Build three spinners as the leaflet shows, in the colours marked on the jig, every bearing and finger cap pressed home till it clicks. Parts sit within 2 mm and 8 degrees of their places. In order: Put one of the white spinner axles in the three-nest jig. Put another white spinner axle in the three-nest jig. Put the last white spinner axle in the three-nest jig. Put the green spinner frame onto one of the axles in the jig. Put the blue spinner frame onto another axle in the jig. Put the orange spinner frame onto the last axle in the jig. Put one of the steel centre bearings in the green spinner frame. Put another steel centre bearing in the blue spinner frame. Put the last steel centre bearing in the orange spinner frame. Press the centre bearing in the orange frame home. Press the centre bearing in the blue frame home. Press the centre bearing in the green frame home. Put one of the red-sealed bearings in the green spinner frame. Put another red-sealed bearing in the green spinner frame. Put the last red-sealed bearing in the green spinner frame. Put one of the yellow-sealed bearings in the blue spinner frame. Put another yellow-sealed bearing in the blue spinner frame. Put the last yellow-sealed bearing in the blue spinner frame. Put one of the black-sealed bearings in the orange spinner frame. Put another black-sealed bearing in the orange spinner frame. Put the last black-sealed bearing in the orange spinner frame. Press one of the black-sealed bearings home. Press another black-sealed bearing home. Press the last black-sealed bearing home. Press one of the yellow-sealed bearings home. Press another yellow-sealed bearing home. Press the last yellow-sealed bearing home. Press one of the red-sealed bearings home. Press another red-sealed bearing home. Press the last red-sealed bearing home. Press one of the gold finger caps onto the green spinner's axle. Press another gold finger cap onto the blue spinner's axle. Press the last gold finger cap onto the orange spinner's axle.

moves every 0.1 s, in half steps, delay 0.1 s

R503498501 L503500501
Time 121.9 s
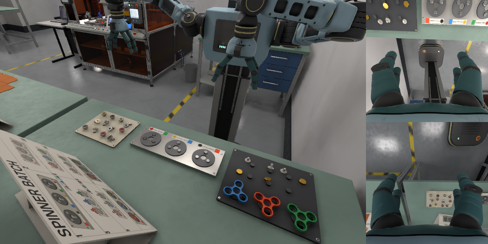C538 R424569489500600500591500459112t519434631i519566631m481566631r481434631e465515554 L543565392500600500409500541112t519566631i519434631m481434631r481566631e618522397

B503499500
B512495500
B524490500
B536485501
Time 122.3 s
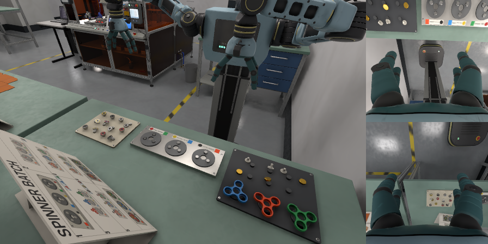C538 R422568487500600500591500459112t519434631i519566631m481566631r481434631e461515550 L540564390500600500409500541112t519566631i519434631m481434631r481566631e614522393

B545481501
B550479501
L499500498 B553478500
B552479500
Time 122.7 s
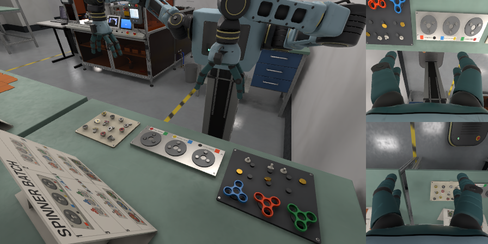C538 R404569470500600500591500459112t519434631i519566631m481566631r481434631e445515535 L523565373500600500409500541112t519566631i519434631m481434631r481566631e598522379

B549480501
B542483501
B532486501
B521491500
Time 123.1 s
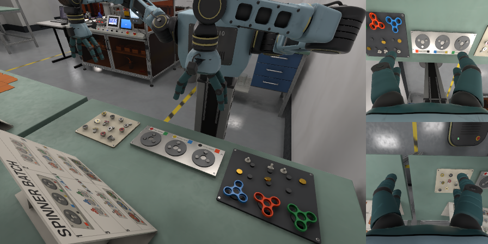C538 R390569456500600500591500459112t519434631i519566631m481566631r481434631e431515522 L509565359501600500409500541112t519566631i519434631m481434631r481566631e585522365

hold
hold
hold
hold
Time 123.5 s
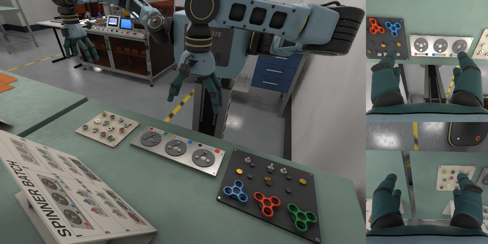C538 R389568456500600500591500459112t519434631i519566631m481566631r481434631e430515520 L508564359500600500409500541112t519566631i519434631m481434631r481566631e583522364

hold
hold
hold
hold
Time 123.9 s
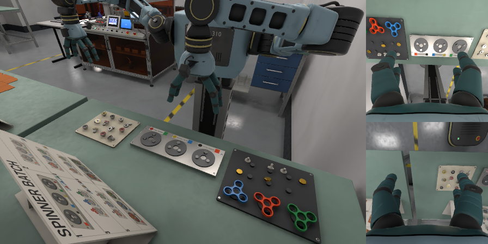C538 R388569455500600500591500459112t519434631i519566631m481566631r481434631e429515520 L507565358501600500409500541112t519566631i519434631m481434631r481566631e583522364

hold
hold
hold
hold
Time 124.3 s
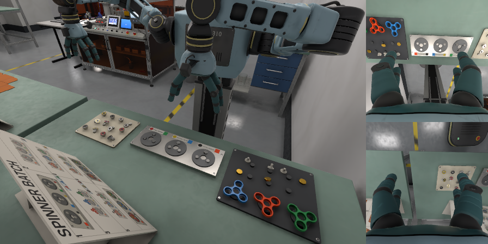C538 R389568455500600500591500459112t519434631i519566631m481566631r481434631e429515520 L508565358500600500409500541112t519566631i519434631m481434631r481566631e583522364

E501508
E503528
E506551
E507561
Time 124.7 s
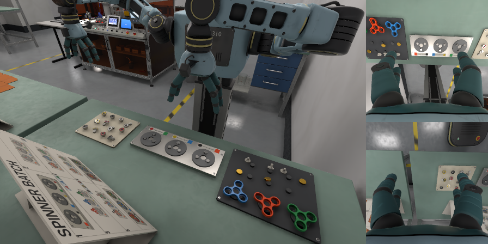C538 R389568455500600500591500459112t519434631i519566631m481566631r481434631e429515520 L508565358500600500409500541112t519566631i519434631m481434631r481566631e583522364

E506550
hold
hold
hold
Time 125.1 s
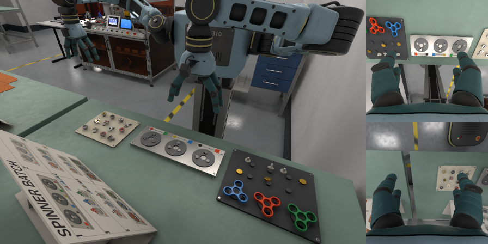C538 R388569455500600500591500459112t519434631i519566631m481566631r481434631e429515520 L508565358500600500409500541112t519566631i519434631m481434631r481566631e583522364

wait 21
R503496501t500502500i500498500m500498500r500502500 L503498501t500498500i500502500m500502500r500497500
Rt500512500i500488500m500488500r500512500 L503496501t500488500i500512500m500512500r500488500
Lt500488500r500488500
Rt500511500i500489500m500489500r500511500 Lt500489500i500511500m500511500r500489500
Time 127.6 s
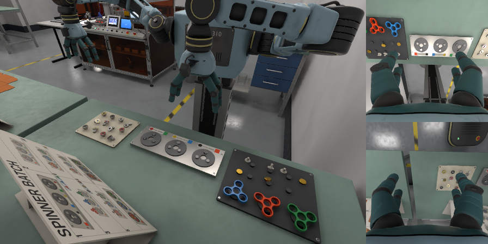C538 R388568455500600500591500459098t519444632i519557632m481557632r481443632e429515520 L508564358500600500409500541098t519557631i519442632m481442632r481557631e583522364

Rt500511499i500490499m500490499r500510499 Lt500489500i500511500m500511500r500489500
Rt500511497i500489499m500489499r500511499 Lt500489497i500511499m500511499r500489498
Rt500511492i500489495m500489495r500511495 Lt500489493i500511495m500511495r500489494
Rt500516484i500488487m500488487r500512487 Lt500486485i500511488m500511488r500488487
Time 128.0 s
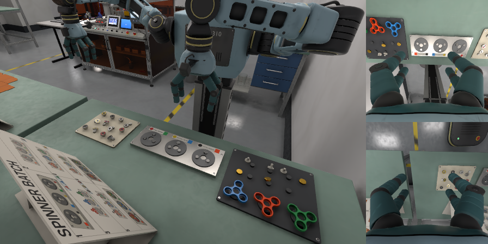C538 R388568455500600500591500459072t519457628i519545630m481545630r481455630e429515520 L508564358500600500409500541073t519543629i519455630m481455630r481545630e583522364

Rt500515483i500483482m500483482r500517482 Lt500485483i500517482m500517482r500483482
Rt500512487i500486485m500486485r500514485 Lt500487486i500515484m500515484r500486485
R505496502t500509492i500489489m500489489r500511489 L505498502t500491491i500512488m500512488r500489489
R506496504t500509496i500491493m500491493r500509493 Lt500491495i500509492m500509492r500491493
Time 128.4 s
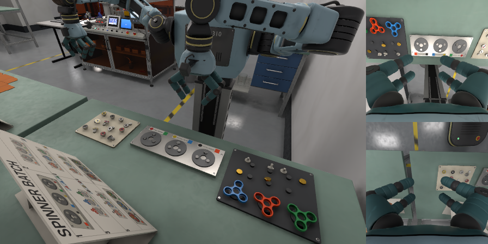C538 R389568455500600500591500459039t519473611i519528614m481528614r481472614e429515520 L508564358500600500409500541039t519527611i519472613m481472613r481528613e583522364

Rt500503498i500492496m500492496r500508496 L505498502t500497498i500508496m500508496r500492496
Rt500503500i500496498m500496498r500504498 Lt500496499i500502498m500502498r500498498
Rt500502500i500498499m500498499r500502499 Li500504499m500504499r500496499
Rt500502499i500497498m500497498r500503498 Lt500497499i500503498m500503498r500497498
Rt500504498i500494497m500494497r500506497 Lt500499500i500501500m500501500r500499500
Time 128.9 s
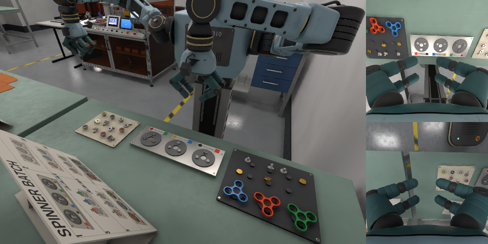C538 R389568455500600500591500459026t519479609i519522609m481522609r481478609e430515520 L508564358500600500409500541026t519521609i519479609m481479609r481521609e583522364

R504500498500498500500t500501500i500498500m500498500r500502500 Lt500497499i500504498m500504498r500496498
R507504488496488497500e486520498 Lt500499500i500502500m500502500r500498500
R514510469493470495500t500499501e471542494 Lt500500501i500500501m500500501r500500501
R522514445489448490500e449572482 Lt500501501i500499501m500499501r500501501
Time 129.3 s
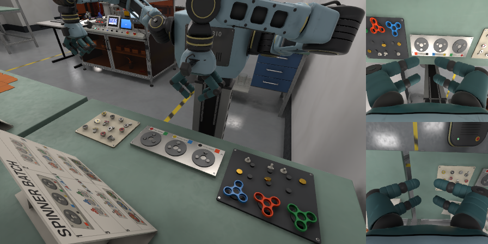C538 R389568454501600499593499463022t519481609i519519609m481519609r481481609e428518520 L508564358500600500409500541022t519519608i519481608m481481608r481519608e583522364

R531512416486426489500i500501500m500501500r500499500e431594462 L503500501
R542504393483408493500e421604438
R550488378484398499500e421598414
R557472377485398505500e431580398
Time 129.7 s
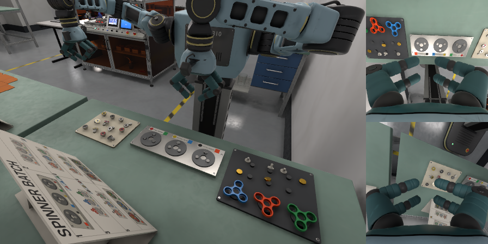C538 R395570440509599493599492506024t519480609i519520609m481520609r481480609e416534511 L508564359500600500409500541024t519520609i519480609m481480609r481520609e583522364

R554462392487410511500e446556397
R546462416490430511500e465536413
R531472450493454508500e481520442
R517484476e492508470
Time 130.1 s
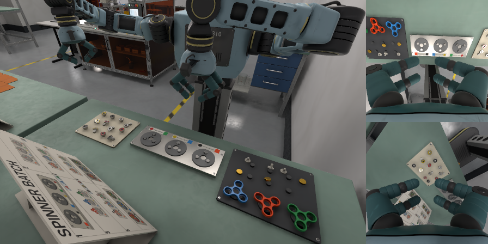C538 R403565422508599491584498554024t519480609i519520609m481520609r481480609e409542496 L508564358500600500409500541024t519520609i519480609m481480609r481520609e583522364

hold
hold
hold
hold
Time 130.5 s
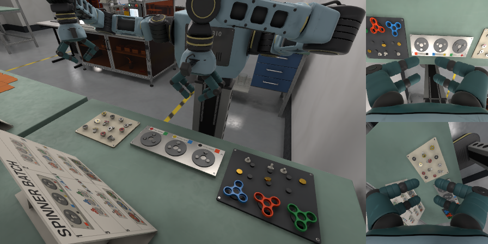C538 R404564421508599490581500559024t519480609i519520609m481520609r481480609e409542495 L508564359500600500409500541024t519520609i519480609m481480609r481520609e583522364

hold
L512498497502492504500
L526496485505474506500e529520495
L551494469511450510500e554536492
L582496449518424514500e583556493
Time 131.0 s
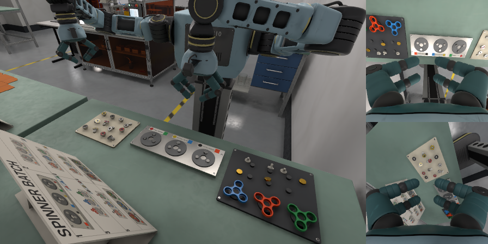C538 R404564421508599490581500559024t519480609i519520609m481520609r481480609e408542495 L510564357498600502406498533024t519520609i519480609m481480609r481520609e588525363

L616498431523400516500e612568502
L649504422524378513500e632578516
L679506421526360508500e644576537
L705510428524350499500e648562560
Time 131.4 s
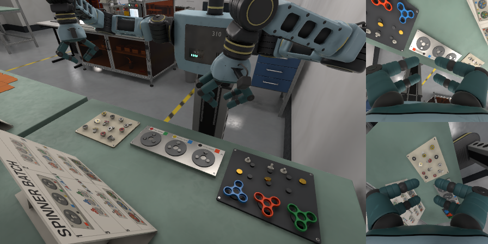C538 R405564420508599490581500559024t519480609i519520609m481520609r481480609e409541495 L529564346485598509404488474024t519520609i519480609m481480609r481520609e609537366

L719510444522348494500e645546579
Re498506492 L720506463516352488500e631530592
L704498482512366483500e611510593
L675492496507386481500e585496585
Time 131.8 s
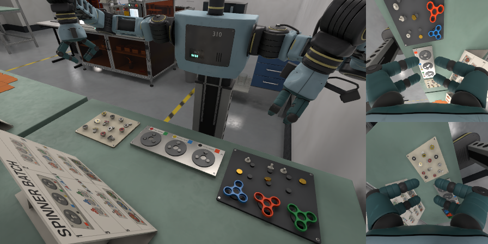C538 R405563420508599490581500559024t519480609i519520609m481520609r481480609e408542494 L565565338479598505460496409024t519520609i519480609m481480609r481520609e633543382

L636490506503412483500e559490567
L588492509502442486500
L546494507500470491500
hold
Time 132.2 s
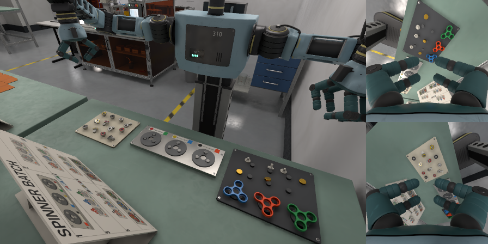C538 R405563421508599490581500559024t519480609i519520609m481520609r481480609e408542494 L587564339486599499508500400024t519520609i519480609m481480609r481520609e640542392

hold
hold
hold
hold
hold
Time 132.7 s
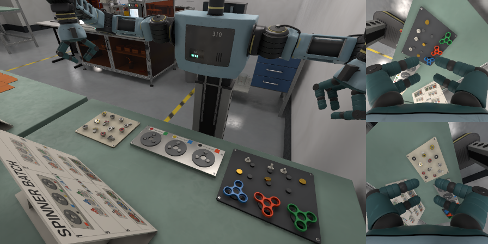C538 R405563420508599490581500559024t519480609i519520609m481520609r481480609e408542494 L588564339488599498510500401024t519520609i519480609m481480609r481520609e641542392

L499500503
hold
L499500503
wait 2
L491514509501502502500t500499499i500502499m500502499r500498499
L481532516501506502500t500495497i500508496m500508496r500492496
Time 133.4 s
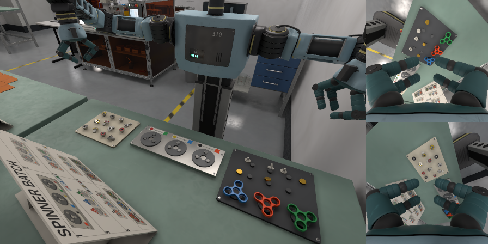C538 R405564420508599490581500559024t519480609i519520609m481520609r481480609e408542494 L588564339488599499510500401023t519520609i519480609m481480609r481520609e641542392

L467558529501510502500t500498499i500503499m500503499r500497499
L456578539500514504500t500494497i500509495m500509495r500491495
L448592545500518504500t500499501i500501501m500501501r500499501
L446598548501520506500t500496498i500507497m500507497r500493497
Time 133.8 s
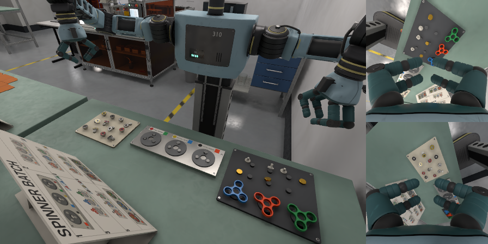C538 R405564420508599490581500559024t519480609i519520609m481520609r481480609e408542494 L581576344486599500503500400011t519515607i519487606m481487606r481513606e642542395

L446600548501520506500t500501503i500497504m500497504r500504504
R501500502 L444600549501520506500t500501502
L443600547501518506500i500495503m500495503
L443602547501518506500
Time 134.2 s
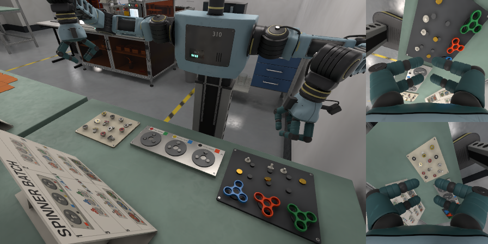C538 R405564420508599490581500559024t519480609i519520609m481520609r481480609e408542494 L571593352484599502491501400014t519515609i519485609m481485609r481515609e642544394

L444602549501518506500r500501500
L444602549501520506500
L446600548501520506500
L448598545501518506500
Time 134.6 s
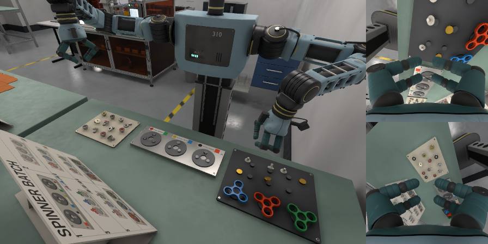C538 R405564420508599490581500559024t519480609i519520609m481520609r481480609e408542494 L561611359482598505480501402016t519516609i519484609m481484609r481516609e639548390

L459592535500514504500
L474584524
L486566513499504503500
L496546506
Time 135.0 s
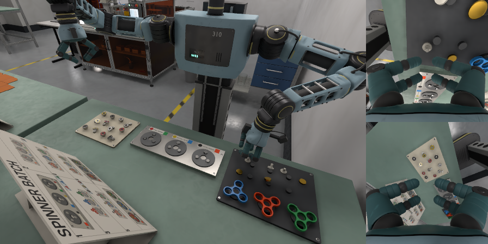C538 R405564420508599490581500559024t519480609i519520609m481520609r481480609e408542494 L555625364480598506474501403016t519516609i519484609m481484609r481516609e636555387

L502526504
hold
hold
hold
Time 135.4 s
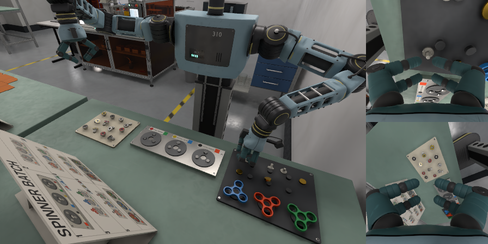C538 R405564420508599490581500559024t519480609i519520609m481520609r481480609e408542494 L555629364480598506474501404016t519516609i519484609m481484609r481516609e636556387

L500498500
hold
L500504500t500495500i500505500m500505500r500495500
L502512499
L504516498t500495500
Lt500495500i500505500m500505500r500495500
Lt500495500i500505500m500505500r500495500
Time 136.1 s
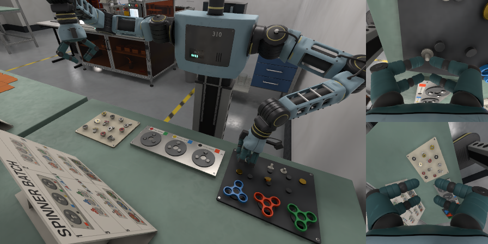C538 R405564420508599490581500559024t519480609i519520609m481520609r481480609e408542494 L555631364480598506474501404006t519511609i519488609m481488609r481512609e635556386

Lt500500499i500499500m500505500r500495500
L501500502500502500500t500501500i500499500m500505500r500495500
Lt500498498i500502498m500501499r500499499
Lt500495498i500506497m500503497r500497497
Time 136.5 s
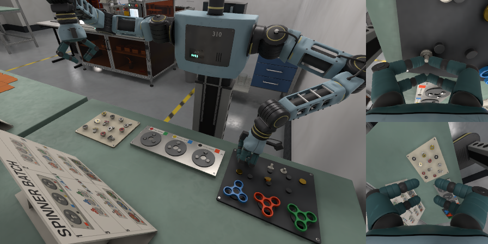C538 R405564421508599490581500559024t519480609i519520609m481520609r481480609e408542494 L555631363480598506473501404005t519510609i519488609m481493609r481507609e635556386

Lt500494497i500509495m500505495r500495495
Li500509494m500506495r500494495
Lt500495497
hold
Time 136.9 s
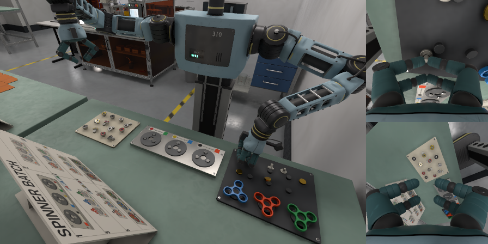C538 R405564420508599490581500559024t519480609i519520609m481520609r481480609e408542494 L555631363480598506473501404002t519508609i519490609m481494607r481506607e635556386

hold
L501496502
L501490502
L500476500
L498460501
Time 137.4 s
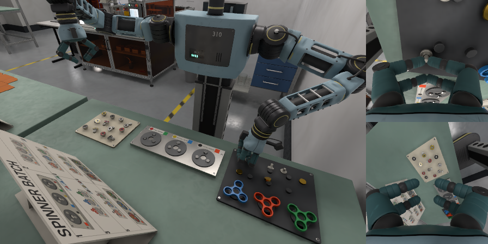C538 R405564420508599490581500559024t519480609i519520609m481520609r481480609e408542494 L555629364480598506473501404002t519508609i519490609m481494607r481506607e635556386

L477452507498496501500
L442454519500492500500
L409466528500490500500
L386480535500488500500
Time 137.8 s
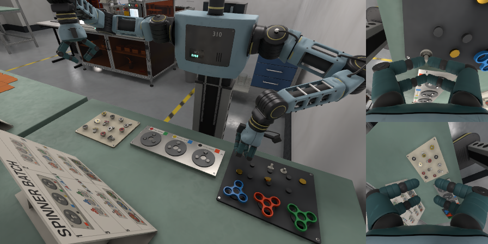C538 R405564421507599490581500559024t519480609i519520609m481520609r481480609e408542494 L547622365480598505476500403002t519508609i519490609m481494607r481506607e631558383

L376492537500488500500
L373496541500486500500
L373498541498486501500
L373498541498486501500e373542461
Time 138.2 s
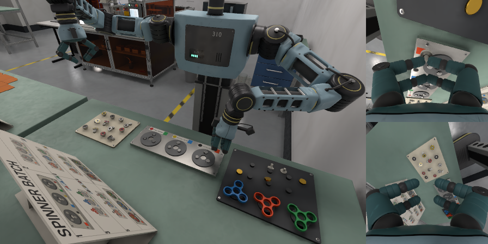C538 R405564420507599490581500559024t519480609i519520609m481520609r481480609e408542494 L526621371480598504484501401002t519508609i519490609m481494607r481506607e613568372

L375498540498486501500e371534471
L375498540499486503500e369526481
L375500540499486503500
L375500540499486503500
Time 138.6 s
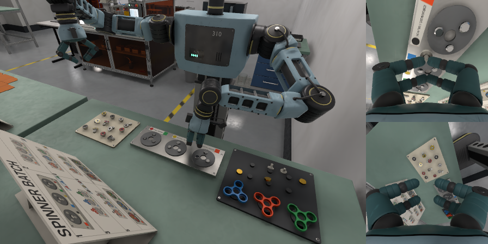C538 R404564421507599490581500559024t519480609i519520609m481520609r481480609e409542495 L504621377480598502492500400002t519508609i519490609m481494607r481506607e591574368

L375498540499486503500
L374498538499486503500
L374498538499486503500
L377498539499486503500
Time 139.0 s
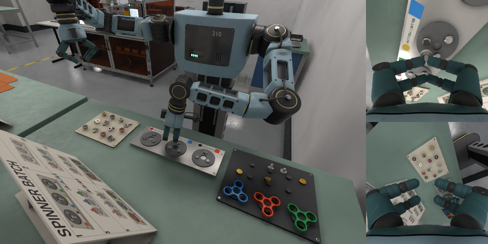C538 R404564421507599490581500559024t519480609i519520609m481520609r481480609e409542495 L482621383480598500500500400002t519508609i519490609m481494607r481506607e568575370

L387504537499488503500
L404514531499490503500
L431524522499492503500
L461530512
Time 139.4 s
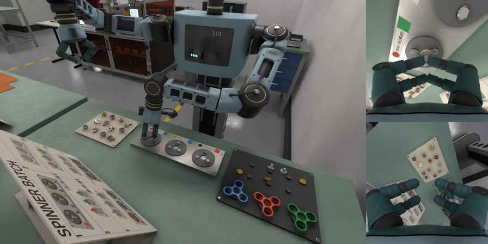C538 R404564421508599490581500559024t519480609i519520609m481520609r481480609e408542495 L464623388480598499507500400002t519508609i519490609m481494607r481506607e551574377

L487528504
hold
L504508498
hold
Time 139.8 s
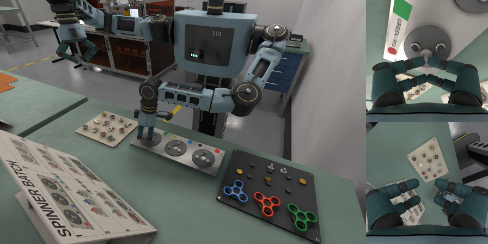C538 R405564420508599490581500559024t519480609i519520609m481520609r481480609e409542495 L462627388479598498508500400002t519508609i519490609m481494607r481506607e549575378

hold
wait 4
L504498498
hold
hold
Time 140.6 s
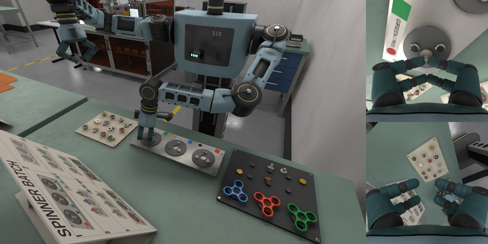C538 R404564421508599490581500559024t519480609i519520609m481520609r481480609e409542495 L462627388479598498508500400002t519508609i519490609m481494607r481506607e549575378

hold
L503506501499500494500
L502514499498500487500
L500516500
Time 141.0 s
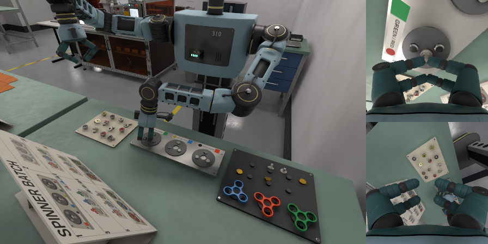C538 R405564421508599490581500559024t519480609i519520609m481520609r481480609e409542495 L462628388482598498508500400002t519508609i519490609m481494607r481506607e548575379

L500512500499500494500
L503506501
hold
hold
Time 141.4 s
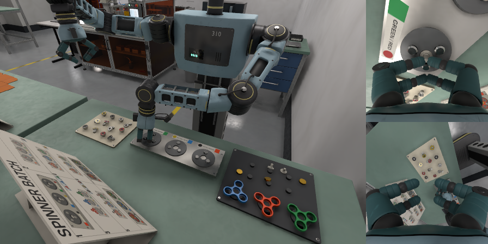C538 R405564421508599490581500559024t519480609i519520609m481520609r481480609e409542495 L462630388485599498508499400002t519508609i519490609m481494607r481506607e546575380

hold
Lt500497498i500507495m500504497r500496497
Lt500499499i500502498m500501499r500499499
Lt500501500i500499500m500499500r500501500
Lt500503500i500497500m500497500r500503500
Lt500505500i500495500m500495500r500505500
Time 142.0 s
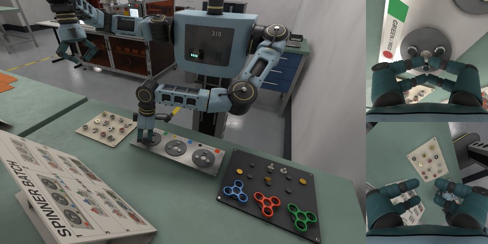C538 R404564421508599490581500559024t519480609i519520609m481520609r481480609e408542495 L462630388485599498508499400005t519509609i519488609m481493608r481507608e546575380

Lt500508500i500492500m500492501r500508501
Lt500506500i500495500
Lt500503500i500499500m500495501r500505501
hold
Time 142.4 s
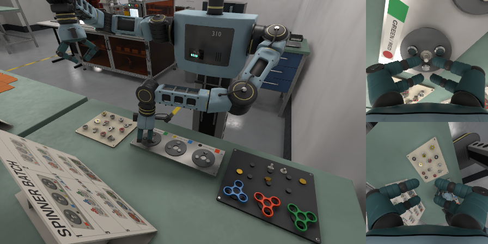C538 R404564421508599490581500559024t519480609i519520609m481520609r481480609e409542495 L462630388485599498508499400017t519516609i519483609m481485609r481515609e546575380

hold
L503498501m500499500
L503492501
L504484500
L506470499
L516458497500504500500
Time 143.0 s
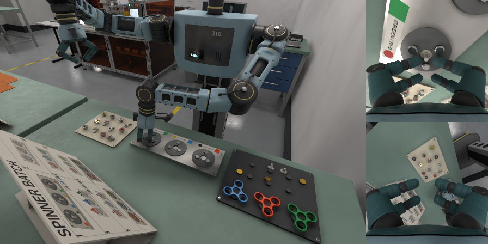C538 R404564421508599490581500559024t519480609i519520609m481520609r481480609e409542495 L462628387485599498508499400016t519516609i519484609m481484609r481516609e547574379

L546458489500516500500
L581466479500528500500
L610482470501536502500
L623492465501540502500
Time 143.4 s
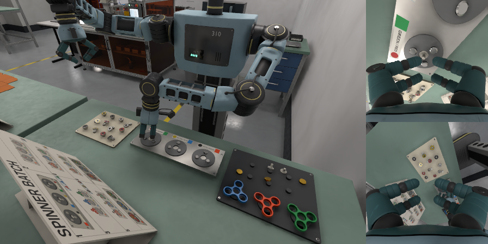C538 R404564421508599490581500559024t519480609i519520609m481520609r481480609e409542495 L470622386484599499498499400016t519516609i519484609m481484609r481516609e557573373

L629498464500540500500
L629500464502542499500
L629500464502542499500
L629500464502542499500
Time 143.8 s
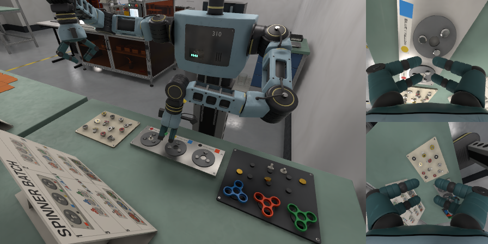C538 R405564421508599490581500559024t519480609i519520609m481520609r481480609e409542495 L491621380483599503475499403016t519516609i519484609m481484609r481516609e579573367

L632500465502542499500
L632500465502542499500
L632500465502542499500
L631500464502542499500
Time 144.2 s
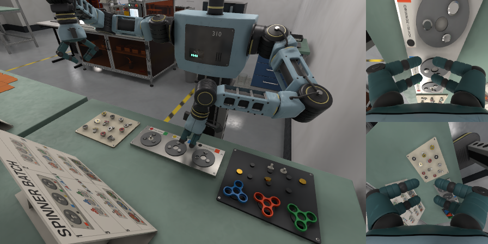C538 R405564421508599490581500559024t519480609i519520609m481520609r481480609e409542495 L513621375484598507452499412016t519516609i519484609m481484609r481516609e601569368

L633500463502542499500
L633500463503542501500
L633500463503542501500
L633500463502542499500
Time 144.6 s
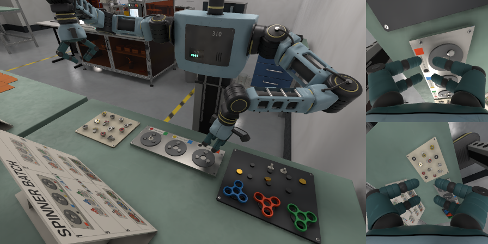C538 R405564421508599490581500559024t519480609i519520609m481520609r481480609e409542495 L535621369485598512432499426016t519516609i519484609m481484609r481516609e621562375

L633500463502542499500
L632498461502542499500
L632500461502542499500
L633500463502542499500
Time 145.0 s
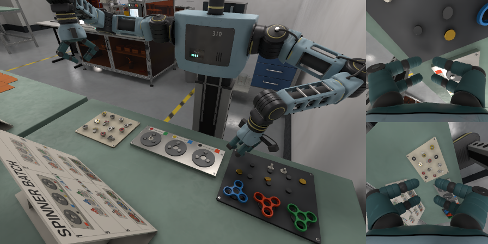C538 R405564420508599490581500559024t519480609i519520609m481520609r481480609e409542495 L558621363488598516416499445016t519516609i519484609m481484609r481516609e635554385

L632500461502542499500
L627502464502540499500
L605518469502534499500
L578534478500524500500
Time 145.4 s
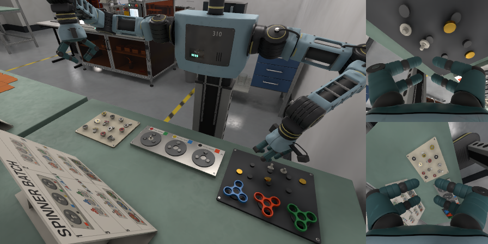C538 R405564420508599490581500559024t519480609i519520609m481520609r481480609e408542495 L580621357492598520406499467016t519516609i519484609m481484609r481516609e642547394

L545542487500514500500
L522540494499508498500
L506526499
hold
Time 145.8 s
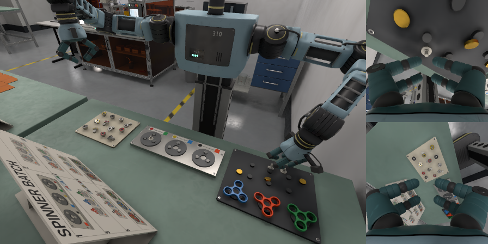C538 R405564420508599490581500559024t519480609i519520609m481520609r481480609e408542495 L587628355494598521403499475016t519516609i519484609m481484609r481516609e642548394

hold
hold
hold
hold
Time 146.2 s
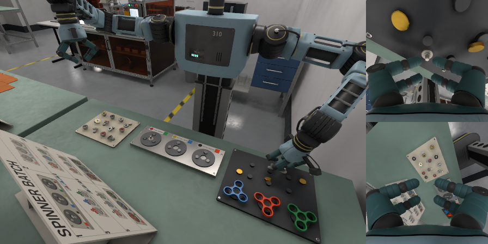C538 R405564420508599490581500559024t519480609i519520609m481520609r481480609e408542495 L587629355495598520403500476016t519516609i519484609m481484609r481516609e642548394

hold
L499498503
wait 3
L501508502t500495500i500505500m500505500r500495500
L501514502
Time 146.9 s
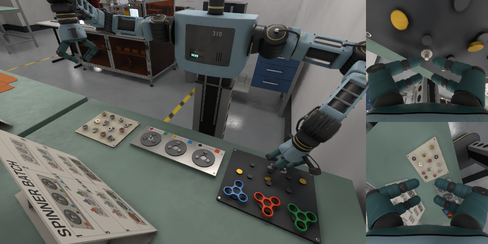C538 R405564420508599490581500559024t519480609i519520609m481520609r481480609e409542495 L587629355495598520403500476015t519515609i519485609m481485609r481515609e642548394

L502514504t500495500i500505500
Lt500495500i500505500m500505500r500495500
L501502502t500495500i500505500m500505500r500495500
Lt500501500i500500499m500505500r500495500
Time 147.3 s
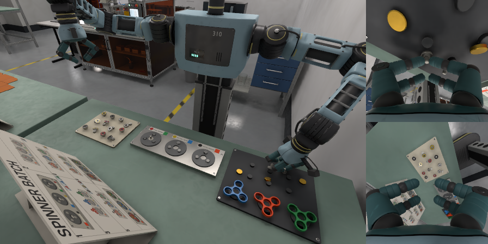C538 R405564420508599490581500559024t519480609i519520609m481520609r481480609e409542495 L587631355495598520403500476004t519509610i519490610m481491609r481509609e641548393

Lt500501499i500499499m500505500r500495500
L501500502t500498498i500503498m500501499r500499499
Lt500495498i500506497m500503497r500497497
Lt500493497i500509495m500506495r500494495
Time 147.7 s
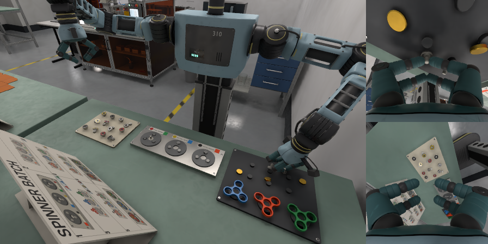C538 R405564420508599490581500559024t519480609i519520609m481520609r481480609e409542495 L587631355495598520403500476003t519509609i519490609m481493609r481507609e641548393

Li500509495m500506495r500494495
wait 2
L501498502t500495496i500509494
L501492502
L501484502
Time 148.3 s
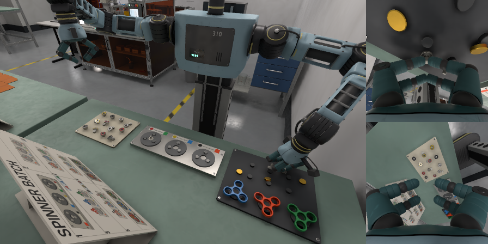C538 R405564420508599490581500559024t519480609i519520609m481520609r481480609e409542495 L587631355495598520403500476002t519508609i519490609m481494608r481506608e641548393

L499466503500498500500
L489454505
L458452514500494500500
L421460525502492499500
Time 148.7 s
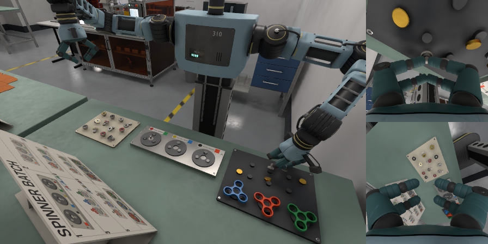C538 R405564420508599490581500559024t519480609i519520609m481520609r481480609e409542495 L586625356495598520403500475002t519508609i519490609m481494608r481506608e642547394

L389474533502488499500
L376488537500488500500e451544444
L371496540500486500500e442544439
L369498541500486500500
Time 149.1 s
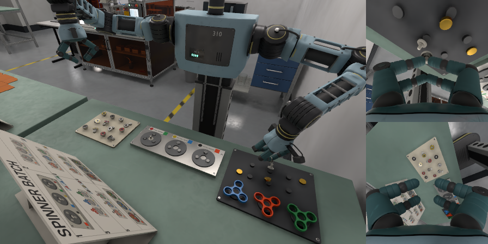C538 R405564420507599490581500559024t519480609i519520609m481520609r481480609e408542494 L568621360494598520405501468002t519508609i519490609m481494608r481506608e635553385

L369498541501486502500
L369498541499486503500
L369498541499486503500
L369498541499486503500
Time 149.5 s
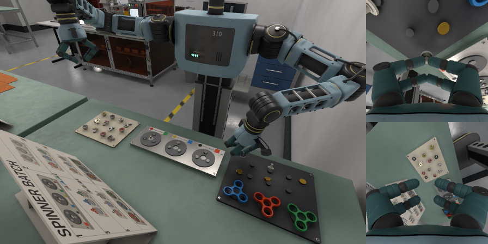C538 R405564420507599490581500559024t519480609i519520609m481520609r481480609e409542495 L545621366492598520408501461002t519508609i519490609m481494608r481506608e621562375

L369498541499486503500
L369500541499486503500
L369500541500486500500
L371500540498486501500
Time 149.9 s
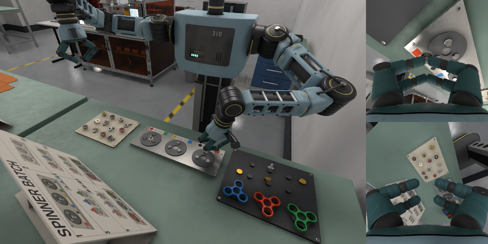C538 R405564420507599490581500559024t519480609i519520609m481520609r481480609e409542495 L522621372491598519412501453002t519508609i519490609m481494608r481506608e601569368

L371498540499486503500
L374500538499488503500
L390510535499488503500
L411522527499490503500
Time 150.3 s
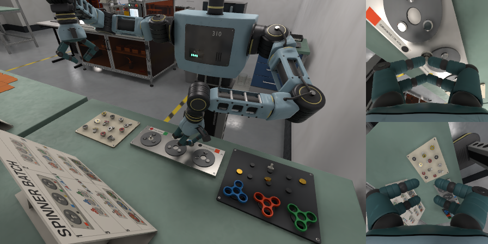C538 R404564421507599490581500559024t519480609i519520609m481520609r481480609e409542495 L500621378490598518415501447002t519508609i519490609m481494608r481506608e580572367

L446530517
L475534508
L495524503
hold
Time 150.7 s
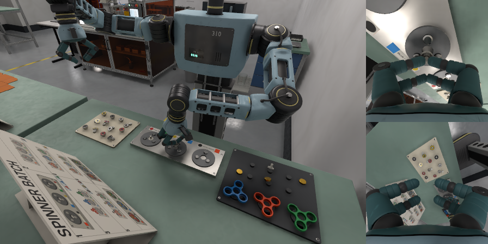C538 R404564421508599490581500559024t519480609i519520609m481520609r481480609e409542495 L490626381489598518417501444002t519508609i519490609m481494608r481506608e573574368

L504504500
hold
hold
hold
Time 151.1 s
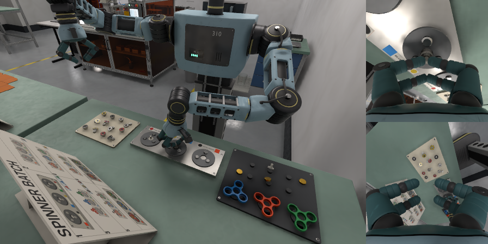C538 R404564421508599490581500559024t519480609i519520609m481520609r481480609e409542495 L490627381488598517417500444002t519508609i519490609m481494608r481506608e573574368

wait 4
L504500500
L504502498
L504506498
L503508501
L503510501
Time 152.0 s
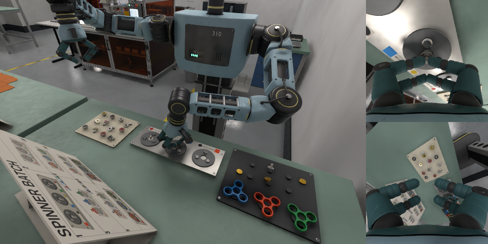C538 R404564421508599490581500559024t519480609i519520609m481520609r481480609e409542495 L491628380488598517417500444002t519508609i519490609m481494608r481506608e574575368

L503508501
L503506501
hold
hold
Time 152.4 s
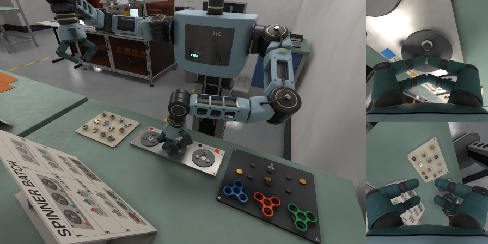C538 R404564421508599490581500559024t519480609i519520609m481520609r481480609e409542495 L490629380488598517417500444002t519508609i519490609m481494608r481506608e574575369

hold
Lt500498499i500505497m500503498r500497498
Lt500499500i500499500m500499500r500499500
Lt500502500i500498500m500498500r500502500
Lt500504500i500496500m500496500r500504500
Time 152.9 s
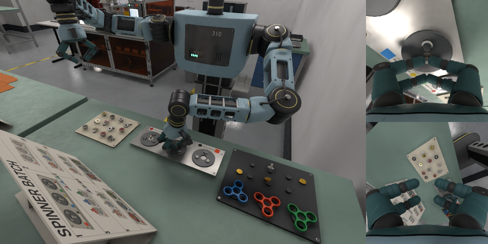C538 R404564421508599490581500559024t519480609i519520609m481520609r481480609e409542495 L490629380488598517417500444004t519509609i519489610m481492608r481506608e574575369

Lt500508499i500493499m500493500r500509500
Lm500493500
Lt500504500i500497500m500494501r500506501
hold
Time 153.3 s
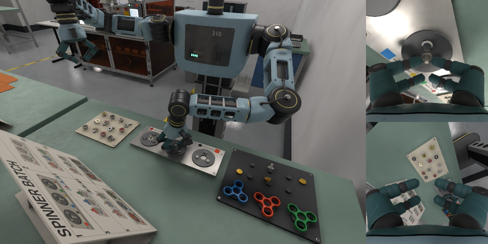C538 R404564421508599490581500559024t519480609i519520609m481520609r481480609e409542495 L491629380488598517417500444016t519516608i519484609m481487608r481513608e574575369

Lt500500501r500502501
hold
L503496501
L503490501
L503478501
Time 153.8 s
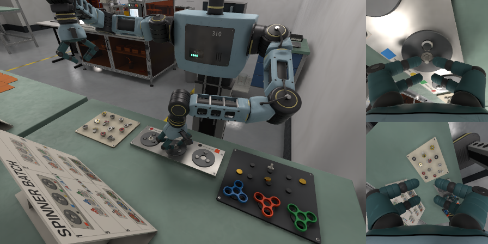C538 R404564421508599490581500559024t519480609i519520609m481520609r481480609e409542495 L491629380488598517417500444017t519516609i519484609m481484609r481516609e574575369

L507464501
L527458496496504502500
L562462486491508504500
L594472475488512508500
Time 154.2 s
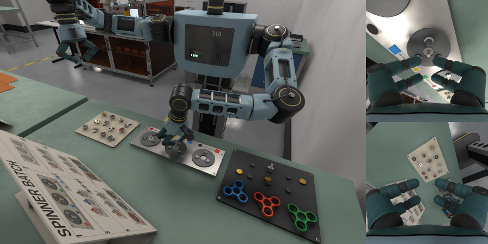C538 R404564421508599490581499559024t519480609i519520609m481520609r481480609e409542495 L494623380487598515416498445017t519517609i519483609m481484609r481516609e578573367

L616484469486514509500
L624492467486516509500
L627498468485516510500
L627498468485516510500
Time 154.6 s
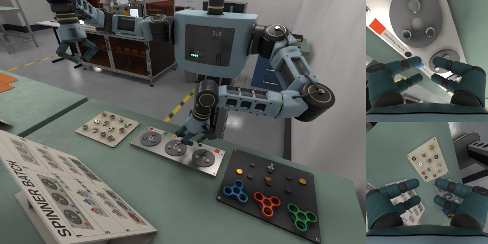C538 R405564420508599490581500559024t519480609i519520609m481520609r481480609e409542495 L514621374482598508413488453017t519517609i519483609m481484609r481516609e600569368

L628498467485516510500
L628500467485518510500
L628500467486518511500
L627498468487518511500
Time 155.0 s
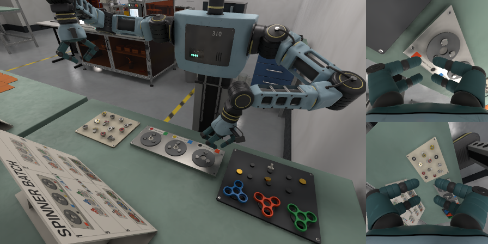C538 R405564421508599490581500559024t519480609i519520609m481520609r481480609e409542495 L535621369476597501409478463017t519517609i519483609m481484609r481516609e624562377

L627498468488516512500
L626498466488516512500
L626498466486516513500
L624498467486516513500
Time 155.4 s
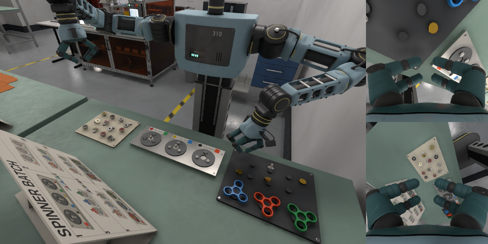C538 R405564421508599490581500559024t519480609i519520609m481520609r481480609e409542495 L556620364469595496408469474017t519517609i519483609m481484609r481516609e642547394

L622502468486516513500e548424595
L606516471490512511500e530448572
L576536479494510510500
L546550489495506504500
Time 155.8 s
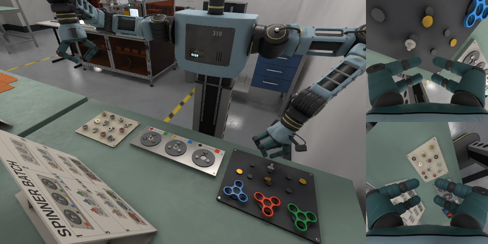C538 R405564421508599490581500559024t519480609i519520609m481520609r481480609e408542495 L574623359462592493409461484017t519516609i519483609m481484609r481516609e648537407

L522548494
L508534498
L504518503500500500500
L502506504
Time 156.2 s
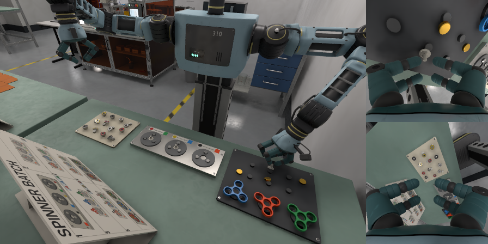C538 R405564420508599490581500559024t519480609i519520609m481520609r481480609e408542495 L577629358461592492409460485017t519516609i519483609m481484609r481516609e647538406

hold
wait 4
L498498501
hold
hold
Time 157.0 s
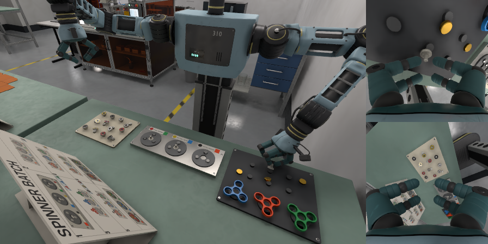C538 R405564420508599490581500559024t519480609i519520609m481520609r481480609e409542495 L577629359461592492409460485017t519516609i519483609m481484609r481516609e647538405

hold
L501506502t500495500i500505500m500505500r500495500
L499512503497500499500
L499512503t500495500i500505500m500505500r500495500
Lt500495500i500505500m500505500r500495500
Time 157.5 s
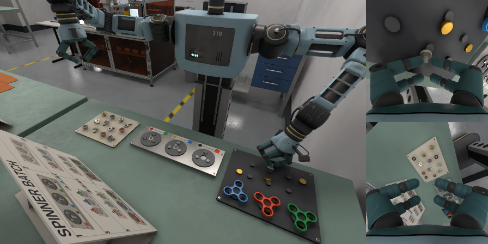C538 R405564420508599490581500559024t519480609i519520609m481520609r481480609e409542495 L576631359461592492409460486008t519512609i519488609m481488609r481512609e647539405

Lt500495500i500505500m500505500r500495500
Lt500497500i500503500m500505500r500495500
Lt500501499i500500499m500505500r500495499
Lt500498498i500504497m500502498r500498498
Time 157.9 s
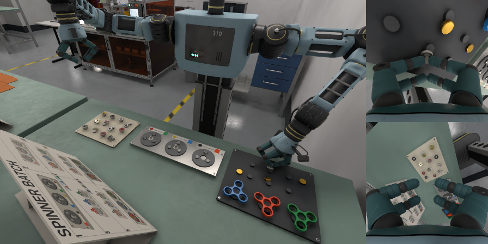C538 R405564421508599490581500559024t519480609i519520609m481520609r481480609e409542495 L576631359461592491409461486004t519510610i519490610m481493609r481507609e647539405

Lt500495496i500507495m500504496r500496496
Lt500493496i500509494m500506494r500494494
Lt500494496
Lt500496498i500505497m500503498r500497498
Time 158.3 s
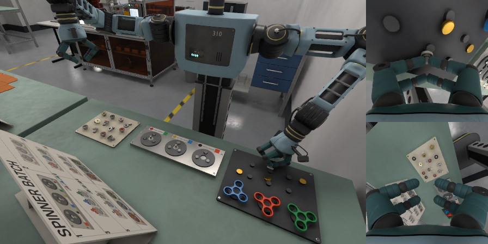C538 R405564420508599490581500559024t519480609i519520609m481520609r481480609e409542495 L576631359461592491409461486002t519509609i519490609m481494607r481506608e647539405

Lt500498499i500503498m500500499r500499499
hold
L501494502
L501486502
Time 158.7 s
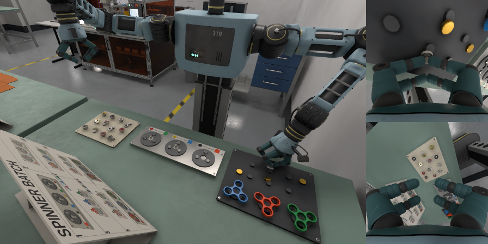C538 R405564420508599490581500559024t519480609i519520609m481520609r481480609e408542495 L576631359461592491409461486003t519509609i519490609m481493607r481506608e647539405

L501478502
L501474502
hold
L503490501
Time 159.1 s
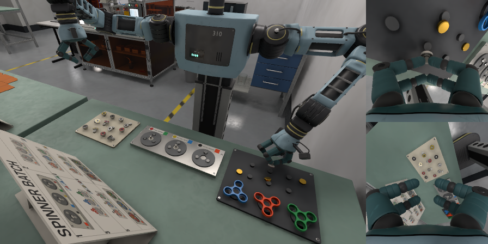C538 R405564420508599490581500559024t519480609i519520609m481520609r481480609e409542495 L576627359462592491409461486003t519509609i519490609m481493607r481506608e647538406

hold
hold
hold
L496480502
L488462503504498498500
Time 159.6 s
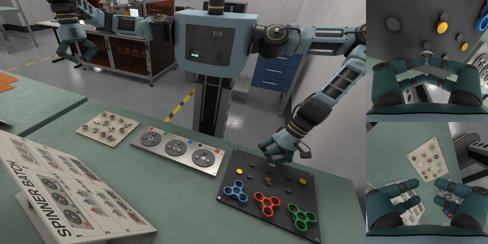C538 R405564420508599490581500559024t519480609i519520609m481520609r481480609e409542495 L577627359461592491409461486003t519509609i519490609m481493607r481506608e648537407

L458456509510492493500
L421464516521486488500
L391478519528482484500t500497498i500505497m500502499
L377488521532480484500i500506496m500503498r500497498
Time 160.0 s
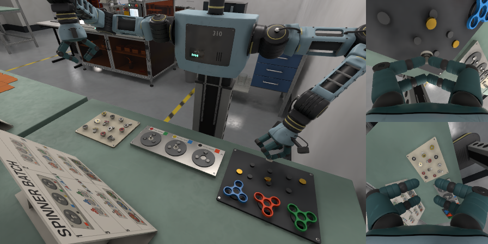C538 R405564421507599490581500559024t519480609i519520609m481520609r481480609e408542494 L568621360466594497409466478003t519509609i519490609m481493607r481506608e645542399

L372496524532480484500t500496498m500504498
L370498525533478486500t500496497i500507495m500505497r500496497
L371498527536478487500t500495497i500508495r500495497e386572402
L370498525537478489500t500495496r500495496
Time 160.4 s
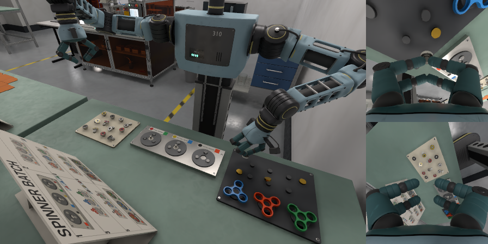C538 R405564420507599490581500559024t519480609i519520609m481520609r481480609e409542495 L547620363473596512410480462002t519509609i519490609m481494607r481506608e630557381

L372498524535480490500
L375500522534480492500
L394510520529482495500m500505497
L417522516523486498500
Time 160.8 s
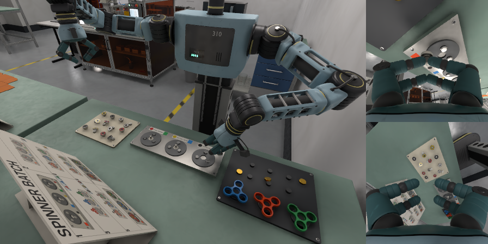C538 R404564420507599490581500559024t519480609i519520609m481520609r481480609e409542495 L523620367476592531415496447002t519509609i519490609m481494607r481506607e610566370

L450532511
L478532506507496501500
L496522502
L503512501t500496497i500507495m500503497r500496497
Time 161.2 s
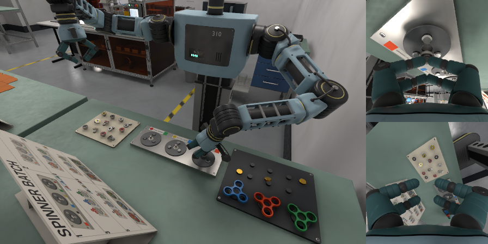C538 R404564421508599490581500559024t519480609i519520609m481520609r481480609e409542495 L516625368476590536417500444002t519509609i519490609m481494607r481506607e603569369

Lt500498498i500504497m500501499r500499499
Lt500498499i500504498
Lm500501500
hold
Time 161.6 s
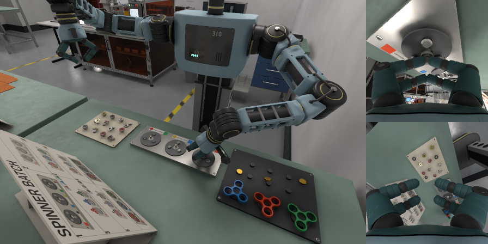C538 R405564421508599490581500559024t519480609i519520609m481520609r481480609e409542495 L516626368475590536417500444003t519509609i519490609m481494607r481506607e603569369

hold
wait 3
L504500500
L504502500
L504504500
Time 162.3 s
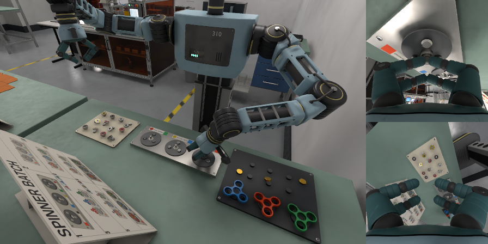C538 R405564421508599490581500559024t519480609i519520609m481520609r481480609e409542495 L516626368475590536417500444003t519509609i519490609m481493608r481506608e603569369

L503508501
L503510501
L501510502
hold
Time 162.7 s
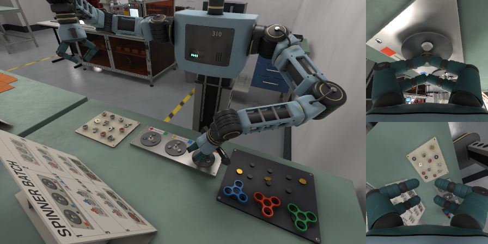C538 R404564421508599490581500559024t519480609i519520609m481520609r481480609e409542495 L516628368475590536417500444003t519509609i519490609m481493608r481506608e603570369

hold
L503500501
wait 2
Lt500499499i500502498m500501499r500499499
Lt500500501i500499500m500499500r500499500
Lt500502500i500498500m500498500r500502500
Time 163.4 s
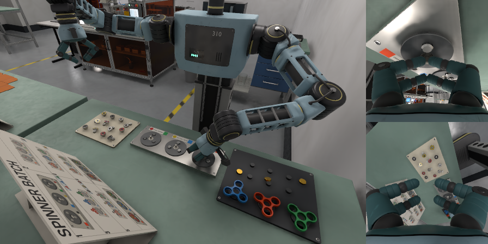C538 R405564421508599490581500559024t519480609i519520609m481520609r481480609e409542495 L516628368475590536417500444004t519510610i519490609m481493608r481507608e603570369

Lt500504500i500496500m500496500r500505500
Lt500511499i500490499m500489500r500512500
Lt500514499i500487499m500485501r500515501
Li500489500
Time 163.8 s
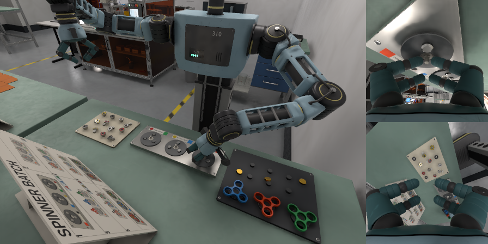C538 R405564421508599490581500559024t519480609i519520609m481520609r481480609e409542495 L516628368475590536417500444021t519519609i519482609m481484608r481516608e603570369

Lt500508500i500494500
Lt500505500
Lt500503500i500497501
Lr500501500
Lt500503501
L504496503t500501501
L503490501t500500501
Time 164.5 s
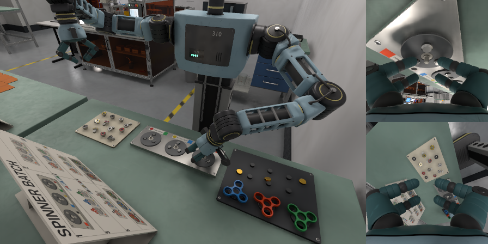C538 R405564420508599490581500559024t519480609i519520609m481520609r481480609e409542495 L516628368475590536417500444033t519525609i519476609m481477609r481523609e603570369

L503478501i500499501
L505462497t500499500i500501500
L523456482496500497500
L550464456490502494500
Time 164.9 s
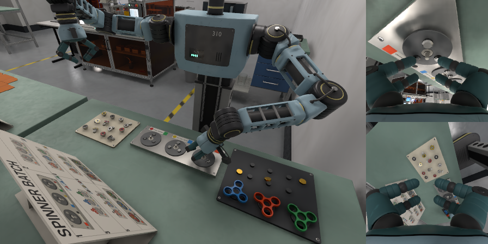C538 R404564421508599490581500559024t519480609i519520609m481520609r481480609e409542495 L517624368475590536417500444033t519524609i519475609m481477609r481523609e605568369

L576478432487502491500
L593490417484504490500
L600498412484504490500
L602502411483504488500
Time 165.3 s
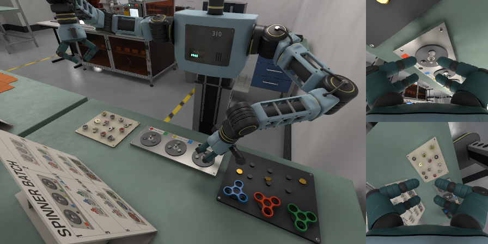C538 R405564421508599490581500559024t519480609i519520609m481520609r481480609e409542495 L529620357480593530417500445032t519524609i519476609m481477609r481524609e612563370

L600502412483504488500
L599502410481504489500
L599502410481506489500
L599504410481506489500
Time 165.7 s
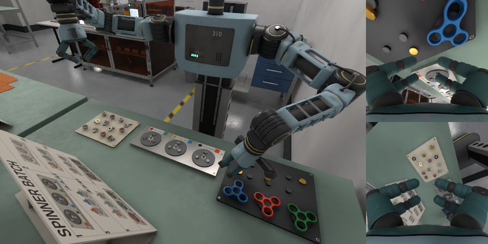C538 R405564420508599490581500559024t519480609i519520609m481520609r481480609e409542495 L547621342487597521415500447032t519524609i519476609m481477609r481524609e618560373

L602504411481504489500
L602504411481504489500
L600502412481504489500
L599502410481504489500
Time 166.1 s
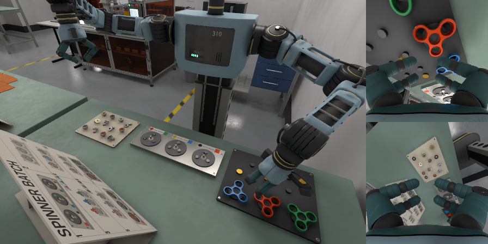C538 R405564420508599490581500559024t519480609i519520609m481520609r481480609e409542495 L564622327493599512414500449032t519524609i519476609m481477609r481524609e622558374

L589510417481504489500
L575522431482504491500
L553534453
L530538475
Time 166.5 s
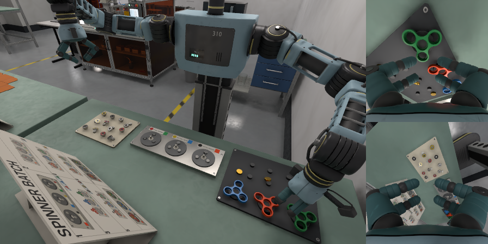C538 R405564420508599490581500559024t519480609i519520609m481520609r481480609e409542495 L579624313499600503413500451032t519524609i519476609m481477609r481524609e622558375

L514530491495500498500
L504518500
hold
hold
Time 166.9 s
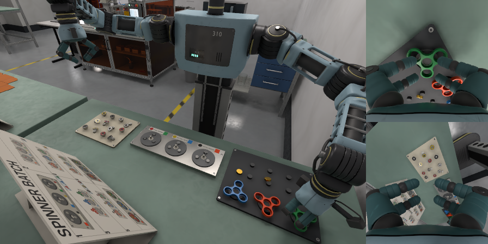C538 R405564420508599490581500559024t519480609i519520609m481520609r481480609e409542495 L582629311500600500413500451032t519524609i519476609m481477609r481524609e622559375

L498500501500500500500
hold
hold
L501504502t500495500i500505500m500505500r500495500
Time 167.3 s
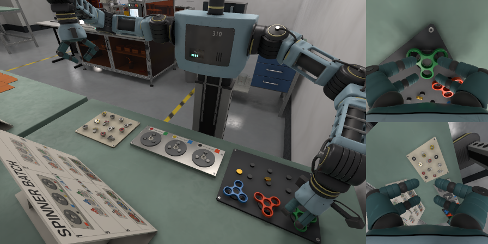C538 R405564420508599490581500559024t519480609i519520609m481520609r481480609e409542495 L582629311500600500413500451032t519524609i519476609m481477609r481524609e622559375

L501510502
Lt500495500i500505500m500505500r500495500
Lt500495500i500505500m500505500r500495500
Lt500495500i500505500m500505500r500495500
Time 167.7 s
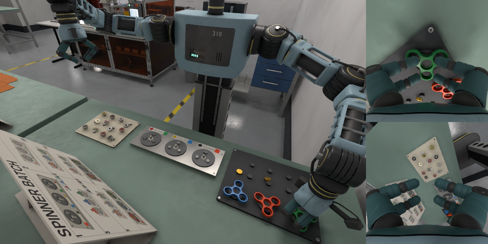C538 R405564420508599490581500559024t519480609i519520609m481520609r481480609e409542495 L581630311500600500413500451022t519519609i519481609m481481609r481519609e622559374

Lt500495500i500505500m500505500r500495500
Lt500495500i500505500m500499500r500500501
Lt500495500i500501500
Lt500499498i500502498m500503498r500497498
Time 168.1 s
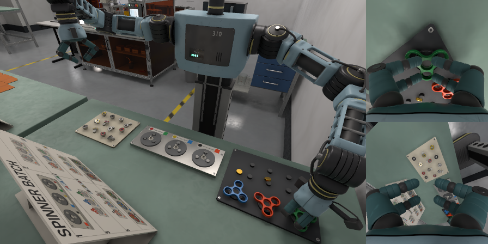C538 R405564421508599490581500559024t519480609i519520609m481520609r481480609e409542495 L581630311500600500413500451014t519514610i519484610m481483610r481517610e622559374

Lt500497496i500507495m500508496r500493496
Lt500495495i500511493m500512494r500490494
Lt500494495i500511492m500512493r500489493
Li500511493
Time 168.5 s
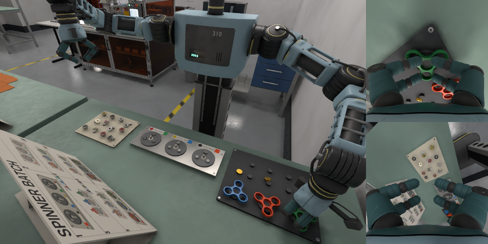C538 R405564421508599490581500559024t519480609i519520609m481520609r481480609e409542495 L582630311500600500413500451014t519514609i519485609m481483610r481516610e622559374

hold
L501494502
L501486502
L499470503500500500500
L491458509
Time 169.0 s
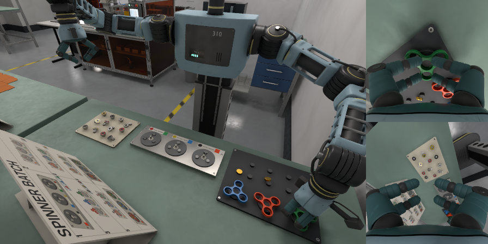C538 R405564420508599490581500559024t519480609i519520609m481520609r481480609e409542495 L582628311500600500413500451014t519514609i519485609m481483610r481516610e622559375

L463458529
L433468550500498500500e497486495
L410482567e489496492
L400490574e481502487
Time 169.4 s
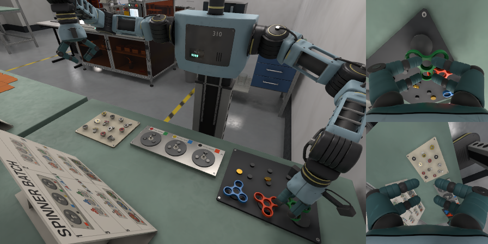C538 R405564420507599490581500559024t519480609i519520609m481520609r481480609e409542495 L572622317500600500413500451013t519514609i519485609m481483610r481516610e622557374

L398498578502498499500
L396498579
L396500579501496502500
L396500579
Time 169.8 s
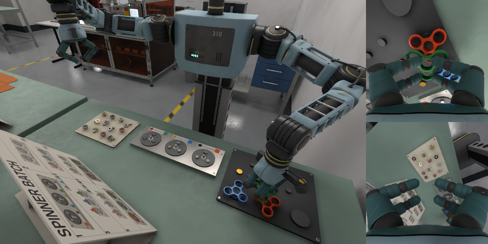C538 R405564420508599490581500559024t519480609i519520609m481520609r481480609e409542495 L554622330501600500414501449013t519514609i519485609m481483610r481516610e617559372

L396500579501498502500
L398498578501498502500
L398498578
L397498576501498502500
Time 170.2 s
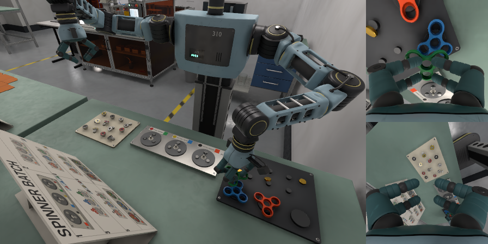C538 R405564420508599490581500559024t519480609i519520609m481520609r481480609e409542495 L536622342500600500415500448013t519514609i519485609m481483610r481516610e608562368

L398498578
L398500578500498500500
L398500578500496500500
L398498578
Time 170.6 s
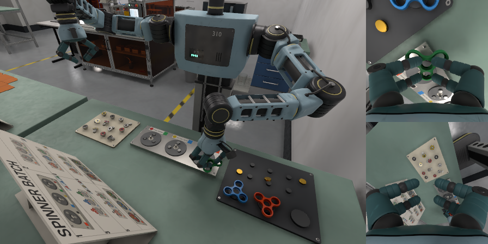C538 R405564421507599490581500559024t519480609i519520609m481520609r481480609e409542495 L518622355501600500415501447013t519514609i519485609m481483610r481516610e593566365

L398498578501498502500
L398498578501498502500
L398500578
L398498578499498503500
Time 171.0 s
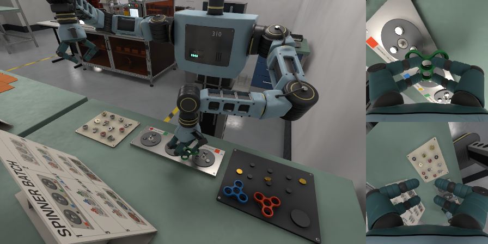C538 R404564421507599490581500559024t519480609i519520609m481520609r481480609e409542495 L499622367501600500416501446013t519514609i519485609m481483610r481516610e576568365

L399498577499498503500
L400498579
L399498577501498502500
L403500575499496503500
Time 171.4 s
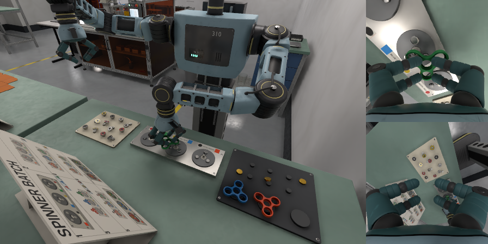C538 R404564421507599490581500559024t519480609i519520609m481520609r481480609e409542495 L482622380501600500417501445013t519514609i519485609m481483610r481516610e557569370

L414506566
L430512553
L455520535
L478524519
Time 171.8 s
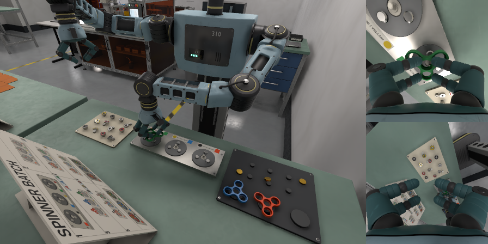C538 R404564421508599490581500559024t519480609i519520609m481520609r481480609e408542495 L468624389501600500417500444013t519514609i519485609m481483610r481516610e544568378

L494520505t500494497
hold
hold
hold
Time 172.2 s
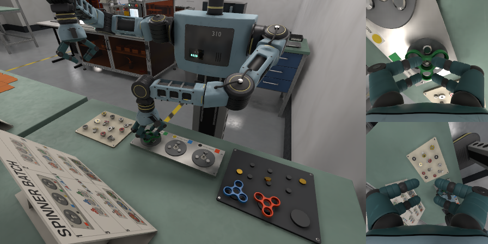C538 R405564420508599490581500559024t519480609i519520609m481520609r481480609e408542494 L467627390500600500417500444013t519514609i519485609m481483610r481517610e543569379

hold
L503504501503500501500
L503510501505500502500
L504512500
L504512500
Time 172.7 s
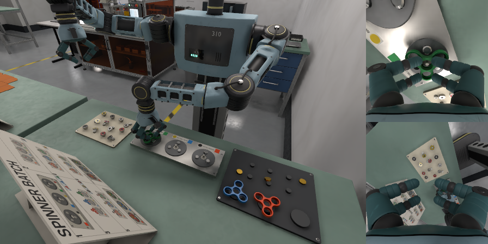C538 R404564421508599490581500559024t519480609i519520609m481520609r481480609e409542495 L467628390499600502417500444013t519514609i519485609m481483610r481517610e543570379

L503508501501500502500
hold
hold
hold
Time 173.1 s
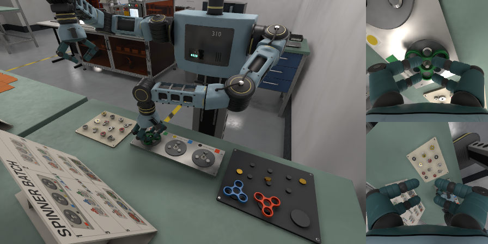C538 R404564421508599490581500559024t519480609i519520609m481520609r481480609e408542495 L467629390499600502417500444013t519514609i519485609m481483610r481517610e544571379

Lt500495497i500508494m500509494r500491494
L503500501t500498499i500503498m500503498r500497498
Lt500501500i500499500m500499500r500501500
Lt500504500i500496500m500496500r500504500
Lt500506500i500494500m500494500r500506500
Lt500508500i500492500m500492500r500509500
Lm500496500r500505500
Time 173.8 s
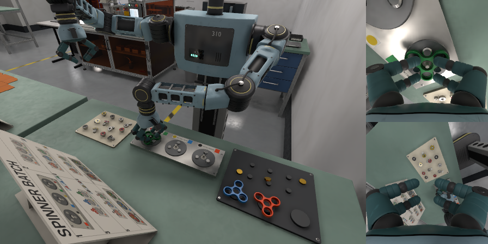C538 R404564421508599490581500559024t519480609i519520609m481520609r481480609e408542495 L467629390499600502417500444024t519520609i519480609m481478610r481522610e544571379

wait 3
Lr500499499
hold
L503498501
L503492501
L503484501
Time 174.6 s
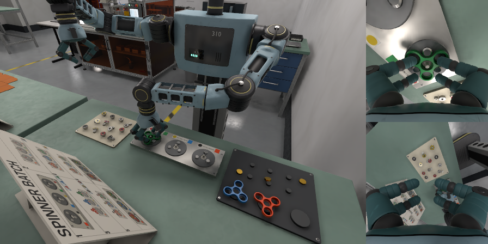C538 R404564421508599490581500559024t519480609i519520609m481520609r481480609e409542495 L467629390499600502417500444031t519523609i519476609m481476610r481524609e544571379

L507470497
L516460488
L543464466500502500500
L570474442
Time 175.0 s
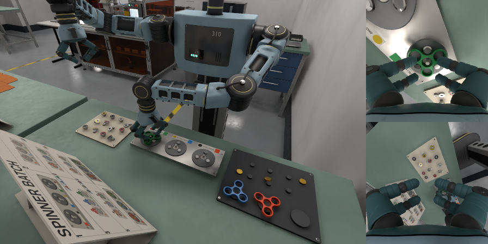C538 R404564421508599490581500559024t519480609i519520609m481520609r481480609e409542495 L468624388498600502417500444031t519523609i519476609m481476610r481523609e546569376

L592488425499502498500
L602494416499502498500
L605498414
L604498412499502498500
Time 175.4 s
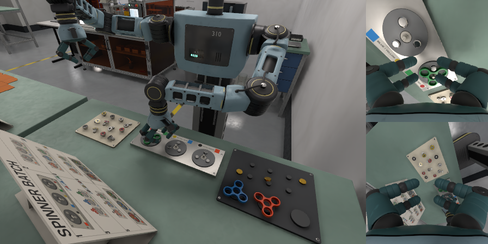C538 R405564420508599490581500559024t519480609i519520609m481520609r481480609e409542495 L483622376498600501417499445031t519523609i519476609m481476610r481523609e563568368

L604500412
L604500412499502498500
L605500414
L603500415499502498500
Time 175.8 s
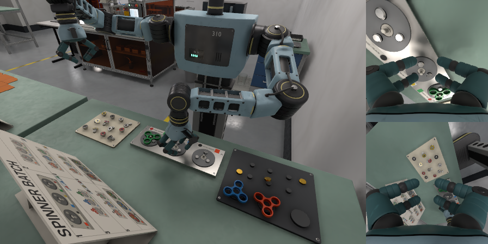C538 R404564421508599490581500559024t519480609i519520609m481520609r481480609e409542495 L500622362498600501416499446031t519523609i519476609m481476610r481523609e580567364

L603500415
L602500413498502496500
L603500415
L602498413499502498500
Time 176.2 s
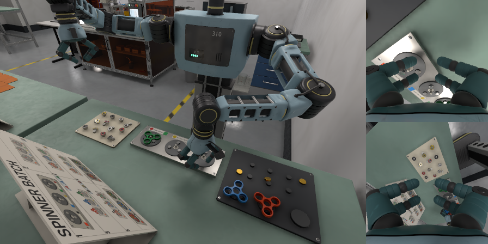C538 R405564421508599490581500559024t519480609i519520609m481520609r481480609e409542495 L518622348499600501416500446031t519523609i519476609m481476610r481523609e595564365

L603498415
L600502417499502498500
L588514429499502498500
L570524442
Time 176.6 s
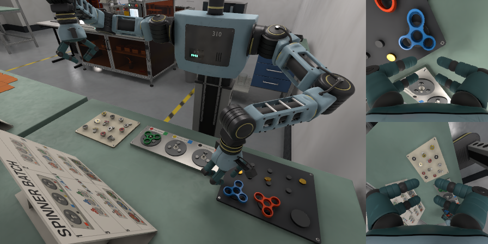C538 R405564421508599490581500559024t519480609i519520609m481520609r481480609e409542495 L535622334500600501415500447031t519523609i519476609m481476610r481523609e605562367

L543532466
L522532485
L507524497
hold
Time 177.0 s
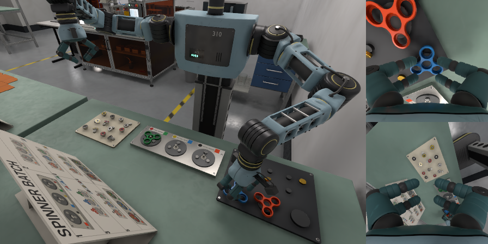C538 R405564420508599490581500559024t519480609i519520609m481520609r481480609e409542495 L543628328500600501415501448031t519523609i519476609m481476610r481523609e607563368

hold
hold
hold
L503506501t500495500i500505500m500506499r500495500
L503512501
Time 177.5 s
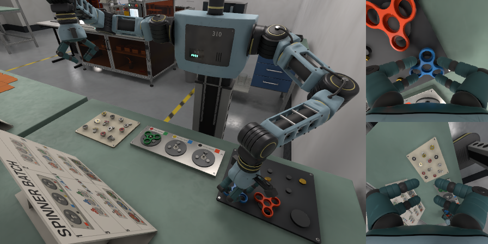C538 R405564420508599490581500559024t519480609i519520609m481520609r481480609e409542495 L543629328500600500415500448031t519523609i519476609m481476610r481523609e607563368

L503512501t500495500i500505500r500495500
Lt500495500i500505500m500505500r500495500
Lt500495500i500505500m500505500r500495500
Lt500499500i500505500m500505500r500495500
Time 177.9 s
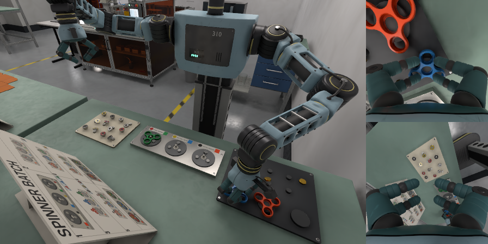C538 R405564420508599490581500559024t519480609i519520609m481520609r481480609e409542495 L543630328500600500415500448019t519517609i519482609m481483609r481517609e607563368

Lt500501500i500499500m500499500r500495500
Lt500499499i500501499m500501500r500499500
Lt500496498i500504497m500504497r500497497
Lt500494497i500508495m500508495r500494495
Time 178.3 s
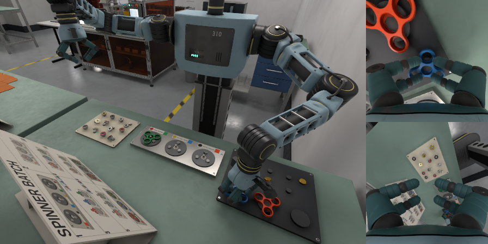C538 R405564421508599490581500559024t519480609i519520609m481520609r481480609e409542495 L543630328500600500415500448018t519517609i519483609m481484609r481514609e607563368

Lt500492495i500511493m500511493r500491493
Lr500491494
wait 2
L503494501
L501484502
L499468503
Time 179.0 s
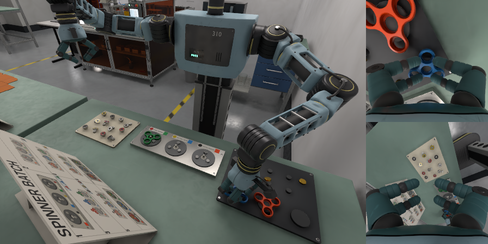C538 R405564420508599490581500559024t519480609i519520609m481520609r481480609e409542495 L543629328500600500415501448017t519516609i519483609m481485609r481514609e607563368

L492456511498494501500
L474458530500482500500
L454468553500468500500
L438482570500458500500
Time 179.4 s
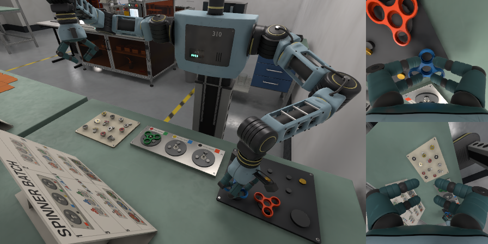C538 R405564421508599490581500559024t519480609i519520609m481520609r481480609e409542495 L540624330500600500418500443017t519516609i519483609m481485609r481514609e607562367

L432492575500454500500
L430498576500454500500
L432500575501454502500
L432500575501454502500
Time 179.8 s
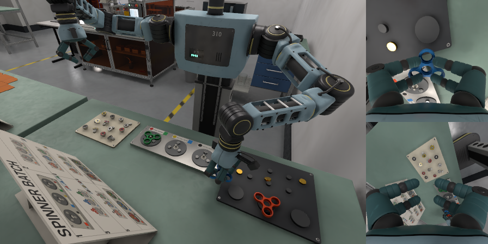C538 R405564421508599490581500559024t519480609i519520609m481520609r481480609e409542495 L528622342500600499436500423017t519516609i519483609m481485609r481514609e600564366

L433498577501454502500
L433498577500452500500
L434500576500452500500
L435500573501452502500
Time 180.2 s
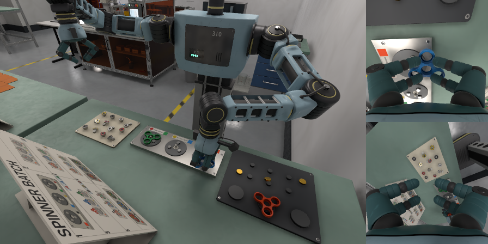C538 R405564421508599490581500559024t519480609i519520609m481520609r481480609e409542495 L516622355500600499459500409017t519516609i519483609m481485609r481514609e590568365

L435500573501454502500
L435498573501454502500
L437500572501454502500
L442506568501456502500
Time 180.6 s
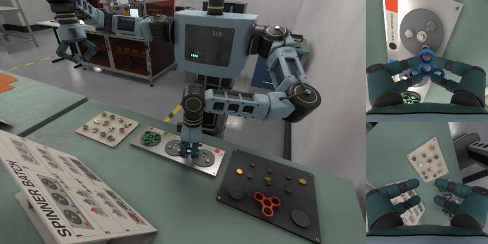C538 R404564421508599490581500559024t519480609i519520609m481520609r481480609e409542495 L504622367500600499486499401017t519516609i519483609m481485609r481514609e579572366

L449514560501462502500
L467522542500474500500
L484526523500486500500
hold
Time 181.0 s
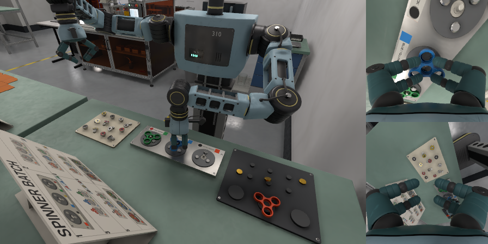C538 R404564421508599490581500559024t519480609i519520609m481520609r481480609e409542495 L496625376501600499506499400017t519516609i519483609m481485609r481514609e571575369

L502510504501498502500
L503502501
hold
hold
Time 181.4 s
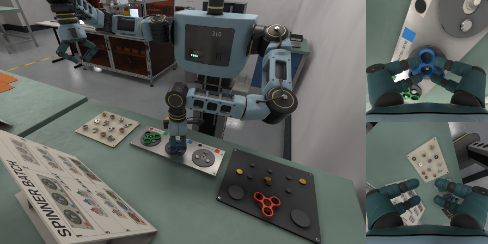C538 R405564421508599490581500559024t519480609i519520609m481520609r481480609e409542495 L495627376500600500508500400017t519516609i519483609m481485609r481514609e571575369

L500500500499500498500r500492495
L499504498501500497500
L499506498
L502508499
L503510501
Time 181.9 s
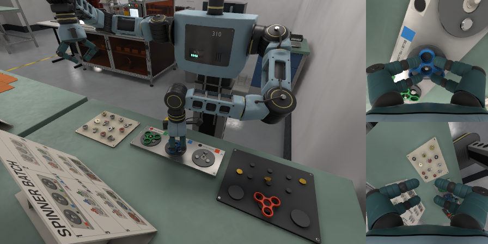C538 R404564421508599490581500559024t519480609i519520609m481520609r481480609e409542495 L495628376501600500508500400017t519516609i519483609m481485609r481514609e570575369

L503510501
L503508501
hold
hold
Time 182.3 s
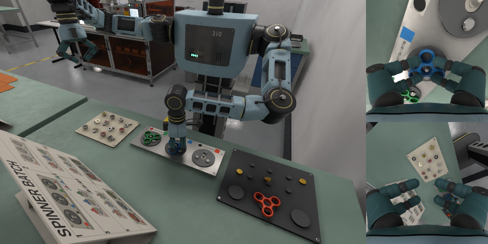C538 R405564421508599490581500559024t519480609i519520609m481520609r481480609e409542495 L495629376501600500508500400017t519516609i519483609m481485609r481514609e571576370

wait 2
Lt500496498i500506497m500505497r500496498
Lt500499500i500499500m500499500r500499500
Lt500502500i500498500m500498500r500502500
Lt500505500i500495500m500495500r500505500
Lt500508500i500493500m500492500r500509500
L503498501t500506500
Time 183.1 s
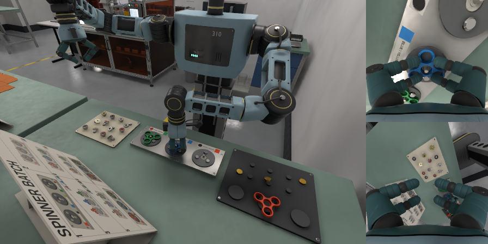C538 R404564420508599490581500559024t519480609i519520609m481520609r481480609e409542495 L495629376501600500508500400023t519519609i519480609m481482609r481517609e571576370

Lt500503500i500497500
hold
hold
hold
hold
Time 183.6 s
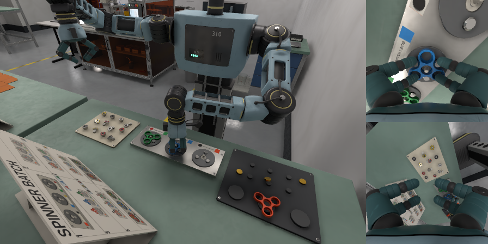C538 R404564421508599490581500559024t519480609i519520609m481520609r481480609e409542495 L495629376501600500508500400032t519524609i519476609m481476609r481523609e571576370

hold
L503496501
L503490501
L506478499
L511464495
L529460477500498500500
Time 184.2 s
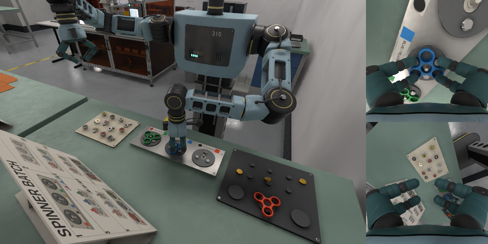C538 R404564421508599490581500559024t519480609i519520609m481520609r481480609e409542495 L495626376501600500508500400032t519524609i519476609m481476609r481523609e571575369

L557468453500496500500
L584482431500494500500
L600492417500494500500
L604496412500494500500
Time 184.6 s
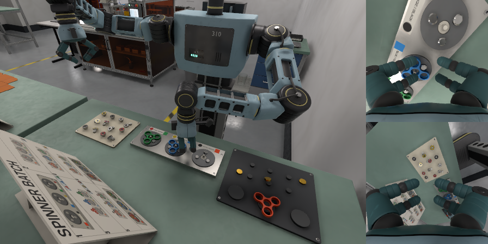C538 R405564421508599490581500559024t519480609i519520609m481520609r481480609e409542495 L507622366501600500511500401032t519524609i519476609m481476609r481523609e583572366

L604498412500494500500
L604500412
L605500414499494498500
L604500412500494500500
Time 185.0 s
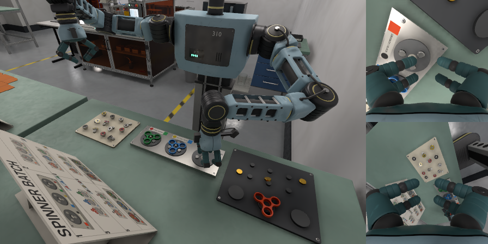C538 R404564421508599490581500559024t519480609i519520609m481520609r481480609e409542495 L525622351500600500514500401032t519524609i519476609m481476609r481523609e600569367

L606498411500494500500
L606498411500494500500
L606500411500494500500
L604500412497494499500
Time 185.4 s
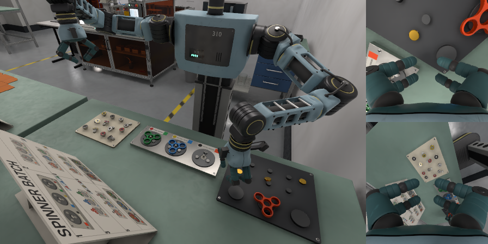C538 R405564421508599490581500559024t519480609i519520609m481520609r481480609e409542495 L543622337500600501517501402032t519524609i519476609m481476609r481523609e612565370

L603500415497494499500
L595506421
L581518432500496500500
L559528452500496500500
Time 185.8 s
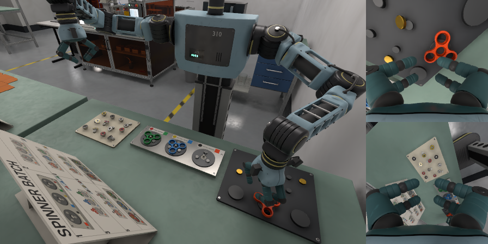C538 R405564421508599490581500559024t519480609i519520609m481520609r481480609e409542495 L559623323500600501520501402032t519524609i519476609m481476609r481523609e617562373

L532534474
L514528491
L504518500
hold
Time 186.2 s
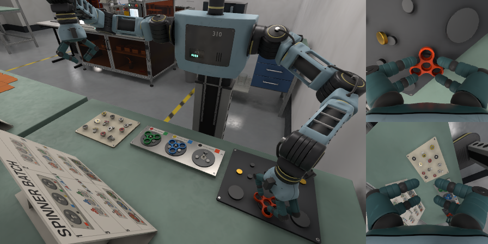C538 R405564420508599490581500559024t519480609i519520609m481520609r481480609e409542495 L564628320500600501521501402032t519524609i519476609m481476609r481523609e618563373

hold
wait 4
L499498503
hold
hold
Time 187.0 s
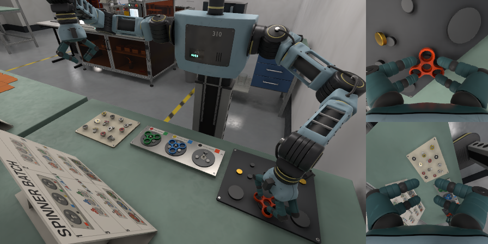C538 R405564420508599490581500559024t519480609i519520609m481520609r481480609e409542495 L563628320500600501521501402032t519524609i519476609m481476609r481523609e618564373

hold
L501506502t500495500i500505500m500505500r500495500
L503512501
L503512501t500495500i500505500m500505500r500495500
Lt500495500i500505500m500505500r500495500
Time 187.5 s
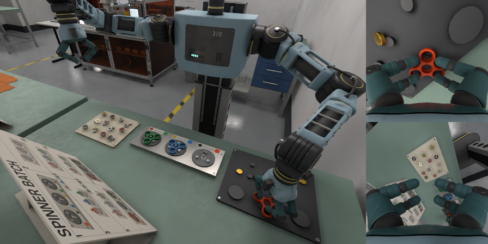C538 R405564420508599490581500559024t519480609i519520609m481520609r481480609e409542495 L564630320500600501521501402023t519519609i519480609m481480609r481519609e617564373

Lt500495500i500505500m500505500r500495500
Lt500495500i500505500m500505500r500495500
Lt500501500i500499500m500505500r500495500
Li500500499m500505500r500495500
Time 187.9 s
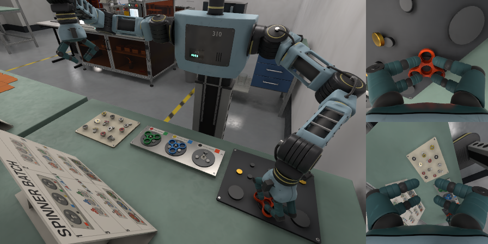C538 R405564421508599490581500559024t519480609i519520609m481520609r481480609e409542495 L564630320500600501521501402017t519516610i519483610m481485610r481515609e617564373

L501502502t500498498i500503498m500502498r500498498
Lt500495497i500507496m500506495r500494495
Lt500492496i500510494m500509493r500491493
Li500511494m500510493r500490493
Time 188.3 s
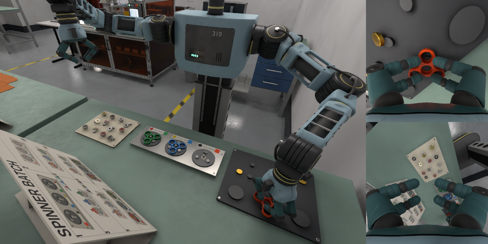C538 R405564421508599490581500559024t519480609i519520609m481520609r481480609e409542495 L563630320500600501521501402017t519516609i519483609m481485610r481514609e617564373

Li500511493
L501500502
L501494502t500492495
L501486502
L499470503
L492458511
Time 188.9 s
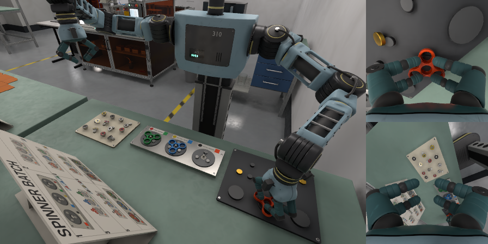C538 R405564420508599490581500559024t519480609i519520609m481520609r481480609e409542495 L563628320500600501521501402017t519516609i519483609m481485610r481514609e618564373

L471458536500504500500
L447468561500506500500
L428482581500508500500e488500493
L419492590500508500500
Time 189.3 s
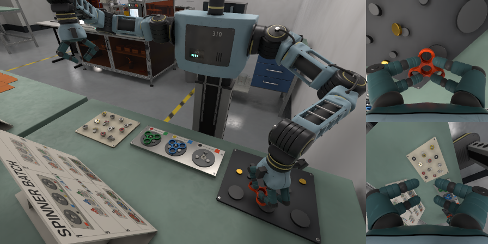C538 R405564421508599490581500559024t519480609i519520609m481520609r481480609e409542495 L556622328500600500519500402017t519516609i519483609m481485610r481514609e618563373

L415496596500508500500
L414498599500508500500
L413500597501508502500
L415500596503508501500
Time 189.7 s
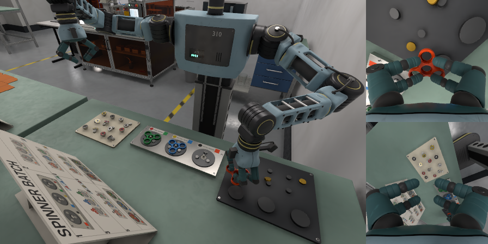C538 R405564420508599490581500559024t519480609i519520609m481520609r481480609e409542495 L541622343500600499514499401017t519516609i519483609m481485610r481514609e612565371

L417500595503508501500
L420500592501508502500
L428506581501508502500
L442514568
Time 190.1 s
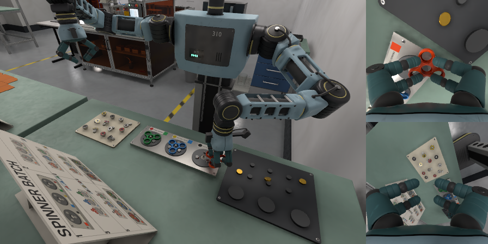C538 R405564421508599490581500559024t519480609i519520609m481520609r481480609e409542495 L526622358500600500509500400017t519516609i519483609m481485610r481514609e602569368

L464522544500504500500
L483526524
L495520509
hold
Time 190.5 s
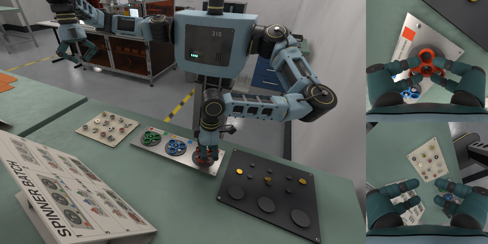C538 R404564421508599490581500559024t519480609i519520609m481520609r481480609e409542495 L521626364500600499508499400017t519516609i519483609m481485610r481514609e597572368

Li500512492m500510494r500491494
hold
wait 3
L504500500
hold
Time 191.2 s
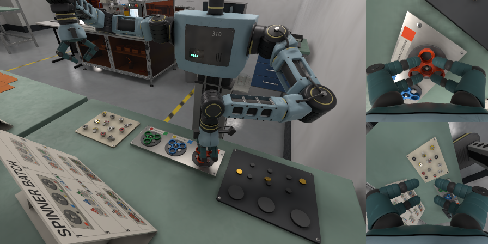C538 R404564421508599490581500559024t519480609i519520609m481520609r481480609e409542495 L521627364500600500508500400017t519516609i519483609m481485610r481514609e597572368

hold
hold
L500504500502500499500
L500510500
L500512500
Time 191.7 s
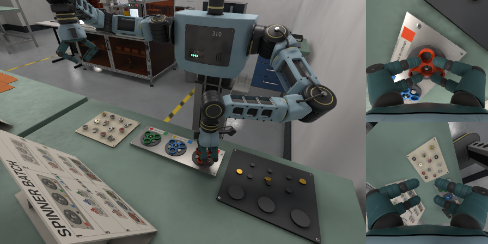C538 R405564421508599490581500559024t519480609i519520609m481520609r481480609e409542495 L521628364501600500508500400017t519516609i519483609m481485610r481514609e597573368

L503512501
L503508501
hold
hold
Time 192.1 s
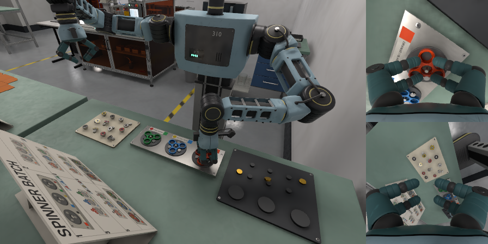C538 R405564421508599490581500559024t519480609i519520609m481520609r481480609e409542495 L521629364501600501508500400017t519516609i519483609m481485610r481514609e597573369

R511516499 Lt500494496i500509494m500507496r500493496
R521538497 L502500499500500500500t500498499i500503498m500503499r500498499
R535568494497500499500 Lt500501500i500499500m500499500r500501500
R546590494495502498500 Lt500504500i500497500m500496500r500504500
R554604492 L503500501t500506500i500494500m500494500r500506500
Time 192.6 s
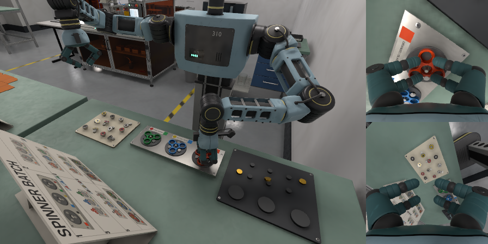C538 R408571420508599490581500559024t519480609i519520609m481520609r481480609e410542498 L521629364501600501508501400018t519516609i519482609m481485610r481515609e597573369

R557612490495502498500 L503498501t500506500i500494500m500491500r500509500
R559614489494502496500 L503494501t500504500i500496500m500494500
R559616489 L503486501m500497499
R557616490494502496500 L504472500
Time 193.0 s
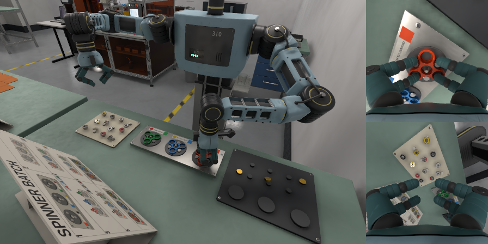C538 R417590418509599487582500558024t519480609i519520609m481520609r481480609e411541502 L521629363501600501508500400030t519523609i519477609m481477610r481523610e597573368

R558616492 L512460497
R558614492494502496500 L535450485500500504500
R556612491 L560444473499500507500
R548602493495502498500 L584444462499500512500
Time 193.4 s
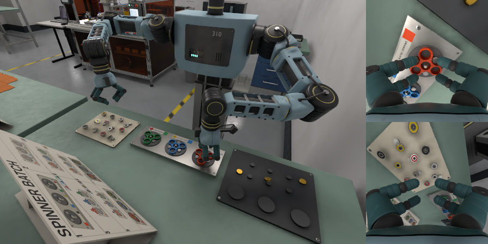C538 R426610416511598485582500557024t519480609i519520609m481520609r481480609e410545499 L524622362500600500508500400031t519523609i519476609m481477609r481524609e602570368

R537590493 L596448456499500512500
R521570499497500499500 L602452453499500512500
R512550501 L602452453499500512500
R504528503 L602452453500500513500
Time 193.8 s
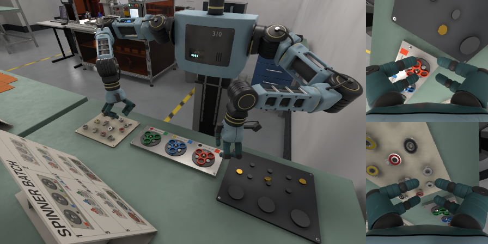C538 R432626415512598483582500557024t519480609i519520609m481520609r481480609e409549496 L542612354491600499508500400031t519523609i519476609m481477609r481524609e620562374

L602452453500500513500
L600452454499500512500
L596454456499500512500
L586460461500500509500
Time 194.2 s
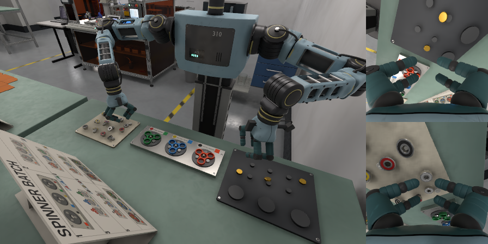C538 R432628416512598483582500557024t519480609i519520609m481520609r481480609e409550496 L556605347484599498508500400031t519523609i519476609m481477609r481524609e634552385

L573470467500500509500
L550490478
L530504488
L513510496
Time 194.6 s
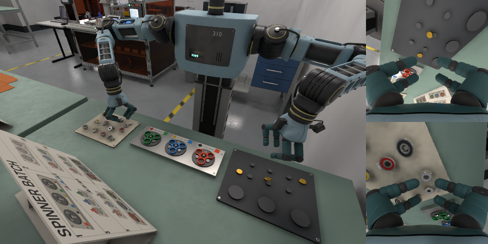C538 R432628416512598483582500557024t519480609i519520609m481520609r481480609e409550496 L568601342479598498508500400031t519523609i519476609m481477609r481524609e640547391

hold
hold
hold
hold
hold
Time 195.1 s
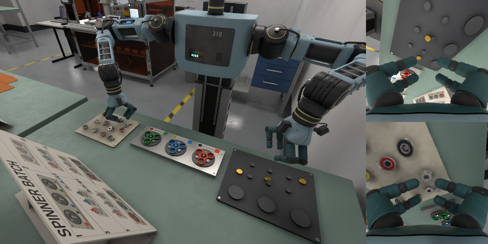C538 R432628415512598483582500557024t519480609i519520609m481520609r481480609e409550496 L569602342480598498508500400031t519523609i519476609m481477609r481524609e640547391

R500500500
R498500501 L499498503
hold
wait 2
R499506503t500505500i500495500m500495500r500505500
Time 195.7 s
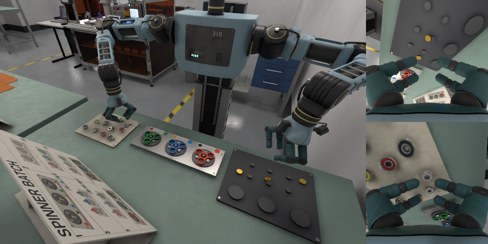C538 R432628415512598483582500557024t519480609i519520609m481520609r481480609e409550496 L569602342480598498508500400031t519523609i519476609m481477609r481524609e640547391

R498512505
Rt500505500i500495500m500495500r500505500
Rt500505500i500495500m500495500r500505500
Rt500505500i500495500m500495500r500505500
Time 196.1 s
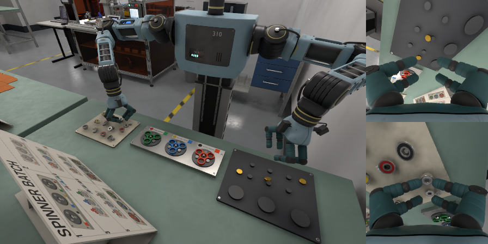C538 R431629416512598483582500557013t519486609i519515609m481515609r481485609e409550496 L569602342480598498508500400031t519523609i519476609m481477609r481524609e640547391

Rt500505500i500495500m500495500r500505500
Rt500500499i500500499m500495500r500505500 L501500502
Rt500500499i500500499m500495500r500505500
Rm500495500r500505500
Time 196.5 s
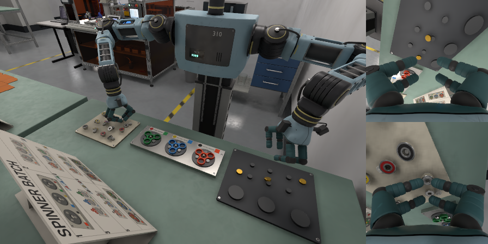C538 R431629416512598483582500557011t519487610i519514610m481509609r481491609e409550496 L569602342480598498508500400031t519523609i519476609m481477609r481524609e640547391

Rm500495500r500505500
Rt500502498i500497498m500499498r500501498
Rt500505497i500493496m500496496r500504496
Rt500507495i500489493m500492492r500508492
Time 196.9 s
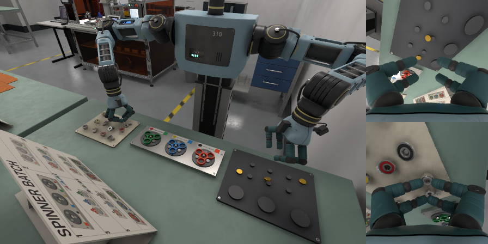C538 R431629416512598483582500557011t519487609i519515609m481507608r481493608e409550496 L569602342480598498508500400031t519523609i519476609m481477609r481524609e640547391

Ri500489492
R501494502t500507495i500488492
R500484500m500493495r500507495
R504470498
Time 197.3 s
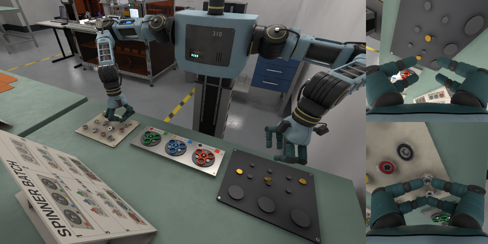C538 R431628416512598483582500557011t519487609i519514609m481506607r481495607e409550496 L569602342480598498508500400031t519523609i519476609m481477609r481524609e640547391

R510458493
R534460473
R558468450e488530448
R582482432e488550415
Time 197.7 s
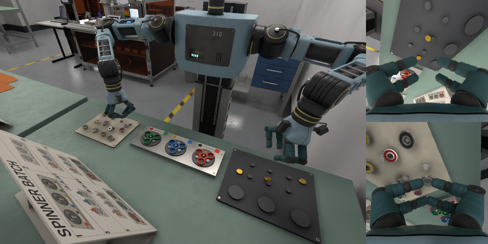C538 R436622412512598483582500557011t519487609i519514609m481505607r481495607e408551493 L569602342480598498508500400031t519523609i519476609m481477609r481524609e640547391

R592490423e492556400
R596496418e500560389
R596498418
R595498421
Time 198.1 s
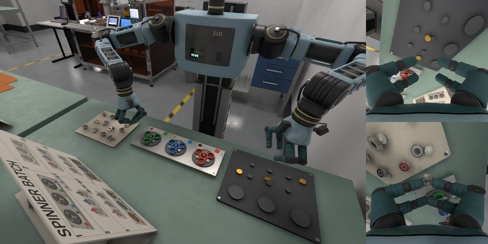C538 R452621399512598484582500557011t519487609i519514609m481505607r481495607e409561475 L569602342480598498508500400031t519523609i519476609m481477609r481524609e640547391

R592498423
R582500432
R571504444
R548512461
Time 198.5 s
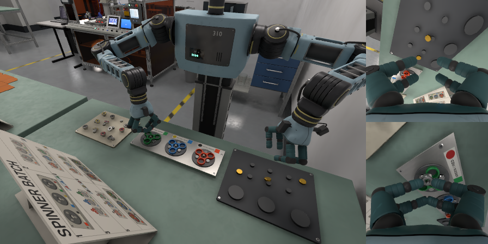C538 R467622387511598484582500557011t519487609i519514609m481505607r481495607e414568457 L569602342480598498508500400031t519523609i519476609m481477609r481524609e640547391

R528518480
hold
R503508501
hold
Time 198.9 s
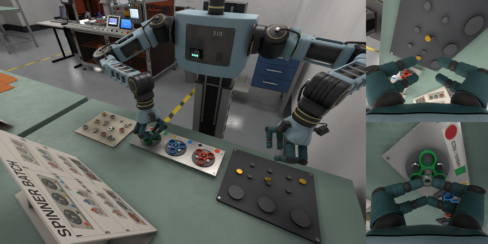C538 R470624384512598483582500557011t519487609i519514609m481505607r481495607e416570453 L569602342480598498508500400031t519523609i519476609m481477609r481524609e640547391

hold
hold
R499502503504500498500
R498506505507500497500
R498508505
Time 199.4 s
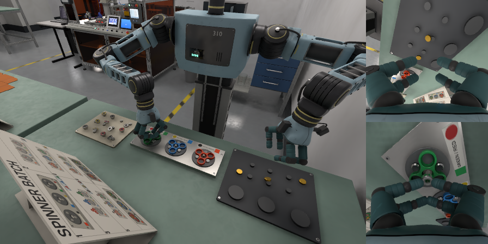C538 R470624384512598484582499557011t519487609i519514609m481505607r481495607e417571453 L569602342480598498508500400031t519523609i519476609m481477609r481524609e640547391

R500508504
R499508503
R499508503
R499508503
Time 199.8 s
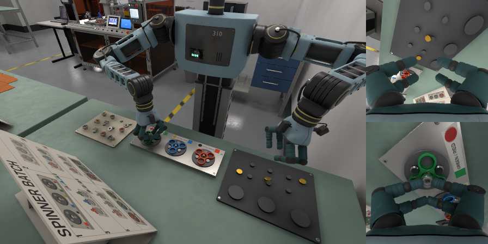C538 R470626384513598486582497557011t519487609i519514609m481505607r481495607e417571453 L569602342480598498508500400031t519523609i519476609m481477609r481524609e640547391

R499508503
hold
hold
R501500502
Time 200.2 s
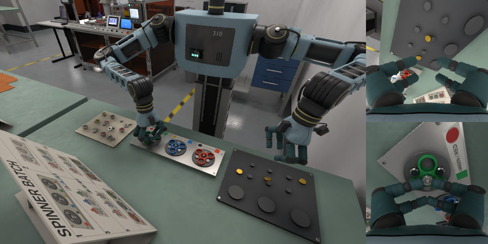C538 R470627384513598486582497557011t519487609i519514609m481505607r481495607e417571453 L569602342480598498508500400031t519523609i519476609m481477609r481524609e640547391

hold
Rt500507496i500488491
hold
Rt500505497i500490493m500495496r500505496
R499500503t500502499i500497498m500498499r500502499
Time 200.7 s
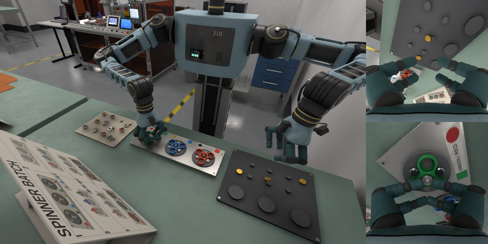C538 R470627384513598486582497557011t519487609i519514609m481506607r481495607e417571453 L569602342480598498508500400031t519523609i519476609m481477609r481524609e640547391

R499502503t500499500i500501500m500501500r500499500
Rt500497500i500504500m500503500r500497500
Rt500494500i500506500m500505500r500495500
Rt500490500i500510500m500512501r500488501
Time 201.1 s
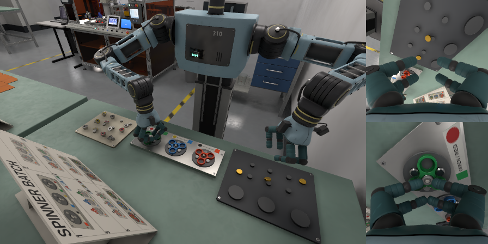C538 R470627384513598486582497556016t519485609i519517609m481508607r481492607e417572453 L569602342480598498508500400031t519523609i519476609m481477609r481524609e640547391

Rt500490500i500509500
R500494500t500492500m500509501r500491501
R499486503t500496501i500498500
R496474506500494500500t500500501
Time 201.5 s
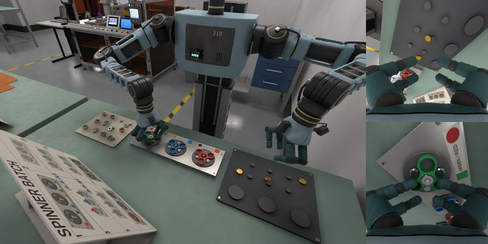C538 R470627384513598486582497557033t519476609i519525609m481519609r481481609e417571453 L569602342480598498508500400031t519523609i519476609m481477609r481524609e640547391

R492466511500486500500t500504500
R486468518500474500500t500504500i500497500
R481476525500462500500t500503500
R474488530498456501500i500499500
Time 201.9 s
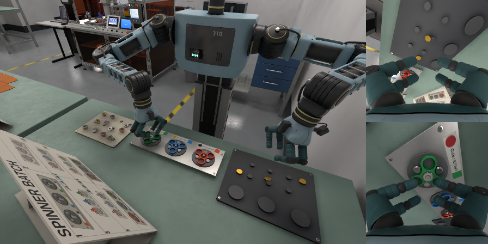C538 R468622387514598488575497566025t519479609i519520609m481520609r481480609e415569455 L569602342480598498508500400031t519523609i519476609m481477609r481524609e640547391

R473494531498452501500t500501500
R474498533497452499500
R474498533500452500500
R472500534500454500500
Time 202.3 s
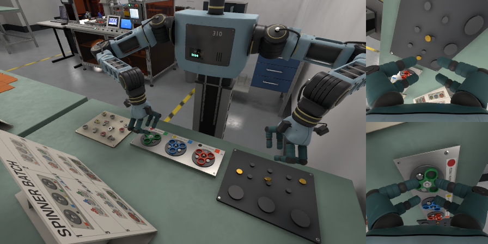C538 R464621392517598491553498585024t519480609i519520609m481520609r481480609e412566461 L569602342480598498508500400031t519523609i519476609m481477609r481524609e640547391

R472500534500454500500
R472500534500454500500
R470500534500452500500
R470500534500452500500
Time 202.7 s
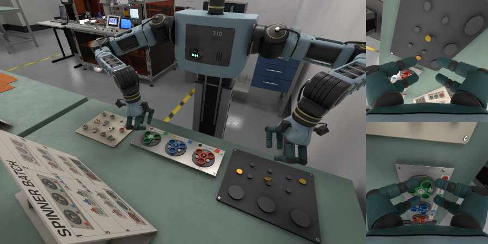C538 R459621397519598496528498596024t519480609i519520609m481520609r481480609e410564466 L569602342480598498508500400031t519523609i519476609m481477609r481524609e640547391

R470500534500452500500
R470498534499452498500
R468498535497454499500
R468498535497454499500
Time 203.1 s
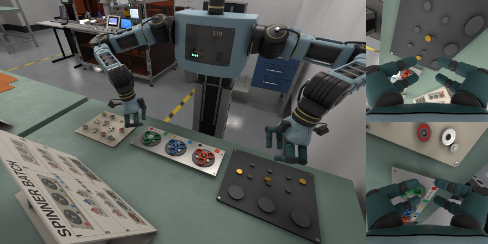C538 R453621402520598501500499600024t519480609i519520609m481520609r481480609e409561471 L569602342480598498508500400031t519523609i519476609m481477609r481524609e640547391

R468500535500454500500
R467500533500452500500
R467500533500452500500
R465502534500452500500
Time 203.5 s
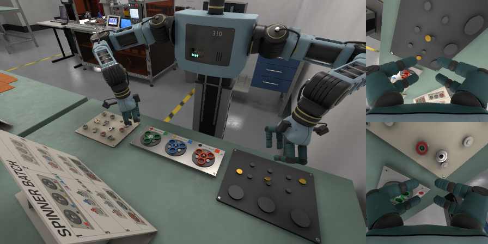C538 R448621408519598506472500596024t519480609i519520609m481520609r481480609e408559475 L569602342480598498508500400031t519523609i519476609m481477609r481524609e640547391

R467508533500454500500
R468522531500456500500
R471536527500462500500
R480542518500474500500
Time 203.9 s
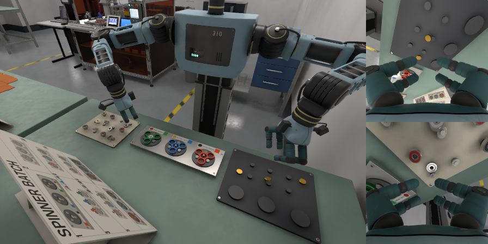C538 R442624413518598510449500586024t519480609i519520609m481520609r481480609e408558479 L569602342480598498508500400031t519523609i519476609m481477609r481524609e640547391

R492538511500486500500
R497524504
hold
hold
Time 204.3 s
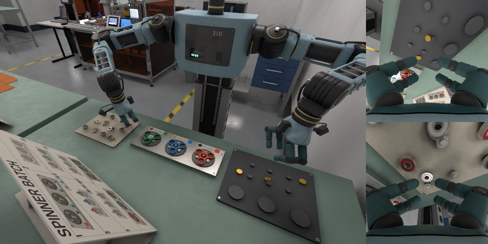C538 R440629414517598512443500582024t519480609i519520609m481520609r481480609e408559479 L569602342480598498508500400031t519523609i519476609m481477609r481524609e640547391

hold
R502508504t500505500i500495500m500495500r500505500
R502514504
R501514502t500505500i500495500
Rt500505500i500495500m500495500r500505500
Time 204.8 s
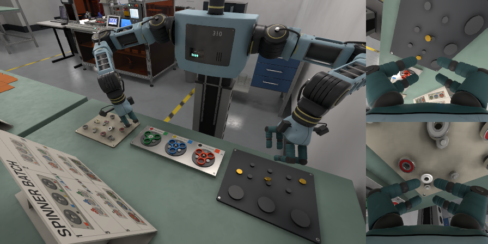C538 R441631414517598512443500582016t519484609i519516609m481516609r481484609e408560479 L569602342480598498508500400031t519523609i519476609m481477609r481524609e640547391

Rt500505500i500495500m500495500r500505500
R501500502t500500501i500499500
Rt500499499i500500499m500495500r500505500
Rt500499499m500495500r500505500
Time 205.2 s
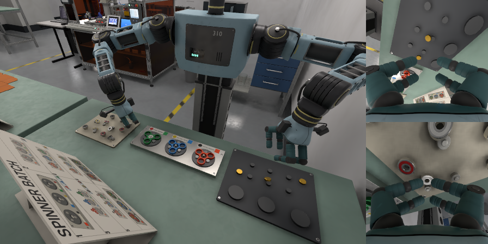C538 R441631414517598511443500582012t519487610i519514610m481511609r481489609e408560479 L569602342480598498508500400031t519523609i519476609m481477609r481524609e640547391

hold
Rm500495500r500505500
Rt500501499i500498499m500499499r500501499
Rt500504498i500495497m500496497r500504497
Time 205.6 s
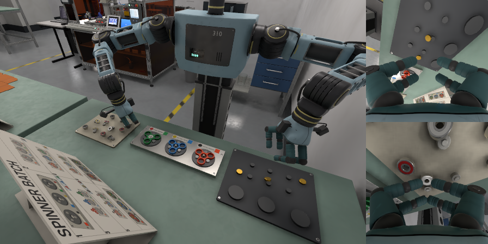C538 R441632414517598512443500582011t519486608i519514608m481506608r481494608e408560479 L569602342480598498508500400031t519523609i519476609m481477609r481524609e640547391

hold
R501498502i500495498
R501492502
R501484502i500494497
R501470502
R505458497500502500500i500493496m500496497r500504497e496482495
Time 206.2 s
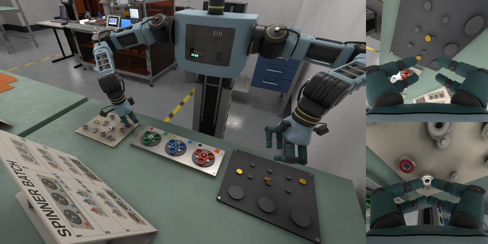C538 R441629414517598511443500582011t519487608i519514609m481506608r481494608e408559479 L569602342480598498508500400031t519523609i519476609m481477609r481524609e640547391

R528452484502508499500
R554454465502514499500t500504498
R581468448499520498500
R596482436500524500500i500493495m500496497r500504497
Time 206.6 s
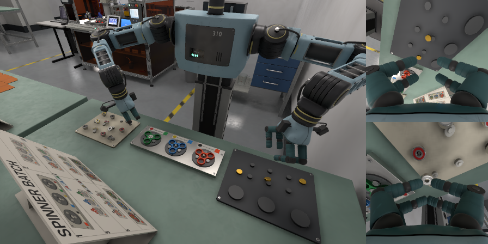C538 R448622409518598511449500586011t519487609i519514609m481506608r481494608e408559473 L569602342480598498508500400031t519523609i519476609m481477609r481524609e640547391

R602494431500526500500t500505497i500491494m500495496r500505496
R604498430500528500500m500494496r500506496
R605500432497528499500t500506496i500489493m500493495r500507495
R605498432497528499500t500507495i500489492m500492494r500508494
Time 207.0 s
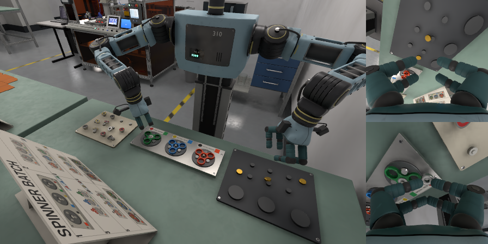C538 R466621398519598508463499593011t519487609i519514609m481506607r481494607e413565457 L569602342480598498508500400031t519523609i519476609m481477609r481524609e640547391

R605498432497528499500
R605498432497528499500
R602500431497528499500
R599500434497526499500
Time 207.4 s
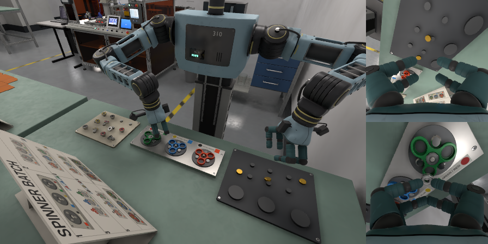C538 R484621386520598505479499598011t519487609i519514609m481505607r481495607e423570441 L569602342480598498508500400031t519523609i519476609m481477609r481524609e640547391

R587504441497524499500
R572508452498520501500
R547514469
R526520485497508499500
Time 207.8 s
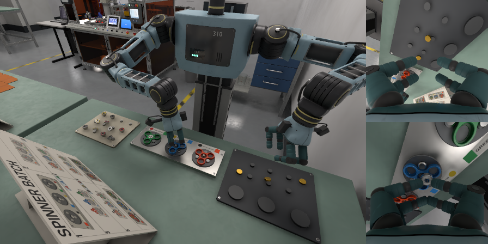C538 R497622377520598503491499600011t519487609i519514609m481505607r481495607e433572431 L569602342480598498508500400031t519523609i519476609m481477609r481524609e640547391

R509516496
hold
hold
hold
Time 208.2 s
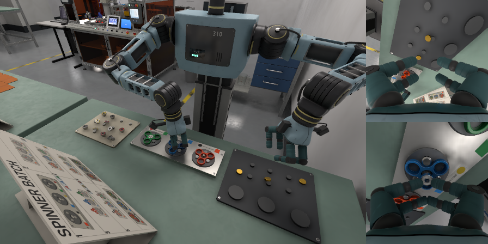C538 R499625377521598501492500600011t519487609i519514609m481505607r481495607e434573431 L569602342480598498508500400031t519523609i519476609m481477609r481524609e640547391

R498502501
R498504501
R496506502
R499506503
R499506503
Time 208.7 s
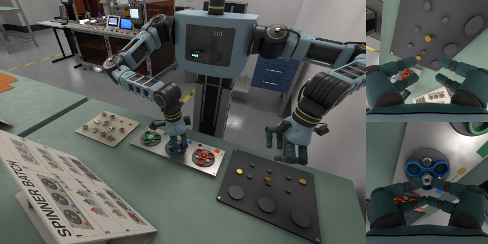C538 R499625376521598501492500600011t519487609i519514609m481505607r481495607e434573431 L569602342480598498508500400031t519523609i519476609m481477609r481524609e640547391

R499508503
R499508503
R499508503
hold
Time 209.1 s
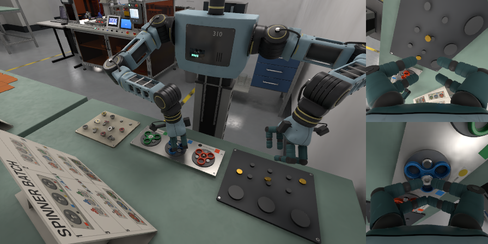C538 R499627376521598501492501600011t519487608i519514609m481505607r481495607e434574431 L569602342480598498508500400031t519523609i519476609m481477609r481524609e640547391

hold
hold
hold
R499500503t500503498i500494496m500496497r500504497
R499502503t500501500i500501500m500500499r500501500
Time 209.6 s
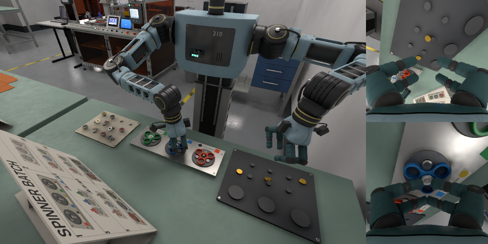C538 R499627376521598501492500600011t519487608i519514609m481506607r481495607e434574431 L569602342480598498508500400031t519523609i519476609m481477609r481524609e640547391

Rt500498500i500502500m500502500r500498500
Rt500495500i500505500m500504500r500496500
Rt500491500i500509500m500512500r500488500
R499500503t500490501i500510501m500511501r500488501
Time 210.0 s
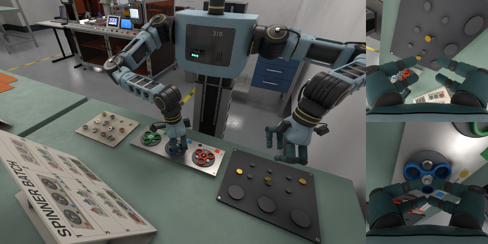C538 R499628376521598501492500600018t519482608i519517608m481510608r481490608e434574431 L569602342480598498508500400031t519523609i519476609m481477609r481524609e640547391

R499494503i500509501m500509501
R499488503i500507501m500505501
R494474505500498500500t500500501i500502500
R483464510501496497500t500504500i500497500r500499500
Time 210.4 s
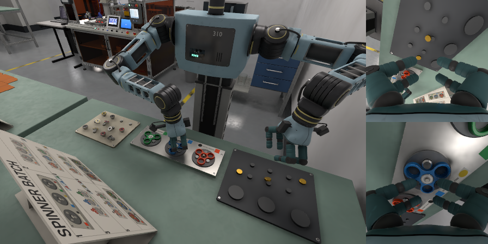C538 R498626377521598501492500600033t519476609i519525609m481519609r481481609e434573431 L569602342480598498508500400031t519523609i519476609m481477609r481524609e640547391

R453464523504488494500i500496500r500499500
R422474535504478489500i500496500
R398486547506472486500
R387492552507468483500
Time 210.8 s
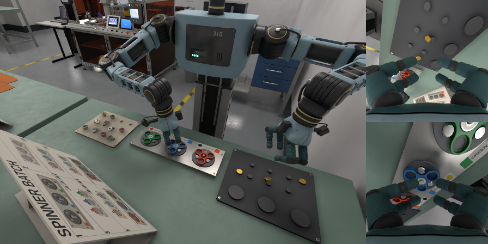C538 R488621381525597505482499598025t519480609i519521609m481520609r481480609e426571438 L569602342480598498508500400031t519523609i519476609m481477609r481524609e640547391

R385494555509468482500
R382496554510468484500
R382496554510468484500
R382496554511466486500
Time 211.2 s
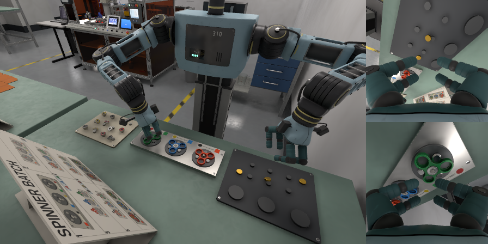C538 R468620389532593516464497593025t519480609i519520609m481520609r481480609e417568450 L569602342480598498508500400031t519523609i519476609m481477609r481524609e640547391

R382496554511466486500
R382496554512466488500
R379496554514468487500
R379496554514468489500
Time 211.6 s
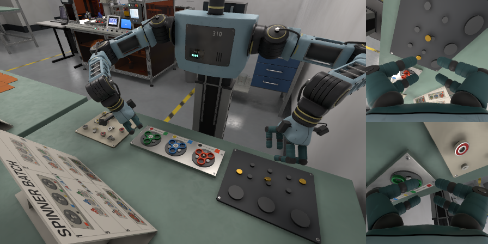C538 R448619398535589528447495584025t519480609i519520609m481520609r481480609e413565457 L569602342480598498508500400031t519523609i519476609m481477609r481524609e640547391

R381496553514468489500
R388502549513470489500
R409518541512474492500
R435536531509482496500
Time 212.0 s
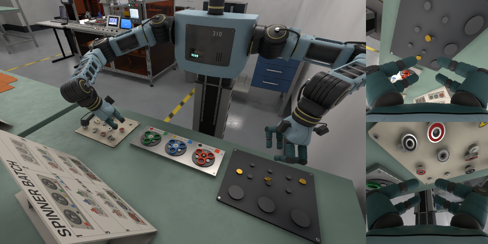C538 R429620406536584541433493574025t519480609i519520609m481520609r481480609e412563459 L569602342480598498508500400031t519523609i519476609m481477609r481524609e640547391

R465542519506488499500
R485538510
R495524504
hold
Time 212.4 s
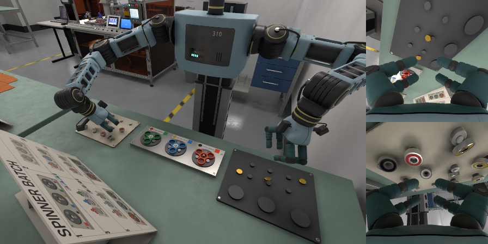C538 R424626408534583545429491570025t519480609i519520609m481520609r481480609e413565458 L569602342480598498508500400031t519523609i519476609m481477609r481524609e640547391

hold
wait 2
R500506500t500505500i500495500m500495500r500505500
R500512500
R501512502t500505500i500495500
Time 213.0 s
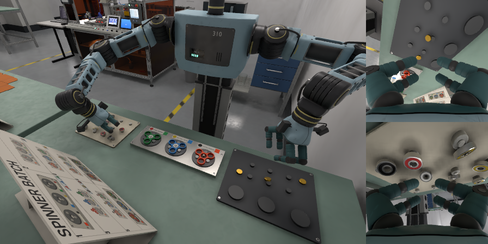C538 R424627408534583545429491570021t519482609i519519609m481518609r481482609e413566458 L569602342480598498508500400031t519523609i519476609m481477609r481524609e640547391

Rt500505500i500495500m500495500r500505500
R501502502t500505500i500495500m500495500r500505500
Rt500505500i500495500m500495500r500505500
Rt500501500i500499500m500495500r500505500
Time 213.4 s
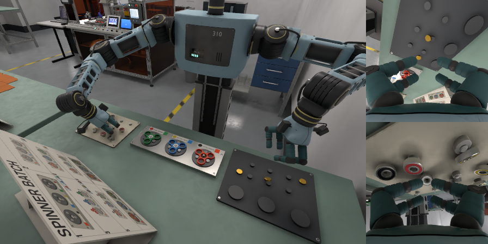C538 R424628408534583545429491570011t519487610i519514609m481512609r481488609e413566458 L569602342480598498508500400031t519523609i519476609m481477609r481524609e640547391

Rt500500499i500500499m500495500r500505500
Rm500495500r500505500
Rm500495500r500505500
Rt500503499i500496498m500499499r500501499
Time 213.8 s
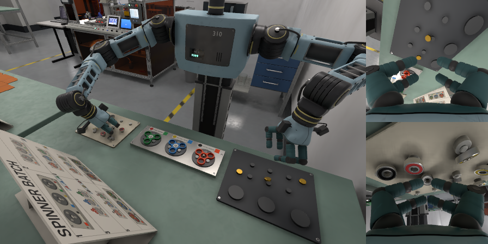C538 R424628408533583545429491570011t519487609i519514609m481507609r481493609e413566458 L569602342480598498508500400031t519523609i519476609m481477609r481524609e640547391

Rt500505497i500493496m500496496r500504496
Rt500507495i500489493m500492492r500508492
R501498502t500508495i500488492
R501492502
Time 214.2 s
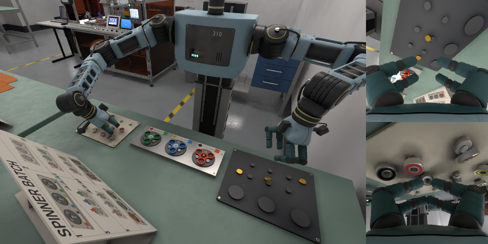C538 R424628408533583545429491570011t519487609i519515609m481505607r481494607e413566458 L569602342480598498508500400031t519523609i519476609m481477609r481524609e640547391

R501486502r500507495
R501478502m500493495
R501474502
R499480503
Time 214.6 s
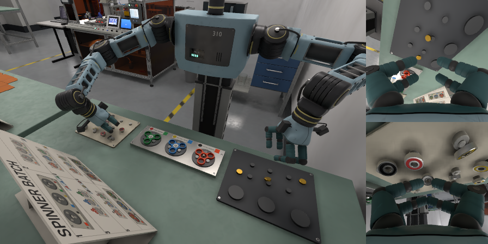C538 R424625407533583545429491570011t519488609i519515610m481505607r481494607e412565458 L569602342480598498508500400031t519523609i519476609m481477609r481524609e640547391

R499488503502500499500
R501496502
hold
hold
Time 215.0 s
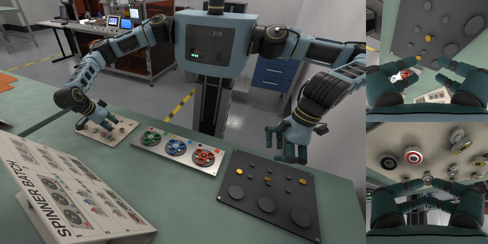C538 R424624407534583545429491570011t519488609i519515610m481505607r481494607e412565458 L569602342480598498508500400031t519523609i519476609m481477609r481524609e640547391

hold
R505482502
R516468497498504501500
R547466482494510505500
R581476466491516509500
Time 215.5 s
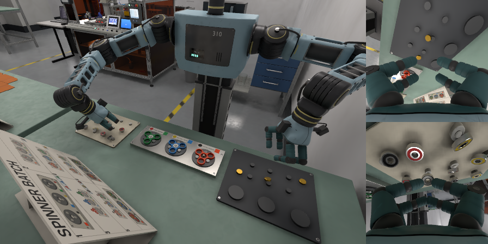C538 R426621407534583544430491570011t519488609i519515610m481505607r481494607e412564458 L569602342480598498508500400031t519523609i519476609m481477609r481524609e640547391

R606488453489520510500
R618496450489522510500
R622500448489524510500e514510469
R622502448487526511500
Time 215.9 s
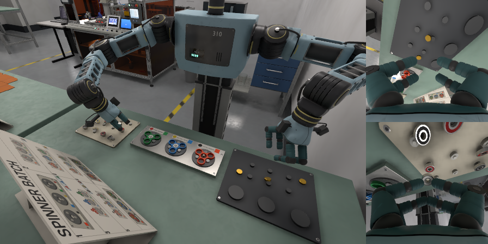C538 R443619399533587536438491578011t519488609i519515610m481505607r481494607e414565455 L569602342480598498508500400031t519523609i519476609m481477609r481524609e640547391

R622502448488526512500
R621502446488526512500
R623502446488524512500
R623502446488524512500
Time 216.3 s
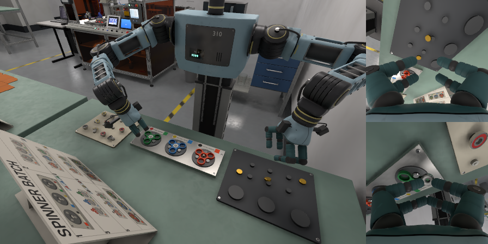C538 R464620391531592525451492587011t519488609i519515610m481505607r481494607e418568446 L569602342480598498508500400031t519523609i519476609m481477609r481524609e640547391

R623502446488524512500
R621502446491524513500
R621502446491524513500
R621502446492526515500i500487491
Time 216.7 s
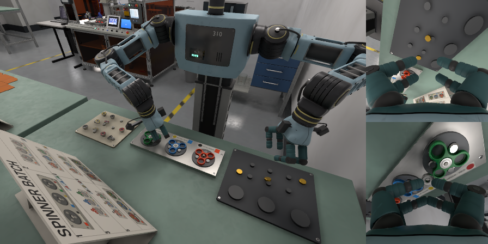C538 R484620381526595516464494593011t519488609i519515610m481505607r481494607e428570434 L569602342480598498508500400031t519523609i519476609m481477609r481524609e640547391

R621502446492526515500
R619502447492524515500
R617502448492524515500
R614502450492524515500
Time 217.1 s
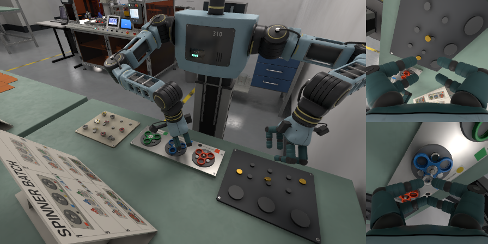C538 R505621372519598510478495597011t519488609i519515610m481505607r481494607e444569422 L569602342480598498508500400031t519523609i519476609m481477609r481524609e640547391

R603506455494522514500
R586510461493518512500
R559516474495512509500
R533520486
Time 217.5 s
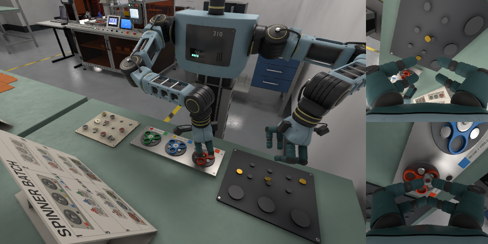C538 R522623365512599505490496599011t519488609i519515610m481505607r481494607e460568414 L569602342480598498508500400031t519523609i519476609m481477609r481524609e640547391

R512518497
hold
hold
R498498501497500499500
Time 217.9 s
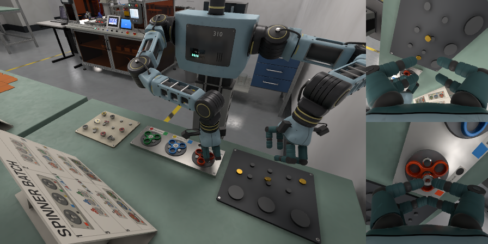C538 R524625364511599504492497600011t519488609i519515610m481505607r481494607e462568414 L569602342480598498508500400031t519523609i519476609m481477609r481524609e640547391

hold
hold
hold
hold
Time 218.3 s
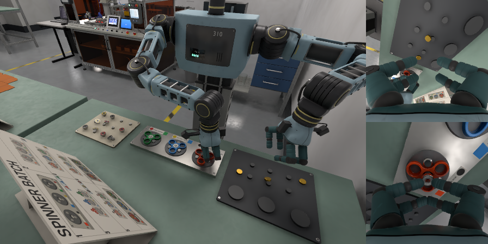C538 R524625364511599503492498600011t519488609i519515610m481505607r481494607e462568414 L569602342480598498508500400031t519523609i519476609m481477609r481524609e640547391

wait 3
R500502504t500507496i500487490
R500506504
R500508504
R499508503
R499508503
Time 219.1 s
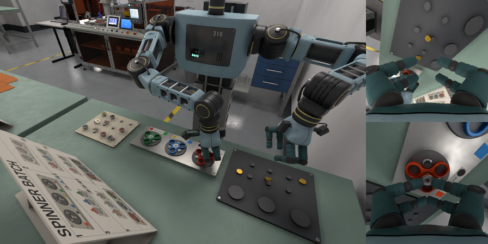C538 R524626364511599503492498600011t519487610i519514609m481505607r481494607e462569414 L569602342480598498508500400031t519523609i519476609m481477609r481524609e640547391

R499506503
R499504503
hold
hold
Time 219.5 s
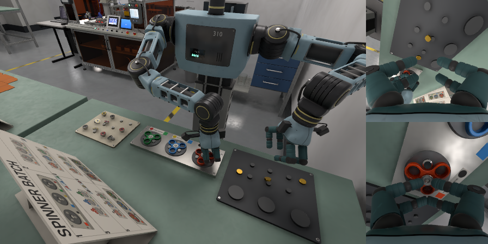C538 R524627364511599503492498600011t519487610i519514609m481505607r481494607e462569415 L569602342480598498508500400031t519523609i519476609m481477609r481524609e640547391

hold
R499500503t500504498i500493496m500496498r500504498
R499502503t500501500i500501500m500499500r500499500
Rt500498500i500502500m500502500r500498500
Rt500495500i500505500m500504500r500496500
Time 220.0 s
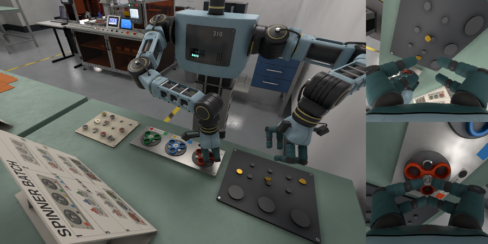C538 R524628364511599503492498600011t519488610i519515609m481506608r481493608e462569415 L569602342480598498508500400031t519523609i519476609m481477609r481524609e640547391

Rt500493500i500506500m500509500r500492500
Rt500493500i500502500m500509501r500492501
R499494503i500499500r500493501
R499488503m500504501
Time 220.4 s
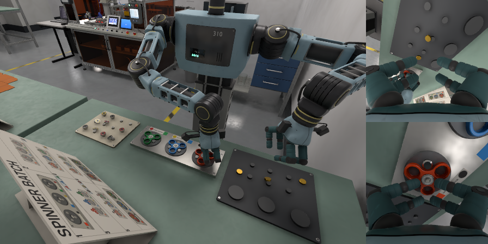C538 R524628364511599503492498600022t519480609i519519609m481515609r481485608e462569415 L569602342480598498508500400031t519523609i519476609m481477609r481524609e640547391

R499484503497500493500t500500499
R500482504496502487500t500503500
Rm500501500
hold
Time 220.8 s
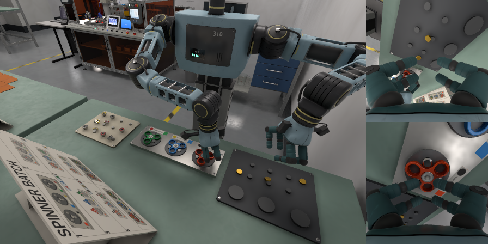C538 R525625364516599501492500600019t519482609i519517609m481516609r481483609e459569415 L569602342480598498508500400031t519523609i519476609m481477609r481524609e640547391

R499498503499500498500
hold
hold
hold
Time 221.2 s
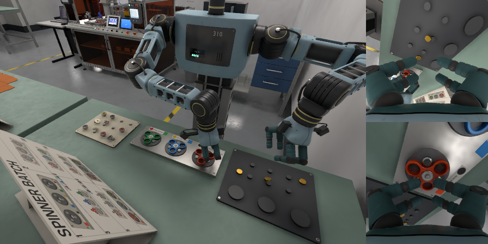C538 R525625364517599501492500600018t519483609i519517609m481517609r481483609e459570416 L569602342480598498508500400031t519523609i519476609m481477609r481524609e640547391

Rt500505500i500495500m500495500r500505500
hold
Rt500505500i500495500m500495500
Rt500503498i500495497m500496498r500504498
Rt500501500i500499500m500499500r500501500
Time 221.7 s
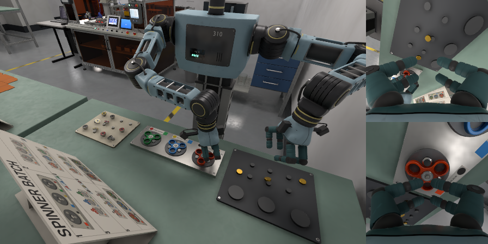C538 R525625364517599501492500600009t519488609i519513609m481512609r481488609e459570416 L569602342480598498508500400031t519523609i519476609m481477609r481524609e640547391

hold
R499500503
R499506503
R499510503
R499512503
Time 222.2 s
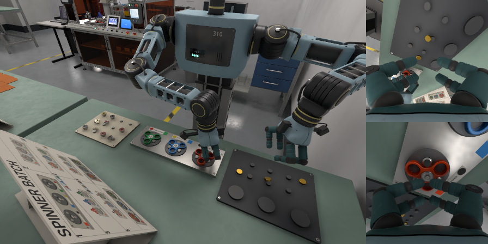C538 R525626364517599501492500600007t519488609i519512609m481512609r481489609e459570416 L569602342480598498508500400031t519523609i519476609m481477609r481524609e640547391

R499512503
R499516503
R499518503
R499524503
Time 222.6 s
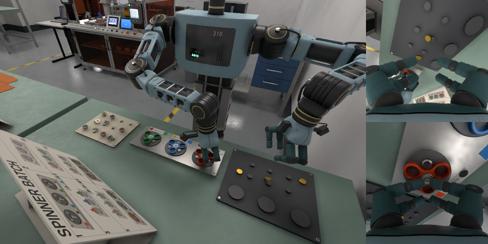C538 R525628364517599501492500600007t519488608i519512608m481512609r481489609e459570416 L569602342480598498508500400031t519523609i519476609m481477609r481524609e640547391

R499524503i500500501
R499522503i500500502
R499514503t500500501i500500501m500498499r500502499
R499500503t500501501i500498501m500496498r500504498
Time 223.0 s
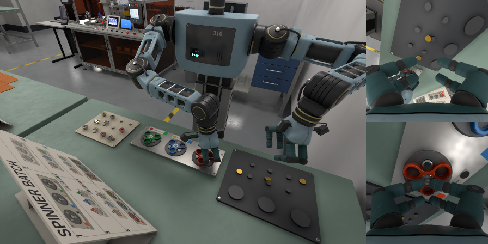C538 R525628364516599500492501600006t519489606i519511606m481511609r481489609e460570416 L569602342480598498508500400031t519523609i519476609m481477609r481524609e640547391

R499486503t500503500i500495499m500493496r500507496
R500472504t500503499i500495498m500494496r500506496
R500468504t500503499i500496498
Rt500497502i500504503m500505503r500495503
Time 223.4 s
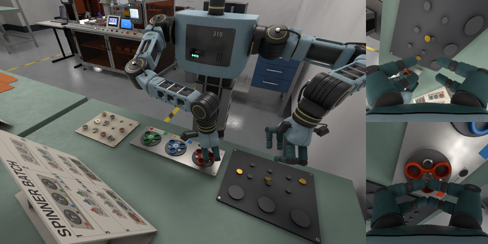C538 R525625364517599501492500600000t519492606i519507605m481507606r481494606e459570415 L569602342480598498508500400031t519523609i519476609m481477609r481524609e640547391

Rt500497503
hold
Ri500502502
R499498503
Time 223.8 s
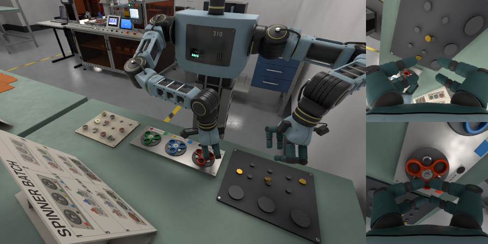C538 R525624364517599501492500600006t519489609i519511609m481511609r481489609e459569415 L569602342480598498508500400031t519523609i519476609m481477609r481524609e640547391

R494498505
R475498517
R449500529
R424500541
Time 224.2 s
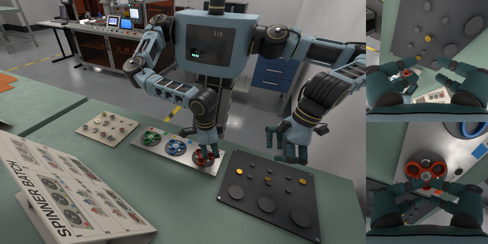C538 R521624366517599501492501600007t519489609i519512609m481512609r481489609e455570417 L569602342480598498508500400031t519523609i519476609m481477609r481524609e640547391

R409500550
R402500554
R405502552
R425508543
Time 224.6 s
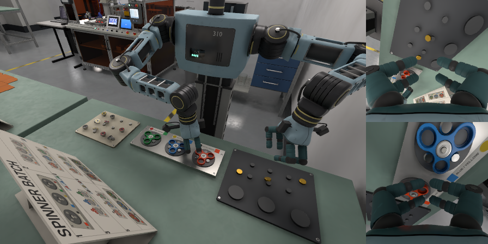C538 R504624374517598500493501600007t519489609i519512609m481512609r481489609e439570425 L569602342480598498508500400031t519523609i519476609m481477609r481524609e640547391

R448514530
R472516516
R486514509
R495516504
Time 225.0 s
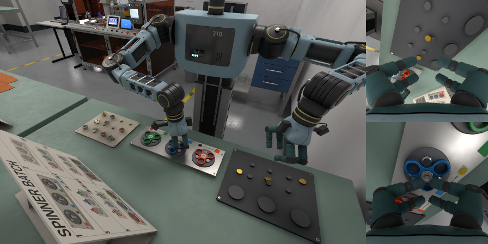C538 R499627377517599501492501600007t519489609i519512609m481512609r481489609e434571429 L569602342480598498508500400031t519523609i519476609m481477609r481524609e640547391

R497518504
R499522503
R499526503
hold
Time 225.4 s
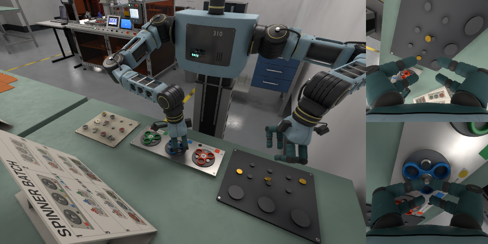C538 R499628377516599500492501600006t519489607i519511607m481512609r481489609e434572429 L569602342480598498508500400031t519523609i519476609m481477609r481524609e640547391

R499518503t500499503
R499504503t500498503i500502503m500499500r500501500
R499490503t500500502i500499501m500497498r500503498
R499478503t500501500i500497499m500494496r500506496
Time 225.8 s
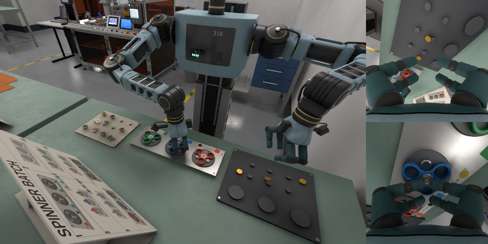C538 R499628377516599501492500600006t518489607i519511607m481511609r481489609e435572429 L569602342480598498508500400031t519523609i519476609m481477609r481524609e640547391

R499470503t500502500i500496499
R500474504t500499501i500501502m500502501r500498501
Rm500504503r500496503
R499494503
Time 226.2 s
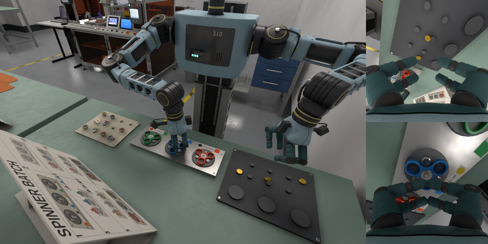C538 R499624377517599501492500600004t518489608i519510608m481509608r481491607e434570429 L569602342480598498508500400031t519523609i519476609m481477609r481524609e640547391

Rt500499501
hold
hold
R486500509
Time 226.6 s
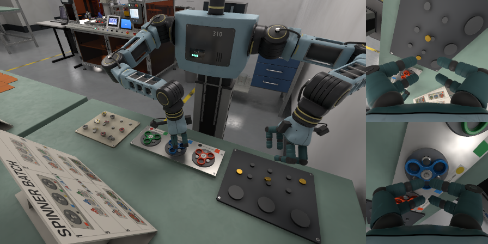C538 R499624377517599501492500600007t518488609i519511609m481511609r481489609e434570429 L569602342480598498508500400031t519523609i519476609m481477609r481524609e640547391

R464500522
R437500535
R415502545
R404502550502500499500
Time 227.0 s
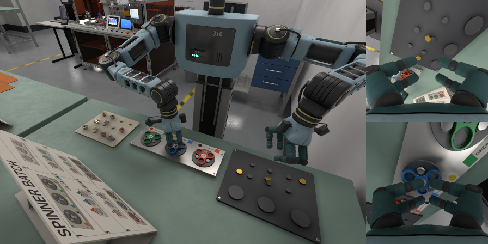C538 R490624381517599501492501600007t518488609i519511609m481511609r481489609e427570435 L569602342480598498508500400031t519523609i519476609m481477609r481524609e640547391

R401502552
R413504544
R434512534
R461516521
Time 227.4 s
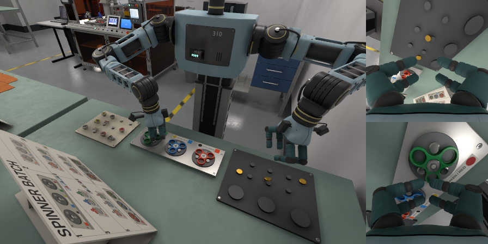C538 R475625388518598501492500600007t518488609i519511609m481511609r481489609e418568447 L569602342480598498508500400031t519523609i519476609m481477609r481524609e640547391

R481516511
R494514505
R499518503
R501520502
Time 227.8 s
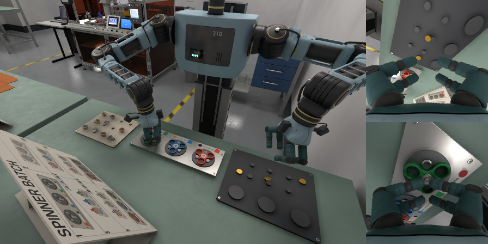C538 R473627389517598501492500600007t518489609i519511608m481511609r481489609e417568449 L569602342480598498508500400031t519523609i519476609m481477609r481524609e640547391

R501526502
R501526502
Ri500501503
R500512504t500499504i500501504
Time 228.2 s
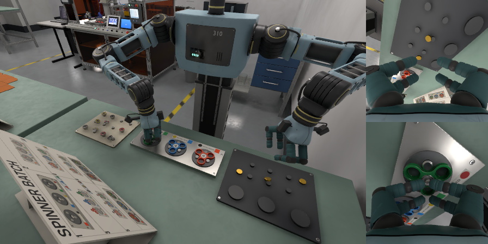C538 R473629389516599501492500600006t518489606i519511606m481511609r481489609e418568449 L569602342480598498508500400031t519523609i519476609m481477609r481524609e640547391

R500498504t500499503i500501503m500498499r500502499
R500486504t500500501i500498501m500496497r500504497
R500474504t501502499i500497499m500495496r500505496
R500472504t500502499i500497499m500497498r500503498
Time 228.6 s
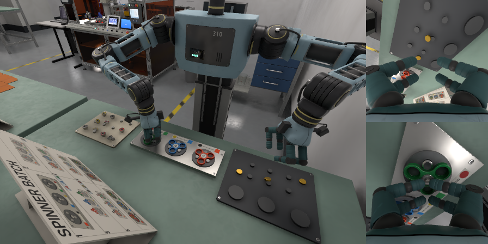C538 R473627389517599502492500600004t518490607i519510607m481508607r481492607e417568449 L569602342480598499508500400031t519523609i519476609m481477609r481524609e640547391

Rt500499502i500501502m500503502r500497502
R501492502
hold
R500498500m500502501r500498501
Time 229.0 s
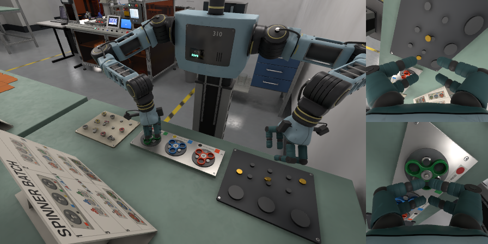C538 R473624389517598502492500600006t518489609i519511609m481510609r481490608e417567449 L569602342480598498508500400031t519523609i519476609m481477609r481524609e640547391

hold
R497496504t500493500i500507500m500507500r500492500
R489488505499508498500t500491500i500509500m500509500r500491500
R479480508499518498500
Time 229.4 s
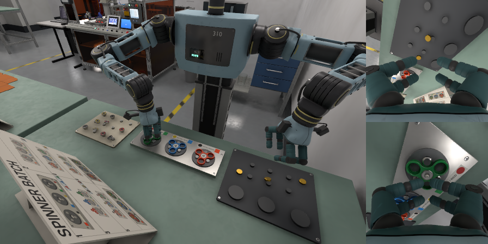C538 R472624389518598501493500600015t518484609i519515609m481515609r481484609e416567449 L569602342480598498508500400031t519523609i519476609m481477609r481524609e640547391

R466480512499532498500
R456488515500540500500
R448496516500546500500
R446498517499546498500
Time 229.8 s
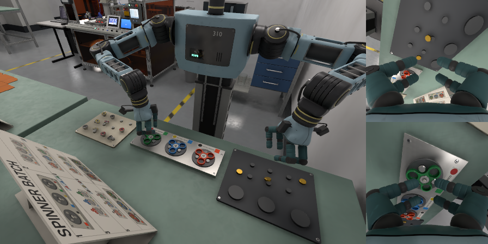C538 R466621390518598497514500599024t518480609i519520609m481520609r481480609e413565456 L569602342480598498508500400031t519523609i519476609m481477609r481524609e640547391

R444498518501548497500
R444500518501546497500
R443500516499548498500
R443500516499548498500
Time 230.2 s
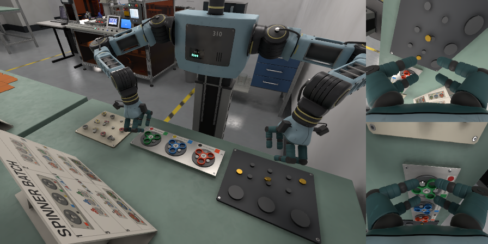C538 R456621393518598492541500591024t518480609i519520609m481520609r481480609e410563465 L569602342480598498508500400031t519523609i519476609m481477609r481524609e640547391

R444500518500548500500
R444500518500546500500
R442500519500546500500
R442502519499546498500
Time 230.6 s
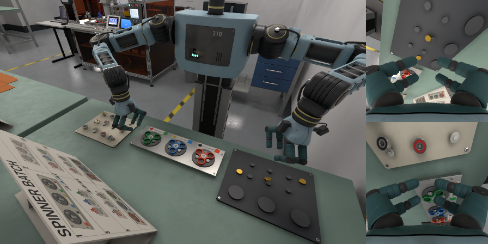C538 R446621395516598487565500576024t518480609i519520609m481520609r481480609e408560472 L569602342480598498508500400031t519523609i519476609m481477609r481524609e640547391

R444512518499546498500
R451524517498540501500
R466532512498528501500
R484532508
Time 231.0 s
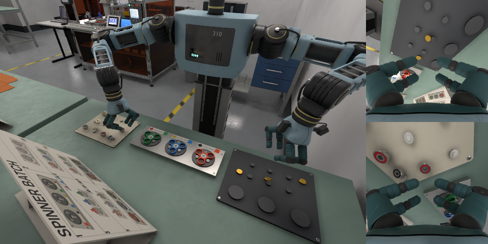C538 R438625397513598483581500559024t518480609i519520609m481520609r481480609e408559479 L569602342480598498508500400031t519523609i519476609m481477609r481524609e640547391

R495520503500506500500
hold
hold
hold
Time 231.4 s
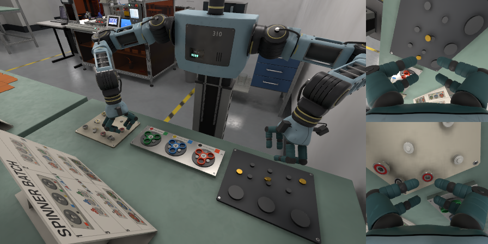C538 R437627397512598483582499557024t518480609i519520609m481520609r481480609e408560479 L569602342480598498508500400031t519523609i519476609m481477609r481524609e640547391

R501508502t500505500i500495500m500495500r500505500
R501516502
Rt500505500i500495500m500495500
R501508502t500505500i500495500m500495500r500505500
Rt500505500i500495500m500495500r500505500
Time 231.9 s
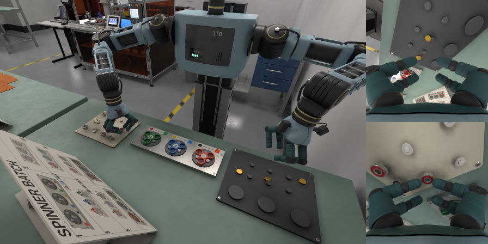C538 R437629397512598483582500557014t518485609i519515609m481515609r481485609e408560478 L569602342480598498508500400031t519523609i519476609m481477609r481524609e640547391

Rt500503500i500495500m500495500r500505500
Rt500500499i500497500m500495500r500505500
Ri500500499m500495500r500505500
Rm500495500r500505500
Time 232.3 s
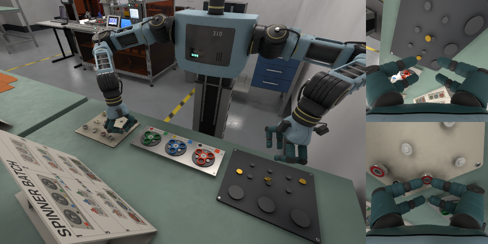C538 R437629397512598483582500557011t518486610i519513610m481510609r481490609e408560478 L569602342480598498508500400031t519523609i519476609m481477609r481524609e640547391

Rm500495500r500505500
Rt500502499i500497499m500499499r500501499
Rt500504497i500492496m500496495r500504495
Rt500507495i500489493m500492492r500508492
Ri500489493
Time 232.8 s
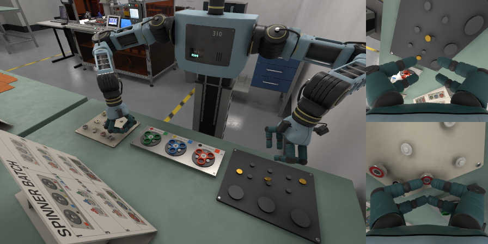C538 R437629397512598483582500557011t518486609i519514609m481506607r481494607e408560478 L569602342480598498508500400031t519523609i519476609m481477609r481524609e640547391

R499494503
R501486502
R503470501
R509460496i500488492
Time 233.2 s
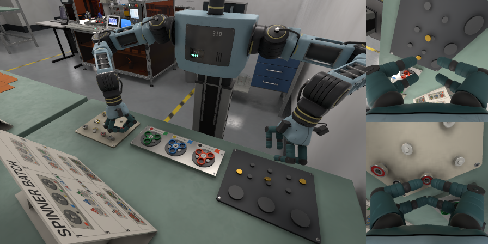C538 R437628397512598483582500557011t518486609i519514609m481506607r481495607e408560479 L569602342480598498508500400031t519523609i519476609m481477609r481524609e640547391

R533458480
R561466462
R583478447e510526420
R594490437e517528405
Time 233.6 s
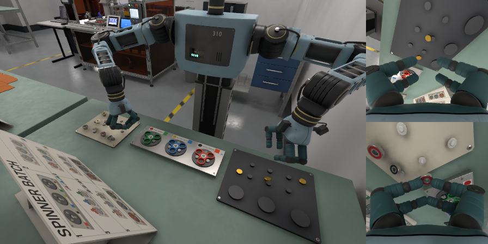C538 R445622392512598483582500557011t518486609i519514609m481506607r481495607e409561472 L569602342480598498508500400031t519523609i519476609m481477609r481524609e640547391

R598496435
R597498438
R586504448
R570512460
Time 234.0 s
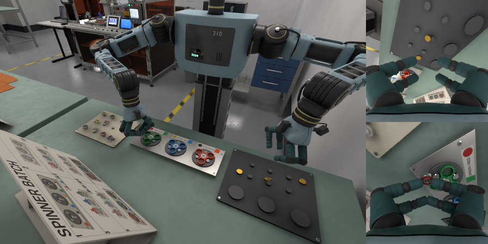C538 R462622382512598483582499557011t518486609i519514609m481506607r481495607e414566456 L569602342480598498508500400031t519523609i519476609m481477609r481524609e640547391

R543520475
R523522487
R507518497
R501510502
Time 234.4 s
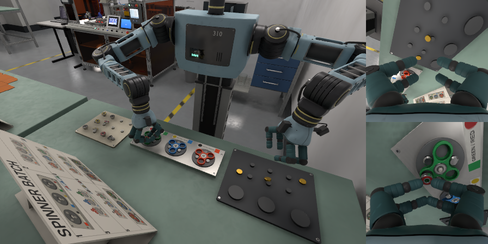C538 R468625378512598483582500557011t518486609i519514609m481506607r481495607e417569450 L569602342480598498508500400031t519523609i519476609m481477609r481524609e640547391

hold
hold
hold
R501502502503500496500
R501506502505500493500
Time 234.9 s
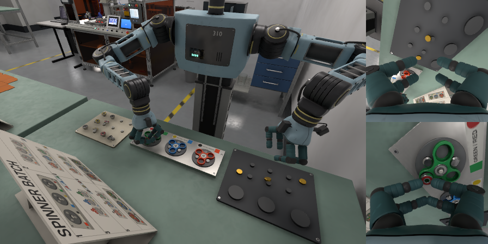C538 R468626378512598483582500557011t518486609i519514609m481506607r481495607e417569451 L569602342480598498508500400031t519523609i519476609m481477609r481524609e640547391

R501508502
R499508503
R499506503
hold
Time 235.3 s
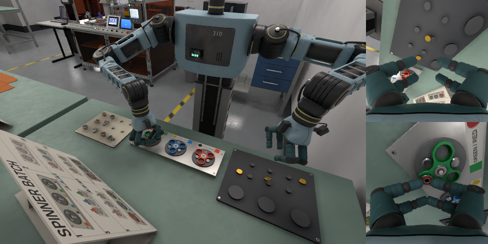C538 R468627378515598486582496557011t518486609i519514609m481506607r481495607e417570451 L569602342480598498508500400031t519523609i519476609m481477609r481524609e640547391

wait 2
Rt500505497i500491493m500495496r500505496
R501502502t500502499i500497498m500498499r500502499
Rt500499500i500501500m500501500r500499500
Rt500496500i500504500m500503500r500497500
Rt500494500i500506500m500505500r500495500
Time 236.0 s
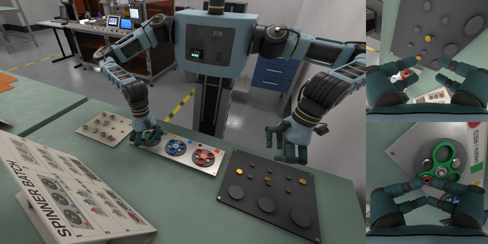C538 R468627378515598485582496557012t518486608i519514609m481507608r481493607e418570450 L569602342480598498508500400031t519523609i519476609m481477609r481524609e640547391

R498500501t500491501i500509501m500512501r500488501
R498494501t500491501i500509500
R496486502500500500500t500497501i500508500m500509501r500491501
R494472505t500502500i500503500
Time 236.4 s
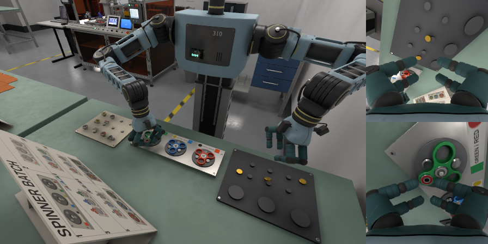C538 R468627378515598486582496557029t518477609i519522609m481517608r481483608e418570450 L569602342480598498508500400031t519523609i519476609m481477609r481524609e640547391

R484462508i500498500
R452466516i500496500
R416478525499500503500i500496500
R391488532
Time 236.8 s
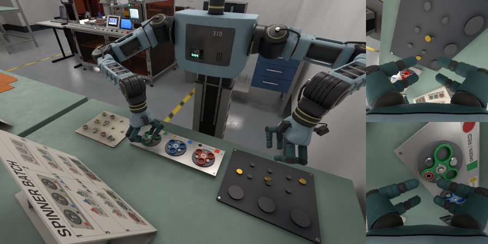C538 R463622379515598486582496557026t518480609i519522609m481520609r481480609e414567455 L569602342480598498508500400031t519523609i519476609m481477609r481524609e640547391

R380496536497500504500
R376500537
R376500537
R378500537497500504500
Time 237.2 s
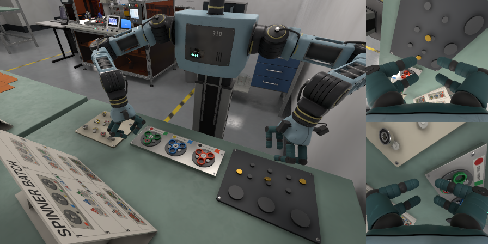C538 R443621384514598484582498557024t518480609i519520609m481520609r481480609e410562467 L569602342480598498508500400031t519523609i519476609m481477609r481524609e640547391

R381502535
R399514531
R423526524
R454532515
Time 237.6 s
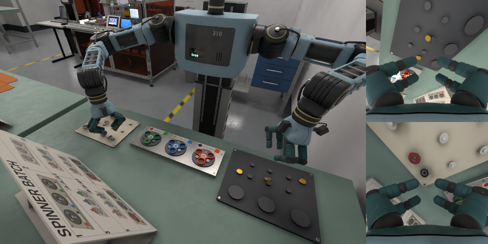C538 R424623389513598483582499557024t518480609i519520609m481520609r481480609e408560475 L569602342480598498508500400031t519523609i519476609m481477609r481524609e640547391

R477532509
R494522505
hold
hold
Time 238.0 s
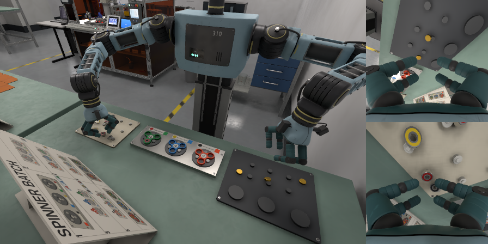C538 R419627390513598483582499557024t518480609i519520609m481520609r481480609e408560475 L569602342480598498508500400031t519523609i519476609m481477609r481524609e640547391

R501500502498500501500
hold
hold
R501498502
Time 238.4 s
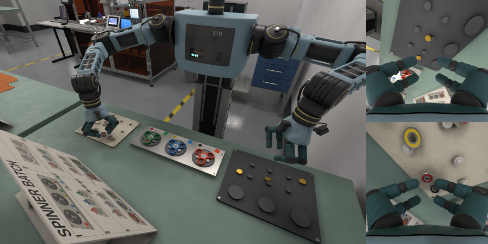C538 R419628391512598482582500557024t518480609i519520609m481520609r481480609e408560476 L569602342480598498508500400031t519523609i519476609m481477609r481524609e640547391

hold
hold
R503498501
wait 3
R500506500t500505500i500495500m500495500r500505500
R501512502
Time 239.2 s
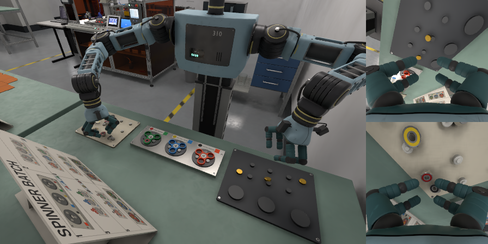C538 R420628390512598482582500557023t518481609i519519609m481519609r481481609e408560475 L569602342480598498508500400031t519523609i519476609m481477609r481524609e640547391

R501512502t500505500
R501508502t500505500i500495500m500495500r500505500
Rt500505500i500495500m500495500r500505500
Rt500505500i500495500
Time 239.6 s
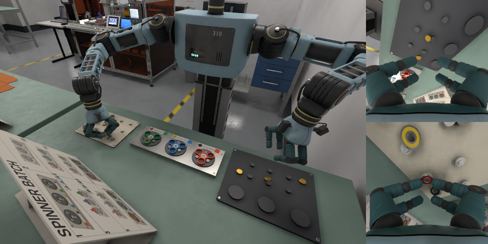C538 R420629390512598482582500557011t518487609i519514609m481513609r481487609e409561475 L569602342480598498508500400031t519523609i519476609m481477609r481524609e640547391

Rt501500500i500499500m500495500r500505500
Rt500500499i500500499m500495500r500505500
hold
Rm500495500r500505500
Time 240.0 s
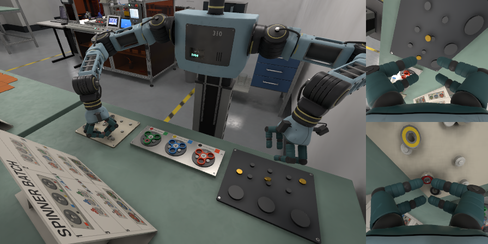C538 R420629390512598483582500557012t519487609i519514609m481507609r481493609e409561475 L569602342480598498508500400031t519523609i519476609m481477609r481524609e640547391

Rt500501499i500498499m500499499r500501499
Rt500504498i500494497m500496497r500504497
Rt500506496i500490494m500493493r500507493
R501498502t500507495i500489493m500492493r500508493
R501492502
R501484502r500507495
R503470501m500493495
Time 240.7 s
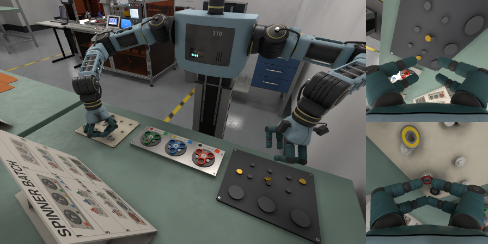C538 R420629390512598483582500557011t519487609i519514609m481506607r481495607e408561475 L569602342480598498508500400031t519523609i519476609m481477609r481524609e640547391

R512460501
R542460495
R573466491e498494483
R603480488
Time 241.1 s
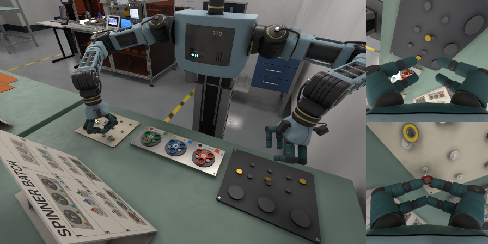C538 R423623390512598482582500557011t519487608i519514609m481506607r481495607e408559475 L569602342480598498508500400031t519523609i519476609m481477609r481524609e640547391

R616490487
R623496488
R623498488
R623498488
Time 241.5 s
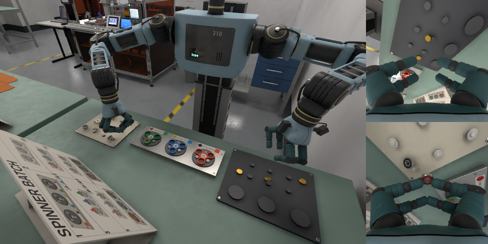C538 R443621388512598482582500557011t519487608i519514609m481506607r481495607e409562468 L569602342480598498508500400031t519523609i519476609m481477609r481524609e640547391

R623498488
R621498489
R616500488
R601506489
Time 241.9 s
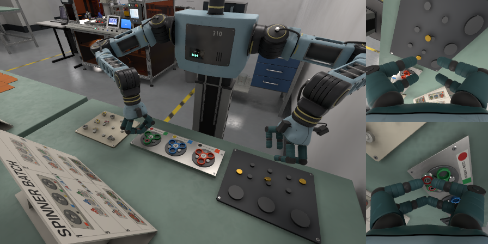C538 R463621386512598483582500557011t519487608i519514609m481506607r481495607e414567457 L569602342480598498508500400031t519523609i519476609m481477609r481524609e640547391

R582514491
R554522496500500500500e520516464
R527524500
R510518502
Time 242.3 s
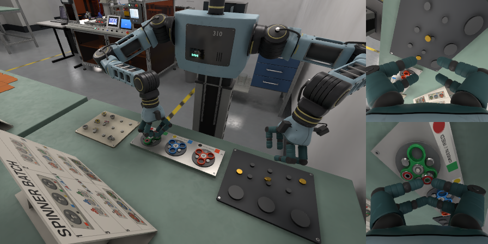C538 R477624385512598483582500557011t519487608i519514609m481506607r481495607e418571450 L569602342480598498508500400031t519523609i519476609m481477609r481524609e640547391

hold
Rt500507496i500488491
hold
hold
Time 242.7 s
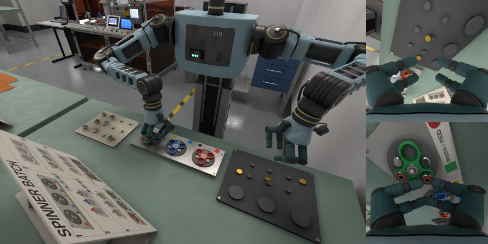C538 R477626385512598483582500557011t519487608i519514609m481506607r481495607e418571450 L569602342480598498508500400031t519523609i519476609m481477609r481524609e640547391

hold
hold
R496500502
hold
hold
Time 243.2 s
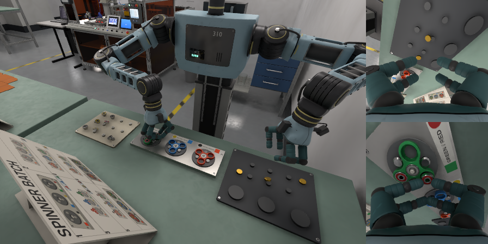C538 R477626385512598483582500557011t519487609i519514609m481506607r481495607e418571450 L569602342480598498508500400031t519523609i519476609m481477609r481524609e640547391

hold
R500502500501500497500
R500504500504500494500
R500506500
R499508503
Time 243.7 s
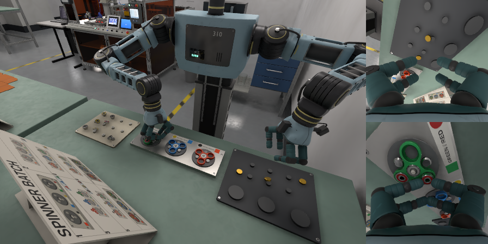C538 R477626384514598484582498557011t519487609i519514609m481506607r481495607e418572450 L569602342480598498508500400031t519523609i519476609m481477609r481524609e640547391

hold
hold
hold
hold
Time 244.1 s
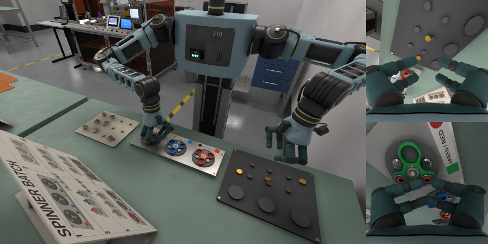C538 R477627385514598484582497557011t519487609i519514609m481506607r481495607e418572450 L569602342480598498508500400031t519523609i519476609m481477609r481524609e640547391

R500500500t500503499i500494496m500496498r500503498
R500502500t500501500i500500501m500500501r500500501
Rt500498500i500502500m500502500r500498500
Rt500495500i500505500m500504500r500496500
Rt500491500i500509500m500512500r500489500
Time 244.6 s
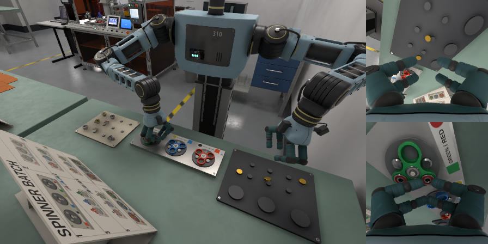C538 R477627384514598485582497557012t519487609i519515609m481507608r481493608e418572450 L569602342480598498508500400031t519523609i519476609m481477609r481524609e640547391

R499500503t500490501i500510500r500489501
R499494503t500491501i500506500m500510501r500490501
R497488504t500493501i500499500
R494474505497502499500t500497501
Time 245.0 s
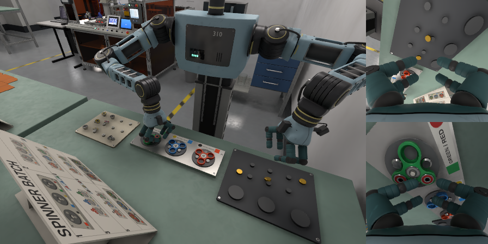C538 R477627384514598485582497557031t519476609i519524609m481518608r481482609e418572450 L569602342480598498508500400031t519523609i519476609m481477609r481524609e640547391

R485464510496506500500t500503500
R455464522492516502500t500505500
R424474536486526502500
R399484548482532504500
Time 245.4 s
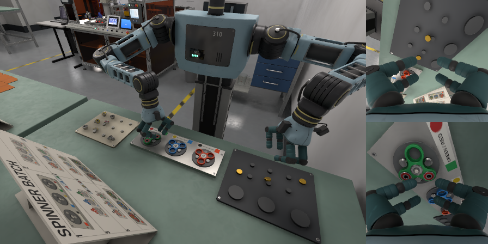C538 R472622386513597481585499552026t519478609i519521609m481520609r481480609e414569457 L569602342480598498508500400031t519523609i519476609m481477609r481524609e640547391

R386492555480536505500
R383494556479538508500
R383494556480538510500
R383494556480538510500
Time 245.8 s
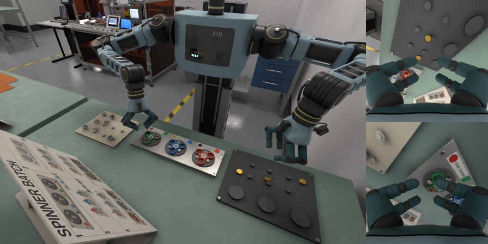C538 R453620394505594467594507533024t519480609i519520609m481520609r481480609e408561478 L569602342480598498508500400031t519523609i519476609m481477609r481524609e640547391

R383494556483538510500
R383496556481538511500
R383496556482538513500
R385498557482536513500
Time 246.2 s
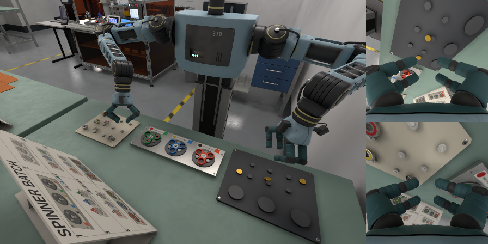C538 R432619402491590457598515510024t519480609i519520609m481520609r481480609e409549496 L569602342480598498508500400031t519523609i519476609m481477609r481524609e640547391

R393502554485536514500
R416522542488528512500
R443540530493520508500
R472546516
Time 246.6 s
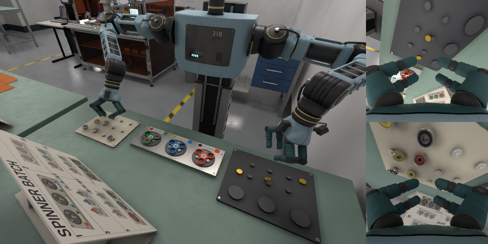C538 R415621410476585452597521489024t519480609i519520609m481520609r481480609e411542503 L569602342480598498508500400031t519523609i519476609m481477609r481524609e640547391

R488538508
R498524505
R502510504
hold
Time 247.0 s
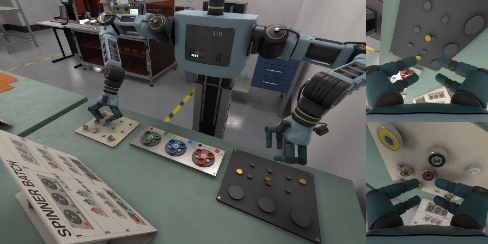C538 R412627411474584452597522486024t519480609i519520609m481520609r481480609e411544503 L569602342480598498508500400031t519523609i519476609m481477609r481524609e640547391

hold
hold
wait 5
R500504500t500505500i500495500m500495500r500505500
R500510500
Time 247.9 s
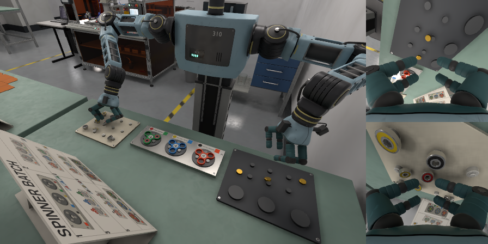C538 R413627411474584452597522486024t519480609i519520609m481520609r481480609e411544502 L569602342480598498508500400031t519523609i519476609m481477609r481524609e640547391

R501510502t500505500i500495500
Rt500505500i500495500m500495500r500505500
Rt500505500i500495500m500495501r500505501
Rt500505500i500495500
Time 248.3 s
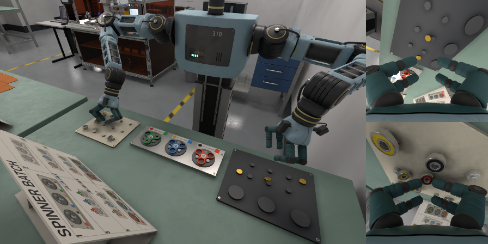C538 R412629411474584452597522486012t519487609i519515609m481514609r481486609e411545502 L569602342480598498508500400031t519523609i519476609m481477609r481524609e640547391

Rt500499499i500500499m500495500r500505500
Rt500499499i500500499m500495500r500505500
Rm500495500r500505500
Rm500495500r500505500
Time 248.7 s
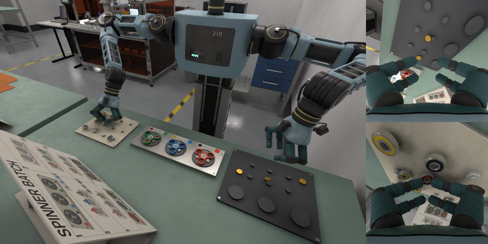C538 R413629411474584453597522486011t519487609i519514609m481508609r481491609e411545502 L569602342480598498508500400031t519523609i519476609m481477609r481524609e640547391

Rt500503499i500496498m500497498r500503498
Rt500505497i500492496m500495495r500505495
Rt500507496i500490494m500493493r500507493
hold
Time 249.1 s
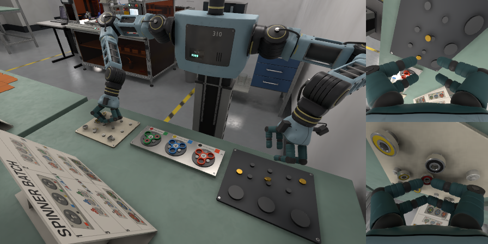C538 R413629411474584452597522486011t519487609i519514609m481506608r481494608e411545502 L569602342480598498508500400031t519523609i519476609m481477609r481524609e640547391

R501494502i500489493
R501486502m500493495r500507495
R500478500
R500474500
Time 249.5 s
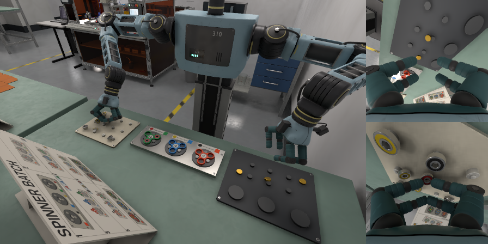C538 R412627411474584453597522486011t519487609i519514610m481505608r481494608e411544503 L569602342480598498508500400031t519523609i519476609m481477609r481524609e640547391

R501480502t500507495m500493494
R501488502i500488491r500507494
hold
hold
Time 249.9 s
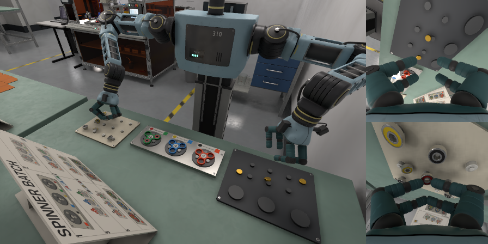C538 R412624411474584452597522486011t519487609i519514610m481505607r481495607e411543503 L569602342480598498508500400031t519523609i519476609m481477609r481524609e640547391

hold
R506480499500498500500
R515464495504494498500
R542462482508484494500
R571474468515474490500
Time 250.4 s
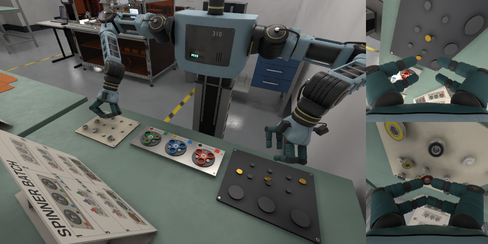C538 R415620410476585453597521490011t519487609i519514610m481505607r481495607e412542504 L569602342480598498508500400031t519523609i519476609m481477609r481524609e640547391

R595488457520464486500
R604498452522460485500
R605504452524460486500e480562416
R606504453525460488500
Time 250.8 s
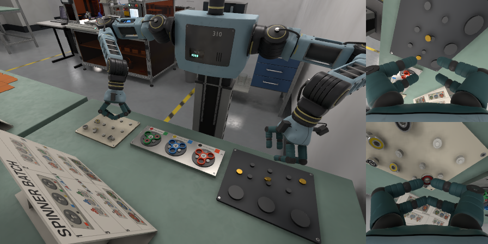C538 R432620403492592461598514513010t519487609i519514610m481505607r481495607e409551493 L569602342480598498508500400031t519523609i519476609m481477609r481524609e640547391

R604504454524460491500
R605504456524458491500
R605504456525460492500
R604504457525460492500
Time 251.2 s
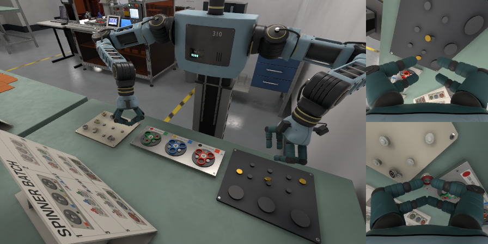C538 R450621396505597475593505537010t519487609i519514610m481505607r481495607e409561475 L569602342480598498508500400031t519523609i519476609m481477609r481524609e640547391

R598510460524462495500
R586516466521466497500
R560524478514478498500
R532526489508488498500
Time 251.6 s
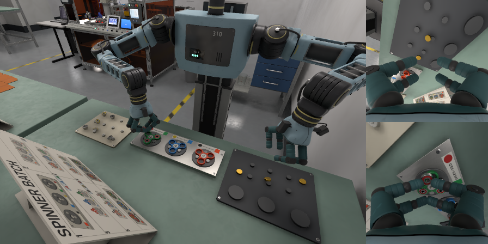C538 R465623390510599490583497555010t519487609i519514610m481505607r481495607e414568457 L569602342480598498508500400031t519523609i519476609m481477609r481524609e640547391

R513520498
R503512501500498500500
R499504503
hold
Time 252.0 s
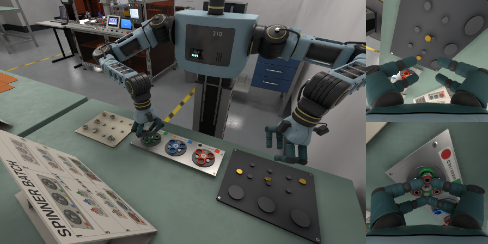C538 R467626389511599492582496557010t519487609i519514610m481505607r481495607e415570455 L569602342480598498508500400031t519523609i519476609m481477609r481524609e640547391

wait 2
R499500503
R499502503
R499504503t500507497i500487490
R499506503
R499506503
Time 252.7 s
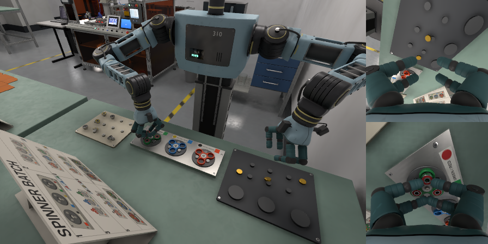C538 R467627389511599491582496557010t519487609i519513610m481505607r481495607e415570456 L569602342480598498508500400031t519523609i519476609m481477609r481524609e640547391

hold
hold
R500504500
hold
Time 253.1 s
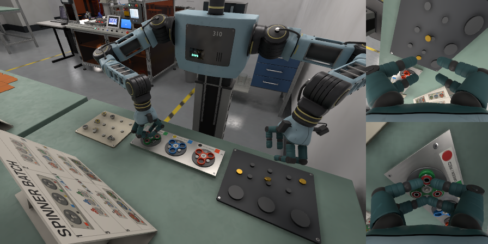C538 R467627390511599491582496557010t519487610i519513609m481505607r481495607e415570456 L569602342480598498508500400031t519523609i519476609m481477609r481524609e640547391

hold
Rt500506496i500491493m500494496r500506496
R501502502t500502499i500497498m500498499r500502499
Rt500499500i500501500m500501500r500499500
Rt500496500i500504500m500503500r500497500
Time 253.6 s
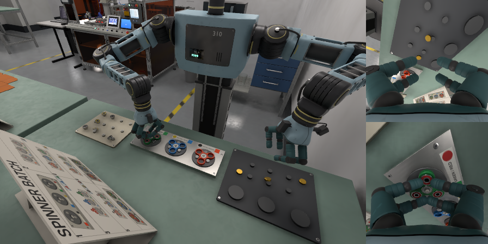C538 R467627390511599491582496557011t519486610i519513609m481506608r481494608e415570456 L569602342480598498508500400031t519523609i519476609m481477609r481524609e640547391

Rt500494500i500506500m500505499r500495499
Rt500490500i500508500m500512500r500488500
R498496501t500490500i500504500m500511501r500489501
R497488504t500495500i500502500m500509501r500491501
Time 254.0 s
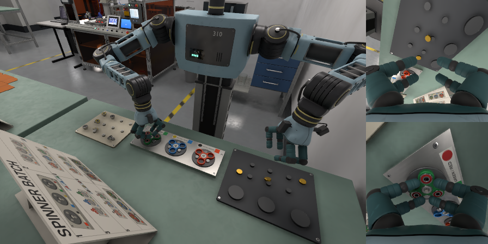C538 R467628389511599491582496557026t519478610i519520609m481515608r481485608e415570456 L569602342480598498508500400031t519523609i519476609m481477609r481524609e640547391

R494472505t500501500
R486464513t500504500
R459466531497496499500
R431478551497494499500
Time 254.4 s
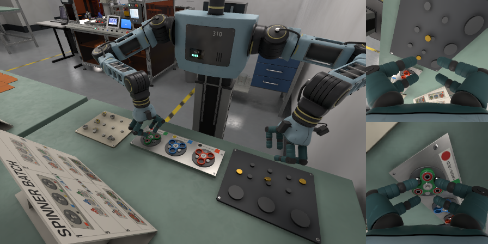C538 R464623391511599491582496557025t519479609i519520609m481520609r481480609e413568458 L569602342480598498508500400031t519523609i519476609m481477609r481524609e640547391

R409488564496492500500
R401496572497492499500
R398498574497490499500
R398500574497490499500
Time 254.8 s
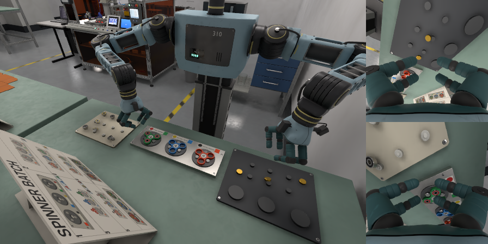C538 R448621402512599489579497561024t519480609i519520609m481520609r481480609e408560476 L569602342480598498508500400031t519523609i519476609m481477609r481524609e640547391

R398500574496492500500
R398500574496492500500
R398500573496492500500
R397498572496492500500
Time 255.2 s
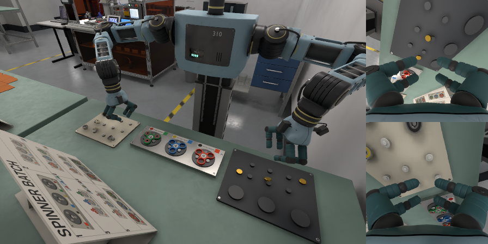C538 R430622413513598487576498565024t519480609i519520609m481520609r481480609e409550494 L569602342480598498508500400031t519523609i519476609m481477609r481524609e640547391

R399498571496492500500
R404500568497492499500
R419514559497492499500
R438528547
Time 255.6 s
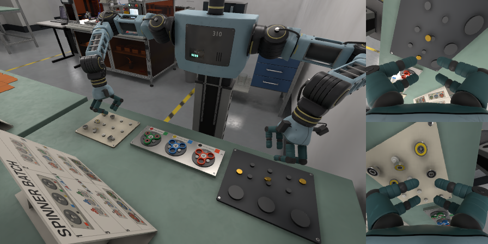C538 R414622424515598485572499569024t519480609i519520609m481520609r481480609e412541504 L569602342480598498508500400031t519523609i519476609m481477609r481524609e640547391

R463536529498496501500
R483534515
R495522504
hold
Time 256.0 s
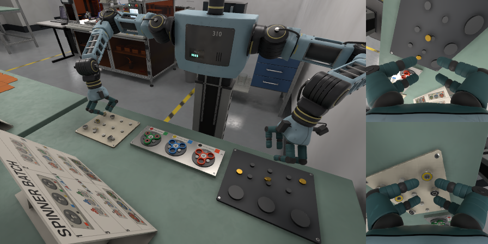C538 R409628427515598485571500570024t519480609i519520609m481520609r481480609e412541504 L569602342480598498508500400031t519523609i519476609m481477609r481524609e640547391

R503502501
hold
hold
hold
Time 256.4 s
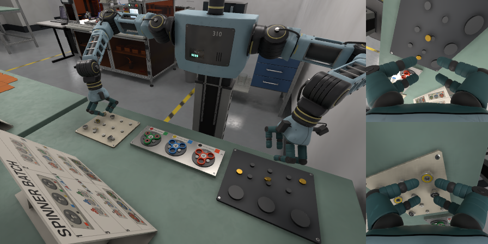C538 R409628427515598485571500570024t519480609i519520609m481520609r481480609e412541504 L569602342480598498508500400031t519523609i519476609m481477609r481524609e640547391

R501504502t500505500i500495500m500495501r500505501
R501510502
Rt500505500i500495500m500495500r500505500
Rt500505500i500495500m500495500r500505500
Rt500505500i500495500m500495500r500505500
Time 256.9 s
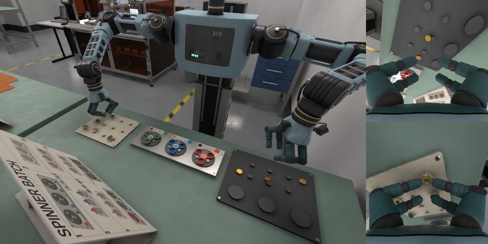C538 R409629427515598485571500570012t519486610i519514609m481514609r481486609e412542504 L569602342480598498508500400031t519523609i519476609m481477609r481524609e640547391

R501500502t500501500i500497500m500495500r500505500
Ri500500499m500495500r500505500
Rm500495500r500505500
Rm500495500r500505500
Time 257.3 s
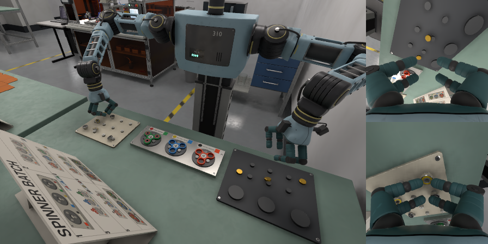C538 R409629427515598485571500570011t519486609i519514609m481509609r481491609e412542504 L569602342480598498508500400031t519523609i519476609m481477609r481524609e640547391

Ri500499500m500499500r500501500
Rt500504498i500495498m500497497r500503497
Rt500506496i500491495m500493494r500507494
Rt500508495i500489493m500491492r500509492
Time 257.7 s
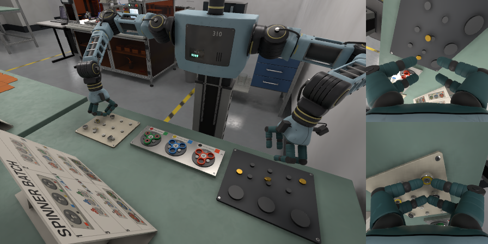C538 R409629427515598485571500570011t519487609i519514609m481506608r481494608e412542504 L569602342480598498508500400031t519523609i519476609m481477609r481524609e640547391

R501500502
R501494502m500493494r500507494
R503484501m500493495r500507495
R504470498t500505496i500491494m500496497r500504497
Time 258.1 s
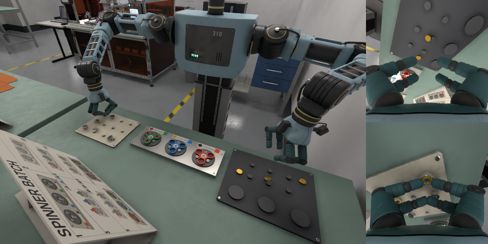C538 R409629427515598485571500570011t519487609i519514609m481505607r481495607e412542504 L569602342480598498508500400031t519523609i519476609m481477609r481524609e640547391

R511458495500502500500t500503498i500494496m500498499r500502499
R537458476
R565466451500504500500
R588480433500504500500
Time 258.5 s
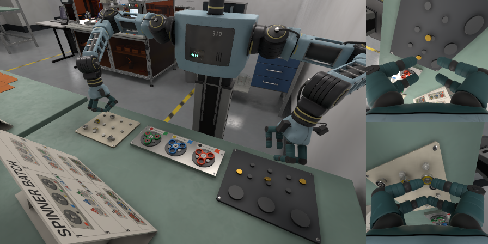C538 R414622424514598485572500569011t519487609i519514609m481506608r481494608e412541504 L569602342480598498508500400031t519523609i519476609m481477609r481524609e640547391

R598492426500506500500
R601498425500506500500
R603498424499506498500e482556420
R601498425497506499500t500504498i500493496m500497498r500503498
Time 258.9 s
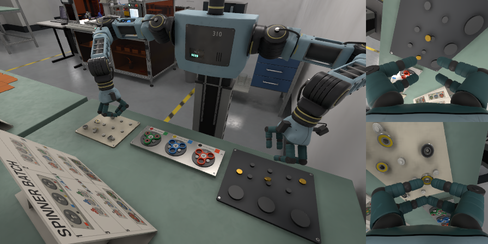C538 R431621412514598485575500567011t519487609i519514609m481506608r481494608e408551493 L569602342480598498508500400031t519523609i519476609m481477609r481524609e640547391

R602498422497506499500
R603498424498506501500t500503498i500494496
R603498424500506500500
R601498425500506500500
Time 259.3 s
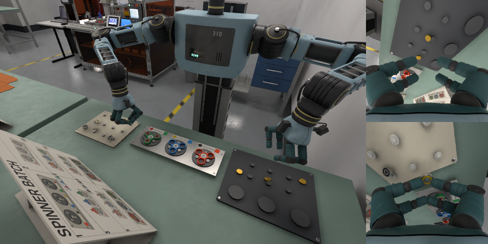C538 R448621399513598484577500564011t519487609i519514609m481506608r481494608e408560476 L569602342480598498508500400031t519523609i519476609m481477609r481524609e640547391

R601498423499506498500
R601498425497506499500t500504498i500493496
R601498425498506501500i500492495m500496497r500504497
R601498425498506501500t500505497i500491494m500495496r500505496
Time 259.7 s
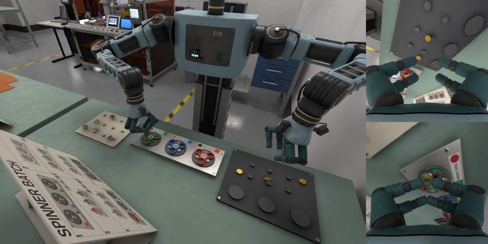C538 R466621386513598484579500561011t519487609i519514609m481506608r481494608e414568457 L569602342480598498508500400031t519523609i519476609m481477609r481524609e640547391

R601498425498506501500t500506496i500490493m500494495r500506495e558522390
R601498425497506499500t500507495m500493495r500507495e565516395
R598498426497506499500i500489492m500493495r500507495e569510403
R587504436
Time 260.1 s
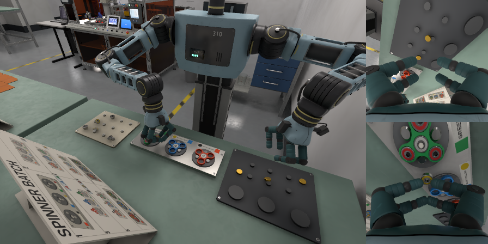C538 R483621373512598484581500558011t519487609i519514609m481505607r481494607e425572439 L569602342480598498508500400031t519523609i519476609m481477609r481524609e640547391

R571512448498504501500
R544520468
R524524484
R506518495
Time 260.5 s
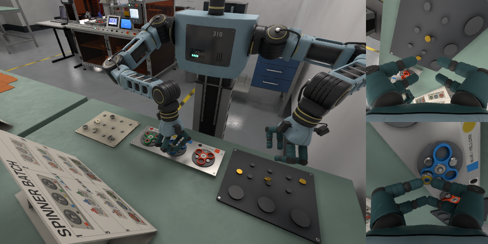C538 R493624366511598483582500557011t519487609i519514609m481505607r481494607e434573430 L569602342480598498508500400031t519523609i519476609m481477609r481524609e640547391

Ri500490493m500494496r500506496
Rt500504497i500493495m500497498r500503498
Rt500504498i500494496m500498499r500502499
hold
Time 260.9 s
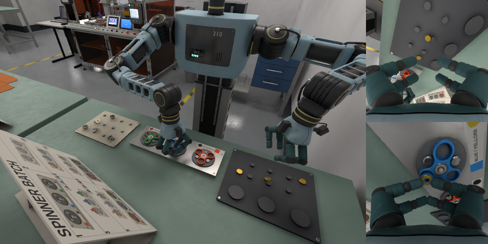C538 R494625366511598483582500557011t519487609i519514609m481506608r481494608e434574430 L569602342480598498508500400031t519523609i519476609m481477609r481524609e640547391

hold
hold
R497500504
hold
R498500505
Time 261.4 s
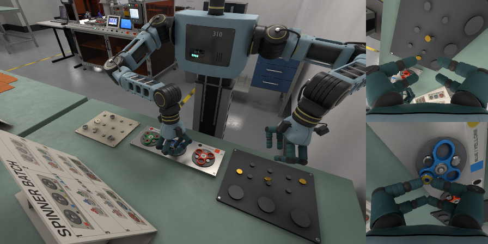C538 R493625366511598483582501557011t519487610i519514609m481506608r481494608e434574431 L569602342480598498508500400031t519523609i519476609m481477609r481524609e640547391

hold
hold
hold
R499502503502500504500
R501506502502500508500
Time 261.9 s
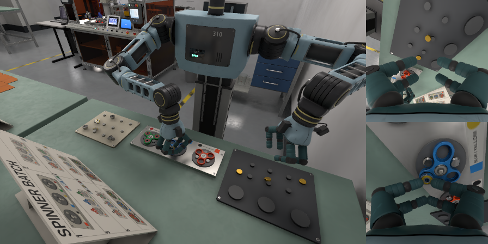C538 R493626366511598483582501557011t519487610i519514609m481506608r481494608e434574431 L569602342480598498508500400031t519523609i519476609m481477609r481524609e640547391

R501508502
R501506502
R499504503
R499502503
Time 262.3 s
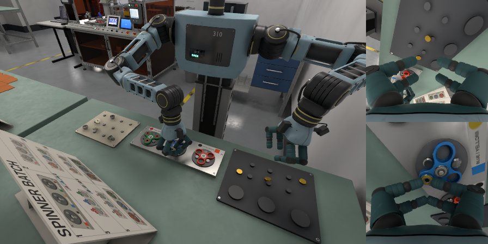C538 R494627366508598483582503557011t519487610i519514609m481506608r481494608e435574430 L569602342480598498508500400031t519523609i519476609m481477609r481524609e640547391

hold
hold
R499500503t500503498i500496498m500498499r500502499
R499502503t500501499i500499499m500499499r500501499
Rt500499500i500501500m500501500r500499500
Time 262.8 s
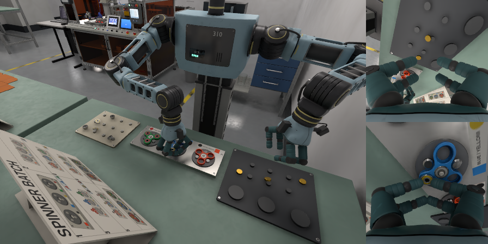C538 R493627366508598483582503557011t519487610i519514609m481506608r481494608e435574430 L569602342480598498508500400031t519523609i519476609m481477609r481524609e640547391

Rt500496500i500503500m500503500r500497500
Rt500494500i500506500m500505500r500495500
R499498503t500490500i500510500m500512500r500488500
R499494503t500494500i500511501m500511501r500489501
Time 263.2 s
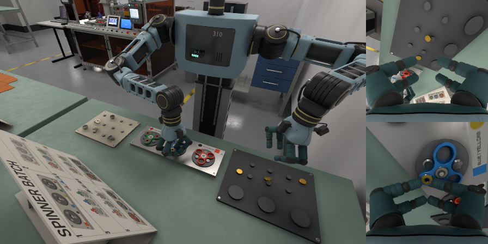C538 R493627366508598483582503557018t519483610i519516609m481510608r481490608e435574430 L569602342480598498508500400031t519523609i519476609m481477609r481524609e640547391

R499486503t500498500i500509501
R492472506500498500500i500503500
R480462514500494500500t500502500i500497500m500502500
R449466533502486499500i500495500
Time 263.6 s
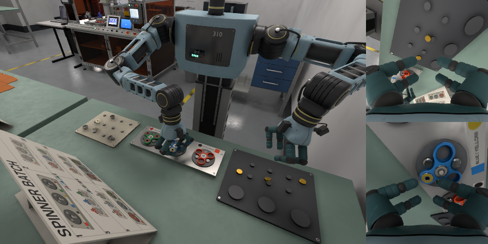C538 R493625366508598484582503557030t519479609i519525609m481519609r481481609e434573430 L569602342480598498508500400031t519523609i519476609m481477609r481524609e640547391

R420478552504478498500
R396492565504472498500
R388498572505468497500
R384500573505466497500
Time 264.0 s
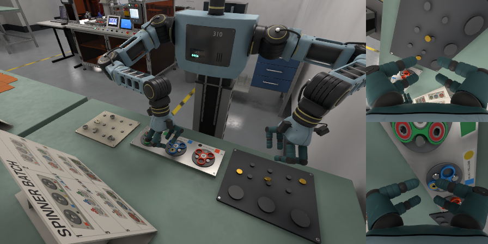C538 R480621374511598486574502567024t519480609i519520609m481520609r481480609e422570442 L569602342480598498508500400031t519523609i519476609m481477609r481524609e640547391

R385500575506466499500
R385500575506466499500
R385500575506466499500
R383500574506466499500
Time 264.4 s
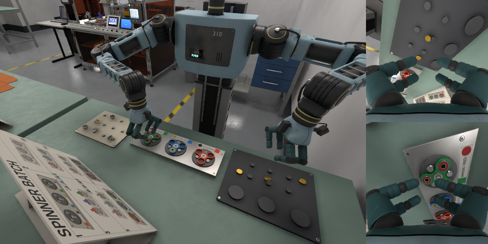C538 R458621387514599492557499582024t519480609i519520609m481520609r481480609e412565459 L569602342480598498508500400031t519523609i519476609m481477609r481524609e640547391

R383500574506466499500
R383500576507466501500
R385500575505466502500
R385500575505466502500
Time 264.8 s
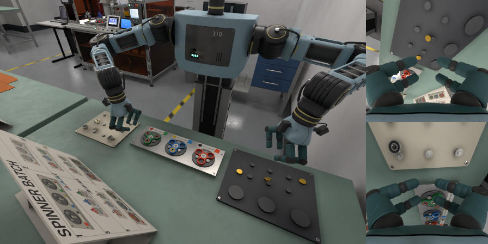C538 R440621398515599497542496591024t519480609i519520609m481520609r481480609e408559474 L569602342480598498508500400031t519523609i519476609m481477609r481524609e640547391

R384500573505468502500
R384500573505468502500
R388502572505468502500
R405516561505472502500
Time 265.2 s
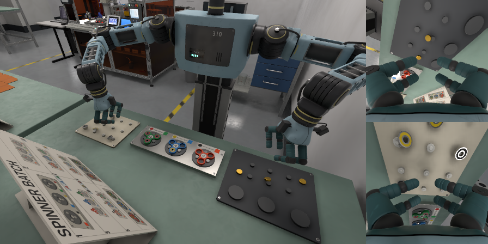C538 R420621409515599502524494597024t519480609i519520609m481520609r481480609e407554485 L569602342480598498508500400031t519523609i519476609m481477609r481524609e640547391

R428534548504478503500
R458542529
R480540514501494502500
R496524506
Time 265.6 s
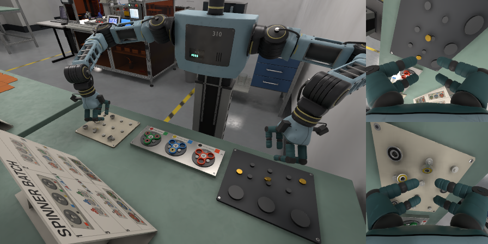C538 R408627416514599506512492599024t519480609i519520609m481520609r481480609e408554487 L569602342480598498508500400031t519523609i519476609m481477609r481524609e640547391

hold
hold
R501500502
hold
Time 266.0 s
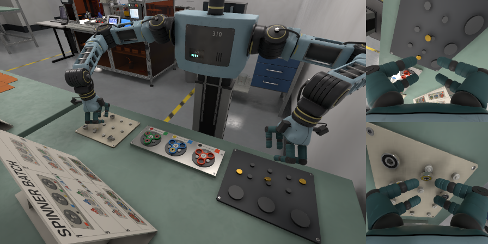C538 R408629417514599506512492599024t519480609i519520609m481520609r481480609e408554487 L569602342480598498508500400031t519523609i519476609m481477609r481524609e640547391

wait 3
R502498499
R504498498
hold
hold
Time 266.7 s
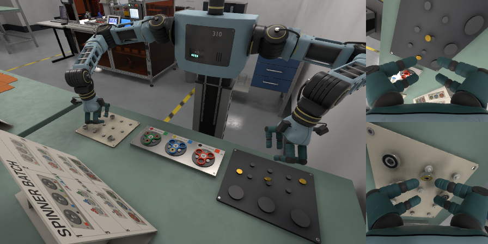C538 R408629416513599506512492599024t519480609i519520609m481520609r481480609e408554487 L569602342480598498508500400031t519523609i519476609m481477609r481524609e640547391

R501500502
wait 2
R501506502t500505500i500495500m500495500r500505500
R502510504502500499500
R502510504t500505500i500495500m500495500r500505500
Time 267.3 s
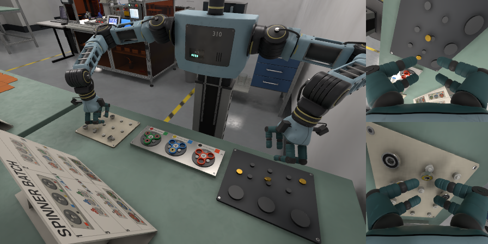C538 R408630416513599506512492599020t519482609i519518609m481518609r481482609e408555486 L569602342480598498508500400031t519523609i519476609m481477609r481524609e640547391

Rt500505500i500495500m500495500r500505500
Rt500505500i500495500m500495500r500505500
Ri500495500m500495500r500505500
Rt500500499i500500499m500495500r500505500
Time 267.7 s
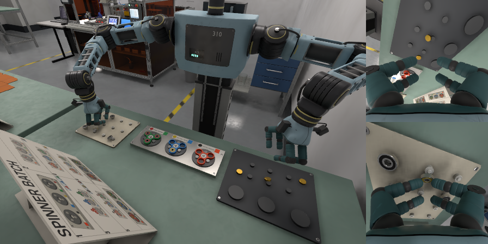C538 R408631417514599507512491599011t519487610i519514610m481512609r481488609e408555486 L569602342480598498508500400031t519523609i519476609m481477609r481524609e640547391

Ri500500499m500495500r500505500
Rm500495500r500505500
Rm500495500r500505500
Rt500502499i500497498m500499498r500502498
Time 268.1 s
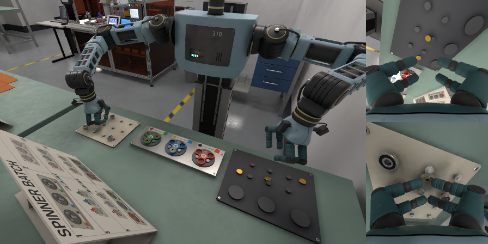C538 R408631417514599507512491599012t519487609i519514609m481507609r481494609e408555486 L569602342480598498508500400031t519523609i519476609m481477609r481524609e640547391

Rt500503498i500495497m500498497r500502497
hold
Rt500504498i500494497m500496497r500503497
R500492500m500497498
R500486500
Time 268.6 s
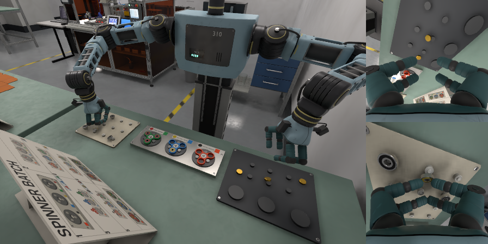C538 R408631417514599507512491599011t519487609i519514609m481507608r481494608e408555486 L569602342480598498508500400031t519523609i519476609m481477609r481524609e640547391

R501478502
R501474502
R501480502
hold
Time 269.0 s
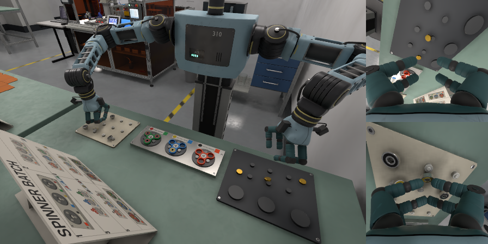C538 R408627417514599507512492599011t519487609i519514610m481506608r481494608e408554487 L569602342480598498508500400031t519523609i519476609m481477609r481524609e640547391

hold
hold
R506482499499502498500
R517466494499504498500
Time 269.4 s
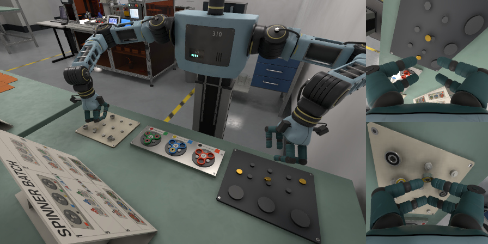C538 R408626417514599507512491599011t519487609i519514610m481506608r481494608e408554487 L569602342480598498508500400031t519523609i519476609m481477609r481524609e640547391

R546464480497512495500
R578472463497520488500e497500479
R601484452495526485500
R612492446496530482500i500493496m500497498
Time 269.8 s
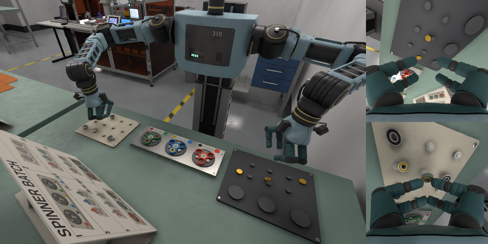C538 R421621410520598503523492597011t519487609i519514610m481506608r481494608e407553485 L569602342480598498508500400031t519523609i519476609m481477609r481524609e640547391

R615496445494530483500t500505497i500492494m500496497r500504497
R617496444492530484500i500491494m500495496r500505496
R617496444492530484500t500506497i500490493m500494496r500506496
R615496445490530485500t500507496i500489492m500493495r500507495
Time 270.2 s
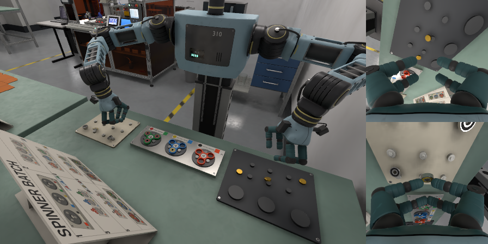C538 R439621402528596496537493593011t519487609i519514610m481506607r481494607e408557478 L569602342480598498508500400031t519523609i519476609m481477609r481524609e640547391

R615496445490532485500t500507495i500488491r500508494
R615496445488532484500m500493495
R616496446488532484500
R614496447488530484500
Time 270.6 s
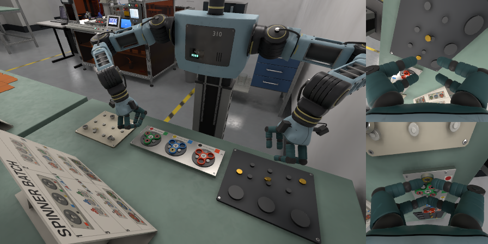C538 R458620393534593485553494585011t519487609i519514610m481506607r481495607e409562471 L569602342480598498508500400031t519523609i519476609m481477609r481524609e640547391

R614496447487530486500
R614496445487530486500e522534439
R614496445485530487500
R614496445485530487500
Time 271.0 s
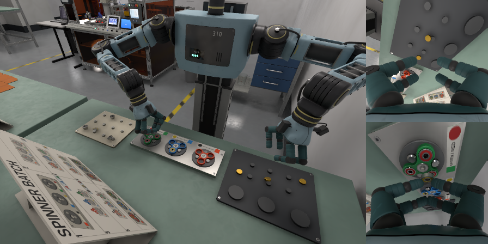C538 R478619384538589473566494575011t519487609i519514610m481506607r481495607e413568461 L569602342480598498508500400031t519523609i519476609m481477609r481524609e640547391

R613496448486530489500
R609496450486530489500
R596502456487526491500
R578512465488522493500
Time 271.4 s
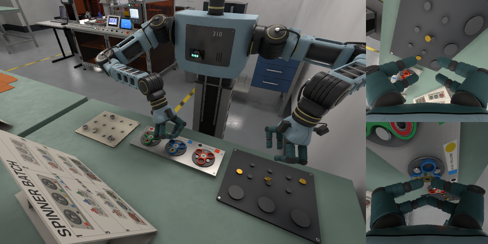C538 R496619375537584461578495563011t519487609i519514609m481506607r481495607e421576450 L569602342480598498508500400031t519523609i519476609m481477609r481524609e640547391

R550522478491514495500
R526524490
R508520498
R501510502497502499500t500506497i500489492m500494496r500506496
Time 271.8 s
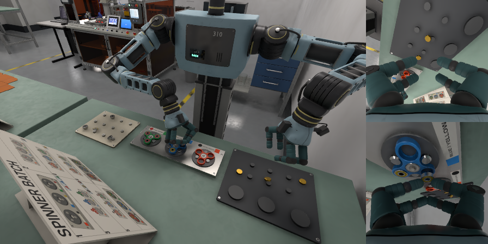C538 R503623372537582456581495558011t519487609i519514610m481506607r481495607e425580447 L569602342480598498508500400031t519523609i519476609m481477609r481524609e640547391

Rt500504498i500492494m500497498r500503498
Rt500503499i500493496m500498499r500502499
hold
hold
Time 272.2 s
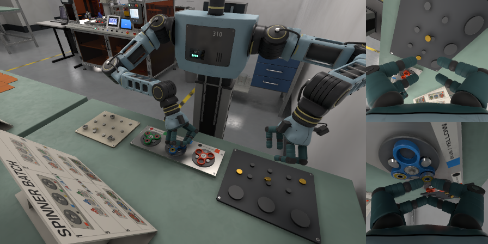C538 R503623372537582455581495558011t519487610i519514609m481506608r481494608e425581447 L569602342480598498508500400031t519523609i519476609m481477609r481524609e640547391

Ri500494496
hold
R496498502
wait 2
R499500503
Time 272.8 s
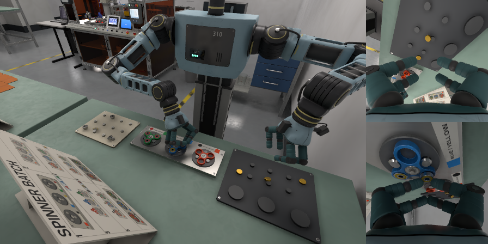C538 R503623372537582455581495558011t519487610i519513609m481506608r481494608e425581447 L569602342480598498508500400031t519523609i519476609m481477609r481524609e640547391

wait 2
R501500502506500508500
R503502501511500514500
R503504501511500513500
R503504501506500508500
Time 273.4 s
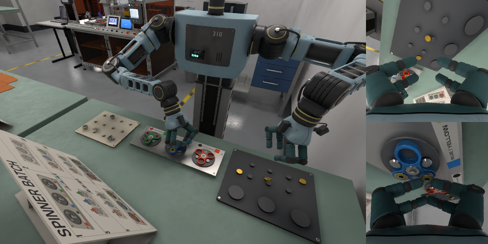C538 R503624372533585458582497558011t519487610i519513609m481506608r481494608e427580444 L569602342480598498508500400031t519523609i519476609m481477609r481524609e640547391

R501506502
R499506503
hold
hold
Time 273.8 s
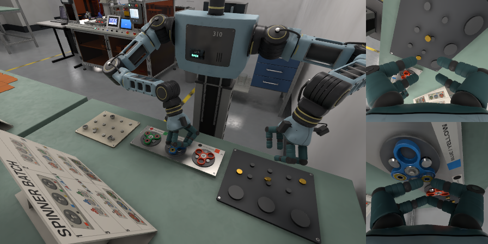C538 R503625372531586460582498558011t519487610i519513609m481506608r481494608e428580443 L569602342480598498508500400031t519523609i519476609m481477609r481524609e640547391

hold
hold
R499500503t500502498i500497498m500499499r500501499
R499502503t500499500i500499500m500501500r500501500
Rt500498500i500502500m500502500r500498500
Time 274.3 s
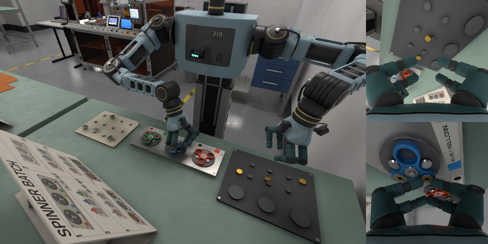C538 R503625372531586460582498558011t519487610i519513609m481507608r481494608e428580443 L569602342480598498508500400031t519523609i519476609m481477609r481524609e640547391

Rt500495500i500505500m500504500r500496500
Rt500491500i500509500m500511500r500487500
Rt500490500i500505500m500511501
R499494503t500491500
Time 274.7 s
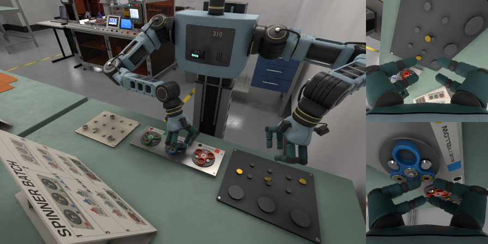C538 R503625372531586460582498558024t519480609i519520609m481515609r481485608e428581443 L569602342480598498508500400031t519523609i519476609m481477609r481524609e640547391

R497488504e496488495
R491474504500502500500t500498500m500502500
R480464510501502502500t500504500r500499501
R449468522505506506500
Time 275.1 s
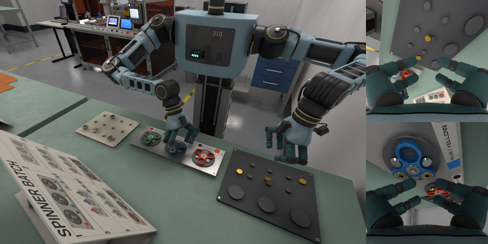C538 R502622372530586460582498557028t519476609i519520609m481520609r481481609e426578443 L569602342480598498508500400031t519523609i519476609m481477609r481524609e640547391

R419480534509510509500t500504500
R393492545511514513500
R381498548511514513500
R378500550513516514500
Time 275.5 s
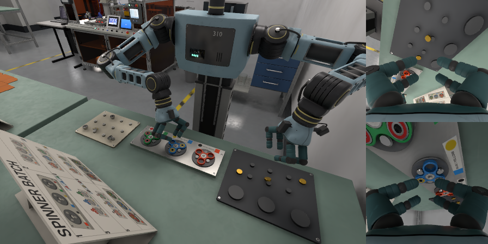C538 R486620378522590462586501551024t519480609i519520609m481520609r481480609e419574452 L569602342480598498508500400031t519523609i519476609m481477609r481524609e640547391

R378502550513516514500
R378502550513516514500e463456571
R378502552513514514500
R378502550513516514500
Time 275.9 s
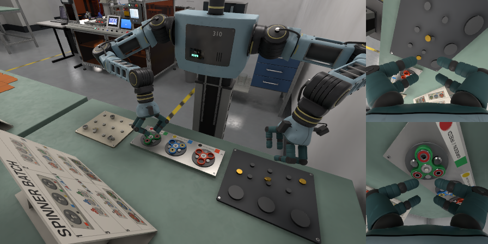C538 R465620386512594467590504544024t519480609i519520609m481520609r481480609e412567464 L569602342480598498508500400031t519523609i519476609m481477609r481524609e640547391

R376502551515516513500
R378502550515516513500
R378502552515516513500
R378500552515516513500
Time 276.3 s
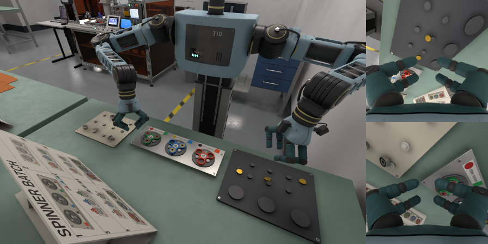C538 R444621393502597474593508536024t519480609i519520609m481520609r481480609e408560476 L569602342480598498508500400031t519523609i519476609m481477609r481524609e640547391

R378500552515516513500
R378502552515516513500
R378502552514516511500
R378502550514516511500
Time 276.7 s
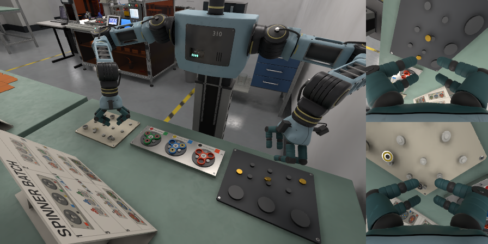C538 R423621402493598482595511528024t519480609i519520609m481520609r481480609e408555485 L569602342480598498508500400031t519523609i519476609m481477609r481524609e640547391

R386506548514514511500
R406524541513512509500
R434540529510508506500
R464546517
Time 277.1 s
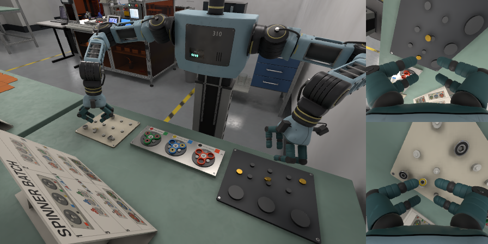C538 R405624408488599490597514522024t519480609i519520609m481520609r481480609e408553488 L569602342480598498508500400031t519523609i519476609m481477609r481524609e640547391

R486540507
R497524504
R501510502
hold
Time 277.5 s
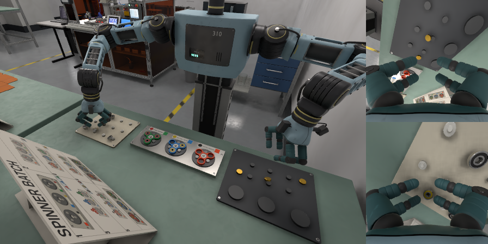C538 R403630409487599491597515521024t519480609i519520609m481520609r481480609e408555488 L569602342480598498508500400031t519523609i519476609m481477609r481524609e640547391

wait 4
R503500501
hold
hold
R501498502
hold
hold
R501504502505502502500t500505500i500495500m500495500r500505500
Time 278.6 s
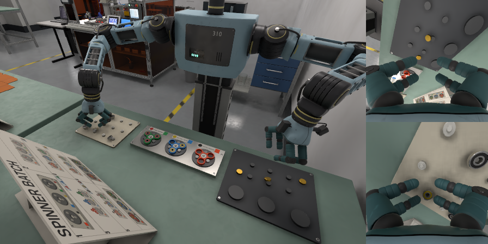C538 R403630409487599491597515521024t519480609i519520609m481520609r481480609e408555488 L569602342480598498508500400031t519523609i519476609m481477609r481524609e640547391

R501510502508502503500
R501510502t500505500i500495500m500495500r500505500
R501506502504500500500t500505500i500495500m500495500r500505500
Rt500505500i500495500m500495500r500505500
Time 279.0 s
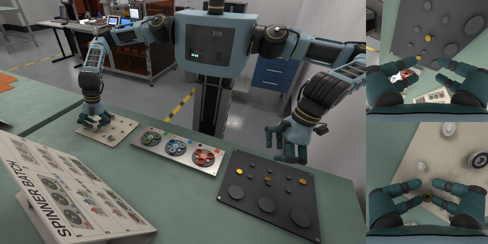C538 R403631409486599495597515521013t519486609i519515609m481514609r481486609e408556486 L569602342480598498508500400031t519523609i519476609m481477609r481524609e640547391

Rt500505500i500495500m500495500r500505500
Rt500505500i500495500m500500499r500501499
Rt500505500i500495499m500500499
Rt500505500i500495500
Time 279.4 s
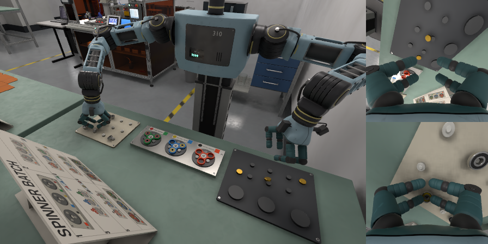C538 R403631409486599495597515521000t519493609i519508609m481514609r481486610e408556485 L569602342480598498508500400031t519523609i519476609m481477609r481524609e640547391

Rt500501500i500499500m500499500r500502499
Rt500500499i500498498m500496498r500504498
hold
Rt500502498i500495496m500493496r500507496
Rt500505496i500492494m500489493r500511493
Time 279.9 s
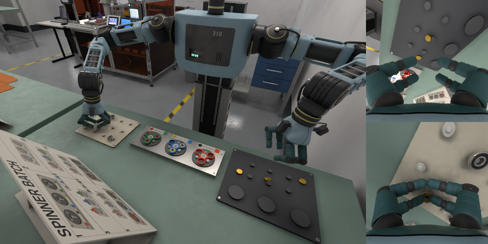C538 R403631409486599495597515521000t519493608i519506608m481514609r481486610e408556485 L569602342480598498508500400031t519523609i519476609m481477609r481524609e640547391

R501494502t500504497i500494496m500490494r500510494
R501486502t500500499i500500499m500495497r500505497
R500478500t500498500i500502500m500497498r500504497
R501474502
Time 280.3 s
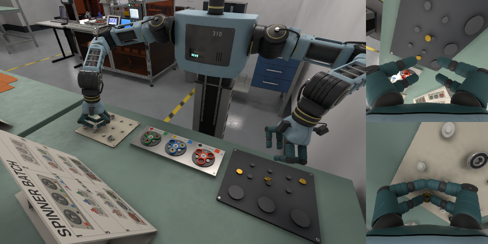C538 R403629409486599495597515521000t519492608i519507607m481514610r481486610e408556486 L569602342480598498508500400031t519523609i519476609m481477609r481524609e640547391

R501480502
R501488502t500502499i500497498m500493496r500507496
Rt500505497i500492495m500489493r500511493
Rt500506497i500492495m500488492r500512492
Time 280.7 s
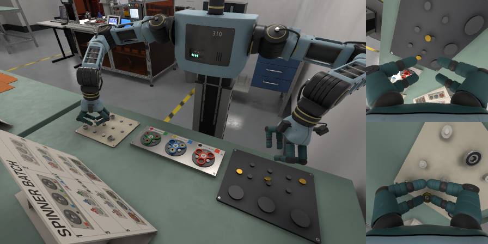C538 R403627409486599495597515521000t519493607i519506607m481514610r481487610e408555486 L569602342480598498508500400031t519523609i519476609m481477609r481524609e640547391

Rt500504498i500495497m500490493r500510493
Rt500499501i500501501m500495497r500505497
R504490500t500498501i500502501m500497498r500504498
R509472500i500502501
R531464492504496500500i500501500
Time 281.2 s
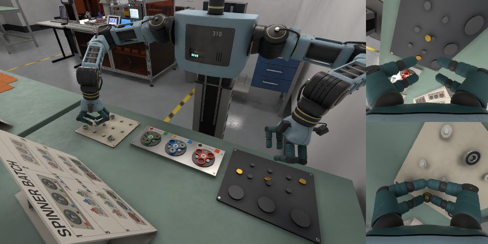C538 R404626409486599495597515521000t519492608i519507608m481514610r481487610e408555486 L569602342480598498508500400031t519523609i519476609m481477609r481524609e640547391

R568468481512492501500t500502498i500497497m500493495r500507495e496508460
R600478468518488500500t500505496i500493494m500490493r500509493
R618488463521486501500t500505496i500492494r500508494
R625494460522484500500t500502502i500499503m500498503r500502503
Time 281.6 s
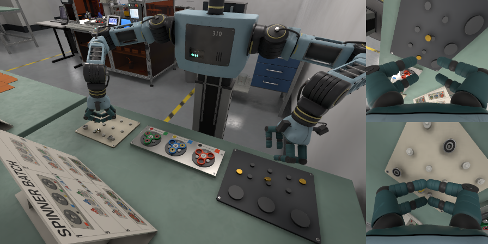C538 R418621405485599503595513528000t519494606i519505606m481506604r481494605e408557477 L569602342480598498508500400031t519523609i519476609m481477609r481524609e640547391

R628496461521484501500
R628496461521484501500t500501502i500500503m500499504r500501504
R627496464521484501500t500499500i500501500m500501501r500500501
R626496462521484501500t500501498i500498497m500498498r500502498e545518376
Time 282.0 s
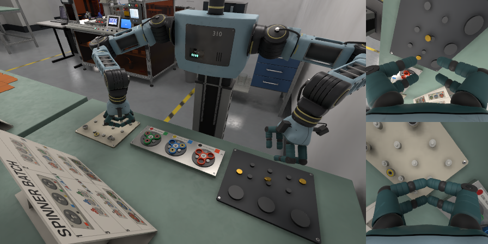C538 R439621399483598513592510538000t519493610i519507610m481507609r481493610e412564459 L569602342480598498508500400031t519523609i519476609m481477609r481524609e640547391

R626498462521484503500i500498498m500498498e549494372
R626496462521484503500t500503498i500496497m500496497r500504497e558472368
R627496464520486504500t500502499i500498499m500498499r500502499e570458369
R625494464520486504500i500498499e581450377
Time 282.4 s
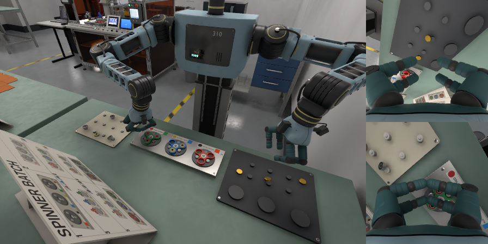C538 R461620393479595524588507548000t519494609i519506608m481507608r481494608e422562437 L569602342480598498508500400031t519523609i519476609m481477609r481524609e640547391

R622496463518486505500e595446383
R612500466518486505500t500501499e604448397
R599506470515488504500e601462418
R572514479510490502500e583480442
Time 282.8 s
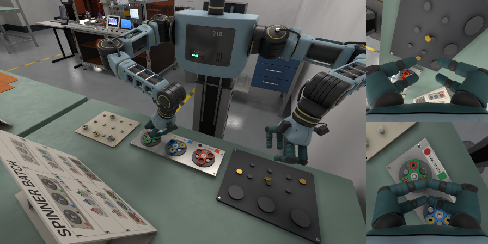C538 R481621387473591533583505555000t519493609i519506608m481507608r481494609e440553419 L569602342480598498508500400031t519523609i519476609m481477609r481524609e640547391

R543522488e551502471
R519522498500498500500e525508488
hold
Rt500501499i500499499
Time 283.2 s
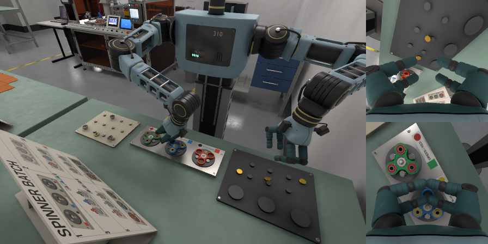C538 R487624386472590534582504557000t519493609i519506608m481507608r481494609e446554415 L569602342480598498508500400031t519523609i519476609m481477609r481524609e640547391

hold
hold
R490484503499500498500t500499500i500500499m500500499r500500499
R473472504496500495500t500493500i500506500m500505500r500494500
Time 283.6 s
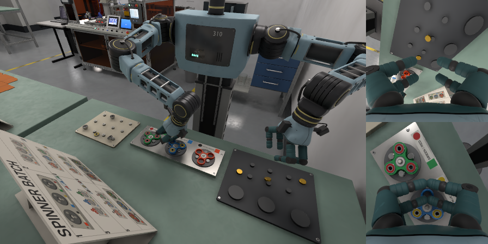C538 R486624386472590534582504557000t519493609i519507608m481507608r481494609e446553416 L569602342480598498508500400031t519523609i519476609m481477609r481524609e640547391

R439472507489500490500t500487501i500513501m500511501r500488501
R406482512480500485500t500487501i500514501m500512501r500487501
R381494515476500483500t500491500r500490500
R371498518475500481500i500505500
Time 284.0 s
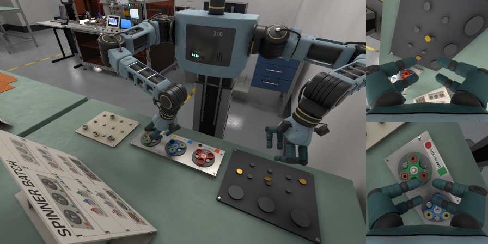C538 R471620387480595523582503557025t519479609i519520609m481519609r481481609e431550424 L569602342479598498508500400031t519523609i519476609m481477609r481524609e640547391

R369500518475500481500t500499500
R369500518473500482500
R371502518473500480500t500501500
R369502518473500480500i500499500
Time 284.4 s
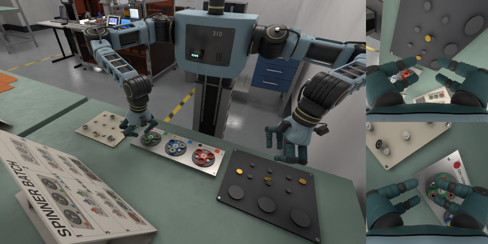C538 R452621388491599510582502557026t519479609i519521609m481520609r481480609e415548444 L569602342479598498508500400031t519523609i519476609m481477609r481524609e640547391

R366502518473500482500
R366500518473500482500
R368500517473500482500
R374502519473500482500
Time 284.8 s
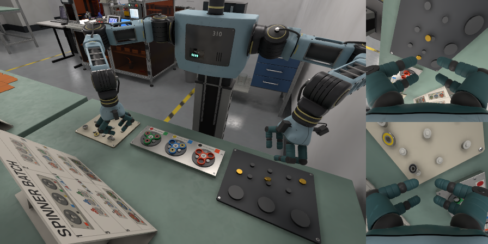C538 R429621390503600495582500557025t519479609i519520609m481520609r481480609e408549464 L569602342480598498508500400031t519523609i519476609m481477609r481524609e640547391

R388512516475500485500
R409522515481500489500
R443532510488500493500
R471532505
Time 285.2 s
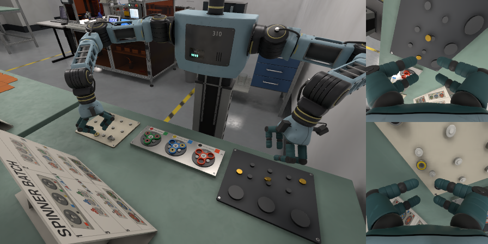C538 R413624391512598484582499557024t519479609i519520609m481520609r481480609e407550474 L569602342480598498508500400031t519523609i519476609m481477609r481524609e640547391

R492522502
hold
R503502501
hold
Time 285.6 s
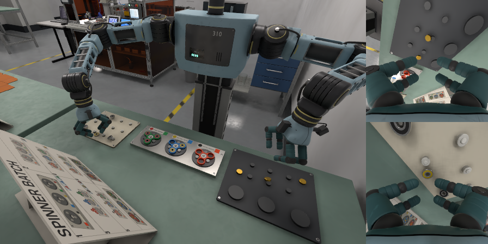C538 R412627391512598483582499557024t519479609i519520609m481520609r481480609e407551474 L569602342480598498508500400031t519523609i519476609m481477609r481524609e640547391

hold
R501506502
R502512504
R502516504
R502514504
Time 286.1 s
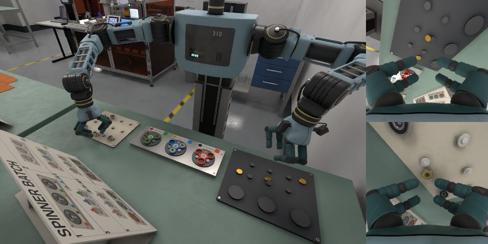C538 R412628391512598483582499557024t519479609i519520609m481520609r481480609e407551474 L569602342480598498508500400031t519523609i519476609m481477609r481524609e640547391

hold
hold
hold
hold
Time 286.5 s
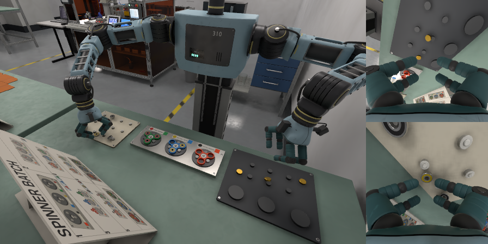C538 R412630391512598483582500557024t519479609i519520609m481520609r481480609e407551473 L569602342480598498508500400031t519523609i519476609m481477609r481524609e640547391

R501506502t500505500i500495500m500495500r500505500
R501510502
R501510502t500505500i500495500m500495500
Rt500505500i500495500m500495500r500505500
Rt500505500i500495500m500495500r500505500
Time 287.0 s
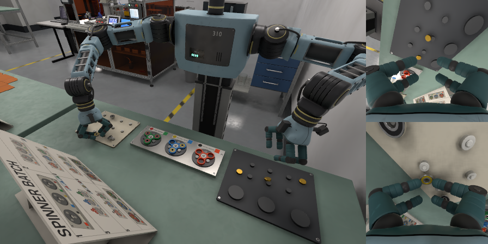C538 R412632391512598483582499557013t519485609i519515609m481515609r481485609e407552473 L569602342480598498508500400031t519523609i519476609m481477609r481524609e640547391

Rt500501500i500497500m500495500r500505500
Rt500499500i500501500m500495500r500505500
Rm500495499r500505500
Rm500495500r500505501
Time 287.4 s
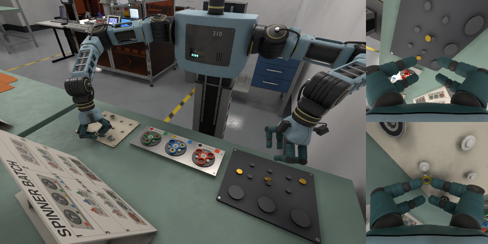C538 R412631391512598483582500557012t519486609i519514609m481509609r481490609e407552473 L569602342480598498508500400031t519523609i519476609m481477609r481524609e640547391

R499500503498502501500m500495500r500505500
Rt500501499i500498499m500499499r500501499
Rt500503498i500495497m500497497r500503497
hold
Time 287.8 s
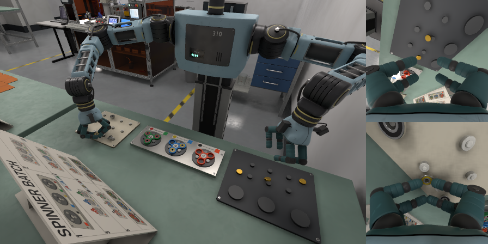C538 R412631391512598482583500556011t519486608i519514609m481506609r481493609e407552473 L569602342480598498508500400031t519523609i519476609m481477609r481524609e640547391

Rt500503499i500495498
R501494502m500497497r500503497
R503484501i500495497
R503468501t500504498m500496498e498484501
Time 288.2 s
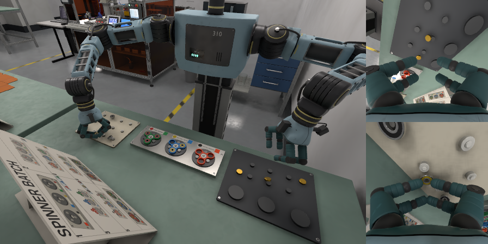C538 R412631392512598482583500556011t519486609i519513609m481506608r481493608e407552474 L569602342480598498508500400031t519523609i519476609m481477609r481524609e640547391

R508454498i500494497r500504498
R537450493m500496498
R569454487i500494496
R600468481t500504497i500493495m500496497r500505497
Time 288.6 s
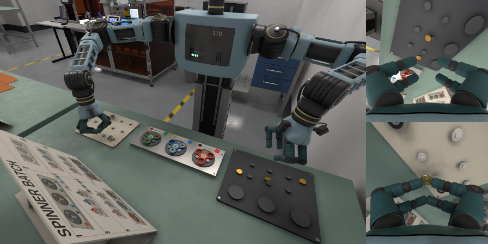C538 R417623391512598482583500556011t519487609i519514610m481505608r481493608e406549474 L569602342480598498508500400031t519523609i519476609m481477609r481524609e640547391

R616482478t500505497i500492494m500495496r500505496
R626494475t500506496i500491493m500494495r500506495
R627498477i500490493m500493495r500507495
R626500477m500493495r500507495e510504433
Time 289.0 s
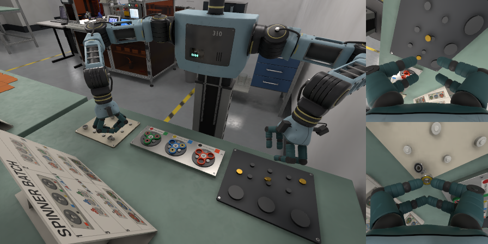C538 R437621387511598482583501556011t519487609i519514609m481505608r481494608e407549467 L569602342480598498508500400031t519523609i519476609m481477609r481524609e640547391

R627500477t500507495i500489492m500492494r500508494
R626498477
R626498477
R626498477
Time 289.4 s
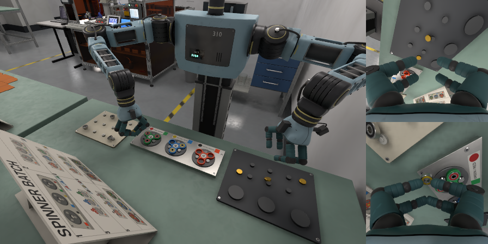C538 R459621383511598482583501556011t519487609i519514609m481505607r481494608e410550454 L569602342480598498508500400031t519523609i519476609m481477609r481524609e640547391

R626500477
R626500477
R622500477e554508410
R608504479
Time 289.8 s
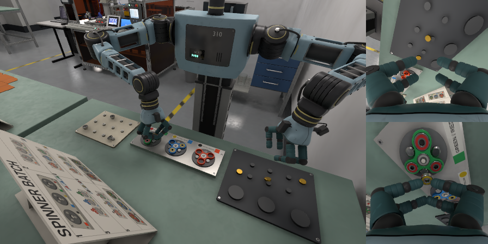C538 R480621379511598483583501556011t519487609i519514609m481505607r481494608e418553439 L569602342480598498508500400031t519523609i519476609m481477609r481524609e640547391

R588510484
R558520492
R530524499
R510520502
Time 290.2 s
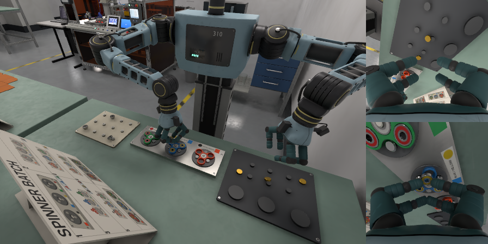C538 R492624377511598483583500556011t519487609i519514609m481505607r481494608e425555431 L569602342480598498508500400031t519523609i519476609m481477609r481524609e640547391

hold
hold
hold
hold
hold
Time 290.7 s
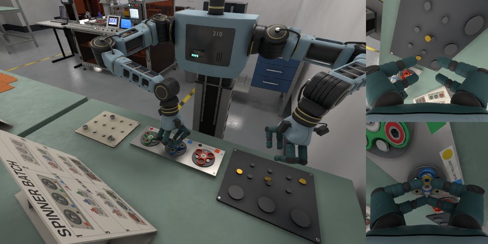C538 R493626377512598482583500556011t519487609i519514609m481505607r481494608e426556431 L569602342480598498508500400031t519523609i519476609m481477609r481524609e640547391

hold
R497498504
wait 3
R501502502505500497500t500507496i500488491
R501504502509500496500
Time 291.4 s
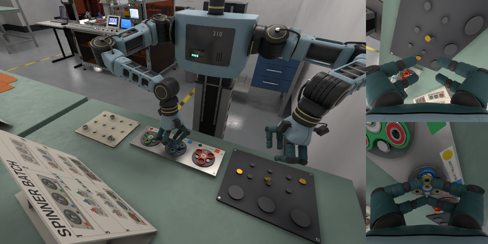C538 R492626377512598482583500556011t519487609i519514609m481505607r481494608e425556431 L569602342480598498508500400031t519523609i519476609m481477609r481524609e640547391

R501508502
R499508503
R499506503
hold
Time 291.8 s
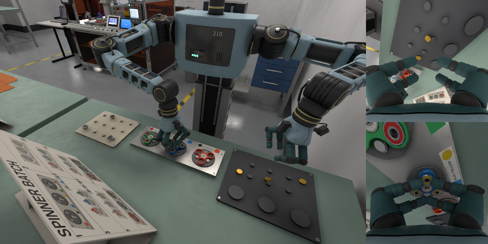C538 R493627377513598486583496556011t519487609i519513609m481505607r481494608e426556431 L569602342480598498508500400031t519523609i519476609m481477609r481524609e640547391

hold
hold
R499500503t500505497i500491494m500494496r500506496
R499502503t500502499i500497498m500498499r500502499
Rt500499500i500501500m500501500r500499500
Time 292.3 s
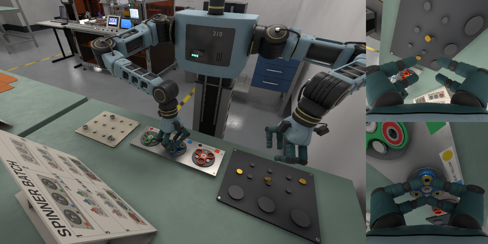C538 R493627377513598486583496556011t519487609i519513609m481505608r481494608e426557431 L569602342480598498508500400031t519523609i519476609m481477609r481524609e640547391

Rt500496500i500504500m500503500r500497500
Rt500494500i500506500m500505499r500495499
Rt500490500i500508500m500513500r500488500
R499494503i500504500m500512501
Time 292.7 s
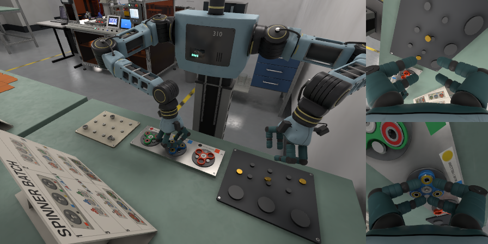C538 R493627377513598486583497556022t519481609i519518609m481511608r481489608e426557431 L569602342480598498508500400031t519523609i519476609m481477609r481524609e640547391

R497486504t500499500
R492472506r500496501
R482462513
R454466533
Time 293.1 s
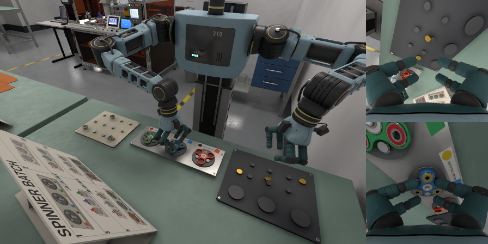C538 R492624378513598486583497556025t519479609i519520610m481519609r481481609e425555432 L569602342480598498508500400031t519523609i519476609m481477609r481524609e640547391

R424478550
R401490566498498501500
R392498572e437480610
R390500575
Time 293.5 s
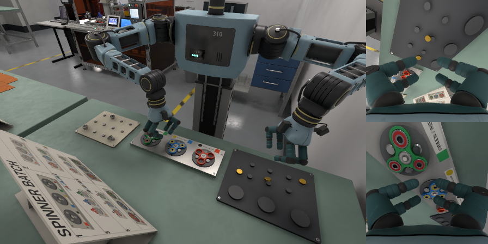C538 R477621387513598485582497557025t519480609i519520610m481520609r481480609e414552446 L569602342480598498508500400031t519523609i519476609m481477609r481524609e640547391

R390500575
R390500575501500502500
R389500573
R389502573498500501500
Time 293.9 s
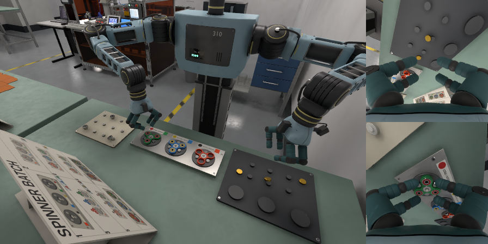C538 R458621398513598485582498557025t519480609i519520610m481520609r481480609e407550467 L569602342480598498508500400031t519523609i519476609m481477609r481524609e640547391

R389502573
R390500575
R390500575499500503500
R391500574
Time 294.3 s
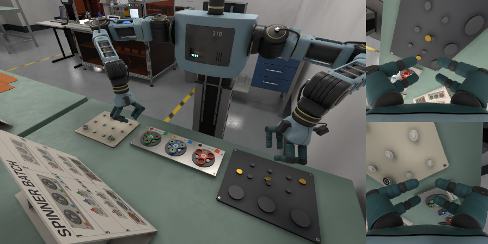C538 R439621410513598483582499557025t519480609i519520610m481520609r481480609e407547489 L569602342480598498508500400031t519523609i519476609m481477609r481524609e640547391

R394502571
R410514561
R428526548
R457534530
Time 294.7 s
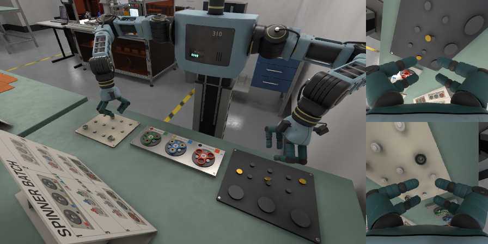C538 R422623420513598483582499557025t519480609i519520610m481520609r481480609e411545502 L569602342480598498508500400031t519523609i519476609m481477609r481524609e640547391

R480534514499502503500
R494522505
hold
R502502504500500500500
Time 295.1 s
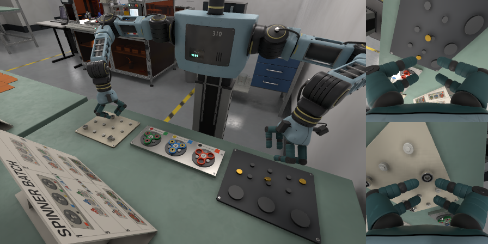C538 R420628421512598482583500556025t519480609i519520610m481520609r481480609e411546502 L569602342480598498508500400031t519523609i519476609m481477609r481524609e640547391

hold
R501500502
hold
R500504500t500505500i500495500m500495500r500505500
R503510501
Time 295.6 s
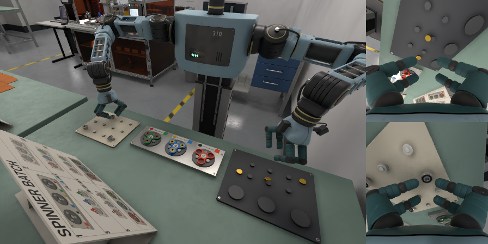C538 R420628422512598483582500557024t519480609i519520610m481520609r481480609e411546502 L569602342480598498508500400031t519523609i519476609m481477609r481524609e640547391

R503512501t500505500i500495500m500495500r500505500
Rt500505500i500495500m500495500r500505500
Rt500505500i500495500m500495500r500505500
Rt500505500i500495500m500495500r500505500
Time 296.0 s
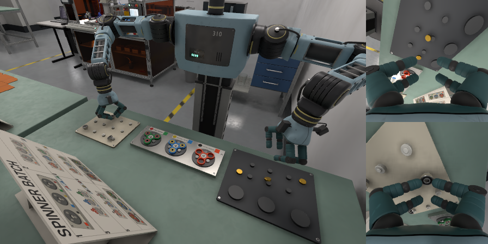C538 R420629421512598483582500557012t519486609i519515610m481514609r481486609e411546502 L569602342480598498508500400031t519523609i519476609m481477609r481524609e640547391

Rt500501500i500500499m500495500r500505500
R501502502t500500499m500495500r500505500
Rm500495500r500505500
Rt500501499i500499499m500499500r500501500
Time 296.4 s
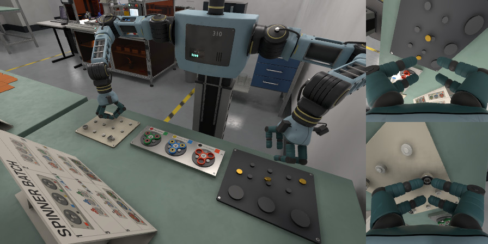C538 R420629421512598483582500557012t519487609i519515609m481508609r481492609e411546501 L569602342480598498508500400031t519523609i519476609m481477609r481524609e640547391

Rt500504498i500495497m500498497r500503497
Rt500506497i500491495m500494495r500506494
Rt500508495i500488492m500491492r500509492
Rm500492494
R501498502r500507495
R501490502
R503478501
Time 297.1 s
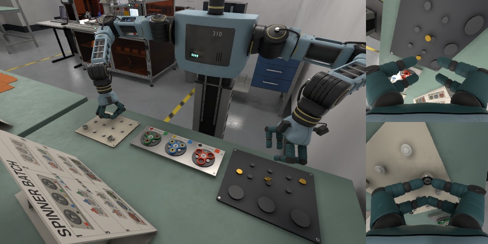C538 R420629421512598483582500557011t519487609i519515609m481505607r481494607e411546502 L569602342480598498508500400031t519523609i519476609m481477609r481524609e640547391

R505460497
R525456483
R554460461
R583476442
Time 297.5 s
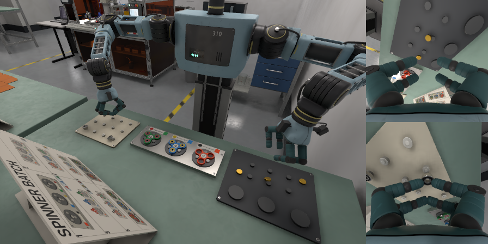C538 R425622418512598483583500556011t519487609i519515609m481505607r481494607e411545501 L569602342480598498508500400031t519523609i519476609m481477609r481524609e640547391

R600486430
R609496426e473510398
R609498423
R608498424
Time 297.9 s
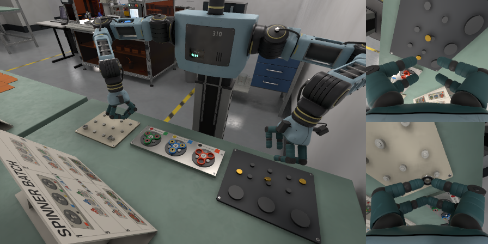C538 R441621407512598483583500556011t519487609i519515609m481505607r481494607e407548485 L569602342480598498508500400031t519523609i519476609m481477609r481524609e640547391

R609498426
R609498426
R608498424
R608498424e531512370
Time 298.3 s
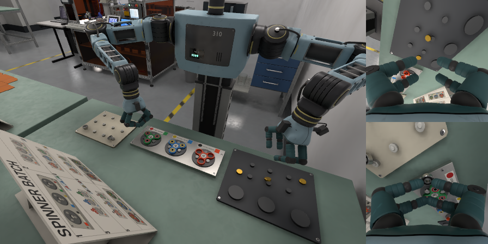C538 R460621394512598483582500557011t519487609i519515609m481505607r481494607e408550463 L569602342480598498508500400031t519523609i519476609m481477609r481524609e640547391

R608498424e542510371
R608498424
R609498426
R609498426
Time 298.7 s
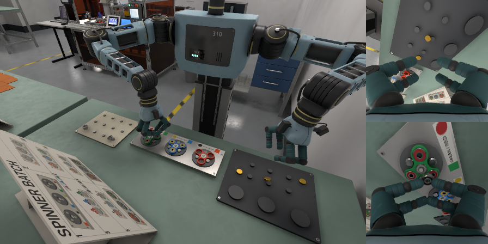C538 R478621381512598483582500557011t519487609i519515609m481505607r481494607e417552442 L569602342480598498508500400031t519523609i519476609m481477609r481524609e640547391

R608498424
R608498424
R608498424
R606498425e602506418
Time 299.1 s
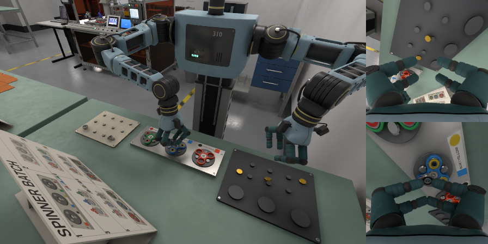C538 R497621369512598484582500557011t519487609i519515609m481505607r481494607e432555425 L569602342480598498508500400031t519523609i519476609m481477609r481524609e640547391

R606498425
R598500431
R586508439
R563516456
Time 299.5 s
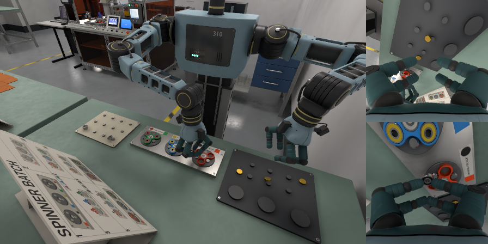C538 R515622357512598484582500557011t519487609i519515609m481505607r481494607e450556414 L569602342480598498508500400031t519523609i519476609m481477609r481524609e640547391

R536522474
R514522489
hold
R498506501498500501500
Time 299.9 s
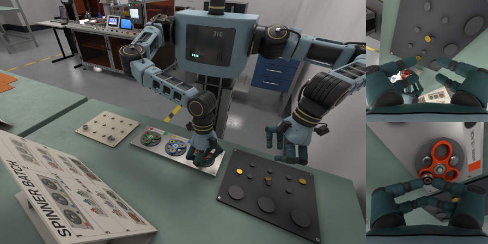C538 R520625353512598483582500557011t519487609i519515609m481505607r481494607e456558413 L569602342480598498508500400031t519523609i519476609m481477609r481524609e640547391

hold
hold
hold
R496500502
R496502502
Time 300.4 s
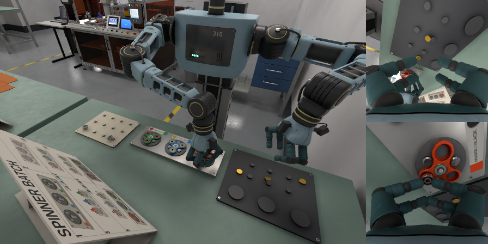C538 R520626353511598483582500557011t519487609i519515609m481505607r481494607e456558413 L569602342480598498508500400031t519523609i519476609m481477609r481524609e640547391

R496504502
R499504503
R499506503
R499506503
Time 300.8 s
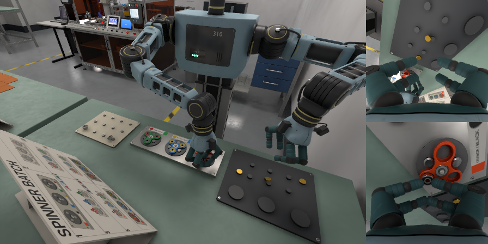C538 R519626353511598483582500557011t519487609i519515609m481505607r481494607e456558413 L569602342480598498508500400031t519523609i519476609m481477609r481524609e640547391

hold
hold
hold
hold
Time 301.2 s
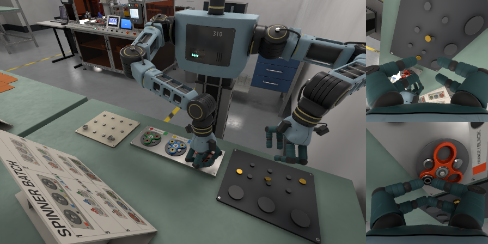C538 R519627353511598483582500557011t519488609i519515609m481505607r481494607e456559413 L569602342480598498508500400031t519523609i519476609m481477609r481524609e640547391

R499500503t500505497i500490494m500495496r500505496
R499502503t500502499i500497498m500498499r500502499
Rt500499500i500501500m500501500r500499500
Rt500497500i500504500m500503500r500497500
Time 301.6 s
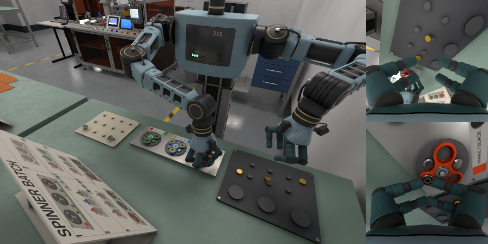C538 R519627353511598483582500557011t519487609i519515609m481506607r481494607e456559413 L569602342480598498508500400031t519523609i519476609m481477609r481524609e640547391

Rt500494500i500506500m500505500r500495500
Rt500490500i500510500m500512500r500488500
R499494503t500493500i500510501m500511501r500489501
R499486503t500498500i500509501
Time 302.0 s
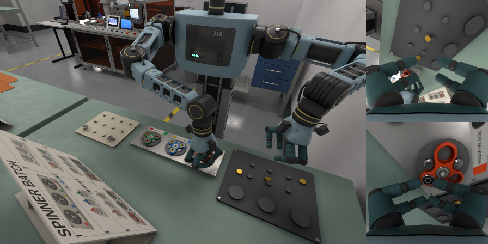C538 R519628353511598483582500557024t519480609i519520608m481513608r481487608e456559413 L569602342480598498508500400031t519523609i519476609m481477609r481524609e640547391

R492472506
R479462512i500498500m500502501r500498501
R448466525i500496500
R414478537i500495500
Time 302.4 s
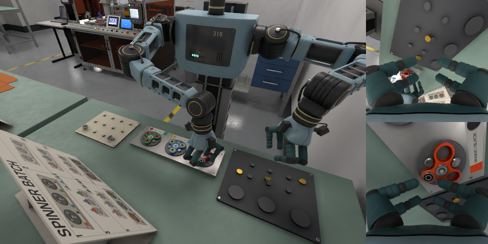C538 R517623354511598483583500556029t519480609i519524609m481519609r481481609e452556414 L569602342480598498508500400031t519523609i519476609m481477609r481524609e640547391

R390490548
R379496554
R376498555
R376498555
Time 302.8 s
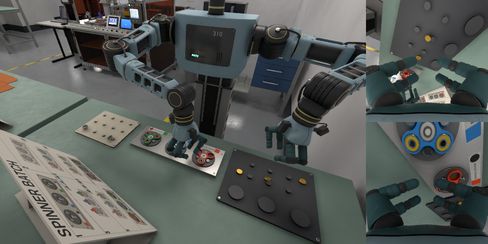C538 R499621361512598482582501557024t519480609i519520609m481519609r481480609e434555423 L569602342480598498508500400031t519523609i519476609m481477609r481524609e640547391

R376500555
R376500555e424488586
R376500555e431486588
R376500555e437484595
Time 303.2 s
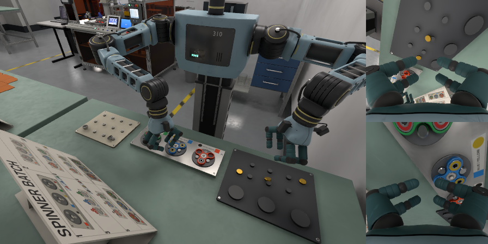C538 R478621369512598482583500557024t519480609i519520609m481519609r481480609e420553437 L569602342479598498508500400031t519523609i519476609m481477609r481524609e640547391

R374500556
R374500556
R376500555
R376500555
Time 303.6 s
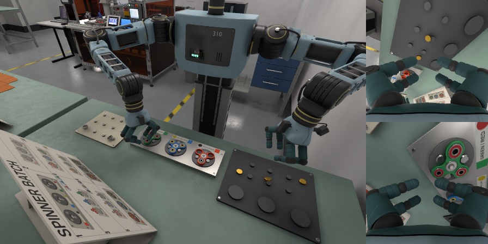C538 R457621378512598482582500557024t519480609i519520609m481519609r481480609e411551454 L569602342480598498508500400031t519523609i519476609m481477609r481524609e640547391

R377500554
R377500554
R377500554
R377500554
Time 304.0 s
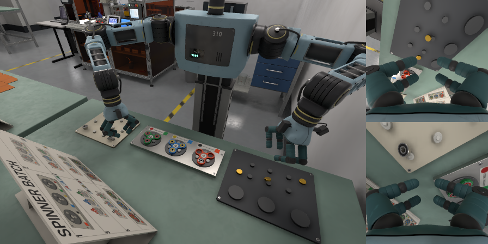C538 R436621386512598482582500557024t519480609i519520609m481519609r481480609e407550469 L569602342480598498508500400031t519523609i519476609m481477609r481524609e640547391

R377500554
R377500554
R377498554
R384500554
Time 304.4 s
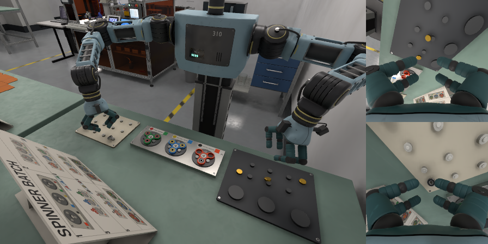C538 R415621394512598482582500557024t519480609i519520609m481519609r481480609e406549479 L569602342480598498508500400031t519523609i519476609m481477609r481524609e640547391

R400514546
R420526536
R451534523e499500498
R475534512
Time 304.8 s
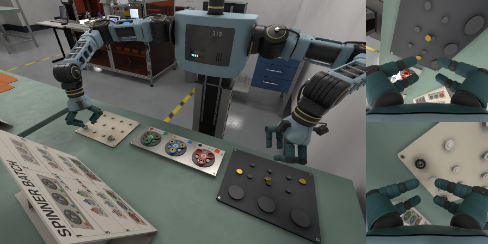C538 R398624401512598483582500557024t519480609i519520609m481519609r481480609e407549483 L569602342480598498508500400031t519523609i519476609m481477609r481524609e640547391

R494522505
hold
hold
hold
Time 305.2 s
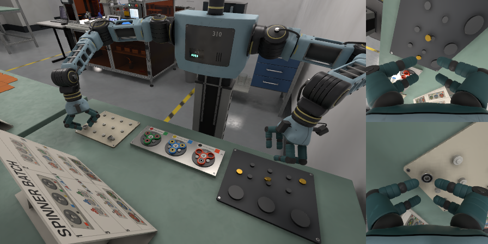C538 R396628402512598483582500557024t519480609i519520609m481519609r481480609e407549482 L569602342480598498508500400031t519523609i519476609m481477609r481524609e640547391

R501500502
hold
R503500501
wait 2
R503500501
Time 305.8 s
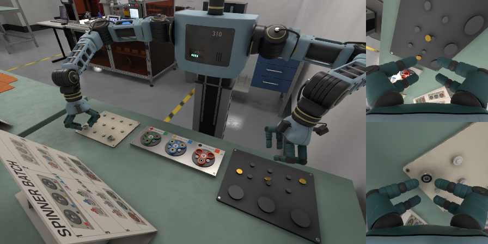C538 R396628402511598483582500557024t519480609i519520609m481519609r481480609e407549482 L569602342480598498508500400031t519523609i519476609m481477609r481524609e640547391

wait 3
R500504500t500505500i500495500m500495500r500505500
R500510500
R500510500t500505500i500495500m500495500r500505500
Rt500505500i500495500m500495500r500505500
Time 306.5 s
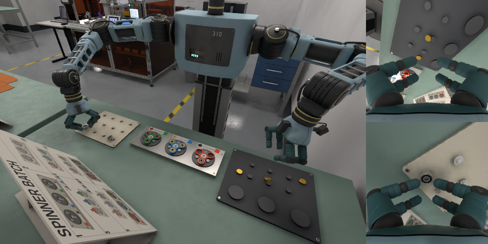C538 R396629402512598483582500557016t519484609i519516609m481516609r481484609e407549481 L569602342480598498508500400031t519523609i519476609m481477609r481524609e640547391

Rt500505500i500495500m500495500r500505500
Rt500500501i500500501m500495500r500505500
Rt500499500i500501500m500495500r500505500
R501502502m500495500r500505500
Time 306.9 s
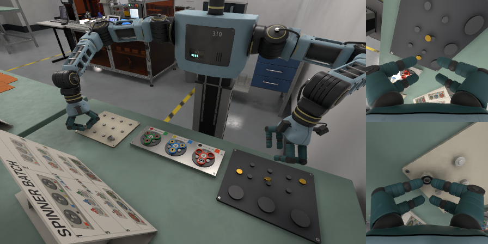C538 R396629402511598483582500557012t519486609i519514609m481510609r481490609e407549481 L569602342480598498508500400031t519523609i519476609m481477609r481524609e640547391

Rm500495500r500505500
Rt500501500i500499500m500500499r500500499
Rt500503498i500495497m500498497r500503497
Ri500495498m500498497
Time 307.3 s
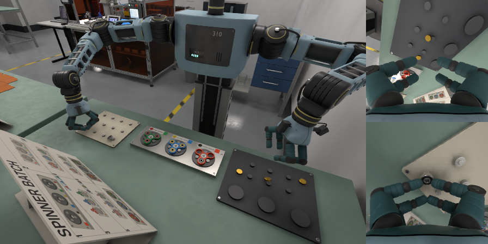C538 R396630402511598483582500557011t519486609i519514609m481507608r481493609e407550481 L569602342480598498508500400031t519523609i519476609m481477609r481524609e640547391

Rm500497498
R501498502t500504498i500495497m500497498r500503498
R501494502i500494497m500496498
R501484502i500493496r500504497
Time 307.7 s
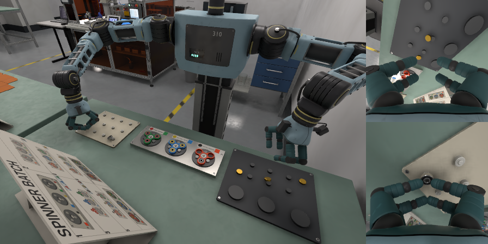C538 R396629402511598483582500557011t519487609i519514609m481506607r481494608e407549481 L569602342480598498508500400031t519523609i519476609m481477609r481524609e640547391

R504468500
R514456498t500503498i500495497m500498499r500503498
R545458487
R578468474
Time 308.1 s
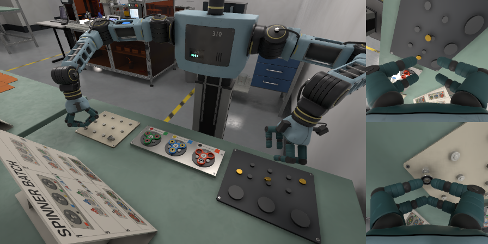C538 R399624401511598482583501556011t519487609i519514609m481506608r481494608e407548483 L569602342480598498508500400031t519523609i519476609m481477609r481524609e640547391

R605482465
R618490459
R622496459t500504498i500494497m500497498
R623498461
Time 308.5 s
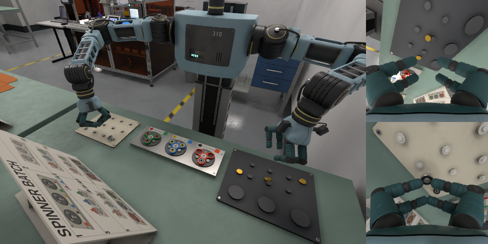C538 R417621395511598483583501556011t519487609i519514609m481506608r481494608e406549479 L569602342480598498508500400031t519523609i519476609m481477609r481524609e640547391

R623500461i500493496e501506442
R623500461t500503498i500494496e503500432
R622498459t500504498i500493496e507504426
R622498459t500505497i500492495m500496497r500505497e512510419
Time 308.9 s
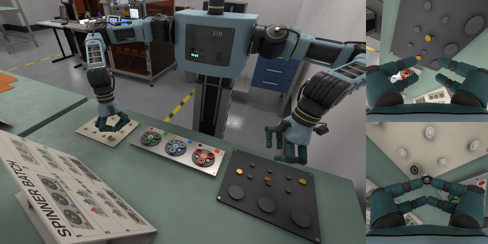C538 R438622388511598483583501556011t519487609i519514609m481506608r481494608e407549468 L569602342480598498508500400031t519523609i519476609m481477609r481524609e640547391

R625498460t500504498i500493496m500497498r500504498e518514414
R623498461t500505497i500492495m500496497r500504497e525510408
R623498461i500491494m500495496r500505496
R623498461i500492495m500496497r500504497
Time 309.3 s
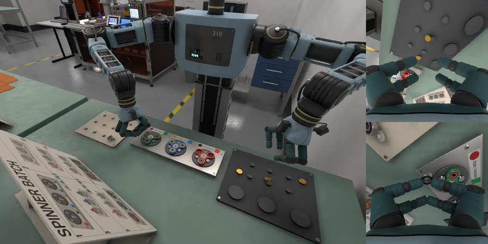C538 R459621382511598483583501556011t519487609i519514609m481506607r481494608e411551453 L569602342480598498508500400031t519523609i519476609m481477609r481524609e640547391

R622498459i500491494m500495496r500505496
R622498459t500506496i500490493m500494496r500506496
R621500462t500507495i500489492m500493495r500507495
R621500462e569508409
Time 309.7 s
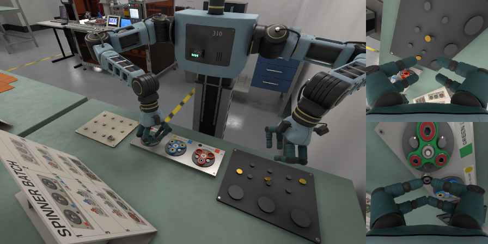C538 R480621375511598483583500556011t519487609i519514609m481506607r481495607e420554437 L569602342480598498508500400031t519523609i519476609m481477609r481524609e640547391

R621498462m500492495
R622498459
R621498462
R621498462
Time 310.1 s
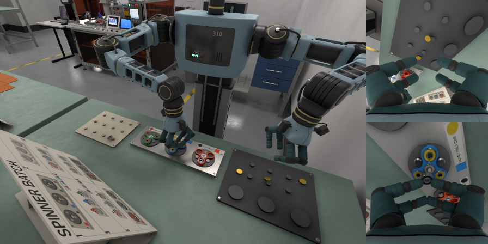C538 R501621368511598483583500556011t519487609i519514609m481505607r481494607e435555423 L569602342480598498508500400031t519523609i519476609m481477609r481524609e640547391

R620498463
R617498462
R603504466
R586512472
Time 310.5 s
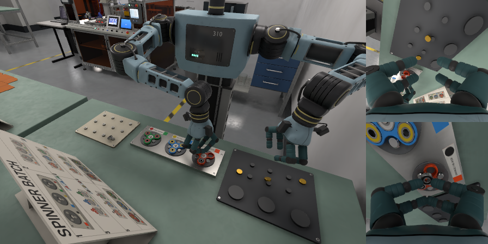C538 R522622362511598484582500557011t519487609i519514609m481505607r481494608e452557414 L569602342480598498508500400031t519523609i519476609m481477609r481524609e640547391

R554520483
R527524491
R508518498
Rt500506496m500494495r500506495
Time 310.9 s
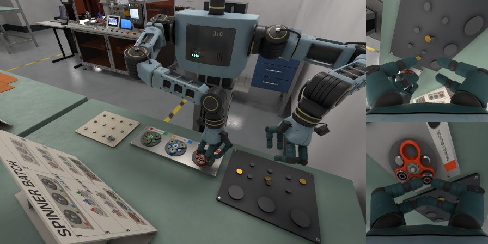C538 R529626360511598483582500557011t519487609i519514609m481505607r481494608e460559412 L569602342480598498508500400031t519523609i519476609m481477609r481524609e640547391

Rt500504498i500493495m500497498r500503498
Ri500494496m500498499
Rr500503498
Rr500503498
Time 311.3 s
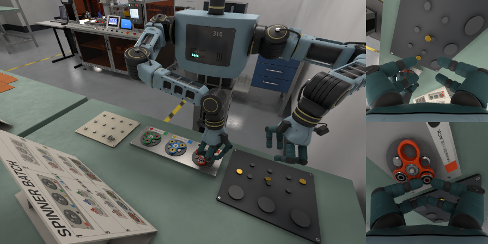C538 R529626360511598483582500557011t519487609i519514609m481506608r481494608e460559412 L569602342480598498508500400031t519523609i519476609m481477609r481524609e640547391

hold
hold
R497498504
hold
hold
R497498504
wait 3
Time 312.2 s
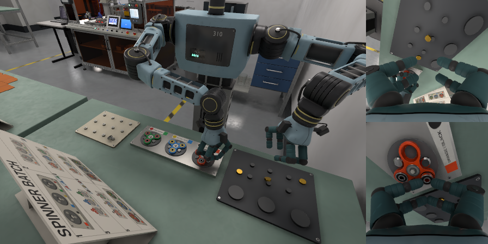C538 R529626360511598483582500557011t519487609i519514609m481506608r481494608e460559412 L569602342480598498508500400031t519523609i519476609m481477609r481524609e640547391

R499502503
R499504503
R499506503
R499506503
hold
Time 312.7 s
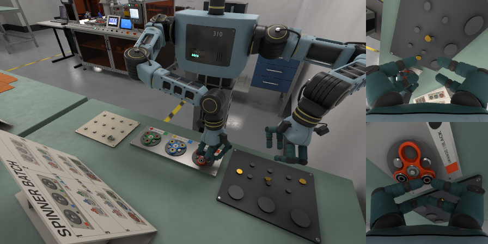C538 R529626360511598483582500557011t519487609i519514609m481506608r481494608e460560412 L569602342480598498508500400031t519523609i519476609m481477609r481524609e640547391

R499502503
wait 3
R499500503t500502499i500497498m500499499r500501499
R499502503t500501500i500501500m500501500r500501500
Rt500498500i500502500m500502500r500498500
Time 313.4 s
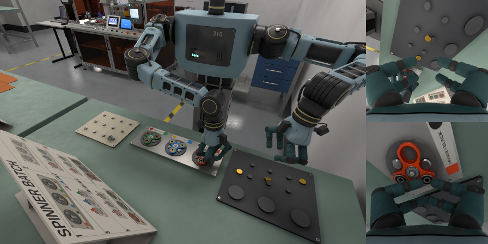C538 R529627360511598483582500557011t519487609i519514609m481506608r481494608e460560412 L569602342480598498508500400031t519523609i519476609m481477609r481524609e640547391

Rt500495500i500505500m500504500r500496500
Rt500490500i500509500m500512500r500488500
Rt500490500i500510500r500488500
R498494501t500491500i500505500
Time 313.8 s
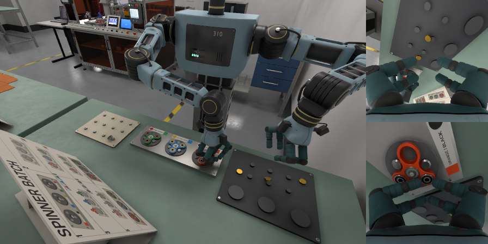C538 R529627360511598483582500557022t519481609i519519609m481513609r481487608e460560412 L569602342480598498508500400031t519523609i519476609m481477609r481524609e640547391

R498486501i500499500m500505500r500495500
R491472504t500498500
R480462510499498498500t500504500
R447466519497496495500
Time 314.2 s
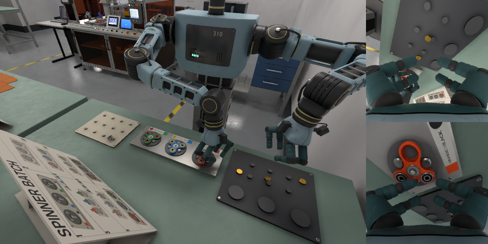C538 R528625360511598483582500557029t519475609i519521609m481520609r481480609e458558412 L569602342480598498508500400031t519523609i519476609m481477609r481524609e640547391

R414476528497496488500t500504500
R388486534496494487500
R376492537495494485500e378494570
R375494540496494487500
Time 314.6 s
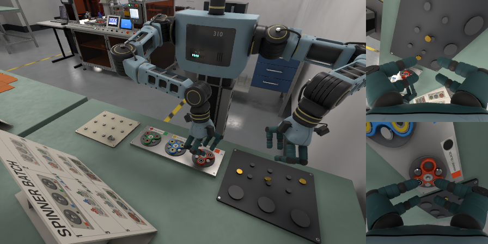C538 R514621364518596481581497559024t519480609i519520609m481520609r481480609e439557420 L569602342479598498508500400031t519523609i519476609m481477609r481524609e640547391

R375496540495494485500
R375496540498492486500
R373496541497492484500
R372496539497492484500
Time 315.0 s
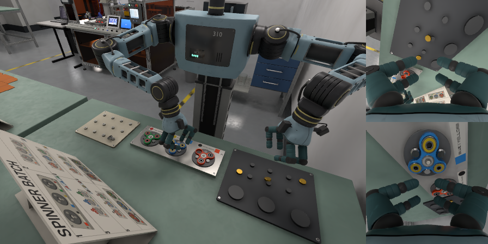C538 R493620369527594479578492562024t519480609i519520609m481520609r481480609e422557436 L569602342479598498508500400031t519523609i519476609m481477609r481524609e640547391

R373496541495494485500
R374496538496494487500
R375496540496494487500
R374496538498494486500
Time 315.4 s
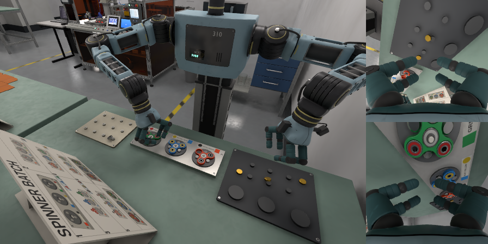C538 R472619375536590478574486565024t519480609i519520609m481520609r481480609e412557454 L569602342480598498508500400031t519523609i519476609m481477609r481524609e640547391

R374496538497494484500
R375496540497492484500
R375496540495492485500e489488561
R377498539496492487500
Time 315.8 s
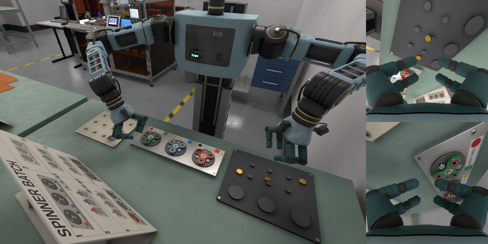C538 R451618381545586478570481569024t519480609i519520609m481520609r481480609e408556467 L569602342480598498508500400031t519523609i519476609m481477609r481524609e640547391

R382500537496494487500
R404520531497496490500
R431538522498496492500
R462546514
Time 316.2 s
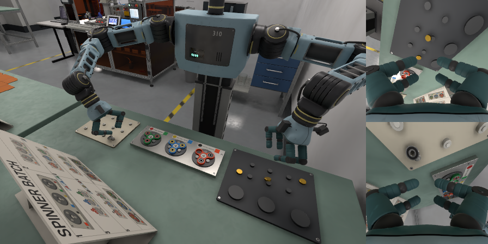C538 R432620386553582478566477571024t519480609i519520609m481520609r481480609e407555472 L569602342480598498508500400031t519523609i519476609m481477609r481524609e640547391

R484540508
R495524504
R501512502
hold
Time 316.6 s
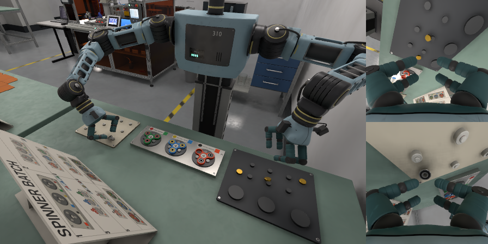C538 R428626387554581478565476572024t519480609i519520609m481520609r481480609e408557471 L569602342480598498508500400031t519523609i519476609m481477609r481524609e640547391

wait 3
R501498502
hold
R503498501
hold
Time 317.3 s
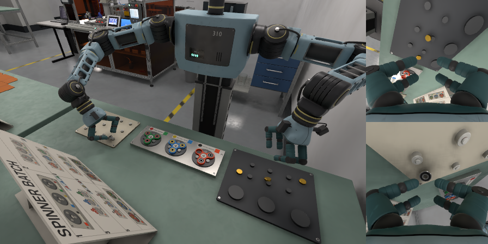C538 R428626387554581478565476572024t519480609i519520609m481520609r481480609e408557471 L569602342480598498508500400031t519523609i519476609m481477609r481524609e640547391

R503498501
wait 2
R500506500t500505500i500495500m500495500r500505500
R500514500501500502500
R500514500t500505500i500495500
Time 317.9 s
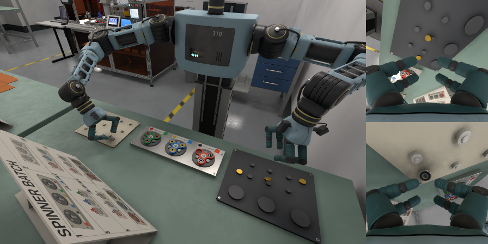C538 R429627387554581478565476572020t519482609i519518609m481518609r481482609e408558471 L569602342480598498508500400031t519523609i519476609m481477609r481524609e640547391

Rt500505500i500495500m500495500r500504500
Rt500505500i500495500m500495500r500504500
Rt500505500i500495500r500504500
Rt500499500i500499500m500495501r500504501
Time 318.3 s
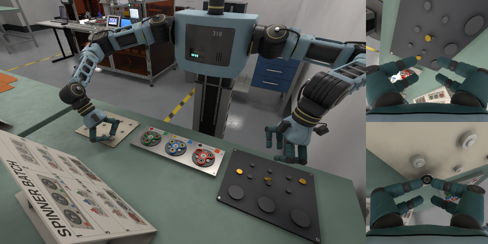C538 R428628386553582478565476572011t519487609i519514610m481513609r481487609e408558470 L569602342480598498508500400031t519523609i519476609m481477609r481524609e640547391

Rt500500499i500500499m500495500r500504500
Rm500495500r500505500
Rm500495500r500505500
Rm500496500r500505500
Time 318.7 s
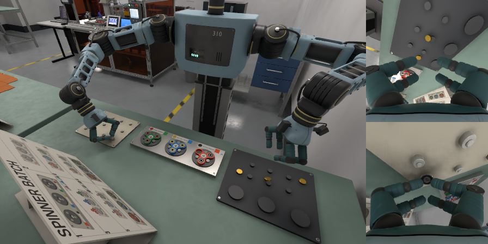C538 R429628386553582479565476572011t519487609i519514609m481508609r481491609e408558470 L569602342480598498508500400031t519523609i519476609m481477609r481524609e640547391

Rt500501499i500497498m500499499r500501499
Rt500504498i500493496m500495496r500505496
Rt500507496i500489493m500491493r500508493
R501492502t500508495i500488492m500491492r500509492
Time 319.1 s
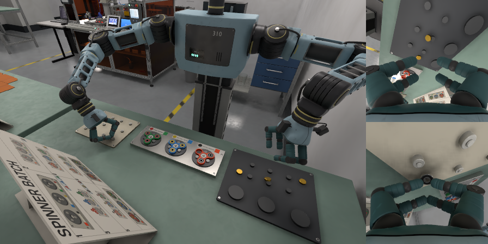C538 R429628386553582479565476572011t519487609i519514609m481505608r481494608e408558470 L569602342480598498508500400031t519523609i519476609m481477609r481524609e640547391

R501486502m500492493r500508493
R501478502r500508494
R501474502t500507495
R501480502
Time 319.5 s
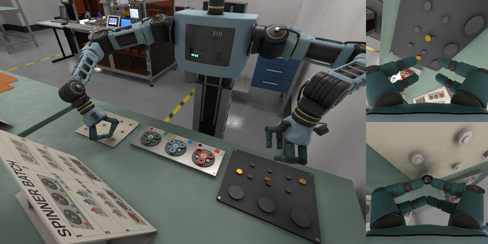C538 R428625386553582478566476572011t519487609i519514610m481505608r481494608e408557471 L569602342480598498508500400031t519523609i519476609m481477609r481524609e640547391

R501488502
hold
hold
hold
R505480502
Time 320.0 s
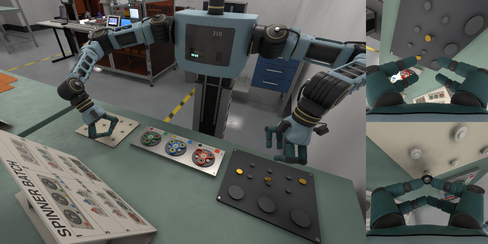C538 R428624386553582478565476572011t519487609i519514610m481505608r481494608e408557471 L569602342480598498508500400031t519523609i519476609m481477609r481524609e640547391

R514464498501500502500
R546460489503502507500
R579472480505504511500
R607486473507506514500
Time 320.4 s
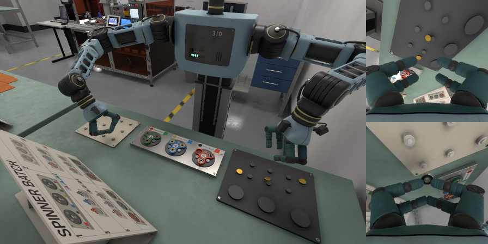C538 R435619385550584479567477571011t519487609i519514610m481505608r481494608e407555471 L569602342480598498508500400031t519523609i519476609m481477609r481524609e640547391

R620496469506506517500
R624500467506506517500e509500436
R624502467506506517500e513498425
R625502469508506516500
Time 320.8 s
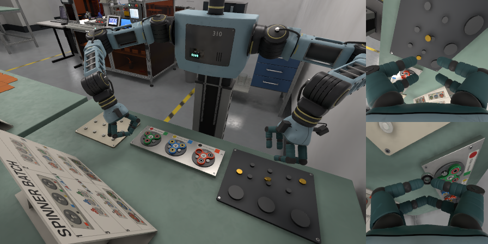C538 R455619380541589481572482567010t519487609i519514610m481505608r481494608e409555462 L569602342480598498508500400031t519523609i519476609m481477609r481524609e640547391

R625502469508506516500
R625502469508506516500
R623502470508506516500
R623502470508508516500
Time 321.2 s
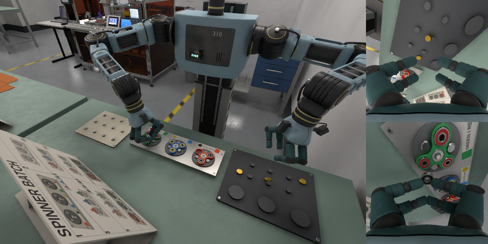C538 R476620375531594484575486564010t519487609i519514610m481505608r481494608e415556445 L569602342480598498508500400031t519523609i519476609m481477609r481524609e640547391

R623502470508508516500
R623502470506506517500
R623504470506506517500
R620502469508506516500
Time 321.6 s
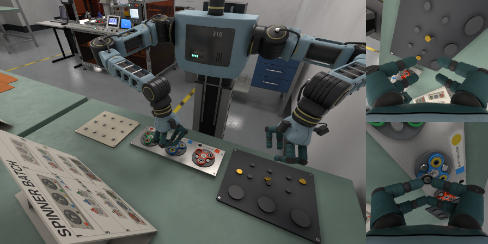C538 R497621370520597488579491560011t519487609i519514610m481505608r481494608e429556427 L569602342480598498508500400031t519523609i519476609m481477609r481524609e640547391

R619504470508506516500
R605508474507506514500
R586514481505504511500
R555522489503504507500
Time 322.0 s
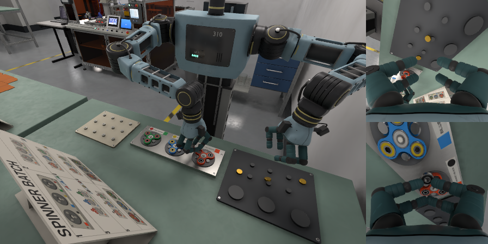C538 R515622365511599492582495557011t519487609i519514610m481505608r481494608e448557415 L569602342480598498508500400031t519523609i519476609m481477609r481524609e640547391

R527526496
hold
R501510502
hold
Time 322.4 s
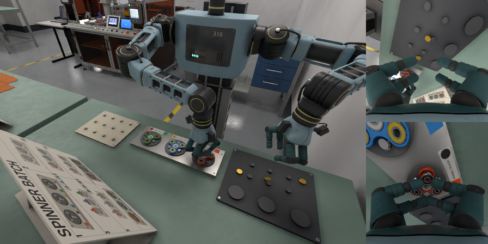C538 R519626364509599493582496557011t519487609i519514610m481505608r481494608e453558414 L569602342480598498508500400031t519523609i519476609m481477609r481524609e640547391

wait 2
R499498503
hold
R497498504t500507496i500487490
hold
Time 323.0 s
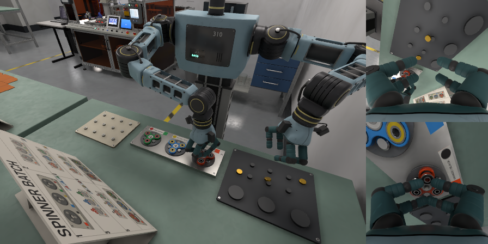C538 R519626364510599493582496557011t519487609i519514610m481505608r481494608e453558414 L569602342480598498508500400031t519523609i519476609m481477609r481524609e640547391

hold
hold
R499502503
R499504503
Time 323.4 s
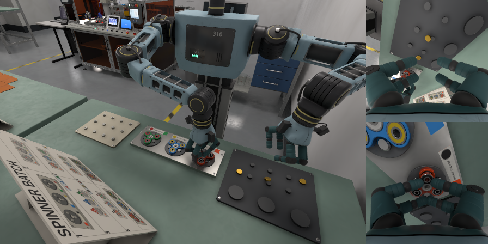C538 R519626364510599493582496557010t519487609i519514610m481505608r481494608e453558414 L569602342480598498508500400031t519523609i519476609m481477609r481524609e640547391

R499506503
R499506503
hold
hold
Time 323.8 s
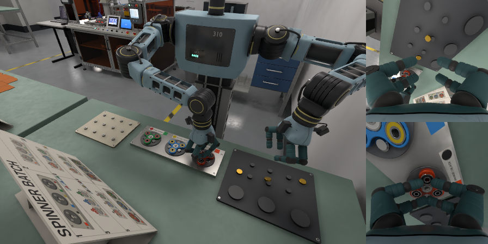C538 R519627364510599493582496557010t519487609i519514610m481505608r481494608e453559414 L569602342480598498508500400031t519523609i519476609m481477609r481524609e640547391

hold
R499500503
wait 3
R499500503t500505497i500490493m500494496r500506496
R499502503t500502499i500497498m500498499r500502499
Rt500499500i500501500m500501500r500499500
Rt500497500i500504500m500503500r500497500
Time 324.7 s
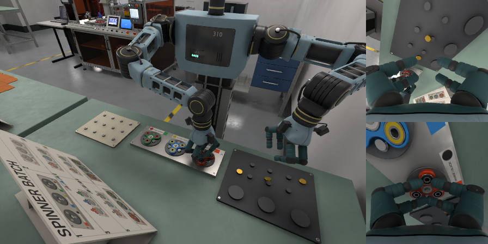C538 R519628364510599493582496557011t519487609i519514610m481505608r481494608e453559414 L569602342480598498508500400031t519523609i519476609m481477609r481524609e640547391

Rt500494500i500506500m500505499r500495499
R499498503t500496500i500504500m500510500r500491500
R499494503t500497500i500501500
R499486503t500501500r500494501
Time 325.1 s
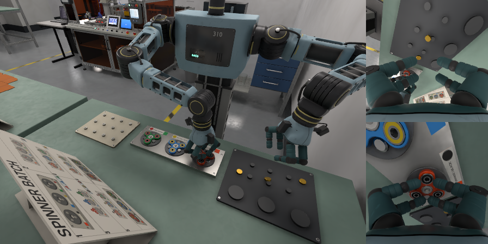C538 R519628364510599493582496557020t519482609i519518610m481512608r481487608e453559414 L569602342480598498508500400031t519523609i519476609m481477609r481524609e640547391

R502470504t500501500
R508458503501500502500
R527450500500500504500
R541454498500500509500i500500499
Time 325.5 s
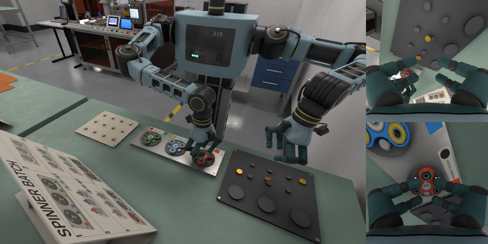C538 R520622365509599493582497557018t519483609i519517610m481516609r481483609e454556413 L569602342480598498508500400031t519523609i519476609m481477609r481524609e640547391

R541474498
R529496500
R514506502499500503500
hold
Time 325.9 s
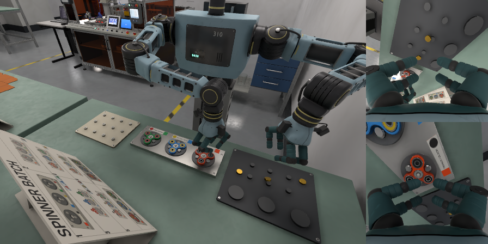C538 R526619364505600493583500556018t519483609i519517609m481516609r481483609e460555411 L569602342480598498508500400031t519523609i519476609m481477609r481524609e640547391

hold
hold
hold
hold
hold
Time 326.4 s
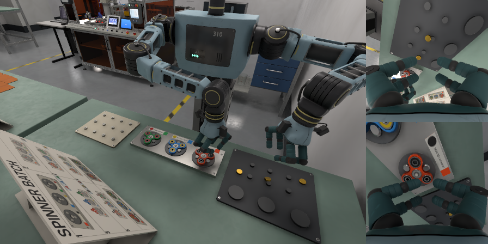C538 R526620364505600492583500556018t519483609i519517609m481516609r481483609e460555411 L569602342480598498508500400031t519523609i519476609m481477609r481524609e640547391

Rt500502503i500499503m500500503r500500503
Rt500513510i500497515m500499514r500501514
Rt500527514i500495526m500498525r500502525
Rt500539510i500494526m500494526r500506526
Rt500543497i500495517m500494518r500507518
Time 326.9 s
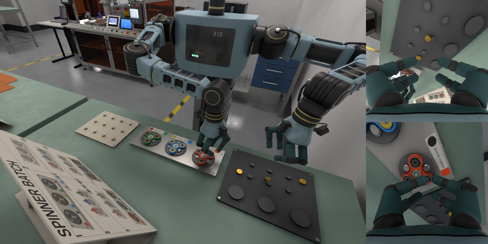C538 R526620364505600492583500556000t518505625i519516632m481516631r481484631e460555411 L569602342480598498508500400031t519523609i519476609m481477609r481524609e640547391

Ri500495507r500506508
Ri500490501
Rt499515488i500491500
Rt496504495i500482495m500493494r500507494
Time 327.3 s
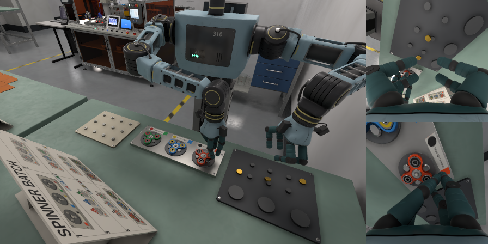C538 R526620364505600492583500556000t518521628i519531641m481511639r481489639e460555411 L569602342480598498508500400031t519523609i519476609m481477609r481524609e640547391

Rt489492500i500481483m500499485r500501485
Rt487484503i500480471m500502472r500498472
Rt487482502i500487468m500505474r500495471
Rt493487501i500495479
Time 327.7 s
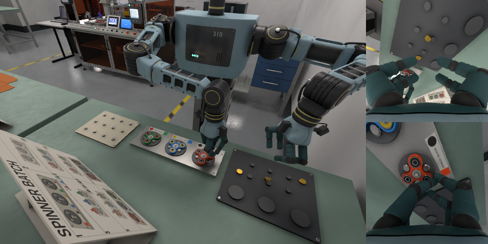C538 R526620364505600492583500556000t506507630i519514620m481509617r481491617e460555411 L569602342480598498508500400031t519523609i519476609m481477609r481524609e640547391

Rt496492501i500498487r500496489
Ri500502495m500503497r500498495
Ri500500496m500502497
R499504503t499500500m500501497
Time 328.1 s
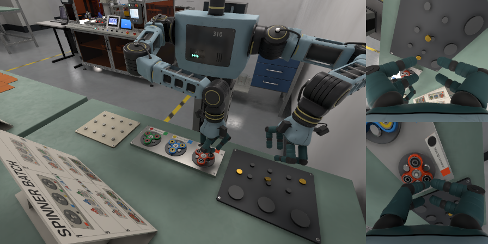C538 R526620364505600492583500556000t502499632i519514608m481513609r481488606e460555411 L569602342480598498508500400031t519523609i519476609m481477609r481524609e640547391

R499512503t499501500m500500497
R499518503i500499499
R501518502t499502500i500499499
R501516502t499501500
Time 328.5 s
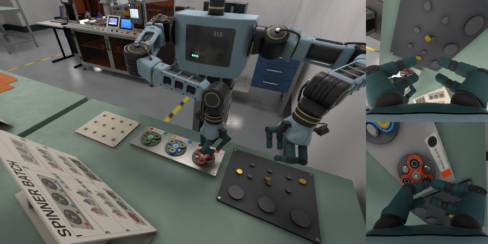C538 R526622364505600493583500556000t502500632i519514606m481513606r481488605e461556411 L569602342480598498508500400031t519523609i519476609m481477609r481524609e640547391

R498516501
R498516501
R499520503
R499520503t500499501
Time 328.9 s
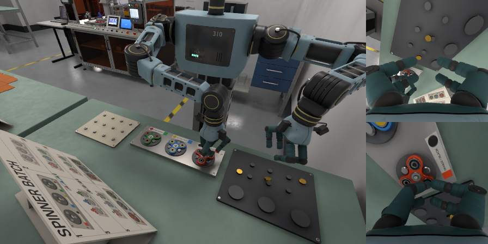C538 R526623364505600492583501556000t501503631i519513606m481513606r481488605e461556411 L569602342480598498508500400031t519523609i519476609m481477609r481524609e640547391

R502520504
R502512504
R502500504t500496502
R502488504t500495502
R502478504t500495502
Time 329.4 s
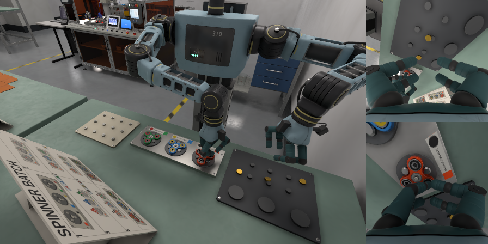C538 R526623364505600492583501556000t501502632i519513606m481513606r481488605e461556411 L569602342480598498508500400031t519523609i519476609m481477609r481524609e640547391

R486474509e485480501
R460480524t499500500
R444494531t500502499
R441508530
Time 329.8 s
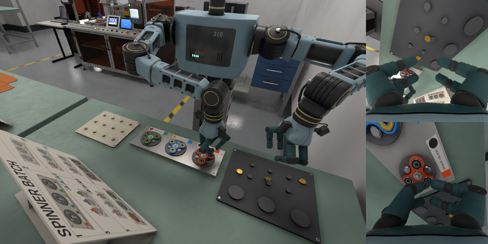C538 R523620366505600492583501556000t501499633i519513606m481513606r481488605e455554412 L569602342480598498508500400031t519523609i519476609m481477609r481524609e640547391

R458516523
R476518514
R492516506
R497516504
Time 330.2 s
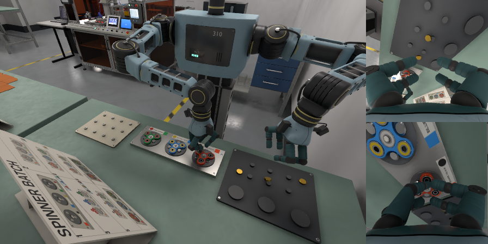C538 R516622369505600492583500556000t501501632i519513606m481513606r481488605e450555414 L569602342480598498508500400031t519523609i519476609m481477609r481524609e640547391

R499516503
R499520503
R501522502t500498501
R502520504
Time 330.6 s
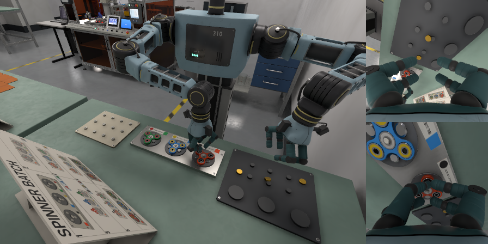C538 R515623368505600492583501556000t501503631i519513606m481513606r481488605e450555414 L569602342480598498508500400031t519523609i519476609m481477609r481524609e640547391

R503512505
R503502505t500496502
R502490504t500496502
R502478504t500496502
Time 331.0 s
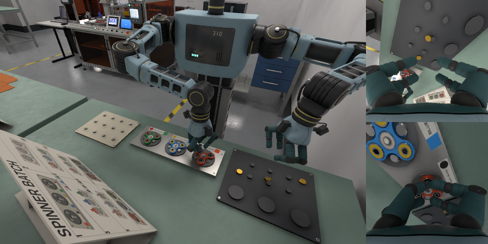C538 R516623369505600492583501556000t501502632i519513606m481513606r481488605e450555414 L569602342480598498508500400031t519523609i519476609m481477609r481524609e640547391

R500474487t500496502
R502480462t500499500
R502496444t500501499
R503508441t500502499
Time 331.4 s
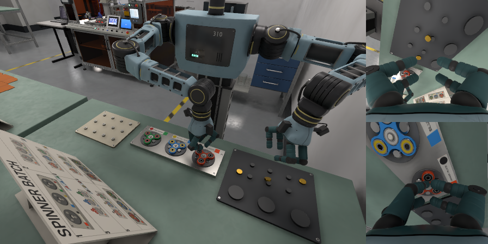C538 R516620365505600493582500557000t501498633i519513606m481513606r481488605e453554413 L569602342480598498508500400031t519523609i519476609m481477609r481524609e640547391

R503514456
R502516477
R499516494
R498516501
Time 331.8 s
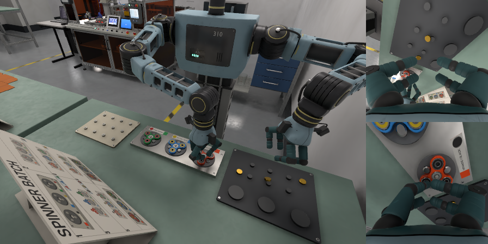C538 R517622358505600493582500557000t501500632i519513606m481513606r481488605e457555412 L569602342480598498508500400031t519523609i519476609m481477609r481524609e640547391

R499516503
R498520501500500500500
R501520502
R501520502
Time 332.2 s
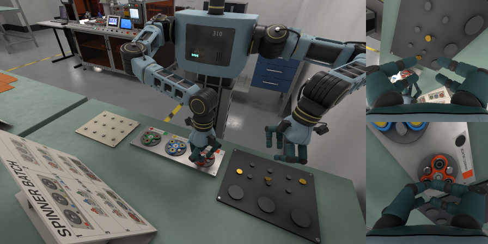C538 R516623357505600492583501556000t501503631i519513606m481513606r481488605e457556412 L569602342480598498508500400031t519523609i519476609m481477609r481524609e640547391

R502512504t500496502
R502500504
R502488504t500495502
R501478502t500495502
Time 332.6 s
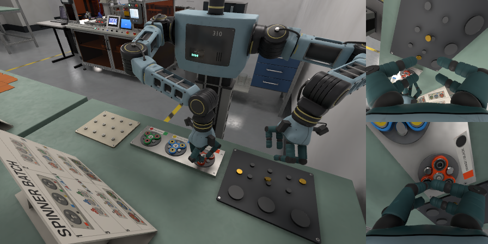C538 R517623358505600492583500556000t501502632i519513606m481513606r481488605e457555412 L569602342480598498508500400031t519523609i519476609m481477609r481524609e640547391

R499474503
Rt499500500
R498490505t500502499
R499496503
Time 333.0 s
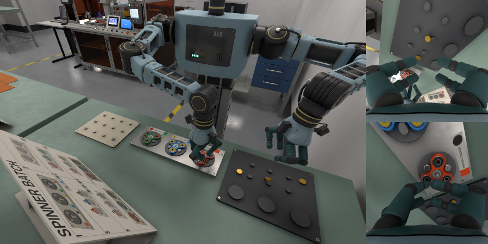C538 R517620358505600493582500557000t501498633i519513606m481513606r481488605e457554412 L569602342480598498508500400031t519523609i519476609m481477609r481524609e640547391

hold
hold
R485498520
R470498539
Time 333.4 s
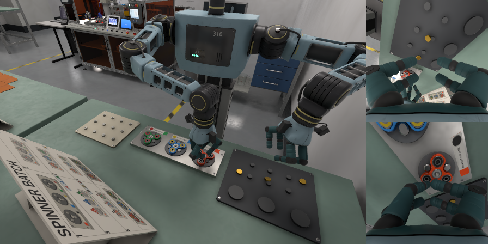C538 R517620358505600493582500557000t501500632i519513606m481513606r481488605e456554412 L569602342480598498508500400031t519523609i519476609m481477609r481524609e640547391

R451500559
R439500571
R435500578
R437502577
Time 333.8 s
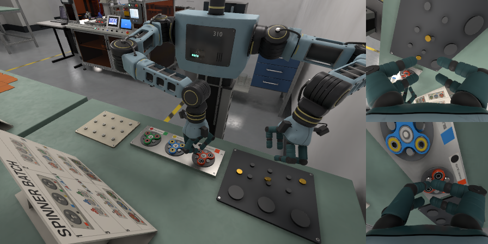C538 R509620367505600492583501556000t501500632i519513606m481513606r481488605e443553417 L569602342480598498508500400031t519523609i519476609m481477609r481524609e640547391

R452508561
R465514543
R483516524
R492516511
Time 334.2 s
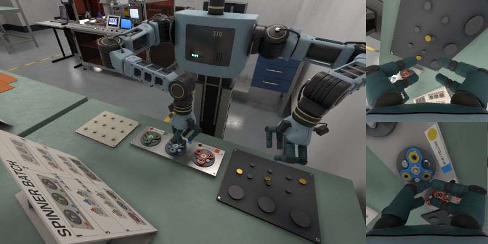C538 R500621376505600492583501556000t501500632i519513606m481513606r481488605e435553422 L569602342480598498508500400031t519523609i519476609m481477609r481524609e640547391

R498516505
R499516503
R499518503
R499520503
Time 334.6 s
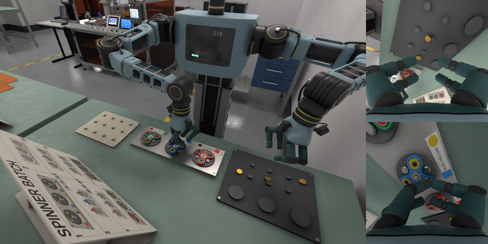C538 R500623376505600492583501556000t501501632i519513606m481513606r481488605e435554422 L569602342480598498508500400031t519523609i519476609m481477609r481524609e640547391

R500520504
R500518504
R500506504
R501494506t500497502
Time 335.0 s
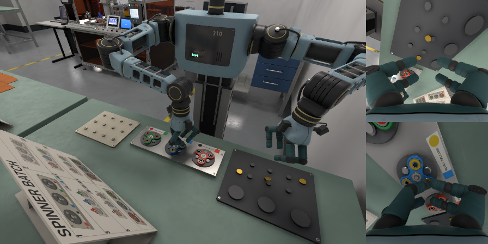C538 R500623376505600492583501556000t501502631i519513606m481513606r481488605e435554422 L569602342480598498508500400031t519523609i519476609m481477609r481524609e640547391

R500484504
R496474506t500497502
R475476517t500499500
R452486530t500501499
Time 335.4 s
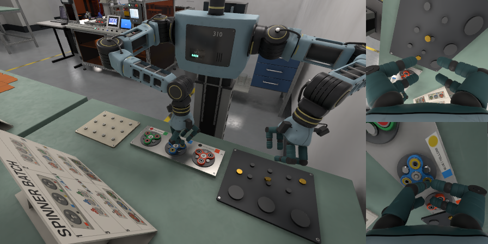C538 R500621377505600493582500557000t501499633i519513606m481513606r481488605e433553423 L569602342480598498508500400031t519523609i519476609m481477609r481524609e640547391

R442502532
R449514529
R468518517
R485518510
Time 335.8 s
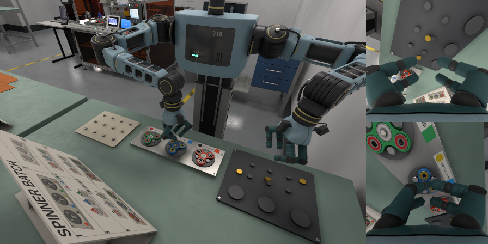C538 R491621381505600492582500557000t501501632i519513606m481513606r481488605e427553429 L569602342480598498508500400031t519523609i519476609m481477609r481524609e640547391

R495516504
R499516503
R499516503
R499520503
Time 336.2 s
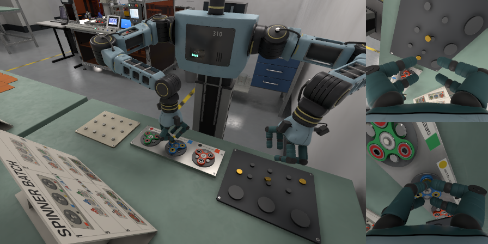C538 R490623381505600492583501556000t501502632i519513606m481513606r481488605e426554430 L569602342480598498508500400031t519523609i519476609m481477609r481524609e640547391

Rt500498501
hold
R502506504
R503494505t500496502e499490498
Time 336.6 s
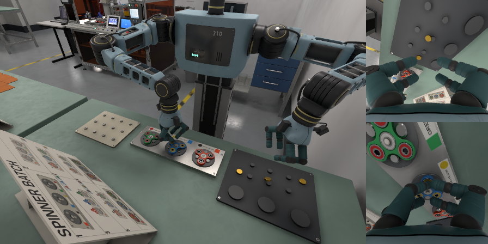C538 R489623381505600492583501556000t501503631i519513606m481513606r481488605e426554430 L569602342480598498508500400031t519523609i519476609m481477609r481524609e640547391

R502482504t500496502
R501474497t500496502
R501476475t500499501
R501488451t500501500
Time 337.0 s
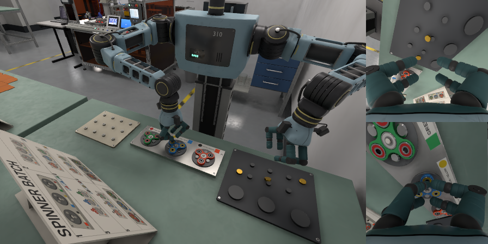C538 R490621381505600493583500556000t501499633i519513606m481513606r481488605e427552429 L569602342480598498508500400031t519523609i519476609m481477609r481524609e640547391

R502502439t500502499
R503512445
R501516466
R499516485
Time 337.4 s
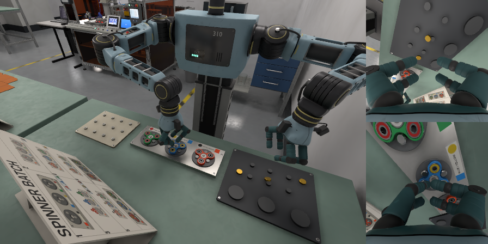C538 R491622371505600493583500556000t501501632i519513606m481513606r481488605e432553425 L569602342480598498508500400031t519523609i519476609m481477609r481524609e640547391

R499516498
R499516503
R499518503
R499520503
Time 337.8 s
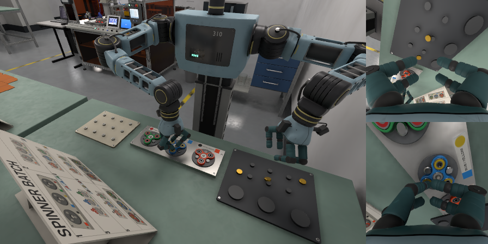C538 R490623370505600492583501556000t501502632i519513606m481513606r481488605e432553424 L569602342480598498508500400031t519523609i519476609m481477609r481524609e640547391

Rt500498501
Rt500497501
R502506504
R502494504t500495502
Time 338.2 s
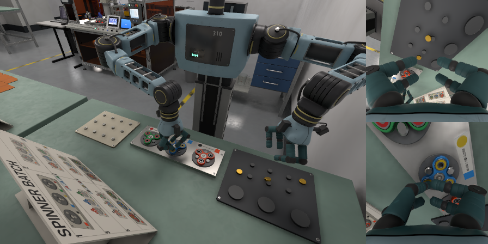C538 R490623370505600492583501556000t501503631i519513606m481513606r481488605e432554424 L569602342480598498508500400031t519523609i519476609m481477609r481524609e640547391

R502482504
R500472504
R500476504
R500486504t500501500
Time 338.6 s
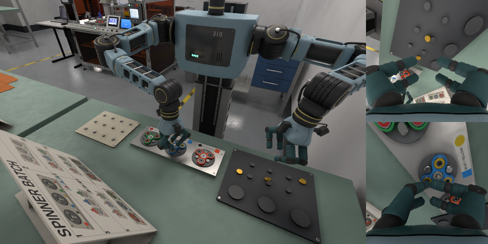C538 R491621370505600493583500557000t501499633i519513606m481513606r481488605e431552425 L569602342480598499508500400031t519523609i519476609m481477609r481524609e640547391

Rt500502499
hold
hold
hold
R485498520
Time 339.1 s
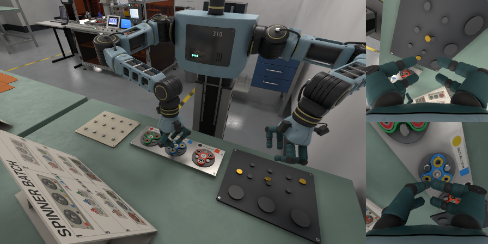C538 R491620370505600493583500557000t501501632i519513606m481513606r481488605e432552424 L569602342480598498508500400031t519523609i519476609m481477609r481524609e640547391

R470500539
R451500559
R441500571
R437500577
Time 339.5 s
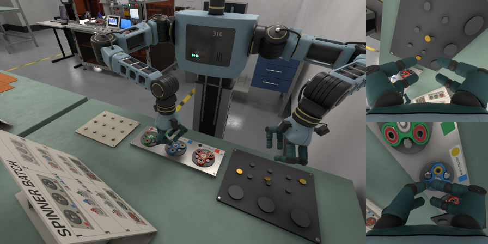C538 R485620376505600492582501557000t501501632i519513606m481513606r481488605e424551431 L569602342480598498508500400031t519523609i519476609m481477609r481524609e640547391

R439502576
R452508561
R467514542
R482518522
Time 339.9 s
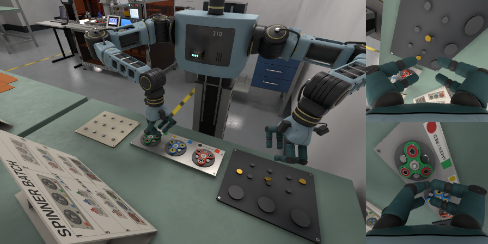C538 R476620387505600492583501556000t501501632i519513606m481513606r481488605e416551442 L569602342480598498508500400031t519523609i519476609m481477609r481524609e640547391

R492518511e499500503
R497516504
R501516502
R501518502
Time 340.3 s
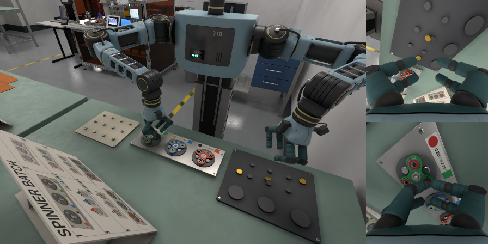C538 R474623389505600492583501556000t501501632i519513606m481513606r481488605e416551443 L569602342480598498508500400031t519523609i519476609m481477609r481524609e640547391

R501520502
R501520502
R502516504
R504506503
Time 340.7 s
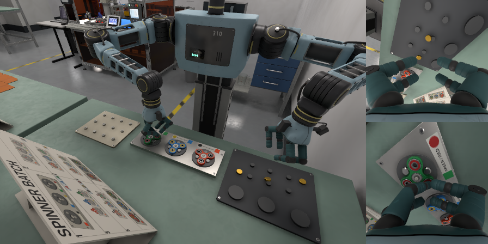C538 R473623389504600492583501556000t501504631i519513606m481513606r481488605e416551443 L569602342480598498508500400031t519523609i519476609m481477609r481524609e640547391

R504494505t500495503
R504482503t500494503
R498474505
R474476515t500498500
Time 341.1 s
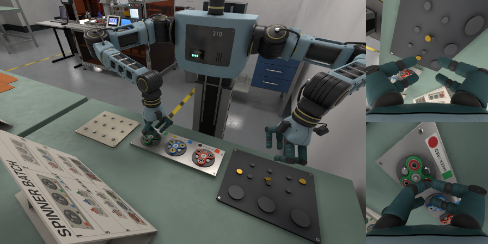C538 R474622389505600493583500557000t501499633i519513606m481513606r481488605e416551443 L569602342480598498508500400031t519523609i519476609m481477609r481524609e640547391

R451488528t500501499
R442502532t500502499
R449514529
R469518519
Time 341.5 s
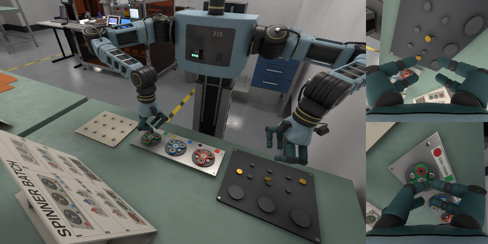C538 R467620392505600492583500557000t501500632i519513606m481513606r481488605e412550451 L569602342480598498508500400031t519523609i519476609m481477609r481524609e640547391

R485518510
R495516504
R499516503
R501516502
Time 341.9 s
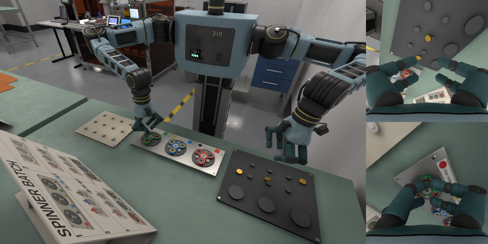C538 R464623394505600492582500557000t501501632i519513606m481513606r481488605e411551453 L569602342480598498508500400031t519523609i519476609m481477609r481524609e640547391

R501520502
R502520504
R502518504
R504506505
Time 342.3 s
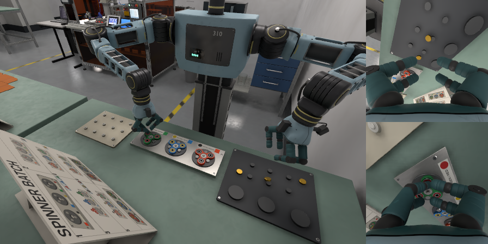C538 R463623394504600492583501556000t501503631i519513606m481513606r481488605e411551453 L569602342480598498508500400031t519523609i519476609m481477609r481524609e640547391

R504494505
R504482505t500497502
R502474499t500497502
R501476475t500499500
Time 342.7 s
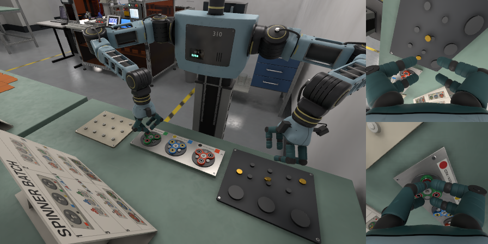C538 R464622394505600493582500557000t501500633i519513606m481513606r481488605e411550453 L569602342480598498508500400031t519523609i519476609m481477609r481524609e640547391

R502488448t500501499e517494456
R503502437e521498448
R502512444e520502455
R501516466
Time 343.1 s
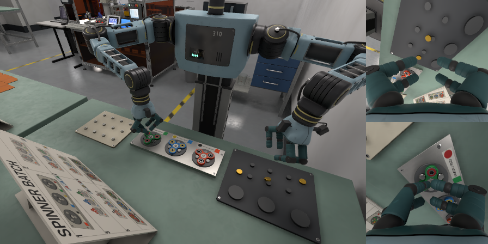C538 R464620386505600493582500557000t501500632i519513606m481513606r481488605e414550446 L569602342480598498508500400031t519523609i519476609m481477609r481524609e640547391

R502516486
R500516500
R499516503
R499518503
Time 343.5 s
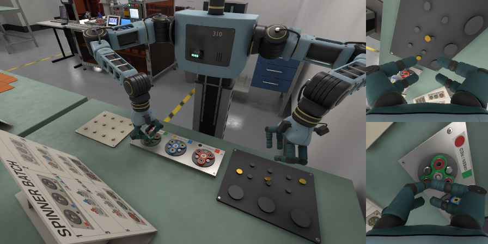C538 R465623382505600493583500557000t501501632i519513606m481513606r481488605e415551444 L569602342480598498508500400031t519523609i519476609m481477609r481524609e640547391

R502520504
R502520504
hold
R502506504
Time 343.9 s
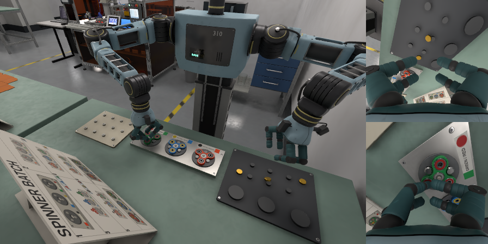C538 R464623382504600492583501556000t501502631i519513606m481513606r481488605e415551444 L569602342480598498508500400031t519523609i519476609m481477609r481524609e640547391

R503494505
R503484505
R502474504t500498501
R500476504
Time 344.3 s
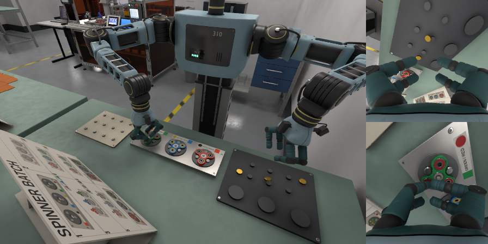C538 R465622382505600493583500557000t501501632i519513606m481513606r481488605e415550445 L569602342480598499508500400031t519523609i519476609m481477609r481524609e640547391

hold
hold
hold
hold
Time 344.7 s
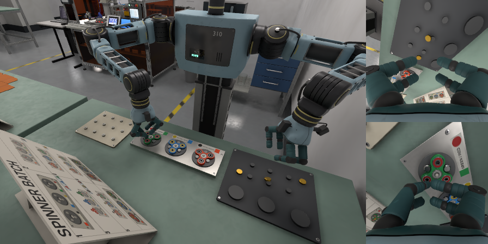C538 R465620383505600493583500556000t501500632i519513606m481513606r481488605e415550445 L569602342480598498508500400031t519523609i519476609m481477609r481524609e640547391

hold
hold
R501500502
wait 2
R485492514 L487508506t500499499i500502499m500502499r500498499
R466484527497500499500 L472520511t500497498i500505497m500505497r500494497
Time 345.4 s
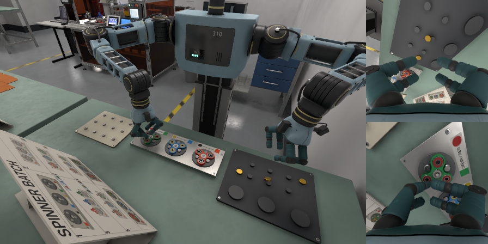C538 R465620383505600493583500557000t501500632i519513606m481513606r481488605e414550445 L569602342480598498508500400031t519523609i519476609m481477609r481524609e640547391

R439472545496500497500 L451536517t500499500i500502499m500502500r500498499
R419464559496500495500 L432548524t500497499i500505498m500505498r500495498
R406456567494500496500 L418558528t500500501i500501501m500500501r500499501
R400454573493500495500 L414564528t500497499i500505499m500504499r500495499
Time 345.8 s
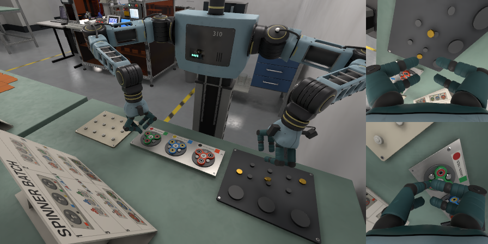C538 R455615390506599490582500557000t501500632i519513606m481513606r481488605e408547461 L560609344480598499507500400024t519521608i519480607m481481607r481520608e635553385

R399452575494500496500 L417568526t500500501i500500501m500501501r500499501
R399454575496500495500 L427570524t500497499i500504499m500504499r500496499
R400452574496500495500 L447570519t500500502i500498502m500498502r500503502
R401454572496500495500 L468566513t500500501r500503501
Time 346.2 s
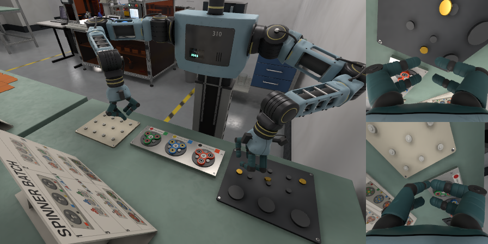C538 R437607401509599486582500557000t501500632i519513606m481513606r481488605e406545483 L547620348480598499507500400020t519519608i519483607m481483607r481517608e627562379

R412460567496500497500 L487554506
R426470558496500497500 L496538502
R447488541497500499500 L501522502i500499500
R466504525
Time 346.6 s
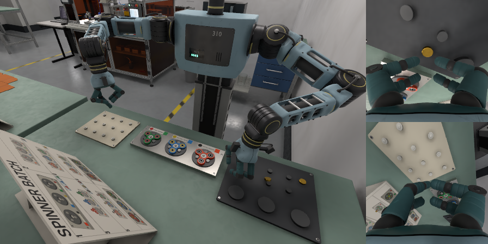C538 R422601411512598483582500557000t501500632i519513606m481513606r481488605e409544498 L544629349480598499507500400023t519520609i519481609m481481609r481520609e625566379

hold
R495506504500500500500
hold
hold
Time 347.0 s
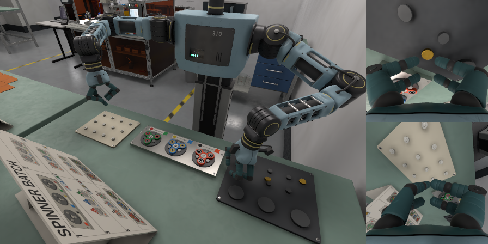C538 R419602413512598483582500557000t501500632i519513606m481513606r481488605e410544499 L544630349480598498507500400023t519520609i519480609m481480609r481520609e625566379

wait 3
R503498501
hold
hold
R503498501 L504506500t500495500i500505500m500505500r500495500
L506512499500498500500
Lt500495500i500505500m500505500
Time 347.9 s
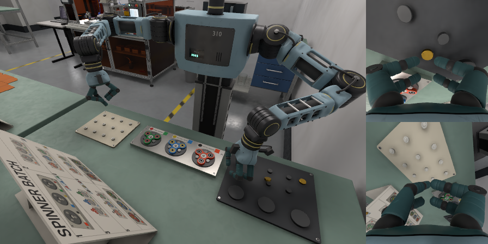C538 R419602413512598483583500557000t501500632i519513606m481513606r481488605e410544499 L544631349480598498508500400017t519516609i519483609m481483609r481517609e625566379

Lt500495500i500505500m500505500r500495500
Lt500495500i500505500m500505500r500495500
Lt500499500i500505500m500505500r500495500
Li500499500m500505500r500495501
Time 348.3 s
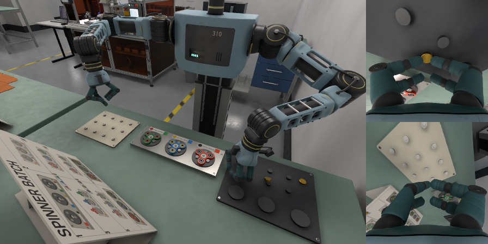C538 R419602413512598483582500557000t501500632i519513606m481513606r481488605e410544499 L544631349480598498508500400010t519513610i519486610m481489609r481512609e625566380

Lt500501499i500499499m500505500r500495500
Li500499499m500505500r500495500
Lm500505500r500495500
Lt500498499i500503498m500501498r500499498
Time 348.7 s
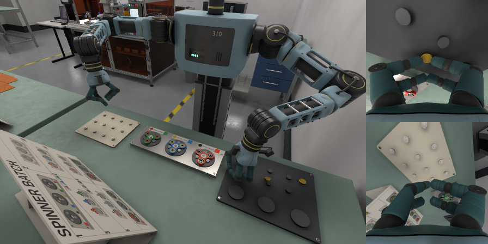C538 R419602413512598483582500557000t501500632i519513606m481513606r481488605e410544499 L544632349480598498508500400012t519514609i519486609m481494610r481507610e625566380

Lt500497499i500504498m500502497r500498497
hold
Lr500498499
L501494502m500501499
L501484502
L500468500
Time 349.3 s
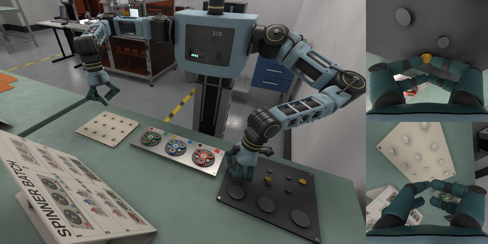C538 R419602413512598483582500557000t501500632i519513606m481513606r481488605e410544499 L544631349480598498508500400010t519513609i519486609m481494608r481507608e625566380

L495456504i500504498
L470450517m500502499
L440454533r500498499
L413468546
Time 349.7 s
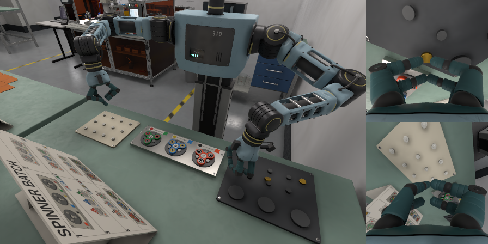C538 R419602413512598483582500557000t501500632i519513606m481513606r481488605e410544499 L542624350480598498508500400010t519513609i519486609m481494608r481507608e623565378

L397482554e420530463
L390494557
L389498560t500497498r500498498
L389498560
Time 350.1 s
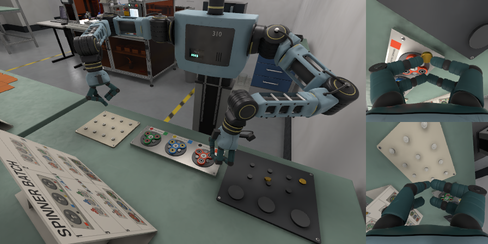C538 R419602413512598483583500557000t501500632i519513606m481513606r481488605e410544499 L524621358480598498508500400010t519513609i519486609m481494608r481507608e608571371

L391498559i500505497m500503498
L392498561
L391498559
L391498559
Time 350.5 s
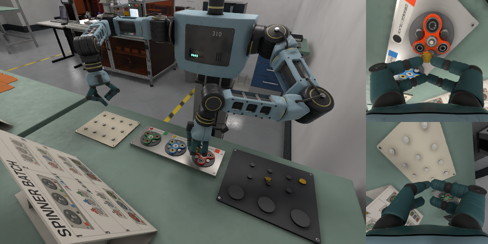C538 R419602413512598483583500557000t501500632i519513606m481513606r481488605e410544499 L505621367481598498508500400010t519513609i519486609m481494608r481507608e589575369

L389498560
L391498559
L391498559
L393498558
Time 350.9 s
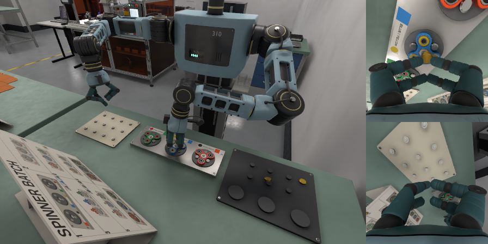C538 R419602413512598483583500557000t501500632i519513606m481513606r481488605e410544499 L486621376481598498508500400010t519513609i519486609m481494608r481507608e569577370

L396500556
L407502551
L423506544
L449512529500500504500
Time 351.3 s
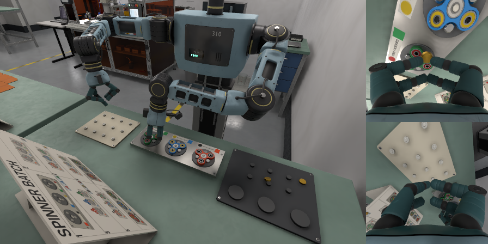C538 R419602413512598483583500556000t501500632i519513606m481513606r481488605e410544499 L468622385481598498508500400010t519513609i519486609m481494608r481507608e552576376

L472518516
L491516504
hold
hold
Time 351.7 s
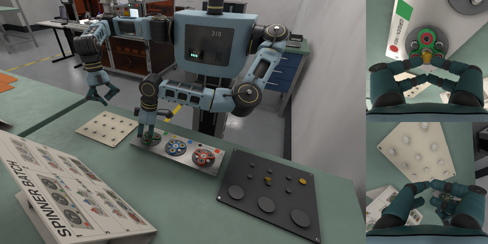C538 R419602413512598483583500557000t501500632i519513606m481513606r481488605e410544499 L462624388480598498508500400010t519513609i519486609m481494608r481507608e549576379

L503500501
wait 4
L504498500
hold
hold
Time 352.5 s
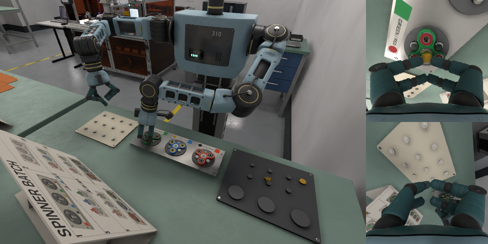C538 R419602413512598483582500557000t501500632i519513606m481513606r481488605e410544499 L462625388479598498508500400010t519513609i519486609m481494608r481507608e550576378

hold
L503500501t500496498i500506497m500503498r500497498
L504502503t500495497i500508495m500505496r500495496
L504504503
L504506503i500509494m500505496
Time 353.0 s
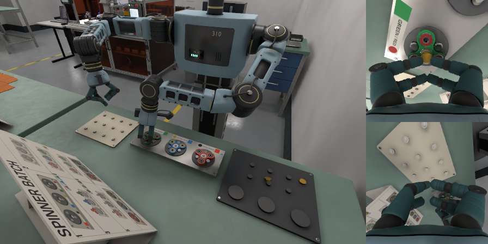C538 R419602413512598483582500557000t501500632i519513606m481513606r481488605e410544499 L462625388479598498508500400010t519513609i519486609m481494608r481506608e550576378

L503510501r500495497
L503516501
L503518501
L504522500
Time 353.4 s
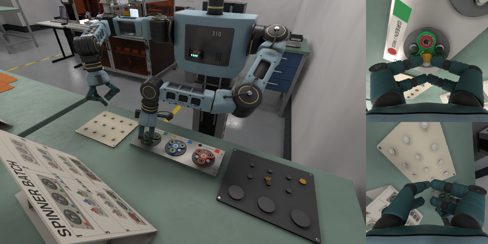C538 R419602413512598483582500557000t501500632i519513606m481513606r481488605e410544499 L462626388479598498508500400010t519513609i519487609m481495607r481506607e550577379

L504522500
L504518500
L504508500
L504500500
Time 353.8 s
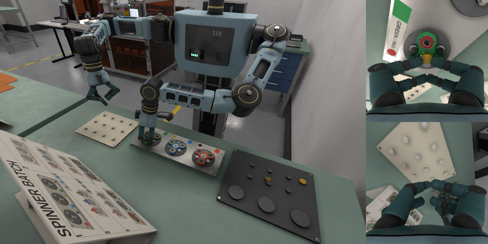C538 R419602413512598483582500557000t501500632i519513606m481513606r481488605e410544499 L462627388480598498508500400010t519513607i519486607m481495607r481506607e550577379

L504498500
L504498500
hold
hold
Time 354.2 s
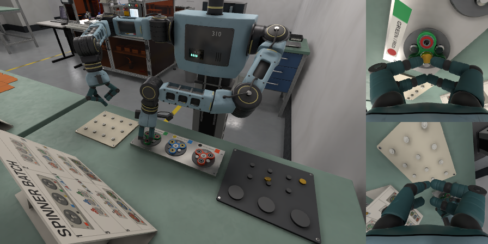C538 R419602413512598483582500557000t501500632i519513606m481513606r481488605e410544499 L463626388480598498508500400010t519513609i519486608m481495607r481506607e550577379

hold
L503498501t500497499i500504498m500503499r500498499
Lt500500499i500500499m500501500r500500501
Lt500502500i500498500m500498500r500502500
L503498501t500505500i500495500m500496500r500504500
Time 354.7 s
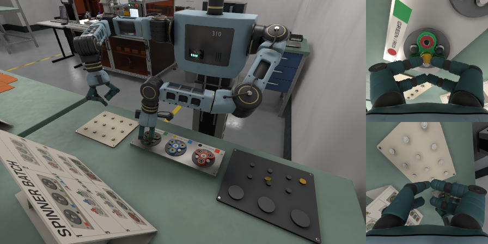C538 R419602413512598483582500557000t501500632i519513606m481513606r481488605e410544499 L463626388479598498508500400011t519513609i519486609m481494608r481507608e550577379

Lt500508500i500491500m500488499r500511499
Lt500505500i500495500m500488500r500511500
L503492501t500503500m500490501r500509501
L504486500r500505501
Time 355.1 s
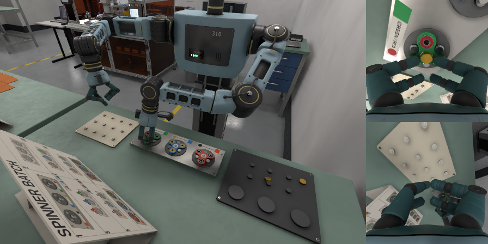C538 R419602413512598483582500557000t501500632i519513606m481513606r481488605e410544499 L463626388479598498508500400024t519520609i519480609m481484608r481516608e550577379

L513476496
L529470491
L560474478
L591484463499500503500
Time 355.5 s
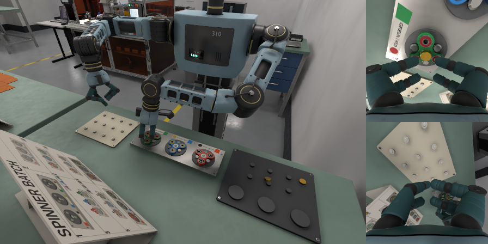C538 R419602413512598483582500557000t501500632i519513606m481513606r481488605e410544499 L465622387479598498508500400024t519520609i519480609m481481609r481519609e554576376

L613494454
L623498452
L626500453501500502500
L626500453
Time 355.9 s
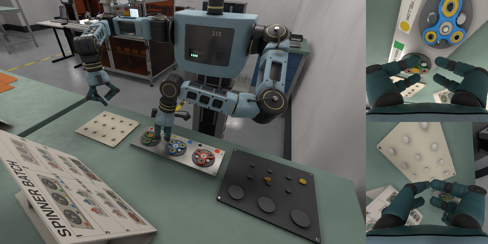C538 R419602413512598483582500557000t501500632i519513606m481513606r481488605e410544499 L483621380477597498508500400024t519520609i519480609m481480609r481520609e574578370

L625500451
L625500451500502500500
L625500451
L628500452501500502500
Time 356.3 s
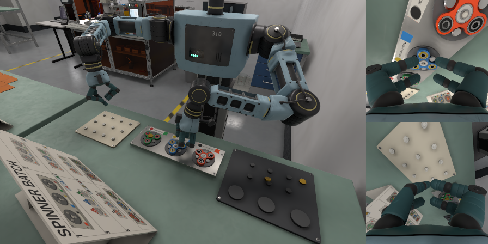C538 R419602413512598483582500557000t501500632i519513606m481513606r481488605e410544499 L504621372476597498508500400024t519520609i519480609m481480609r481520609e597576370

L628500452501500502500
L628500452
L625500451501500502500
L625500451
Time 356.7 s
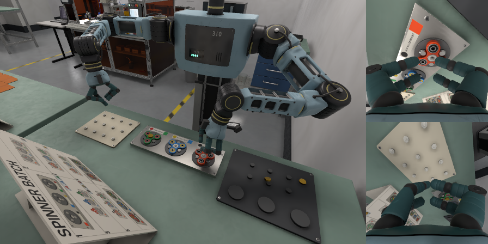C538 R419602413512598483582500557000t501500632i519513606m481513606r481488605e410544499 L526621365474597498508500400024t519520609i519480609m481480609r481520609e618569376

L625498451499500503500
L625500451
L623498452
L623498452498500501500
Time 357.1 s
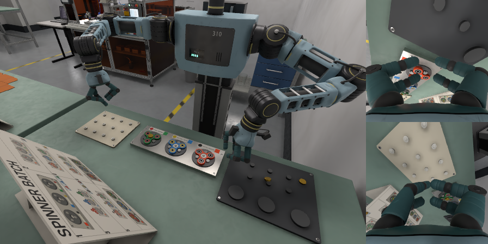C538 R419602413512598483582500557000t501500632i519513606m481513606r481488605e410544499 L547621357472596498508500400024t519520609i519480609m481480609r481520609e635557386

L623498452499500503500
L623498452
L625498451
L623498452501500502500
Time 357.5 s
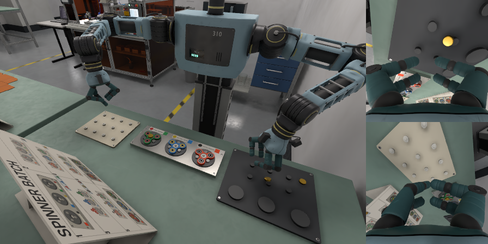C538 R419602413512598483582500557000t501500632i519513606m481513606r481488605e410544499 L568621349471596497508500400024t519520609i519480609m481480609r481520609e643545396

L623500452499500503500
L618504454
L595522463
L570542475500500500500
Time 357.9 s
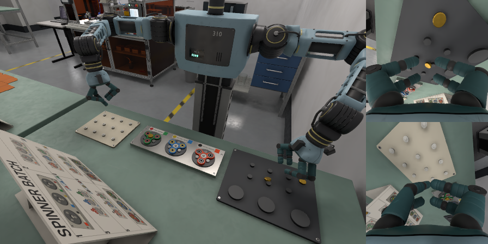C538 R419602413512598483582500557000t501500632i519513606m481513606r481488605e410544499 L588621341469595497508500400024t519520609i519480609m481480609r481520609e645539401

L538548486
L518542496
L504526500
hold
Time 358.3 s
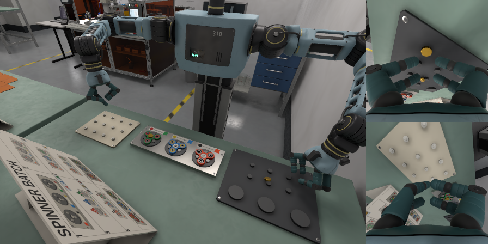C538 R420602413512598483582500557000t501500632i519513606m481513606r481488605e410544499 L595628339469595498508500400024t519520609i519480609m481480609r481520609e645541399

hold
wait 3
L498498501
hold
hold
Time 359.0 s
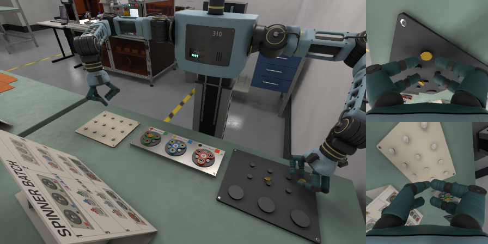C538 R419602413512598483582500557000t501500632i519513606m481513606r481488605e410544499 L595629339469595498508500400024t519520609i519480609m481480609r481520609e645541399

L499498503
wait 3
L501506502t500495500i500505500m500505500r500495500
L500512504
L500512504m500505500r500495500
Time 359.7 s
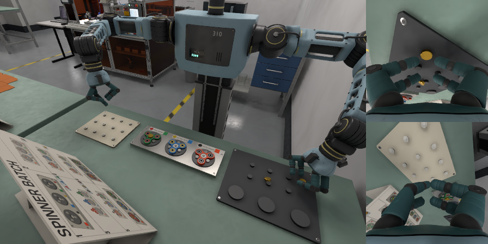C538 R419602413512598483582500557000t501500632i519513606m481513606r481488605e410544499 L595630339469595498508500400018t519517609i519483609m481483609r481517609e645541399

Lt500495500i500505500m500505500r500495500
Lt500495500i500505500m500505500r500495500
Lm500505500r500495500
Lt500501500i500499500m500505500r500495500
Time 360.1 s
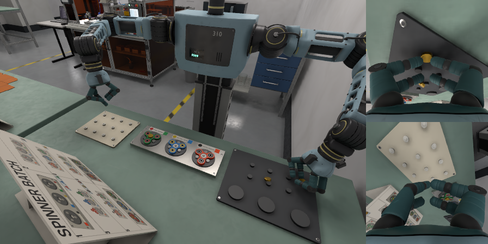C538 R419602413512598483582500557000t501500632i519513606m481513606r481488605e410544499 L595631339469595497508500400010t519513609i519486609m481489609r481511609e645542399

Lm500505500r500495500
Lm500505500r500495500
Lm500503500r500497500
Lt500498499i500503498m500501498r500499498
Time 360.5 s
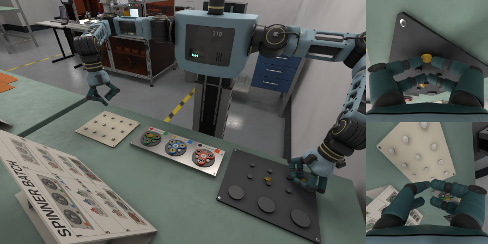C538 R419602413512598483582500557000t501500632i519513606m481513606r481488605e410544499 L595631339469595498508500400012t519514609i519485609m481493609r481507609e645542399

Li500503499m500501498r500499498
hold
L501498502
L500492500
L500484500
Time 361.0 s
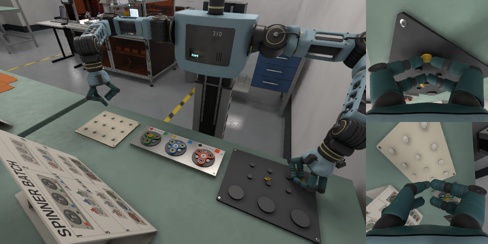C538 R419602413512598483582500557000t501500632i519513606m481513606r481488605e410544499 L595631339470595498508500400010t519513608i519486609m481493608r481507608e645542399

L499466503
L492452506
L461448516
L425454529
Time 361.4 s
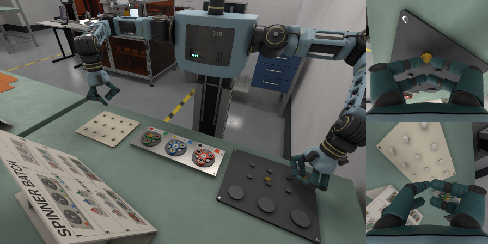C538 R420602413512598483582500557000t501500632i519513606m481513606r481488605e410544499 L594625340470595497508500400010t519513608i519486609m481493608r481507608e645539401

L396470541
L380484546
L375494549
L373498550
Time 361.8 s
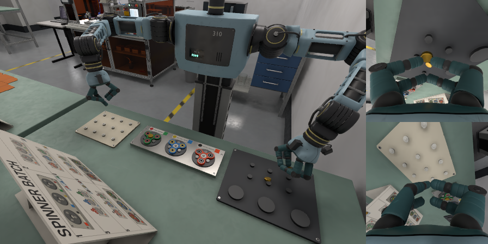C538 R419602413512598483583500557000t501500632i519513606m481513606r481488605e410544499 L576621345470595497508500400010t519513608i519487609m481493608r481507608e644543397

L373498550e461564448
L372498548e453566443
L372498548
L371498551
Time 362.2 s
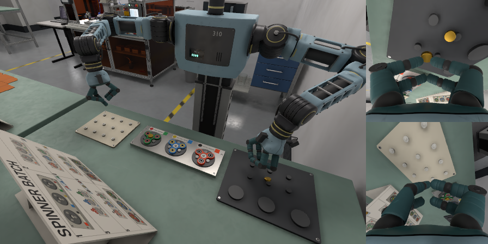C538 R419602413512598483582500557000t501500632i519513606m481513606r481488605e410544499 L555621353470595498508500400010t519513608i519487609m481493608r481507608e636555387

L373500550t500499500i500503498
L373498550
L373498550
L373498550t500498499i500502499
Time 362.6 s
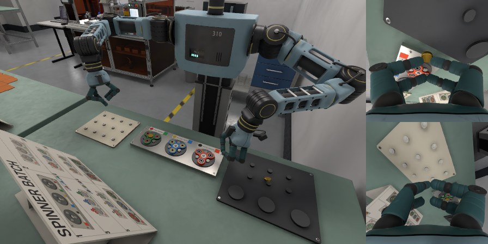C538 R419602413512598483583500557000t501500632i519513606m481513606r481488605e410544499 L532621360470595498508500400010t519513609i519487608m481493608r481507608e621567377

L373498550
L373498550
L374498552
L378498550i500503498m500502499r500498499
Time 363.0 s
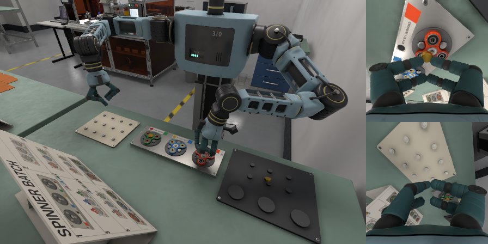C538 R419602413512598483583500557000t501500632i519513606m481513606r481488605e410544499 L510621368470595498508500400010t519513609i519487609m481493608r481507608e600576371

L388500545499500503500e386516493
L407504538t500497498i500504497m500503498
L437514526r500497498
L465520515
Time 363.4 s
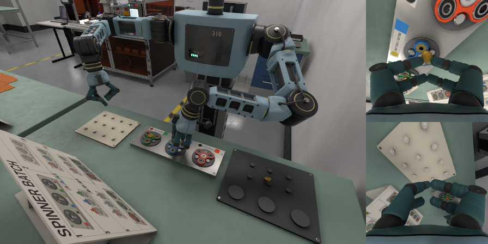C538 R419602413512598483583500557000t501500632i519513606m481513606r481488605e410544499 L490622375470595498508500400010t519513609i519487609m481494608r481507608e583578370

L487518506
hold
Lt500498499i500503498m500501499r500499499
hold
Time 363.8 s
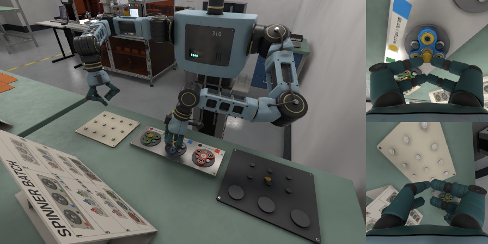C538 R419602413512598483582500557000t501500632i519513606m481513606r481488605e410544499 L488624376469595497508500400010t519513609i519487609m481494608r481506608e581579370

hold
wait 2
L504500500
hold
hold
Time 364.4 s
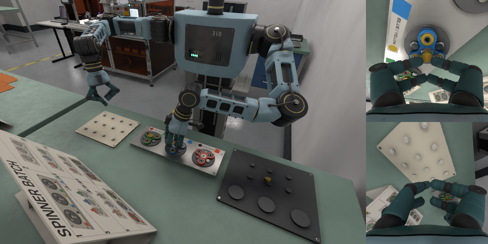C538 R419602413512598483582500557000t501500632i519513606m481513606r481488605e410544499 L488624376469595497508500400010t519513609i519487609m481493608r481507608e581579370

hold
L503504501497500495500
L502508499497500488500m500502499
L502514499497500488500i500504498r500498499
L500516500
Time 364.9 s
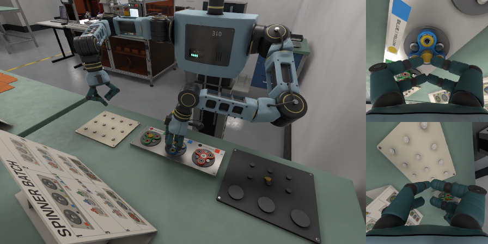C538 R419602413512598483583500557000t501500632i519513606m481513606r481488605e410544499 L488625375473596496508498400010t519513609i519487609m481493608r481507608e579579370

L503520501
L503522501t500497498m500503498
L503522501i500505498r500497498
L503516501
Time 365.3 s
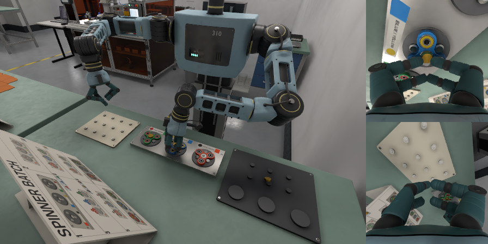C538 R419602414512598483583500557000t501500632i519513606m481513606r481488605e410544499 L488627375475597496508497400010t519513608i519486607m481494608r481507608e578579371

L504506500
L504498500
L504496500
hold
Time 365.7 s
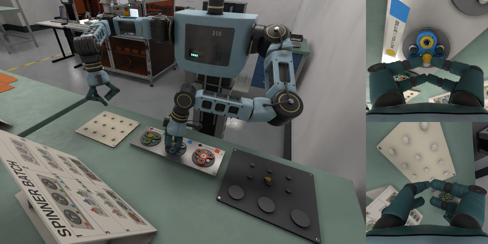C538 R419602413512598483582500557000t501500632i519513606m481513606r481488605e410544499 L488626375476597496508498400010t519513608i519486608m481494608r481506608e578579370

L503498501
hold
hold
L503498501t500498499i500503499m500501499r500499499
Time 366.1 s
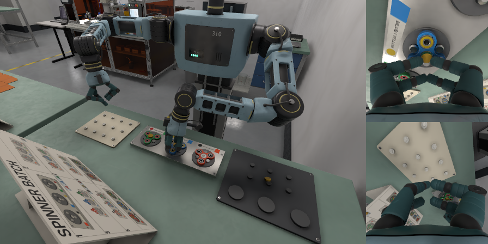C538 R419602413512598483582500557000t501500632i519513606m481513606r481488605e410544499 L488626375475597496508498400010t519513609i519486609m481494608r481506608e578579370

Lt500500499i500500499m500499500r500499500
L503496501t500502500i500498500m500498500r500502500
Lt500505500i500495500m500496500r500505500
Lt500508500i500492500m500488500r500512500
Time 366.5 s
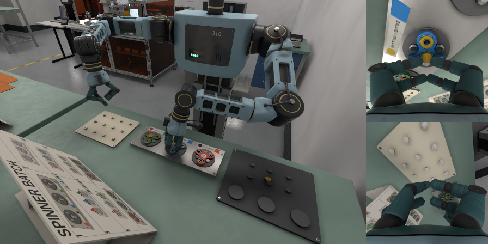C538 R419602413512598483582500557000t501500632i519513606m481513606r481488605e410544499 L488626375475597496508498400012t519514608i519486608m481492608r481507608e578579370

Lt500505500i500495500r500512500
L503494501
L504488500m500496501r500505501
L512476497499504498500
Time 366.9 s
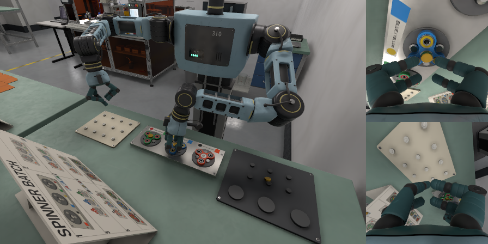C538 R419602413512598483582500557000t501500632i519513606m481513606r481488605e410544499 L488625375475597496508498400024t519520609i519480609m481481608r481519608e578579370

L523470493499510498500
L546474485499522494500m500499500
L565484478498534492500
L581494470497542490500
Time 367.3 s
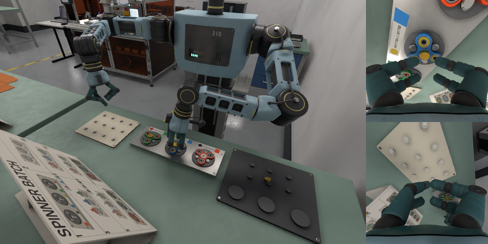C538 R419602413512598483582500557000t501500632i519513606m481513606r481488605e410544499 L493621374476597497500497400024t519520609i519480609m481480609r481520609e583576368

L586498467497544488500
L589500468497544488500
L589500468495544489500
L589502468495544489500
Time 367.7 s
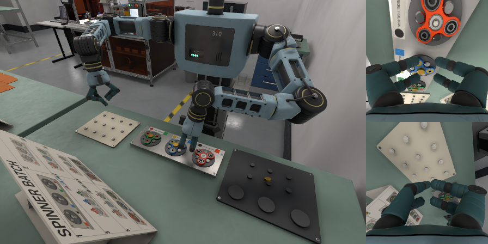C538 R419602413512598483582500557000t501500632i519513606m481513606r481488605e410544499 L507621369482598501475496403024t519520609i519480609m481480609r481520609e595572368

L589500468495544489500
L589500468495544489500
L591500467493544490500
L591500467491544491500
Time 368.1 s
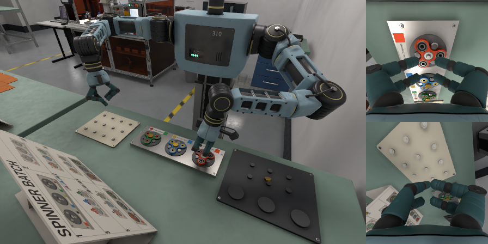C538 R419602413512598483582500557000t501500632i519513606m481513606r481488605e410544499 L522621364488599501450495413024t519520609i519480609m481480609r481520609e607568369

L591500467491544491500
L591500467491544491500
L590502466492544493500
L590502466490544494500
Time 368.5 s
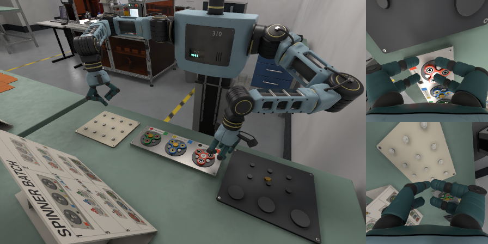C538 R419602413512598483582500557000t501500632i519513606m481513606r481488605e410544499 L538621358493600499429494430024t519520609i519480609m481480609r481520609e619563374

L592500465490542494500
L592500465488542494500
L592500465488544494500
L592502465489544496500
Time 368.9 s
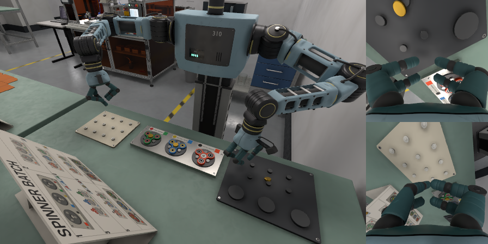C538 R419602413512598483582500557000t501500632i519513606m481513606r481488605e410544499 L553621353495600495414493450024t519520609i519480609m481480609r481520609e630557380

L589508464489542496500
L575526471490534498500
L554542478493526499500
L531548490495516498500
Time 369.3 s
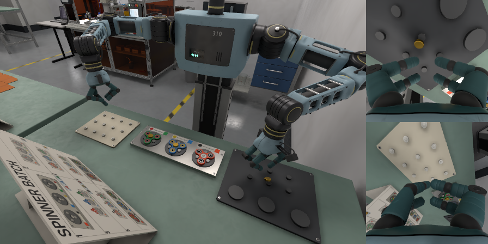C538 R419602413512598483582500557000t501500632i519513606m481513606r481488605e410544499 L567624347495599490404492472024t519520609i519480609m481480609r481520609e637552387

L513540496
L504524500
L501510502500500500500
hold
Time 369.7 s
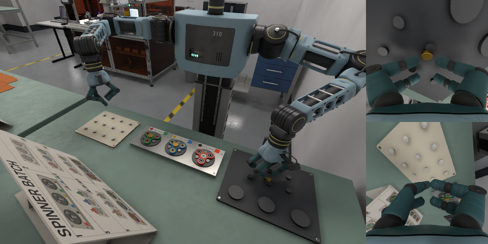C538 R419602413512598483582500557000t501500632i519513606m481513606r481488605e410544499 L570630346495599489403493477024t519520609i519480609m481480609r481520609e637553388

hold
L501500502
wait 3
L499498503
hold
hold
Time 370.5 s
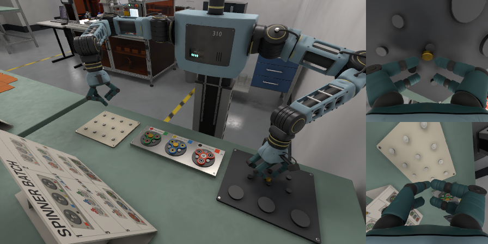C538 R419602413512598483582500557000t501500632i519513606m481513606r481488605e410544499 L570630346495599489403493477024t519520609i519480609m481480609r481520609e637553388

hold
L501506502t500496501i500505501m500505500r500495500
L501512502
L501512502498500501500t500495500m500505500r500495500
Lt500495500i500505500m500505500r500495500
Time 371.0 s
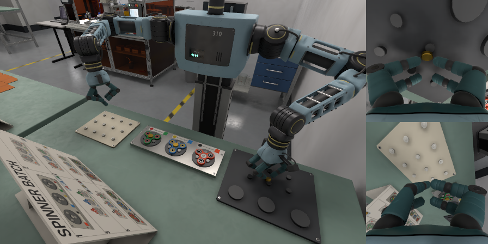C538 R419602413512598483582500557000t501500632i519513606m481513606r481488605e410544499 L570632346495599489403492477016t519516609i519484609m481484609r481516609e636554387

Lt500495500i500505500m500505500r500495500
Lt500495500i500505500m500505500r500495500
Lt500501500i500500499m500505500r500495500
Li500500499m500505500r500495500
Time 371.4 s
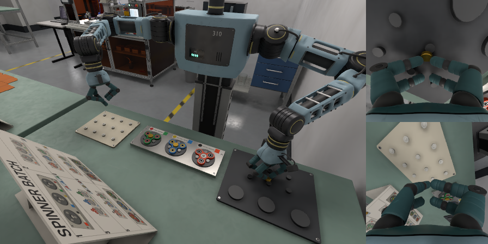C538 R419602413512598483582500557000t501500632i519513606m481513606r481488605e410544499 L570632346495599488403492477010t519512610i519486611m481489609r481511609e637554387

Lt500501499m500505500r500495500
Lm500505500r500495500
Lt500498499i500503499m500501499r500499499
Li500503498r500499498
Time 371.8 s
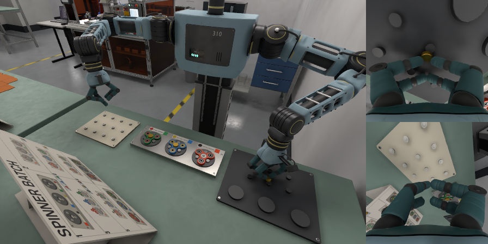C538 R419602413512598483582500557000t501500632i519513606m481513606r481488605e410544499 L570632346495599488403492477011t519513609i519486609m481493610r481507610e637554387

Lt500497499i500504498m500501498
hold
L500494500
L500486500
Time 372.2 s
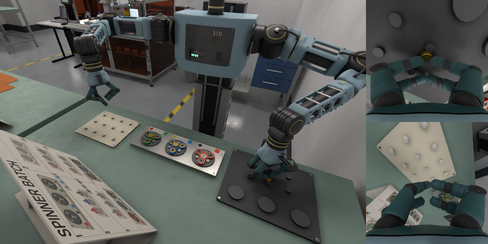C538 R419602413512598483582500557000t501500632i519513606m481513606r481488605e410544499 L570632346495599488403492477010t519513609i519486610m481493608r481507608e637554387

L501478502
L501474502
L501480502
hold
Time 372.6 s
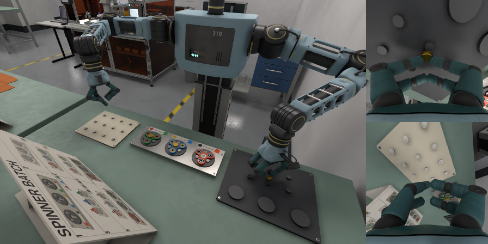C538 R419602413512598483582500557000t501500632i519513606m481513606r481488605e410544499 L570628346495599488403492477010t519513609i519486610m481493608r481507608e637553388

hold
hold
L497478504502500499500
L486460509504498500500
L453456523513490500500
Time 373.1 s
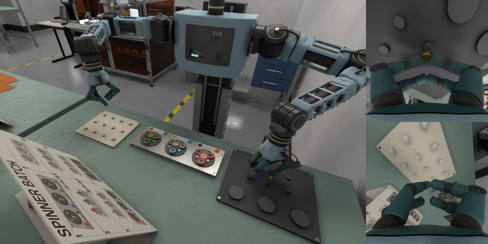C538 R419602413512598483582500557000t501500632i519513606m481513606r481488605e410544499 L569626346495599489403492477010t519513609i519486610m481493608r481507608e637552388

L416468538524484499500e445526446
L388482549531478500500
L376490555534476501500r500498499
L372494557535476503500i500505497
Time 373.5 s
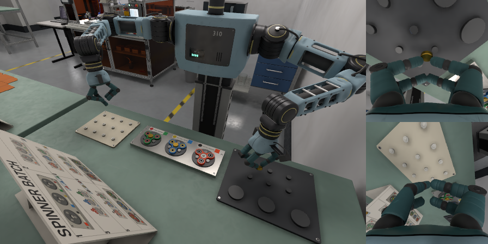C538 R419602413512598483583500556000t501500632i519513606m481513606r481488605e410544499 L555621352495600502406495467010t519513609i519486610m481493608r481507608e627558378

L372494557534476506500t500497498m500502498r500498498
L374494556535476508500i500506497m500503498r500497498
L377496554533476509500
L388498549530478508500
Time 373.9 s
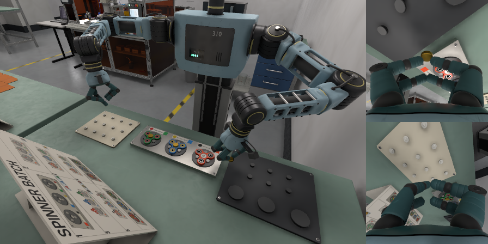C538 R419602413512598483582500557000t501500632i519513606m481513606r481488605e410544499 L533621361490597521412501453010t519513609i519487610m481493608r481506608e610565370

L405504543526482508500
L435514531517486507500
L464520517510492506500
L487518506
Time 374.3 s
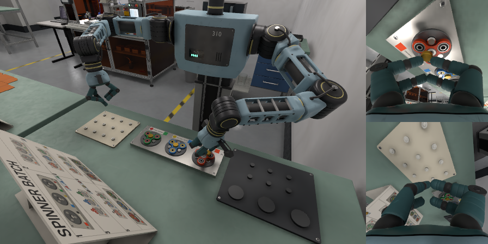C538 R419602413512598483582500557000t501500632i519513606m481513606r481488605e410544499 L517622368484593533417505445010t519513609i519487610m481494608r481506608e600569368

L499510503i500505496m500502499r500498499
Lt500498499i500504497m500501500r500499500
hold
hold
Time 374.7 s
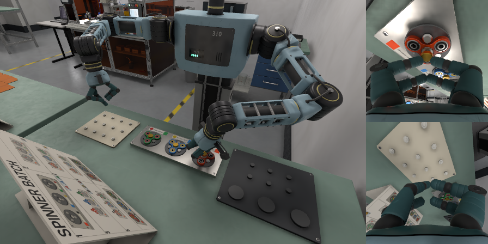C538 R419602413512598483582500557000t501500632i519513606m481513606r481488605e410544499 L516624368482592534417505444010t519513609i519487610m481493608r481506608e600570368

L502504499495500498500m500501499r500499499
L500508500491500495500m500502498r500498498
L501514502491500495500t500497498
L501518502i500505497
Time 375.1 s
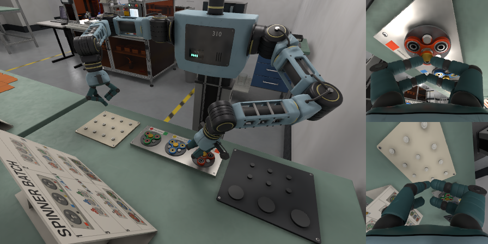C538 R419602413512598483583500557000t501500632i519513606m481513606r481488605e410544499 L516624368484594531417504444010t519513609i519487610m481493608r481506608e600570368

L503520501
L503522501
L503522501i500506497m500503498r500497498
L503516501t500496499i500507497
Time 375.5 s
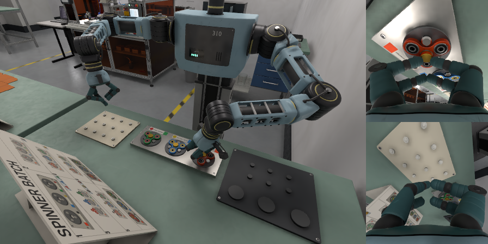C538 R419602414512598483582500557000t501500632i519513606m481513606r481488605e410544499 L516626368485595529417504444010t519512608i519486608m481494608r481506608e599570368

L503506501t500496499m500504497r500496497
L503498501i500508497m500505497r500495497
L503496501t500495498i500509496m500505496r500495496
hold
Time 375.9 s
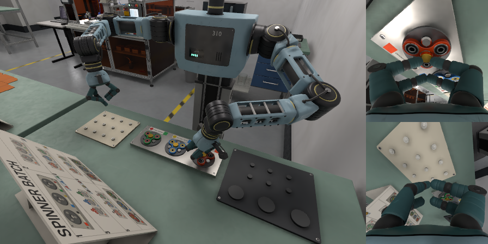C538 R419602413512598483582500557000t501500632i519513606m481513606r481488605e410544499 L516626368485595529417504444010t519512608i519486608m481494608r481506608e599570368

hold
hold
hold
L503498501t500497498i500505497m500502498r500498498
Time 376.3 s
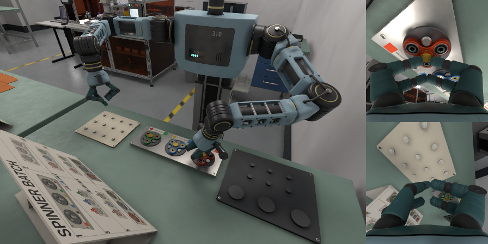C538 R419602413512598483582500557000t501500632i519513606m481513606r481488605e410544499 L516626368485594530417504444010t519512609i519486609m481494607r481506607e599570368

L503496501t500500499i500500499m500500501r500500501
Lt500502500i500498500m500498500r500502500
Lt500505500i500495500m500496500r500504500
Lt500508501i500491500m500488500r500512500
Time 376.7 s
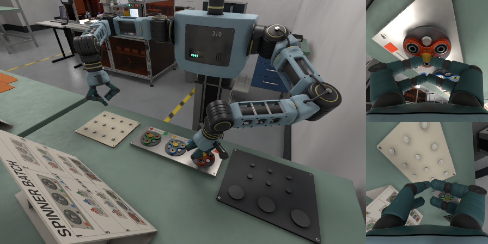C538 R419602413512598483582500557000t501500632i519513606m481513606r481488605e410544499 L516625368485594530417504444012t519513608i519485609m481493608r481507608e599570368

Lt500506500i500495500
L503494501t500503500i500498500m500491501r500510501
L504486500t500501500m500495501
L510472497498494501500
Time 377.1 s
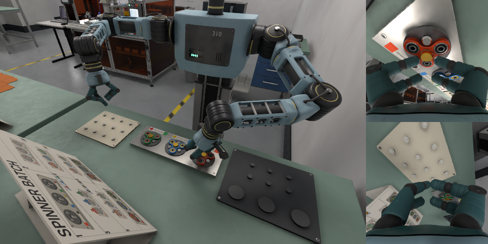C538 R419602413512598483582500557000t501500632i519513606m481513606r481488605e410544499 L516625368485594530417504444024t519520609i519480609m481482608r481518609e600570368

L521462492498488501500
L542458482497474499500
L563460470496464497500
L578462463496456497500
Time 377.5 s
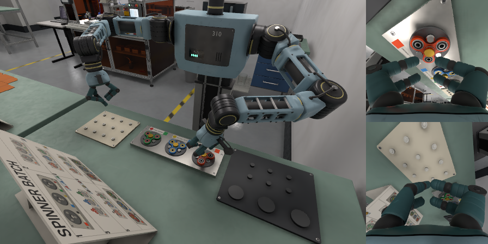C538 R419602413512598483582500557000t501500632i519513606m481513606r481488605e410544499 L520619366482595527423503436024t519520609i519480609m481480609r481520609e607567369

L581464461496454497500
L583466460496452497500
L583468460496452495500
L583468460496452495500
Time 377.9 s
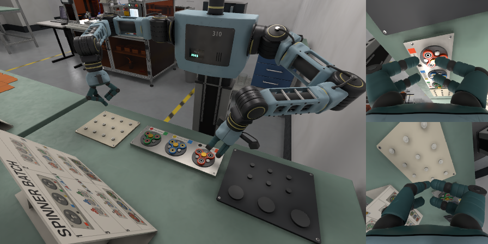C538 R419602413512598483582500557000t501500632i519513606m481513606r481488605e410544499 L534613359477596518443502418024t519520609i519480609m481480609r481520609e621561374

L582466458496454495500
L584466458496454495500
L584466458497454495500
L587466458497452495500
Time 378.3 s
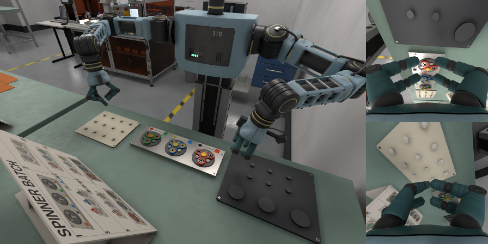C538 R419602413512598483582500557000t501500632i519513606m481513606r481488605e410544499 L548607352475596509468501405024t519520609i519480609m481480609r481520609e632554382

L587466458497452493500
L583470460497454493500
L578474463497458495500
L559490471500468496500
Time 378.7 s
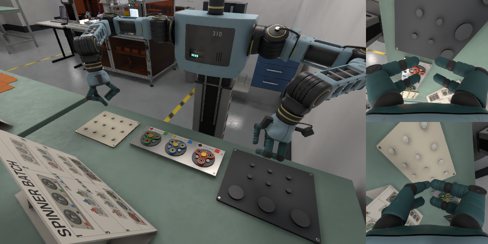C538 R419602413512598483582500557000t501500632i519513606m481513606r481488605e410544499 L562602345477597501495500400024t519520609i519480609m481480609r481520609e639548389

L538504482500480496500
L518510491499490498500
L508506498499496498500
L503502501
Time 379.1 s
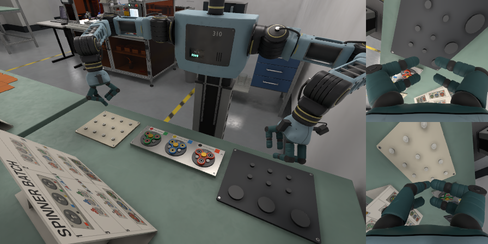C538 R419602413512598483582500557000t501500632i519513606m481513606r481488605e410544499 L569602342479598498508500400024t519520609i519480609m481480609r481520609e640546391

hold
hold
hold
hold
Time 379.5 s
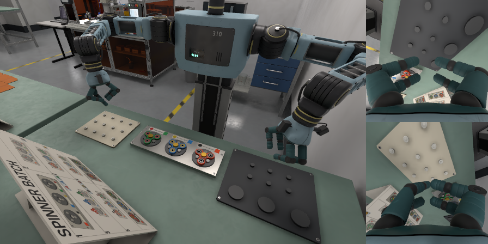C538 R419602413512598483582500557000t501500632i519513606m481513606r481488605e410544499 L569602342479598498508500400024t519520609i519480609m481480609r481520609e640546391

hold
hold
hold
hold
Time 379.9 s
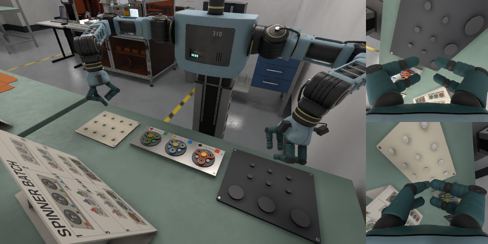C538 R419602413512598483582500557000t501500632i519513606m481513606r481488605e410544499 L569602342479598498508500400024t519520609i519480609m481480609r481520609e640546391

done
